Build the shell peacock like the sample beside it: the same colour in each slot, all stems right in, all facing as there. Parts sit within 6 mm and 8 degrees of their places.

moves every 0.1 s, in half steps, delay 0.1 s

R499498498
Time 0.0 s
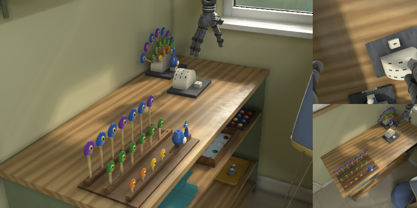C527 R559665727500600500422500437152t500408677i515590678m485590678e666552730

B500503500
B499510500
B497520500
B496531500
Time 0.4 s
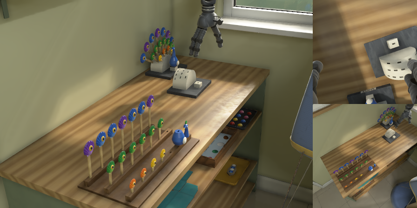C527 R557665726500600500422500437152t500408677i515590678m485590678e665552729

R498496492 B494541500
B493549500
B492556500
B492562500
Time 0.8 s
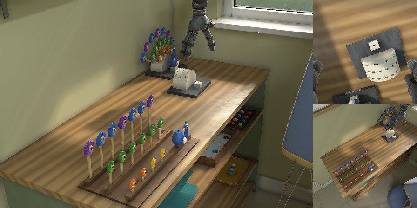C527 R544664712500600500422500437152t500408677i515590678m485590678e653552717

B491566500
B491569500
B491571500
B491570501
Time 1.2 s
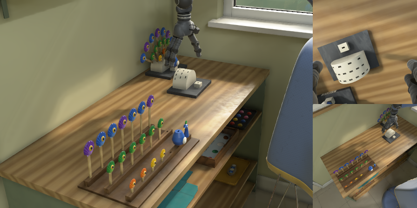C527 R523664689500600500422500437152t500408677i515590678m485590678e630552692

B491567501
B491563500
B492559500
B493552500
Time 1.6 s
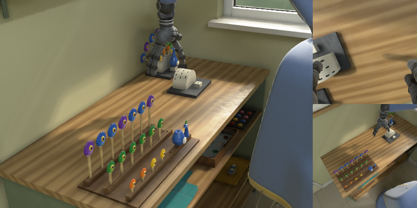C527 R506665671500600500422500437152t500408677i515590678m485590678e616552677

B494543500
B495534500
B497524500
B499514500
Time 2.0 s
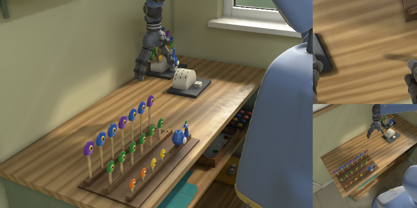C527 R494665658500600500422500437152t500408677i515590678m485590678e603552663

hold
hold
hold
hold
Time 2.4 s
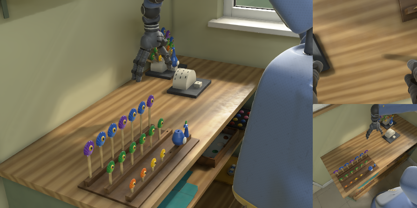C527 R493665657500600500422500437152t500408677i515590678m485590678e600552660

hold
hold
hold
hold
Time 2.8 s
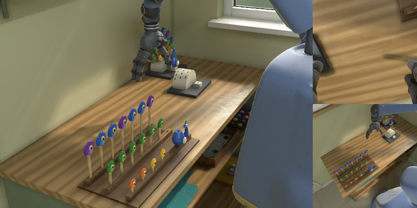C527 R493665657500600500422500437152t500408677i515590678m485590678e600552660

R502474499t500507500i500493500m500493500
R506450504500504500500t500512500i500488500m500488500
R513426521500514500500t500511500i500489500m500489500
R524420536500522500500t500509499i500490499m500490499e528472489
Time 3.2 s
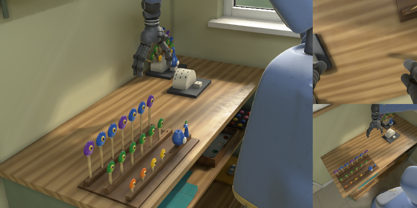C527 R494658658500600500421500439141t500417677i515581679m485581679e602550659

R533424550500530500500t500507499i500490499m500490499e533460479
R539430561502536499500t500506500i500489500m500489500e533456472
R543440568502538499500t500506500i500489500m500489500e533470485
R546452571501538497500t500507500i500495500m500495500e532488500
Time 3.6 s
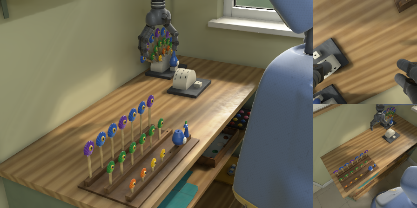C527 R501643670499600500409500459120t500426677i515568678m485568678e609542655

R550464576499540498500t500508500i500496500m500496500e530498507
R551476580500540500500t500499500i500498500m500498500e528488495
R551488580502538499500t500506501i500490500m500490500e525492500
R551500578502538499500t500503500i500499500m500499500e524508515
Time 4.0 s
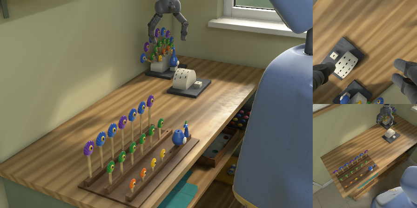C527 R511637687499600499401499486109t500431677i515563678m485563678e617539655

R550520576502538499500t500505500i500497500m500497500e523528532
R548538575502538499500t500501499i500504500m500504500e523538539
R543556566502540499500e521546544
R536570553502540499500e519552544
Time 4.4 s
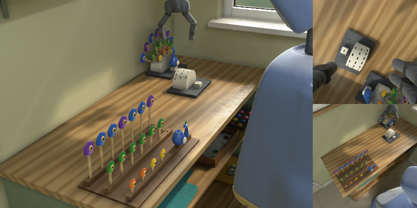C527 R522643703500600499401500514102t500436677i515560678m485560678e624542660

R528580541502538499500e516558548
R520588529502536499500e513560546
R514590518500530500500e509562546
R509588510500520500500e509568546
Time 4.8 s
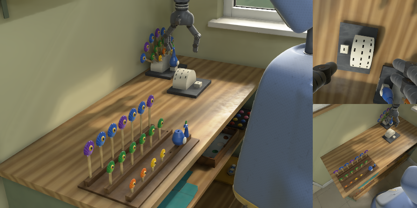C527 R528663712500600500410500543104t500436676i515562678m485562678e628556671

R503568503501510502500
R501546497503504501500
R501520496
hold
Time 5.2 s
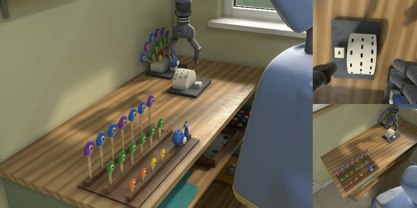C527 R528674713500600500412500547104t500436676i515562678m485562678e629564676

hold
R499498498
hold
hold
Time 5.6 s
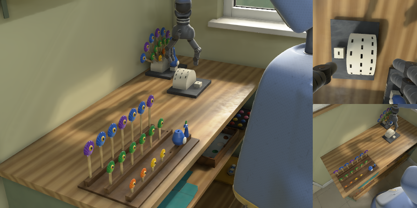C527 R528674713500600500412500547104t500436676i515562678m485562678e629564676

R501494496
R500494494
hold
hold
hold
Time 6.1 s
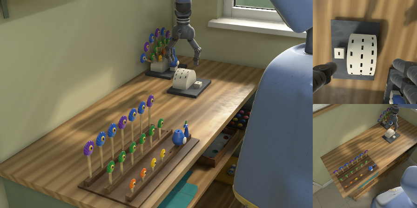C527 R528674713500600500412500547104t500436676i515562678m485562678e630564676

R501518496t500507500i500495500m500495500
R503538495
R503554497i500495500m500495500
R501552497500500500500t500502500i500495500m500495500e492530513
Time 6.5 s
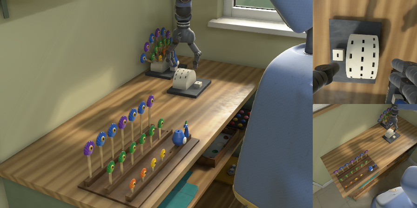C527 R529681713500600500412500547093t500442676i515558678m485558678e629568678

R501544496i500495500m500495500e489526512
R501532496500500500500t500501500i500495500m500495500e492520509
R501516497t500502500i500495500m500495500e494516508
Rt500504500i500495500m500495500
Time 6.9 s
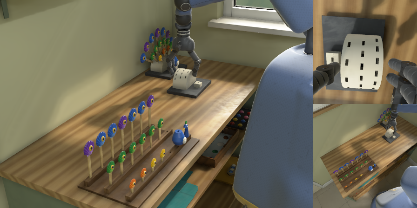C527 R529689712500600500412500547088t500443676i515553678m485553678e629570679

Rt500505500i500495500m500495500
Rt500505500i500495500m500495500
Rt500505500i500495500m500495500
Rt500505500i500495500m500495500
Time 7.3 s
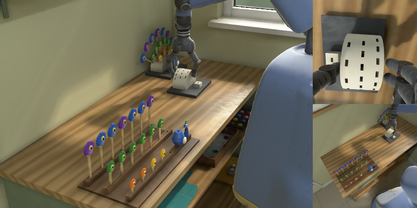C527 R529689712500600500412500547076t500448676i515547678m485547678e629571680

Rt500500501i500495500m500495500
Rt500499500i500495500m500495500
Rt500499500i500495500m500495500
Ri500495500m500495500
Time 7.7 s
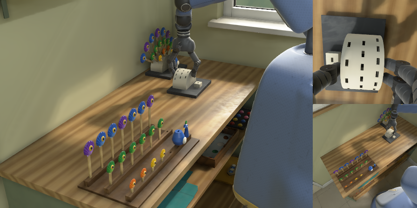C527 R529689712500600500412500547071t500448677i515542678m485542678e629571680

Ri500495500m500495500
Ri500495500m500495500
R500496494t500504500i500497500m500497500
R499496484500502500500t500512499i500493499m500493499
R497498472500504500500t500519497i500488497m500488497
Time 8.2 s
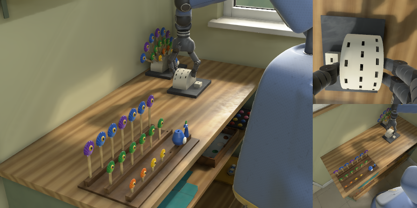C527 R528689712500600500412500547066t500450677i515538678m485539678e629571680

R495498458500506500500t500518497i500486496m500486496
R491496442498506501500t500518497i500483496m500482496
R488496426497506499500t500516498i500482496m500480496
R486496418499508498500m500479496e491498499
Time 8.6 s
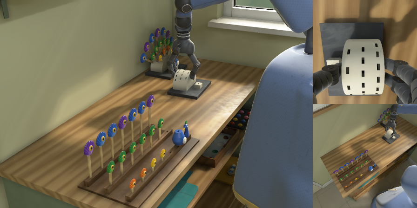C527 R528689705500600500414500551064t500453676i515539678m485541678e630571680

R485496416500510500500e491496497
R487496414498510501500
R487496416498510501500
R485496416498510501500
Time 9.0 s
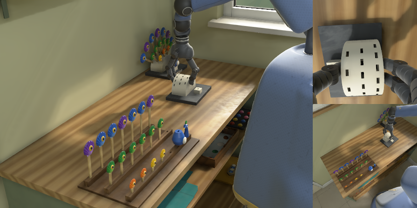C527 R525689689500600501417500556065t500452676i515538678m485541678e629570679

R485496416497510499500
R486496418497510499500t500518497i500485497e482500497
R489496428498510501500e484498497
R490496438498508501500
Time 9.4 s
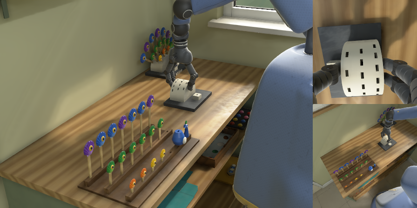C527 R523689675501600501421500561065t500452676i515537678m485541678e626569678

R492496450498506501500
R492496463
R496496474498504501500
hold
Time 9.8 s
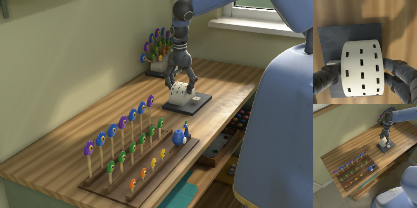C527 R522689667500600501423500564065t500452676i515537678m485541679e624569678

hold
hold
R499498498500500500500
hold
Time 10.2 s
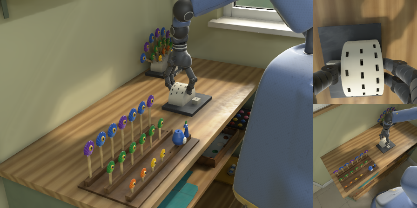C527 R522689666500600500423500564065t500452676i515537678m485541678e624569678

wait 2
Rt500516498i500488498m500483497
Rt500507499i500495499m500493499
Rt500499500i500501500m500501500
Rt500498500i500502500m500502500
Rt500498500i500503500m500503500
Rt500497500i500504500m500504500
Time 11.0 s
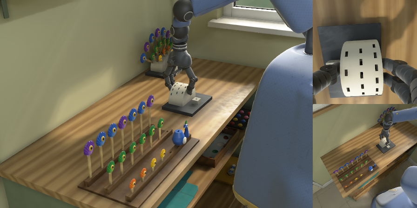C527 R522689666500600500423500564069t500448676i515538678m485542679e624569678

Rt500492500i500514500m500511500
Rt500494500
Rt500498500
Rt500504500m500502499
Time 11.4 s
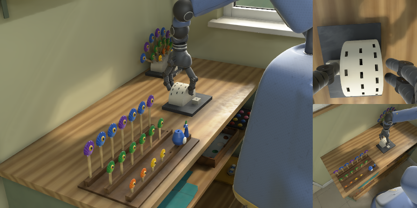C527 R522689666500600500423500564086t500442676i515550678m485551679e624569678

hold
hold
R501494497
R499476496
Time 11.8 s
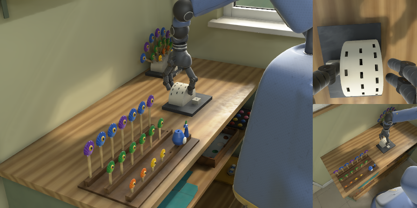C527 R522689666500600500423500564084t500446676i515552678m485552678e624569678

R498452492
R497426490499492498500e506464481
R499408492499478498500e510450473
R498408486500458500500e509446470
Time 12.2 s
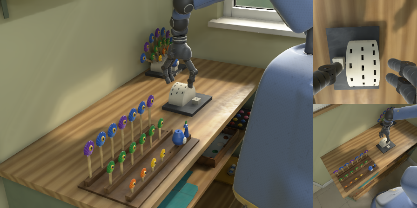C527 R521678665500600500421500561083t500446676i515552678m485552678e625565676

R498416480500442500500e506450468
R496430474500432500500e500454468
R495442472499426498500e499458471
R497450465499426498500e497462472
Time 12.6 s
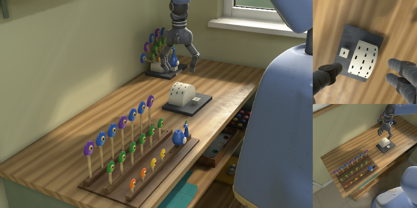C527 R521662662500600500403500522084t500446676i515552678m485552678e627553669

R497454459500424500500e499464471
R496458455500426500500e497464472
R495464451500426500500e493466473
R493470447498426501500e494470475
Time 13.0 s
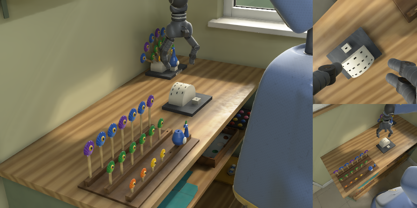C527 R520653653500600500405500468084t500446676i515552678m485552678e627544662

R495474445498426501500e494474475
R494478443500424500500e492476475
R495482441500424500500e489476474
R495486441500426500500e490478476
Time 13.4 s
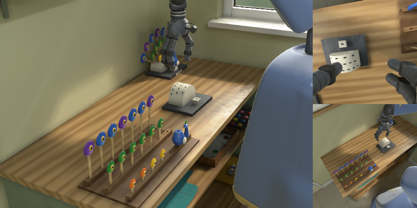C527 R519649642500600500436500423084t500446676i515552678m485552678e626538656

R493490441498426501500e488478477
R493492439498426501500
R495494439498426501500
R495496439500426500500
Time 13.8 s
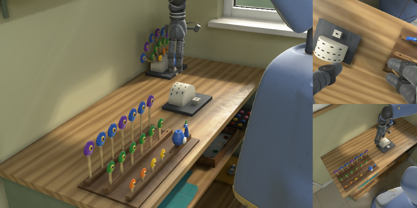C527 R518647629500600500492500400084t500446676i515552678m485552678e623531649

R495498439500424500500e483482474
R495502439498424501500e485480473
R495504441498426501500
R495504441498426501500
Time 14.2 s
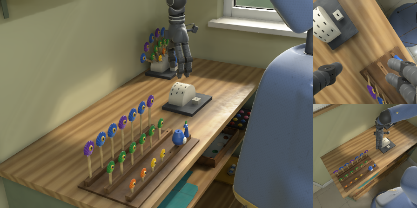C527 R517648618501600500539499408084t500446676i515552678m485552678e620528644

R493506441498426501500
R493508441498426501500e479486475
R493510439500426500500e479486473
R495512439501426502500e477488476
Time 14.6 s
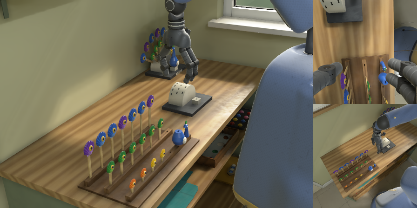C527 R515649606501600500581499441084t500446676i515552678m485552678e616524639

R495514441498426501500e479492480
R497514444498426501500e476490478
R495518445498424501500e474492477
R494520443498424501500e472494478
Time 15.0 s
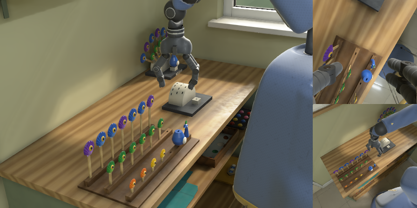C527 R514653593501600500600499499084t500446676i515552678m485552678e609520631

R496522442498426501500e472496478
R495522445498426501500e470496478
R495526447499426503500e468498479
R495532447499428503500e463500478
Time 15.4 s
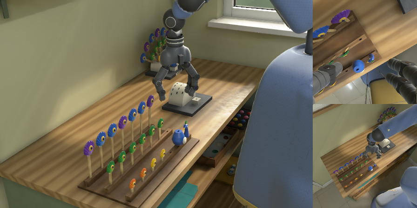C527 R513658583501600500589499545084t500446676i515552678m485552678e604519626

R497538444498430501500e457504478
R495548445498440501500e448510481
R496558449498454501500
R498556463500472500500
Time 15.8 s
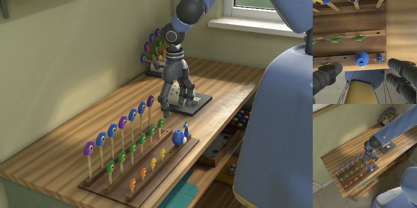C527 R512667572501600499559500581084t500446676i515552678m485552678e595519621

R499546479500488500500
R499528492
hold
hold
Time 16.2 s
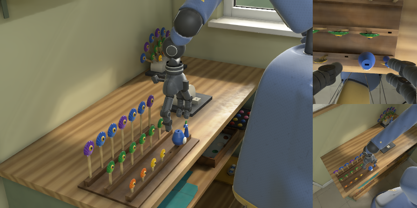C527 R512676569501600499551500586084t500446676i515552678m485552678e586523620

hold
R507514496t500503500i500497500m500497500
R511532496501500502500t500505500i500495500m500495500
R513546496t500505500i500495500m500495500e477520507
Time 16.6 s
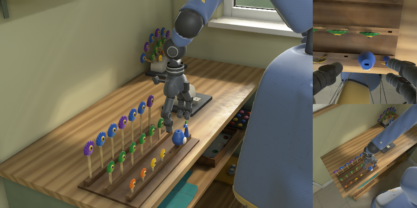C527 R513678569501600499551500586081t500447676i515551678m485551678e585524620

R510546497t500505500i500495500m500495500e472520505
R505546496t500505500i500495500m500495500e468522506
R501544497t500505500i500495500m500495500
R501540497t500505500i500495500m500495500
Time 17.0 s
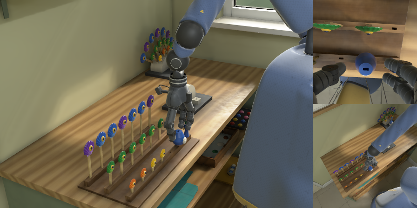C527 R514689568500600499551500586068t500454676i515544678m485544678e578529622

R501530497t500505500i500495500m500495500
R503520497t500505500i500495500m500496500
R502518499499500503500t500505500i500496500m500496500
Rt500505500i500496500m500496500
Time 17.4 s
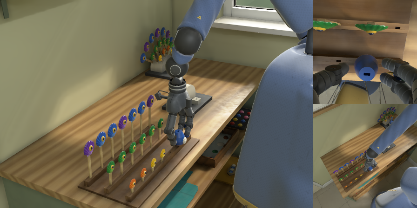C527 R514691568501600502551497586058t500459676i515540678m485540677e574530620

Rt500505500i500496500m500496501
Rt500505500
Rt500505500i500496501m500497501
Rt500505500i500496500m500496500
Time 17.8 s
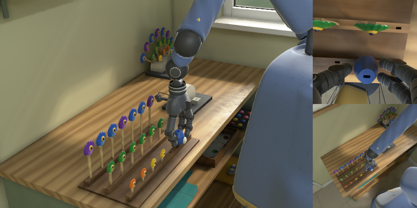C527 R514693569501600502551498586046t500466676i515535678m485534678e573531620

Rt500505500i500496500m500496500
Rt500499500i500501500m500500501
Rt500506498i500496499m500496499
Rt500513496i500491498m500491498
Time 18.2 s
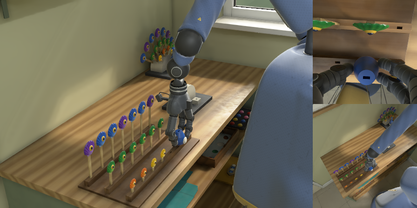C527 R514693569500600500551500586044t500467677i515533678m485533678e574531622

Rt500519494i500487497m500487496
Rt500517495
R501496497t500517495i500486497m500487497
R501476497
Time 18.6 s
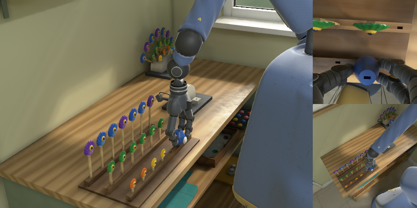C527 R514693569500600500551500586040t500470676i515532678m485531678e575532622

R499452498
R501428504e555462495
R504416511e568458495
R507418527e575462505
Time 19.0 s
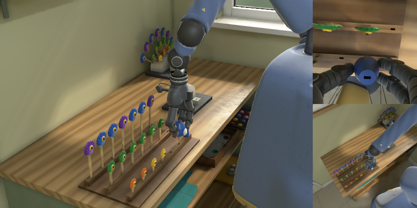C527 R515680570499600500551500586040t500470676i515532678m485531678e585524621

R511426547e577472517
R517442570e578480527
R522454586e580488531
R525470597e574496535
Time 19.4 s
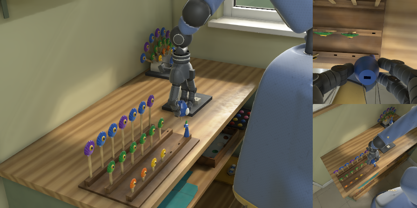C527 R518669581499600500551501586040t500470676i515532678m485531678e598520624

R527480603502502499500e567502537
R525492603e557508538
R525500603e553528558
R528510605e550544574
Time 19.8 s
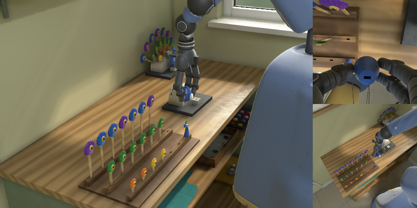C527 R524666603499600499552501585040t500470676i515532678m485531678e613520632

R529514606502502499500e546544569
R528518605e545554574
R527522601e543558572
R526528599e542570577
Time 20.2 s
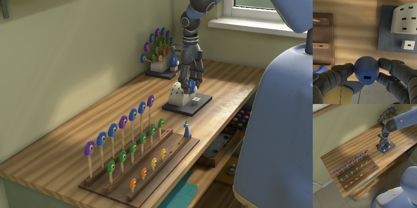C527 R530670628499600499553501585040t500470676i515532678m485531678e627533651

R525528601e541580581
R526532599502502499500e541582575
R525536595e536578566
R522538579e529574558
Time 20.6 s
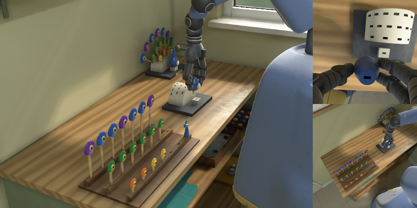C527 R535676647499600499553501585040t500470676i515532678m485531678e635545664

R515536565e520556542
R508534537
R503526516
R501514502
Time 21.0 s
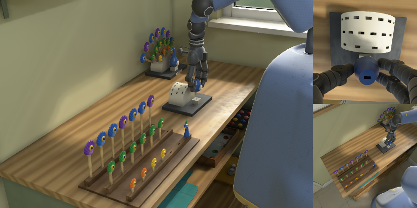C527 R538684659500600499553501585040t500470676i515532678m485531678e639556672

R499504498
hold
hold
hold
R502498493
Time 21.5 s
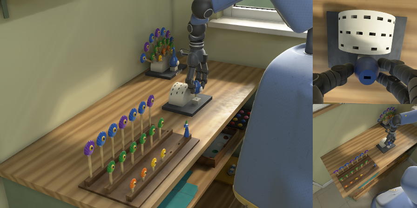C527 R538685659500600500553500585040t500470676i515532678m485531678e639557673

R503500489
R503502489
R501504489
R501504491
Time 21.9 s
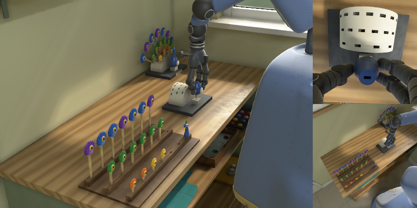C527 R539686658500600500553500585040t500470676i515532678m485531678e639557673

R501504496
R499502498
R499502498
R499504498
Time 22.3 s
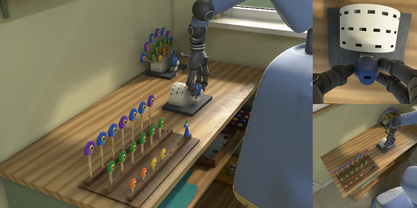C527 R539687657500600500553500585040t500470676i515532678m485531678e638558674

R501508497
R501508497
R499508498
R499508496
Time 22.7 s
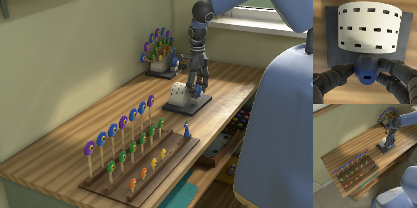C527 R539689658500600500553500585040t500470676i515532678m485531678e638559674

R499510496
R501510496
R501508497
R499504498
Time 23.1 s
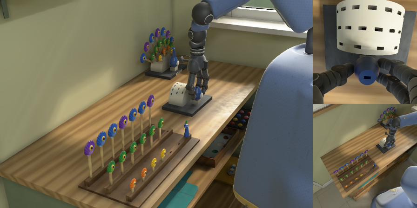C527 R539692657500600500553500585040t500470676i515532678m485531678e637561675

R499498498
hold
hold
hold
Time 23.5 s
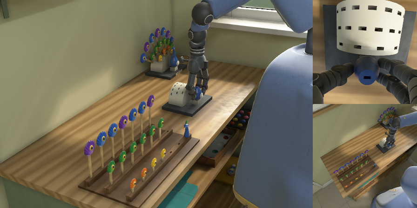C527 R539692658500600500553500585040t500470676i515532678m485531678e637561675

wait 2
Rt500509498i500492498m500492498
Rt500501500i500499500m500499500
Rt500499500i500501500m500501500
Rt500498500i500503500m500503500
Rt500497500i500504500m500504500
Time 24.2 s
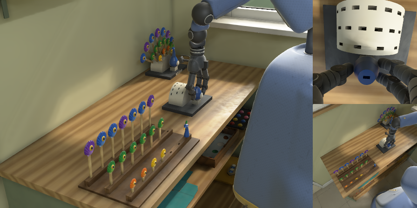C527 R539692658500600500553500585042t500468677i515533678m485532678e637561675

Rt500493500i500507500m500507500
Rt500492500i500505500
Rt500495500i500502500
Rm500501500
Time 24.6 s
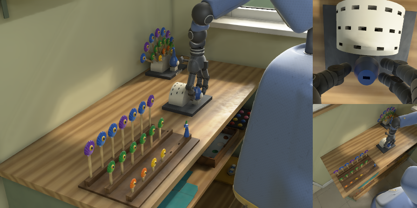C527 R539692658500600500553500585054t500462677i515539678m485538678e637561675

hold
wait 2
R499486498
R501466496
R499448492
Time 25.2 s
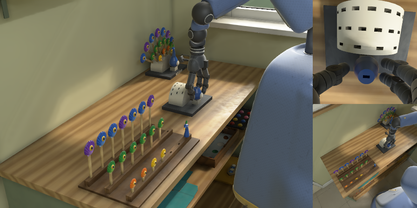C527 R539690658500600500553500585057t500460677i515539678m485539678e637561675

R496440487
R489440472500504500500
R481442447498510501500e491470480
R475448422496520501500e483474480
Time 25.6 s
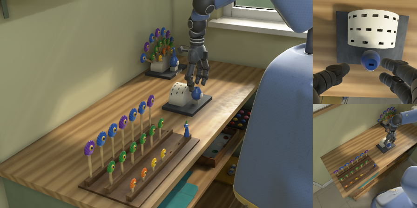C527 R538679654499600500555501583057t500460677i515539678m485539678e640555672

R470454407492532502500e479486488
R467464399489542504500e480498498
R466474395487546504500e478506503
R465482394487548504500
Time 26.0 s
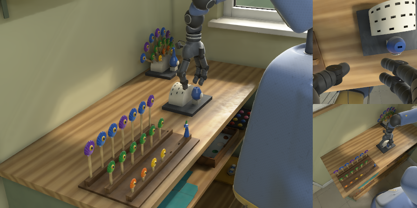C527 R531670635496600495574506567057t500460677i515539678m485539678e635551668

R465486392486550502500
R462488390484550503500
R462492390484548501500e460518507
R464496390484548501500e455516504
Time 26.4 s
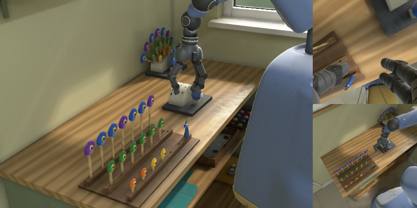C527 R523667612491599488592513537057t500460677i515539678m485539678e627552668

R464500390484548501500e451520505
R464502390481548500500e446526507
R463506392480548498500e441530505
R463508392480548498500e435532502
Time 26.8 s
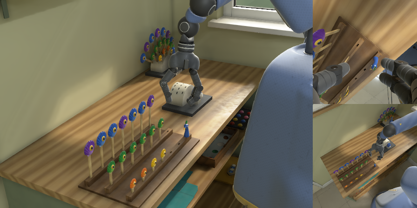C527 R516668590486597481599514502057t500460677i515539678m485539678e616554668

R462512390480548498500e430534500
R464514390480548496500e428534498
R465518392479546494500e422538494
R465524394480540496500e420538488
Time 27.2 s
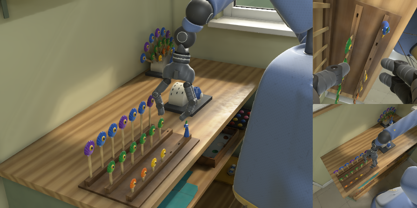C527 R507671565481595474592508463057t500460677i515539678m485539678e596561665

R466530395484530497500e413534478
R469534405489518499500e412532470
R475538422
R483538447498502501500
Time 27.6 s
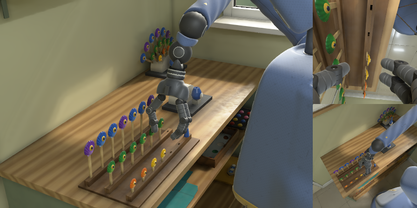C527 R502677548478593470586504449057t500460677i515539678m485539678e581564660

R491538471
R496528489
R499514496
hold
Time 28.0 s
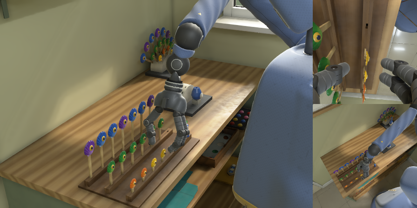C527 R500684543478593470586503449057t500460677i515539678m485539678e572569656

hold
hold
R499520496501500502500t500505500i500495500m500495500
R498540494
R498546494501500502500t500505500i500495500m500495500e481532506
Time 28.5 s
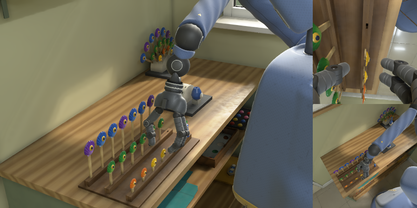C527 R500687543478593470586504449053t500462677i515537678m485537678e569573657

R499536496t500505500i500495500m500495500e487524506
R501520497501498502500t500505500i500495500m500495500e495514504
Rt500505500i500495500m500495500
Rt500505500i500495500m500495500
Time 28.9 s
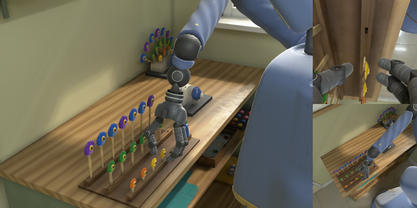C527 R499693542477592470586505449042t500467677i515532678m485532678e567576657

Rt500505500i500495500m500495500
Rt500505500i500495500m500495500
Rt500505500i500495500m500495500
Rt500505500i500495500m500495500
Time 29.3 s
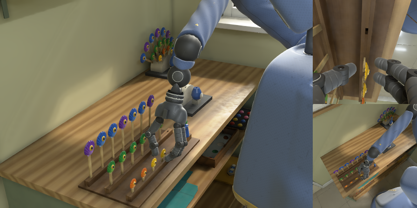C527 R499693542477592470586505450029t500474676i515525678m485526678e567575657

Rt500505500i500496500m500495500
Rt500505500i500495500m500495500
Rt500505500i500496500m500495500
Rt500505500i500495500m500495500
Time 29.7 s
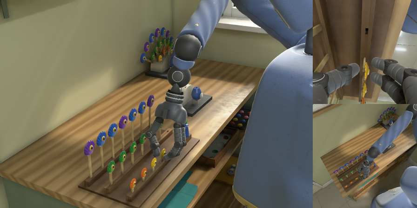C527 R499693542477592470586505450017t500480676i515520678m485520678e567575657

Rt500505500i500495500m500495500
Rt500505500i500495500m500495500
Rt500505500i500495500m500495500
Rt500502500i500495500m500495500
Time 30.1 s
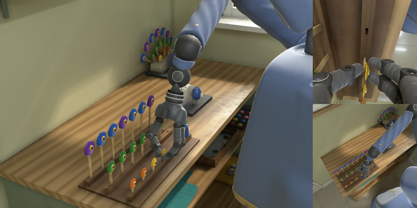C527 R499693542477592470586505450007t500485677i515515678m485515678e567575657

Rt500499500i500495500m500495500
Rt500502500i500499500m500499500
Rt500509497i500496498m500496498
Rt500516493i500492496m500492496
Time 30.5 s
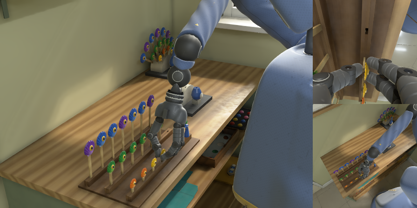C527 R499693542477592470586505450004t500485677i515512679m485511678e567575657

Rt500519491i500487494m500488494
Rt500517491
Rt500517492m500488495
Ri500487494
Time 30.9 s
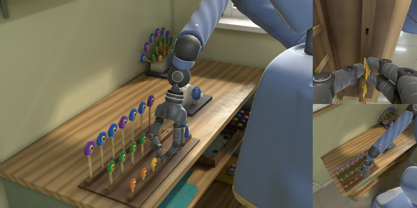C527 R499693543477592470586505450000t500488676i515512678m485511677e567575657

Rm500488495
hold
R501498497
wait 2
R503474497
R505448496
R505430503
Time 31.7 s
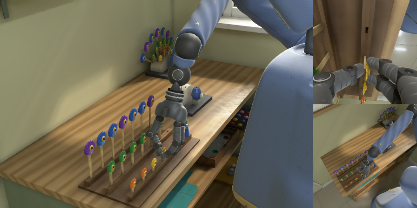C527 R500690542477592470586505450000t500489676i515512678m485511678e568575657

R504428513e549456507
R505432536505500496500
R510438558510500492500
R513450580515500487500
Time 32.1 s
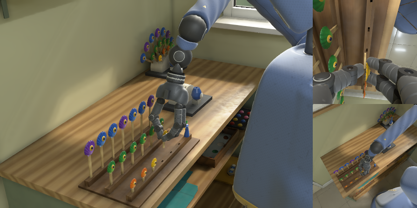C527 R501676548478593472586505450000t500489676i515512678m485511677e577565657

R515460596520502483500
R515472604524500482500e539442479
R516480606525500481500
R515488609527500481500
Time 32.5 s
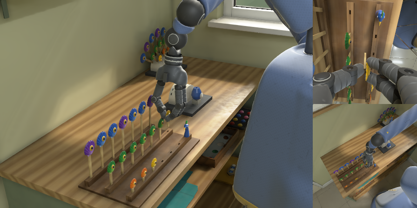C527 R505668572490599487587502450000t500489676i515512678m485511677e590551655

R515496609527500481500
R515502611528500482500e503460463
R515504611528502482500e496464461
R517508610527500481500e486470463
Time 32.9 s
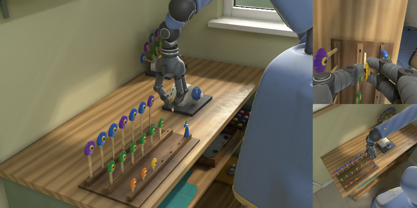C527 R509668595502600504587500450000t500489676i515512678m485511677e592543649

R515510611527500481500e477476463
R515516609527500481500e470476459
R516520608528500482500e467462437
R516522608526500483500e466468442
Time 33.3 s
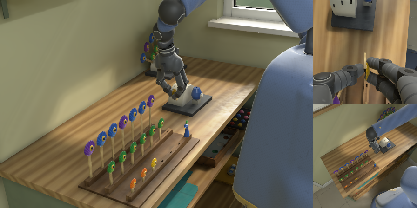C527 R513671619515597521586497449000t500489676i515512678m485511677e588537640

R518524608523500486500e470490466
R518528601516500491500
R518530589509500495500
R515526566506500498500
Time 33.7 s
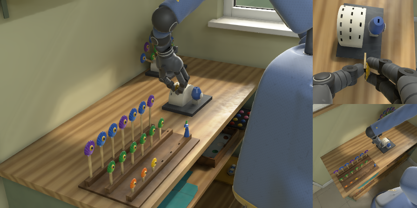C527 R516676637522593530586496449000t500489676i515512678m485511677e585536637

R514522542
R508514518
hold
hold
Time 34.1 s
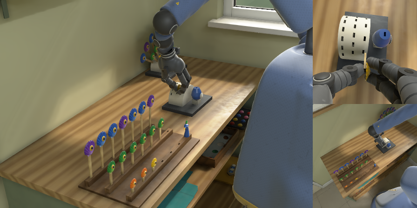C527 R519680646523592531586496449000t500489676i515512678m485511677e586539642

hold
hold
R499498503
R497496505
R497496505
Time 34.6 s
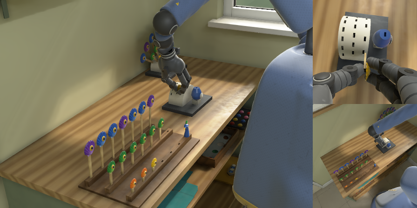C527 R519680646523592531586496449000t500489676i515512678m485511677e586539642

R497498503
R499502503
R500504500
R502504499
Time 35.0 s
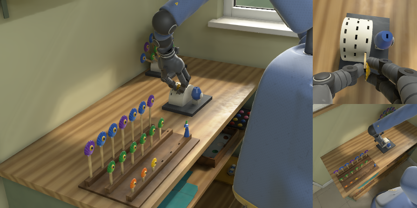C527 R518680647523592531586496449000t500489676i515512678m485511677e586540642

R501504497
R501502497
R501502497
R502502499
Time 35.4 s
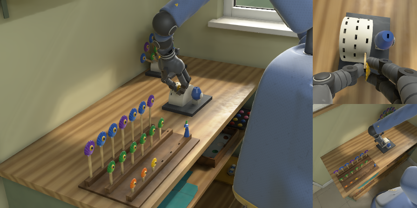C527 R518681648523592532586496449000t500489676i515512678m485511677e586541643

R503502501
R503500503
R503500503
R503502503
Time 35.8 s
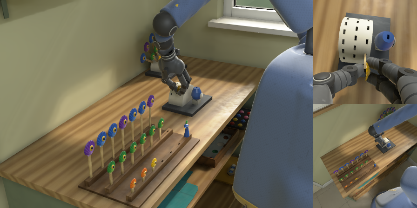C527 R519682648523592532586496449000t500489676i515512677m485511677e586541643

R503504501
R503504501
R503502501
R503502501
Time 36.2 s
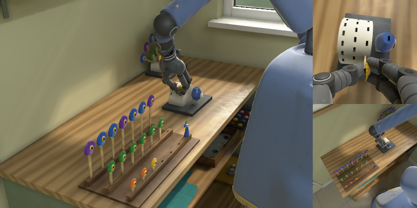C527 R519683649523592531586496449000t500489676i515512678m485511677e587542644

R503502501
R503502503
R503502503
R503502501
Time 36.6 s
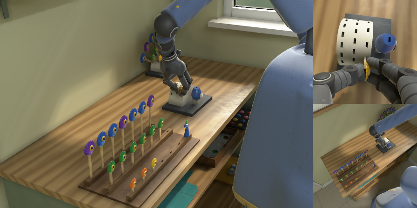C527 R520684650523592531586496449000t500489676i515512678m485511677e587542645

R499498498
hold
hold
hold
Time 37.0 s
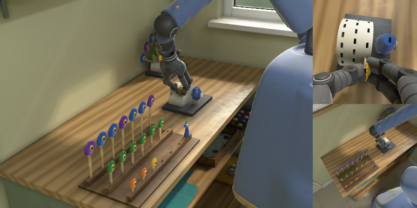C527 R520684650523592531586496449000t500489676i515512677m485511677e587542645

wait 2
Rt500511496i500491497m500492497
Rt500503499i500498499m500498499
Rt500499500i500501500m500501500
Rt500498500i500502500m500502500
Rt500497500i500503500m500503500
Rt500494500i500505500m500505500
Rt500485500i500514500m500514500
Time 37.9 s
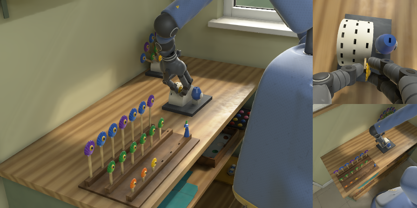C527 R520685651523592532586496449008t500485677i515516678m485515678e587542645

Rt500487500i500511500
hold
hold
hold
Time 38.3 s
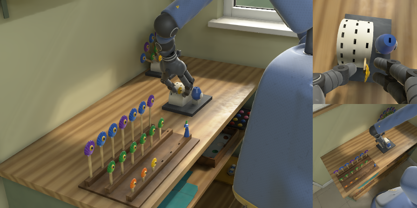C527 R520684650523592532586496449032t500472677i515526678m485526678e587542645

R503496495
hold
R504498494
R501492491
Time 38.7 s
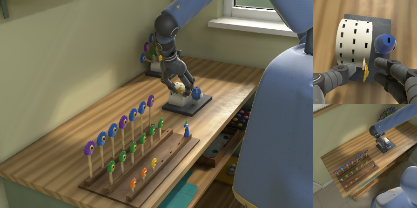C527 R521684650523592532586496449032t500472677i515527678m485527678e587542645

R493476484
R484456470
R476442451
R473434435498500501500
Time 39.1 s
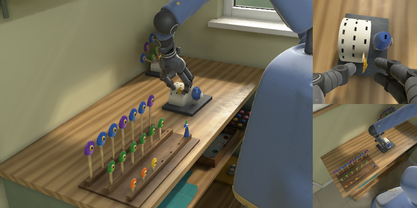C527 R519679646523592531586496449033t500472677i515527678m485527678e587540643

R469438420495500504500e494470462
R470446407492500507500e499476471
R470456401486500509500e506486487
R469464399482500510500
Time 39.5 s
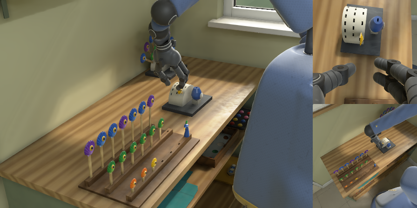C527 R511666626518595527586498449033t500472677i515527678m485527678e587532634

R470468396479500513500
R470474394479500513500
R470478394479500513500e507514523
R469484392477500514500e501520523
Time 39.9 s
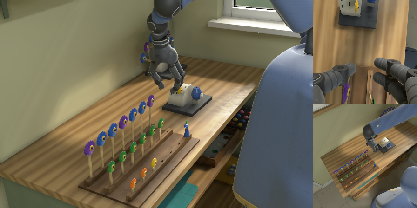C527 R506661607511598515586499450033t500472677i515527678m485527678e589533636

R471488392477500514500e499526528
R471492392477500514500e491530530
R470494390478500516500
R470498390478500516500
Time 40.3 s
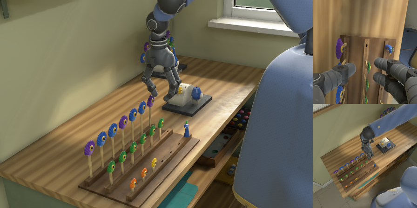C527 R499659585501600501587500450033t500472677i515527678m485527678e588536639

R470502390477500514500
R470504390477500514500e470544525
R471508392477500514500e466544519
R471510392478500516500
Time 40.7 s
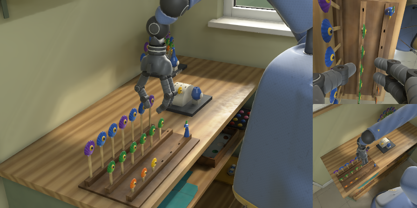C527 R493659562491599487587501450033t500472677i515527678m485527678e582543643

R471514392478500516500
R471518392478500516500
R471522392477500514500e448558509
R471526392477500514500e446558503
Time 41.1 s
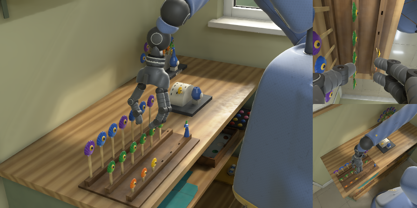C527 R486663537480594471587503450033t500472677i515527678m485527678e570555644

R471532394480500515500
R472536395483500514500
R473542397486500509500
R473550404491500505500
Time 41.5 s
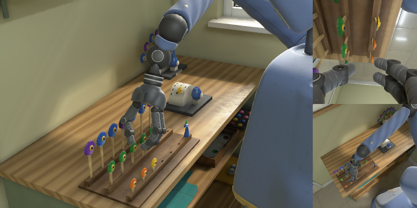C527 R480670515473588461586504450033t500472677i515527678m485527678e556565639

R476554421e433540457
R483554440e446534463
R493548465e465532482
R498538486e480528498
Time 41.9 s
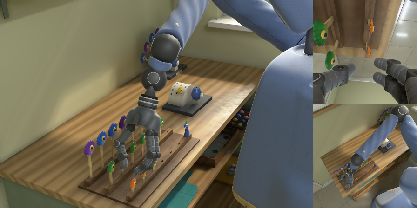C527 R476681503473587459586504450033t500472677i515527678m485527678e544572631

R499520498e492520507
R502504499499500503500e500508506
hold
hold
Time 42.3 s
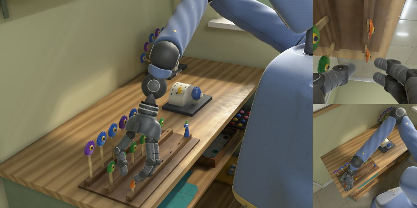C527 R476684503472587459586504450033t500472677i515527678m485527678e543574631

R501520496t500505500i500495500m500495500
R499542496501500502500
R499548496t500505500
R501538497t500505500i500495500m500495500
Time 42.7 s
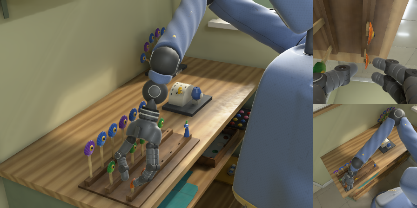C527 R476690502471586459586505450024t500476677i515522678m485523678e540578631

R502520499t500505500i500495500m500495500
R502508499t500505500m500495500
Rt500505500i500495500m500495500
Rt500505500i500495500m500495500
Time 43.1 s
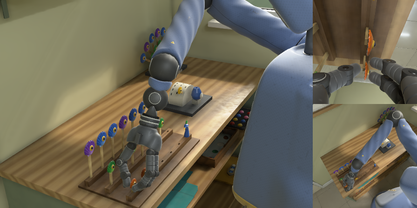C527 R476693502471586459586505450014t500481677i515518678m485518678e539580631

Rt500505500i500495500m500495500
Rt500505500i500495500m500495500
Rt500501500i500495500m500495500
Rt500499500i500500499m500495500
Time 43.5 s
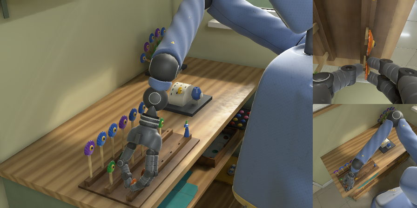C527 R476693502471586459586505450004t500486677i515513678m485512678e539580631

Rt500501500i500499500m500499500
Rt500509497i500495498m500497498
Rt500516493i500489496m500493496
Rm500491496
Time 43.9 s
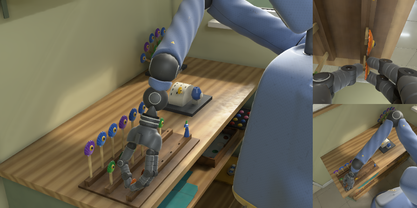C527 R476693502471586459586505450002t500487677i515512678m485511678e539580631

R501494497t500513494
R503474497t500512495e510480499
R504454499
R506440504
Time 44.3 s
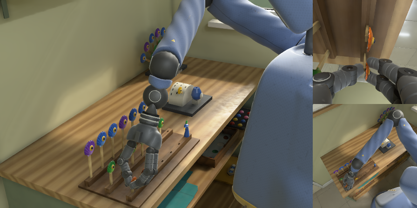C527 R476689502471586459586505450001t500488676i515512678m485511678e541577631

R509434516
R514430537
R520428561502500499500e569458549
R527436577t500514494i500488495m500490496e580460558
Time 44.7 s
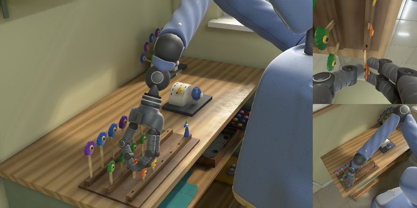C527 R478677508471586459586505449001t500488676i515512678m485511678e547571635

R530440585503498497500t500515493i500487495m500489495
R530448591t500517492i500486494m500487495
R529452596505500496500
R530458598504500494500e588478549
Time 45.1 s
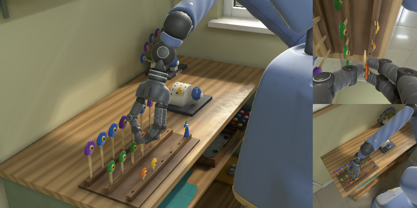C527 R485665527472587460586505450001t500488676i515512678m485510678e565564647

R528460598506500494500m500488495e588476545
R529466600506500494500e586484543
R529468600506500494500e587486541
R529472600504500494500e586488537
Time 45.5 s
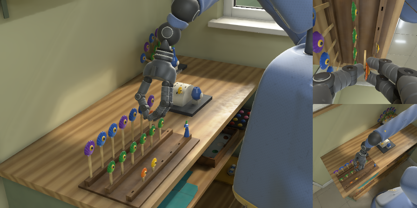C527 R491657548475590464587504450000t500488676i515512678m485510678e583559657

R529474600504500494500
R529476602506500494500
R530478604506500494500
R530480604506500494500e578492521
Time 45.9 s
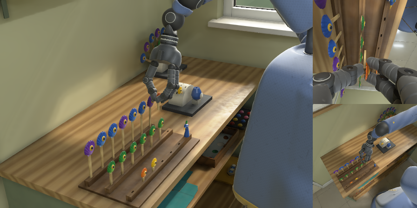C527 R498652570478591466587503450000t500488676i515512678m485510678e601557665

R530484604506500494500e575490516
R531486601507500496500e569492513
R530490604507500496500e565496512
R530494606506500494500e560496510
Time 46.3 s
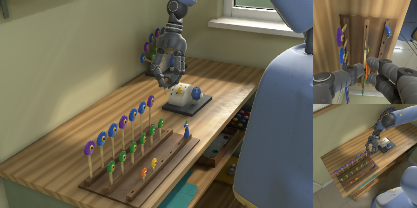C527 R505648595481593469587502450000t500488676i515512678m485510678e621556670

R530496606506500494500e554496505
R530500604506500494500
R532504603507502496500
R532508605509502495500
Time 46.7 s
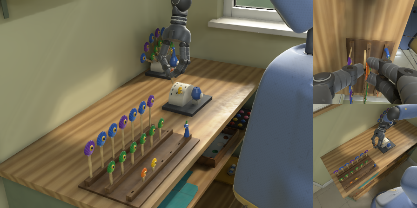C527 R511648614484594471587500450000t500488676i515512678m485510678e630556671

R532514603508500493500e534498501
R529522602506500494500e528500501
R530528599507500496500e527508506
R530538598e527518512
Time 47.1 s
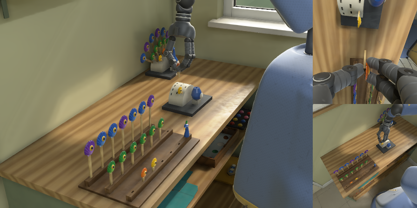C527 R518652636487596475586499450000t500488676i515512678m485510678e639556672

R530550591e522524516
R526560574503500497500
R522564554
R513556534
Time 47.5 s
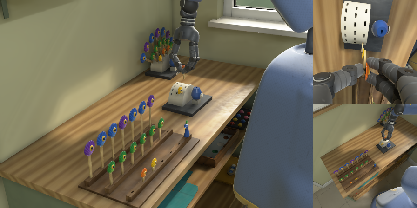C527 R524663654488596476587498450000t500488676i515512678m485510678e644561675

R507542516
R504522505
hold
hold
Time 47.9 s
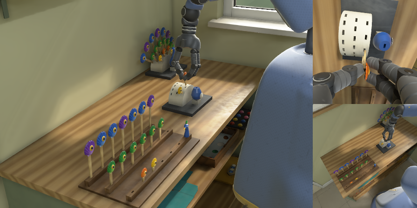C527 R526671658488596476587498450000t500488676i515512678m485510678e645566678

hold
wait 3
R499496496
hold
hold
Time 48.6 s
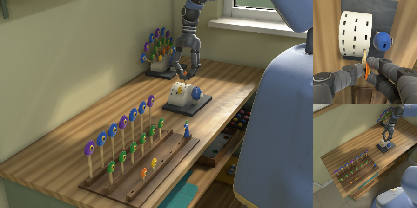C527 R526671658488597477587498450000t500488676i515512678m485510678e645566678

hold
R499498498
R497502499
R497504499
R499506498
R499504498
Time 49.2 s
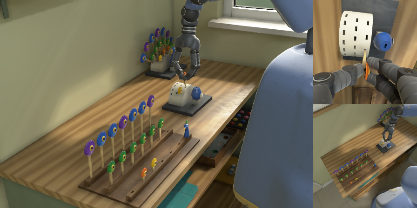C527 R526672658488597477587498450000t500488676i515512678m485510678e644566678

R499506496
R498506494
R498504494
R498502494
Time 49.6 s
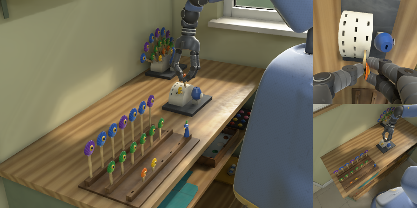C527 R525674658488597477587498450000t500488676i515512678m485510678e644567679

R498502494
R501502496
R502502499
R503504501
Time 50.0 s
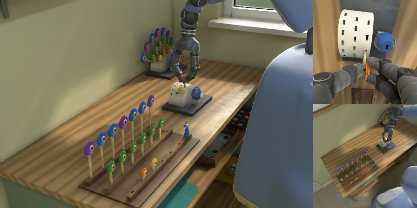C527 R525674658488597477587498450000t500488676i515512678m485510678e644568679

R503504501
R502504499
R500504500
R500504500
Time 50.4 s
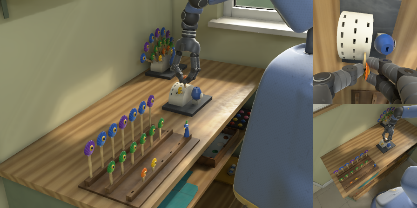C527 R526676658488597477587498450000t500488676i515512678m485510678e644568680

R500504500
R501504497
R501506497
R500506500
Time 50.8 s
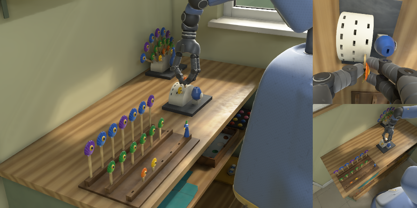C527 R526677659488597477587498450000t500488676i515512678m485510678e644569680

R500504500e503502501
R502504499e500502500
Re503504501
R499498498
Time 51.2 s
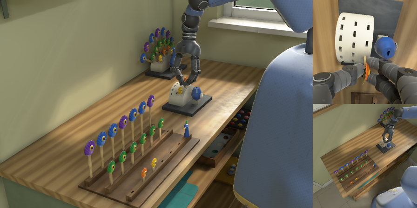C527 R526679659488597477587498450000t500488676i515512678m485510678e644569680

Rt500516493m500487494
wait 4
Rt500513495i500489496m500490496
Rt500505498i500496498m500496498
Rt500499500i500501500m500501500
Rt500498500i500502500m500502500
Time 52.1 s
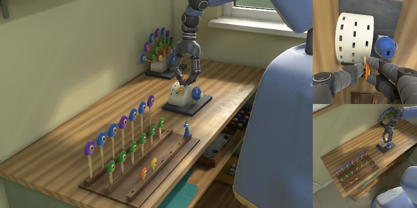C527 R526678659488597477587498450001t500488676i515512678m485511678e644569680

Rt500497500i500503500m500503500
Rt500496500i500504500m500504500
R499496496t500489500i500511500m500511500
Rt500487500i500512500m500513500
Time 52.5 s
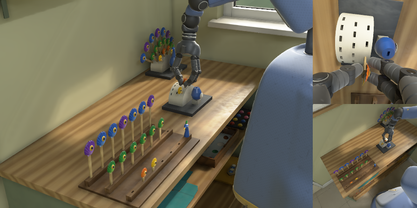C527 R526679659488597477587498450013t500482677i515518678m485516678e644569680

hold
hold
hold
hold
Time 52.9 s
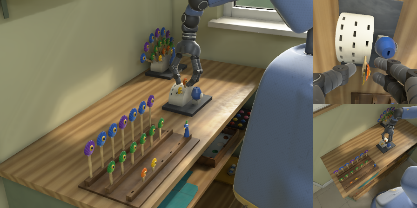C527 R526678659488597477587498450033t500472677i515527678m485527678e644569680

hold
R501498496
R503498495
R504498494
R505494496
R503476495
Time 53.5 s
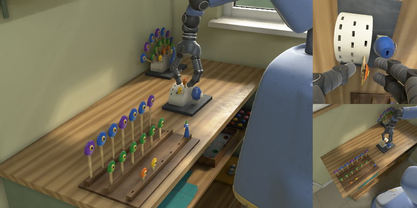C527 R527679659488597477587498450033t500472677i515527678m485527678e644569680

R500456494
R496446489
R493448479500500500500
R486452456
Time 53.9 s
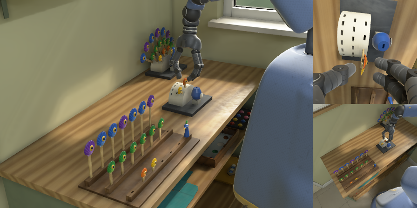C527 R526669657488597477586499450033t500472677i515527678m485527678e646565678

R479458429e482478489
R471470406498500501500e472482490
R467478393e466488492
R468486389497500503500e463498495
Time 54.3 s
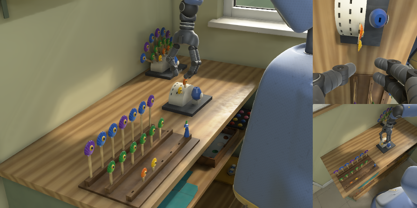C527 R521662639488596477586499450033t500472677i515527678m485527678e640561675

R468492389e460500499
R468496389497500503500e453502498
R465500385497500503500e447504498
R466504385495500504500e444506495
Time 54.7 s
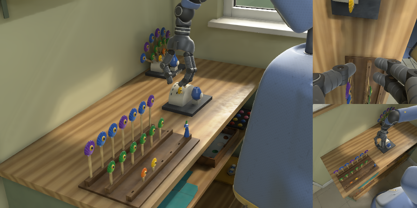C527 R514662617486596476586500450033t500472677i515527678m485527678e629559673

R465506387
R467508387497500503500
R467508387496500506500
R467510387e430506485
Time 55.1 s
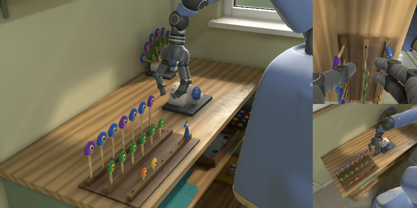C527 R508663596484595474586501449033t500472677i515527678m485527678e618559671

R468510389497500503500e424502479
R467512387497500503500e419504476
R468516389495500504500e418510474
R466516391496500506500e419510470
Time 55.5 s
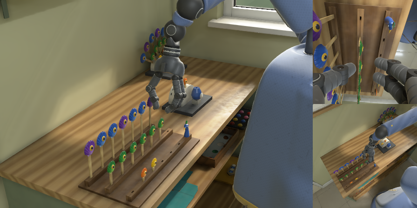C527 R501666573482594473586502449033t500472677i515527678m485527678e600559666

R466516389
R468516389497500505500
R468518389497500503500
R468520389497500503500e414512448
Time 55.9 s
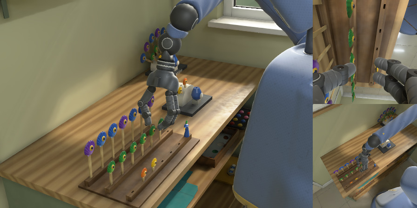C527 R494670550479594471586503449033t500472677i515527678m485527678e581560657

R468522389497500503500e413510440
R469524392e417512439
R468524397499500503500e418516436
R474528414e429518445
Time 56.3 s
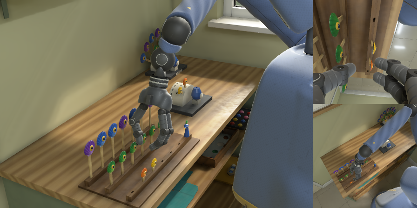C527 R487675528479593470586504449033t500472677i515527678m485527678e562561643

R481530435
R489530461
R496530482
R500518494
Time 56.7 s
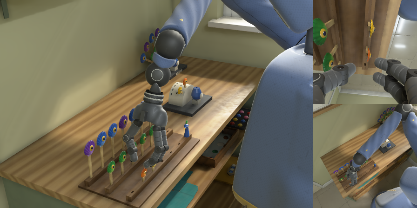C527 R483682516478593470586504449033t500472677i515527678m485527678e549566632

R501506497
hold
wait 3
R502500499
hold
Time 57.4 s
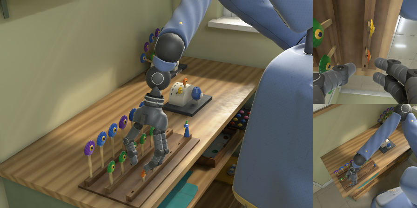C527 R483683516478593470586504449033t500472677i515527678m485527678e548566633

hold
hold
R502520499t500505500i500495500m500495500
R504540499
R504546499t500505500i500495500
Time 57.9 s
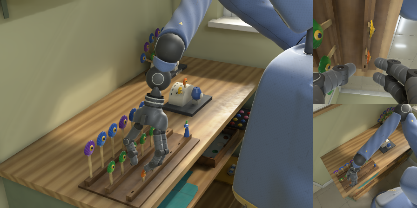C527 R484686516478593470586504449029t500474677i515525678m485525678e547569633

R501538497t500505500i500495500m500495500e488522502
R501522497t500505500i500495500m500495500
Rt500505500i500495500
Rt500505500i500495500m500495500
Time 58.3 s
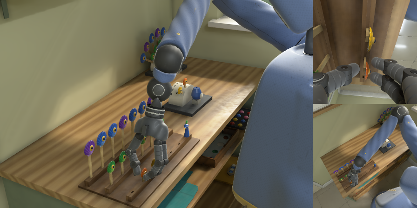C527 R484693516478593470586504450018t500479677i515520678m485520678e545572633

Rt500505500i500495500m500495500
Rt500505500i500495500m500495500
Rt500505500i500495500m500495500
Rt500505500i500495500m500495500
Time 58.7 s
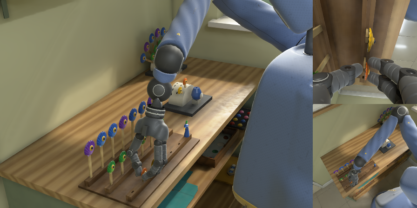C527 R484693516478593470586504449005t500486677i515514678m485514678e545572633

Rt500501500i500499500m500499500
Rt500507497i500495498m500495498
Rt500513493i500490495m500491495
Rt500517491i500486494m500487494
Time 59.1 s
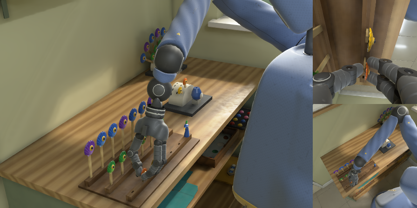C527 R484693516478593470586504449003t500487677i515513679m485513678e545572633

Ri500487494
R501496497m500487495
R501476497t500516493
R504452499i500487495
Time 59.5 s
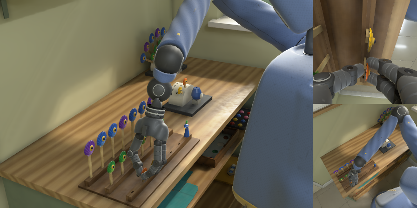C527 R484693516478593470586504449000t500489676i515511678m485512678e545572633

R506438504
R509432516e542462518
R516430541e561462537
R522430562498500501500e579466556
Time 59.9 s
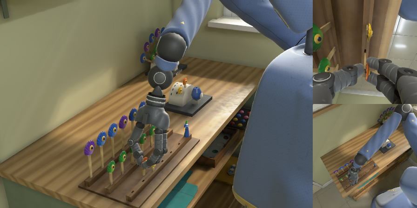C527 R485680519478593470586504449000t500489676i515512678m485512678e554563637

R527436582496500501500
R532442591496500501500
R534450596496500501500
R532454597496500501500e610500578
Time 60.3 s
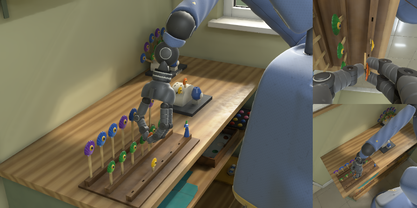C527 R490668534476592468586504449000t500489676i515512678m485512678e569560648

R532460599496500501500e612504573
R532464599496500501500e611512569
R533470601494498502500e614520566
R532472603494498502500
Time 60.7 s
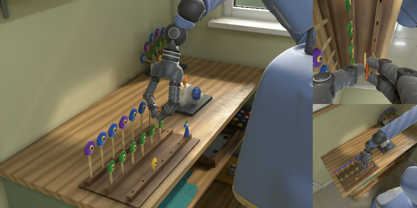C527 R498660555475590465586504449000t500489676i515512678m485512678e593561664

R534474603496500501500
R534476603496500501500
R534478605496500501500e609526538
R532482605496500501500e607524532
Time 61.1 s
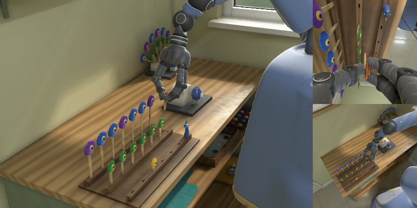C527 R506654580473588460586503449000t500489676i515512678m485512678e622567677

R534484605496500501500e601526526
R534488605496498501500e596528523
R534490605496500501500e592528518
R532492605494500502500e587528514
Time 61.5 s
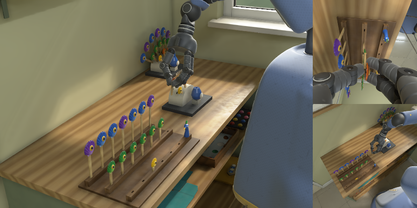C527 R513651603472586456586503450000t500489676i515512678m485512678e643573682

R533494607496500501500e582526511
R535496606496500501500e574526507
R534500605496500501500e567524505
R534504605496500501500e560522503
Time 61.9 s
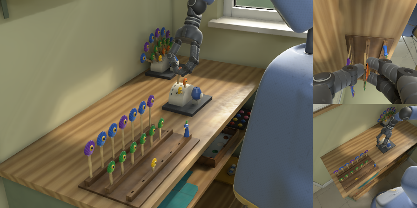C527 R520650623471583453586502450000t500489676i515512678m485512678e655577683

R532510605496500501500e551520502
R532514605496498501500e545520502
R532518603496498501500e534518501
R533524601498500501500e528516501
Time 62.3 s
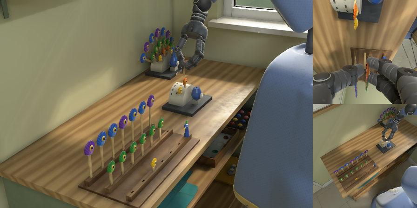C527 R528653648469580449587501450000t500489676i515512678m485512678e668582684

R531536595500500500500e518516503
R526546586e510516505
R517552564e504518507
R509554541e496520508
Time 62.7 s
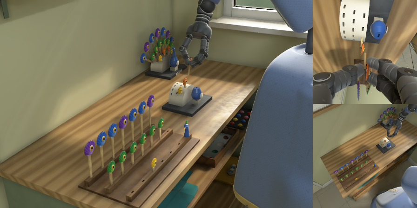C527 R534661668469579448587501450000t500489676i515512678m485512678e671586684

R501552516e494520508
R497540499
R498522494
R499506496
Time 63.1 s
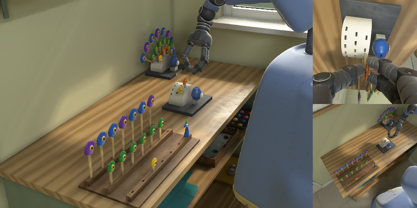C527 R534670672469580448587501450000t500489676i515512678m485512678e670589686

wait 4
R499496496
hold
hold
hold
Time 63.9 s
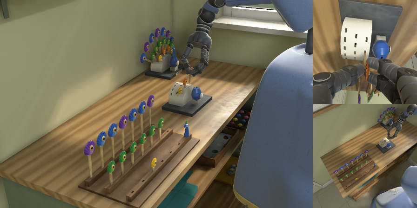C527 R534671671469580448587501450000t500489676i515512678m485512678e670589686

R499498496
R499502496
R498506494
R498506494
R498504494
R498504494
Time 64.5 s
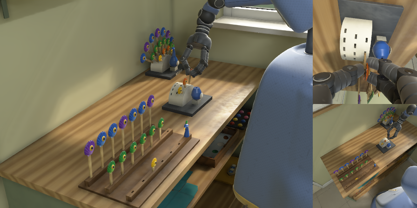C527 R534673671469580448587501450000t500489676i515512678m485512678e669590686

R498504492
R498502492t500515493i500486494
R498500494
R496500495
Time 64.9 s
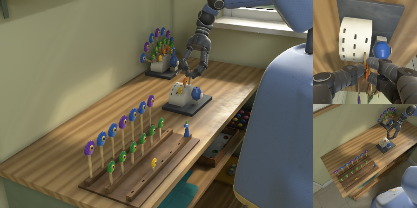C527 R533674670469580448587501450000t500489676i515511678m485512678e669590686

R496502495
R499502496
R501502496
R501504496
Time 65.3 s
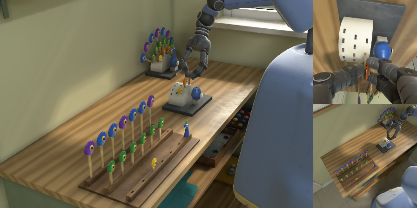C527 R533675670469580448587501450000t500489676i515511678m485512678e669591686

R499506496
R499504496
R499504496
R499504496
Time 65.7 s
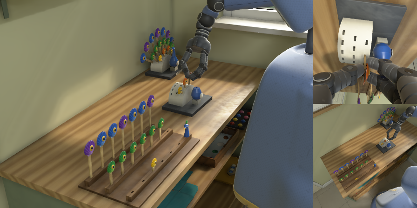C527 R533676670469580448587501450000t500489676i515511678m485512678e669592687

R499506496
R498506494
R498504494
R498504494
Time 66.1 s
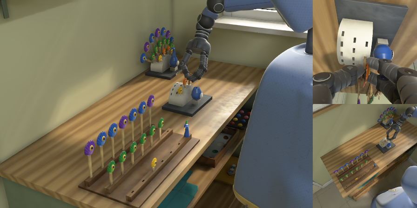C527 R533678669469580448587501450000t500489676i515511678m485512678e669592687

R499504496
R499496498
hold
R499498496
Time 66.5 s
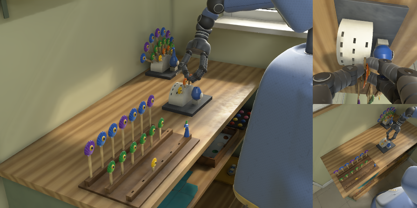C527 R533678669469580448587501450000t500489676i515511678m485512678e668592687

hold
hold
hold
Rt500512495i500489496m500489496
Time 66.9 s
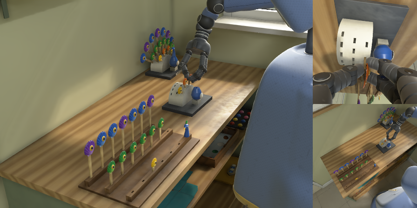C527 R533678669469580448587501450000t500489676i515511678m485512678e668593687

Rt500505498i500496498m500496498
Rt500499500i500501500m500501500
Rt500498500i500502500m500502500
Rt500497500i500503500m500503500
Rt500496500i500504500m500504500
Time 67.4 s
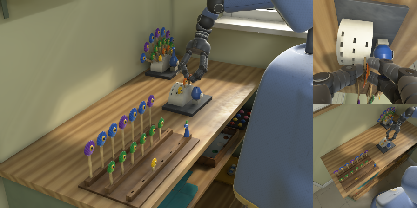C527 R533678669469580448587501450005t500486676i515514678m485514678e668593687

Rt500488500i500512500m500511500
Rt500487500i500512500m500512500
hold
hold
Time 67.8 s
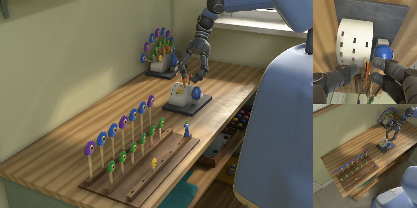C527 R533678669469580448587501450027t500475676i515524678m485524678e668593687

hold
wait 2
R501496497
R503496495
R504498494
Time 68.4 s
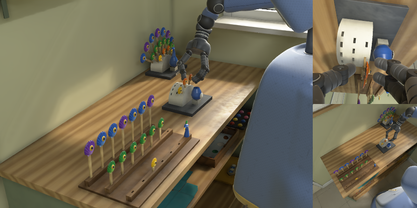C527 R533678669469580448587501450032t500472676i515527678m485527678e669593687

R505496496
R508480504
R509464510
R509456510
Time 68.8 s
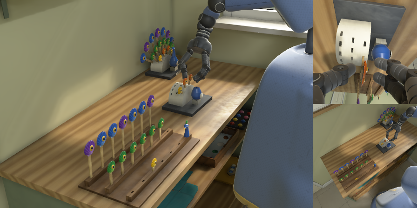C527 R534676670469580448587501450032t500472676i515527678m485527678e670592687

R505460503
R498466482
R489470455
R481472428e493492498
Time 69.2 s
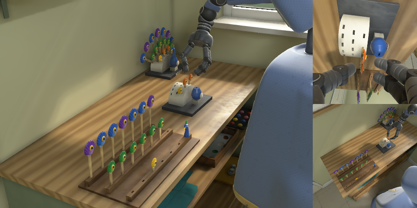C527 R534668667469580449587502450032t500472676i515527678m485527678e671589686

R475474409502500499500
R469478399504500499500
R467484393504500499500
R466488391506500498500e463488502
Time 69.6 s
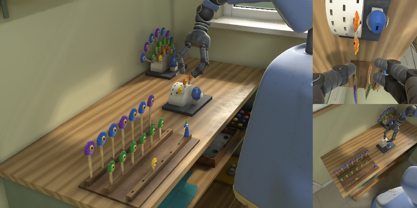C527 R529664650470581450587502450032t500472676i515527678m485527678e669587685

R468490390506502498500e460484500
R468492389505502496500e450484502
R468496390503500497500e441486500
R466498391504500499500e436484498
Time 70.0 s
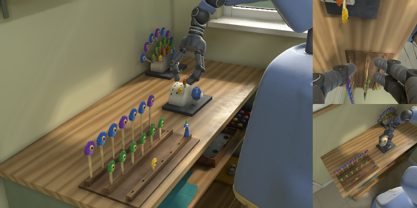C527 R523663628471584454586502449032t500472676i515527678m485527678e659583685

R467498393506500498500e431482495
R466500389506500498500e422480494
R466502391506500498500e417478489
R466502391506500498500e413478486
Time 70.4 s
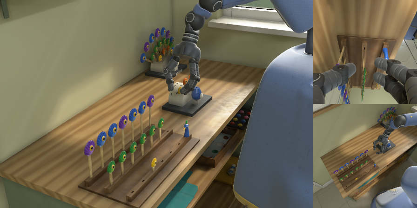C527 R516664606473587458586503449032t500472676i515527678m485527678e643578684

R468504390506502498500e407478480
R467506393506502498500e404478477
R466508391505500496500e396478471
R466510391505500496500e393478463
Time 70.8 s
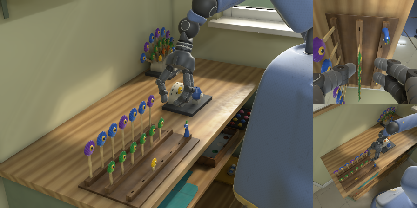C527 R509665584474589463586503449032t500472676i515527678m485527678e622572679

R467512393506500498500e396478458
R469512392506500498500e394480453
R469514392506500498500e392482447
R467518393504500499500e395486442
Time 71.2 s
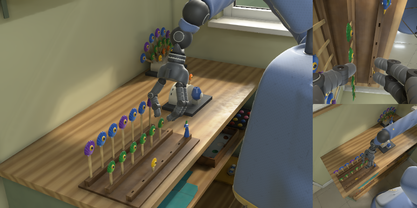C527 R502668562477591467586503449032t500472676i515527678m485527678e598566669

R467522393504500499500
R470528396
R470530402502502499500
R475534418e420512448
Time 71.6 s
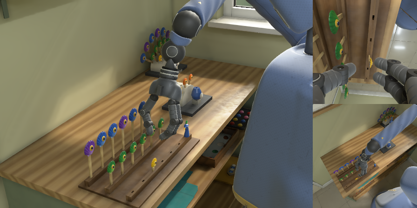C527 R494674538478593470586504448032t500472676i515527678m485527678e570564652

R481536437
R490536463
R496532482
R498520494
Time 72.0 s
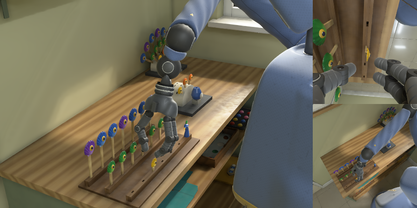C527 R491681529478593470585504448032t500472676i515527678m485527678e561566645

hold
hold
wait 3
R502500499
hold
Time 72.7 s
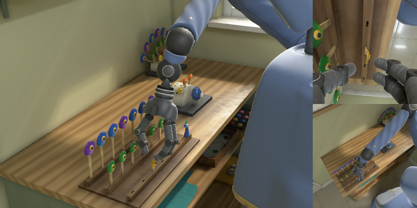C527 R491683529477593469585504448032t500472676i515527678m485527678e559568645

hold
hold
R499522498501498502500t500505500i500495500m500495500
R499544498
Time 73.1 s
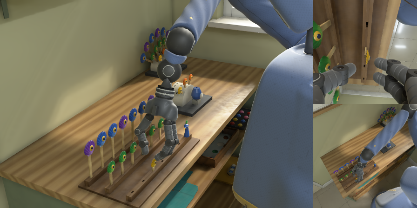C527 R492683529477593469585504448032t500472676i515527678m485527678e559568646

R499550498502498499500i500495500m500495500e480530502
R499540498502498499500t500505500i500495500m500495500e485522499
R501522497i500495500m500495500e492514502
Rt500504500i500495500m500495500e499508504
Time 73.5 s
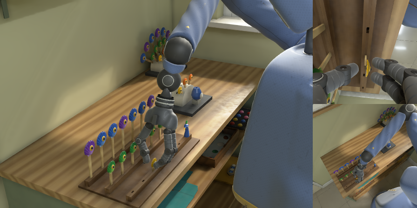C527 R491693530478593470586504450020t500478676i515520678m485521678e555574646

R499498498501500502500t500505500i500495500m500495500
Ri500495500m500495500
Rt500504500i500495500m500495500
Rt500504500i500495500m500495500
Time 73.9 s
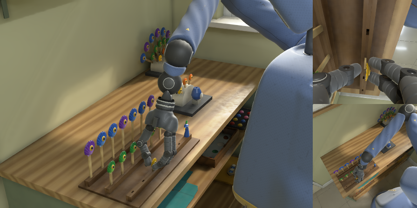C527 R491693530477593470586505450010t500483676i515515678m485515678e555574646

Rt500504500i500495500m500495500
Rt500502500i500495500m500495500
Rt500503499i500497499m500497499
Rt500510495i500493496m500493496
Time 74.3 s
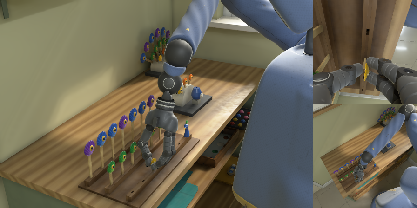C527 R491693530477593470586505450003t500485677i515511679m485511679e555574646

Rt500516492i500489494m500489494
Rt500517492i500488494m500488494
R501496496i500488495
R501476496m500488495
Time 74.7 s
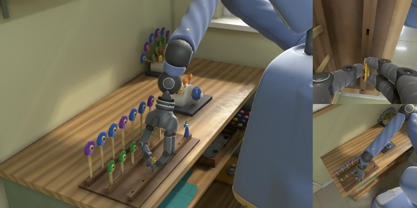C527 R491693530477593470586505450000t500488675i515510677m485510678e555574646

R503456497
R505444503
R508444512e538468513
R517448532e554472531
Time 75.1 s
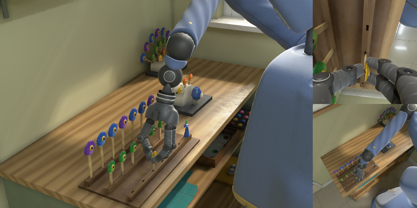C527 R492685530477593470586505450000t500488675i515511678m485510678e561568646

R526452555498500501500e576482551
R538460576494500502500e598498573
R544466589492498502500e618506584
R548472594489498506500e633510585
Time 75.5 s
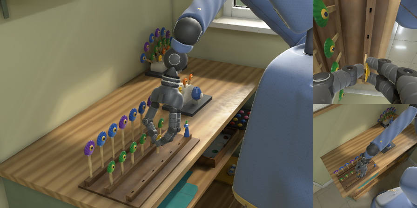C527 R499675543476591468586505450000t500488675i515511678m485510678e580565660

R547478592487500506500t500514494i500487494m500487494e639524585
R545482593485500507500e643542584
R545486593485498507500e646556579
R544486595486498509500e651562570
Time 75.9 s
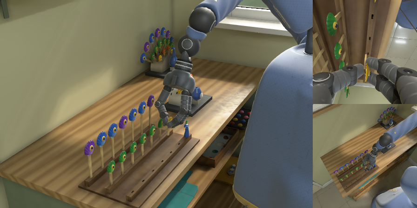C527 R507671560472587460586505450000t500489675i515511678m485510678e602569673

R545488593486500509500e650564558
R544490595485500507500e650566548
R544490597485500507500e651566537
R546492601486500509500e649566523
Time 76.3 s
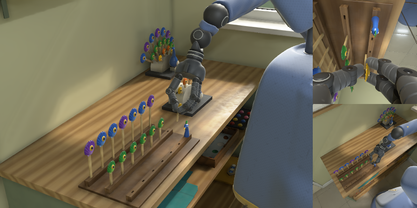C527 R517669580467580451586505450000t500489675i515511678m485510678e633582685

R545492599486498509500e642562515
R545494599484498507500e632562505
R543496600484500507500e626560499
R542496602486500509500e613556492
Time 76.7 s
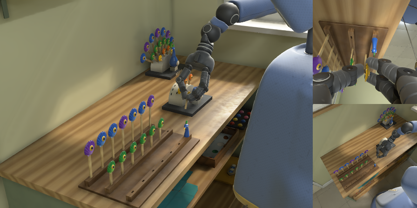C527 R526667601462572442586505450000t500489675i515511678m485510678e663595689

R539496601486498509500e597548489
R538496603485498507500e584544487
R538498603485500507500e577540485
R535500602486500509500e565536485
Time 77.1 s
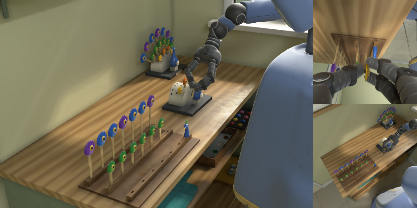C527 R536667626458561433586504450000t500489675i515511678m485510678e688607686

R534500603486500509500e548532486
R532502603485500507500e537528490
R530504606484500507500e525524492
R523506604486498509500e510518499
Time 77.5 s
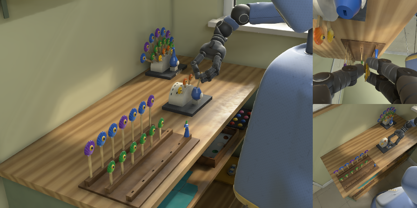C527 R543667646455552428586504449000t500489675i515511678m485510678e695612684

R520506605488498508500e497514503
R515510604489500506500e487506506
R508514603491500505500
R498518591
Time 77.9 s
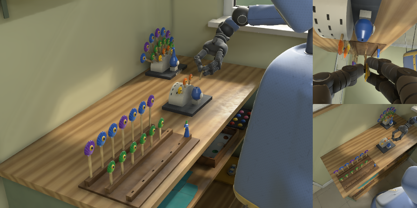C527 R548669671452541422586504449000t500489675i515511678m485510678e695614685

R486522574498500501500
R477526545
R471532520
R474532498t500513495i500486494
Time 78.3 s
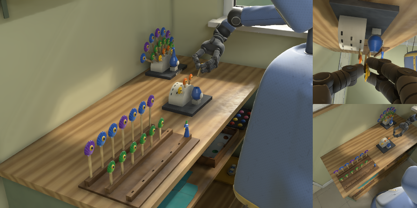C527 R545674685452538421586504449000t500489675i515511678m485510678e686614688

R478530484
R486518483
hold
R499498496
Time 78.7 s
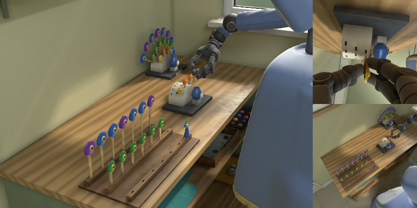C527 R541680684452539421586504449000t500489676i515510678m485510677e684617689

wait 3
R499496496
hold
hold
R500496494505502496500
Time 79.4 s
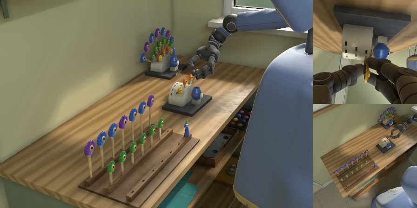C527 R541680683452539421586504449000t500489676i515510678m485510677e684617689

R499496492511502494500
R499496490515504493500
R499498490515504493500
R499498492513504494500
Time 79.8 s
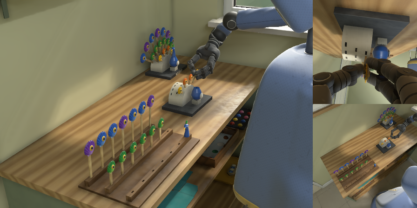C527 R541680683452545425585505448000t500489676i515510678m485510677e684614688

R500496494511502494500
hold
hold
hold
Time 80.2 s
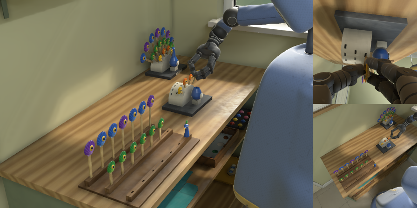C527 R541680682452552429584505447000t500489676i515510678m485510677e685610687

R499498496
R496502493502500499500
R495504491
R495504491501500497500
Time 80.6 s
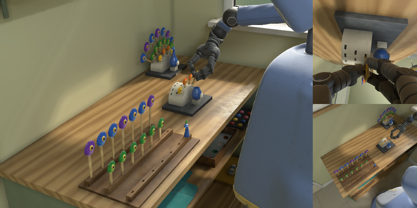C527 R540681681452552429585505447000t500489676i515510678m485510677e685610688

R496504493
R495502491502500499500
R497500490
R498498492
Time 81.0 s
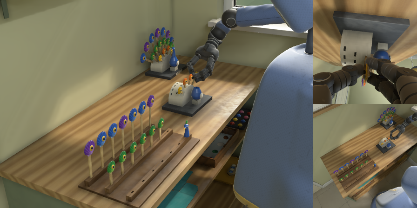C527 R540682680453553430585505447000t500489676i515510678m485510677e684611688

R498498492
R496500493
hold
R498500494
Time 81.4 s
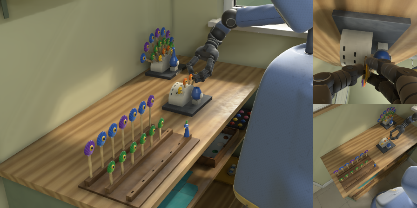C527 R539682680453553430585505447000t500489676i515510678m485510677e684611688

R498502494
R498504492
R496504493
R498504492e496502501
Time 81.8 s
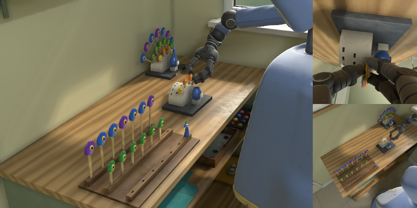C527 R539684679453553430585505447000t500489676i515510678m485510677e683611688

R498502492e501500502
R498502492e496504501
R496502493e494504502
R496504493e494504502
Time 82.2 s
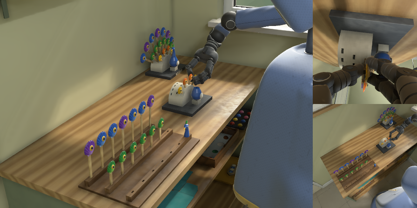C527 R538685678453553430585505447000t500489676i515510678m485510677e683611688

R496502493
R498502492
R499496498
R499496498
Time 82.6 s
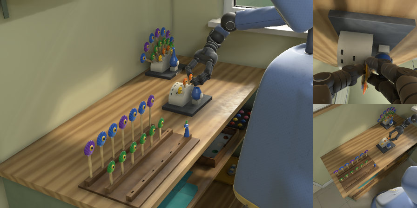C527 R538685677453553430585505447000t500489676i515510678m485509677e683612688

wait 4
Rt500513494m500488495
Rt500506497i500494497m500494498
Rt500499500i500501500m500501500
Rt500498500i500502500m500502500
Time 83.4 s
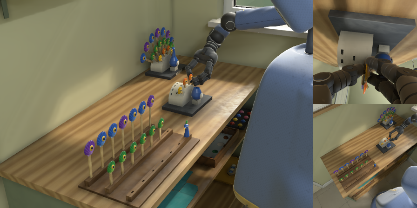C527 R538685677453553430585505447000t500488676i515510678m485510677e683612688

Rt500497500i500503500m500503500
Rt500497500i500503500m500503500
Rt500491500i500509500m500509500
Rt500484500i500517500m500517500
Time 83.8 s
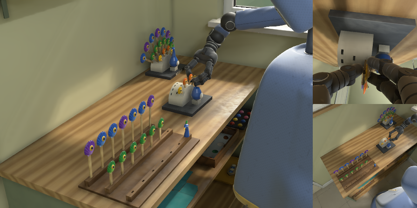C527 R538685677453553430585505447005t500485676i515513678m485513678e683612688

hold
hold
hold
hold
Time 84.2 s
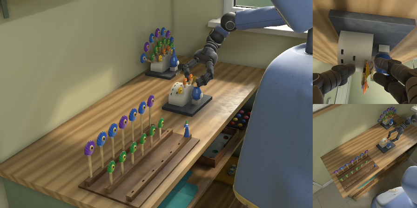C527 R538685677453553430585505447037t500470676i515529678m485529678e683612688

hold
R501498496
R503498495
R504498494
R504496494
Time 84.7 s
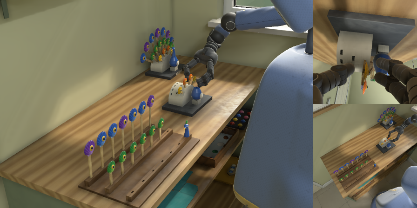C527 R538685677453553430585505447038t500469676i515530678m485529678e683612688

R510488505
R517474520
R521464527
R521458525
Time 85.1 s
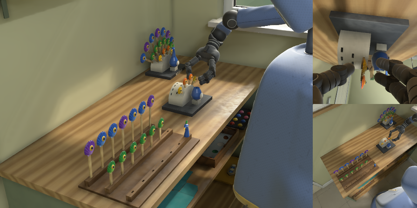C527 R541682680453553430584505447038t500469676i515530678m485529678e685611688

R515454506502500499500
R508450480503500497500
R498444450508500493500
R490442423517500488500
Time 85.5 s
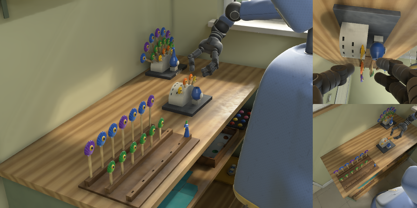C527 R543673680453555431584505446038t500469676i515530678m485529678e688607686

R480446401524500484500e491444490
R477454390527498481500e472434492
R473464385529498480500e458430493
R473472385531500479500e445428493
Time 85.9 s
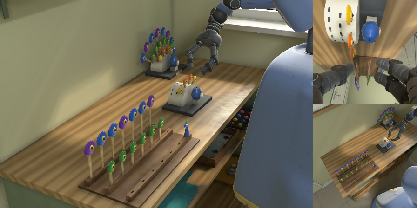C527 R539663657462573444585504448038t500469676i515530678m485529678e684593684

R473480385531500479500e430424493
R472484383531500479500e413420491
R472492381529498480500e398416485
R472498381529498478500
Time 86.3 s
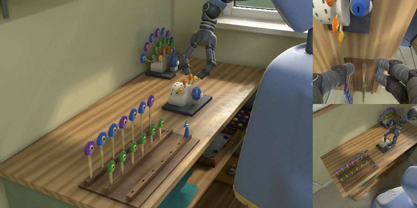C527 R534661634474589462585503448038t500469676i515530678m485529678e666575681

R473502387529500480500e370434482
R474506395527500481500e364466490
R476510401524500484500e359472481
R478516406522500484500
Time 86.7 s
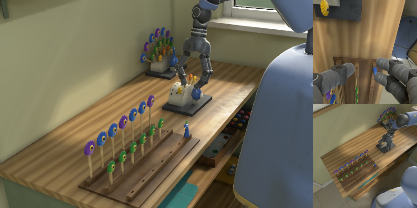C527 R528663612487597481586502448038t500469676i515530678m485529678e637564677

R478516408522498484500
R478524406522498484500
R476534401520500485500e352460433
R478544408513500489500e371480441
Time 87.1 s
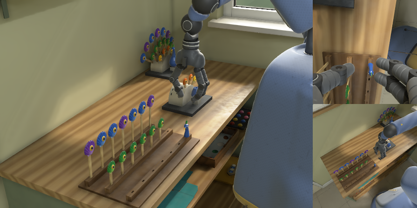C527 R525667596496600495586501449038t500469676i515530678m485529678e614556668

R483548423507500496500
R491548448
R497542472
R498528488
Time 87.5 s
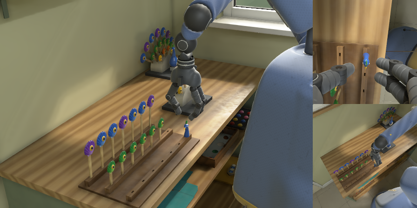C527 R522677583500600501586500449038t500469676i515530678m485529678e592554658

R499512496
hold
hold
R501518496t500503500i500496500m500497500
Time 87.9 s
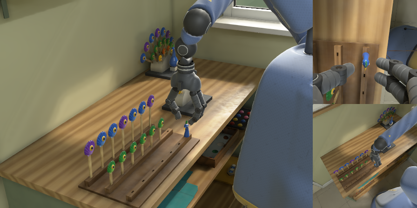C527 R521680582499600500586500449038t500469676i515530678m485529678e589557659

R503538497m500496500
R503546497501500497500t500503500i500496500
R501536497t500503500i500496500m500496500e482520504
R499520496t500503500i500496500m500496500e490510501
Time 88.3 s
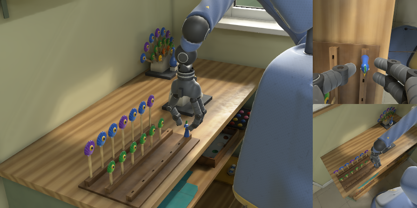C527 R522688582501600500586500449031t500472676i515526678m485526678e585561660

Rt500503500i500496500m500496500
R501498497t500503500i500496500m500496500
Rt500503500i500496500m500496500
Rt500503500i500496500m500496500
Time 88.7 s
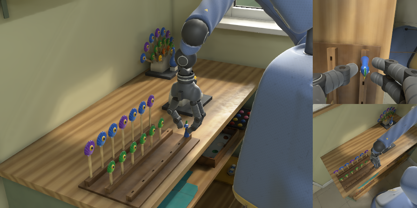C527 R522689582500600500586500449023t500476676i515521678m485521678e584562659

Rt500503500i500496500m500496500
Rt500503500i500496500m500496500
Rt500503500i500496500m500496500
Rt500503501i500496500m500496500
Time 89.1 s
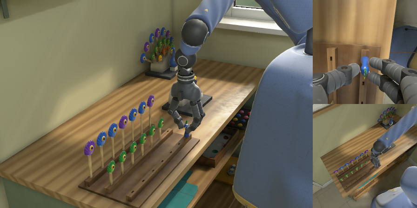C527 R522689582500600500586500449015t500480676i515517678m485517678e584562660

Rt500503501i500496500m500496500
Rt500504500i500496500m500496500
Rt500505500i500496500m500496500
Rt500500499i500501500m500499500
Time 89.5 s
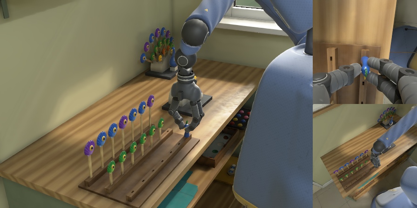C527 R522689582500600500586500449008t500483677i515513678m485513678e584562660

Rt500506497i500496498m500496498
Rt500512495i500491496m500491496
Rt500517492i500486494m500488494
Rt500516493
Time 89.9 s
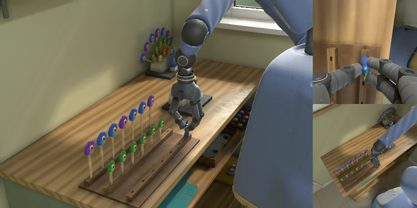C527 R522689582501600500586500449005t500485676i515512677m485511677e584562660

R499496496
R501478496
R503458497
R506444504
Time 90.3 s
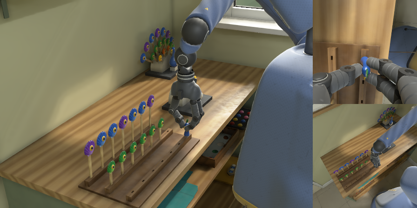C527 R522687582501600500586500449004t500485675i515512677m485511677e584561659

R507446516
R508446544e566476514
R512446570499500498500e583480523
R517452589497500497500e592488531
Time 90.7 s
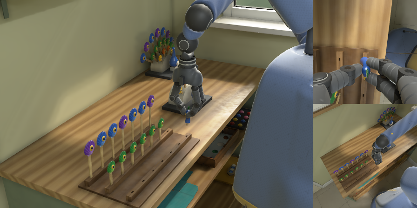C527 R524674591501600500586500449004t500485675i515512677m485511677e599554662

R518460599
R520470605499500496500
R520476607499500496500e578502521
R520482607501500496500e573476497
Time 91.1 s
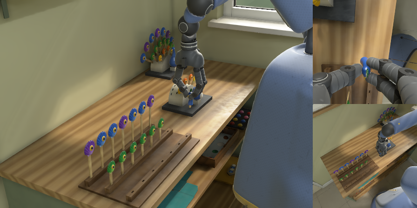C527 R528668610502600497586497449004t500485675i515512677m485511677e613554667

R518484608501500496500e565472492
R518486608501500496500e555488501
R520490611501500496500e549506514
R520496607e540510514
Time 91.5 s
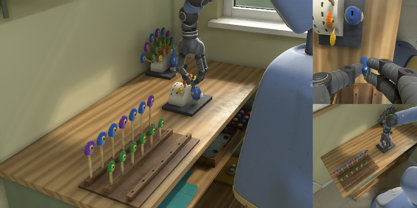C527 R533665636506600496586493449004t500485675i515512677m485511677e630551668

R518496601501500497500e533510510
R517498585501500497500e526510508
R510500564e517508507
R506506538
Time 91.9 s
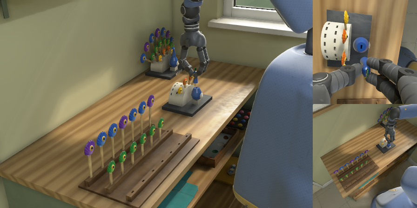C527 R536665653507600494586491449004t500485675i515512677m485511677e636553669

R504512518
R501508504
R500502500
hold
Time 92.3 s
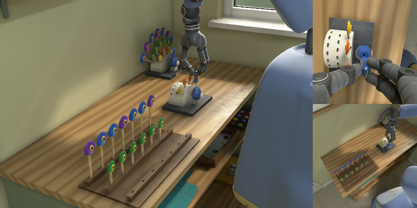C527 R537667657507600495586492449004t500485675i515512677m485511677e637554670

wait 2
R502500499
R503504501500498500500
R504506501
R504506501500498500500
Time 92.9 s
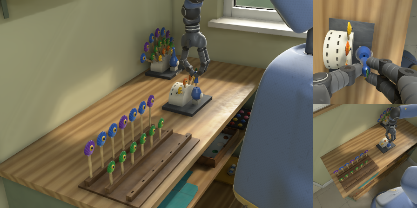C527 R538668658507600496586492450004t500485675i515512677m485511677e637554671

R502506499
R499506498
R499504496
R500504494
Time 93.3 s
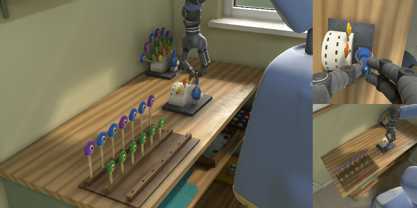C527 R538670658507600496586492450004t500485675i515512677m485511677e637555672

R500504494
R499504496
R499504498
R499504498
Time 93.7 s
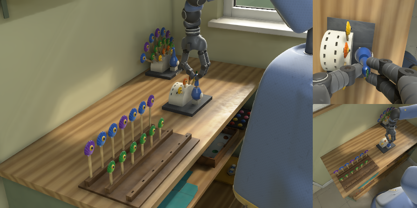C527 R538671658507600496586492450004t500485675i515512677m485511677e637556672

R499506498
R499506498
R501508496
R501508496
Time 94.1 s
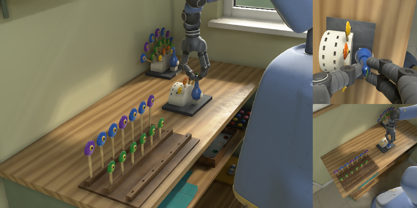C527 R538673658507600495586492450004t500485675i515512677m485511677e636557673

R499508498
R499506498
hold
R501498496t500514495i500486495m500489496
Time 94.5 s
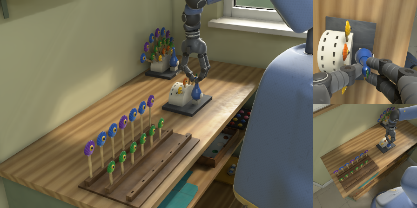C527 R538675658507600496586492450004t500485675i515512677m485511677e636558673

hold
R499498498
hold
hold
hold
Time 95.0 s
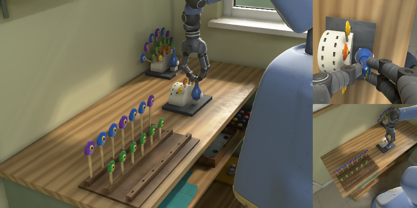C527 R538674658507600496586492450004t500485676i515512678m485511677e636558673

Rt500508497i500492497m500493498
Rt500501500i500499500m500499500
Rt500499500i500501500m500501500
Rt500497500i500503500m500503500
Rt500496500i500504500m500504500
Rt500493500i500509500m500508500
Rt500489500i500514500m500513500
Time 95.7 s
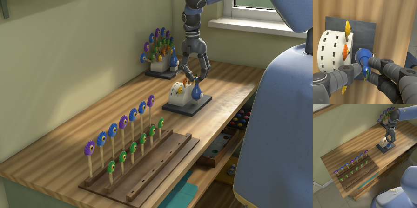C527 R538675658507600496586492450014t500480676i515517678m485516678e636558673

R501496496i500511500
Rm500508500
hold
hold
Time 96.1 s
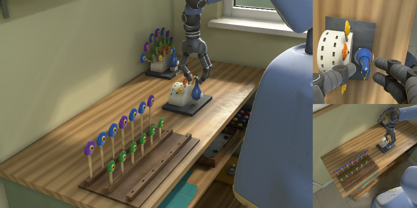C527 R538675658507600496586492450033t500471676i515527678m485527678e636558673

R501498496
R503498495
R504496494
R503486495
R501466497
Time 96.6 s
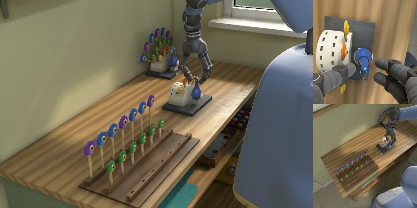C527 R538675658507600496586492450034t500471676i515528678m485528678e637558673

R496448495e506470481
R492442490e501450466
R485446473e492448463
R476454451501500502500e484464471
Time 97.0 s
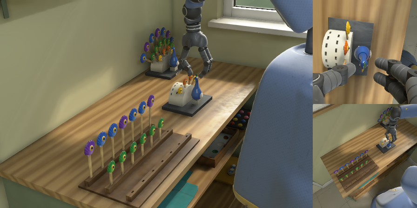C527 R538665656507600496586492450034t500471676i515528678m485528678e637549667

R464462428499500504500e477480482
R456472409496500506500e472492490
R451482400496500508500e467498496
R449488397497502509500e464504499
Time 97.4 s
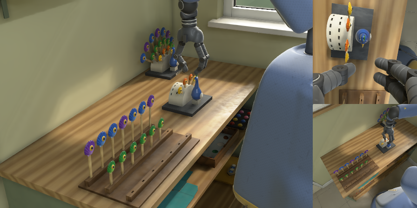C527 R530658641504600495587494450034t500471676i515528678m485528678e631545663

R449494395495502510500e462506500
R451498394494500508500e454522509
R451502394494500508500
R449508395493500511500
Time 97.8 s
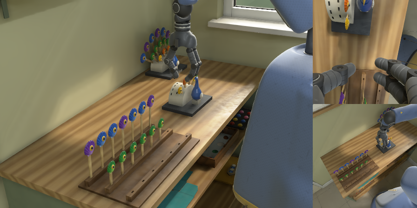C527 R520657622498600493587498450034t500471676i515528678m485528678e623545662

R449512395493502511500
R451518396495502510500e436518498
R449524397495500510500e430516491
R450530399494500508500e425522491
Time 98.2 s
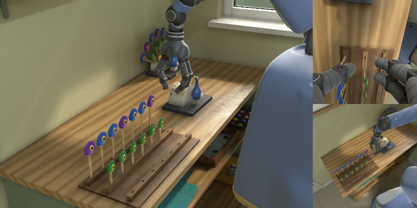C527 R510660601492599490586502449034t500471676i515528678m485528678e610549662

R456538409496500508500e425528491
R462546424497500505500e430530491
R474546447e444530495
R486544471e463530504
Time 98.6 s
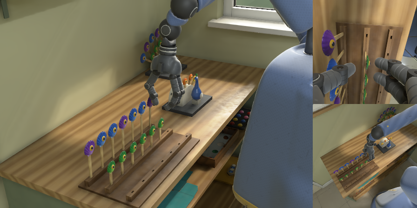C527 R500667582488599488586505449034t500471676i515528678m485528678e593552658

R496532489e484524509
R501516496e494514508
hold
hold
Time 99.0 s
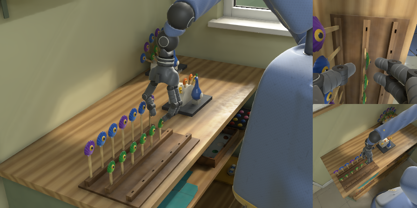C527 R499675579487598488586505449034t500471676i515528678m485528678e588556658

hold
hold
R499518498t500503500i500496500m500497500
R499540496501500502500t500504500i500495500m500495500
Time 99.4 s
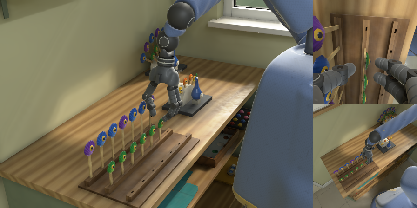C527 R499675579487598488586505449034t500471676i515528678m485528678e588556658

R499546496t500504500i500495500
R499536498503500501500t500504500i500495500m500495500
R501520497503500501500t500504500i500495500m500495500
Rt500504500i500495500m500495500
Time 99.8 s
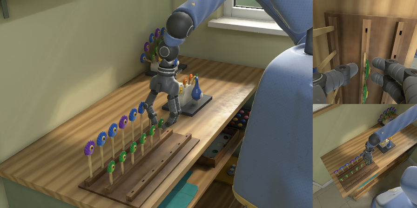C527 R498684579487598488586506450023t500476676i515522678m485522678e584561659

Rt500504500i500495500m500495500
R499498498t500504500i500495500m500495500
Rt500504500i500495500m500495500
Rt500504500i500495500m500495500
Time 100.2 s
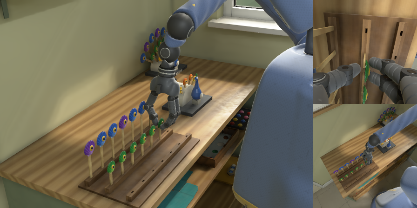C527 R498684579486598489586506450011t500482676i515515678m485516678e584562659

Rt500504500i500495500m500495500
Rt500504500i500495500m500495500
Rt500499500i500499500m500495500
Rt500503499i500497499m500497499
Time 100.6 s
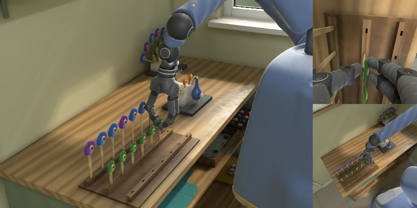C527 R498684579486598489586506450006t500484677i515512679m485512679e584562659

Rt500510495i500492496m500494496
Rt500517492i500487494m500490495
R499494498t500517492i500487494m500489495
R501476496t500516493e511486496
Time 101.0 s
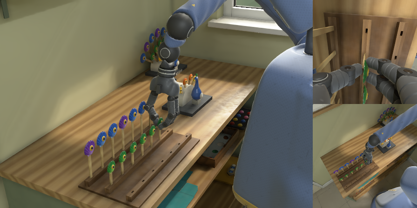C527 R498684579486598489586506450003t500485675i515511678m485511677e584562659

R503454497e521474493
R504432501504500499500e527458485
R502418508507500496500e527446474
R499410523513500489500e518430452
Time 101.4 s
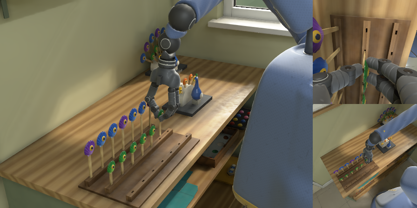C527 R499674580486599490586507450002t500486675i515511678m485511677e587556657

R496412539522502482500e502420430
R493426557527502479500e488420418
R491442568529500478500
R489462583530500477500
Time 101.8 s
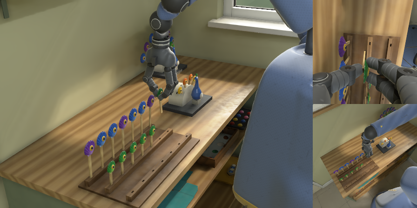C527 R499657590498600504586504450002t500486675i515511678m485511677e589540644

R490482592530500477500e460444397
R491502595532502477500e450448386
R496518596533500479500e439456377
R503536594533500479500e427476385
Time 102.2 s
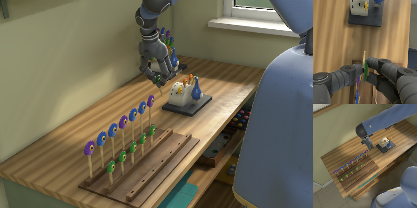C527 R498655612516595527586500450002t500486675i515511678m485511677e580526619

R511548591532500477500e420502408
R520556586532500477500
R525562578533500479500
R530562566528500482500
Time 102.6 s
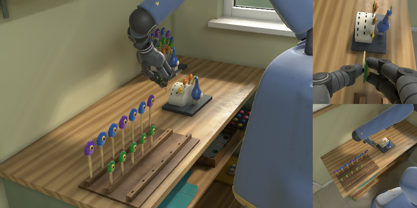C527 R501664628529585543586497449002t500486675i515511678m485511677e568527607

R529556558521500487500
R527542544
R520530529506500498500
R513514515
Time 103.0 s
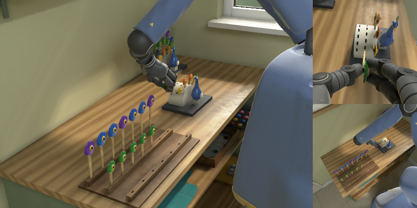C527 R506674640535577553585496448002t500486675i515511678m485511677e558535605

hold
hold
hold
hold
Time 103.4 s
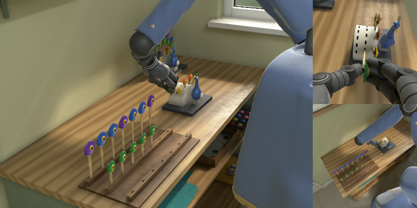C527 R507676641535577553586496448002t500486675i515511678m485511677e557536606

R503500501
R506498506500498500500
R507498508
R506500506
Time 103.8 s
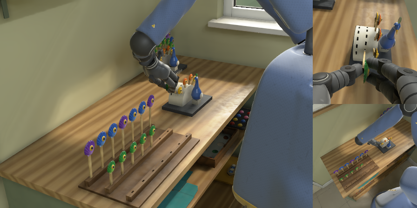C527 R508676643535577553586496449002t500486675i515511678m485511677e558536607

R505502503
R502504499e495504497
R502502499
R502502499
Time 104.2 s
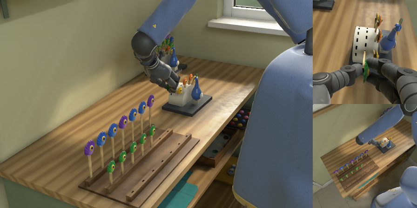C527 R509677643535577553586496449002t500486675i515511678m485511677e558536608

R502502499
R502502499
R503500501
R503500501
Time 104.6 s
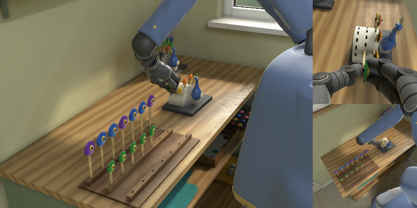C527 R509678644535577553586496449002t500486675i515511678m485511677e558536608

R503502501
R503502503
R503502503
R503502503
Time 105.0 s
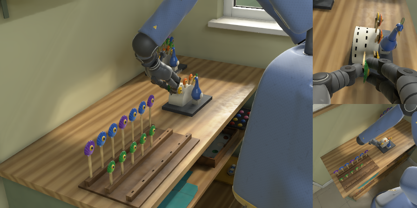C527 R510678645535577553586496449002t500486675i515511678m485511677e558536609

R503502503
R503502503
R505502503
R504502501
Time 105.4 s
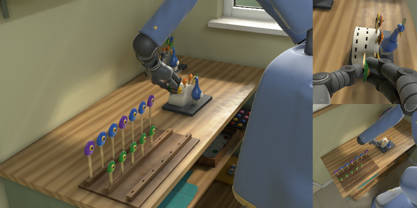C527 R510679646535577553586496449002t500486675i515511678m485511677e558537610

R503502501
R503502503
R503502501
R499498498
hold
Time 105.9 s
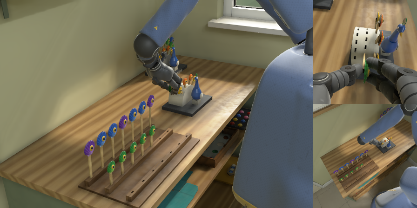C527 R511680646535577553586496449002t500486675i515511678m485511677e559537611

hold
hold
R501498497
hold
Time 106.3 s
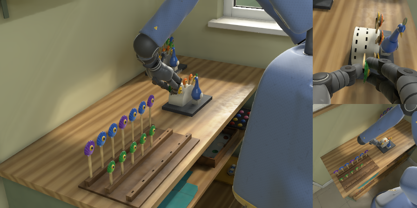C527 R511680646535577553586496449002t500486675i515511678m485511677e559537610

Rt500511496i500490496m500491497
Rt500504499i500497499m500497499
Rt500499500i500501500m500501500
Rt500498500i500502500m500502500
Rt500497500i500503500m500503500
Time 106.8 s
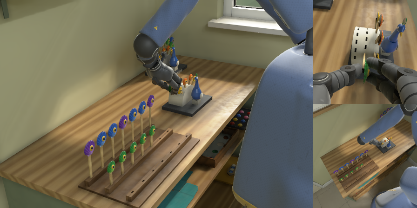C527 R511680646535577553586496449004t500485676i515512678m485512678e559537610

Rt500496500i500504500m500504500
Rt500487500i500514500m500514500
Rt500489500i500514500m500514500
hold
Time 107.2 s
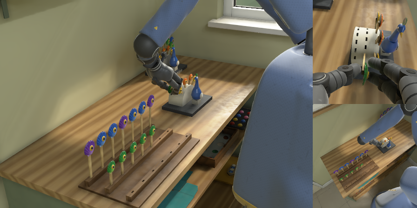C527 R511680647535577553586496449016t500479676i515517678m485517678e559537611

Ri500505500
hold
R501498496
R503498495
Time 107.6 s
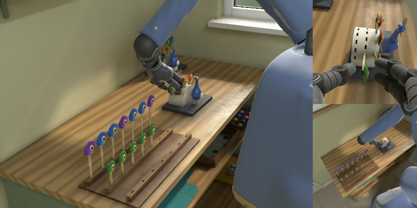C527 R511680646535577553586496449034t500471676i515527678m485528678e559537610

R504496494i500501500
R504494494
R494482483
R484468470
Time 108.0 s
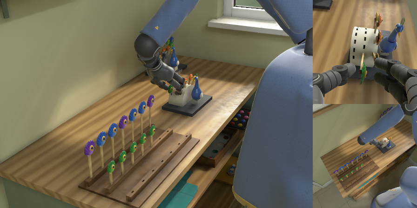C527 R511679645535577553586496449034t500471676i515528678m485528678e559536610

R471452451
R466444433499500503500
R463444419491500505500e510474465
R463448413484500509500e524474484
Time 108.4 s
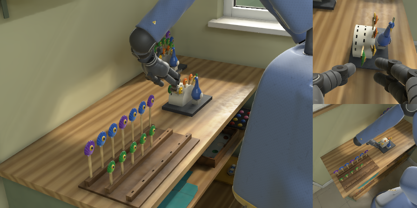C527 R504668632533579552586497449034t500471676i515528678m485528678e560531602

R464456409478500516500e536478513
R464464404471500520500e547484541
R466470402467500521500e548490558
R468474403466500519500e544502563
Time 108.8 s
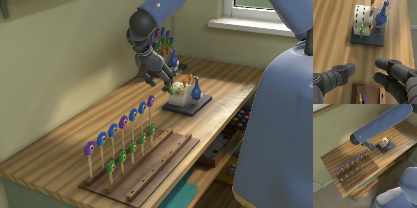C527 R497662615524589539587499450034t500471676i515528678m485528678e567527604

R467478399467500521500e540510571
R466482397465502522500e535520575
R466484397465502522500
R469488399467500521500
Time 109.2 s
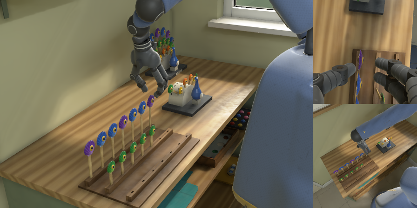C527 R489657591508598515587500450034t500471676i515528678m485528678e576529619

R468492397467500521500
R466494397465500522500
R466498397465500522500e503560579
R468502397465500522500e496564573
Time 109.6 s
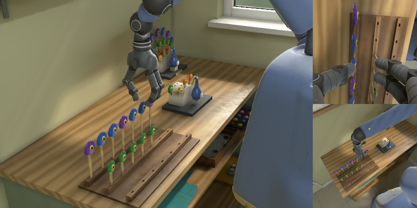C527 R483656573495600496587502450034t500471676i515528678m485528678e578535630

R468506395465500522500e489570569
R468510395465500522500e482578567
R466516395465500522500e476584561
R467520399469500521500
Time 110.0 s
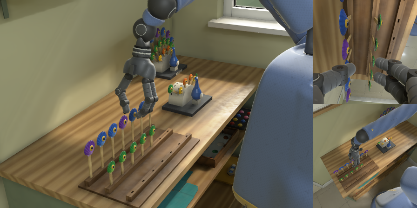C527 R476658551481595474586504450034t500471676i515528678m485528678e575548642

R470528401474500517500
R471536404480500511500
R475544422489500506500
R481548443e450536483
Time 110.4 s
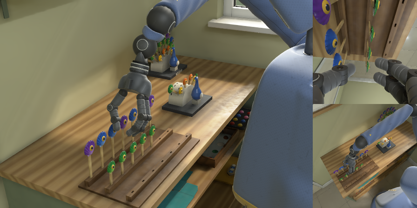C527 R469665530472587460586504449034t500471676i515528678m485528678e562564645

R491546467e467528490
R498538486e481526500
R499522498
hold
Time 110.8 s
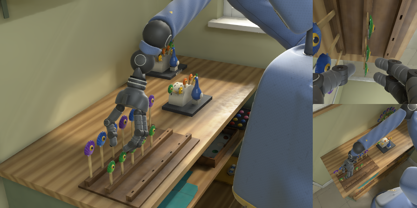C527 R467673526472587459586504449034t500471676i515528678m485528678e557568643

R501500497
hold
hold
hold
R499500498
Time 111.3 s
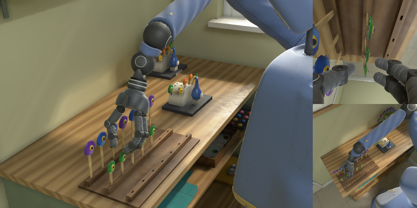C527 R467674526472587459586504449034t500471676i515528678m485528678e557568643

hold
R499500498
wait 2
R501514497501500502500t500504500i500495500m500496500
R501530496501498504500
R501538496m500496500
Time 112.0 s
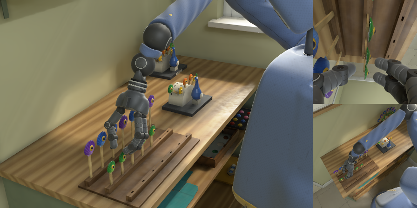C527 R467676526471586459586505449031t500473676i515526678m485526678e557569643

R501538496503498501500t500503501i500495500m500496500
R501532496503500501500t500503500i500495500m500496500
R501524496503500503500t500504500m500496500
R501512497501500502500t500505500i500495500m500496500e498504501
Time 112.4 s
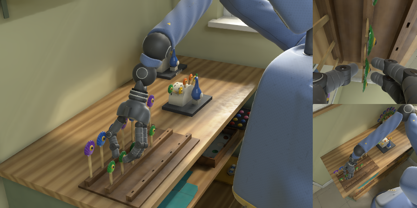C527 R467683526470587460586507450022t500477676i515520678m485522678e554573643

Ri500495500m500496500
Rt500504500m500496500
Rt500504500i500495500m500496500
Rt500504500i500495500m500496500
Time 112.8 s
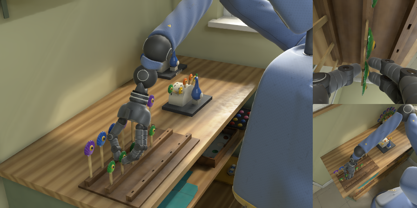C527 R468684526470586460587507450012t500482676i515515678m485517678e553573643

Rt500504500i500495500m500496500
Rt500499500i500499500m500496500
Rt500499500m500495500
R499500498i500500499m500495500
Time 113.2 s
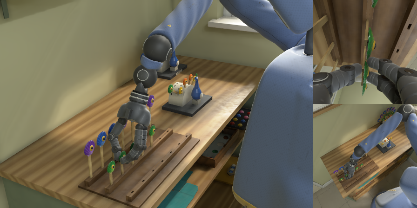C527 R468684526470586460586507450007t500483677i515513679m485513678e553573643

Rm500495500
Rt500504499i500497499m500498499
Rt500511496i500492497m500495497
Rt500517493i500487495m500490495
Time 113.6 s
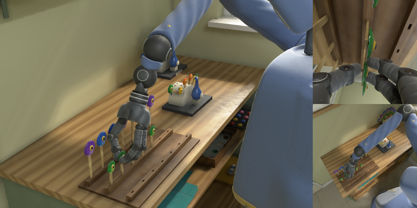C527 R467684526470586460587507450005t500483677i515512678m485510678e553573643

Rt500517492i500487495m500488494
Ri500487495m500487495
R501496497t500512495i500490496m500491496
R501476497t500511496i500491497
R503452497
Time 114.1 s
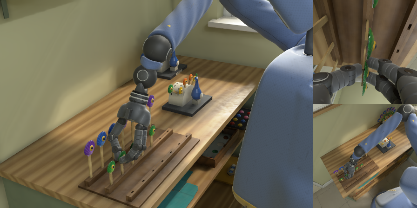C527 R467684526470586460587507450003t500485676i515511677m485510678e553573643

R506424500
R508406506e540446501
R513394521504500499500
R518394536505500496500t500512495i500490496
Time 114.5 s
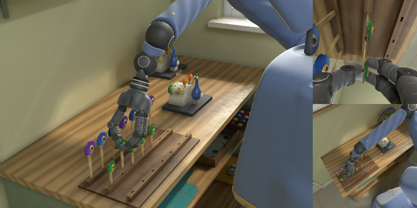C527 R469671526469586460586507450003t500485676i515511678m485510678e559565643

R523402551506500494500t500513494i500489496m500490496
R525410563508500491500t500515493i500488495m500489495e572444508
R531422574510500491500t500516493i500487495m500488495e574444507
R535430581511500490500e574450507
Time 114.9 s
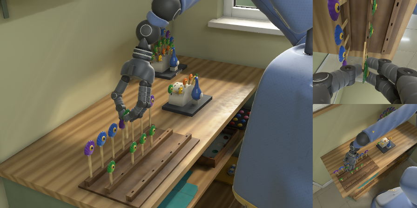C527 R473650537472589464586507450003t500485676i515511678m485510678e573552645

R537440589511500490500e573458510
R537450593511500490500i500487494e570462509
R538458597511500490500e570466507
R539466601511500490500e567468505
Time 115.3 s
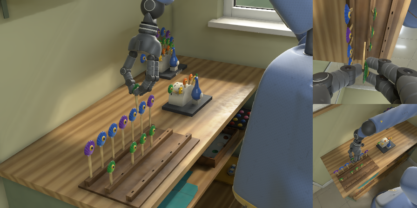C527 R482636558478593471587505450003t500485676i515511678m485510678e593541647

R540476603511500490500e562472503
R540482603511500490500
R541490605513500489500
R539496605513500489500
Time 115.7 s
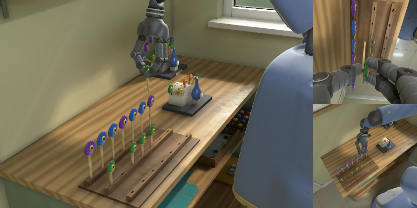C527 R490631577484596477587503451003t500485676i515511678m485510678e603537648

R537504608513500489500e541480495
R537512606513500489500e535482493
R537520606513502489500e528486495
R534526605513502489500e520492498
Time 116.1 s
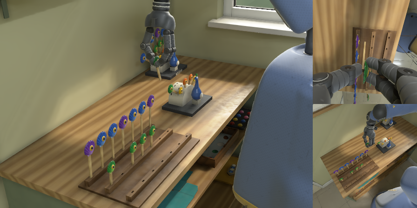C527 R499632602491598485587501451003t500485676i515511678m485510678e615533648

R532534605511500490500e513496500
R530542604511500490500
R528550598513500489500
R525558595514500491500
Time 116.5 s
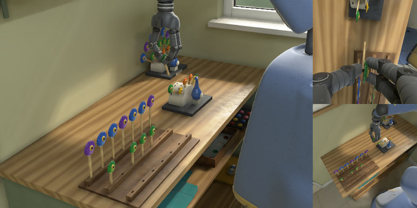C527 R506639624497600492587498450003t500485676i515511678m485510678e617533649

R521568590510500492500
R522574586509502495500e494528525
R520578575e495532531
R517574560504500499500e499536534
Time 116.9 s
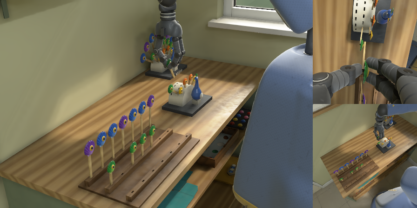C527 R510652641501600497586497450003t500485676i515511678m485510678e616537653

R515562539e497534530
R513546525
R508522510
R503508501t500512495i500490496m500491496
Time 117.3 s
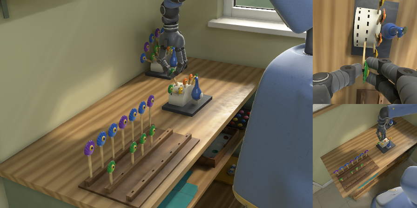C527 R513665651502600498586497450003t500485676i515511678m485510678e617543658

Rt500511496i500491496m500492497
hold
hold
hold
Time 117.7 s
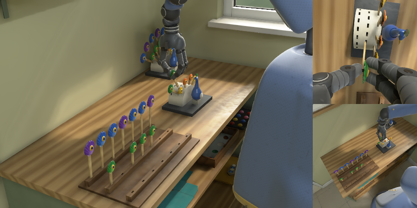C527 R514666652502600498586498450003t500485676i515511678m485510678e617543659

hold
R499496498
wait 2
R501496496
hold
R501498496
R503502497
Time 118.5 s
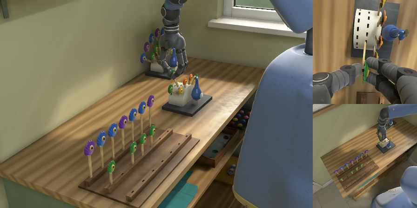C527 R514666652502600499586498450003t500485677i515511678m485510678e617543659

R503504497
R503504497
R503504497
R501506497
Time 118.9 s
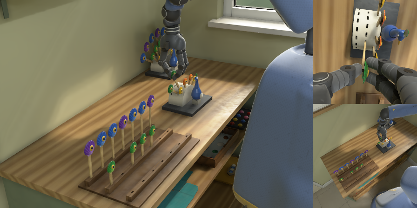C527 R514667652502600499586498450003t500485677i515511678m485510678e617544660

R501506496
R501504496
R501502496
R499502498
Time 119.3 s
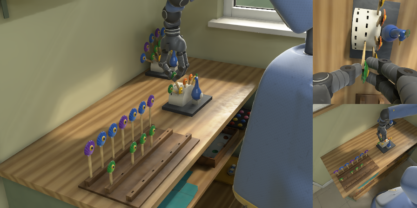C527 R515669652502600499586498450003t500485677i515511678m485510678e617545660

R499502498
R502502499
R502502499
R503502501
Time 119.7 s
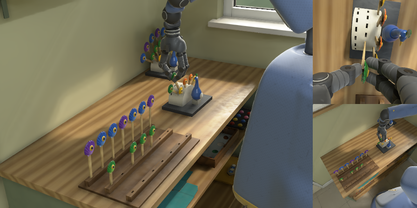C527 R515670652502600499586498450003t500485677i515511678m485510678e617545661

R503502501
R503504501
R503504501
R503504501
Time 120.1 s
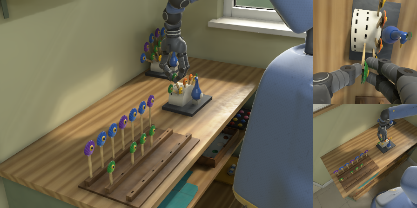C527 R515671653502600499586498450003t500485677i515511678m485510678e617546661

R503504501
R502504499
R500504500
R500504500
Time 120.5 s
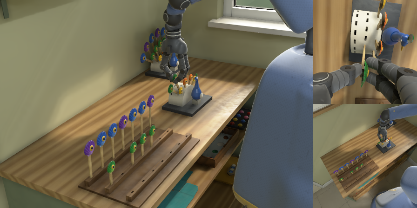C527 R516672653502600499586498450003t500485677i515511678m485510678e617547662

R502504499
R502502499
R499498498t500513494i500489495m500490496
hold
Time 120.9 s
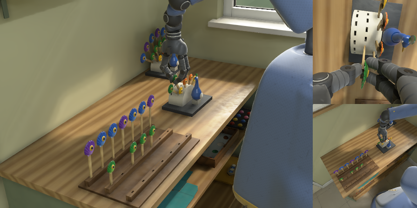C527 R516673654502600499586498450003t500485676i515511678m485510678e617547662

hold
Rt500513494
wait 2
R501498497t500511495i500491496m500492496
Rt500504499i500496499m500497499
Rt500499500i500501500m500501500
Rt500498500i500502500m500502500
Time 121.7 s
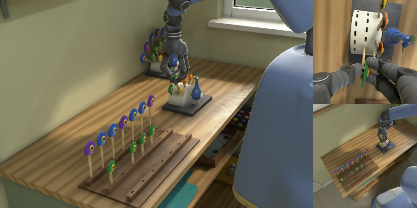C527 R516673654502600498586498450003t500485676i515511678m485510678e617547662

Rt500497500i500503500m500503500
Rt500496500i500504500m500504500
Rt500489500i500512500m500513500
Rt500489500i500514500m500515500
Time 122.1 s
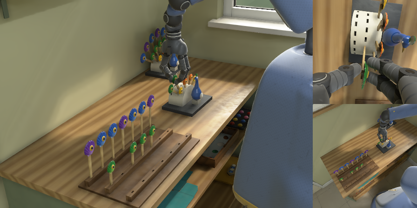C527 R516673654502600499586498450010t500481677i515514678m485513678e617547662

Rt500492500
hold
hold
R501496496
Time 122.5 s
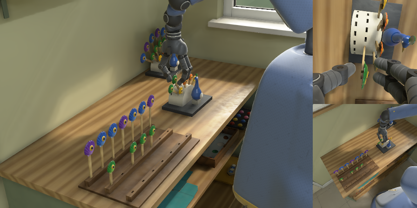C527 R516673654502600499586498450034t500471677i515527678m485527678e617547662

R503496495
R504496494
R504496494
R499478490
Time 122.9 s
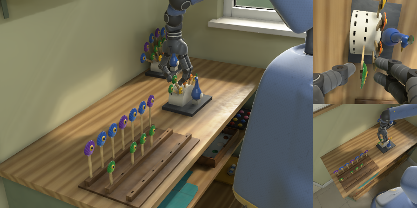C527 R516673653502600499586498450035t500471677i515528678m485528678e618547662

R493456485
R486442477
R483442468
R476448445e486476475
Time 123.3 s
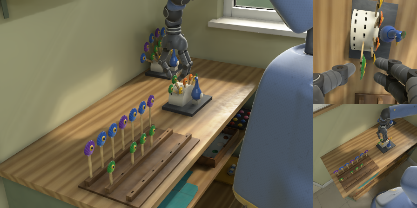C527 R515666651502600499586498450035t500471677i515528678m485528678e618544660

R466456423497500503500e477480476
R461468406495500504500
R458476398492500507500
R459484395490498508500
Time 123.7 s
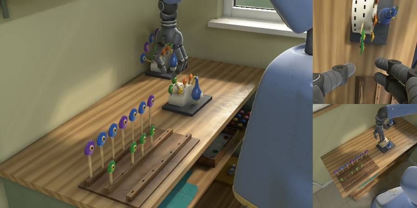C527 R509656637500600497586499450035t500471677i515528678m485528678e614539654

R459488394488498508500e475516506
R459492394486500509500e473518507
R458496392486500509500e469522508
R458498392486500509500e465526509
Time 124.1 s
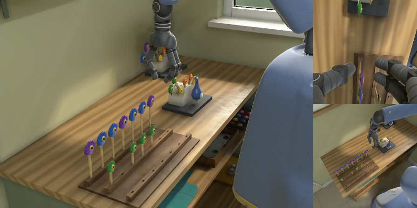C527 R499654612494599489587500450035t500471677i515528678m485528678e606541654

R458500392487500511500e461528511
R459500394487500511500e459530509
R459502394487500511500e454530507
R458506392486500509500e451534504
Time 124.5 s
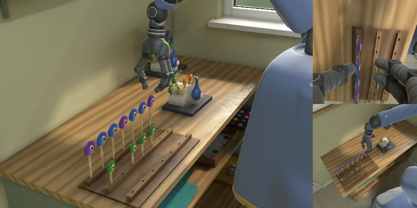C527 R491654593489598482587501450035t500471677i515528678m485528678e599544654

R458506392486500509500e448534500
R458508392487500511500e445536499
R458508392487500511500e442534498
R458510392487500511500e439536495
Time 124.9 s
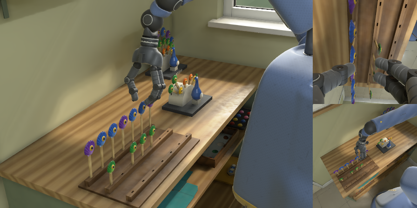C527 R483656570483595474587502450035t500471677i515528678m485528678e588550652

R458510392487500511500e437536489
R459514394489500510500e437538487
R459516395489500510500e436540483
R459520394488500508500e432542478
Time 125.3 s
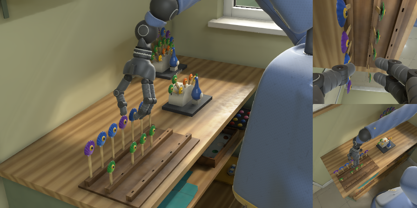C527 R473659546476591466587504450035t500471677i515528678m485528678e571557647

R459520395488500508500e432538472
R459528395492500507500e427536463
R459530400494500506500e426532453
R465534413
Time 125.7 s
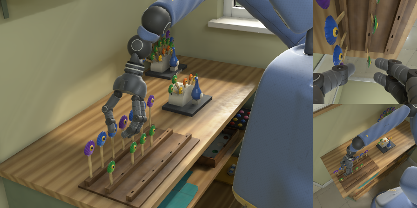C527 R466663527473588460587504450035t500471677i515528678m485528678e560562641

R474538433
R485538461
R494534483
R501520496
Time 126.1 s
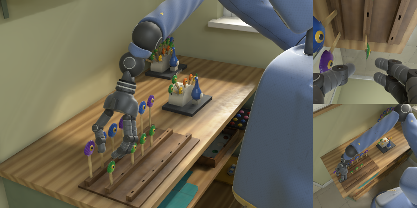C527 R460671513472587459587504450035t500471677i515528678m485528678e548567632

R501508497
hold
hold
hold
hold
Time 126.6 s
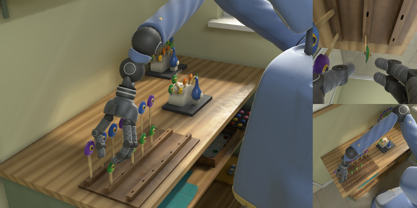C527 R459673512471586459587505450035t500471677i515528678m485528678e546569632

hold
R502498499
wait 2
R500500500
hold
R501506497t500505500i500496500m500495500
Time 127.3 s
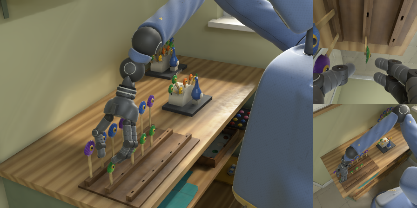C527 R459674513471586459587505450035t500471677i515528678m485528678e546569632

R501520497501500502500
R501532497503500501500t500505500i500496500
R501538497503500501500t500505500i500496500m500495500e488516496
R499536496t500505500i500496500m500495500e489514497
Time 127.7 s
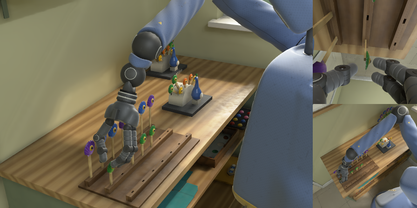C527 R460678512471587459587506450026t500476677i515524678m485524678e545571632

R501530497501500502500t500505500i500496500e492514501
R501518497501500504500t500505500i500496500m500495500e494512502
R502508499t500505500i500496500m500495500e497510503
Rt500505500i500496500m500495500
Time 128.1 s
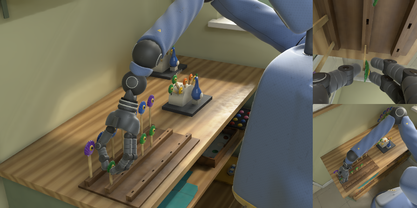C527 R459684512470586460586507450014t500482677i515519678m485518678e543573631

Rt500505500i500496500m500495500
Rt500505500i500496500m500495500
Rt500500499i500496500m500495500
Rt500499500i500495501m500500499
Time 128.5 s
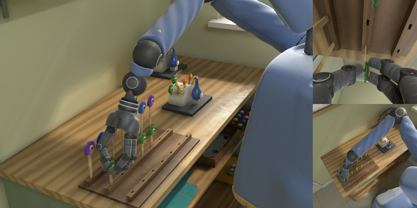C527 R459684512469586460586508450006t500486677i515515678m485514678e543574632

Rt500505498i500499499m500497498
Rt500513495i500495497m500494497
Rt500518492i500491495m500489496
Rt500516493m500488496
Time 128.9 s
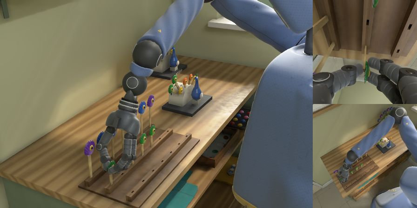C527 R459684512469586460586508450003t500487676i515514678m485513678e543574632

R501488497i500489496
R503466497
R506448500t500515493m500487495
R508440506t500516493i500489495
R513440521e537466517
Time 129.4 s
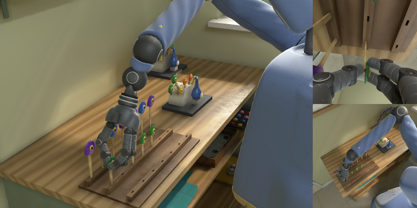C527 R460679512469586460586508450003t500488676i515514678m485512678e545571632

R518438542i500488495
R526438565501500497500
R531440580
R533442588501500497500e581472555
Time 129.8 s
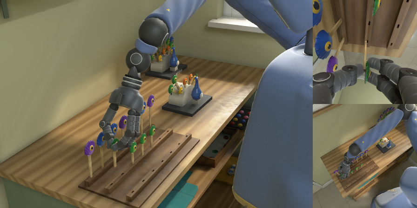C527 R464665523470587461586507450003t500488676i515514677m485512678e559562641

R536446591501500497500e583476553
R536448591503500495500e583476549
R534452592e582480545
R534456592503500495500
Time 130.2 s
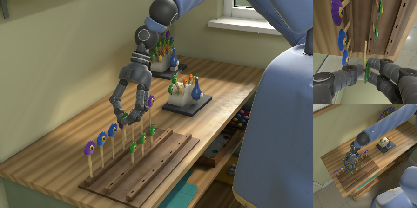C527 R471655540471587461586507450003t500488676i515514677m485512678e573558649

R535456594504500494500
R535456594
R535458594505500496500e581484530
R537462593e581482524
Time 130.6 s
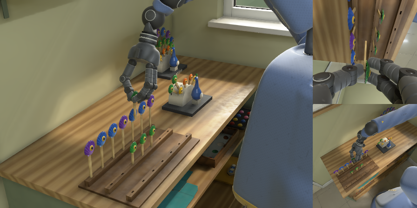C527 R480645563473589463586505450003t500488676i515514677m485512678e595554659

R537462593504500494500
R538462597
R538464597503500495500
R538468597504500494500e571486511
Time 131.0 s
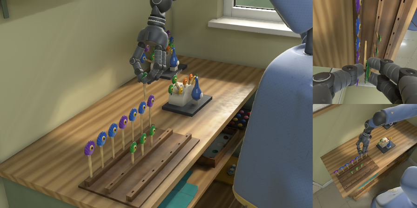C527 R487638581475590464586504450003t500488676i515514677m485512678e607551663

R538470597e567484505
R538472597505500496500e564486504
R539476599504500494500e560490503
R539478599e555490501
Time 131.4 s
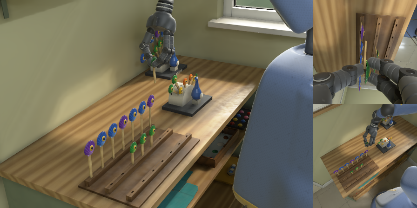C527 R496631604477591466587503450003t500488676i515514677m485512678e626549665

R539484599504500494500e551490500
R539488601e546490500
R541496600505500496500e542494499
R541506600505500496500e538496500
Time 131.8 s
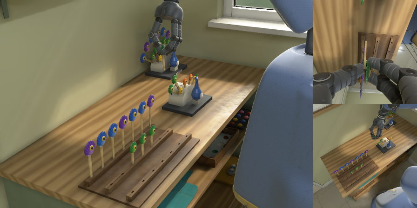C527 R504629623480592467587501450003t500488676i515514677m485512678e634547666

R540518596504500494500e530500501
R539530593e525506505
R537546587505500496500m500486494e521516512
R534562577e516524518
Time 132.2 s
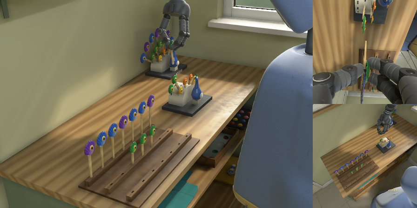C527 R514633646482593468587500450003t500488676i515514677m485512678e643549667

R529578564503500497500
R522586549
R518586534
R513574519
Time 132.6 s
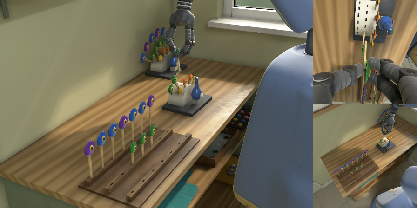C527 R519648659484594469587499450002t500488676i515514677m485512678e645554671

R509558510
R503536503e499516511
R500516500
hold
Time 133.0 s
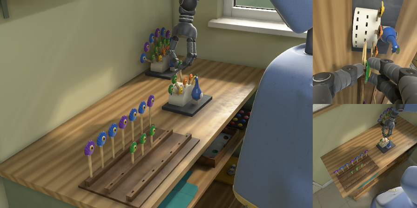C527 R521662662484594469587499450002t500488676i515514677m485512678e645560675

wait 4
R499496496
hold
R499496496
hold
hold
hold
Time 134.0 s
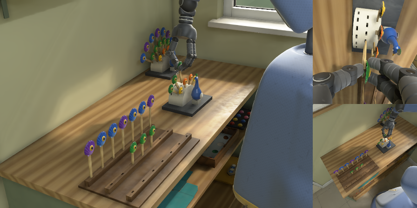C527 R521662662484594470587499450002t500488676i515514677m485512678e645560675

R499502496
R499504498
R499506498
R499506498
R498506494
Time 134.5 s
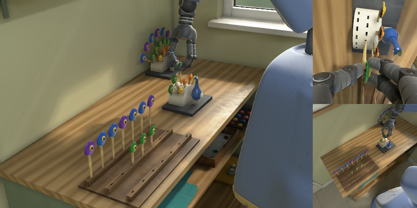C527 R521663662484594470587499450002t500488676i515514677m485512678e645561675

R498504494
R498504494
R499504496
R499502496
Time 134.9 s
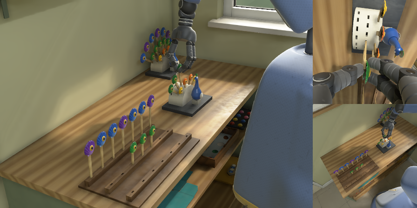C527 R521664662484594470587499450002t500488676i515514677m485512678e645562676

R499502496
R501502497
R502502499
R502502499
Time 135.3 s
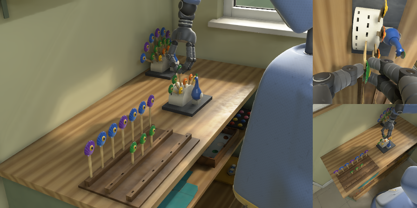C527 R521666662484594470587499450002t500488676i515514677m485512678e645563676

R502504499
R502504499
R500504500
R499504498i500487494
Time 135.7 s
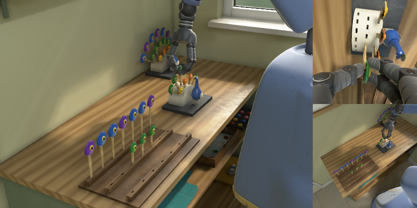C527 R521667663484594470587499450002t500488676i515514677m485512678e645563677

R499506498
R501506497
R502506499
R502504499
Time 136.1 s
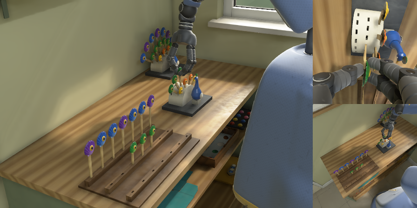C527 R521668663484594470587499450002t500488676i515514677m485512678e645564677

R499504498
R499502498
R499502498
R501504497
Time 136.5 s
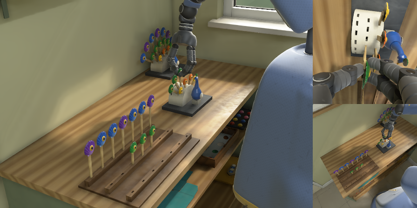C527 R521669663484594470587499450002t500488676i515513677m485512678e645565677

R499498498
hold
hold
R501498496
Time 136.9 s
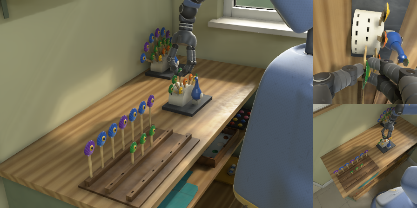C527 R521669663484594470587499450002t500488676i515513677m485512678e645565677

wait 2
Rt500512495i500490496m500489496
Rt500504499i500497499m500496499
Rt500499500i500501500m500501500
Rt500498500i500502500m500502500
Rt500497500i500503500m500503500
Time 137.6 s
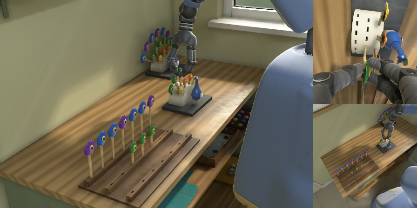C527 R521669663484594470587499450006t500486677i515515678m485514678e645565677

Rt500496500i500504500m500504500
Rt500486500i500512501m500512500
Rm500512500
Rt500490500i500508500
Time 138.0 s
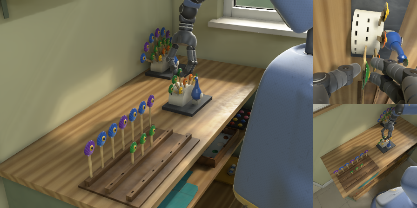C527 R521669663484594470587499450027t500475677i515525678m485523678e645565677

hold
Rm500502500
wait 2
R501498497
R503498495
R504496494
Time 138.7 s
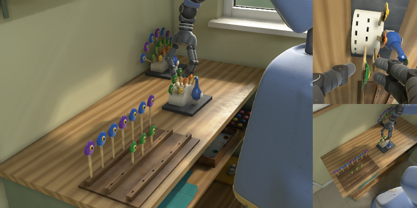C527 R521669663484594470587499450034t500471677i515528678m485528678e645565677

R504492494
R503476497
R502458499
R498448494
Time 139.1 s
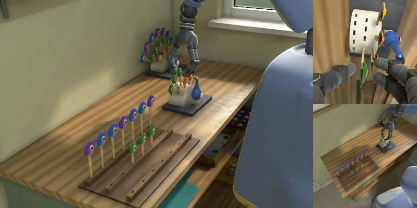C527 R522668662484594470587499450034t500471677i515528678m485528678e646564677

R495446485
R488450462500500500500
R480456439502500499500e487476485
R473464416506500498500e473472482
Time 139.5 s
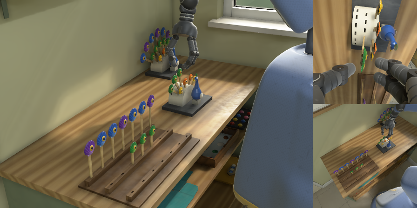C527 R521657659483594470587499450034t500471677i515528678m485528678e646560675

R468472401508500498500e460470480
R467482393510500497500
R466490391511500496500
R465498392511500496500
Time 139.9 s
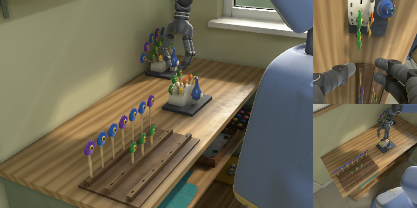C527 R514652638485596476586501450034t500471677i515528678m485528678e635551668

R465502392509500495500e428476473
R465508392509500495500e422476469
R467510393510500497500e419476465
R466514391510500497500e414480463
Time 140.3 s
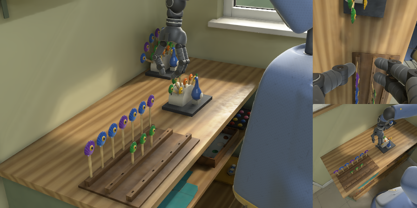C527 R508653619488598483586502450034t500471677i515528678m485528678e623547663

R467516393510502497500e410482458
R465520394511500496500e406486451
R466520395511500496500e405486447
R466524395510500497500e403490441
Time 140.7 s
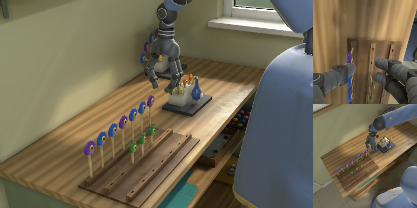C527 R501657597491599491586503449034t500471677i515528678m485528678e603542653

R468528397510500497500e404492439
R470534401508500498500e407502440
R472538408506500498500e413510446
R479542429e430520466
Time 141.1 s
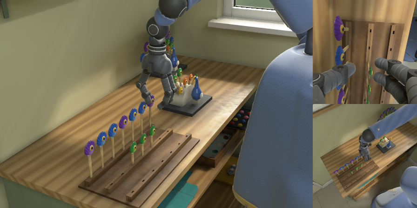C527 R493664574494600499586505449034t500471677i515528678m485528678e578540636

R484544451e446524484
R491542473
R498538488
R501520496
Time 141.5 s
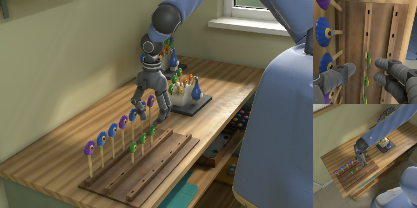C527 R490672565494600500586505450034t500471677i515528678m485528678e570543633

hold
hold
hold
R502520499t500505500i500497500m500496500
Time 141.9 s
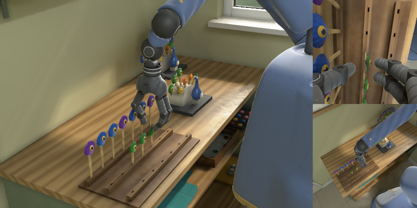C527 R490675565494600500586505450034t500471677i515528678m485528678e569545634

R504540501501500502500t500506500i500496500m500495500
R504544499i500496500m500495500
R501534497t500506500i500496500m500495500
R503520497503500501500t500506500i500496500m500495500
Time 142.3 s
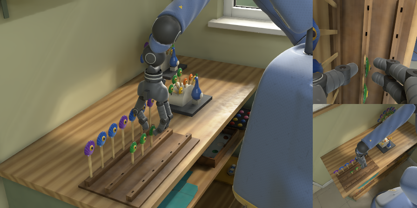C527 R490681565493600500586506450026t500476677i515524678m485524678e567549635

R501506497t500506500i500496500m500495500
Rt500506500i500496500m500495500
Rt500506500i500496500m500495500
Rt500506500i500496500m500495500
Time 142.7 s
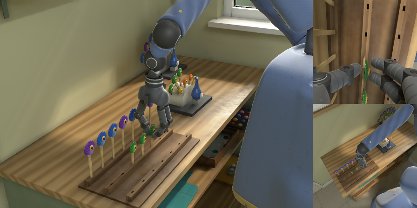C527 R491684565493600501586507450012t500484677i515519678m485518678e565550635

Rt500501500i500496501m500495500
Ri500496501m500495500
Ri500495500m500499500
Ri500494499
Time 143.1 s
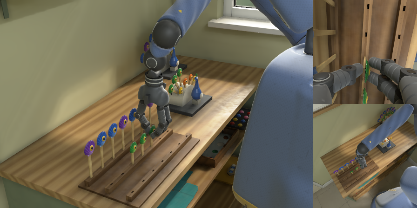C527 R491684565493600501586507450006t500485677i515515679m485513679e565550635

Ri500494499
Rt500508497i500495498m500494498
Rt500514494i500492496m500489496
Rt500512495i500494497m500491497
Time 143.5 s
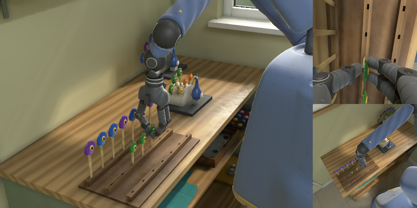C527 R491684565493600501586507450005t500485677i515512679m485513678e565550635

Rt500512495i500492497m500491497
R501488497t500513494i500491496m500490496e508492498
R503466495i500490496e518480496
R504444499e528472497
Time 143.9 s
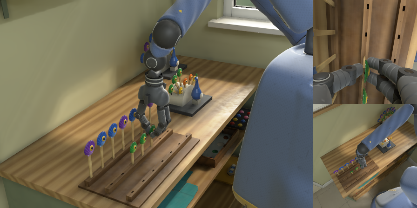C527 R491683565493600501586507450003t500487677i515512678m485512678e566549635

R506430504t500514494e540466500
R510426518m500489496e551466507
R516426537i500489496e563468519
R524432560498502501500t500515493i500489495m500488495e576474534
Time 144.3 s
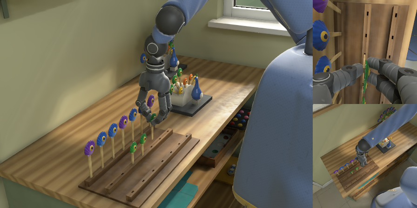C527 R492670567492600501586507450003t500487676i515512678m485512678e574542635

R529440577496502499500t500516493i500488495m500487495e588482545
R533446588496500499500
R532452591496500499500t500517492i500487495m500487494
R532456593
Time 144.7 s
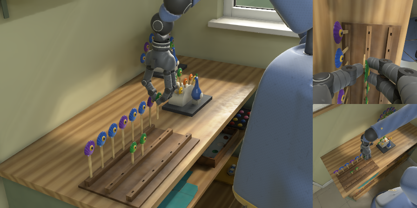C527 R498658582492600498586506449002t500487676i515512678m485511678e592537643

R533460594498502501500e588498538
R533462594496502501500e587500535
R534462596e585504533
R534464596496500499500e579506529
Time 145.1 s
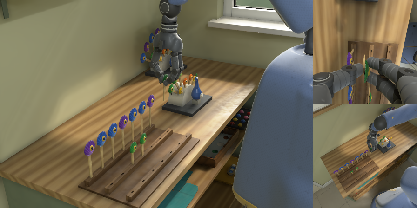C527 R506648605491599494585505448002t500487676i515512678m485511678e616538654

R534466596
R534468598498502501500
R532470597498502501500
R534472598496502501500e561508514
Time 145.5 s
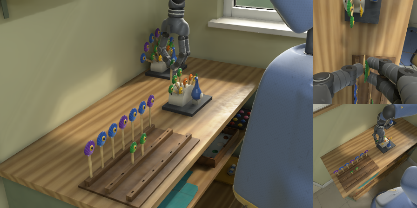C527 R514642626490599491585504447002t500487676i515512678m485511678e631539658

R532474599
R534476598497500499500
R534480598497500499500
R532486599496502501500e537510511
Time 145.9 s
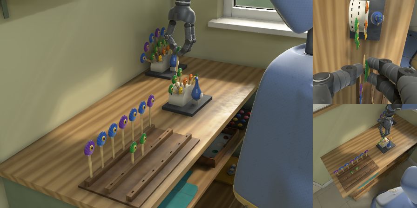C527 R520637645490599488585502447002t500487676i515512678m485511678e640540660

R532496599498502501500
R529508587498500501500
R520524569498500501500
R513540553
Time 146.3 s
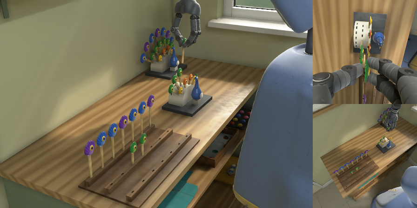C527 R527637667489598484585501447002t500487676i515512678m485511678e648544664

R507558534499502498500
R503572516e494536527
R499580503500500500500e495540529
R496572495e496538527
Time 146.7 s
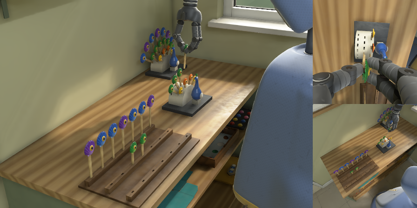C527 R529648674489598483584500446002t500487676i515512678m485511678e647549668

R496554493e497532522
R498532492e497522516
R498512494e501512508
R499500496e501506504
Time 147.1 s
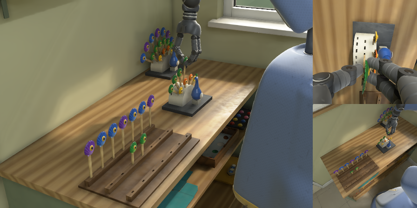C527 R528661673489598483584500446002t500487676i515512678m485511678e646555672

Re501504502
hold
R499500496
R499504496
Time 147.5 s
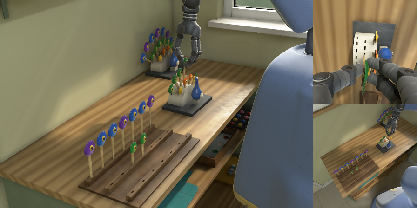C527 R528661673489598483584500446002t500487676i515512678m485511678e646555672

R499506496
R499506496
R499506496
R498504494
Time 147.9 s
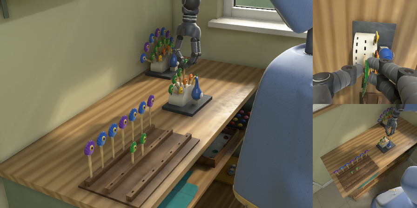C527 R528663673489598483584500446002t500487676i515512678m485511678e645556672

R498502494
R498502494
R499502496
R499502496
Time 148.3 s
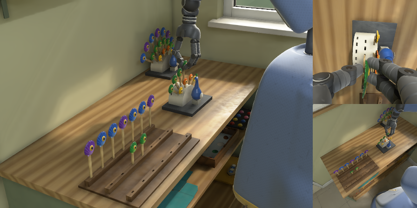C527 R527665673489598483584500446002t500487676i515512678m485511678e645557673

R499502496
R499502496
R501502496
R501504496
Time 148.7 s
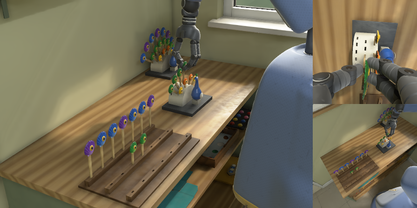C527 R527665673489598483584500446002t500487676i515512678m485511678e645557673

R499504496
R499504496
R499504496
R499506496
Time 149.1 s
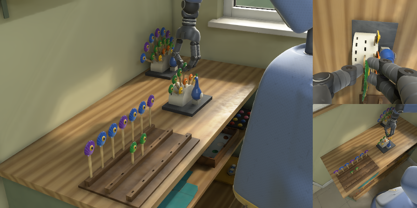C527 R527667672489598483584500446002t500487676i515512678m485511678e645558674

R499506496
R499506496
R499504496
R499504496
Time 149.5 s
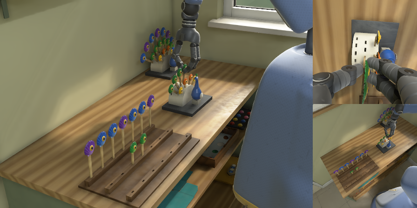C527 R527669672489598483584500446002t500487676i515512678m485511678e644559674

R499504496
R499498498
hold
R499498496
hold
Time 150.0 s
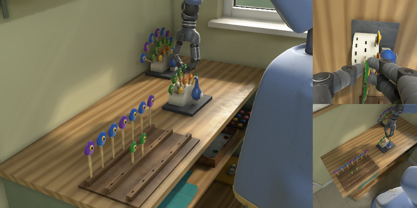C527 R527669672489598483584500446002t500487676i515512678m485511678e644559674

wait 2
Rt500515493i500488495
Rt500507497i500494498m500494498
Rt500499500i500500501m500501500
Rt500498500i500502500m500502500
Rt500498500i500503500m500503500
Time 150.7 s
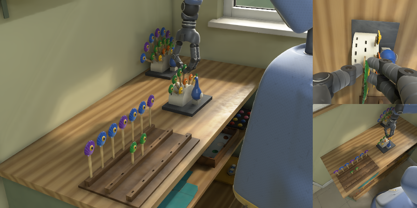C527 R527669672489598483584500446005t500485676i515513679m485512678e644559674

Rt500497500i500504499m500503500
Rt500491500i500509500m500509500
R501496497t500487500i500513500m500513500
hold
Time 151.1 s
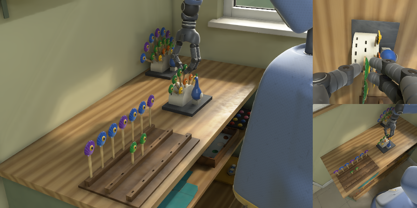C527 R527669672489598483584500446017t500479677i515519678m485518678e644559674

Rm500507500
hold
Rt500499500
Rm500501500
R501498496
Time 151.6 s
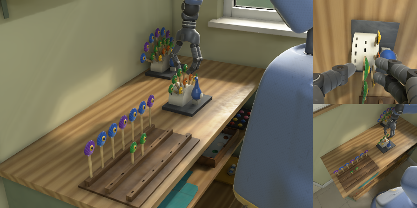C527 R527669672489598483584500446034t500471677i515528678m485527678e644559674

R503498495
R503496495
R503496495
R503484497
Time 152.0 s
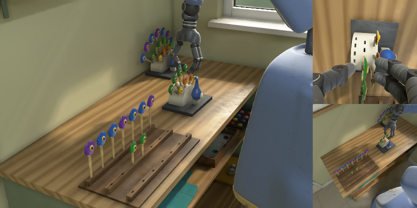C527 R527669672489598483584500446035t500471677i515528678m485528678e645559674

R505464503
R505452503
R503454495
R494460477
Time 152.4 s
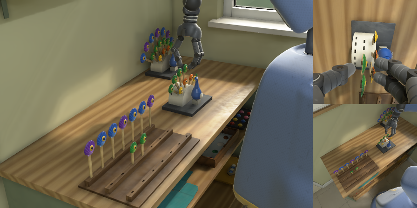C527 R529662672489598483584500446035t500471677i515528678m485528678e647557673

R484464457498500501500
R474468433e487486492
R467472412496500501500e481490494
R463478399495500504500e480498498
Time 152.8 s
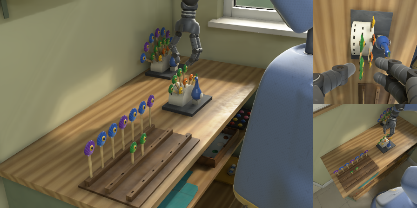C527 R524655660488598482584500446035t500471677i515528678m485528678e644553670

R461486395492498507500e482508504
R461490395492498507500
R461492395490498508500
R461496393490498508500
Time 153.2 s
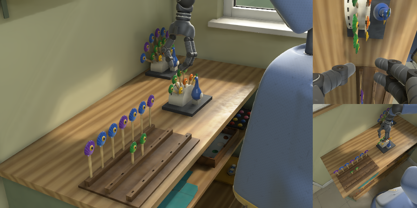C527 R517653641485596478585501447035t500471677i515528678m485528678e640553670

R459498394490498508500e468516511
R459500394492498507500
R461502393492500507500
R461506395490500508500
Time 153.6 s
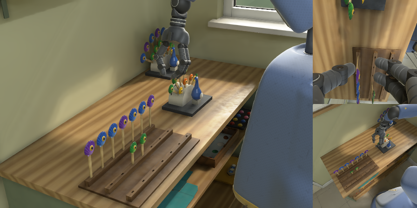C527 R507653616480594472585502447035t500471677i515528678m485528678e630556671

R461508395490498508500e452524507
R459508395490498508500e448520502
R458512392490498508500e444522502
R459514395490500508500e440526503
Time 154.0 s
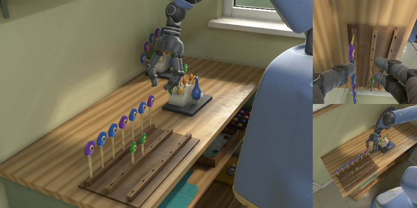C527 R500655597477592467585503448035t500471677i515528678m485528678e621558671

R460516397490500509500e439526501
R462520397492498509500
R461524395492498507500
R460526397492500507500
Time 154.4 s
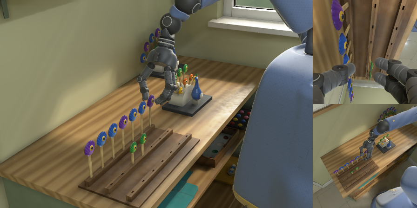C527 R491660573473588461586504449035t500471677i515528678m485528678e602563669

R461532401e419526482
R468536414497500503500e423520477
R473540429e432522480
R483538455e453526492
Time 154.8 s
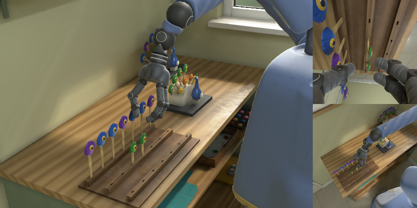C527 R484666557471587459586504449035t500471677i515528678m485528678e589565665

R493536477e473526500
R498526492e490520508
hold
R499500498
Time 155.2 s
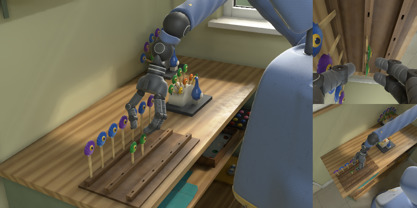C527 R483673553471586459586505449035t500471677i515528678m485528678e582569663

hold
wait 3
R499500498
hold
hold
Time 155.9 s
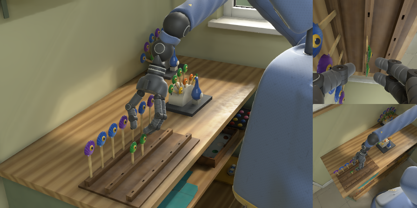C527 R483673553471586459586505449035t500471677i515528678m485528678e582570663

R501502497t500501500i500499500m500499500
R503514495t500505500i500495500m500495500
R504530494501498502500
R504540494t500505500i500495500m500495500
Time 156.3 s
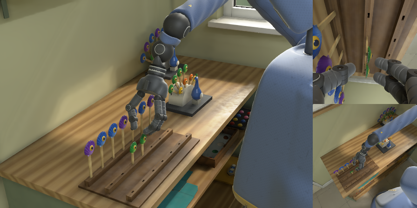C527 R483675553470586459586505449030t500473677i515526678m485526678e581572664

R503540495503500501500t500505500i500495500m500495500
R501534496503500501500t500505500i500495500m500495500
R501528496t500505500i500495500m500495500e492512502
R501516497t500505500i500495500m500495500e496506501
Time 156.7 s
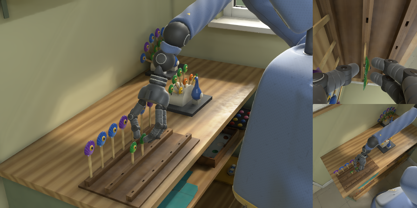C527 R483682553470586460586506449020t500479676i515521678m485521678e578575664

Rt500505500i500495500m500495500e501504502
Rt500505500i500495500m500495500
Rt500505500i500495500m500495500
Rt500499500i500495500m500495500
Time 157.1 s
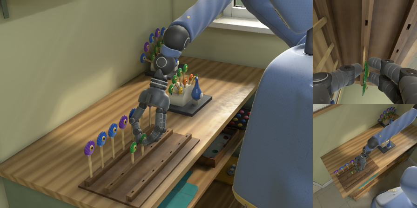C527 R483685553470586460586506449008t500484677i515515678m485515678e578576664

Rt500499500i500498500m500499500
Rt500507497i500495498m500496498
Rt500516494i500492496m500492496
Rt500520491i500488494m500488494
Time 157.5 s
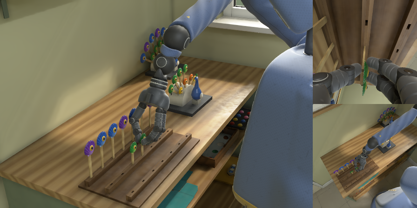C527 R483684553470586460586506449006t500484677i515512678m485512678e578576664

Rt500518492
R501494497i500487494m500487495
R501474496
R503454497
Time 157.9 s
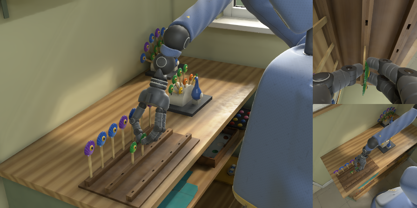C527 R484684553470586460586506449003t500487676i515512678m485512678e578576664

R505442503
R510440511
R519440532e557470513
R528446554e575474524
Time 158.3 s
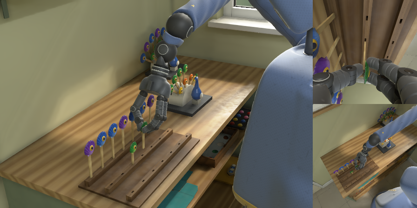C527 R485672554470586460586507449002t500487676i515512678m485512678e583570664

R537452574e593484535
R545460586e603494538
R547466592
R547470592
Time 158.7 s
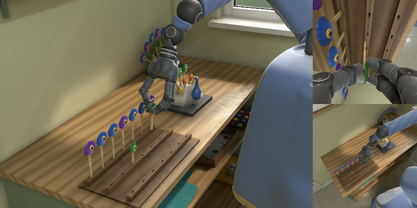C527 R494663571469586460586507449002t500487676i515512678m485512678e602566670

R548472594e604504529
R548474596e604502523
R548476594
R546478596502500499500
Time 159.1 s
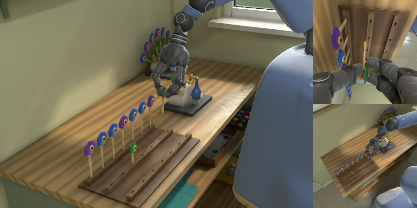C527 R504657591469586459586507449002t500487676i515512678m485512678e624566677

R545478599e594510511
R547478598e590506506
R546480594e583508504
R546480596e578508502
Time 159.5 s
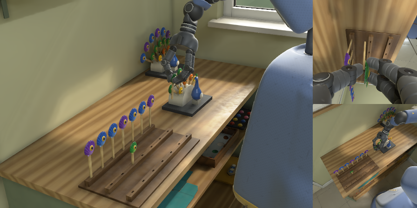C527 R514653612469586459586507449002t500487676i515512678m485512678e644568679

R545480599e573508499
R545480599e568506497
R543480600e561506495
R543480600e555506495
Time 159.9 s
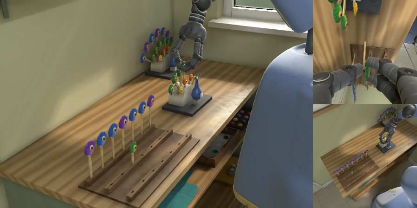C527 R524649633469586459586507449002t500487676i515512678m485512678e660570679

R543482600496498501500e554514497
R542484602489498506500e555526501
R541486605484500507500e554536505
R539486605478500511500e546540506
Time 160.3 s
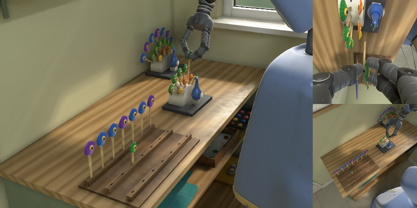C527 R534646657466581452586506450002t500487676i515512678m485512678e676575679

R536488604477498512500
R534492605477498512500
R527498596478498509500
R520508588480500509500
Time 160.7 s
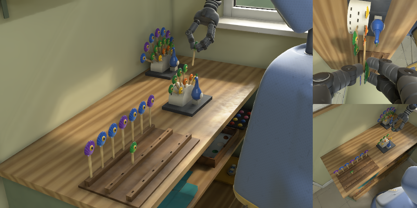C527 R540644677461570440586505450002t500487676i515512678m485512678e681581680

R508518569484500507500
R498530547487500506500
R488546521487498506500
R480560502485498507500
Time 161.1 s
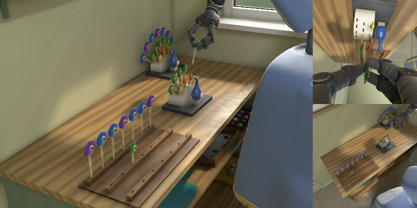C527 R541650690458559431586503450002t500487676i515512678m485512678e677589684

R476570485485500507500
R475570475487500506500
R481558473491500505500
R484542476
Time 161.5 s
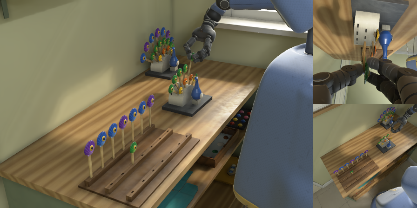C527 R537663688457551426587502451002t500487676i515512678m485512678e676600688

R493520484
R498504492
hold
hold
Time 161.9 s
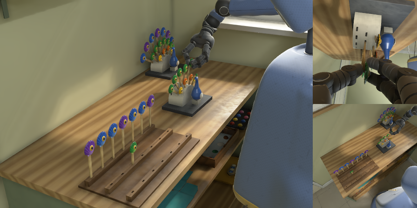C527 R536667685456550425587502450002t500487676i515512678m485512678e676605689

hold
R498500494
R498502492
R499502492
R498502494
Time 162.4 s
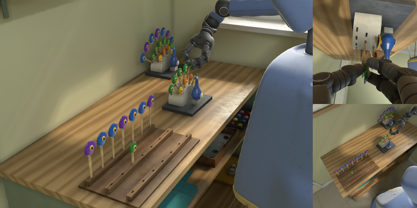C527 R535668685456550425587502450002t500487676i515512678m485512678e676605689

R498502492
R497502490
R497500490
R498500492
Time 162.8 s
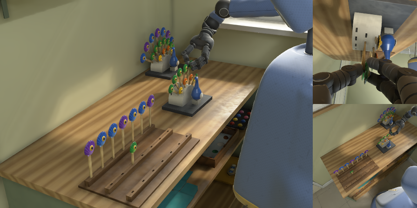C527 R535669684456550426587502450002t500487676i515512678m485512678e676606689

R498500492e501500502
R498500492
R498500494
R499502496
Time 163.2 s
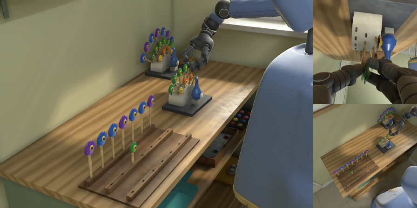C527 R534670683456550426587502450002t500487676i515512678m485512678e676606689

R499504496
R499504496
R499504496
R498504494
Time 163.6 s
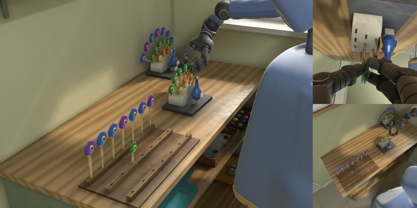C527 R534671683456550425587502450002t500487676i515512678m485512678e676606689

R498504494
R496504495
R496504495
R498504492
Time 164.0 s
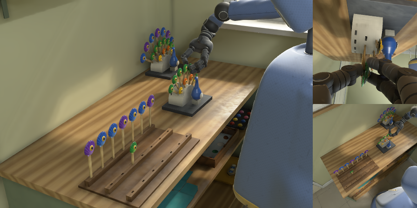C527 R534673682456550425587502450002t500487676i515512678m485512678e676607689

R498502492
R498502494
R499502496
R499502496
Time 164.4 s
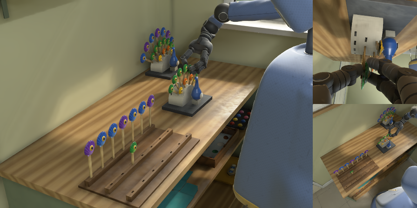C527 R533674682456550426587502450002t500487676i515512678m485512678e675608690

R499496496
R499496496
hold
hold
hold
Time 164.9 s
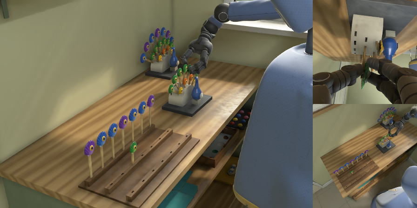C527 R533673682456550425587502450002t500487676i515512678m485512678e675608690

hold
Rt500513494i500490496m500489495
Rt500505498i500496498m500496498
Rt500499500i500501500m500501500
Rt500498500i500502500m500502500
Rt500497500i500503500m500503500
Rt500496500i500504500m500504500
Rt500489500i500511500m500511500
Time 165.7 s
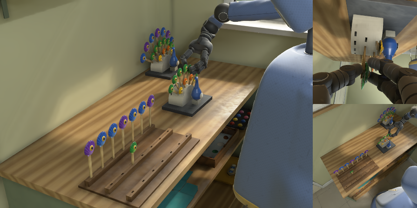C527 R533674682456550426587502450008t500484676i515515678m485515678e675608690

Rt500488500i500513500m500512500
Rt500490500m500510500
hold
hold
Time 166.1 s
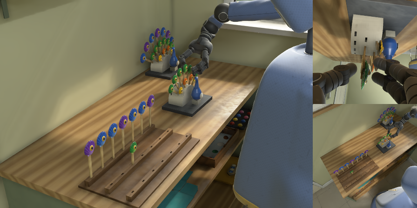C527 R533674682456550426587502450033t500472676i515527678m485526678e675608690

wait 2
R501498497
R503498497
R504498494
R505494496
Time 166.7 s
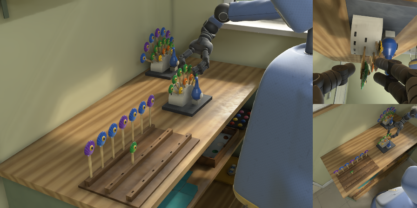C527 R534674682456550426587502450035t500470677i515528678m485528678e676608689

R509482508
R515468520
R518460524
R513460515
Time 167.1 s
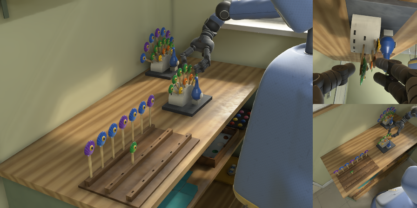C527 R536671684456550426587503450035t500470677i515528678m485528678e677606689

R502458493500500500500
R493454471
R481454443502500499500
R468454420504500499500
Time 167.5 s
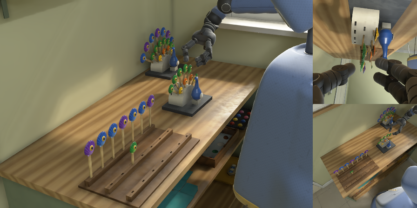C527 R537662683456550426587502450035t500470677i515528678m485528678e679604688

R460458404507500496500
R458464398509500495500e490490501
R458470396509502495500e484488501
R458476396509502495500e478488503
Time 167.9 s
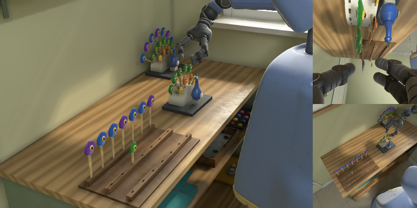C527 R528654663457556429587503450035t500470677i515528678m485528678e677602688

R455480395511500494500e466484505
R454482393511500496500e457482504
R454484393511500496500e451480504
R454486393511502494500e444478503
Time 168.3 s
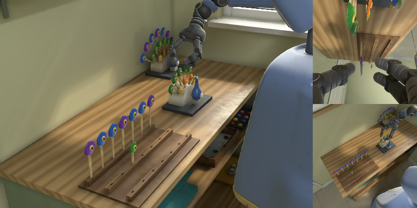C527 R520651644459562433586503450035t500470677i515528678m485528678e671598688

R454492393511502494500e437476502
R454494393511500494500e431474502
R454498393511500494500e423470498
R455498395511502494500e420468494
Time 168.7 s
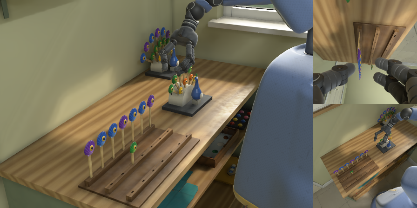C527 R511649622461569439586504449035t500470677i515528678m485528678e656592689

R456500392511502494500e413468491
R456502392511500494500e407466486
R454506393511500494500e401466482
R455508395511502494500e400466476
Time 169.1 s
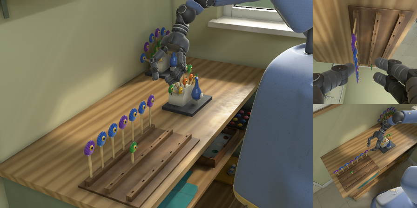C527 R501650601464575445586504449035t500470677i515528678m485528678e637584686

R455510395511502496500e395466469
R455512395511500496500e391466464
R455514395511500494500e390466458
R455518395511502494500e387470451
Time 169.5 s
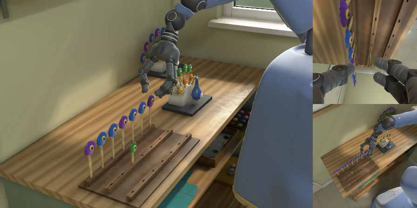C527 R492653579467581452586505449035t500470677i515528678m485528678e613576679

R456524397509502495500e388478446
R456528399508500498500e391484443
R459534400506500498500e395492444
R461540406504500499500e403506448
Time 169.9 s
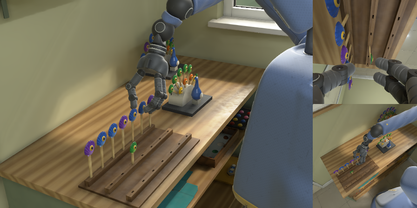C527 R482658558470585457586505449035t500470677i515528678m485528678e589569667

R468546420e417518458
R475550437
R486544463
R494538483
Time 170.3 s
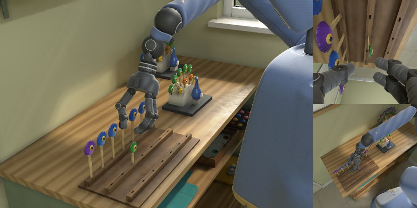C527 R475668542471586459586505449035t500470677i515528678m485528678e571571657

R498522494
hold
hold
hold
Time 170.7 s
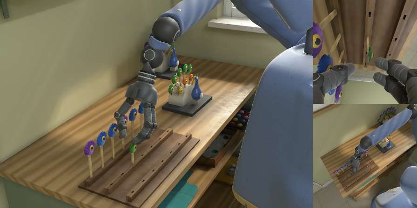C527 R474673540471586459586505449035t500470677i515528678m485528678e567575657

R503514497t500505500i500495500m500495500
R508530498
R508540498502500499500t500505500
R503538497503500501500t500505500i500495500m500495500
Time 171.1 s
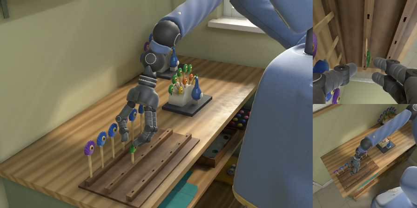C527 R475678540471586459586505449026t500475676i515524678m485524678e566578657

R503534495t500505500i500495500m500495500e490518501
R501526496t500505500i500495500e494514502
R499514498t500505500i500495500m500495500
Rt500505500i500495500m500495500
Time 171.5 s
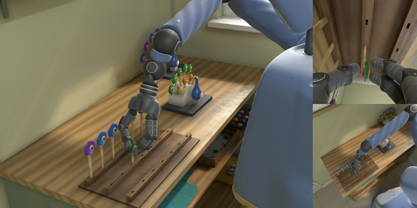C527 R475684539470586460586506449016t500480676i515519678m485519678e564580657

Rt500505500i500495500m500495500
Rt500505500i500495500m500495500
Rt500505500i500495500m500495500
Rt500499500i500495500m500499500
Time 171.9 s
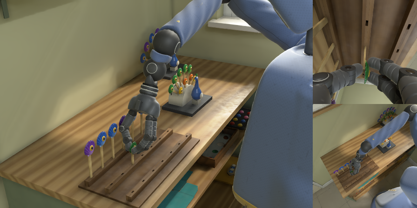C527 R475684540470586460586506449006t500485677i515514678m485514678e564581657

Rt500506497i500496498m500496498
Rt500513494i500492496m500491496
Rt500519491i500489494m500487494
Rt500517492i500488495m500488495
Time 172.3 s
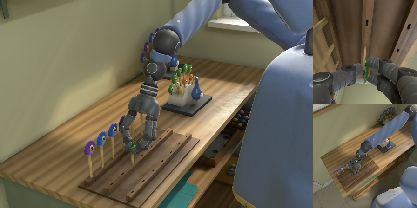C527 R475684540470586460586506449003t500487676i515512678m485513678e564581657

R501494497m500487495
R501474496i500488495
R503452497
R507436502
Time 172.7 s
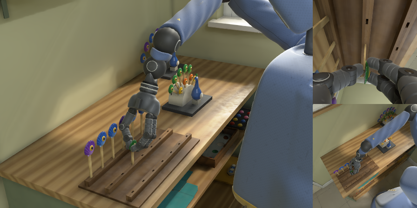C527 R476680539470586460586506449002t500487676i515512678m485512678e566578657

R513428513e537460505
R521422533e561456518
R531422555e580462531
R539428569e593472541
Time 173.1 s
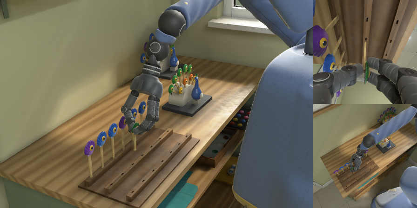C527 R480664546470586460586506449002t500487676i515512678m485512678e578569660

R543436579e598480542
R543444585e600488543
R543450587e602492540
R544458589e600496537
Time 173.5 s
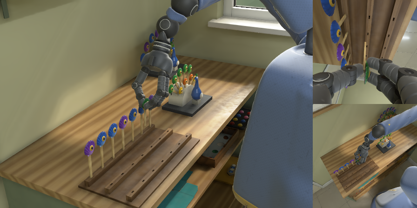C527 R489652564470586459586506449002t500487676i515512678m485512678e599565669

R545462593e602500534
R546466594e600504530
R546470594e599506526
R546474594e596508523
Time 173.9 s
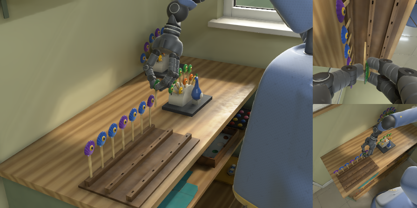C527 R499645584470586459586506449002t500487676i515512678m485512678e620565675

R546476596e595508519
R545478599e589510515
R545482599e586510512
R545484599502500499500e583512509
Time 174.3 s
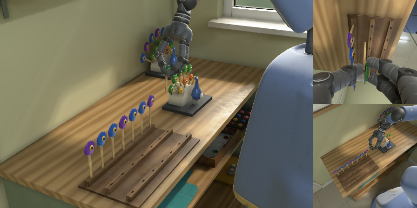C527 R508641602470586459586506449002t500487676i515512678m485512678e635567678

R545486599e577510504
R545488599e570510502
R543488600e565508500
R543492600e561508499
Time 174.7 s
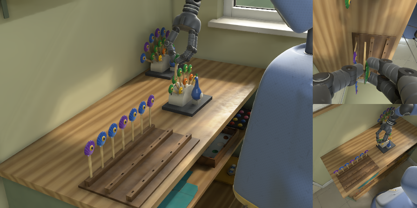C527 R519638626469586459586506449002t500487676i515512678m485512678e656569680

R543496600e554508497
R543498600e549508496
R545500599500500500500e547512497
R546502603493500504500e554528503
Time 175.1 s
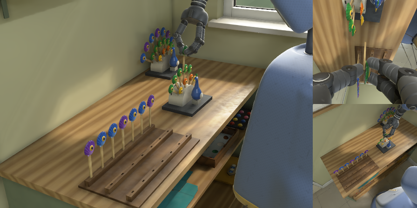C527 R527638645469586459586506449002t500487676i515512678m485512678e664571679

R544504603486500509500e556542509
R545510605477498512500e557556513
R544514603471498516500e551562513
R542518604470500518500
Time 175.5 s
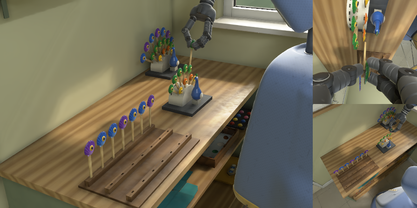C527 R536639667464577447586506449002t500487676i515512678m485512678e676579681

R542520602468500519500
R541526600468498519500
R540534596468498519500
R533542588470498516500
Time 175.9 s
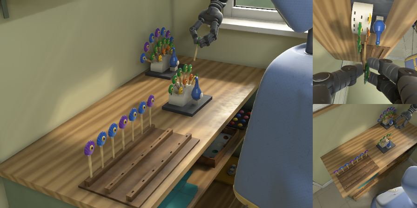C527 R546645691454554429586505449002t500487676i515512678m485512678e683594684

R525550576471498516500
R514556554477500514500
R506560530480500511500
R492564502480500511500e497574516
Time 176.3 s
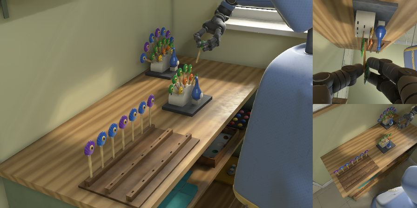C527 R550655703451538422586505449002t500487676i515512678m485512678e681602687

R480568483479498513500e502588514
R475566468481500513500e513598508
R471562457484502509500e516598505
R472550454487502506500e514578504
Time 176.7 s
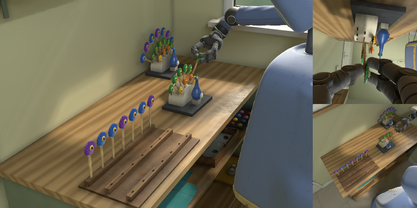C527 R546668700450522417586504449002t500487676i515512678m485512678e681618690

R477536461e503554501
R486518475
hold
R498496494
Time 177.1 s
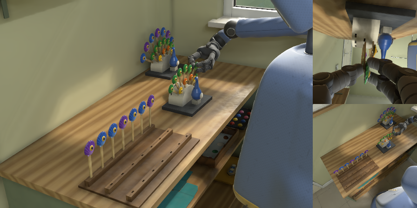C527 R542676694449518416586504449002t500487676i515512678m485512678e682629690

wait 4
R499496496
hold
hold
hold
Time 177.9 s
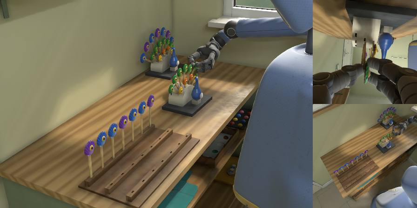C527 R542675694449518416586504449002t500487676i515512678m485512678e683629690

R499500498
R497504497
R497506497
R496504495
R498504494
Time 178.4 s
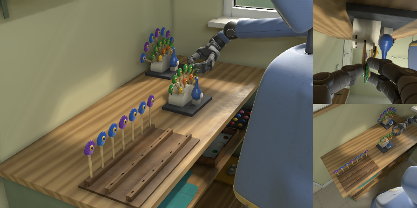C527 R541677694449518416586504449002t500487676i515512678m485512678e682630690

R498502492
R495500491
R495498491
R497498490
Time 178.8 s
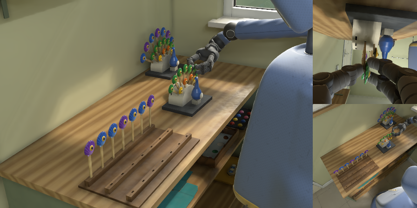C527 R540678693449518416586504449002t500487676i515512678m485512678e682630690

R498498492
R498498492
R496498493
hold
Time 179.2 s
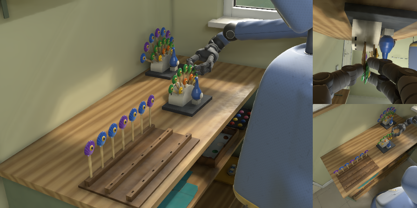C527 R540678691449518416586504449002t500487676i515512678m485512678e682631690

R498500494
R498502494
R498504494
R496502495
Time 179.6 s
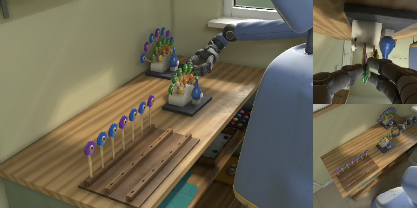C527 R539679691449518416586504449002t500487676i515512678m485512678e682632690

R496502493
R497502490
R497502490t500515493i500487494m500487494
R498502492
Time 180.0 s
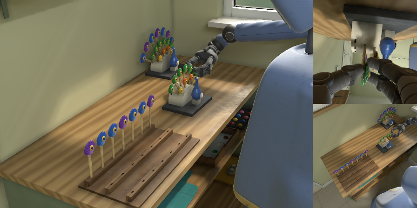C527 R539680690449518416586504449002t500487676i515512678m485512678e682632690

R496502493
R496502493
R498502492
R498502492
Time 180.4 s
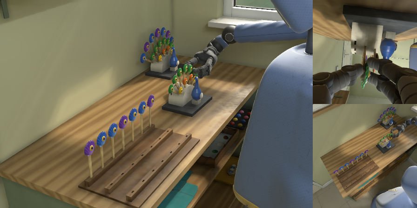C527 R538681689449518416586504449002t500487676i515512677m485512677e681633690

hold
R499496498
hold
hold
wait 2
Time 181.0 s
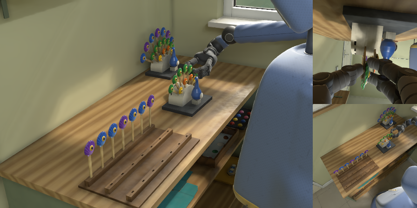C527 R538681689449518416586504448003t500487676i515512677m485512677e681633690

hold
Rt500514494i500489495m500489495
Rt500506498i500495498m500495498
Rt500499500i500501500m500501500
Rt500498500i500502500m500501500
Rt500497500i500503500m500503500
Rt500496500i500503500m500503500
Rt500490500i500509500m500510500
Rt500486500i500514500m500514500
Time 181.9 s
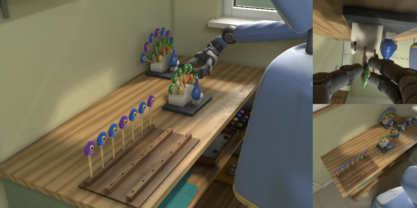C527 R538681689449518416586504448009t500483676i515515678m485515678e681633690

hold
hold
hold
hold
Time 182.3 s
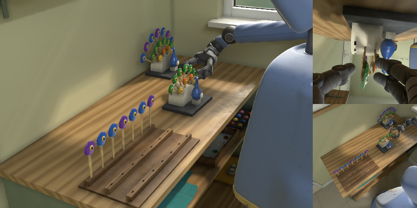C527 R538681689449518416586504448036t500470676i515528678m485528678e681633690

hold
R501498496
R503498495
R504496494
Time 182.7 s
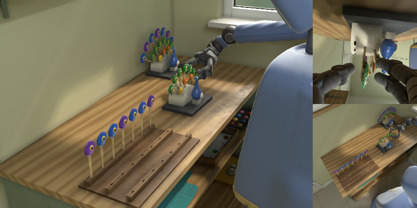C527 R538681689449518416586504449037t500470676i515529677m485529678e682633690

R504496494
R511490507
R519482527
R525470538
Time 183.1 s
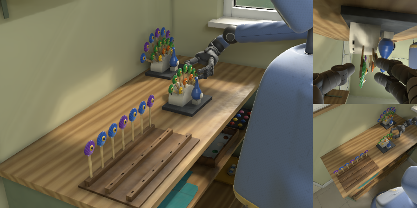C527 R540680690449518416586504448037t500470676i515529678m485529678e682633690

R524464536
R514456518
R501450496
R482446466502500499500
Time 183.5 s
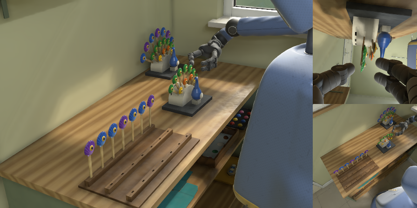C527 R544673696449518416586504448037t500470676i515529678m485529678e684628690

R468442441504500499500
R455444420507500496500
R449450409511500494500
R445458402515500493500
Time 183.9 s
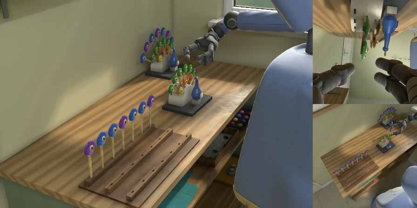C527 R537662684449522417586504448037t500470676i515529678m485529678e685627689

R444464400516500491500
R442468399516502491500
R442472399516502491500e466470505
R443478397518502490500e460466507
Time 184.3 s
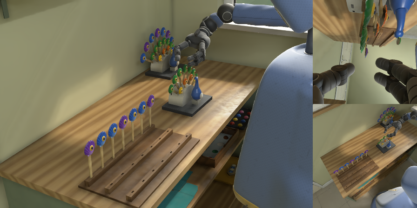C527 R525655663450535420586504449037t500470676i515529678m485529678e681623690

R442478395518500490500
R443482397516500491500
R440484395516502491500
R440486395518502490500e428460507
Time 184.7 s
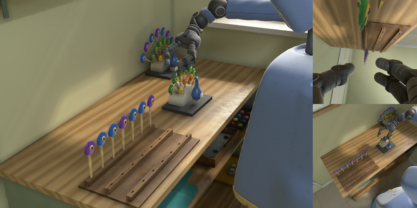C527 R511652640453549426586504449037t500470676i515529678m485529678e667615692

R442486395518500490500
R440486395518500490500
R440492395518502490500
R440492395516502493500e402452490
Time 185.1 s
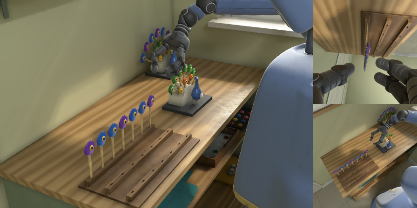C527 R501651621457560433586504449037t500470676i515529678m485529678e652608693

R442492395516502493500
R442492395518500490500
R442494395518500490500
R440498395516502491500e383442463
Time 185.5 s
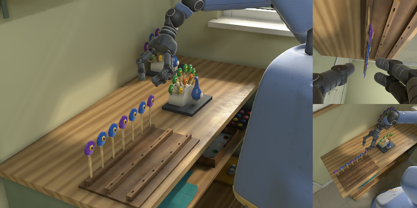C527 R488650600461571441586505449037t500470676i515529678m485529678e629596689

R440498395516502491500
R440498395518500490500
R442500395518500492500
R442500395516502493500e381444427
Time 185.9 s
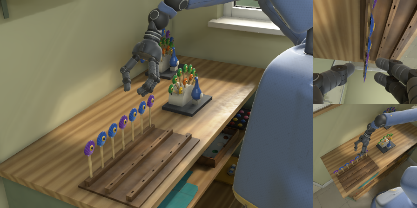C527 R476650579466580450586505450037t500470676i515529678m485529678e603584679

R442502395516502493500
R440504395515502493500
R440506395511500494500
R444508398507500496500e404480420
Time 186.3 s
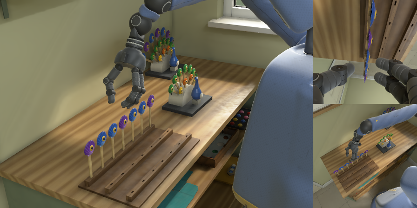C527 R464651558471587459586505449037t500470676i515529678m485529678e578573662

R445510402e414490425
R454516416
R465522438
R479528463
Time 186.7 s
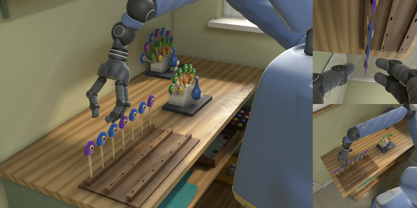C527 R452655538473588461586504450037t500470676i515529678m485529678e557571645

R490530482
R499522492
hold
R501500497
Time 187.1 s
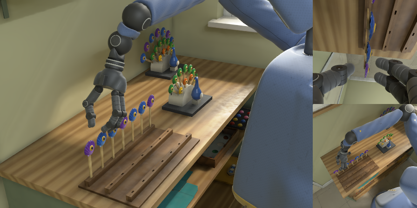C527 R451660536472588461586505449037t500470676i515529678m485529678e554573644

hold
R499498498502500499500
R499498498
R501504497t500504500i500496500m500496500
R501520497
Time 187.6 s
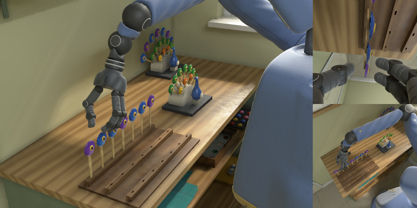C527 R451660536472588462586505449037t500470676i515529678m485529678e554573643

R501536496503500501500t500504500m500496500
R499546496t500504500i500496500m500496500
R499544498503500501500t500504500m500496500
R501538497t500504500i500496500m500496500e492516502
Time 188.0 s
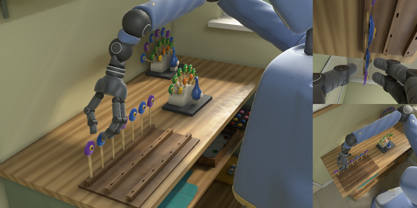C527 R451667535472588462586506450028t500474676i515525678m485525678e552577644

R501528497t500504500i500496500m500496500
R501514497t500504500m500496500
Rt500504500i500496500m500496500
Rt500504500i500496500m500496500
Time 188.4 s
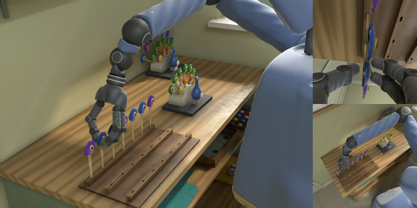C527 R451673535472588463586506450019t500479676i515521678m485520678e550579644

Rt500504500m500496500
Rt500504500i500496500m500496500
Rt500504500i500496500m500496500
Rt500501500m500496500
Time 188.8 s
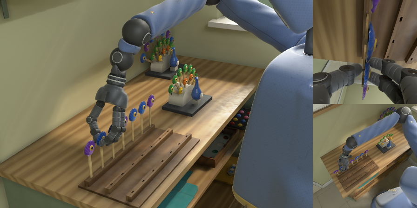C527 R451673535472588463586506450009t500484676i515516678m485515678e550579644

Ri500499500m500499500
Rt500508497i500495498m500495498
Rt500515494i500491496m500491496
Rt500517492i500488495m500488495
hold
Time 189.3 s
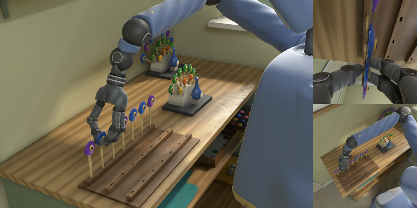C527 R451673535472588463586506450005t500486676i515515678m485513678e550579644

R501500497t500516493i500487495m500487495
R502500499
hold
hold
hold
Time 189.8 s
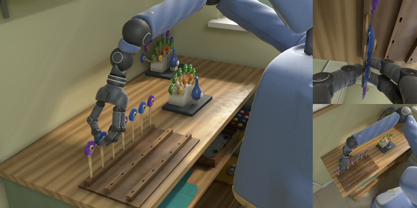C527 R451673536472588463586506450005t500486676i515515678m485513678e551579644

R501476496
R503454497502498499500
R503442501
R498444507502500499500
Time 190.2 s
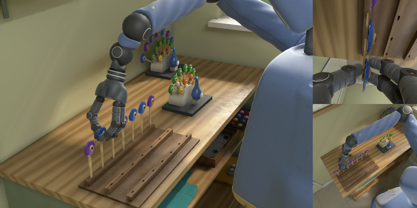C527 R451666536472589463587507450005t500486676i515515678m485513678e552575643

R490448528505500496500
R487458551510500492500
R489470575517500488500
R493480593524502484500e510436459
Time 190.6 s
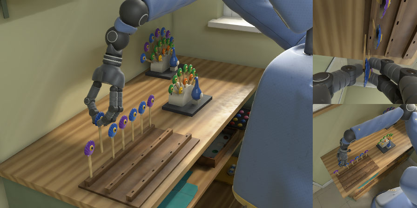C527 R449658546477592469587506451005t500486676i515515678m485513678e555567640

R502486602527502481500e506430448
R511494604529502480500
R521500603531500479500
R529506602532500477500
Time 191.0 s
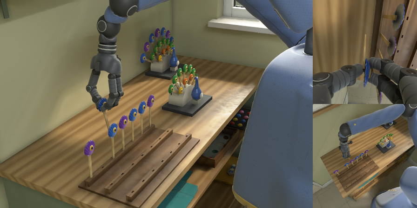C527 R451656566488598485587503451005t500486676i515515678m485513678e557556633

R537508600532502477500
R542510598532502477500
R548514594533500479500e494450424
R551516593533500479500e494444411
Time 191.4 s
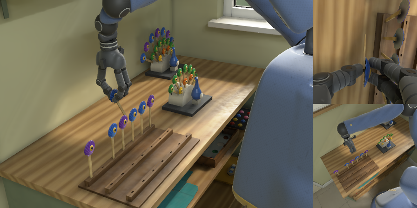C527 R460659590505600508587500450005t500486676i515515678m485513678e557544619

R556518589532500477500e488460420
R562520587532502477500e481480437
R565524584531502479500e479492448
R569526583531500479500e477496455
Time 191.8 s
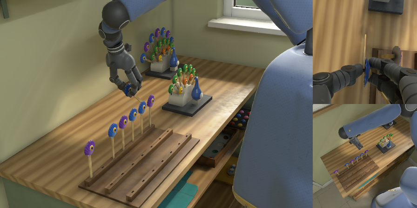C527 R473663609520594529586497449005t500486676i515515678m485513678e555538606

R572528578527500481500e479502469
R572532573524500484500
R569534568515500489500
R562534560509500495500
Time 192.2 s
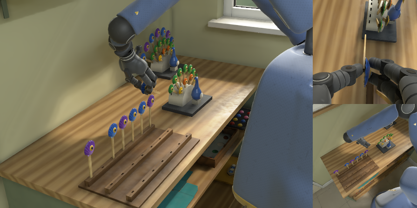C527 R486668623529586542586496448005t500486676i515515678m485513678e554537603

R549530547
R531522532
R515510514
R505502503
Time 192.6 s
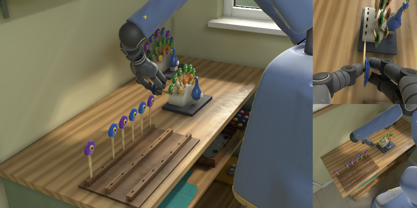C527 R495674633530585544586496448005t500486676i515515678m485513678e558539612

hold
R499496498
hold
hold
hold
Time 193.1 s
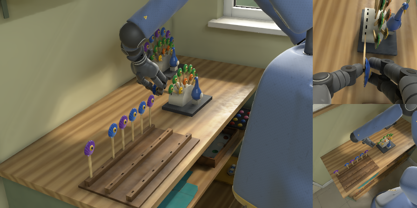C527 R495674633530585544586496448005t500486676i515515678m485513678e558539612

R499496498
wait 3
R502500499
R504502501
R505502503
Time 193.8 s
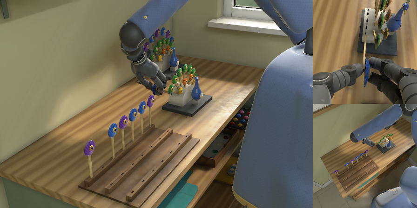C527 R495674633530585544585496448005t500486676i515515678m485513678e558539612

R505502503
R505504503
R506504504
R503504503
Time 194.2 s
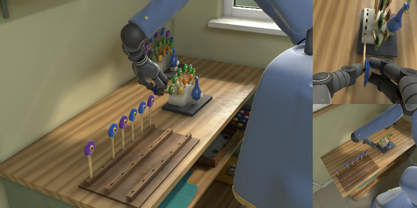C527 R496675634530585544585496448005t500486676i515515678m485513678e558539613

R503504501e495504497
R503504501
hold
R503500501
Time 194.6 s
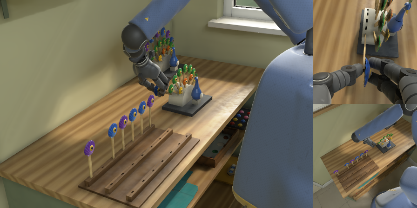C527 R496676635530585544586496448005t500486676i515515678m485513678e558539613

R503502501
R503502501
R503500501
R504498501
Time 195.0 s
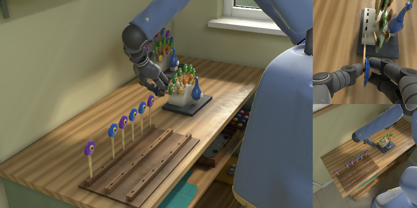C527 R497677636530585544586496448005t500486676i515515678m485513678e558540614

R505500503
R505500503
R503502503
R503502503
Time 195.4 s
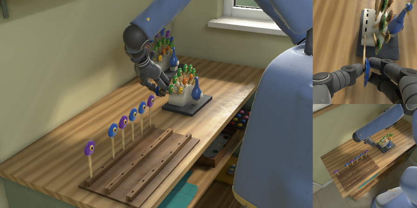C527 R498677637530585544586496448005t500487676i515515678m485513678e559540615

R503502503
R503500503
R503500503
R503500503
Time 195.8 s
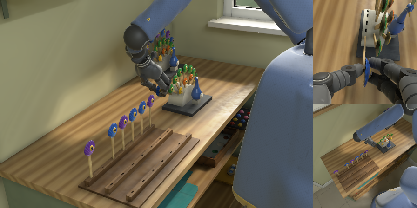C527 R498678638530585544586496448005t500487676i515515678m485513678e559540616

R503502503
R503502503
R503500501
R501498497
hold
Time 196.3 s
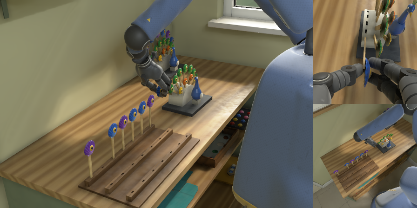C527 R499679639530585544586496448005t500487676i515515678m485513678e559540617

R499498498
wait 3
Rt500510496i500491497m500491497
R501496497t500502499i500498499m500498499
Rt500499500i500501500m500501500
Rt500498500i500503500m500502500
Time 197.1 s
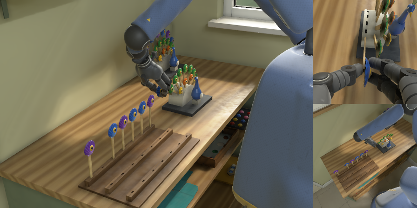C527 R499679639530585544586496448007t500485676i515516678m485514678e559540617

Rt500497500i500503500m500503500
Rt500494500i500505500m500506500
Rt500486500i500513500m500514500
Ri500510500m500512500
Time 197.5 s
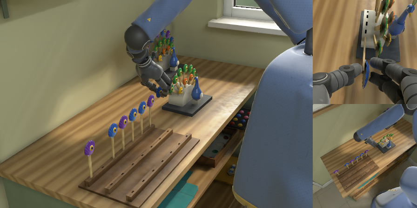C527 R499679639530585544586496448013t500482676i515519678m485517678e559540617

Rt500491500
Ri500503500
hold
R503498497
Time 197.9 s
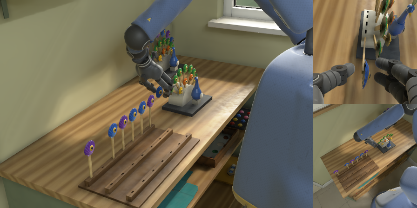C527 R499679639530585544586496448037t500469676i515529678m485529678e559540617

hold
R504498494
R501494489
R491480480
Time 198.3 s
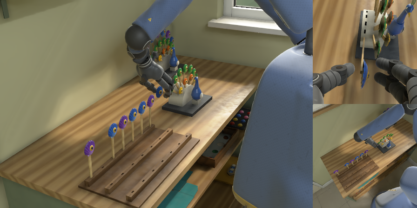C527 R500679638530585544586496448037t500469676i515530678m485529678e560540617

R480462464
R471444449
R464434436496500501500
R461432426491500505500e507460439
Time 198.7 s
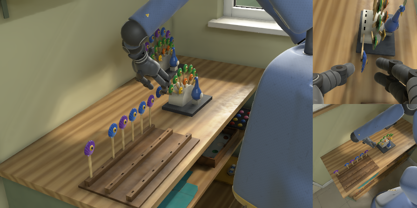C527 R494668628530585543586496448037t500469676i515530678m485529678e559536609

R459436421484500509500e521456447
R459442412477500514500e531468486
R456452409472500518500
R456462409473500519500
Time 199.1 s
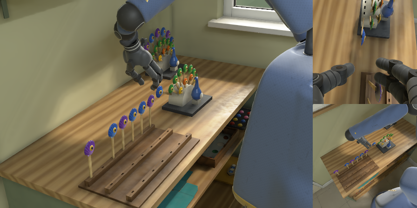C527 R486658613523592533586497449037t500469676i515530678m485529678e563529602

R457470407471500520500
R456476403471500520500
R455480401471500520500
R454486399471500520500e500544571
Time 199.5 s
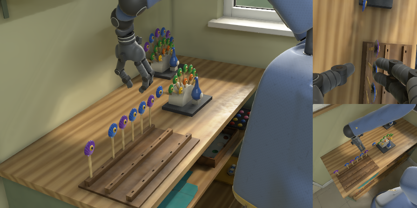C527 R476652593510598515586499450037t500469676i515530678m485529678e568530611

R454490399471500520500e496550573
R455496401471500520500e493554568
R454500399469500521500e487556563
R454504399469500521500
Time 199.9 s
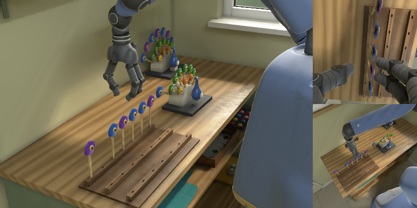C527 R467651572496600495587501450037t500469676i515530678m485529678e568538623

R454504399469500521500
R454508399471500520500
R454510399471500520500
R454512397473498519500e464572533
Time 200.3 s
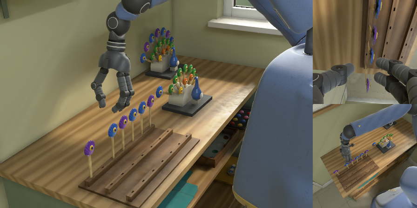C527 R457652552483596476586503450038t500469676i515530678m485529678e563549633

R454514399476498516500e459564517
R457514400483500512500e451552493
R460516410488500508500e448540477
R468518426
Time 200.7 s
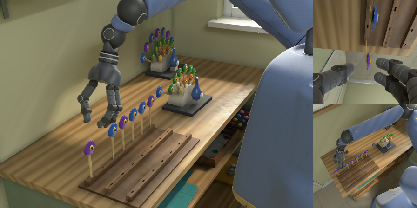C527 R447655531475589463587504450038t500469676i515530678m485529678e554561634

R477520449
R489526472
R496526489
R499514498
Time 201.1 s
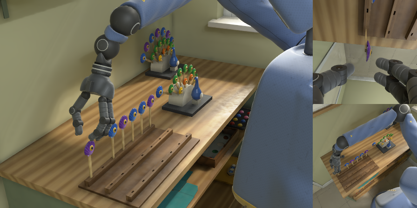C527 R443660522474588461587504450038t500469676i515530678m485529678e546565628

hold
hold
hold
R503516497t500505500i500495500m500495500
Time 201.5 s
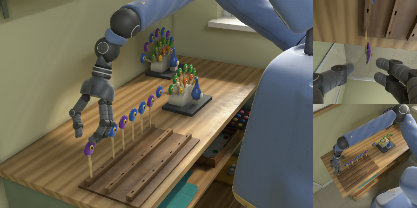C527 R443661522473588461587504450038t500469676i515530678m485529678e546566629

R503534497503502501500
R503544495
R503544495501500502500t500505500i500495500m500495500
R503538497501500502500i500495500m500495500
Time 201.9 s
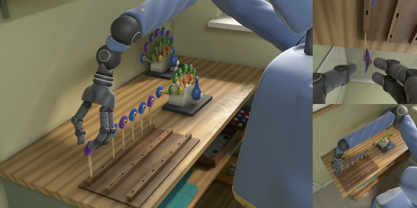C527 R443669522472588462586505450027t500475676i515525678m485524678e543571629

R502530499t500504500m500495500
R501516497503500501500t500504500i500495500m500495500
Rt500504500i500495500m500495500
Rt500504500m500495500
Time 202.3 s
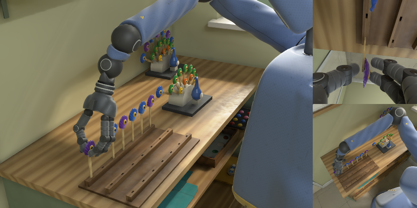C527 R443674522472589463586506450016t500480676i515519678m485518678e542573629

Rt500504500i500495500m500495500
Rt500504500i500495500m500495500
Rt500504500i500495500m500495500
Rt500499500i500501500m500495500
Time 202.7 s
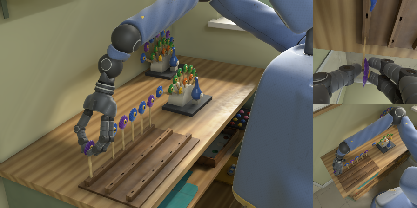C527 R443673522472589463586506450008t500483677i515515678m485513678e542573629

Rt500506497i500496498m500496498
Rt500513494i500491496m500492496
Rt500518492i500487495m500489494
hold
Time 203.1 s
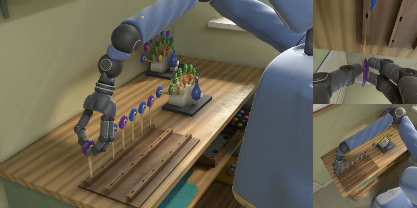C527 R443674522472589463586506450006t500484676i515514678m485512678e542573629

Rm500488495
R501494497
R501474497e508486499
R504452499e516472499
R504440505e520470502
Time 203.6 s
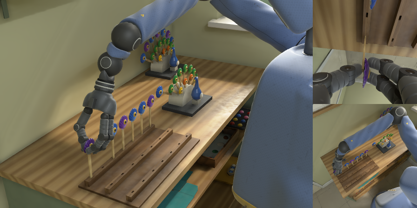C527 R443670522472589463586506450005t500485676i515514678m485511677e543571629

R501442515e521474506
R498446539e530474515
R498448566503500497500e538472521
R504452589506500494500e542466520
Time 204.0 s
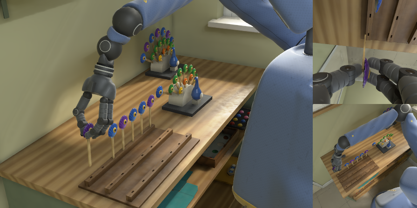C527 R443659527472589463586507450005t500485676i515514678m485511677e548565630

R510460600511500490500
R513468605515500489500
R518476606517500488500
R520480607517500486500
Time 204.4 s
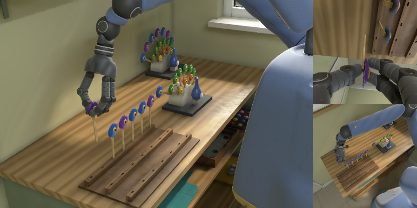C527 R446651552479594472587505450005t500485676i515514678m485511677e559554633

R524486606518500486500
R530490606518500486500
R534492605519502487500e528458482
R539494605518502486500e525460481
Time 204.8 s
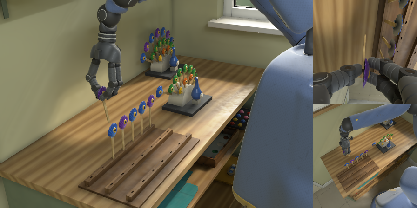C527 R451649572487597481587502450005t500485676i515514678m485511677e564548632

R542496602518500486500e522462478
R543500600518500486500
R548502600519500487500
R553504598519500487500
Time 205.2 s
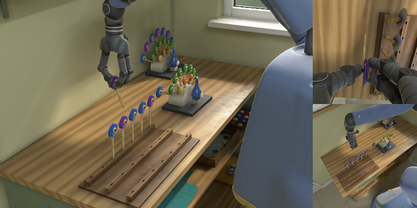C527 R460648594495600493587500450005t500485676i515514678m485511677e570540629

R556508595518500486500
R560510592518500486500e512474479
R563512589518502486500
R568514585519502487500
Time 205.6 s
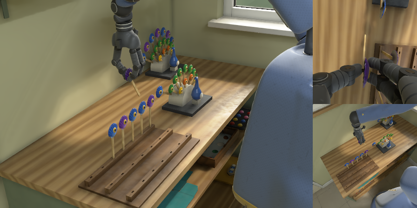C527 R474650617506600506586498449005t500485676i515514678m485511677e577534627

R571516582519500487500
R578520578515500489500e527488506
R581522573510500492500e538492519
R580526564507500496500
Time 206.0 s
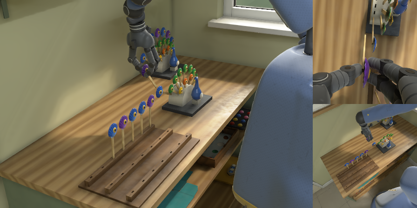C527 R488654632512598514586497449005t500485676i515514678m485511677e581531628

R572528552503500497500
R552528538
R533524523
R513514508
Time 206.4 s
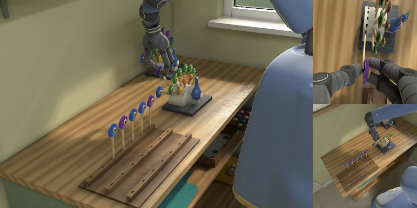C527 R501660643513598516586497449005t500485676i515514678m485511677e591532636

hold
hold
R501496497
hold
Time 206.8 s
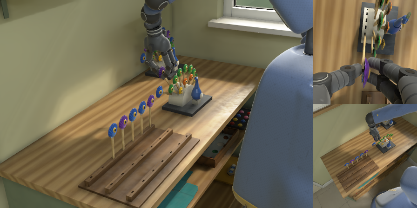C527 R502661643513598516586497449005t500485676i515514678m485511677e592533637

hold
R499498498
R500500500
R501502504
R501502504
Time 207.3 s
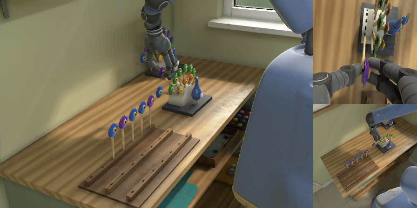C527 R502661644513598516586497449005t500485676i515514678m485511677e592533638

R501504502
R500504500
R502504499
R501504497
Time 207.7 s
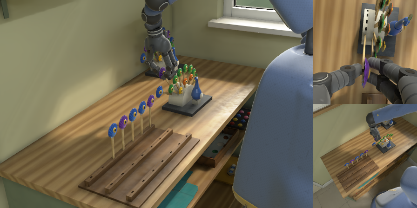C527 R502663645513598516586497449005t500485676i515514678m485511677e592533639

R501502497
R499502498
R500502500
R502502499
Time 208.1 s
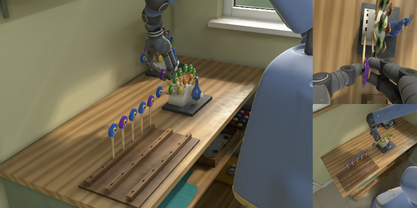C527 R503664645513598516586497449005t500485676i515514678m485511677e592534639

R503500501
R503500501
R503502501
R503504501
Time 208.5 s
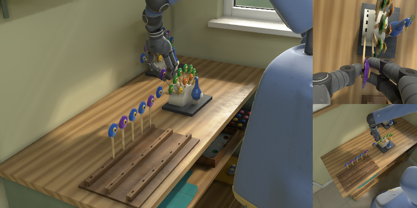C527 R503665646513598516586497449005t500485676i515514678m485511677e593534640

R503504501
R503504501
R503504501
R503502501
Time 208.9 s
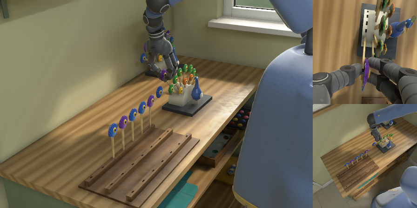C527 R504666647513598516586497449005t500485676i515514678m485511677e593535641

R503502501e498502501
R503504501e498502501
R503504501
hold
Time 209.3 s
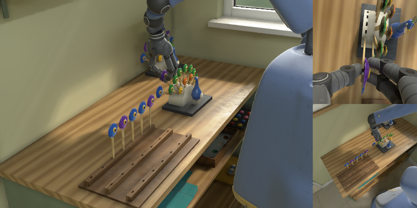C527 R504667648513598516586497449005t500485676i515514678m485511677e593535641

R503500501
R503502501
R499498498
hold
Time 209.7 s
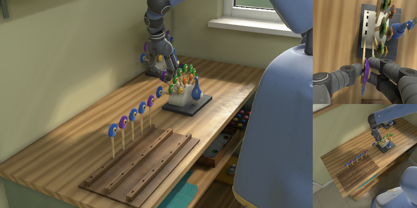C527 R504667648513598516586497449005t500485676i515514678m485511677e593535641

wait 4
Rt500512495i500490496m500490496
Rt500505499i500496499m500496499
Rt500499500i500501500m500501500
R501498497t500498500i500502500m500502500
Rt500497500i500503500m500503500
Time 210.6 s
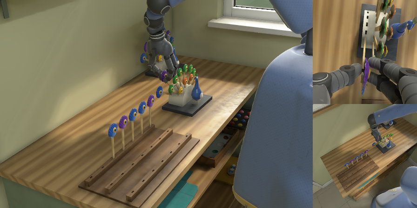C527 R504667648513598516586497449008t500484676i515515678m485513678e593535641

Rt500496500i500504500m500504500
Rt500488500i500511500m500513500
Rt500488500i500512500m500514500
hold
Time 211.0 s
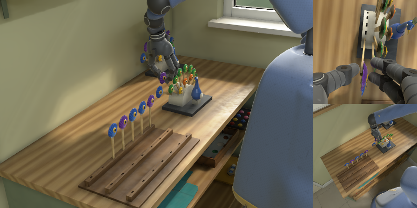C527 R505667648513598516586497449028t500473676i515524678m485523678e593535641

Rm500506500
Ri500503500
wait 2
R501498496i500502500
R503498495
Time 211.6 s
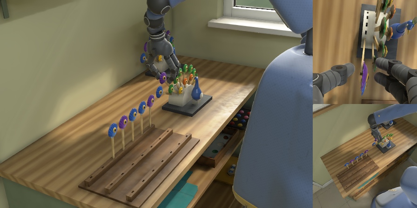C527 R504667648513598516586497449037t500469676i515529678m485529678e593535641

R504498494i500503500
R504494494i500503501
R498478488
R489458478i500502501
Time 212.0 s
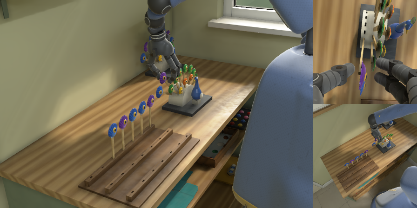C527 R505667647513598516586497449038t500469676i515530678m485529678e594535641

R480444464i500499500
R474440452
R464446434497500503500e485482467
R458456417493500504500e482488472
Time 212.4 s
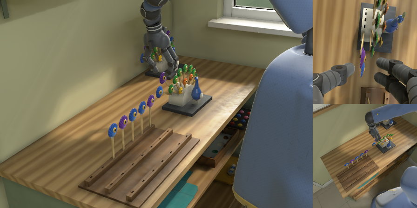C527 R500655637512598516586497449038t500469676i515530678m485529678e592529634

R454466404492500507500e482496483
R452474398490500509500e481504494
R453482395489500510500e481510500
R453486395487500511500e478514503
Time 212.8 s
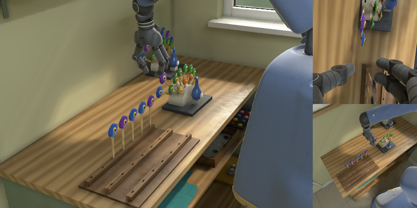C527 R490649617507599509586499449038t500469676i515530678m485529678e588529630

R453488395487500511500
R451490394487500511500
R451496394489500510500
R453498393489500510500
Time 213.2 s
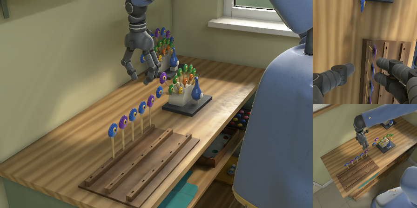C527 R481647598500600502586501449038t500469676i515530678m485529678e584531630

R453500393487500511500e465524501
R453504395487500511500
R453510395487498511500
R453514395489500512500
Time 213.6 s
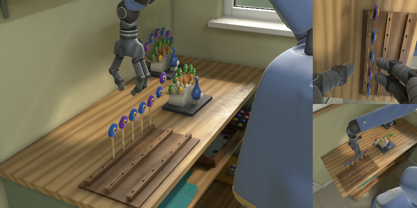C527 R471648576494600494586503449038t500469676i515530678m485529678e576535628

R454520397489500510500
R456526399490500508500e444534483
R462534416
R472540433
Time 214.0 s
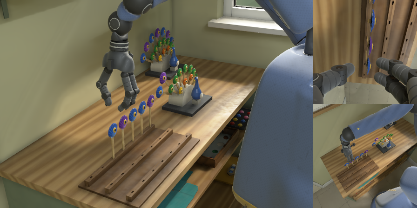C527 R461653555488599488586504449038t500469676i515530678m485529678e565542625

R483540459499500503500
R492536482
R498520494
R501508497
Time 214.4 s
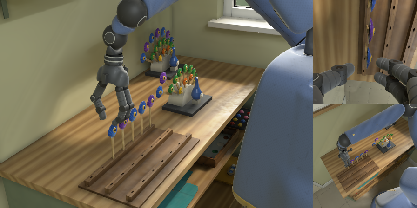C527 R458661548488598487586504449038t500469676i515530678m485529678e556546621

hold
hold
R504514499t500502500i500496499m500497500
R506530500501500502500t500504500i500494499m500495500
R504540501i500495500
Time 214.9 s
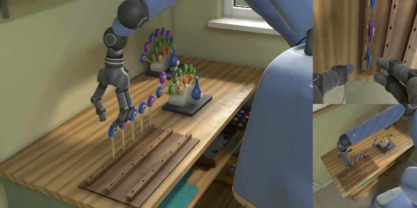C527 R458664548487598487586505449035t500470676i515529678m485528678e555549623

R503538501503498501500t500504500i500496500m500496500
R502534499t500504500i500496500m500496500
R503526497t500504500i500496500m500496500e492510501
R501514497t500504500i500496500m500496500
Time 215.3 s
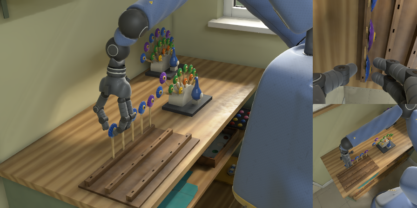C527 R458672549487598488586506450025t500475676i515523678m485523678e553552623

Rt500504500i500496500m500496500
Rt500504500i500496500m500496500
Rt500504500i500496500m500496500
Rt500504500i500496500m500495500
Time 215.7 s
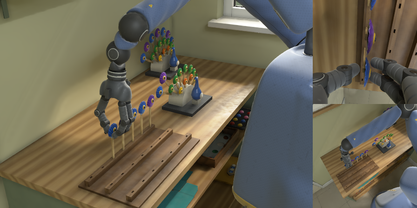C527 R458673549486598488586506450016t500480676i515519678m485518678e553552623

Rt500504500i500496500m500495500
Rt500504500i500496500m500495500
Rt500501500i500496500m500495500
Rt500502499i500499499m500498499
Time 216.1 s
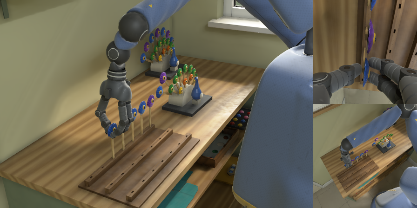C527 R458673549486598488586506450008t500484676i515515678m485514678e553552623

Rt500508496i500494497m500494497
Rt500515493i500490495m500490495
Rt500517493i500488496m500488495
R501494497i500489496
R501476497t500515494
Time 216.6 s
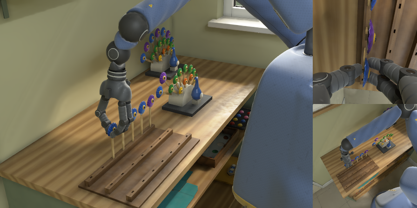C527 R458673549486598488586506450005t500485675i515514677m485512677e553552623

R503454497
R501436502
R499430511
R492426534502500499500
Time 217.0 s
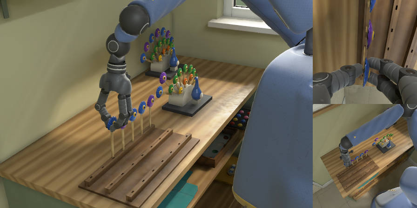C527 R459665549486598488586506450005t500486676i515514677m485513678e556548622

R489428556504500499500e534464495
R491432575505500496500e535462493
R494440586506500494500e530464490
R499448595508500493500e529468491
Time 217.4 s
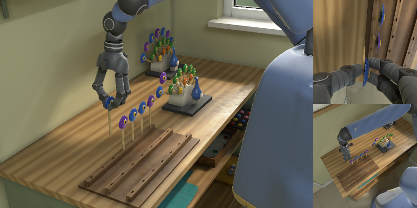C527 R457650560487599490587506450005t500486676i515514677m485513678e563541622

R503454600508500493500e526472489
R510460602510502492500e525472487
R516462600510502492500e525474487
R523468598510500492500e525474487
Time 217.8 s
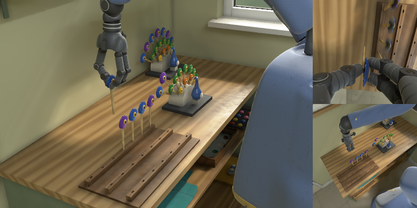C527 R458641581492600495587504450005t500486676i515514677m485513678e570534620

R530472598510500492500
R536474598510500492500
R541478598510500491500
R544482597510500491500
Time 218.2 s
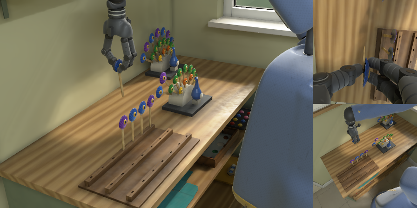C527 R464635602497600501587503450005t500486676i515514677m485513678e577529619

R549488593510500492500
R556492589510500492500e529482499
R562496587510500492500e529482499
R567500583510500492500e530486503
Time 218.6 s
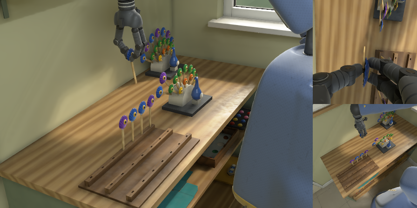C527 R476632625504600507587500450005t500486676i515514677m485513678e586524620

R570506580510500491500e531490511
R575514574508502493500e533494519
R577524569506502494500
R579536561505500496500
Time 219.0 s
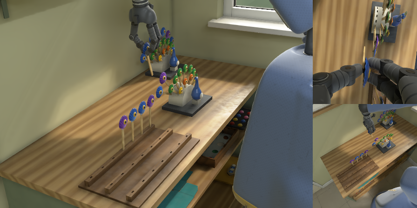C527 R491635642508599512586499450005t500486676i515514677m485513678e595522625

R577544555e550520562
R565554544e542538577
R549560534e527542569
R530554522
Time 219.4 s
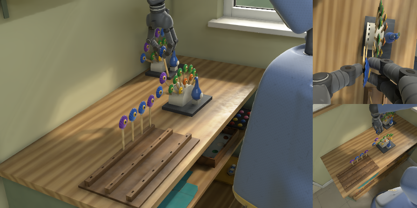C527 R505643653509599514587499450005t500486676i515514677m485513678e604525635

R516540510
R506518500
hold
hold
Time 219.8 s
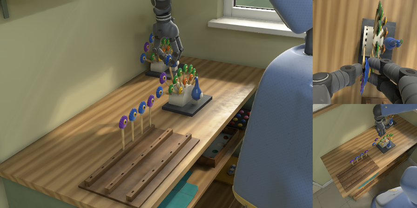C527 R509653656510599514587499450005t500486676i515514677m485513678e606530642

R499498498
hold
hold
hold
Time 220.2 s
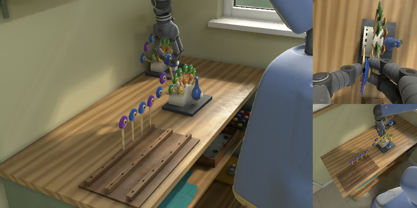C527 R510653656510599514587499450005t500486676i515514677m485513678e606530642

R499498496
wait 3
R501498497
R504500499
R506504498
R506504500
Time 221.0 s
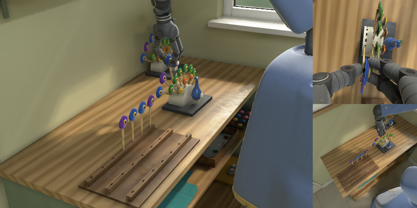C527 R510653657510599514587499450005t500486676i515514677m485513678e606530642

R504504499
R501504497
R501506496
R499504498
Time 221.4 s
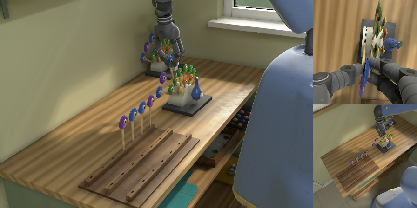C527 R511654657510599514587499450005t500486676i515514677m485513678e607531643

R499502498
R499502498
R501502497
hold
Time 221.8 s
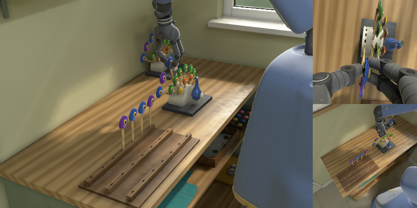C527 R511656657510599514587499450005t500486676i515514677m485513678e606532644

R502500499
R502504499
R502506499
R500504500
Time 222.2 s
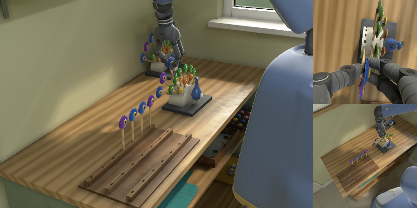C527 R511657657510599514587499450005t500486676i515514677m485513678e607532644

R500502500
R502504499
R502506499
R502504499
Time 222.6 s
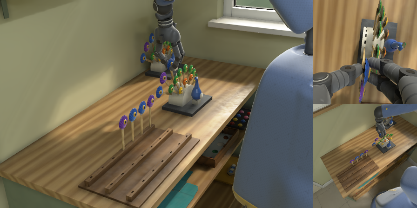C527 R511658658510599514587499450005t500486676i515514677m485513678e606533645

R500504500
R500504500
R501504497
R501502497
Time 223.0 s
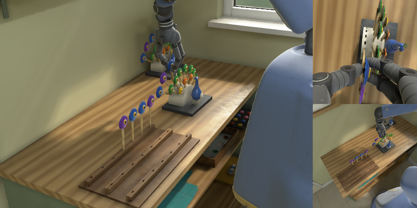C527 R511660659510599514587499450005t500486676i515514677m485513678e606534646

R502504499
R499498498
hold
hold
hold
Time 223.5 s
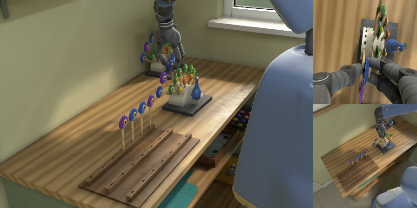C527 R512660658510599514587499450005t500486676i515514677m485513678e606534646

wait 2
Rt500514494
Rt500507497i500495498m500494498
Rt500499500i500501500m500501500
Rt500498500i500502500m500502500
Rt500497500i500503500m500503500
Rt500497500i500504500m500503500
Rt500491500i500509500m500510500
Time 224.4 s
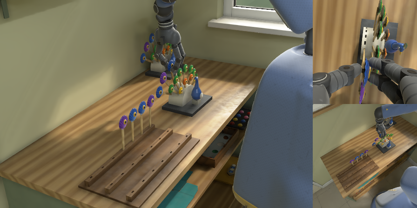C527 R512660658510599514587499450011t500483676i515516678m485515678e606534646

Rt500488500i500512500m500513500
Rm500512500
Rt500494500
hold
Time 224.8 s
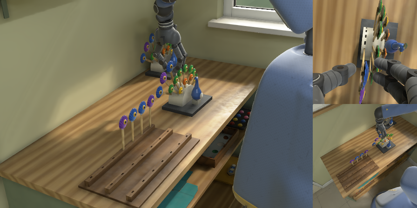C527 R512660658510599514587499450034t500471676i515528678m485528678e606534646

hold
R503496495
R504496494
R504498494
R499486492
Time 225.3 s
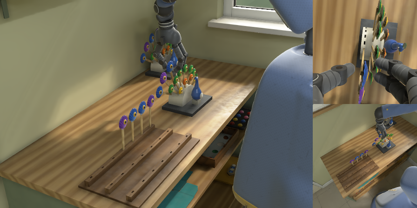C527 R512660658510599514587499450037t500470676i515529678m485530678e607534646

R496466489
R492450482
R487444475
R481448460
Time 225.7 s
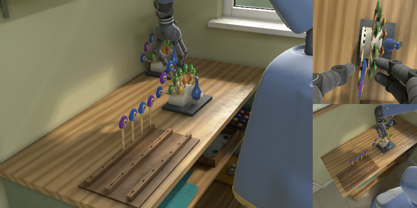C527 R511653656509599514587499450037t500470676i515529678m485530678e608530642

R474456441497500503500e489482474
R468464422496500506500
R466474408494500506500
R464488402492500507500
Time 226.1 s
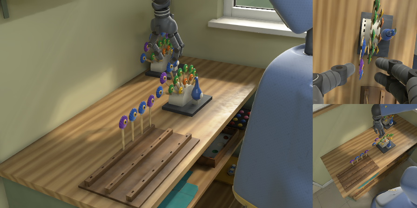C527 R505644643507599512587500450037t500470676i515529678m485530678e606527637

R461500401492500507500
R461510401492500509500e475514506
R463518400492500509500e473518507
R464528404492500509500e468524512
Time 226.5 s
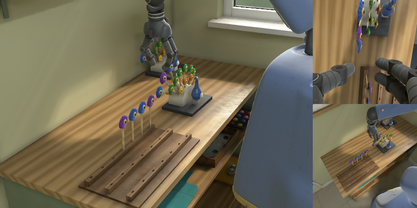C527 R497645623502600508587503450037t500470676i515529678m485530678e600528637

R466540410492500507500e462532519
R471550423494500506500e458536520
R478556440495500504500e459536517
R487552460497500503500e465532516
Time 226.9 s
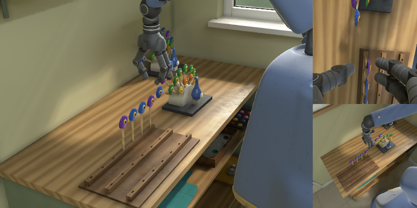C527 R491653607498600504586504450037t500470676i515529678m485530678e594533638

R493544479e476526516
R498526492
R501512497
hold
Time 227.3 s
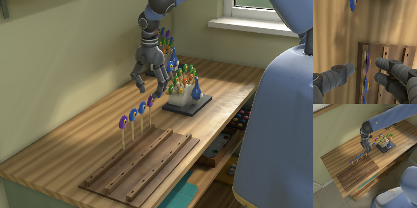C527 R489662602496600503586504450037t500470676i515529678m485530678e588537640

hold
R499500496
R501520496t500503500i500496500m500495500
R501542496501502502500
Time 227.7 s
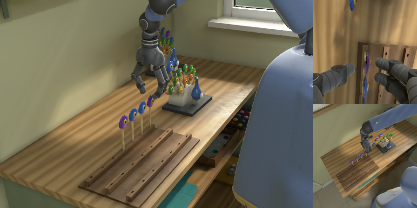C527 R489663602496600503586505450037t500470676i515529678m485530678e588538641

R501550497t500503500
R501542497501500504500t500503500i500496500m500495500
R501522496t500503500i500496500m500495500
Rt500503500
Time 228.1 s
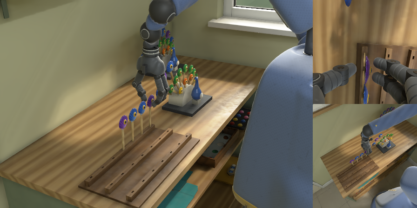C527 R490673602494600503586506449027t500474676i515524678m485524678e585543645

Rt500503501i500496501m500495500
Rt500503501i500496501m500495500
Rt500504500i500496500
Rt500505500i500494500m500495500
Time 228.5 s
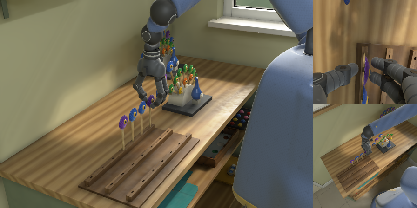C527 R490673602494600503586507449019t500477677i515520678m485518678e585543645

Rt500505500i500494500m500495500
Rt500504500i500495500m500495500
Rt500505500i500494500m500495500
Rt500501500i500494500m500495500
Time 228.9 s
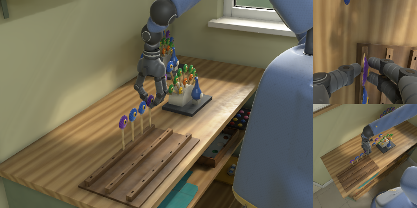C527 R490673602494600503586507449009t500482677i515514678m485513678e585543645

Rt500503499i500497499m500498499
Rt500510495i500493496m500493496
R499496498t500517492i500489494m500490494
R501476497t500518492i500488494m500488495
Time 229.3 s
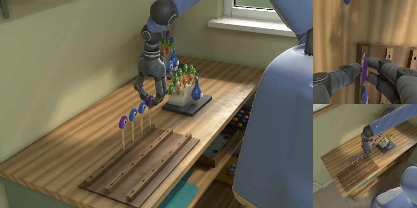C527 R490673602494600503586507449007t500483677i515512678m485511678e585543645

R501454497e518476486
R500432500t500516493
R494420508m500488495
R485414526499500498500
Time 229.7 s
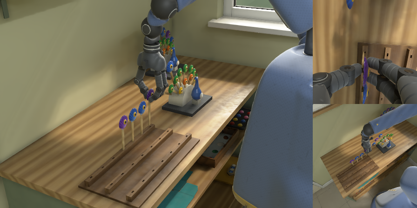C527 R490662602494600503586507449005t500484676i515512678m485511678e591537641

R477414545
R476418561499502498500e518472479
R478424575e517474480
R485434583499502498500e515482487
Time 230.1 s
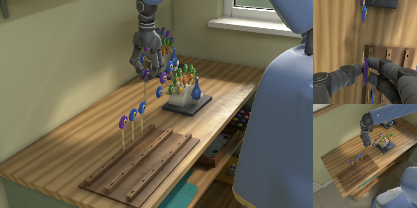C527 R486647611495600502586506449005t500484676i515512678m485511678e594532638

R493444589
R503454594501502497500
R513460597501502497500
R523470598
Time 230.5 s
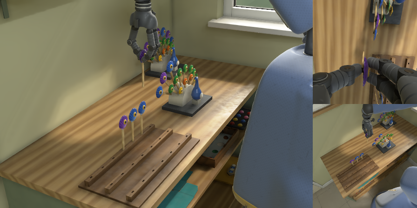C527 R485635630496600501585504448005t500484676i515512678m485511678e598529637

R536480598501502497500e529498512
R547492592e532498515
R556498587501502497500e540502520
R568508579e549506528
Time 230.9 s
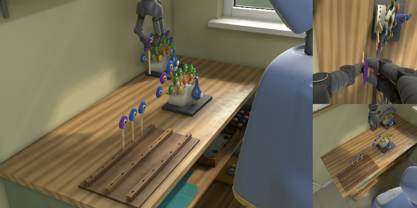C527 R493631653498600501585502447005t500484676i515512678m485511678e608528640

R576518570499502498500e554510531
R579530556
R579542543
R568550528501500497500e550540555
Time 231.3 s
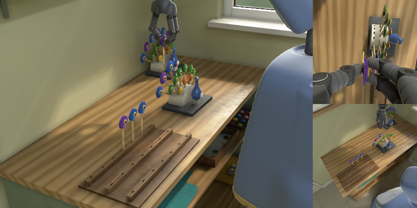C527 R509636667498600500584501446005t500484676i515512678m485511678e622531648

R551554515e534548558
R529550505
R513538500
R503520495
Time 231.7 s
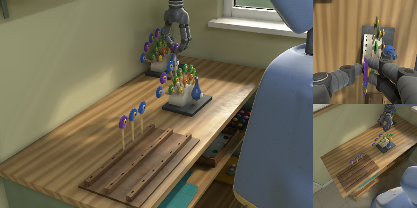C527 R518647671499600500584501446005t500484676i515512678m485511678e627537656

hold
hold
R501496497
hold
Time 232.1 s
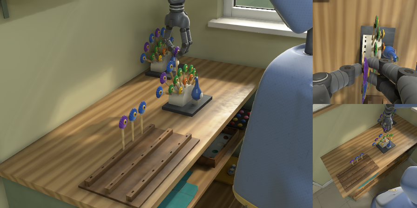C527 R519649671500600500584500446005t500484676i515512678m485511678e627539657

hold
R501500496
R503504495
R503506495
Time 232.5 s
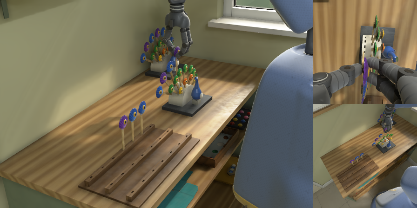C527 R519650671500600500584500446005t500484676i515512678m485511678e627539657

R503506495
R500506494
R498506494
R499504496
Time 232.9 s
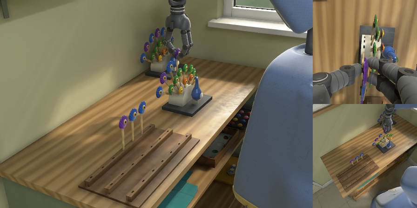C527 R519652670500600500584500446005t500484676i515512678m485511678e627540658

R499502496
R501502496
R501502496
R499502496
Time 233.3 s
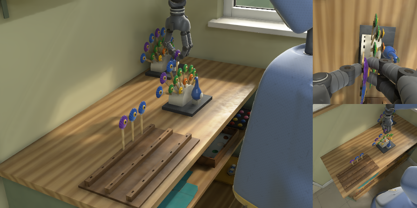C527 R520653670500600500584500446005t500484676i515512678m485511678e627540659

R499502496
R499502498
R501502497
R501504497
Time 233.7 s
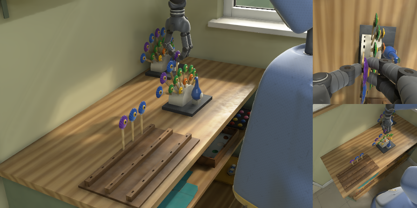C527 R519654670500600500584500446005t500484676i515512678m485511678e627541659

R499506498
R499506498
R499504496
R501504496
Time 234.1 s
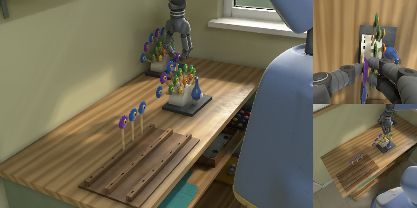C527 R519656670500600500584500446005t500484676i515512678m485511678e627542660

R501504496
R499506498
R499506498
R499504498
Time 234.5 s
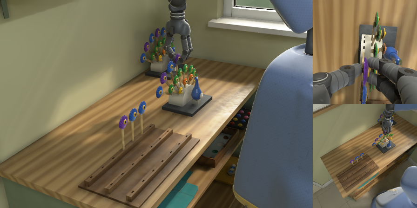C527 R519657670500600500584500446005t500484676i515512678m485511678e627542660

R499498498
R501498496
R501498496
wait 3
Rt500514494
Rt500507498i500494498m500494498
Rt500499500i500501500m500501500
Rt500498500i500502500m500502500
Rt500497500i500503500m500503500
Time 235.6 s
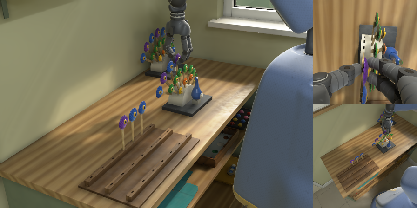C527 R520657670500600500584500446008t500482676i515513678m485513678e627542660

Rt500497500i500503500m500504500
Rt500491500i500510500m500510500
Rt500488500i500514500m500515500
Rt500491500
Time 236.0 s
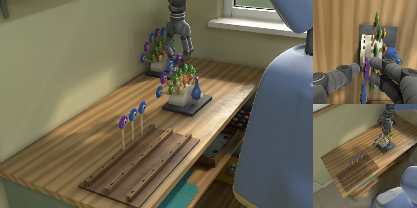C527 R520657670500600500584500446020t500477676i515519678m485519678e627543661

Rt500495500
Ri500503500
hold
R503496495i500501500
hold
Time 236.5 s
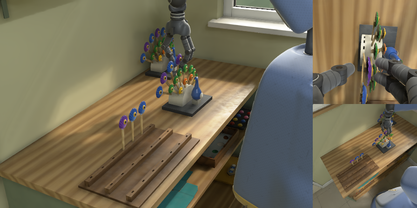C527 R520657670500600500584500446037t500469676i515529678m485529678e627543660

R504496494
R503486495
R501466496
R498452494
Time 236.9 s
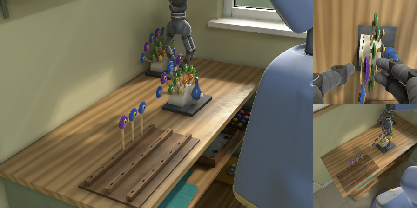C527 R520656670500600500584500446037t500469676i515529678m485529678e628541660

R496450489
R487454475
R479460456
R468468435e471482476
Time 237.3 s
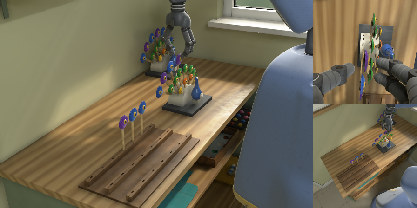C527 R519647667499600500584501446037t500469676i515529678m485529678e628538657

R460474416e465482476
R454480406e459486478
R455486401501498502500e456492483
R455494401e455496483
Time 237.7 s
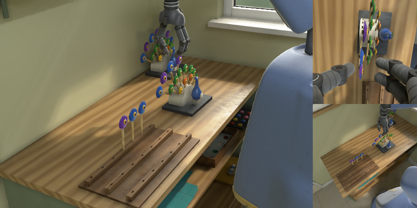C527 R511642652499600501584501446037t500469676i515529678m485529678e621534651

R453498402e451500485
R453502402499498503500e448502483
R452506400e446502482
R455510401501498502500
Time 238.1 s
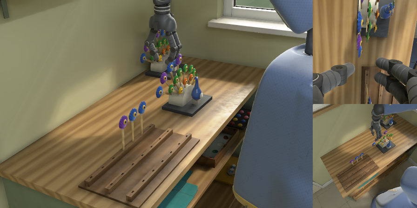C527 R502642632499600501585502447037t500469676i515529678m485529678e611532646

R455516401
R453520402499498503500
R454524404499498503500
R457532407e434514477
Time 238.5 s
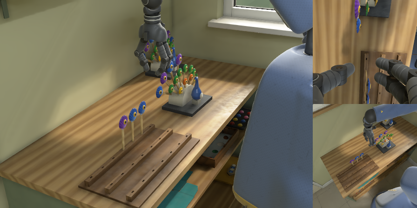C527 R491646609497600502585503448037t500469676i515529678m485529678e594534640

R460540410501498502500
R464542423
R472546440
R483546461
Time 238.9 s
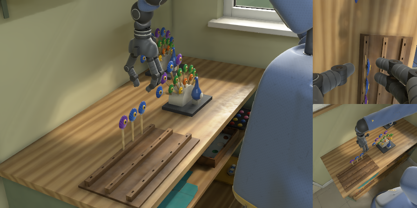C527 R483653593497600503586504449037t500469676i515529678m485529678e583536635

R494540481
R499526492
R501510496
hold
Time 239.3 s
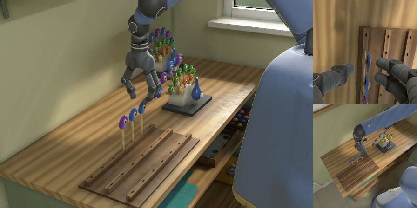C527 R481662589497600502586504449037t500469676i515529678m485529678e577541636

hold
R499502498i500499500
R501514497t500504500i500495500m500496500
R503528497501500502500e494512506
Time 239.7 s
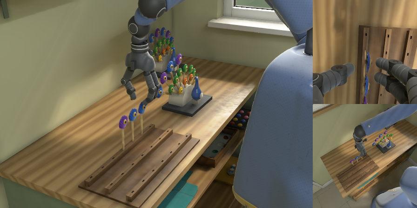C527 R481663589496600502586504449036t500470676i515528678m485529678e576542637

R503538497t500504500i500495500m500496500
R503538497503500503500t500504500i500495500m500496500
R501532497t500504500i500495500m500496500
R501524496t500504500i500495500m500496500
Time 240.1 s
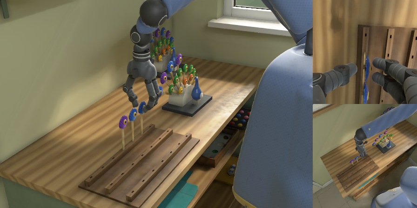C527 R482670588495600503586506449026t500475676i515523678m485524678e575544637

R501512496t500504500i500495500m500496500
Rt500504500i500495500m500496500
R499498498t500504500i500495500m500496500
Rt500504500i500495500m500496500
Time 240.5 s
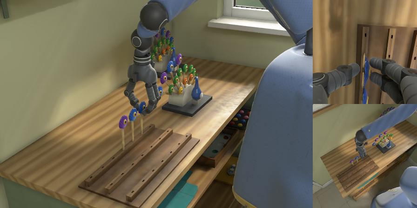C527 R482673588495600504586506449016t500480676i515517678m485520678e573546638

Rt500504500i500495500m500496500
Rt500504500i500495500m500496500
Rt500499500i500499500m500496500
Rm500496500
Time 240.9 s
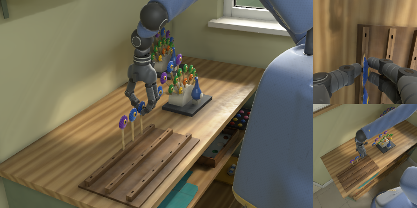C527 R482673588495600504586506449009t500483677i515513679m485515678e573546638

Ri500500499m500496500
Rm500495500
Rm500495500
Rt500503499i500497499m500499499
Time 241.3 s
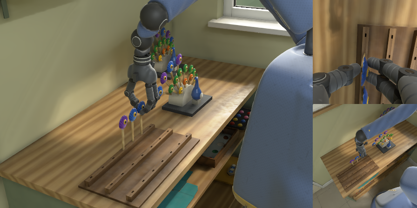C527 R482673588495600504586506449009t500481677i515513678m485511678e573546638

Rt500510496i500492497m500495497
Rt500517493i500488495m500491495
Rt500517493i500488495m500489495
R499496498t500514495i500489496m500490496
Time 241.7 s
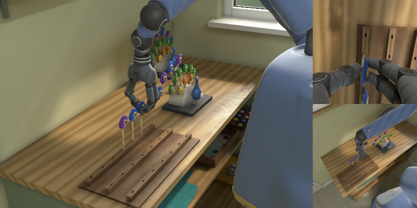C527 R482673588495600503586506449005t500483676i515512677m485511677e573546638

R501478497t500510496i500492497m500492497
R501456497
R501442502
R499438509e526470489
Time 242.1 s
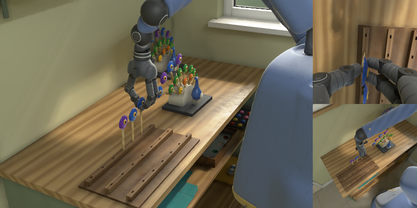C527 R482667588495600503586506449005t500483676i515512677m485511678e575544638

R495440529e530472494
R492442553e534478501
R494450580e538486513
R499458595e542490518
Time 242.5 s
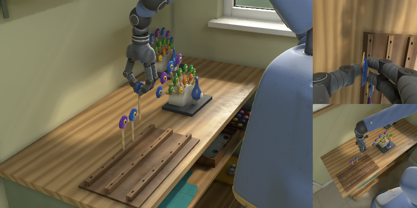C527 R481654600495600503586506449005t500483676i515512677m485511678e584537637

R506464601e543492522
R513470603e543496522
R519476603e544498524
R523478604i500491496e544500526
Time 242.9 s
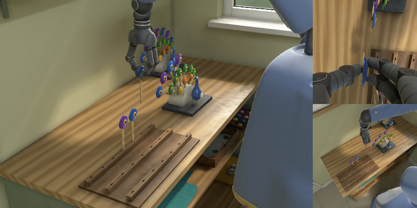C527 R483648619495600503586506449005t500483676i515512677m485511678e591536641

R530480604499500503500i500491497e550504532
R533482601495500504500
R539484601491502505500
R543486600489502506500
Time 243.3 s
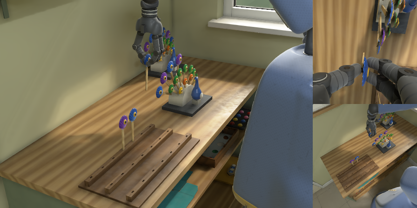C527 R490644644492600498586506449005t500483676i515512678m485511678e607538650

R549486598487502504500
R553486596487500504500e570522540
R556486593487500506500e570520534
R561486590487502506500e570522534
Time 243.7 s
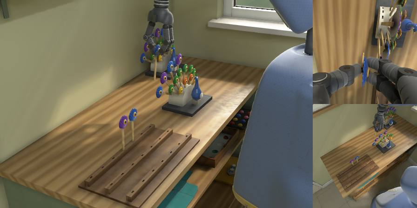C527 R501642664488599488585504448005t500483676i515512678m485511678e622542659

R568488587487502504500e570524534
R573490581487502504500e568524528
R576494572487502504500e568528528
R577498561489502504500e567544537
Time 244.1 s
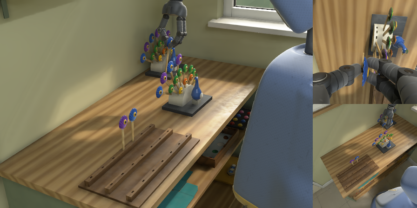C527 R516641682484596478584502446005t500483676i515512678m485511678e638547665

R569506543490500503500e561548537
R554518524492500502500t500511495i500490496m500491496e547540529
R535532505494500502500t500511496e532532521
R518544492t500510496i500491496m500492496
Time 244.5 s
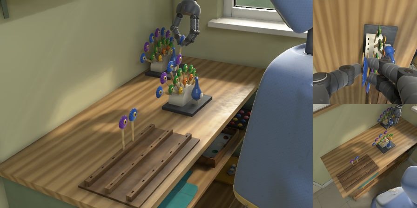C527 R528643688481594473584501446005t500483676i515512678m485511677e648554670

R506546485497500499500m500492497
R499538485
R496524489
hold
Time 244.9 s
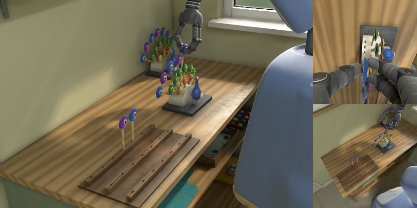C527 R529653686482594471584500446005t500483676i515511678m485511678e651559674

hold
hold
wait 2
R501498496
R500500494
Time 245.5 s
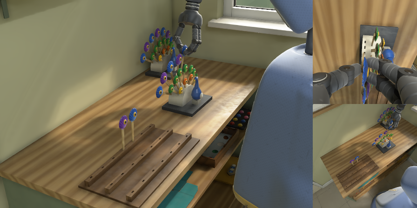C527 R529653686482594471584500446005t500483676i515511678m485511678e651560674

R500502494
R500504494
R500504494
R499504492
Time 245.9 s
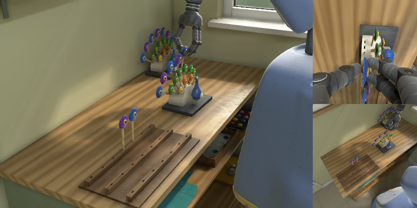C527 R529654685482594471584500446005t500483676i515511678m485511678e651561675

hold
R498502494
R498502494
R498502494
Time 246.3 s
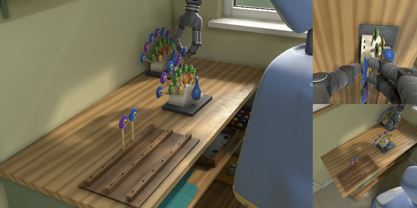C527 R528655684482594471584500446005t500483676i515511678m485511678e651561675

R499502496
R499502496
R499502496
R499502496
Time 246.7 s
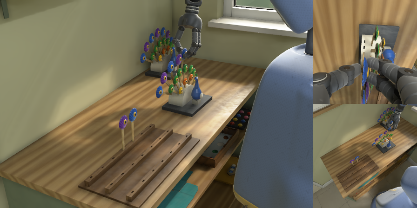C527 R528656684482594471584500446005t500483676i515511678m485511678e651562675

R499504496
R499504496
R498504494
R498504494
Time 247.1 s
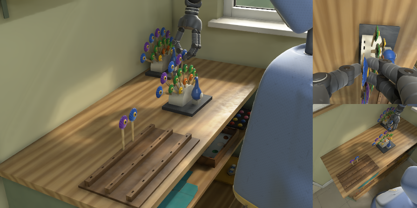C527 R528658684482594471584500446005t500483676i515511678m485511678e651562676

R498504494
R498504494
R498504494
R499504496
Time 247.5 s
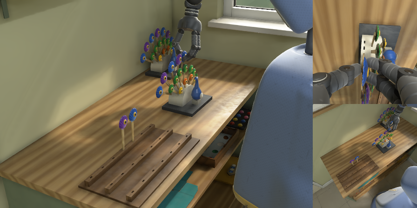C527 R528659683482594471584500446005t500483676i515511678m485511678e651563676

R499504496
hold
R499498498i500490496m500491496
Rt500512495i500489495m500490495
R501498496
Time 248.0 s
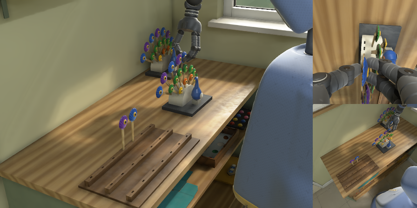C527 R528660684482594471584500446005t500483676i515511677m485511677e651564677

Rm500490496
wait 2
Ri500490496m500491496
Rt500506498i500495498m500496498
Rt500499500i500501500m500501500
Rt500498500i500502500m500502500
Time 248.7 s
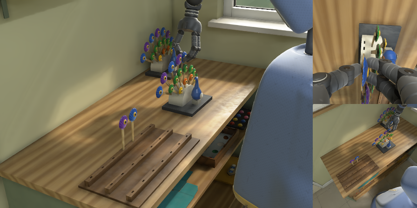C527 R528660683482594471584500446006t500483676i515512677m485511677e651564677

Rt500497500i500503500m500502500
Rt500496500i500503500m500503500
Rt500491500i500510500m500511500
Rt500488500i500514500m500515500
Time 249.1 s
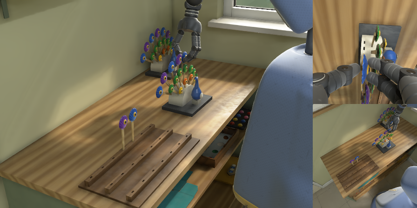C527 R528660683482594471584500446013t500479676i515515678m485514677e651564677

Rt500492500i500513500m500513500
hold
hold
hold
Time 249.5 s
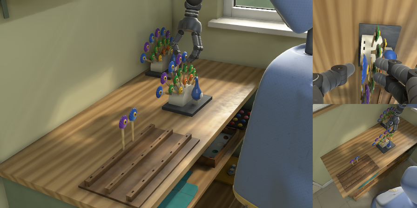C527 R528660683482594471584500446036t500470676i515529678m485528678e651564677

R503496495m500501500
hold
R504496494
R506484500
R509464508
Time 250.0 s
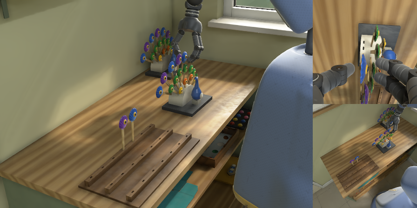C527 R528660683482594471584500446037t500470676i515529678m485529678e651564677

R507448508
R505444503
R496448489
R486452469
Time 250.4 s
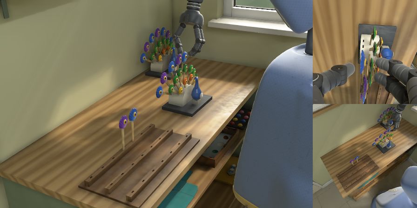C527 R530650685481594471584500446037t500470676i515529678m485529678e653559674

R473462444502500499500
R462470422504500499500e475480489
R452476406506500498500e464476487
R447482397508498498500
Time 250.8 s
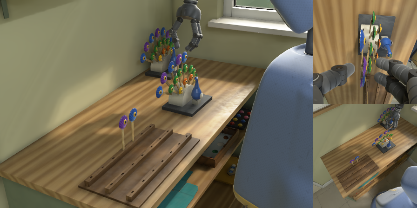C527 R525644675482594472584500446037t500470676i515529678m485529678e650556672

R447488395510498497500
R447492397509500495500
R447496397507500496500e437480481
R447498395508498498500e434480477
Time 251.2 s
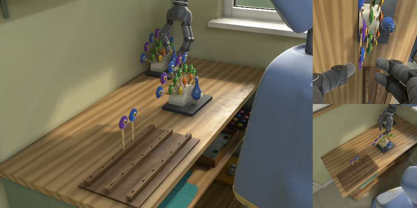C527 R513641651485597480584501446037t500470676i515529678m485529678e635549667

R449500397508498498500e431482476
R449502397508498498500e424482474
R447504397508500498500e420482469
R446504398508500498500
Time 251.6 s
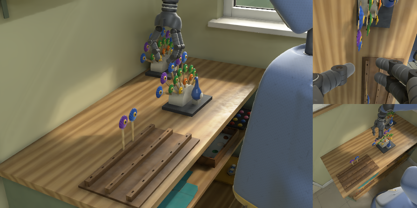C527 R503642633488598485585502447037t500470676i515529678m485529678e624545662

R447506397510498497500
R447508397509498495500
R447510397507500496500e410486450
R447512397508500498500
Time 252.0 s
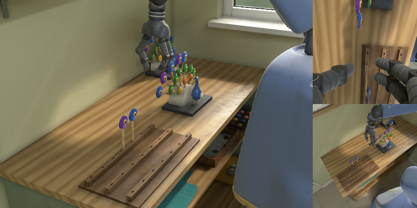C527 R492643613491599491585503448037t500470676i515529678m485529678e605541653

R449514397510500497500
R449516397510498497500
R448518399508498498500e409498433
R449522401508500498500e412500430
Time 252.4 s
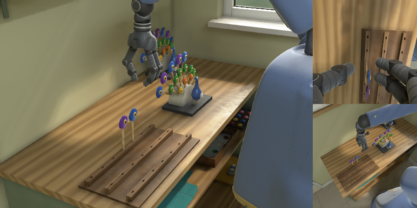C527 R481647592494600498586504448037t500470676i515529678m485529678e585538639

R449524401506500498500e414506431
R452530404e419516438
R458534417502500499500
R468538435
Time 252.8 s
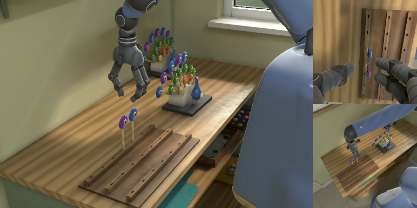C527 R470652572496600502586505449037t500470676i515529678m485529678e567539624

R479536456
R491534478
R498524492
hold
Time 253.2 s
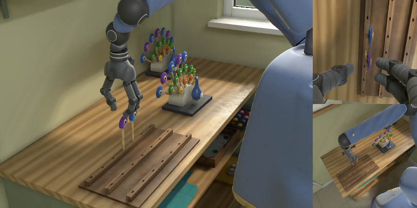C527 R465660562496600503586505449037t500470676i515529678m485529678e558543618

hold
hold
hold
hold
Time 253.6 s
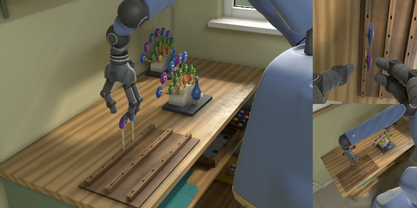C527 R465662562496600502586505449037t500470676i515529678m485529678e557544619

hold
R504498499
hold
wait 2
R501514497t500504500i500496500m500496500
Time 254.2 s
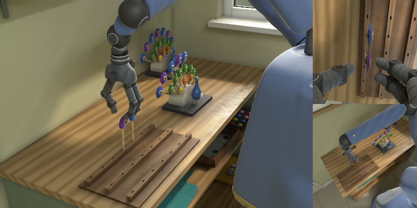C527 R466662562496600502586505449037t500470676i515529678m485529678e557544619

R503530495
R503540495501498502500t500504500
R501538497t500504500i500496500m500496500
R502532499503500501500t500504500i500496500m500496500
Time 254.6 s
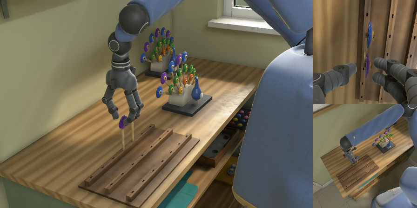C527 R466668562495600503586506450029t500474676i515526678m485526678e555547620

R502524499t500504500
R501512497t500504500i500496500m500496500
R501504497t500504501i500496501m500496501
Rt500504501
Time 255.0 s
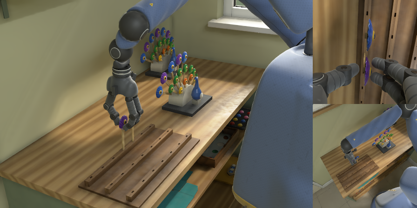C527 R466673562495600504586506449019t500479676i515521678m485521678e553550621

Rt500504500i500496500m500496500
Rt500506500i500494500m500494500
Rt500506500i500494500m500494500
Rt500505500i500495500m500495500
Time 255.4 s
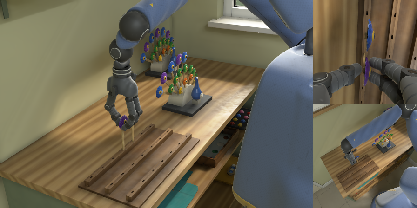C527 R466673562495600504586506449008t500485677i515516679m485515678e553550621

Rt500501499i500499499m500499499
Rt500507496i500494497m500495497
Rt500514494i500489496m500490496
R501494497t500518492i500486495m500486495e504496499
R501474497i500486495e511484496
R503452497e520476496
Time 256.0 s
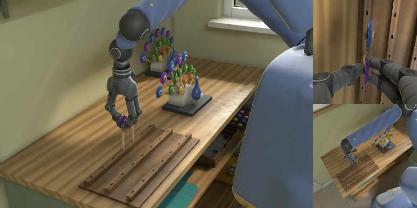C527 R466673562495600503586506449005t500487676i515514678m485514678e553549621

R501438504e524472496
R501440515500500500500e527474500
R495446537498500501500e532478515
R493454561496500501500
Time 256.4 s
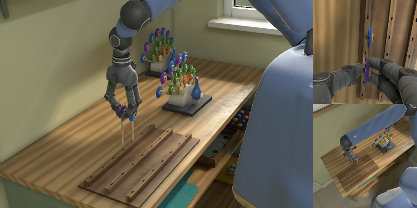C527 R466660564494600503586506449005t500487676i515514678m485514678e560542620

R496464590493500504500
R503472604491500505500
R509480613489500506500
R514484613488500508500e572520584
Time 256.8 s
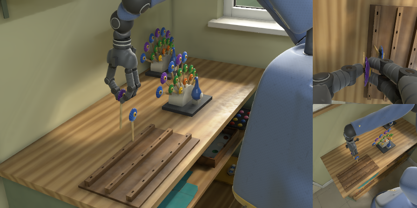C527 R465654580492600499586506449005t500487676i515514678m485514678e569542630

R520488613488502508500e579524586
R524490612488502508500e579526581
R528494611487500506500e578530578
R531496608485500507500e579534573
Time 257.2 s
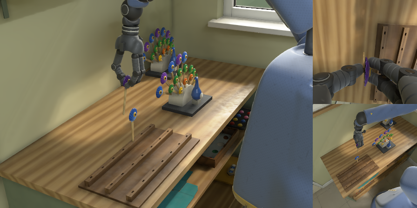C527 R470652607486598488585506448005t500487676i515514678m485514678e589548652

R535496608487500506500e581534568
R538496610488500508500e582536564
R541494605487500506500e579534556
R544496603485502507500e578536552
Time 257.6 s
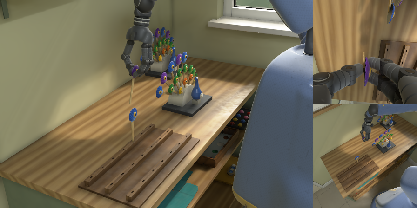C527 R476651627482596479585505448005t500487676i515514678m485514678e602553662

R546496603485502507500e578534546
R551496603487500506500
R552496601487500506500
R555496598487500506500
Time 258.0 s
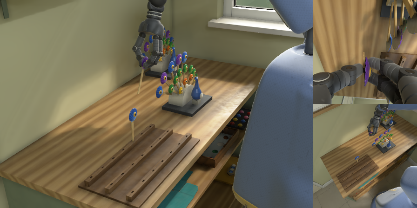C527 R488651652476592468585504447005t500487676i515514678m485513678e623561673

R560496598487500506500
R563496597487500506500
R565496595485500507500e561524518
R567494590485500507500
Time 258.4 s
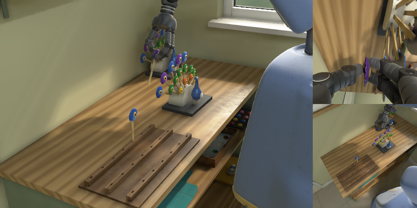C527 R499650671472587460584503447005t500487676i515514678m485513678e634566678

R573494588487500506500
R576496585487500506500
R579496581487500506500
R582498576489500504500
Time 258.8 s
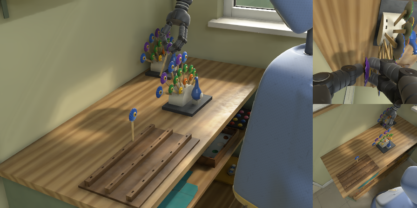C527 R516650692467580450584501446005t500487676i515514678m485513678e649571681

R584500565492500502500
R579504550496500501500
R568512526498500501500
R548520505
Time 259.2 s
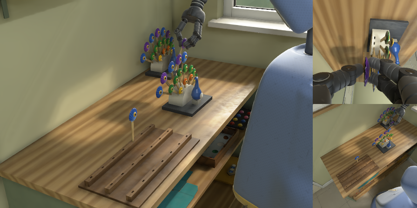C527 R531650704465577446584501446005t500487676i515514678m485513678e656572681

R527534485e523530512
R510542472e518542517
R498542467
R491532471
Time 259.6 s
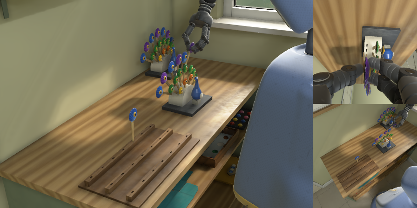C527 R538657703465576446584500446005t500487676i515514678m485513678e663577682

R492516482
hold
hold
R499496498
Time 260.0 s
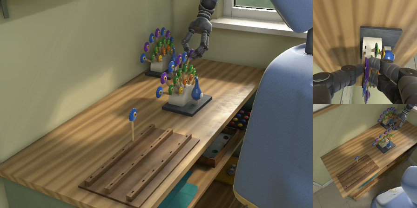C527 R537662699465577446584500446005t500487676i515514678m485513678e665581684

hold
hold
R499496496
hold
R499496496
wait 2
R500498494
R501500491
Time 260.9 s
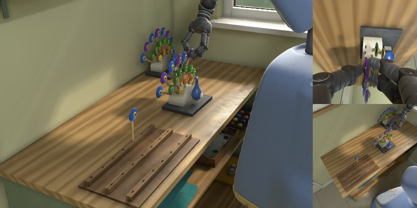C527 R536662699465577446584500446005t500487676i515514678m485513678e664581684

R503502491
R501504491
R499504492
R497502490
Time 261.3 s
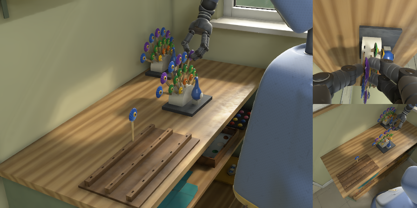C527 R537663698465577446584500446005t500487676i515514678m485513678e665582684

R497500490
R498500492
R498500494
R498500494
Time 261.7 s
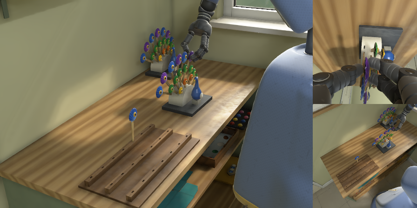C527 R536664697465577446584500446005t500487676i515514678m485513678e665582684

R498500494
R498500494
R498502494
R498502494
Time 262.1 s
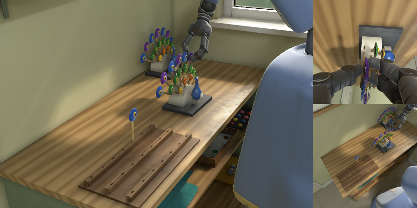C527 R536665696465577446584500446005t500487676i515514678m485514678e665583684

R498504494
R498504492
R498504492
R498502492
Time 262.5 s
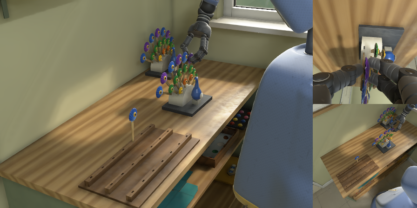C527 R535666695465577446584500446005t500487676i515514678m485513678e666584685

R498502492
R498502492
R498502492
R498502492
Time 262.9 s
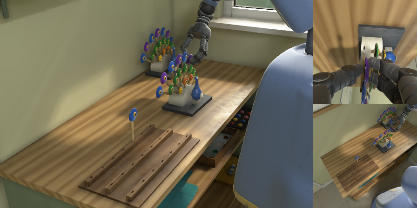C527 R535667694465577446584500446005t500487676i515514678m485513678e666585685

R498502494
R498500494
R496502493
R499496498
hold
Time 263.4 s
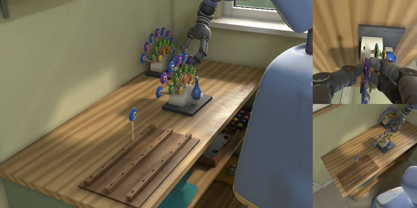C527 R535668694465577446584500446004t500487676i515514678m485513678e666585685

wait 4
Rt500510496i500491496m500491496
R499498496t500502499i500498499m500498499
Rt500499500i500501500m500501500
Rt500498500i500502500m500502500
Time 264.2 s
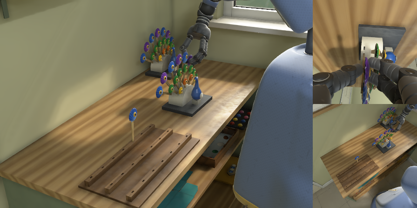C527 R535668694465577446584500446008t500485677i515515678m485515678e665585685

Rt500497500i500503500m500503500
Rt500495500i500505500m500505500
Rt500486500i500513500m500513500
Rt500487500m500512500
hold
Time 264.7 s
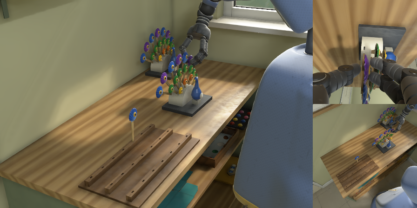C527 R535668694465577446584500446019t500479677i515521678m485520678e665585685

Rm500504500
hold
hold
R501496496
R503496495
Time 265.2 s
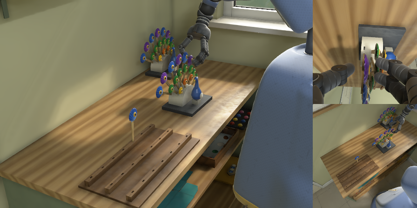C527 R535668694465577446584500446037t500469677i515529678m485529678e666585685

R503496495
R503496495
R506492498
R513476513
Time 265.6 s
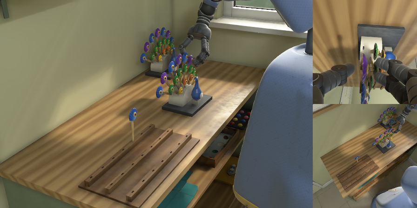C527 R535668694465577446584500446037t500469677i515529678m485529678e666585685

R518458524
R519444525
R514440517
R501438496
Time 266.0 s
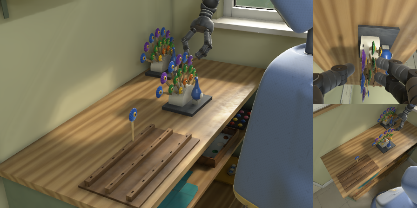C527 R539659699465576446584500446037t500469677i515529678m485529678e667581683

R489440472503500497500
R473444444507500496500
R461450418511498494500e486470488
R451460402513498494500e477468488
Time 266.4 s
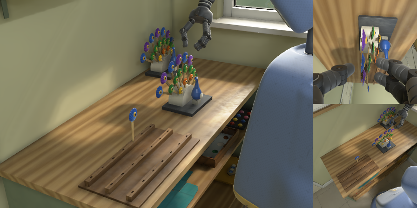C527 R536648692466579448584501446037t500469677i515529678m485529678e667575681

R447470397516500491500
R444478394516500491500
R444484392516500493500
R444490392516500493500e446468488
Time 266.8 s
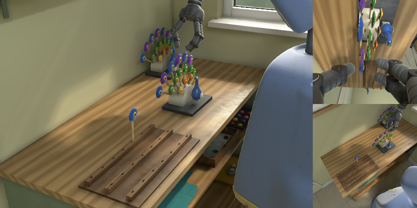C527 R523642668472587459584502446037t500469677i515529678m485529678e658567678

R446492392516498493500e436462483
R443496390516498491500e426460480
R444500392516500491500
R444502392516500493500
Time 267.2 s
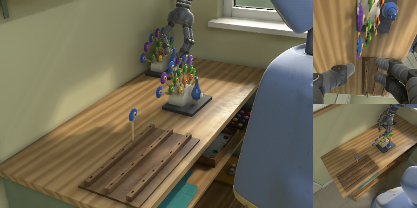C527 R512642646479593470585502447037t500469677i515529678m485529678e642557673

R446504393516500493500
R446506393516500493500e400460459
R444508392516500491500e393456451
R444512392518498490500
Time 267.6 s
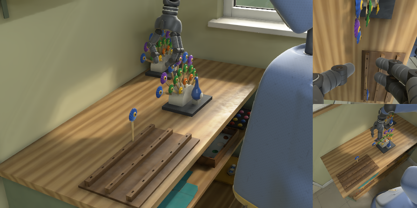C527 R502643628484597481585504447037t500469677i515529678m485529678e627551667

R444514394518498490500
R446516392516500493500
R446518393516500493500e387474425
R447520395515500493500e387476417
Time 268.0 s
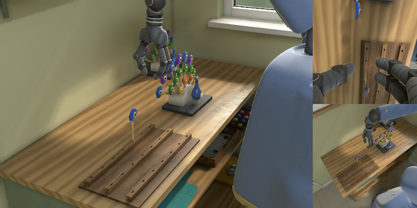C527 R489648603492599495586504448037t500469677i515529678m485529678e597541650

R444522394512500492500e389484417
R447526397509500495500
R452532406506498498500
R462534424
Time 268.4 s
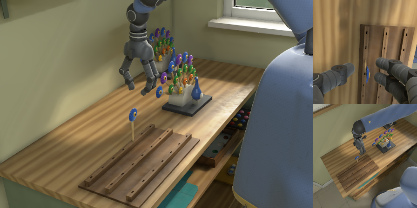C527 R479652585496600502586504449037t500469677i515529678m485529678e579539636

R471536444500500500500
R484536470
R495532485
R501516496
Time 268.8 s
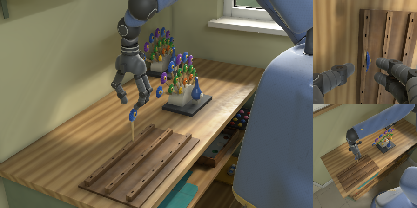C527 R474661575497600502586504449037t500469677i515529678m485529678e566544630

hold
hold
hold
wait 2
R500500500
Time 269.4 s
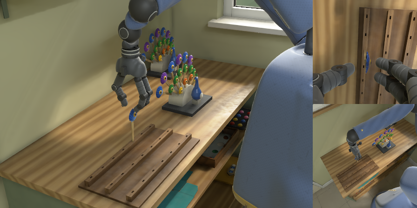C527 R474662575496600502586504449037t500469677i515529678m485529678e566545631

hold
hold
hold
R503514495503500501500t500505500i500495500m500495500
R502528493e490512501
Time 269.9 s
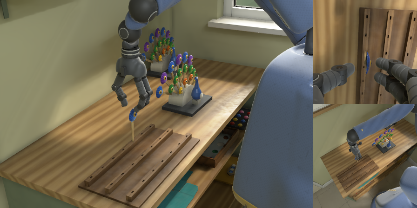C527 R474662575496600502586504449037t500469677i515529678m485529678e566545631

R502538493t500505500i500495500m500495500e486516502
R501538496503500501500t500505500i500494500m500495500
R501532497t500505500i500495500m500495500
R499524498t500505500i500495500m500495500
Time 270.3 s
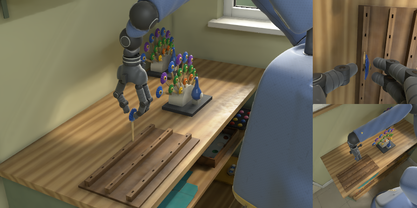C527 R474669575496600503586506449026t500475676i515524678m485524678e564547631

R501512497501500502500t500505500i500494500m500495500
Rt500505500i500495500m500495500
Rt500505500i500494500m500495500
R499498498t500505500i500494500m500495500
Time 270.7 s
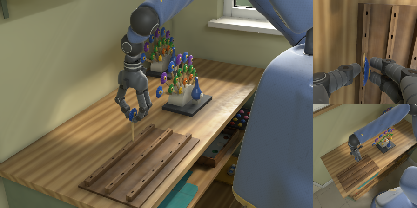C527 R474673575494600504586507449013t500482676i515517678m485518678e563549632

Rt500505500i500494500m500495500
Rt500499500i500499500m500494500
Rt500504498i500496498m500497498
Rt500511495i500491496m500493496
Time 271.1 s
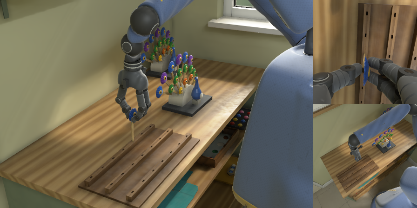C527 R474673575494600504586507449008t500483677i515514679m485513679e563549632

Rt500518492i500487494m500490495
Rt500518492i500486494m500488495
hold
hold
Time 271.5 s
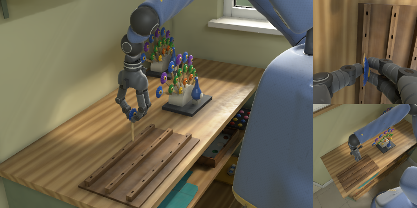C527 R474673575494600504586507449005t500486676i515513678m485513678e563549632

R501476497
R503454497
R503444501
R502450508
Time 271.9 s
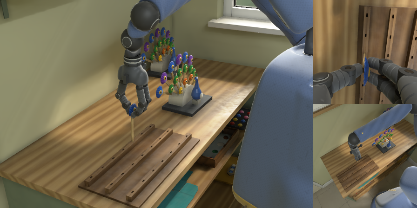C527 R475667575494600504586507449005t500486676i515513678m485513678e564547631

R502458533
R504466558498500501500e539486523
R505472585494500502500
R507476599493500504500
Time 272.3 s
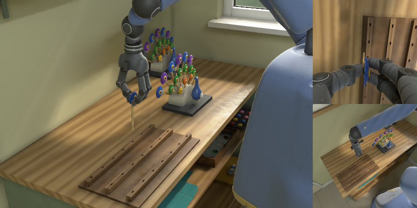C527 R475659584494600503586507449005t500486676i515513678m485513678e571543633

R510484608488500508500
R511488610484500509500
R513494611482500510500
R515498611483500512500e586544583
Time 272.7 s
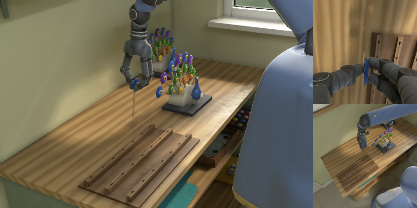C527 R477656610488599491585506448005t500486676i515513678m485513678e590549653

R516500608481500513500e589548578
R519502610481500513500e585554573
R521502609481500513500e583556568
R525504608480500511500e579556561
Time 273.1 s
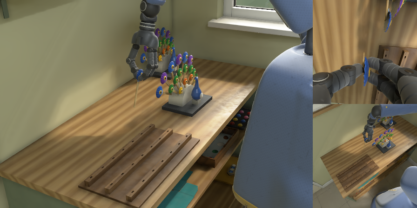C527 R480657630480596479585506448005t500486676i515513678m485513678e604556665

R527506609480502511500e575558555
R529506606481500513500e573558550
R533506607481500513500e569556543
R534508605480500511500e561556537
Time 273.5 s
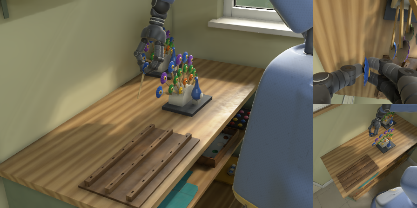C527 R486658653472590465585506447005t500486676i515513678m485513678e621567676

R537510601478500511500e557554534
R541510600478500511500
R548512600480500511500
R551512599481500513500
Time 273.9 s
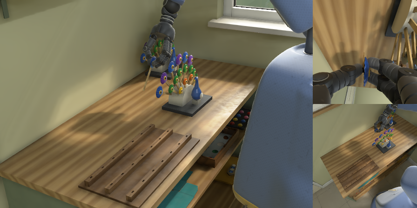C527 R496661677465579450584504446005t500486676i515513678m485513678e636580685

R554512596480500511500
R560512592480500511500
R564514586480500511500
R572514584480500511500
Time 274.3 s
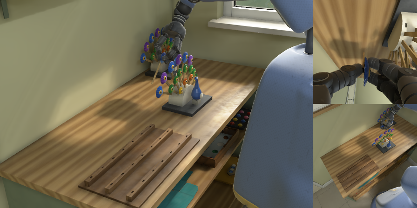C527 R506663695459570441584503446005t500486676i515513678m485513678e643587687

R579516575480500511500
R583516568480500511500
R592516556482500508500
R594518543484500507500
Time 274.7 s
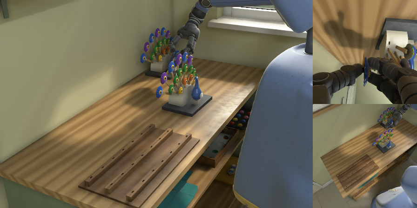C527 R523667711454557432584502446005t500486676i515513678m485513678e652594690

R589518521489498506500
R581520503494498502500
R558518483
R535520472498500501500
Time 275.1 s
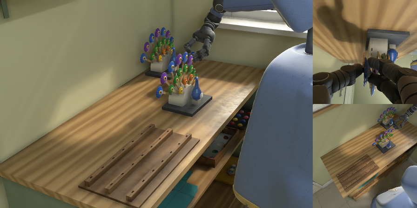C527 R541671715453550428584501446005t500486676i515513678m485513678e663598689

R510518467
R496516470
R493508479
hold
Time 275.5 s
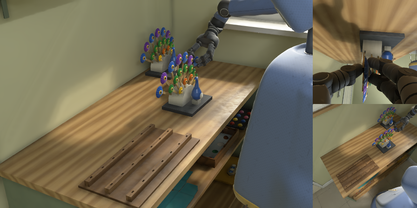C527 R543675709453550427584501446005t500486676i515513678m485513678e670602689

hold
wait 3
R499496496
R498496494
hold
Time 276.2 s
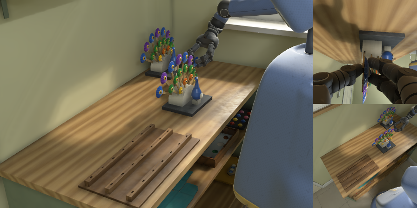C527 R543675709453550427584501446005t500486676i515513678m485513678e671602689

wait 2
R501498496
R500502494
R499504492
R499506490
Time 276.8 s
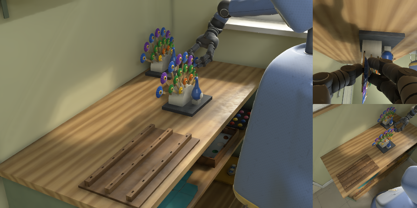C527 R543676708453550427584501446005t500486676i515513678m485513678e671602689

R499504490
R497500490
R496498493
R496498493
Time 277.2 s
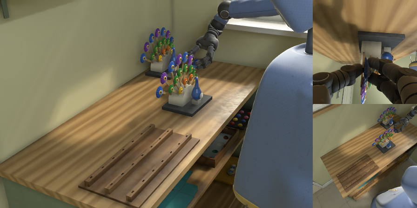C527 R543677707453550427584501446005t500486676i515513678m485513678e672604690

R498500492
R498498492
R498498492
R498498492
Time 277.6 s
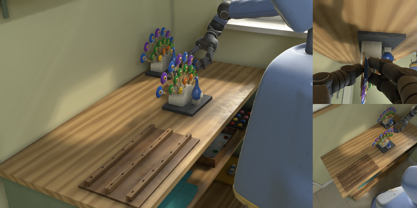C527 R542677706453550427584501446005t500486676i515513678m485513678e672604690

R498500492
R498502492
R496502493
R496500493
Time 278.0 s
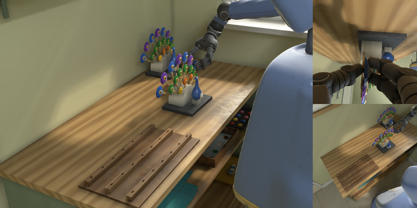C527 R542678705453550427584501446005t500486676i515513678m485513678e672605690

R496500493
R497500490
R497500490
R497500490
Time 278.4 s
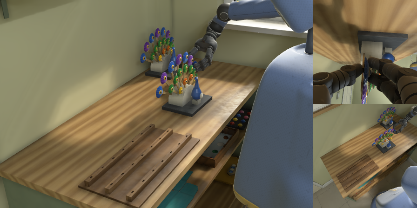C527 R541679704453550427584501446005t500486676i515513678m485513678e672606690

R496502493
R496502493
R498500492
R498500492
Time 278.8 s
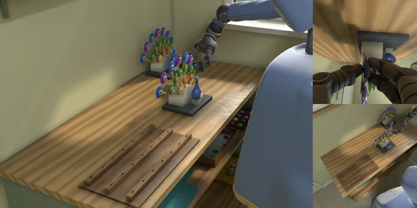C527 R540680703453550427584501446005t500486676i515513678m485513678e672606690

R497500490
R499496498
hold
hold
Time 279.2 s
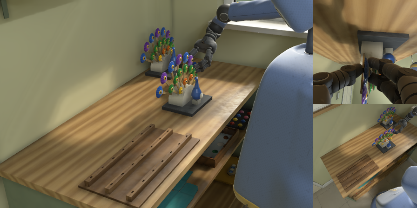C527 R540679703453550427584501446005t500486676i515513678m485513678e672606690

R501498496
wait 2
Rt500509496i500492497m500493497
Rt500501500i500499500m500499500
Rt500499500i500501500m500501500
Rt500498500i500503500m500503500
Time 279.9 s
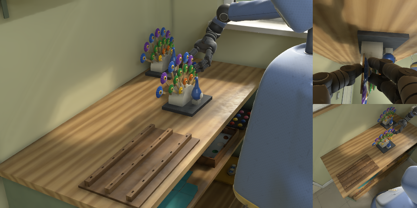C527 R540680703453550427584501446007t500484677i515514679m485514678e672606690

Rt500497500i500504500m500504500
Rt500493500i500508500m500507500
Rt500485500i500515500m500515500
Rt500487500m500513500
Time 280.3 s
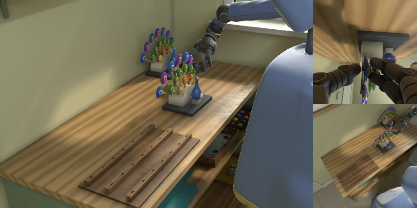C527 R540680703453550427584501446022t500477677i515522678m485521678e672607690

hold
hold
hold
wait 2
R503496495
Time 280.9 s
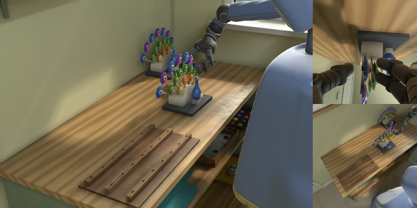C527 R540680703453550427584501446040t500468677i515531678m485530678e672607690

R504496494
R504498494
R507494502
R514484517
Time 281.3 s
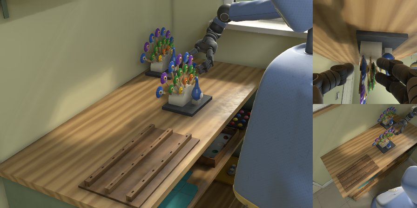C527 R541680702453550427584501446040t500468677i515531678m485530678e673607690

R523470532
R529458543
R530444547
R525428544
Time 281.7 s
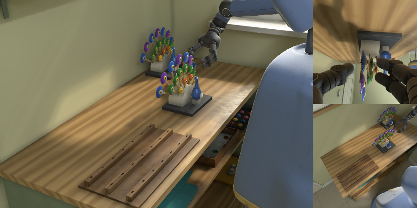C527 R547672712452549427584501445040t500468677i515531678m485530678e672599688

R518420536501498497500
R513420525
R507428516
R508446512
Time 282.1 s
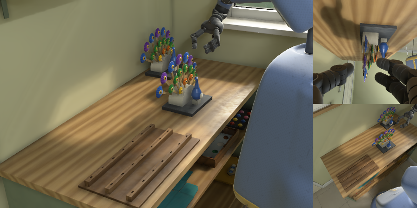C527 R550658718453550427584500446040t500468677i515531678m485530678e668590686

R504466507
R501484502
hold
hold
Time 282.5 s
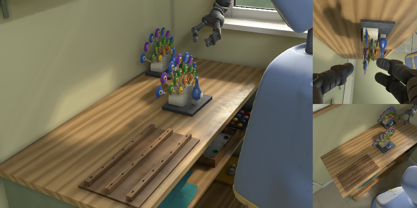C527 R551652720453550427584500446040t500468677i515531678m485530678e666584685

R501496496
hold
hold
hold
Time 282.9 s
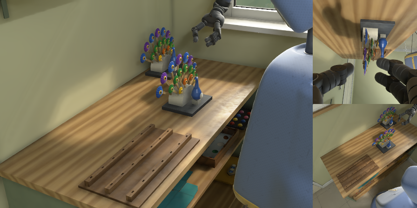C527 R551652720453550427584500446040t500468677i515531678m485530678e666584684

hold
hold
hold
hold
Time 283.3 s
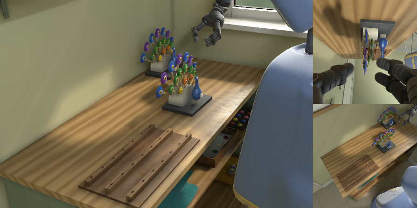C527 R551652720453550427584500446040t500468677i515531678m485530678e666584685

done
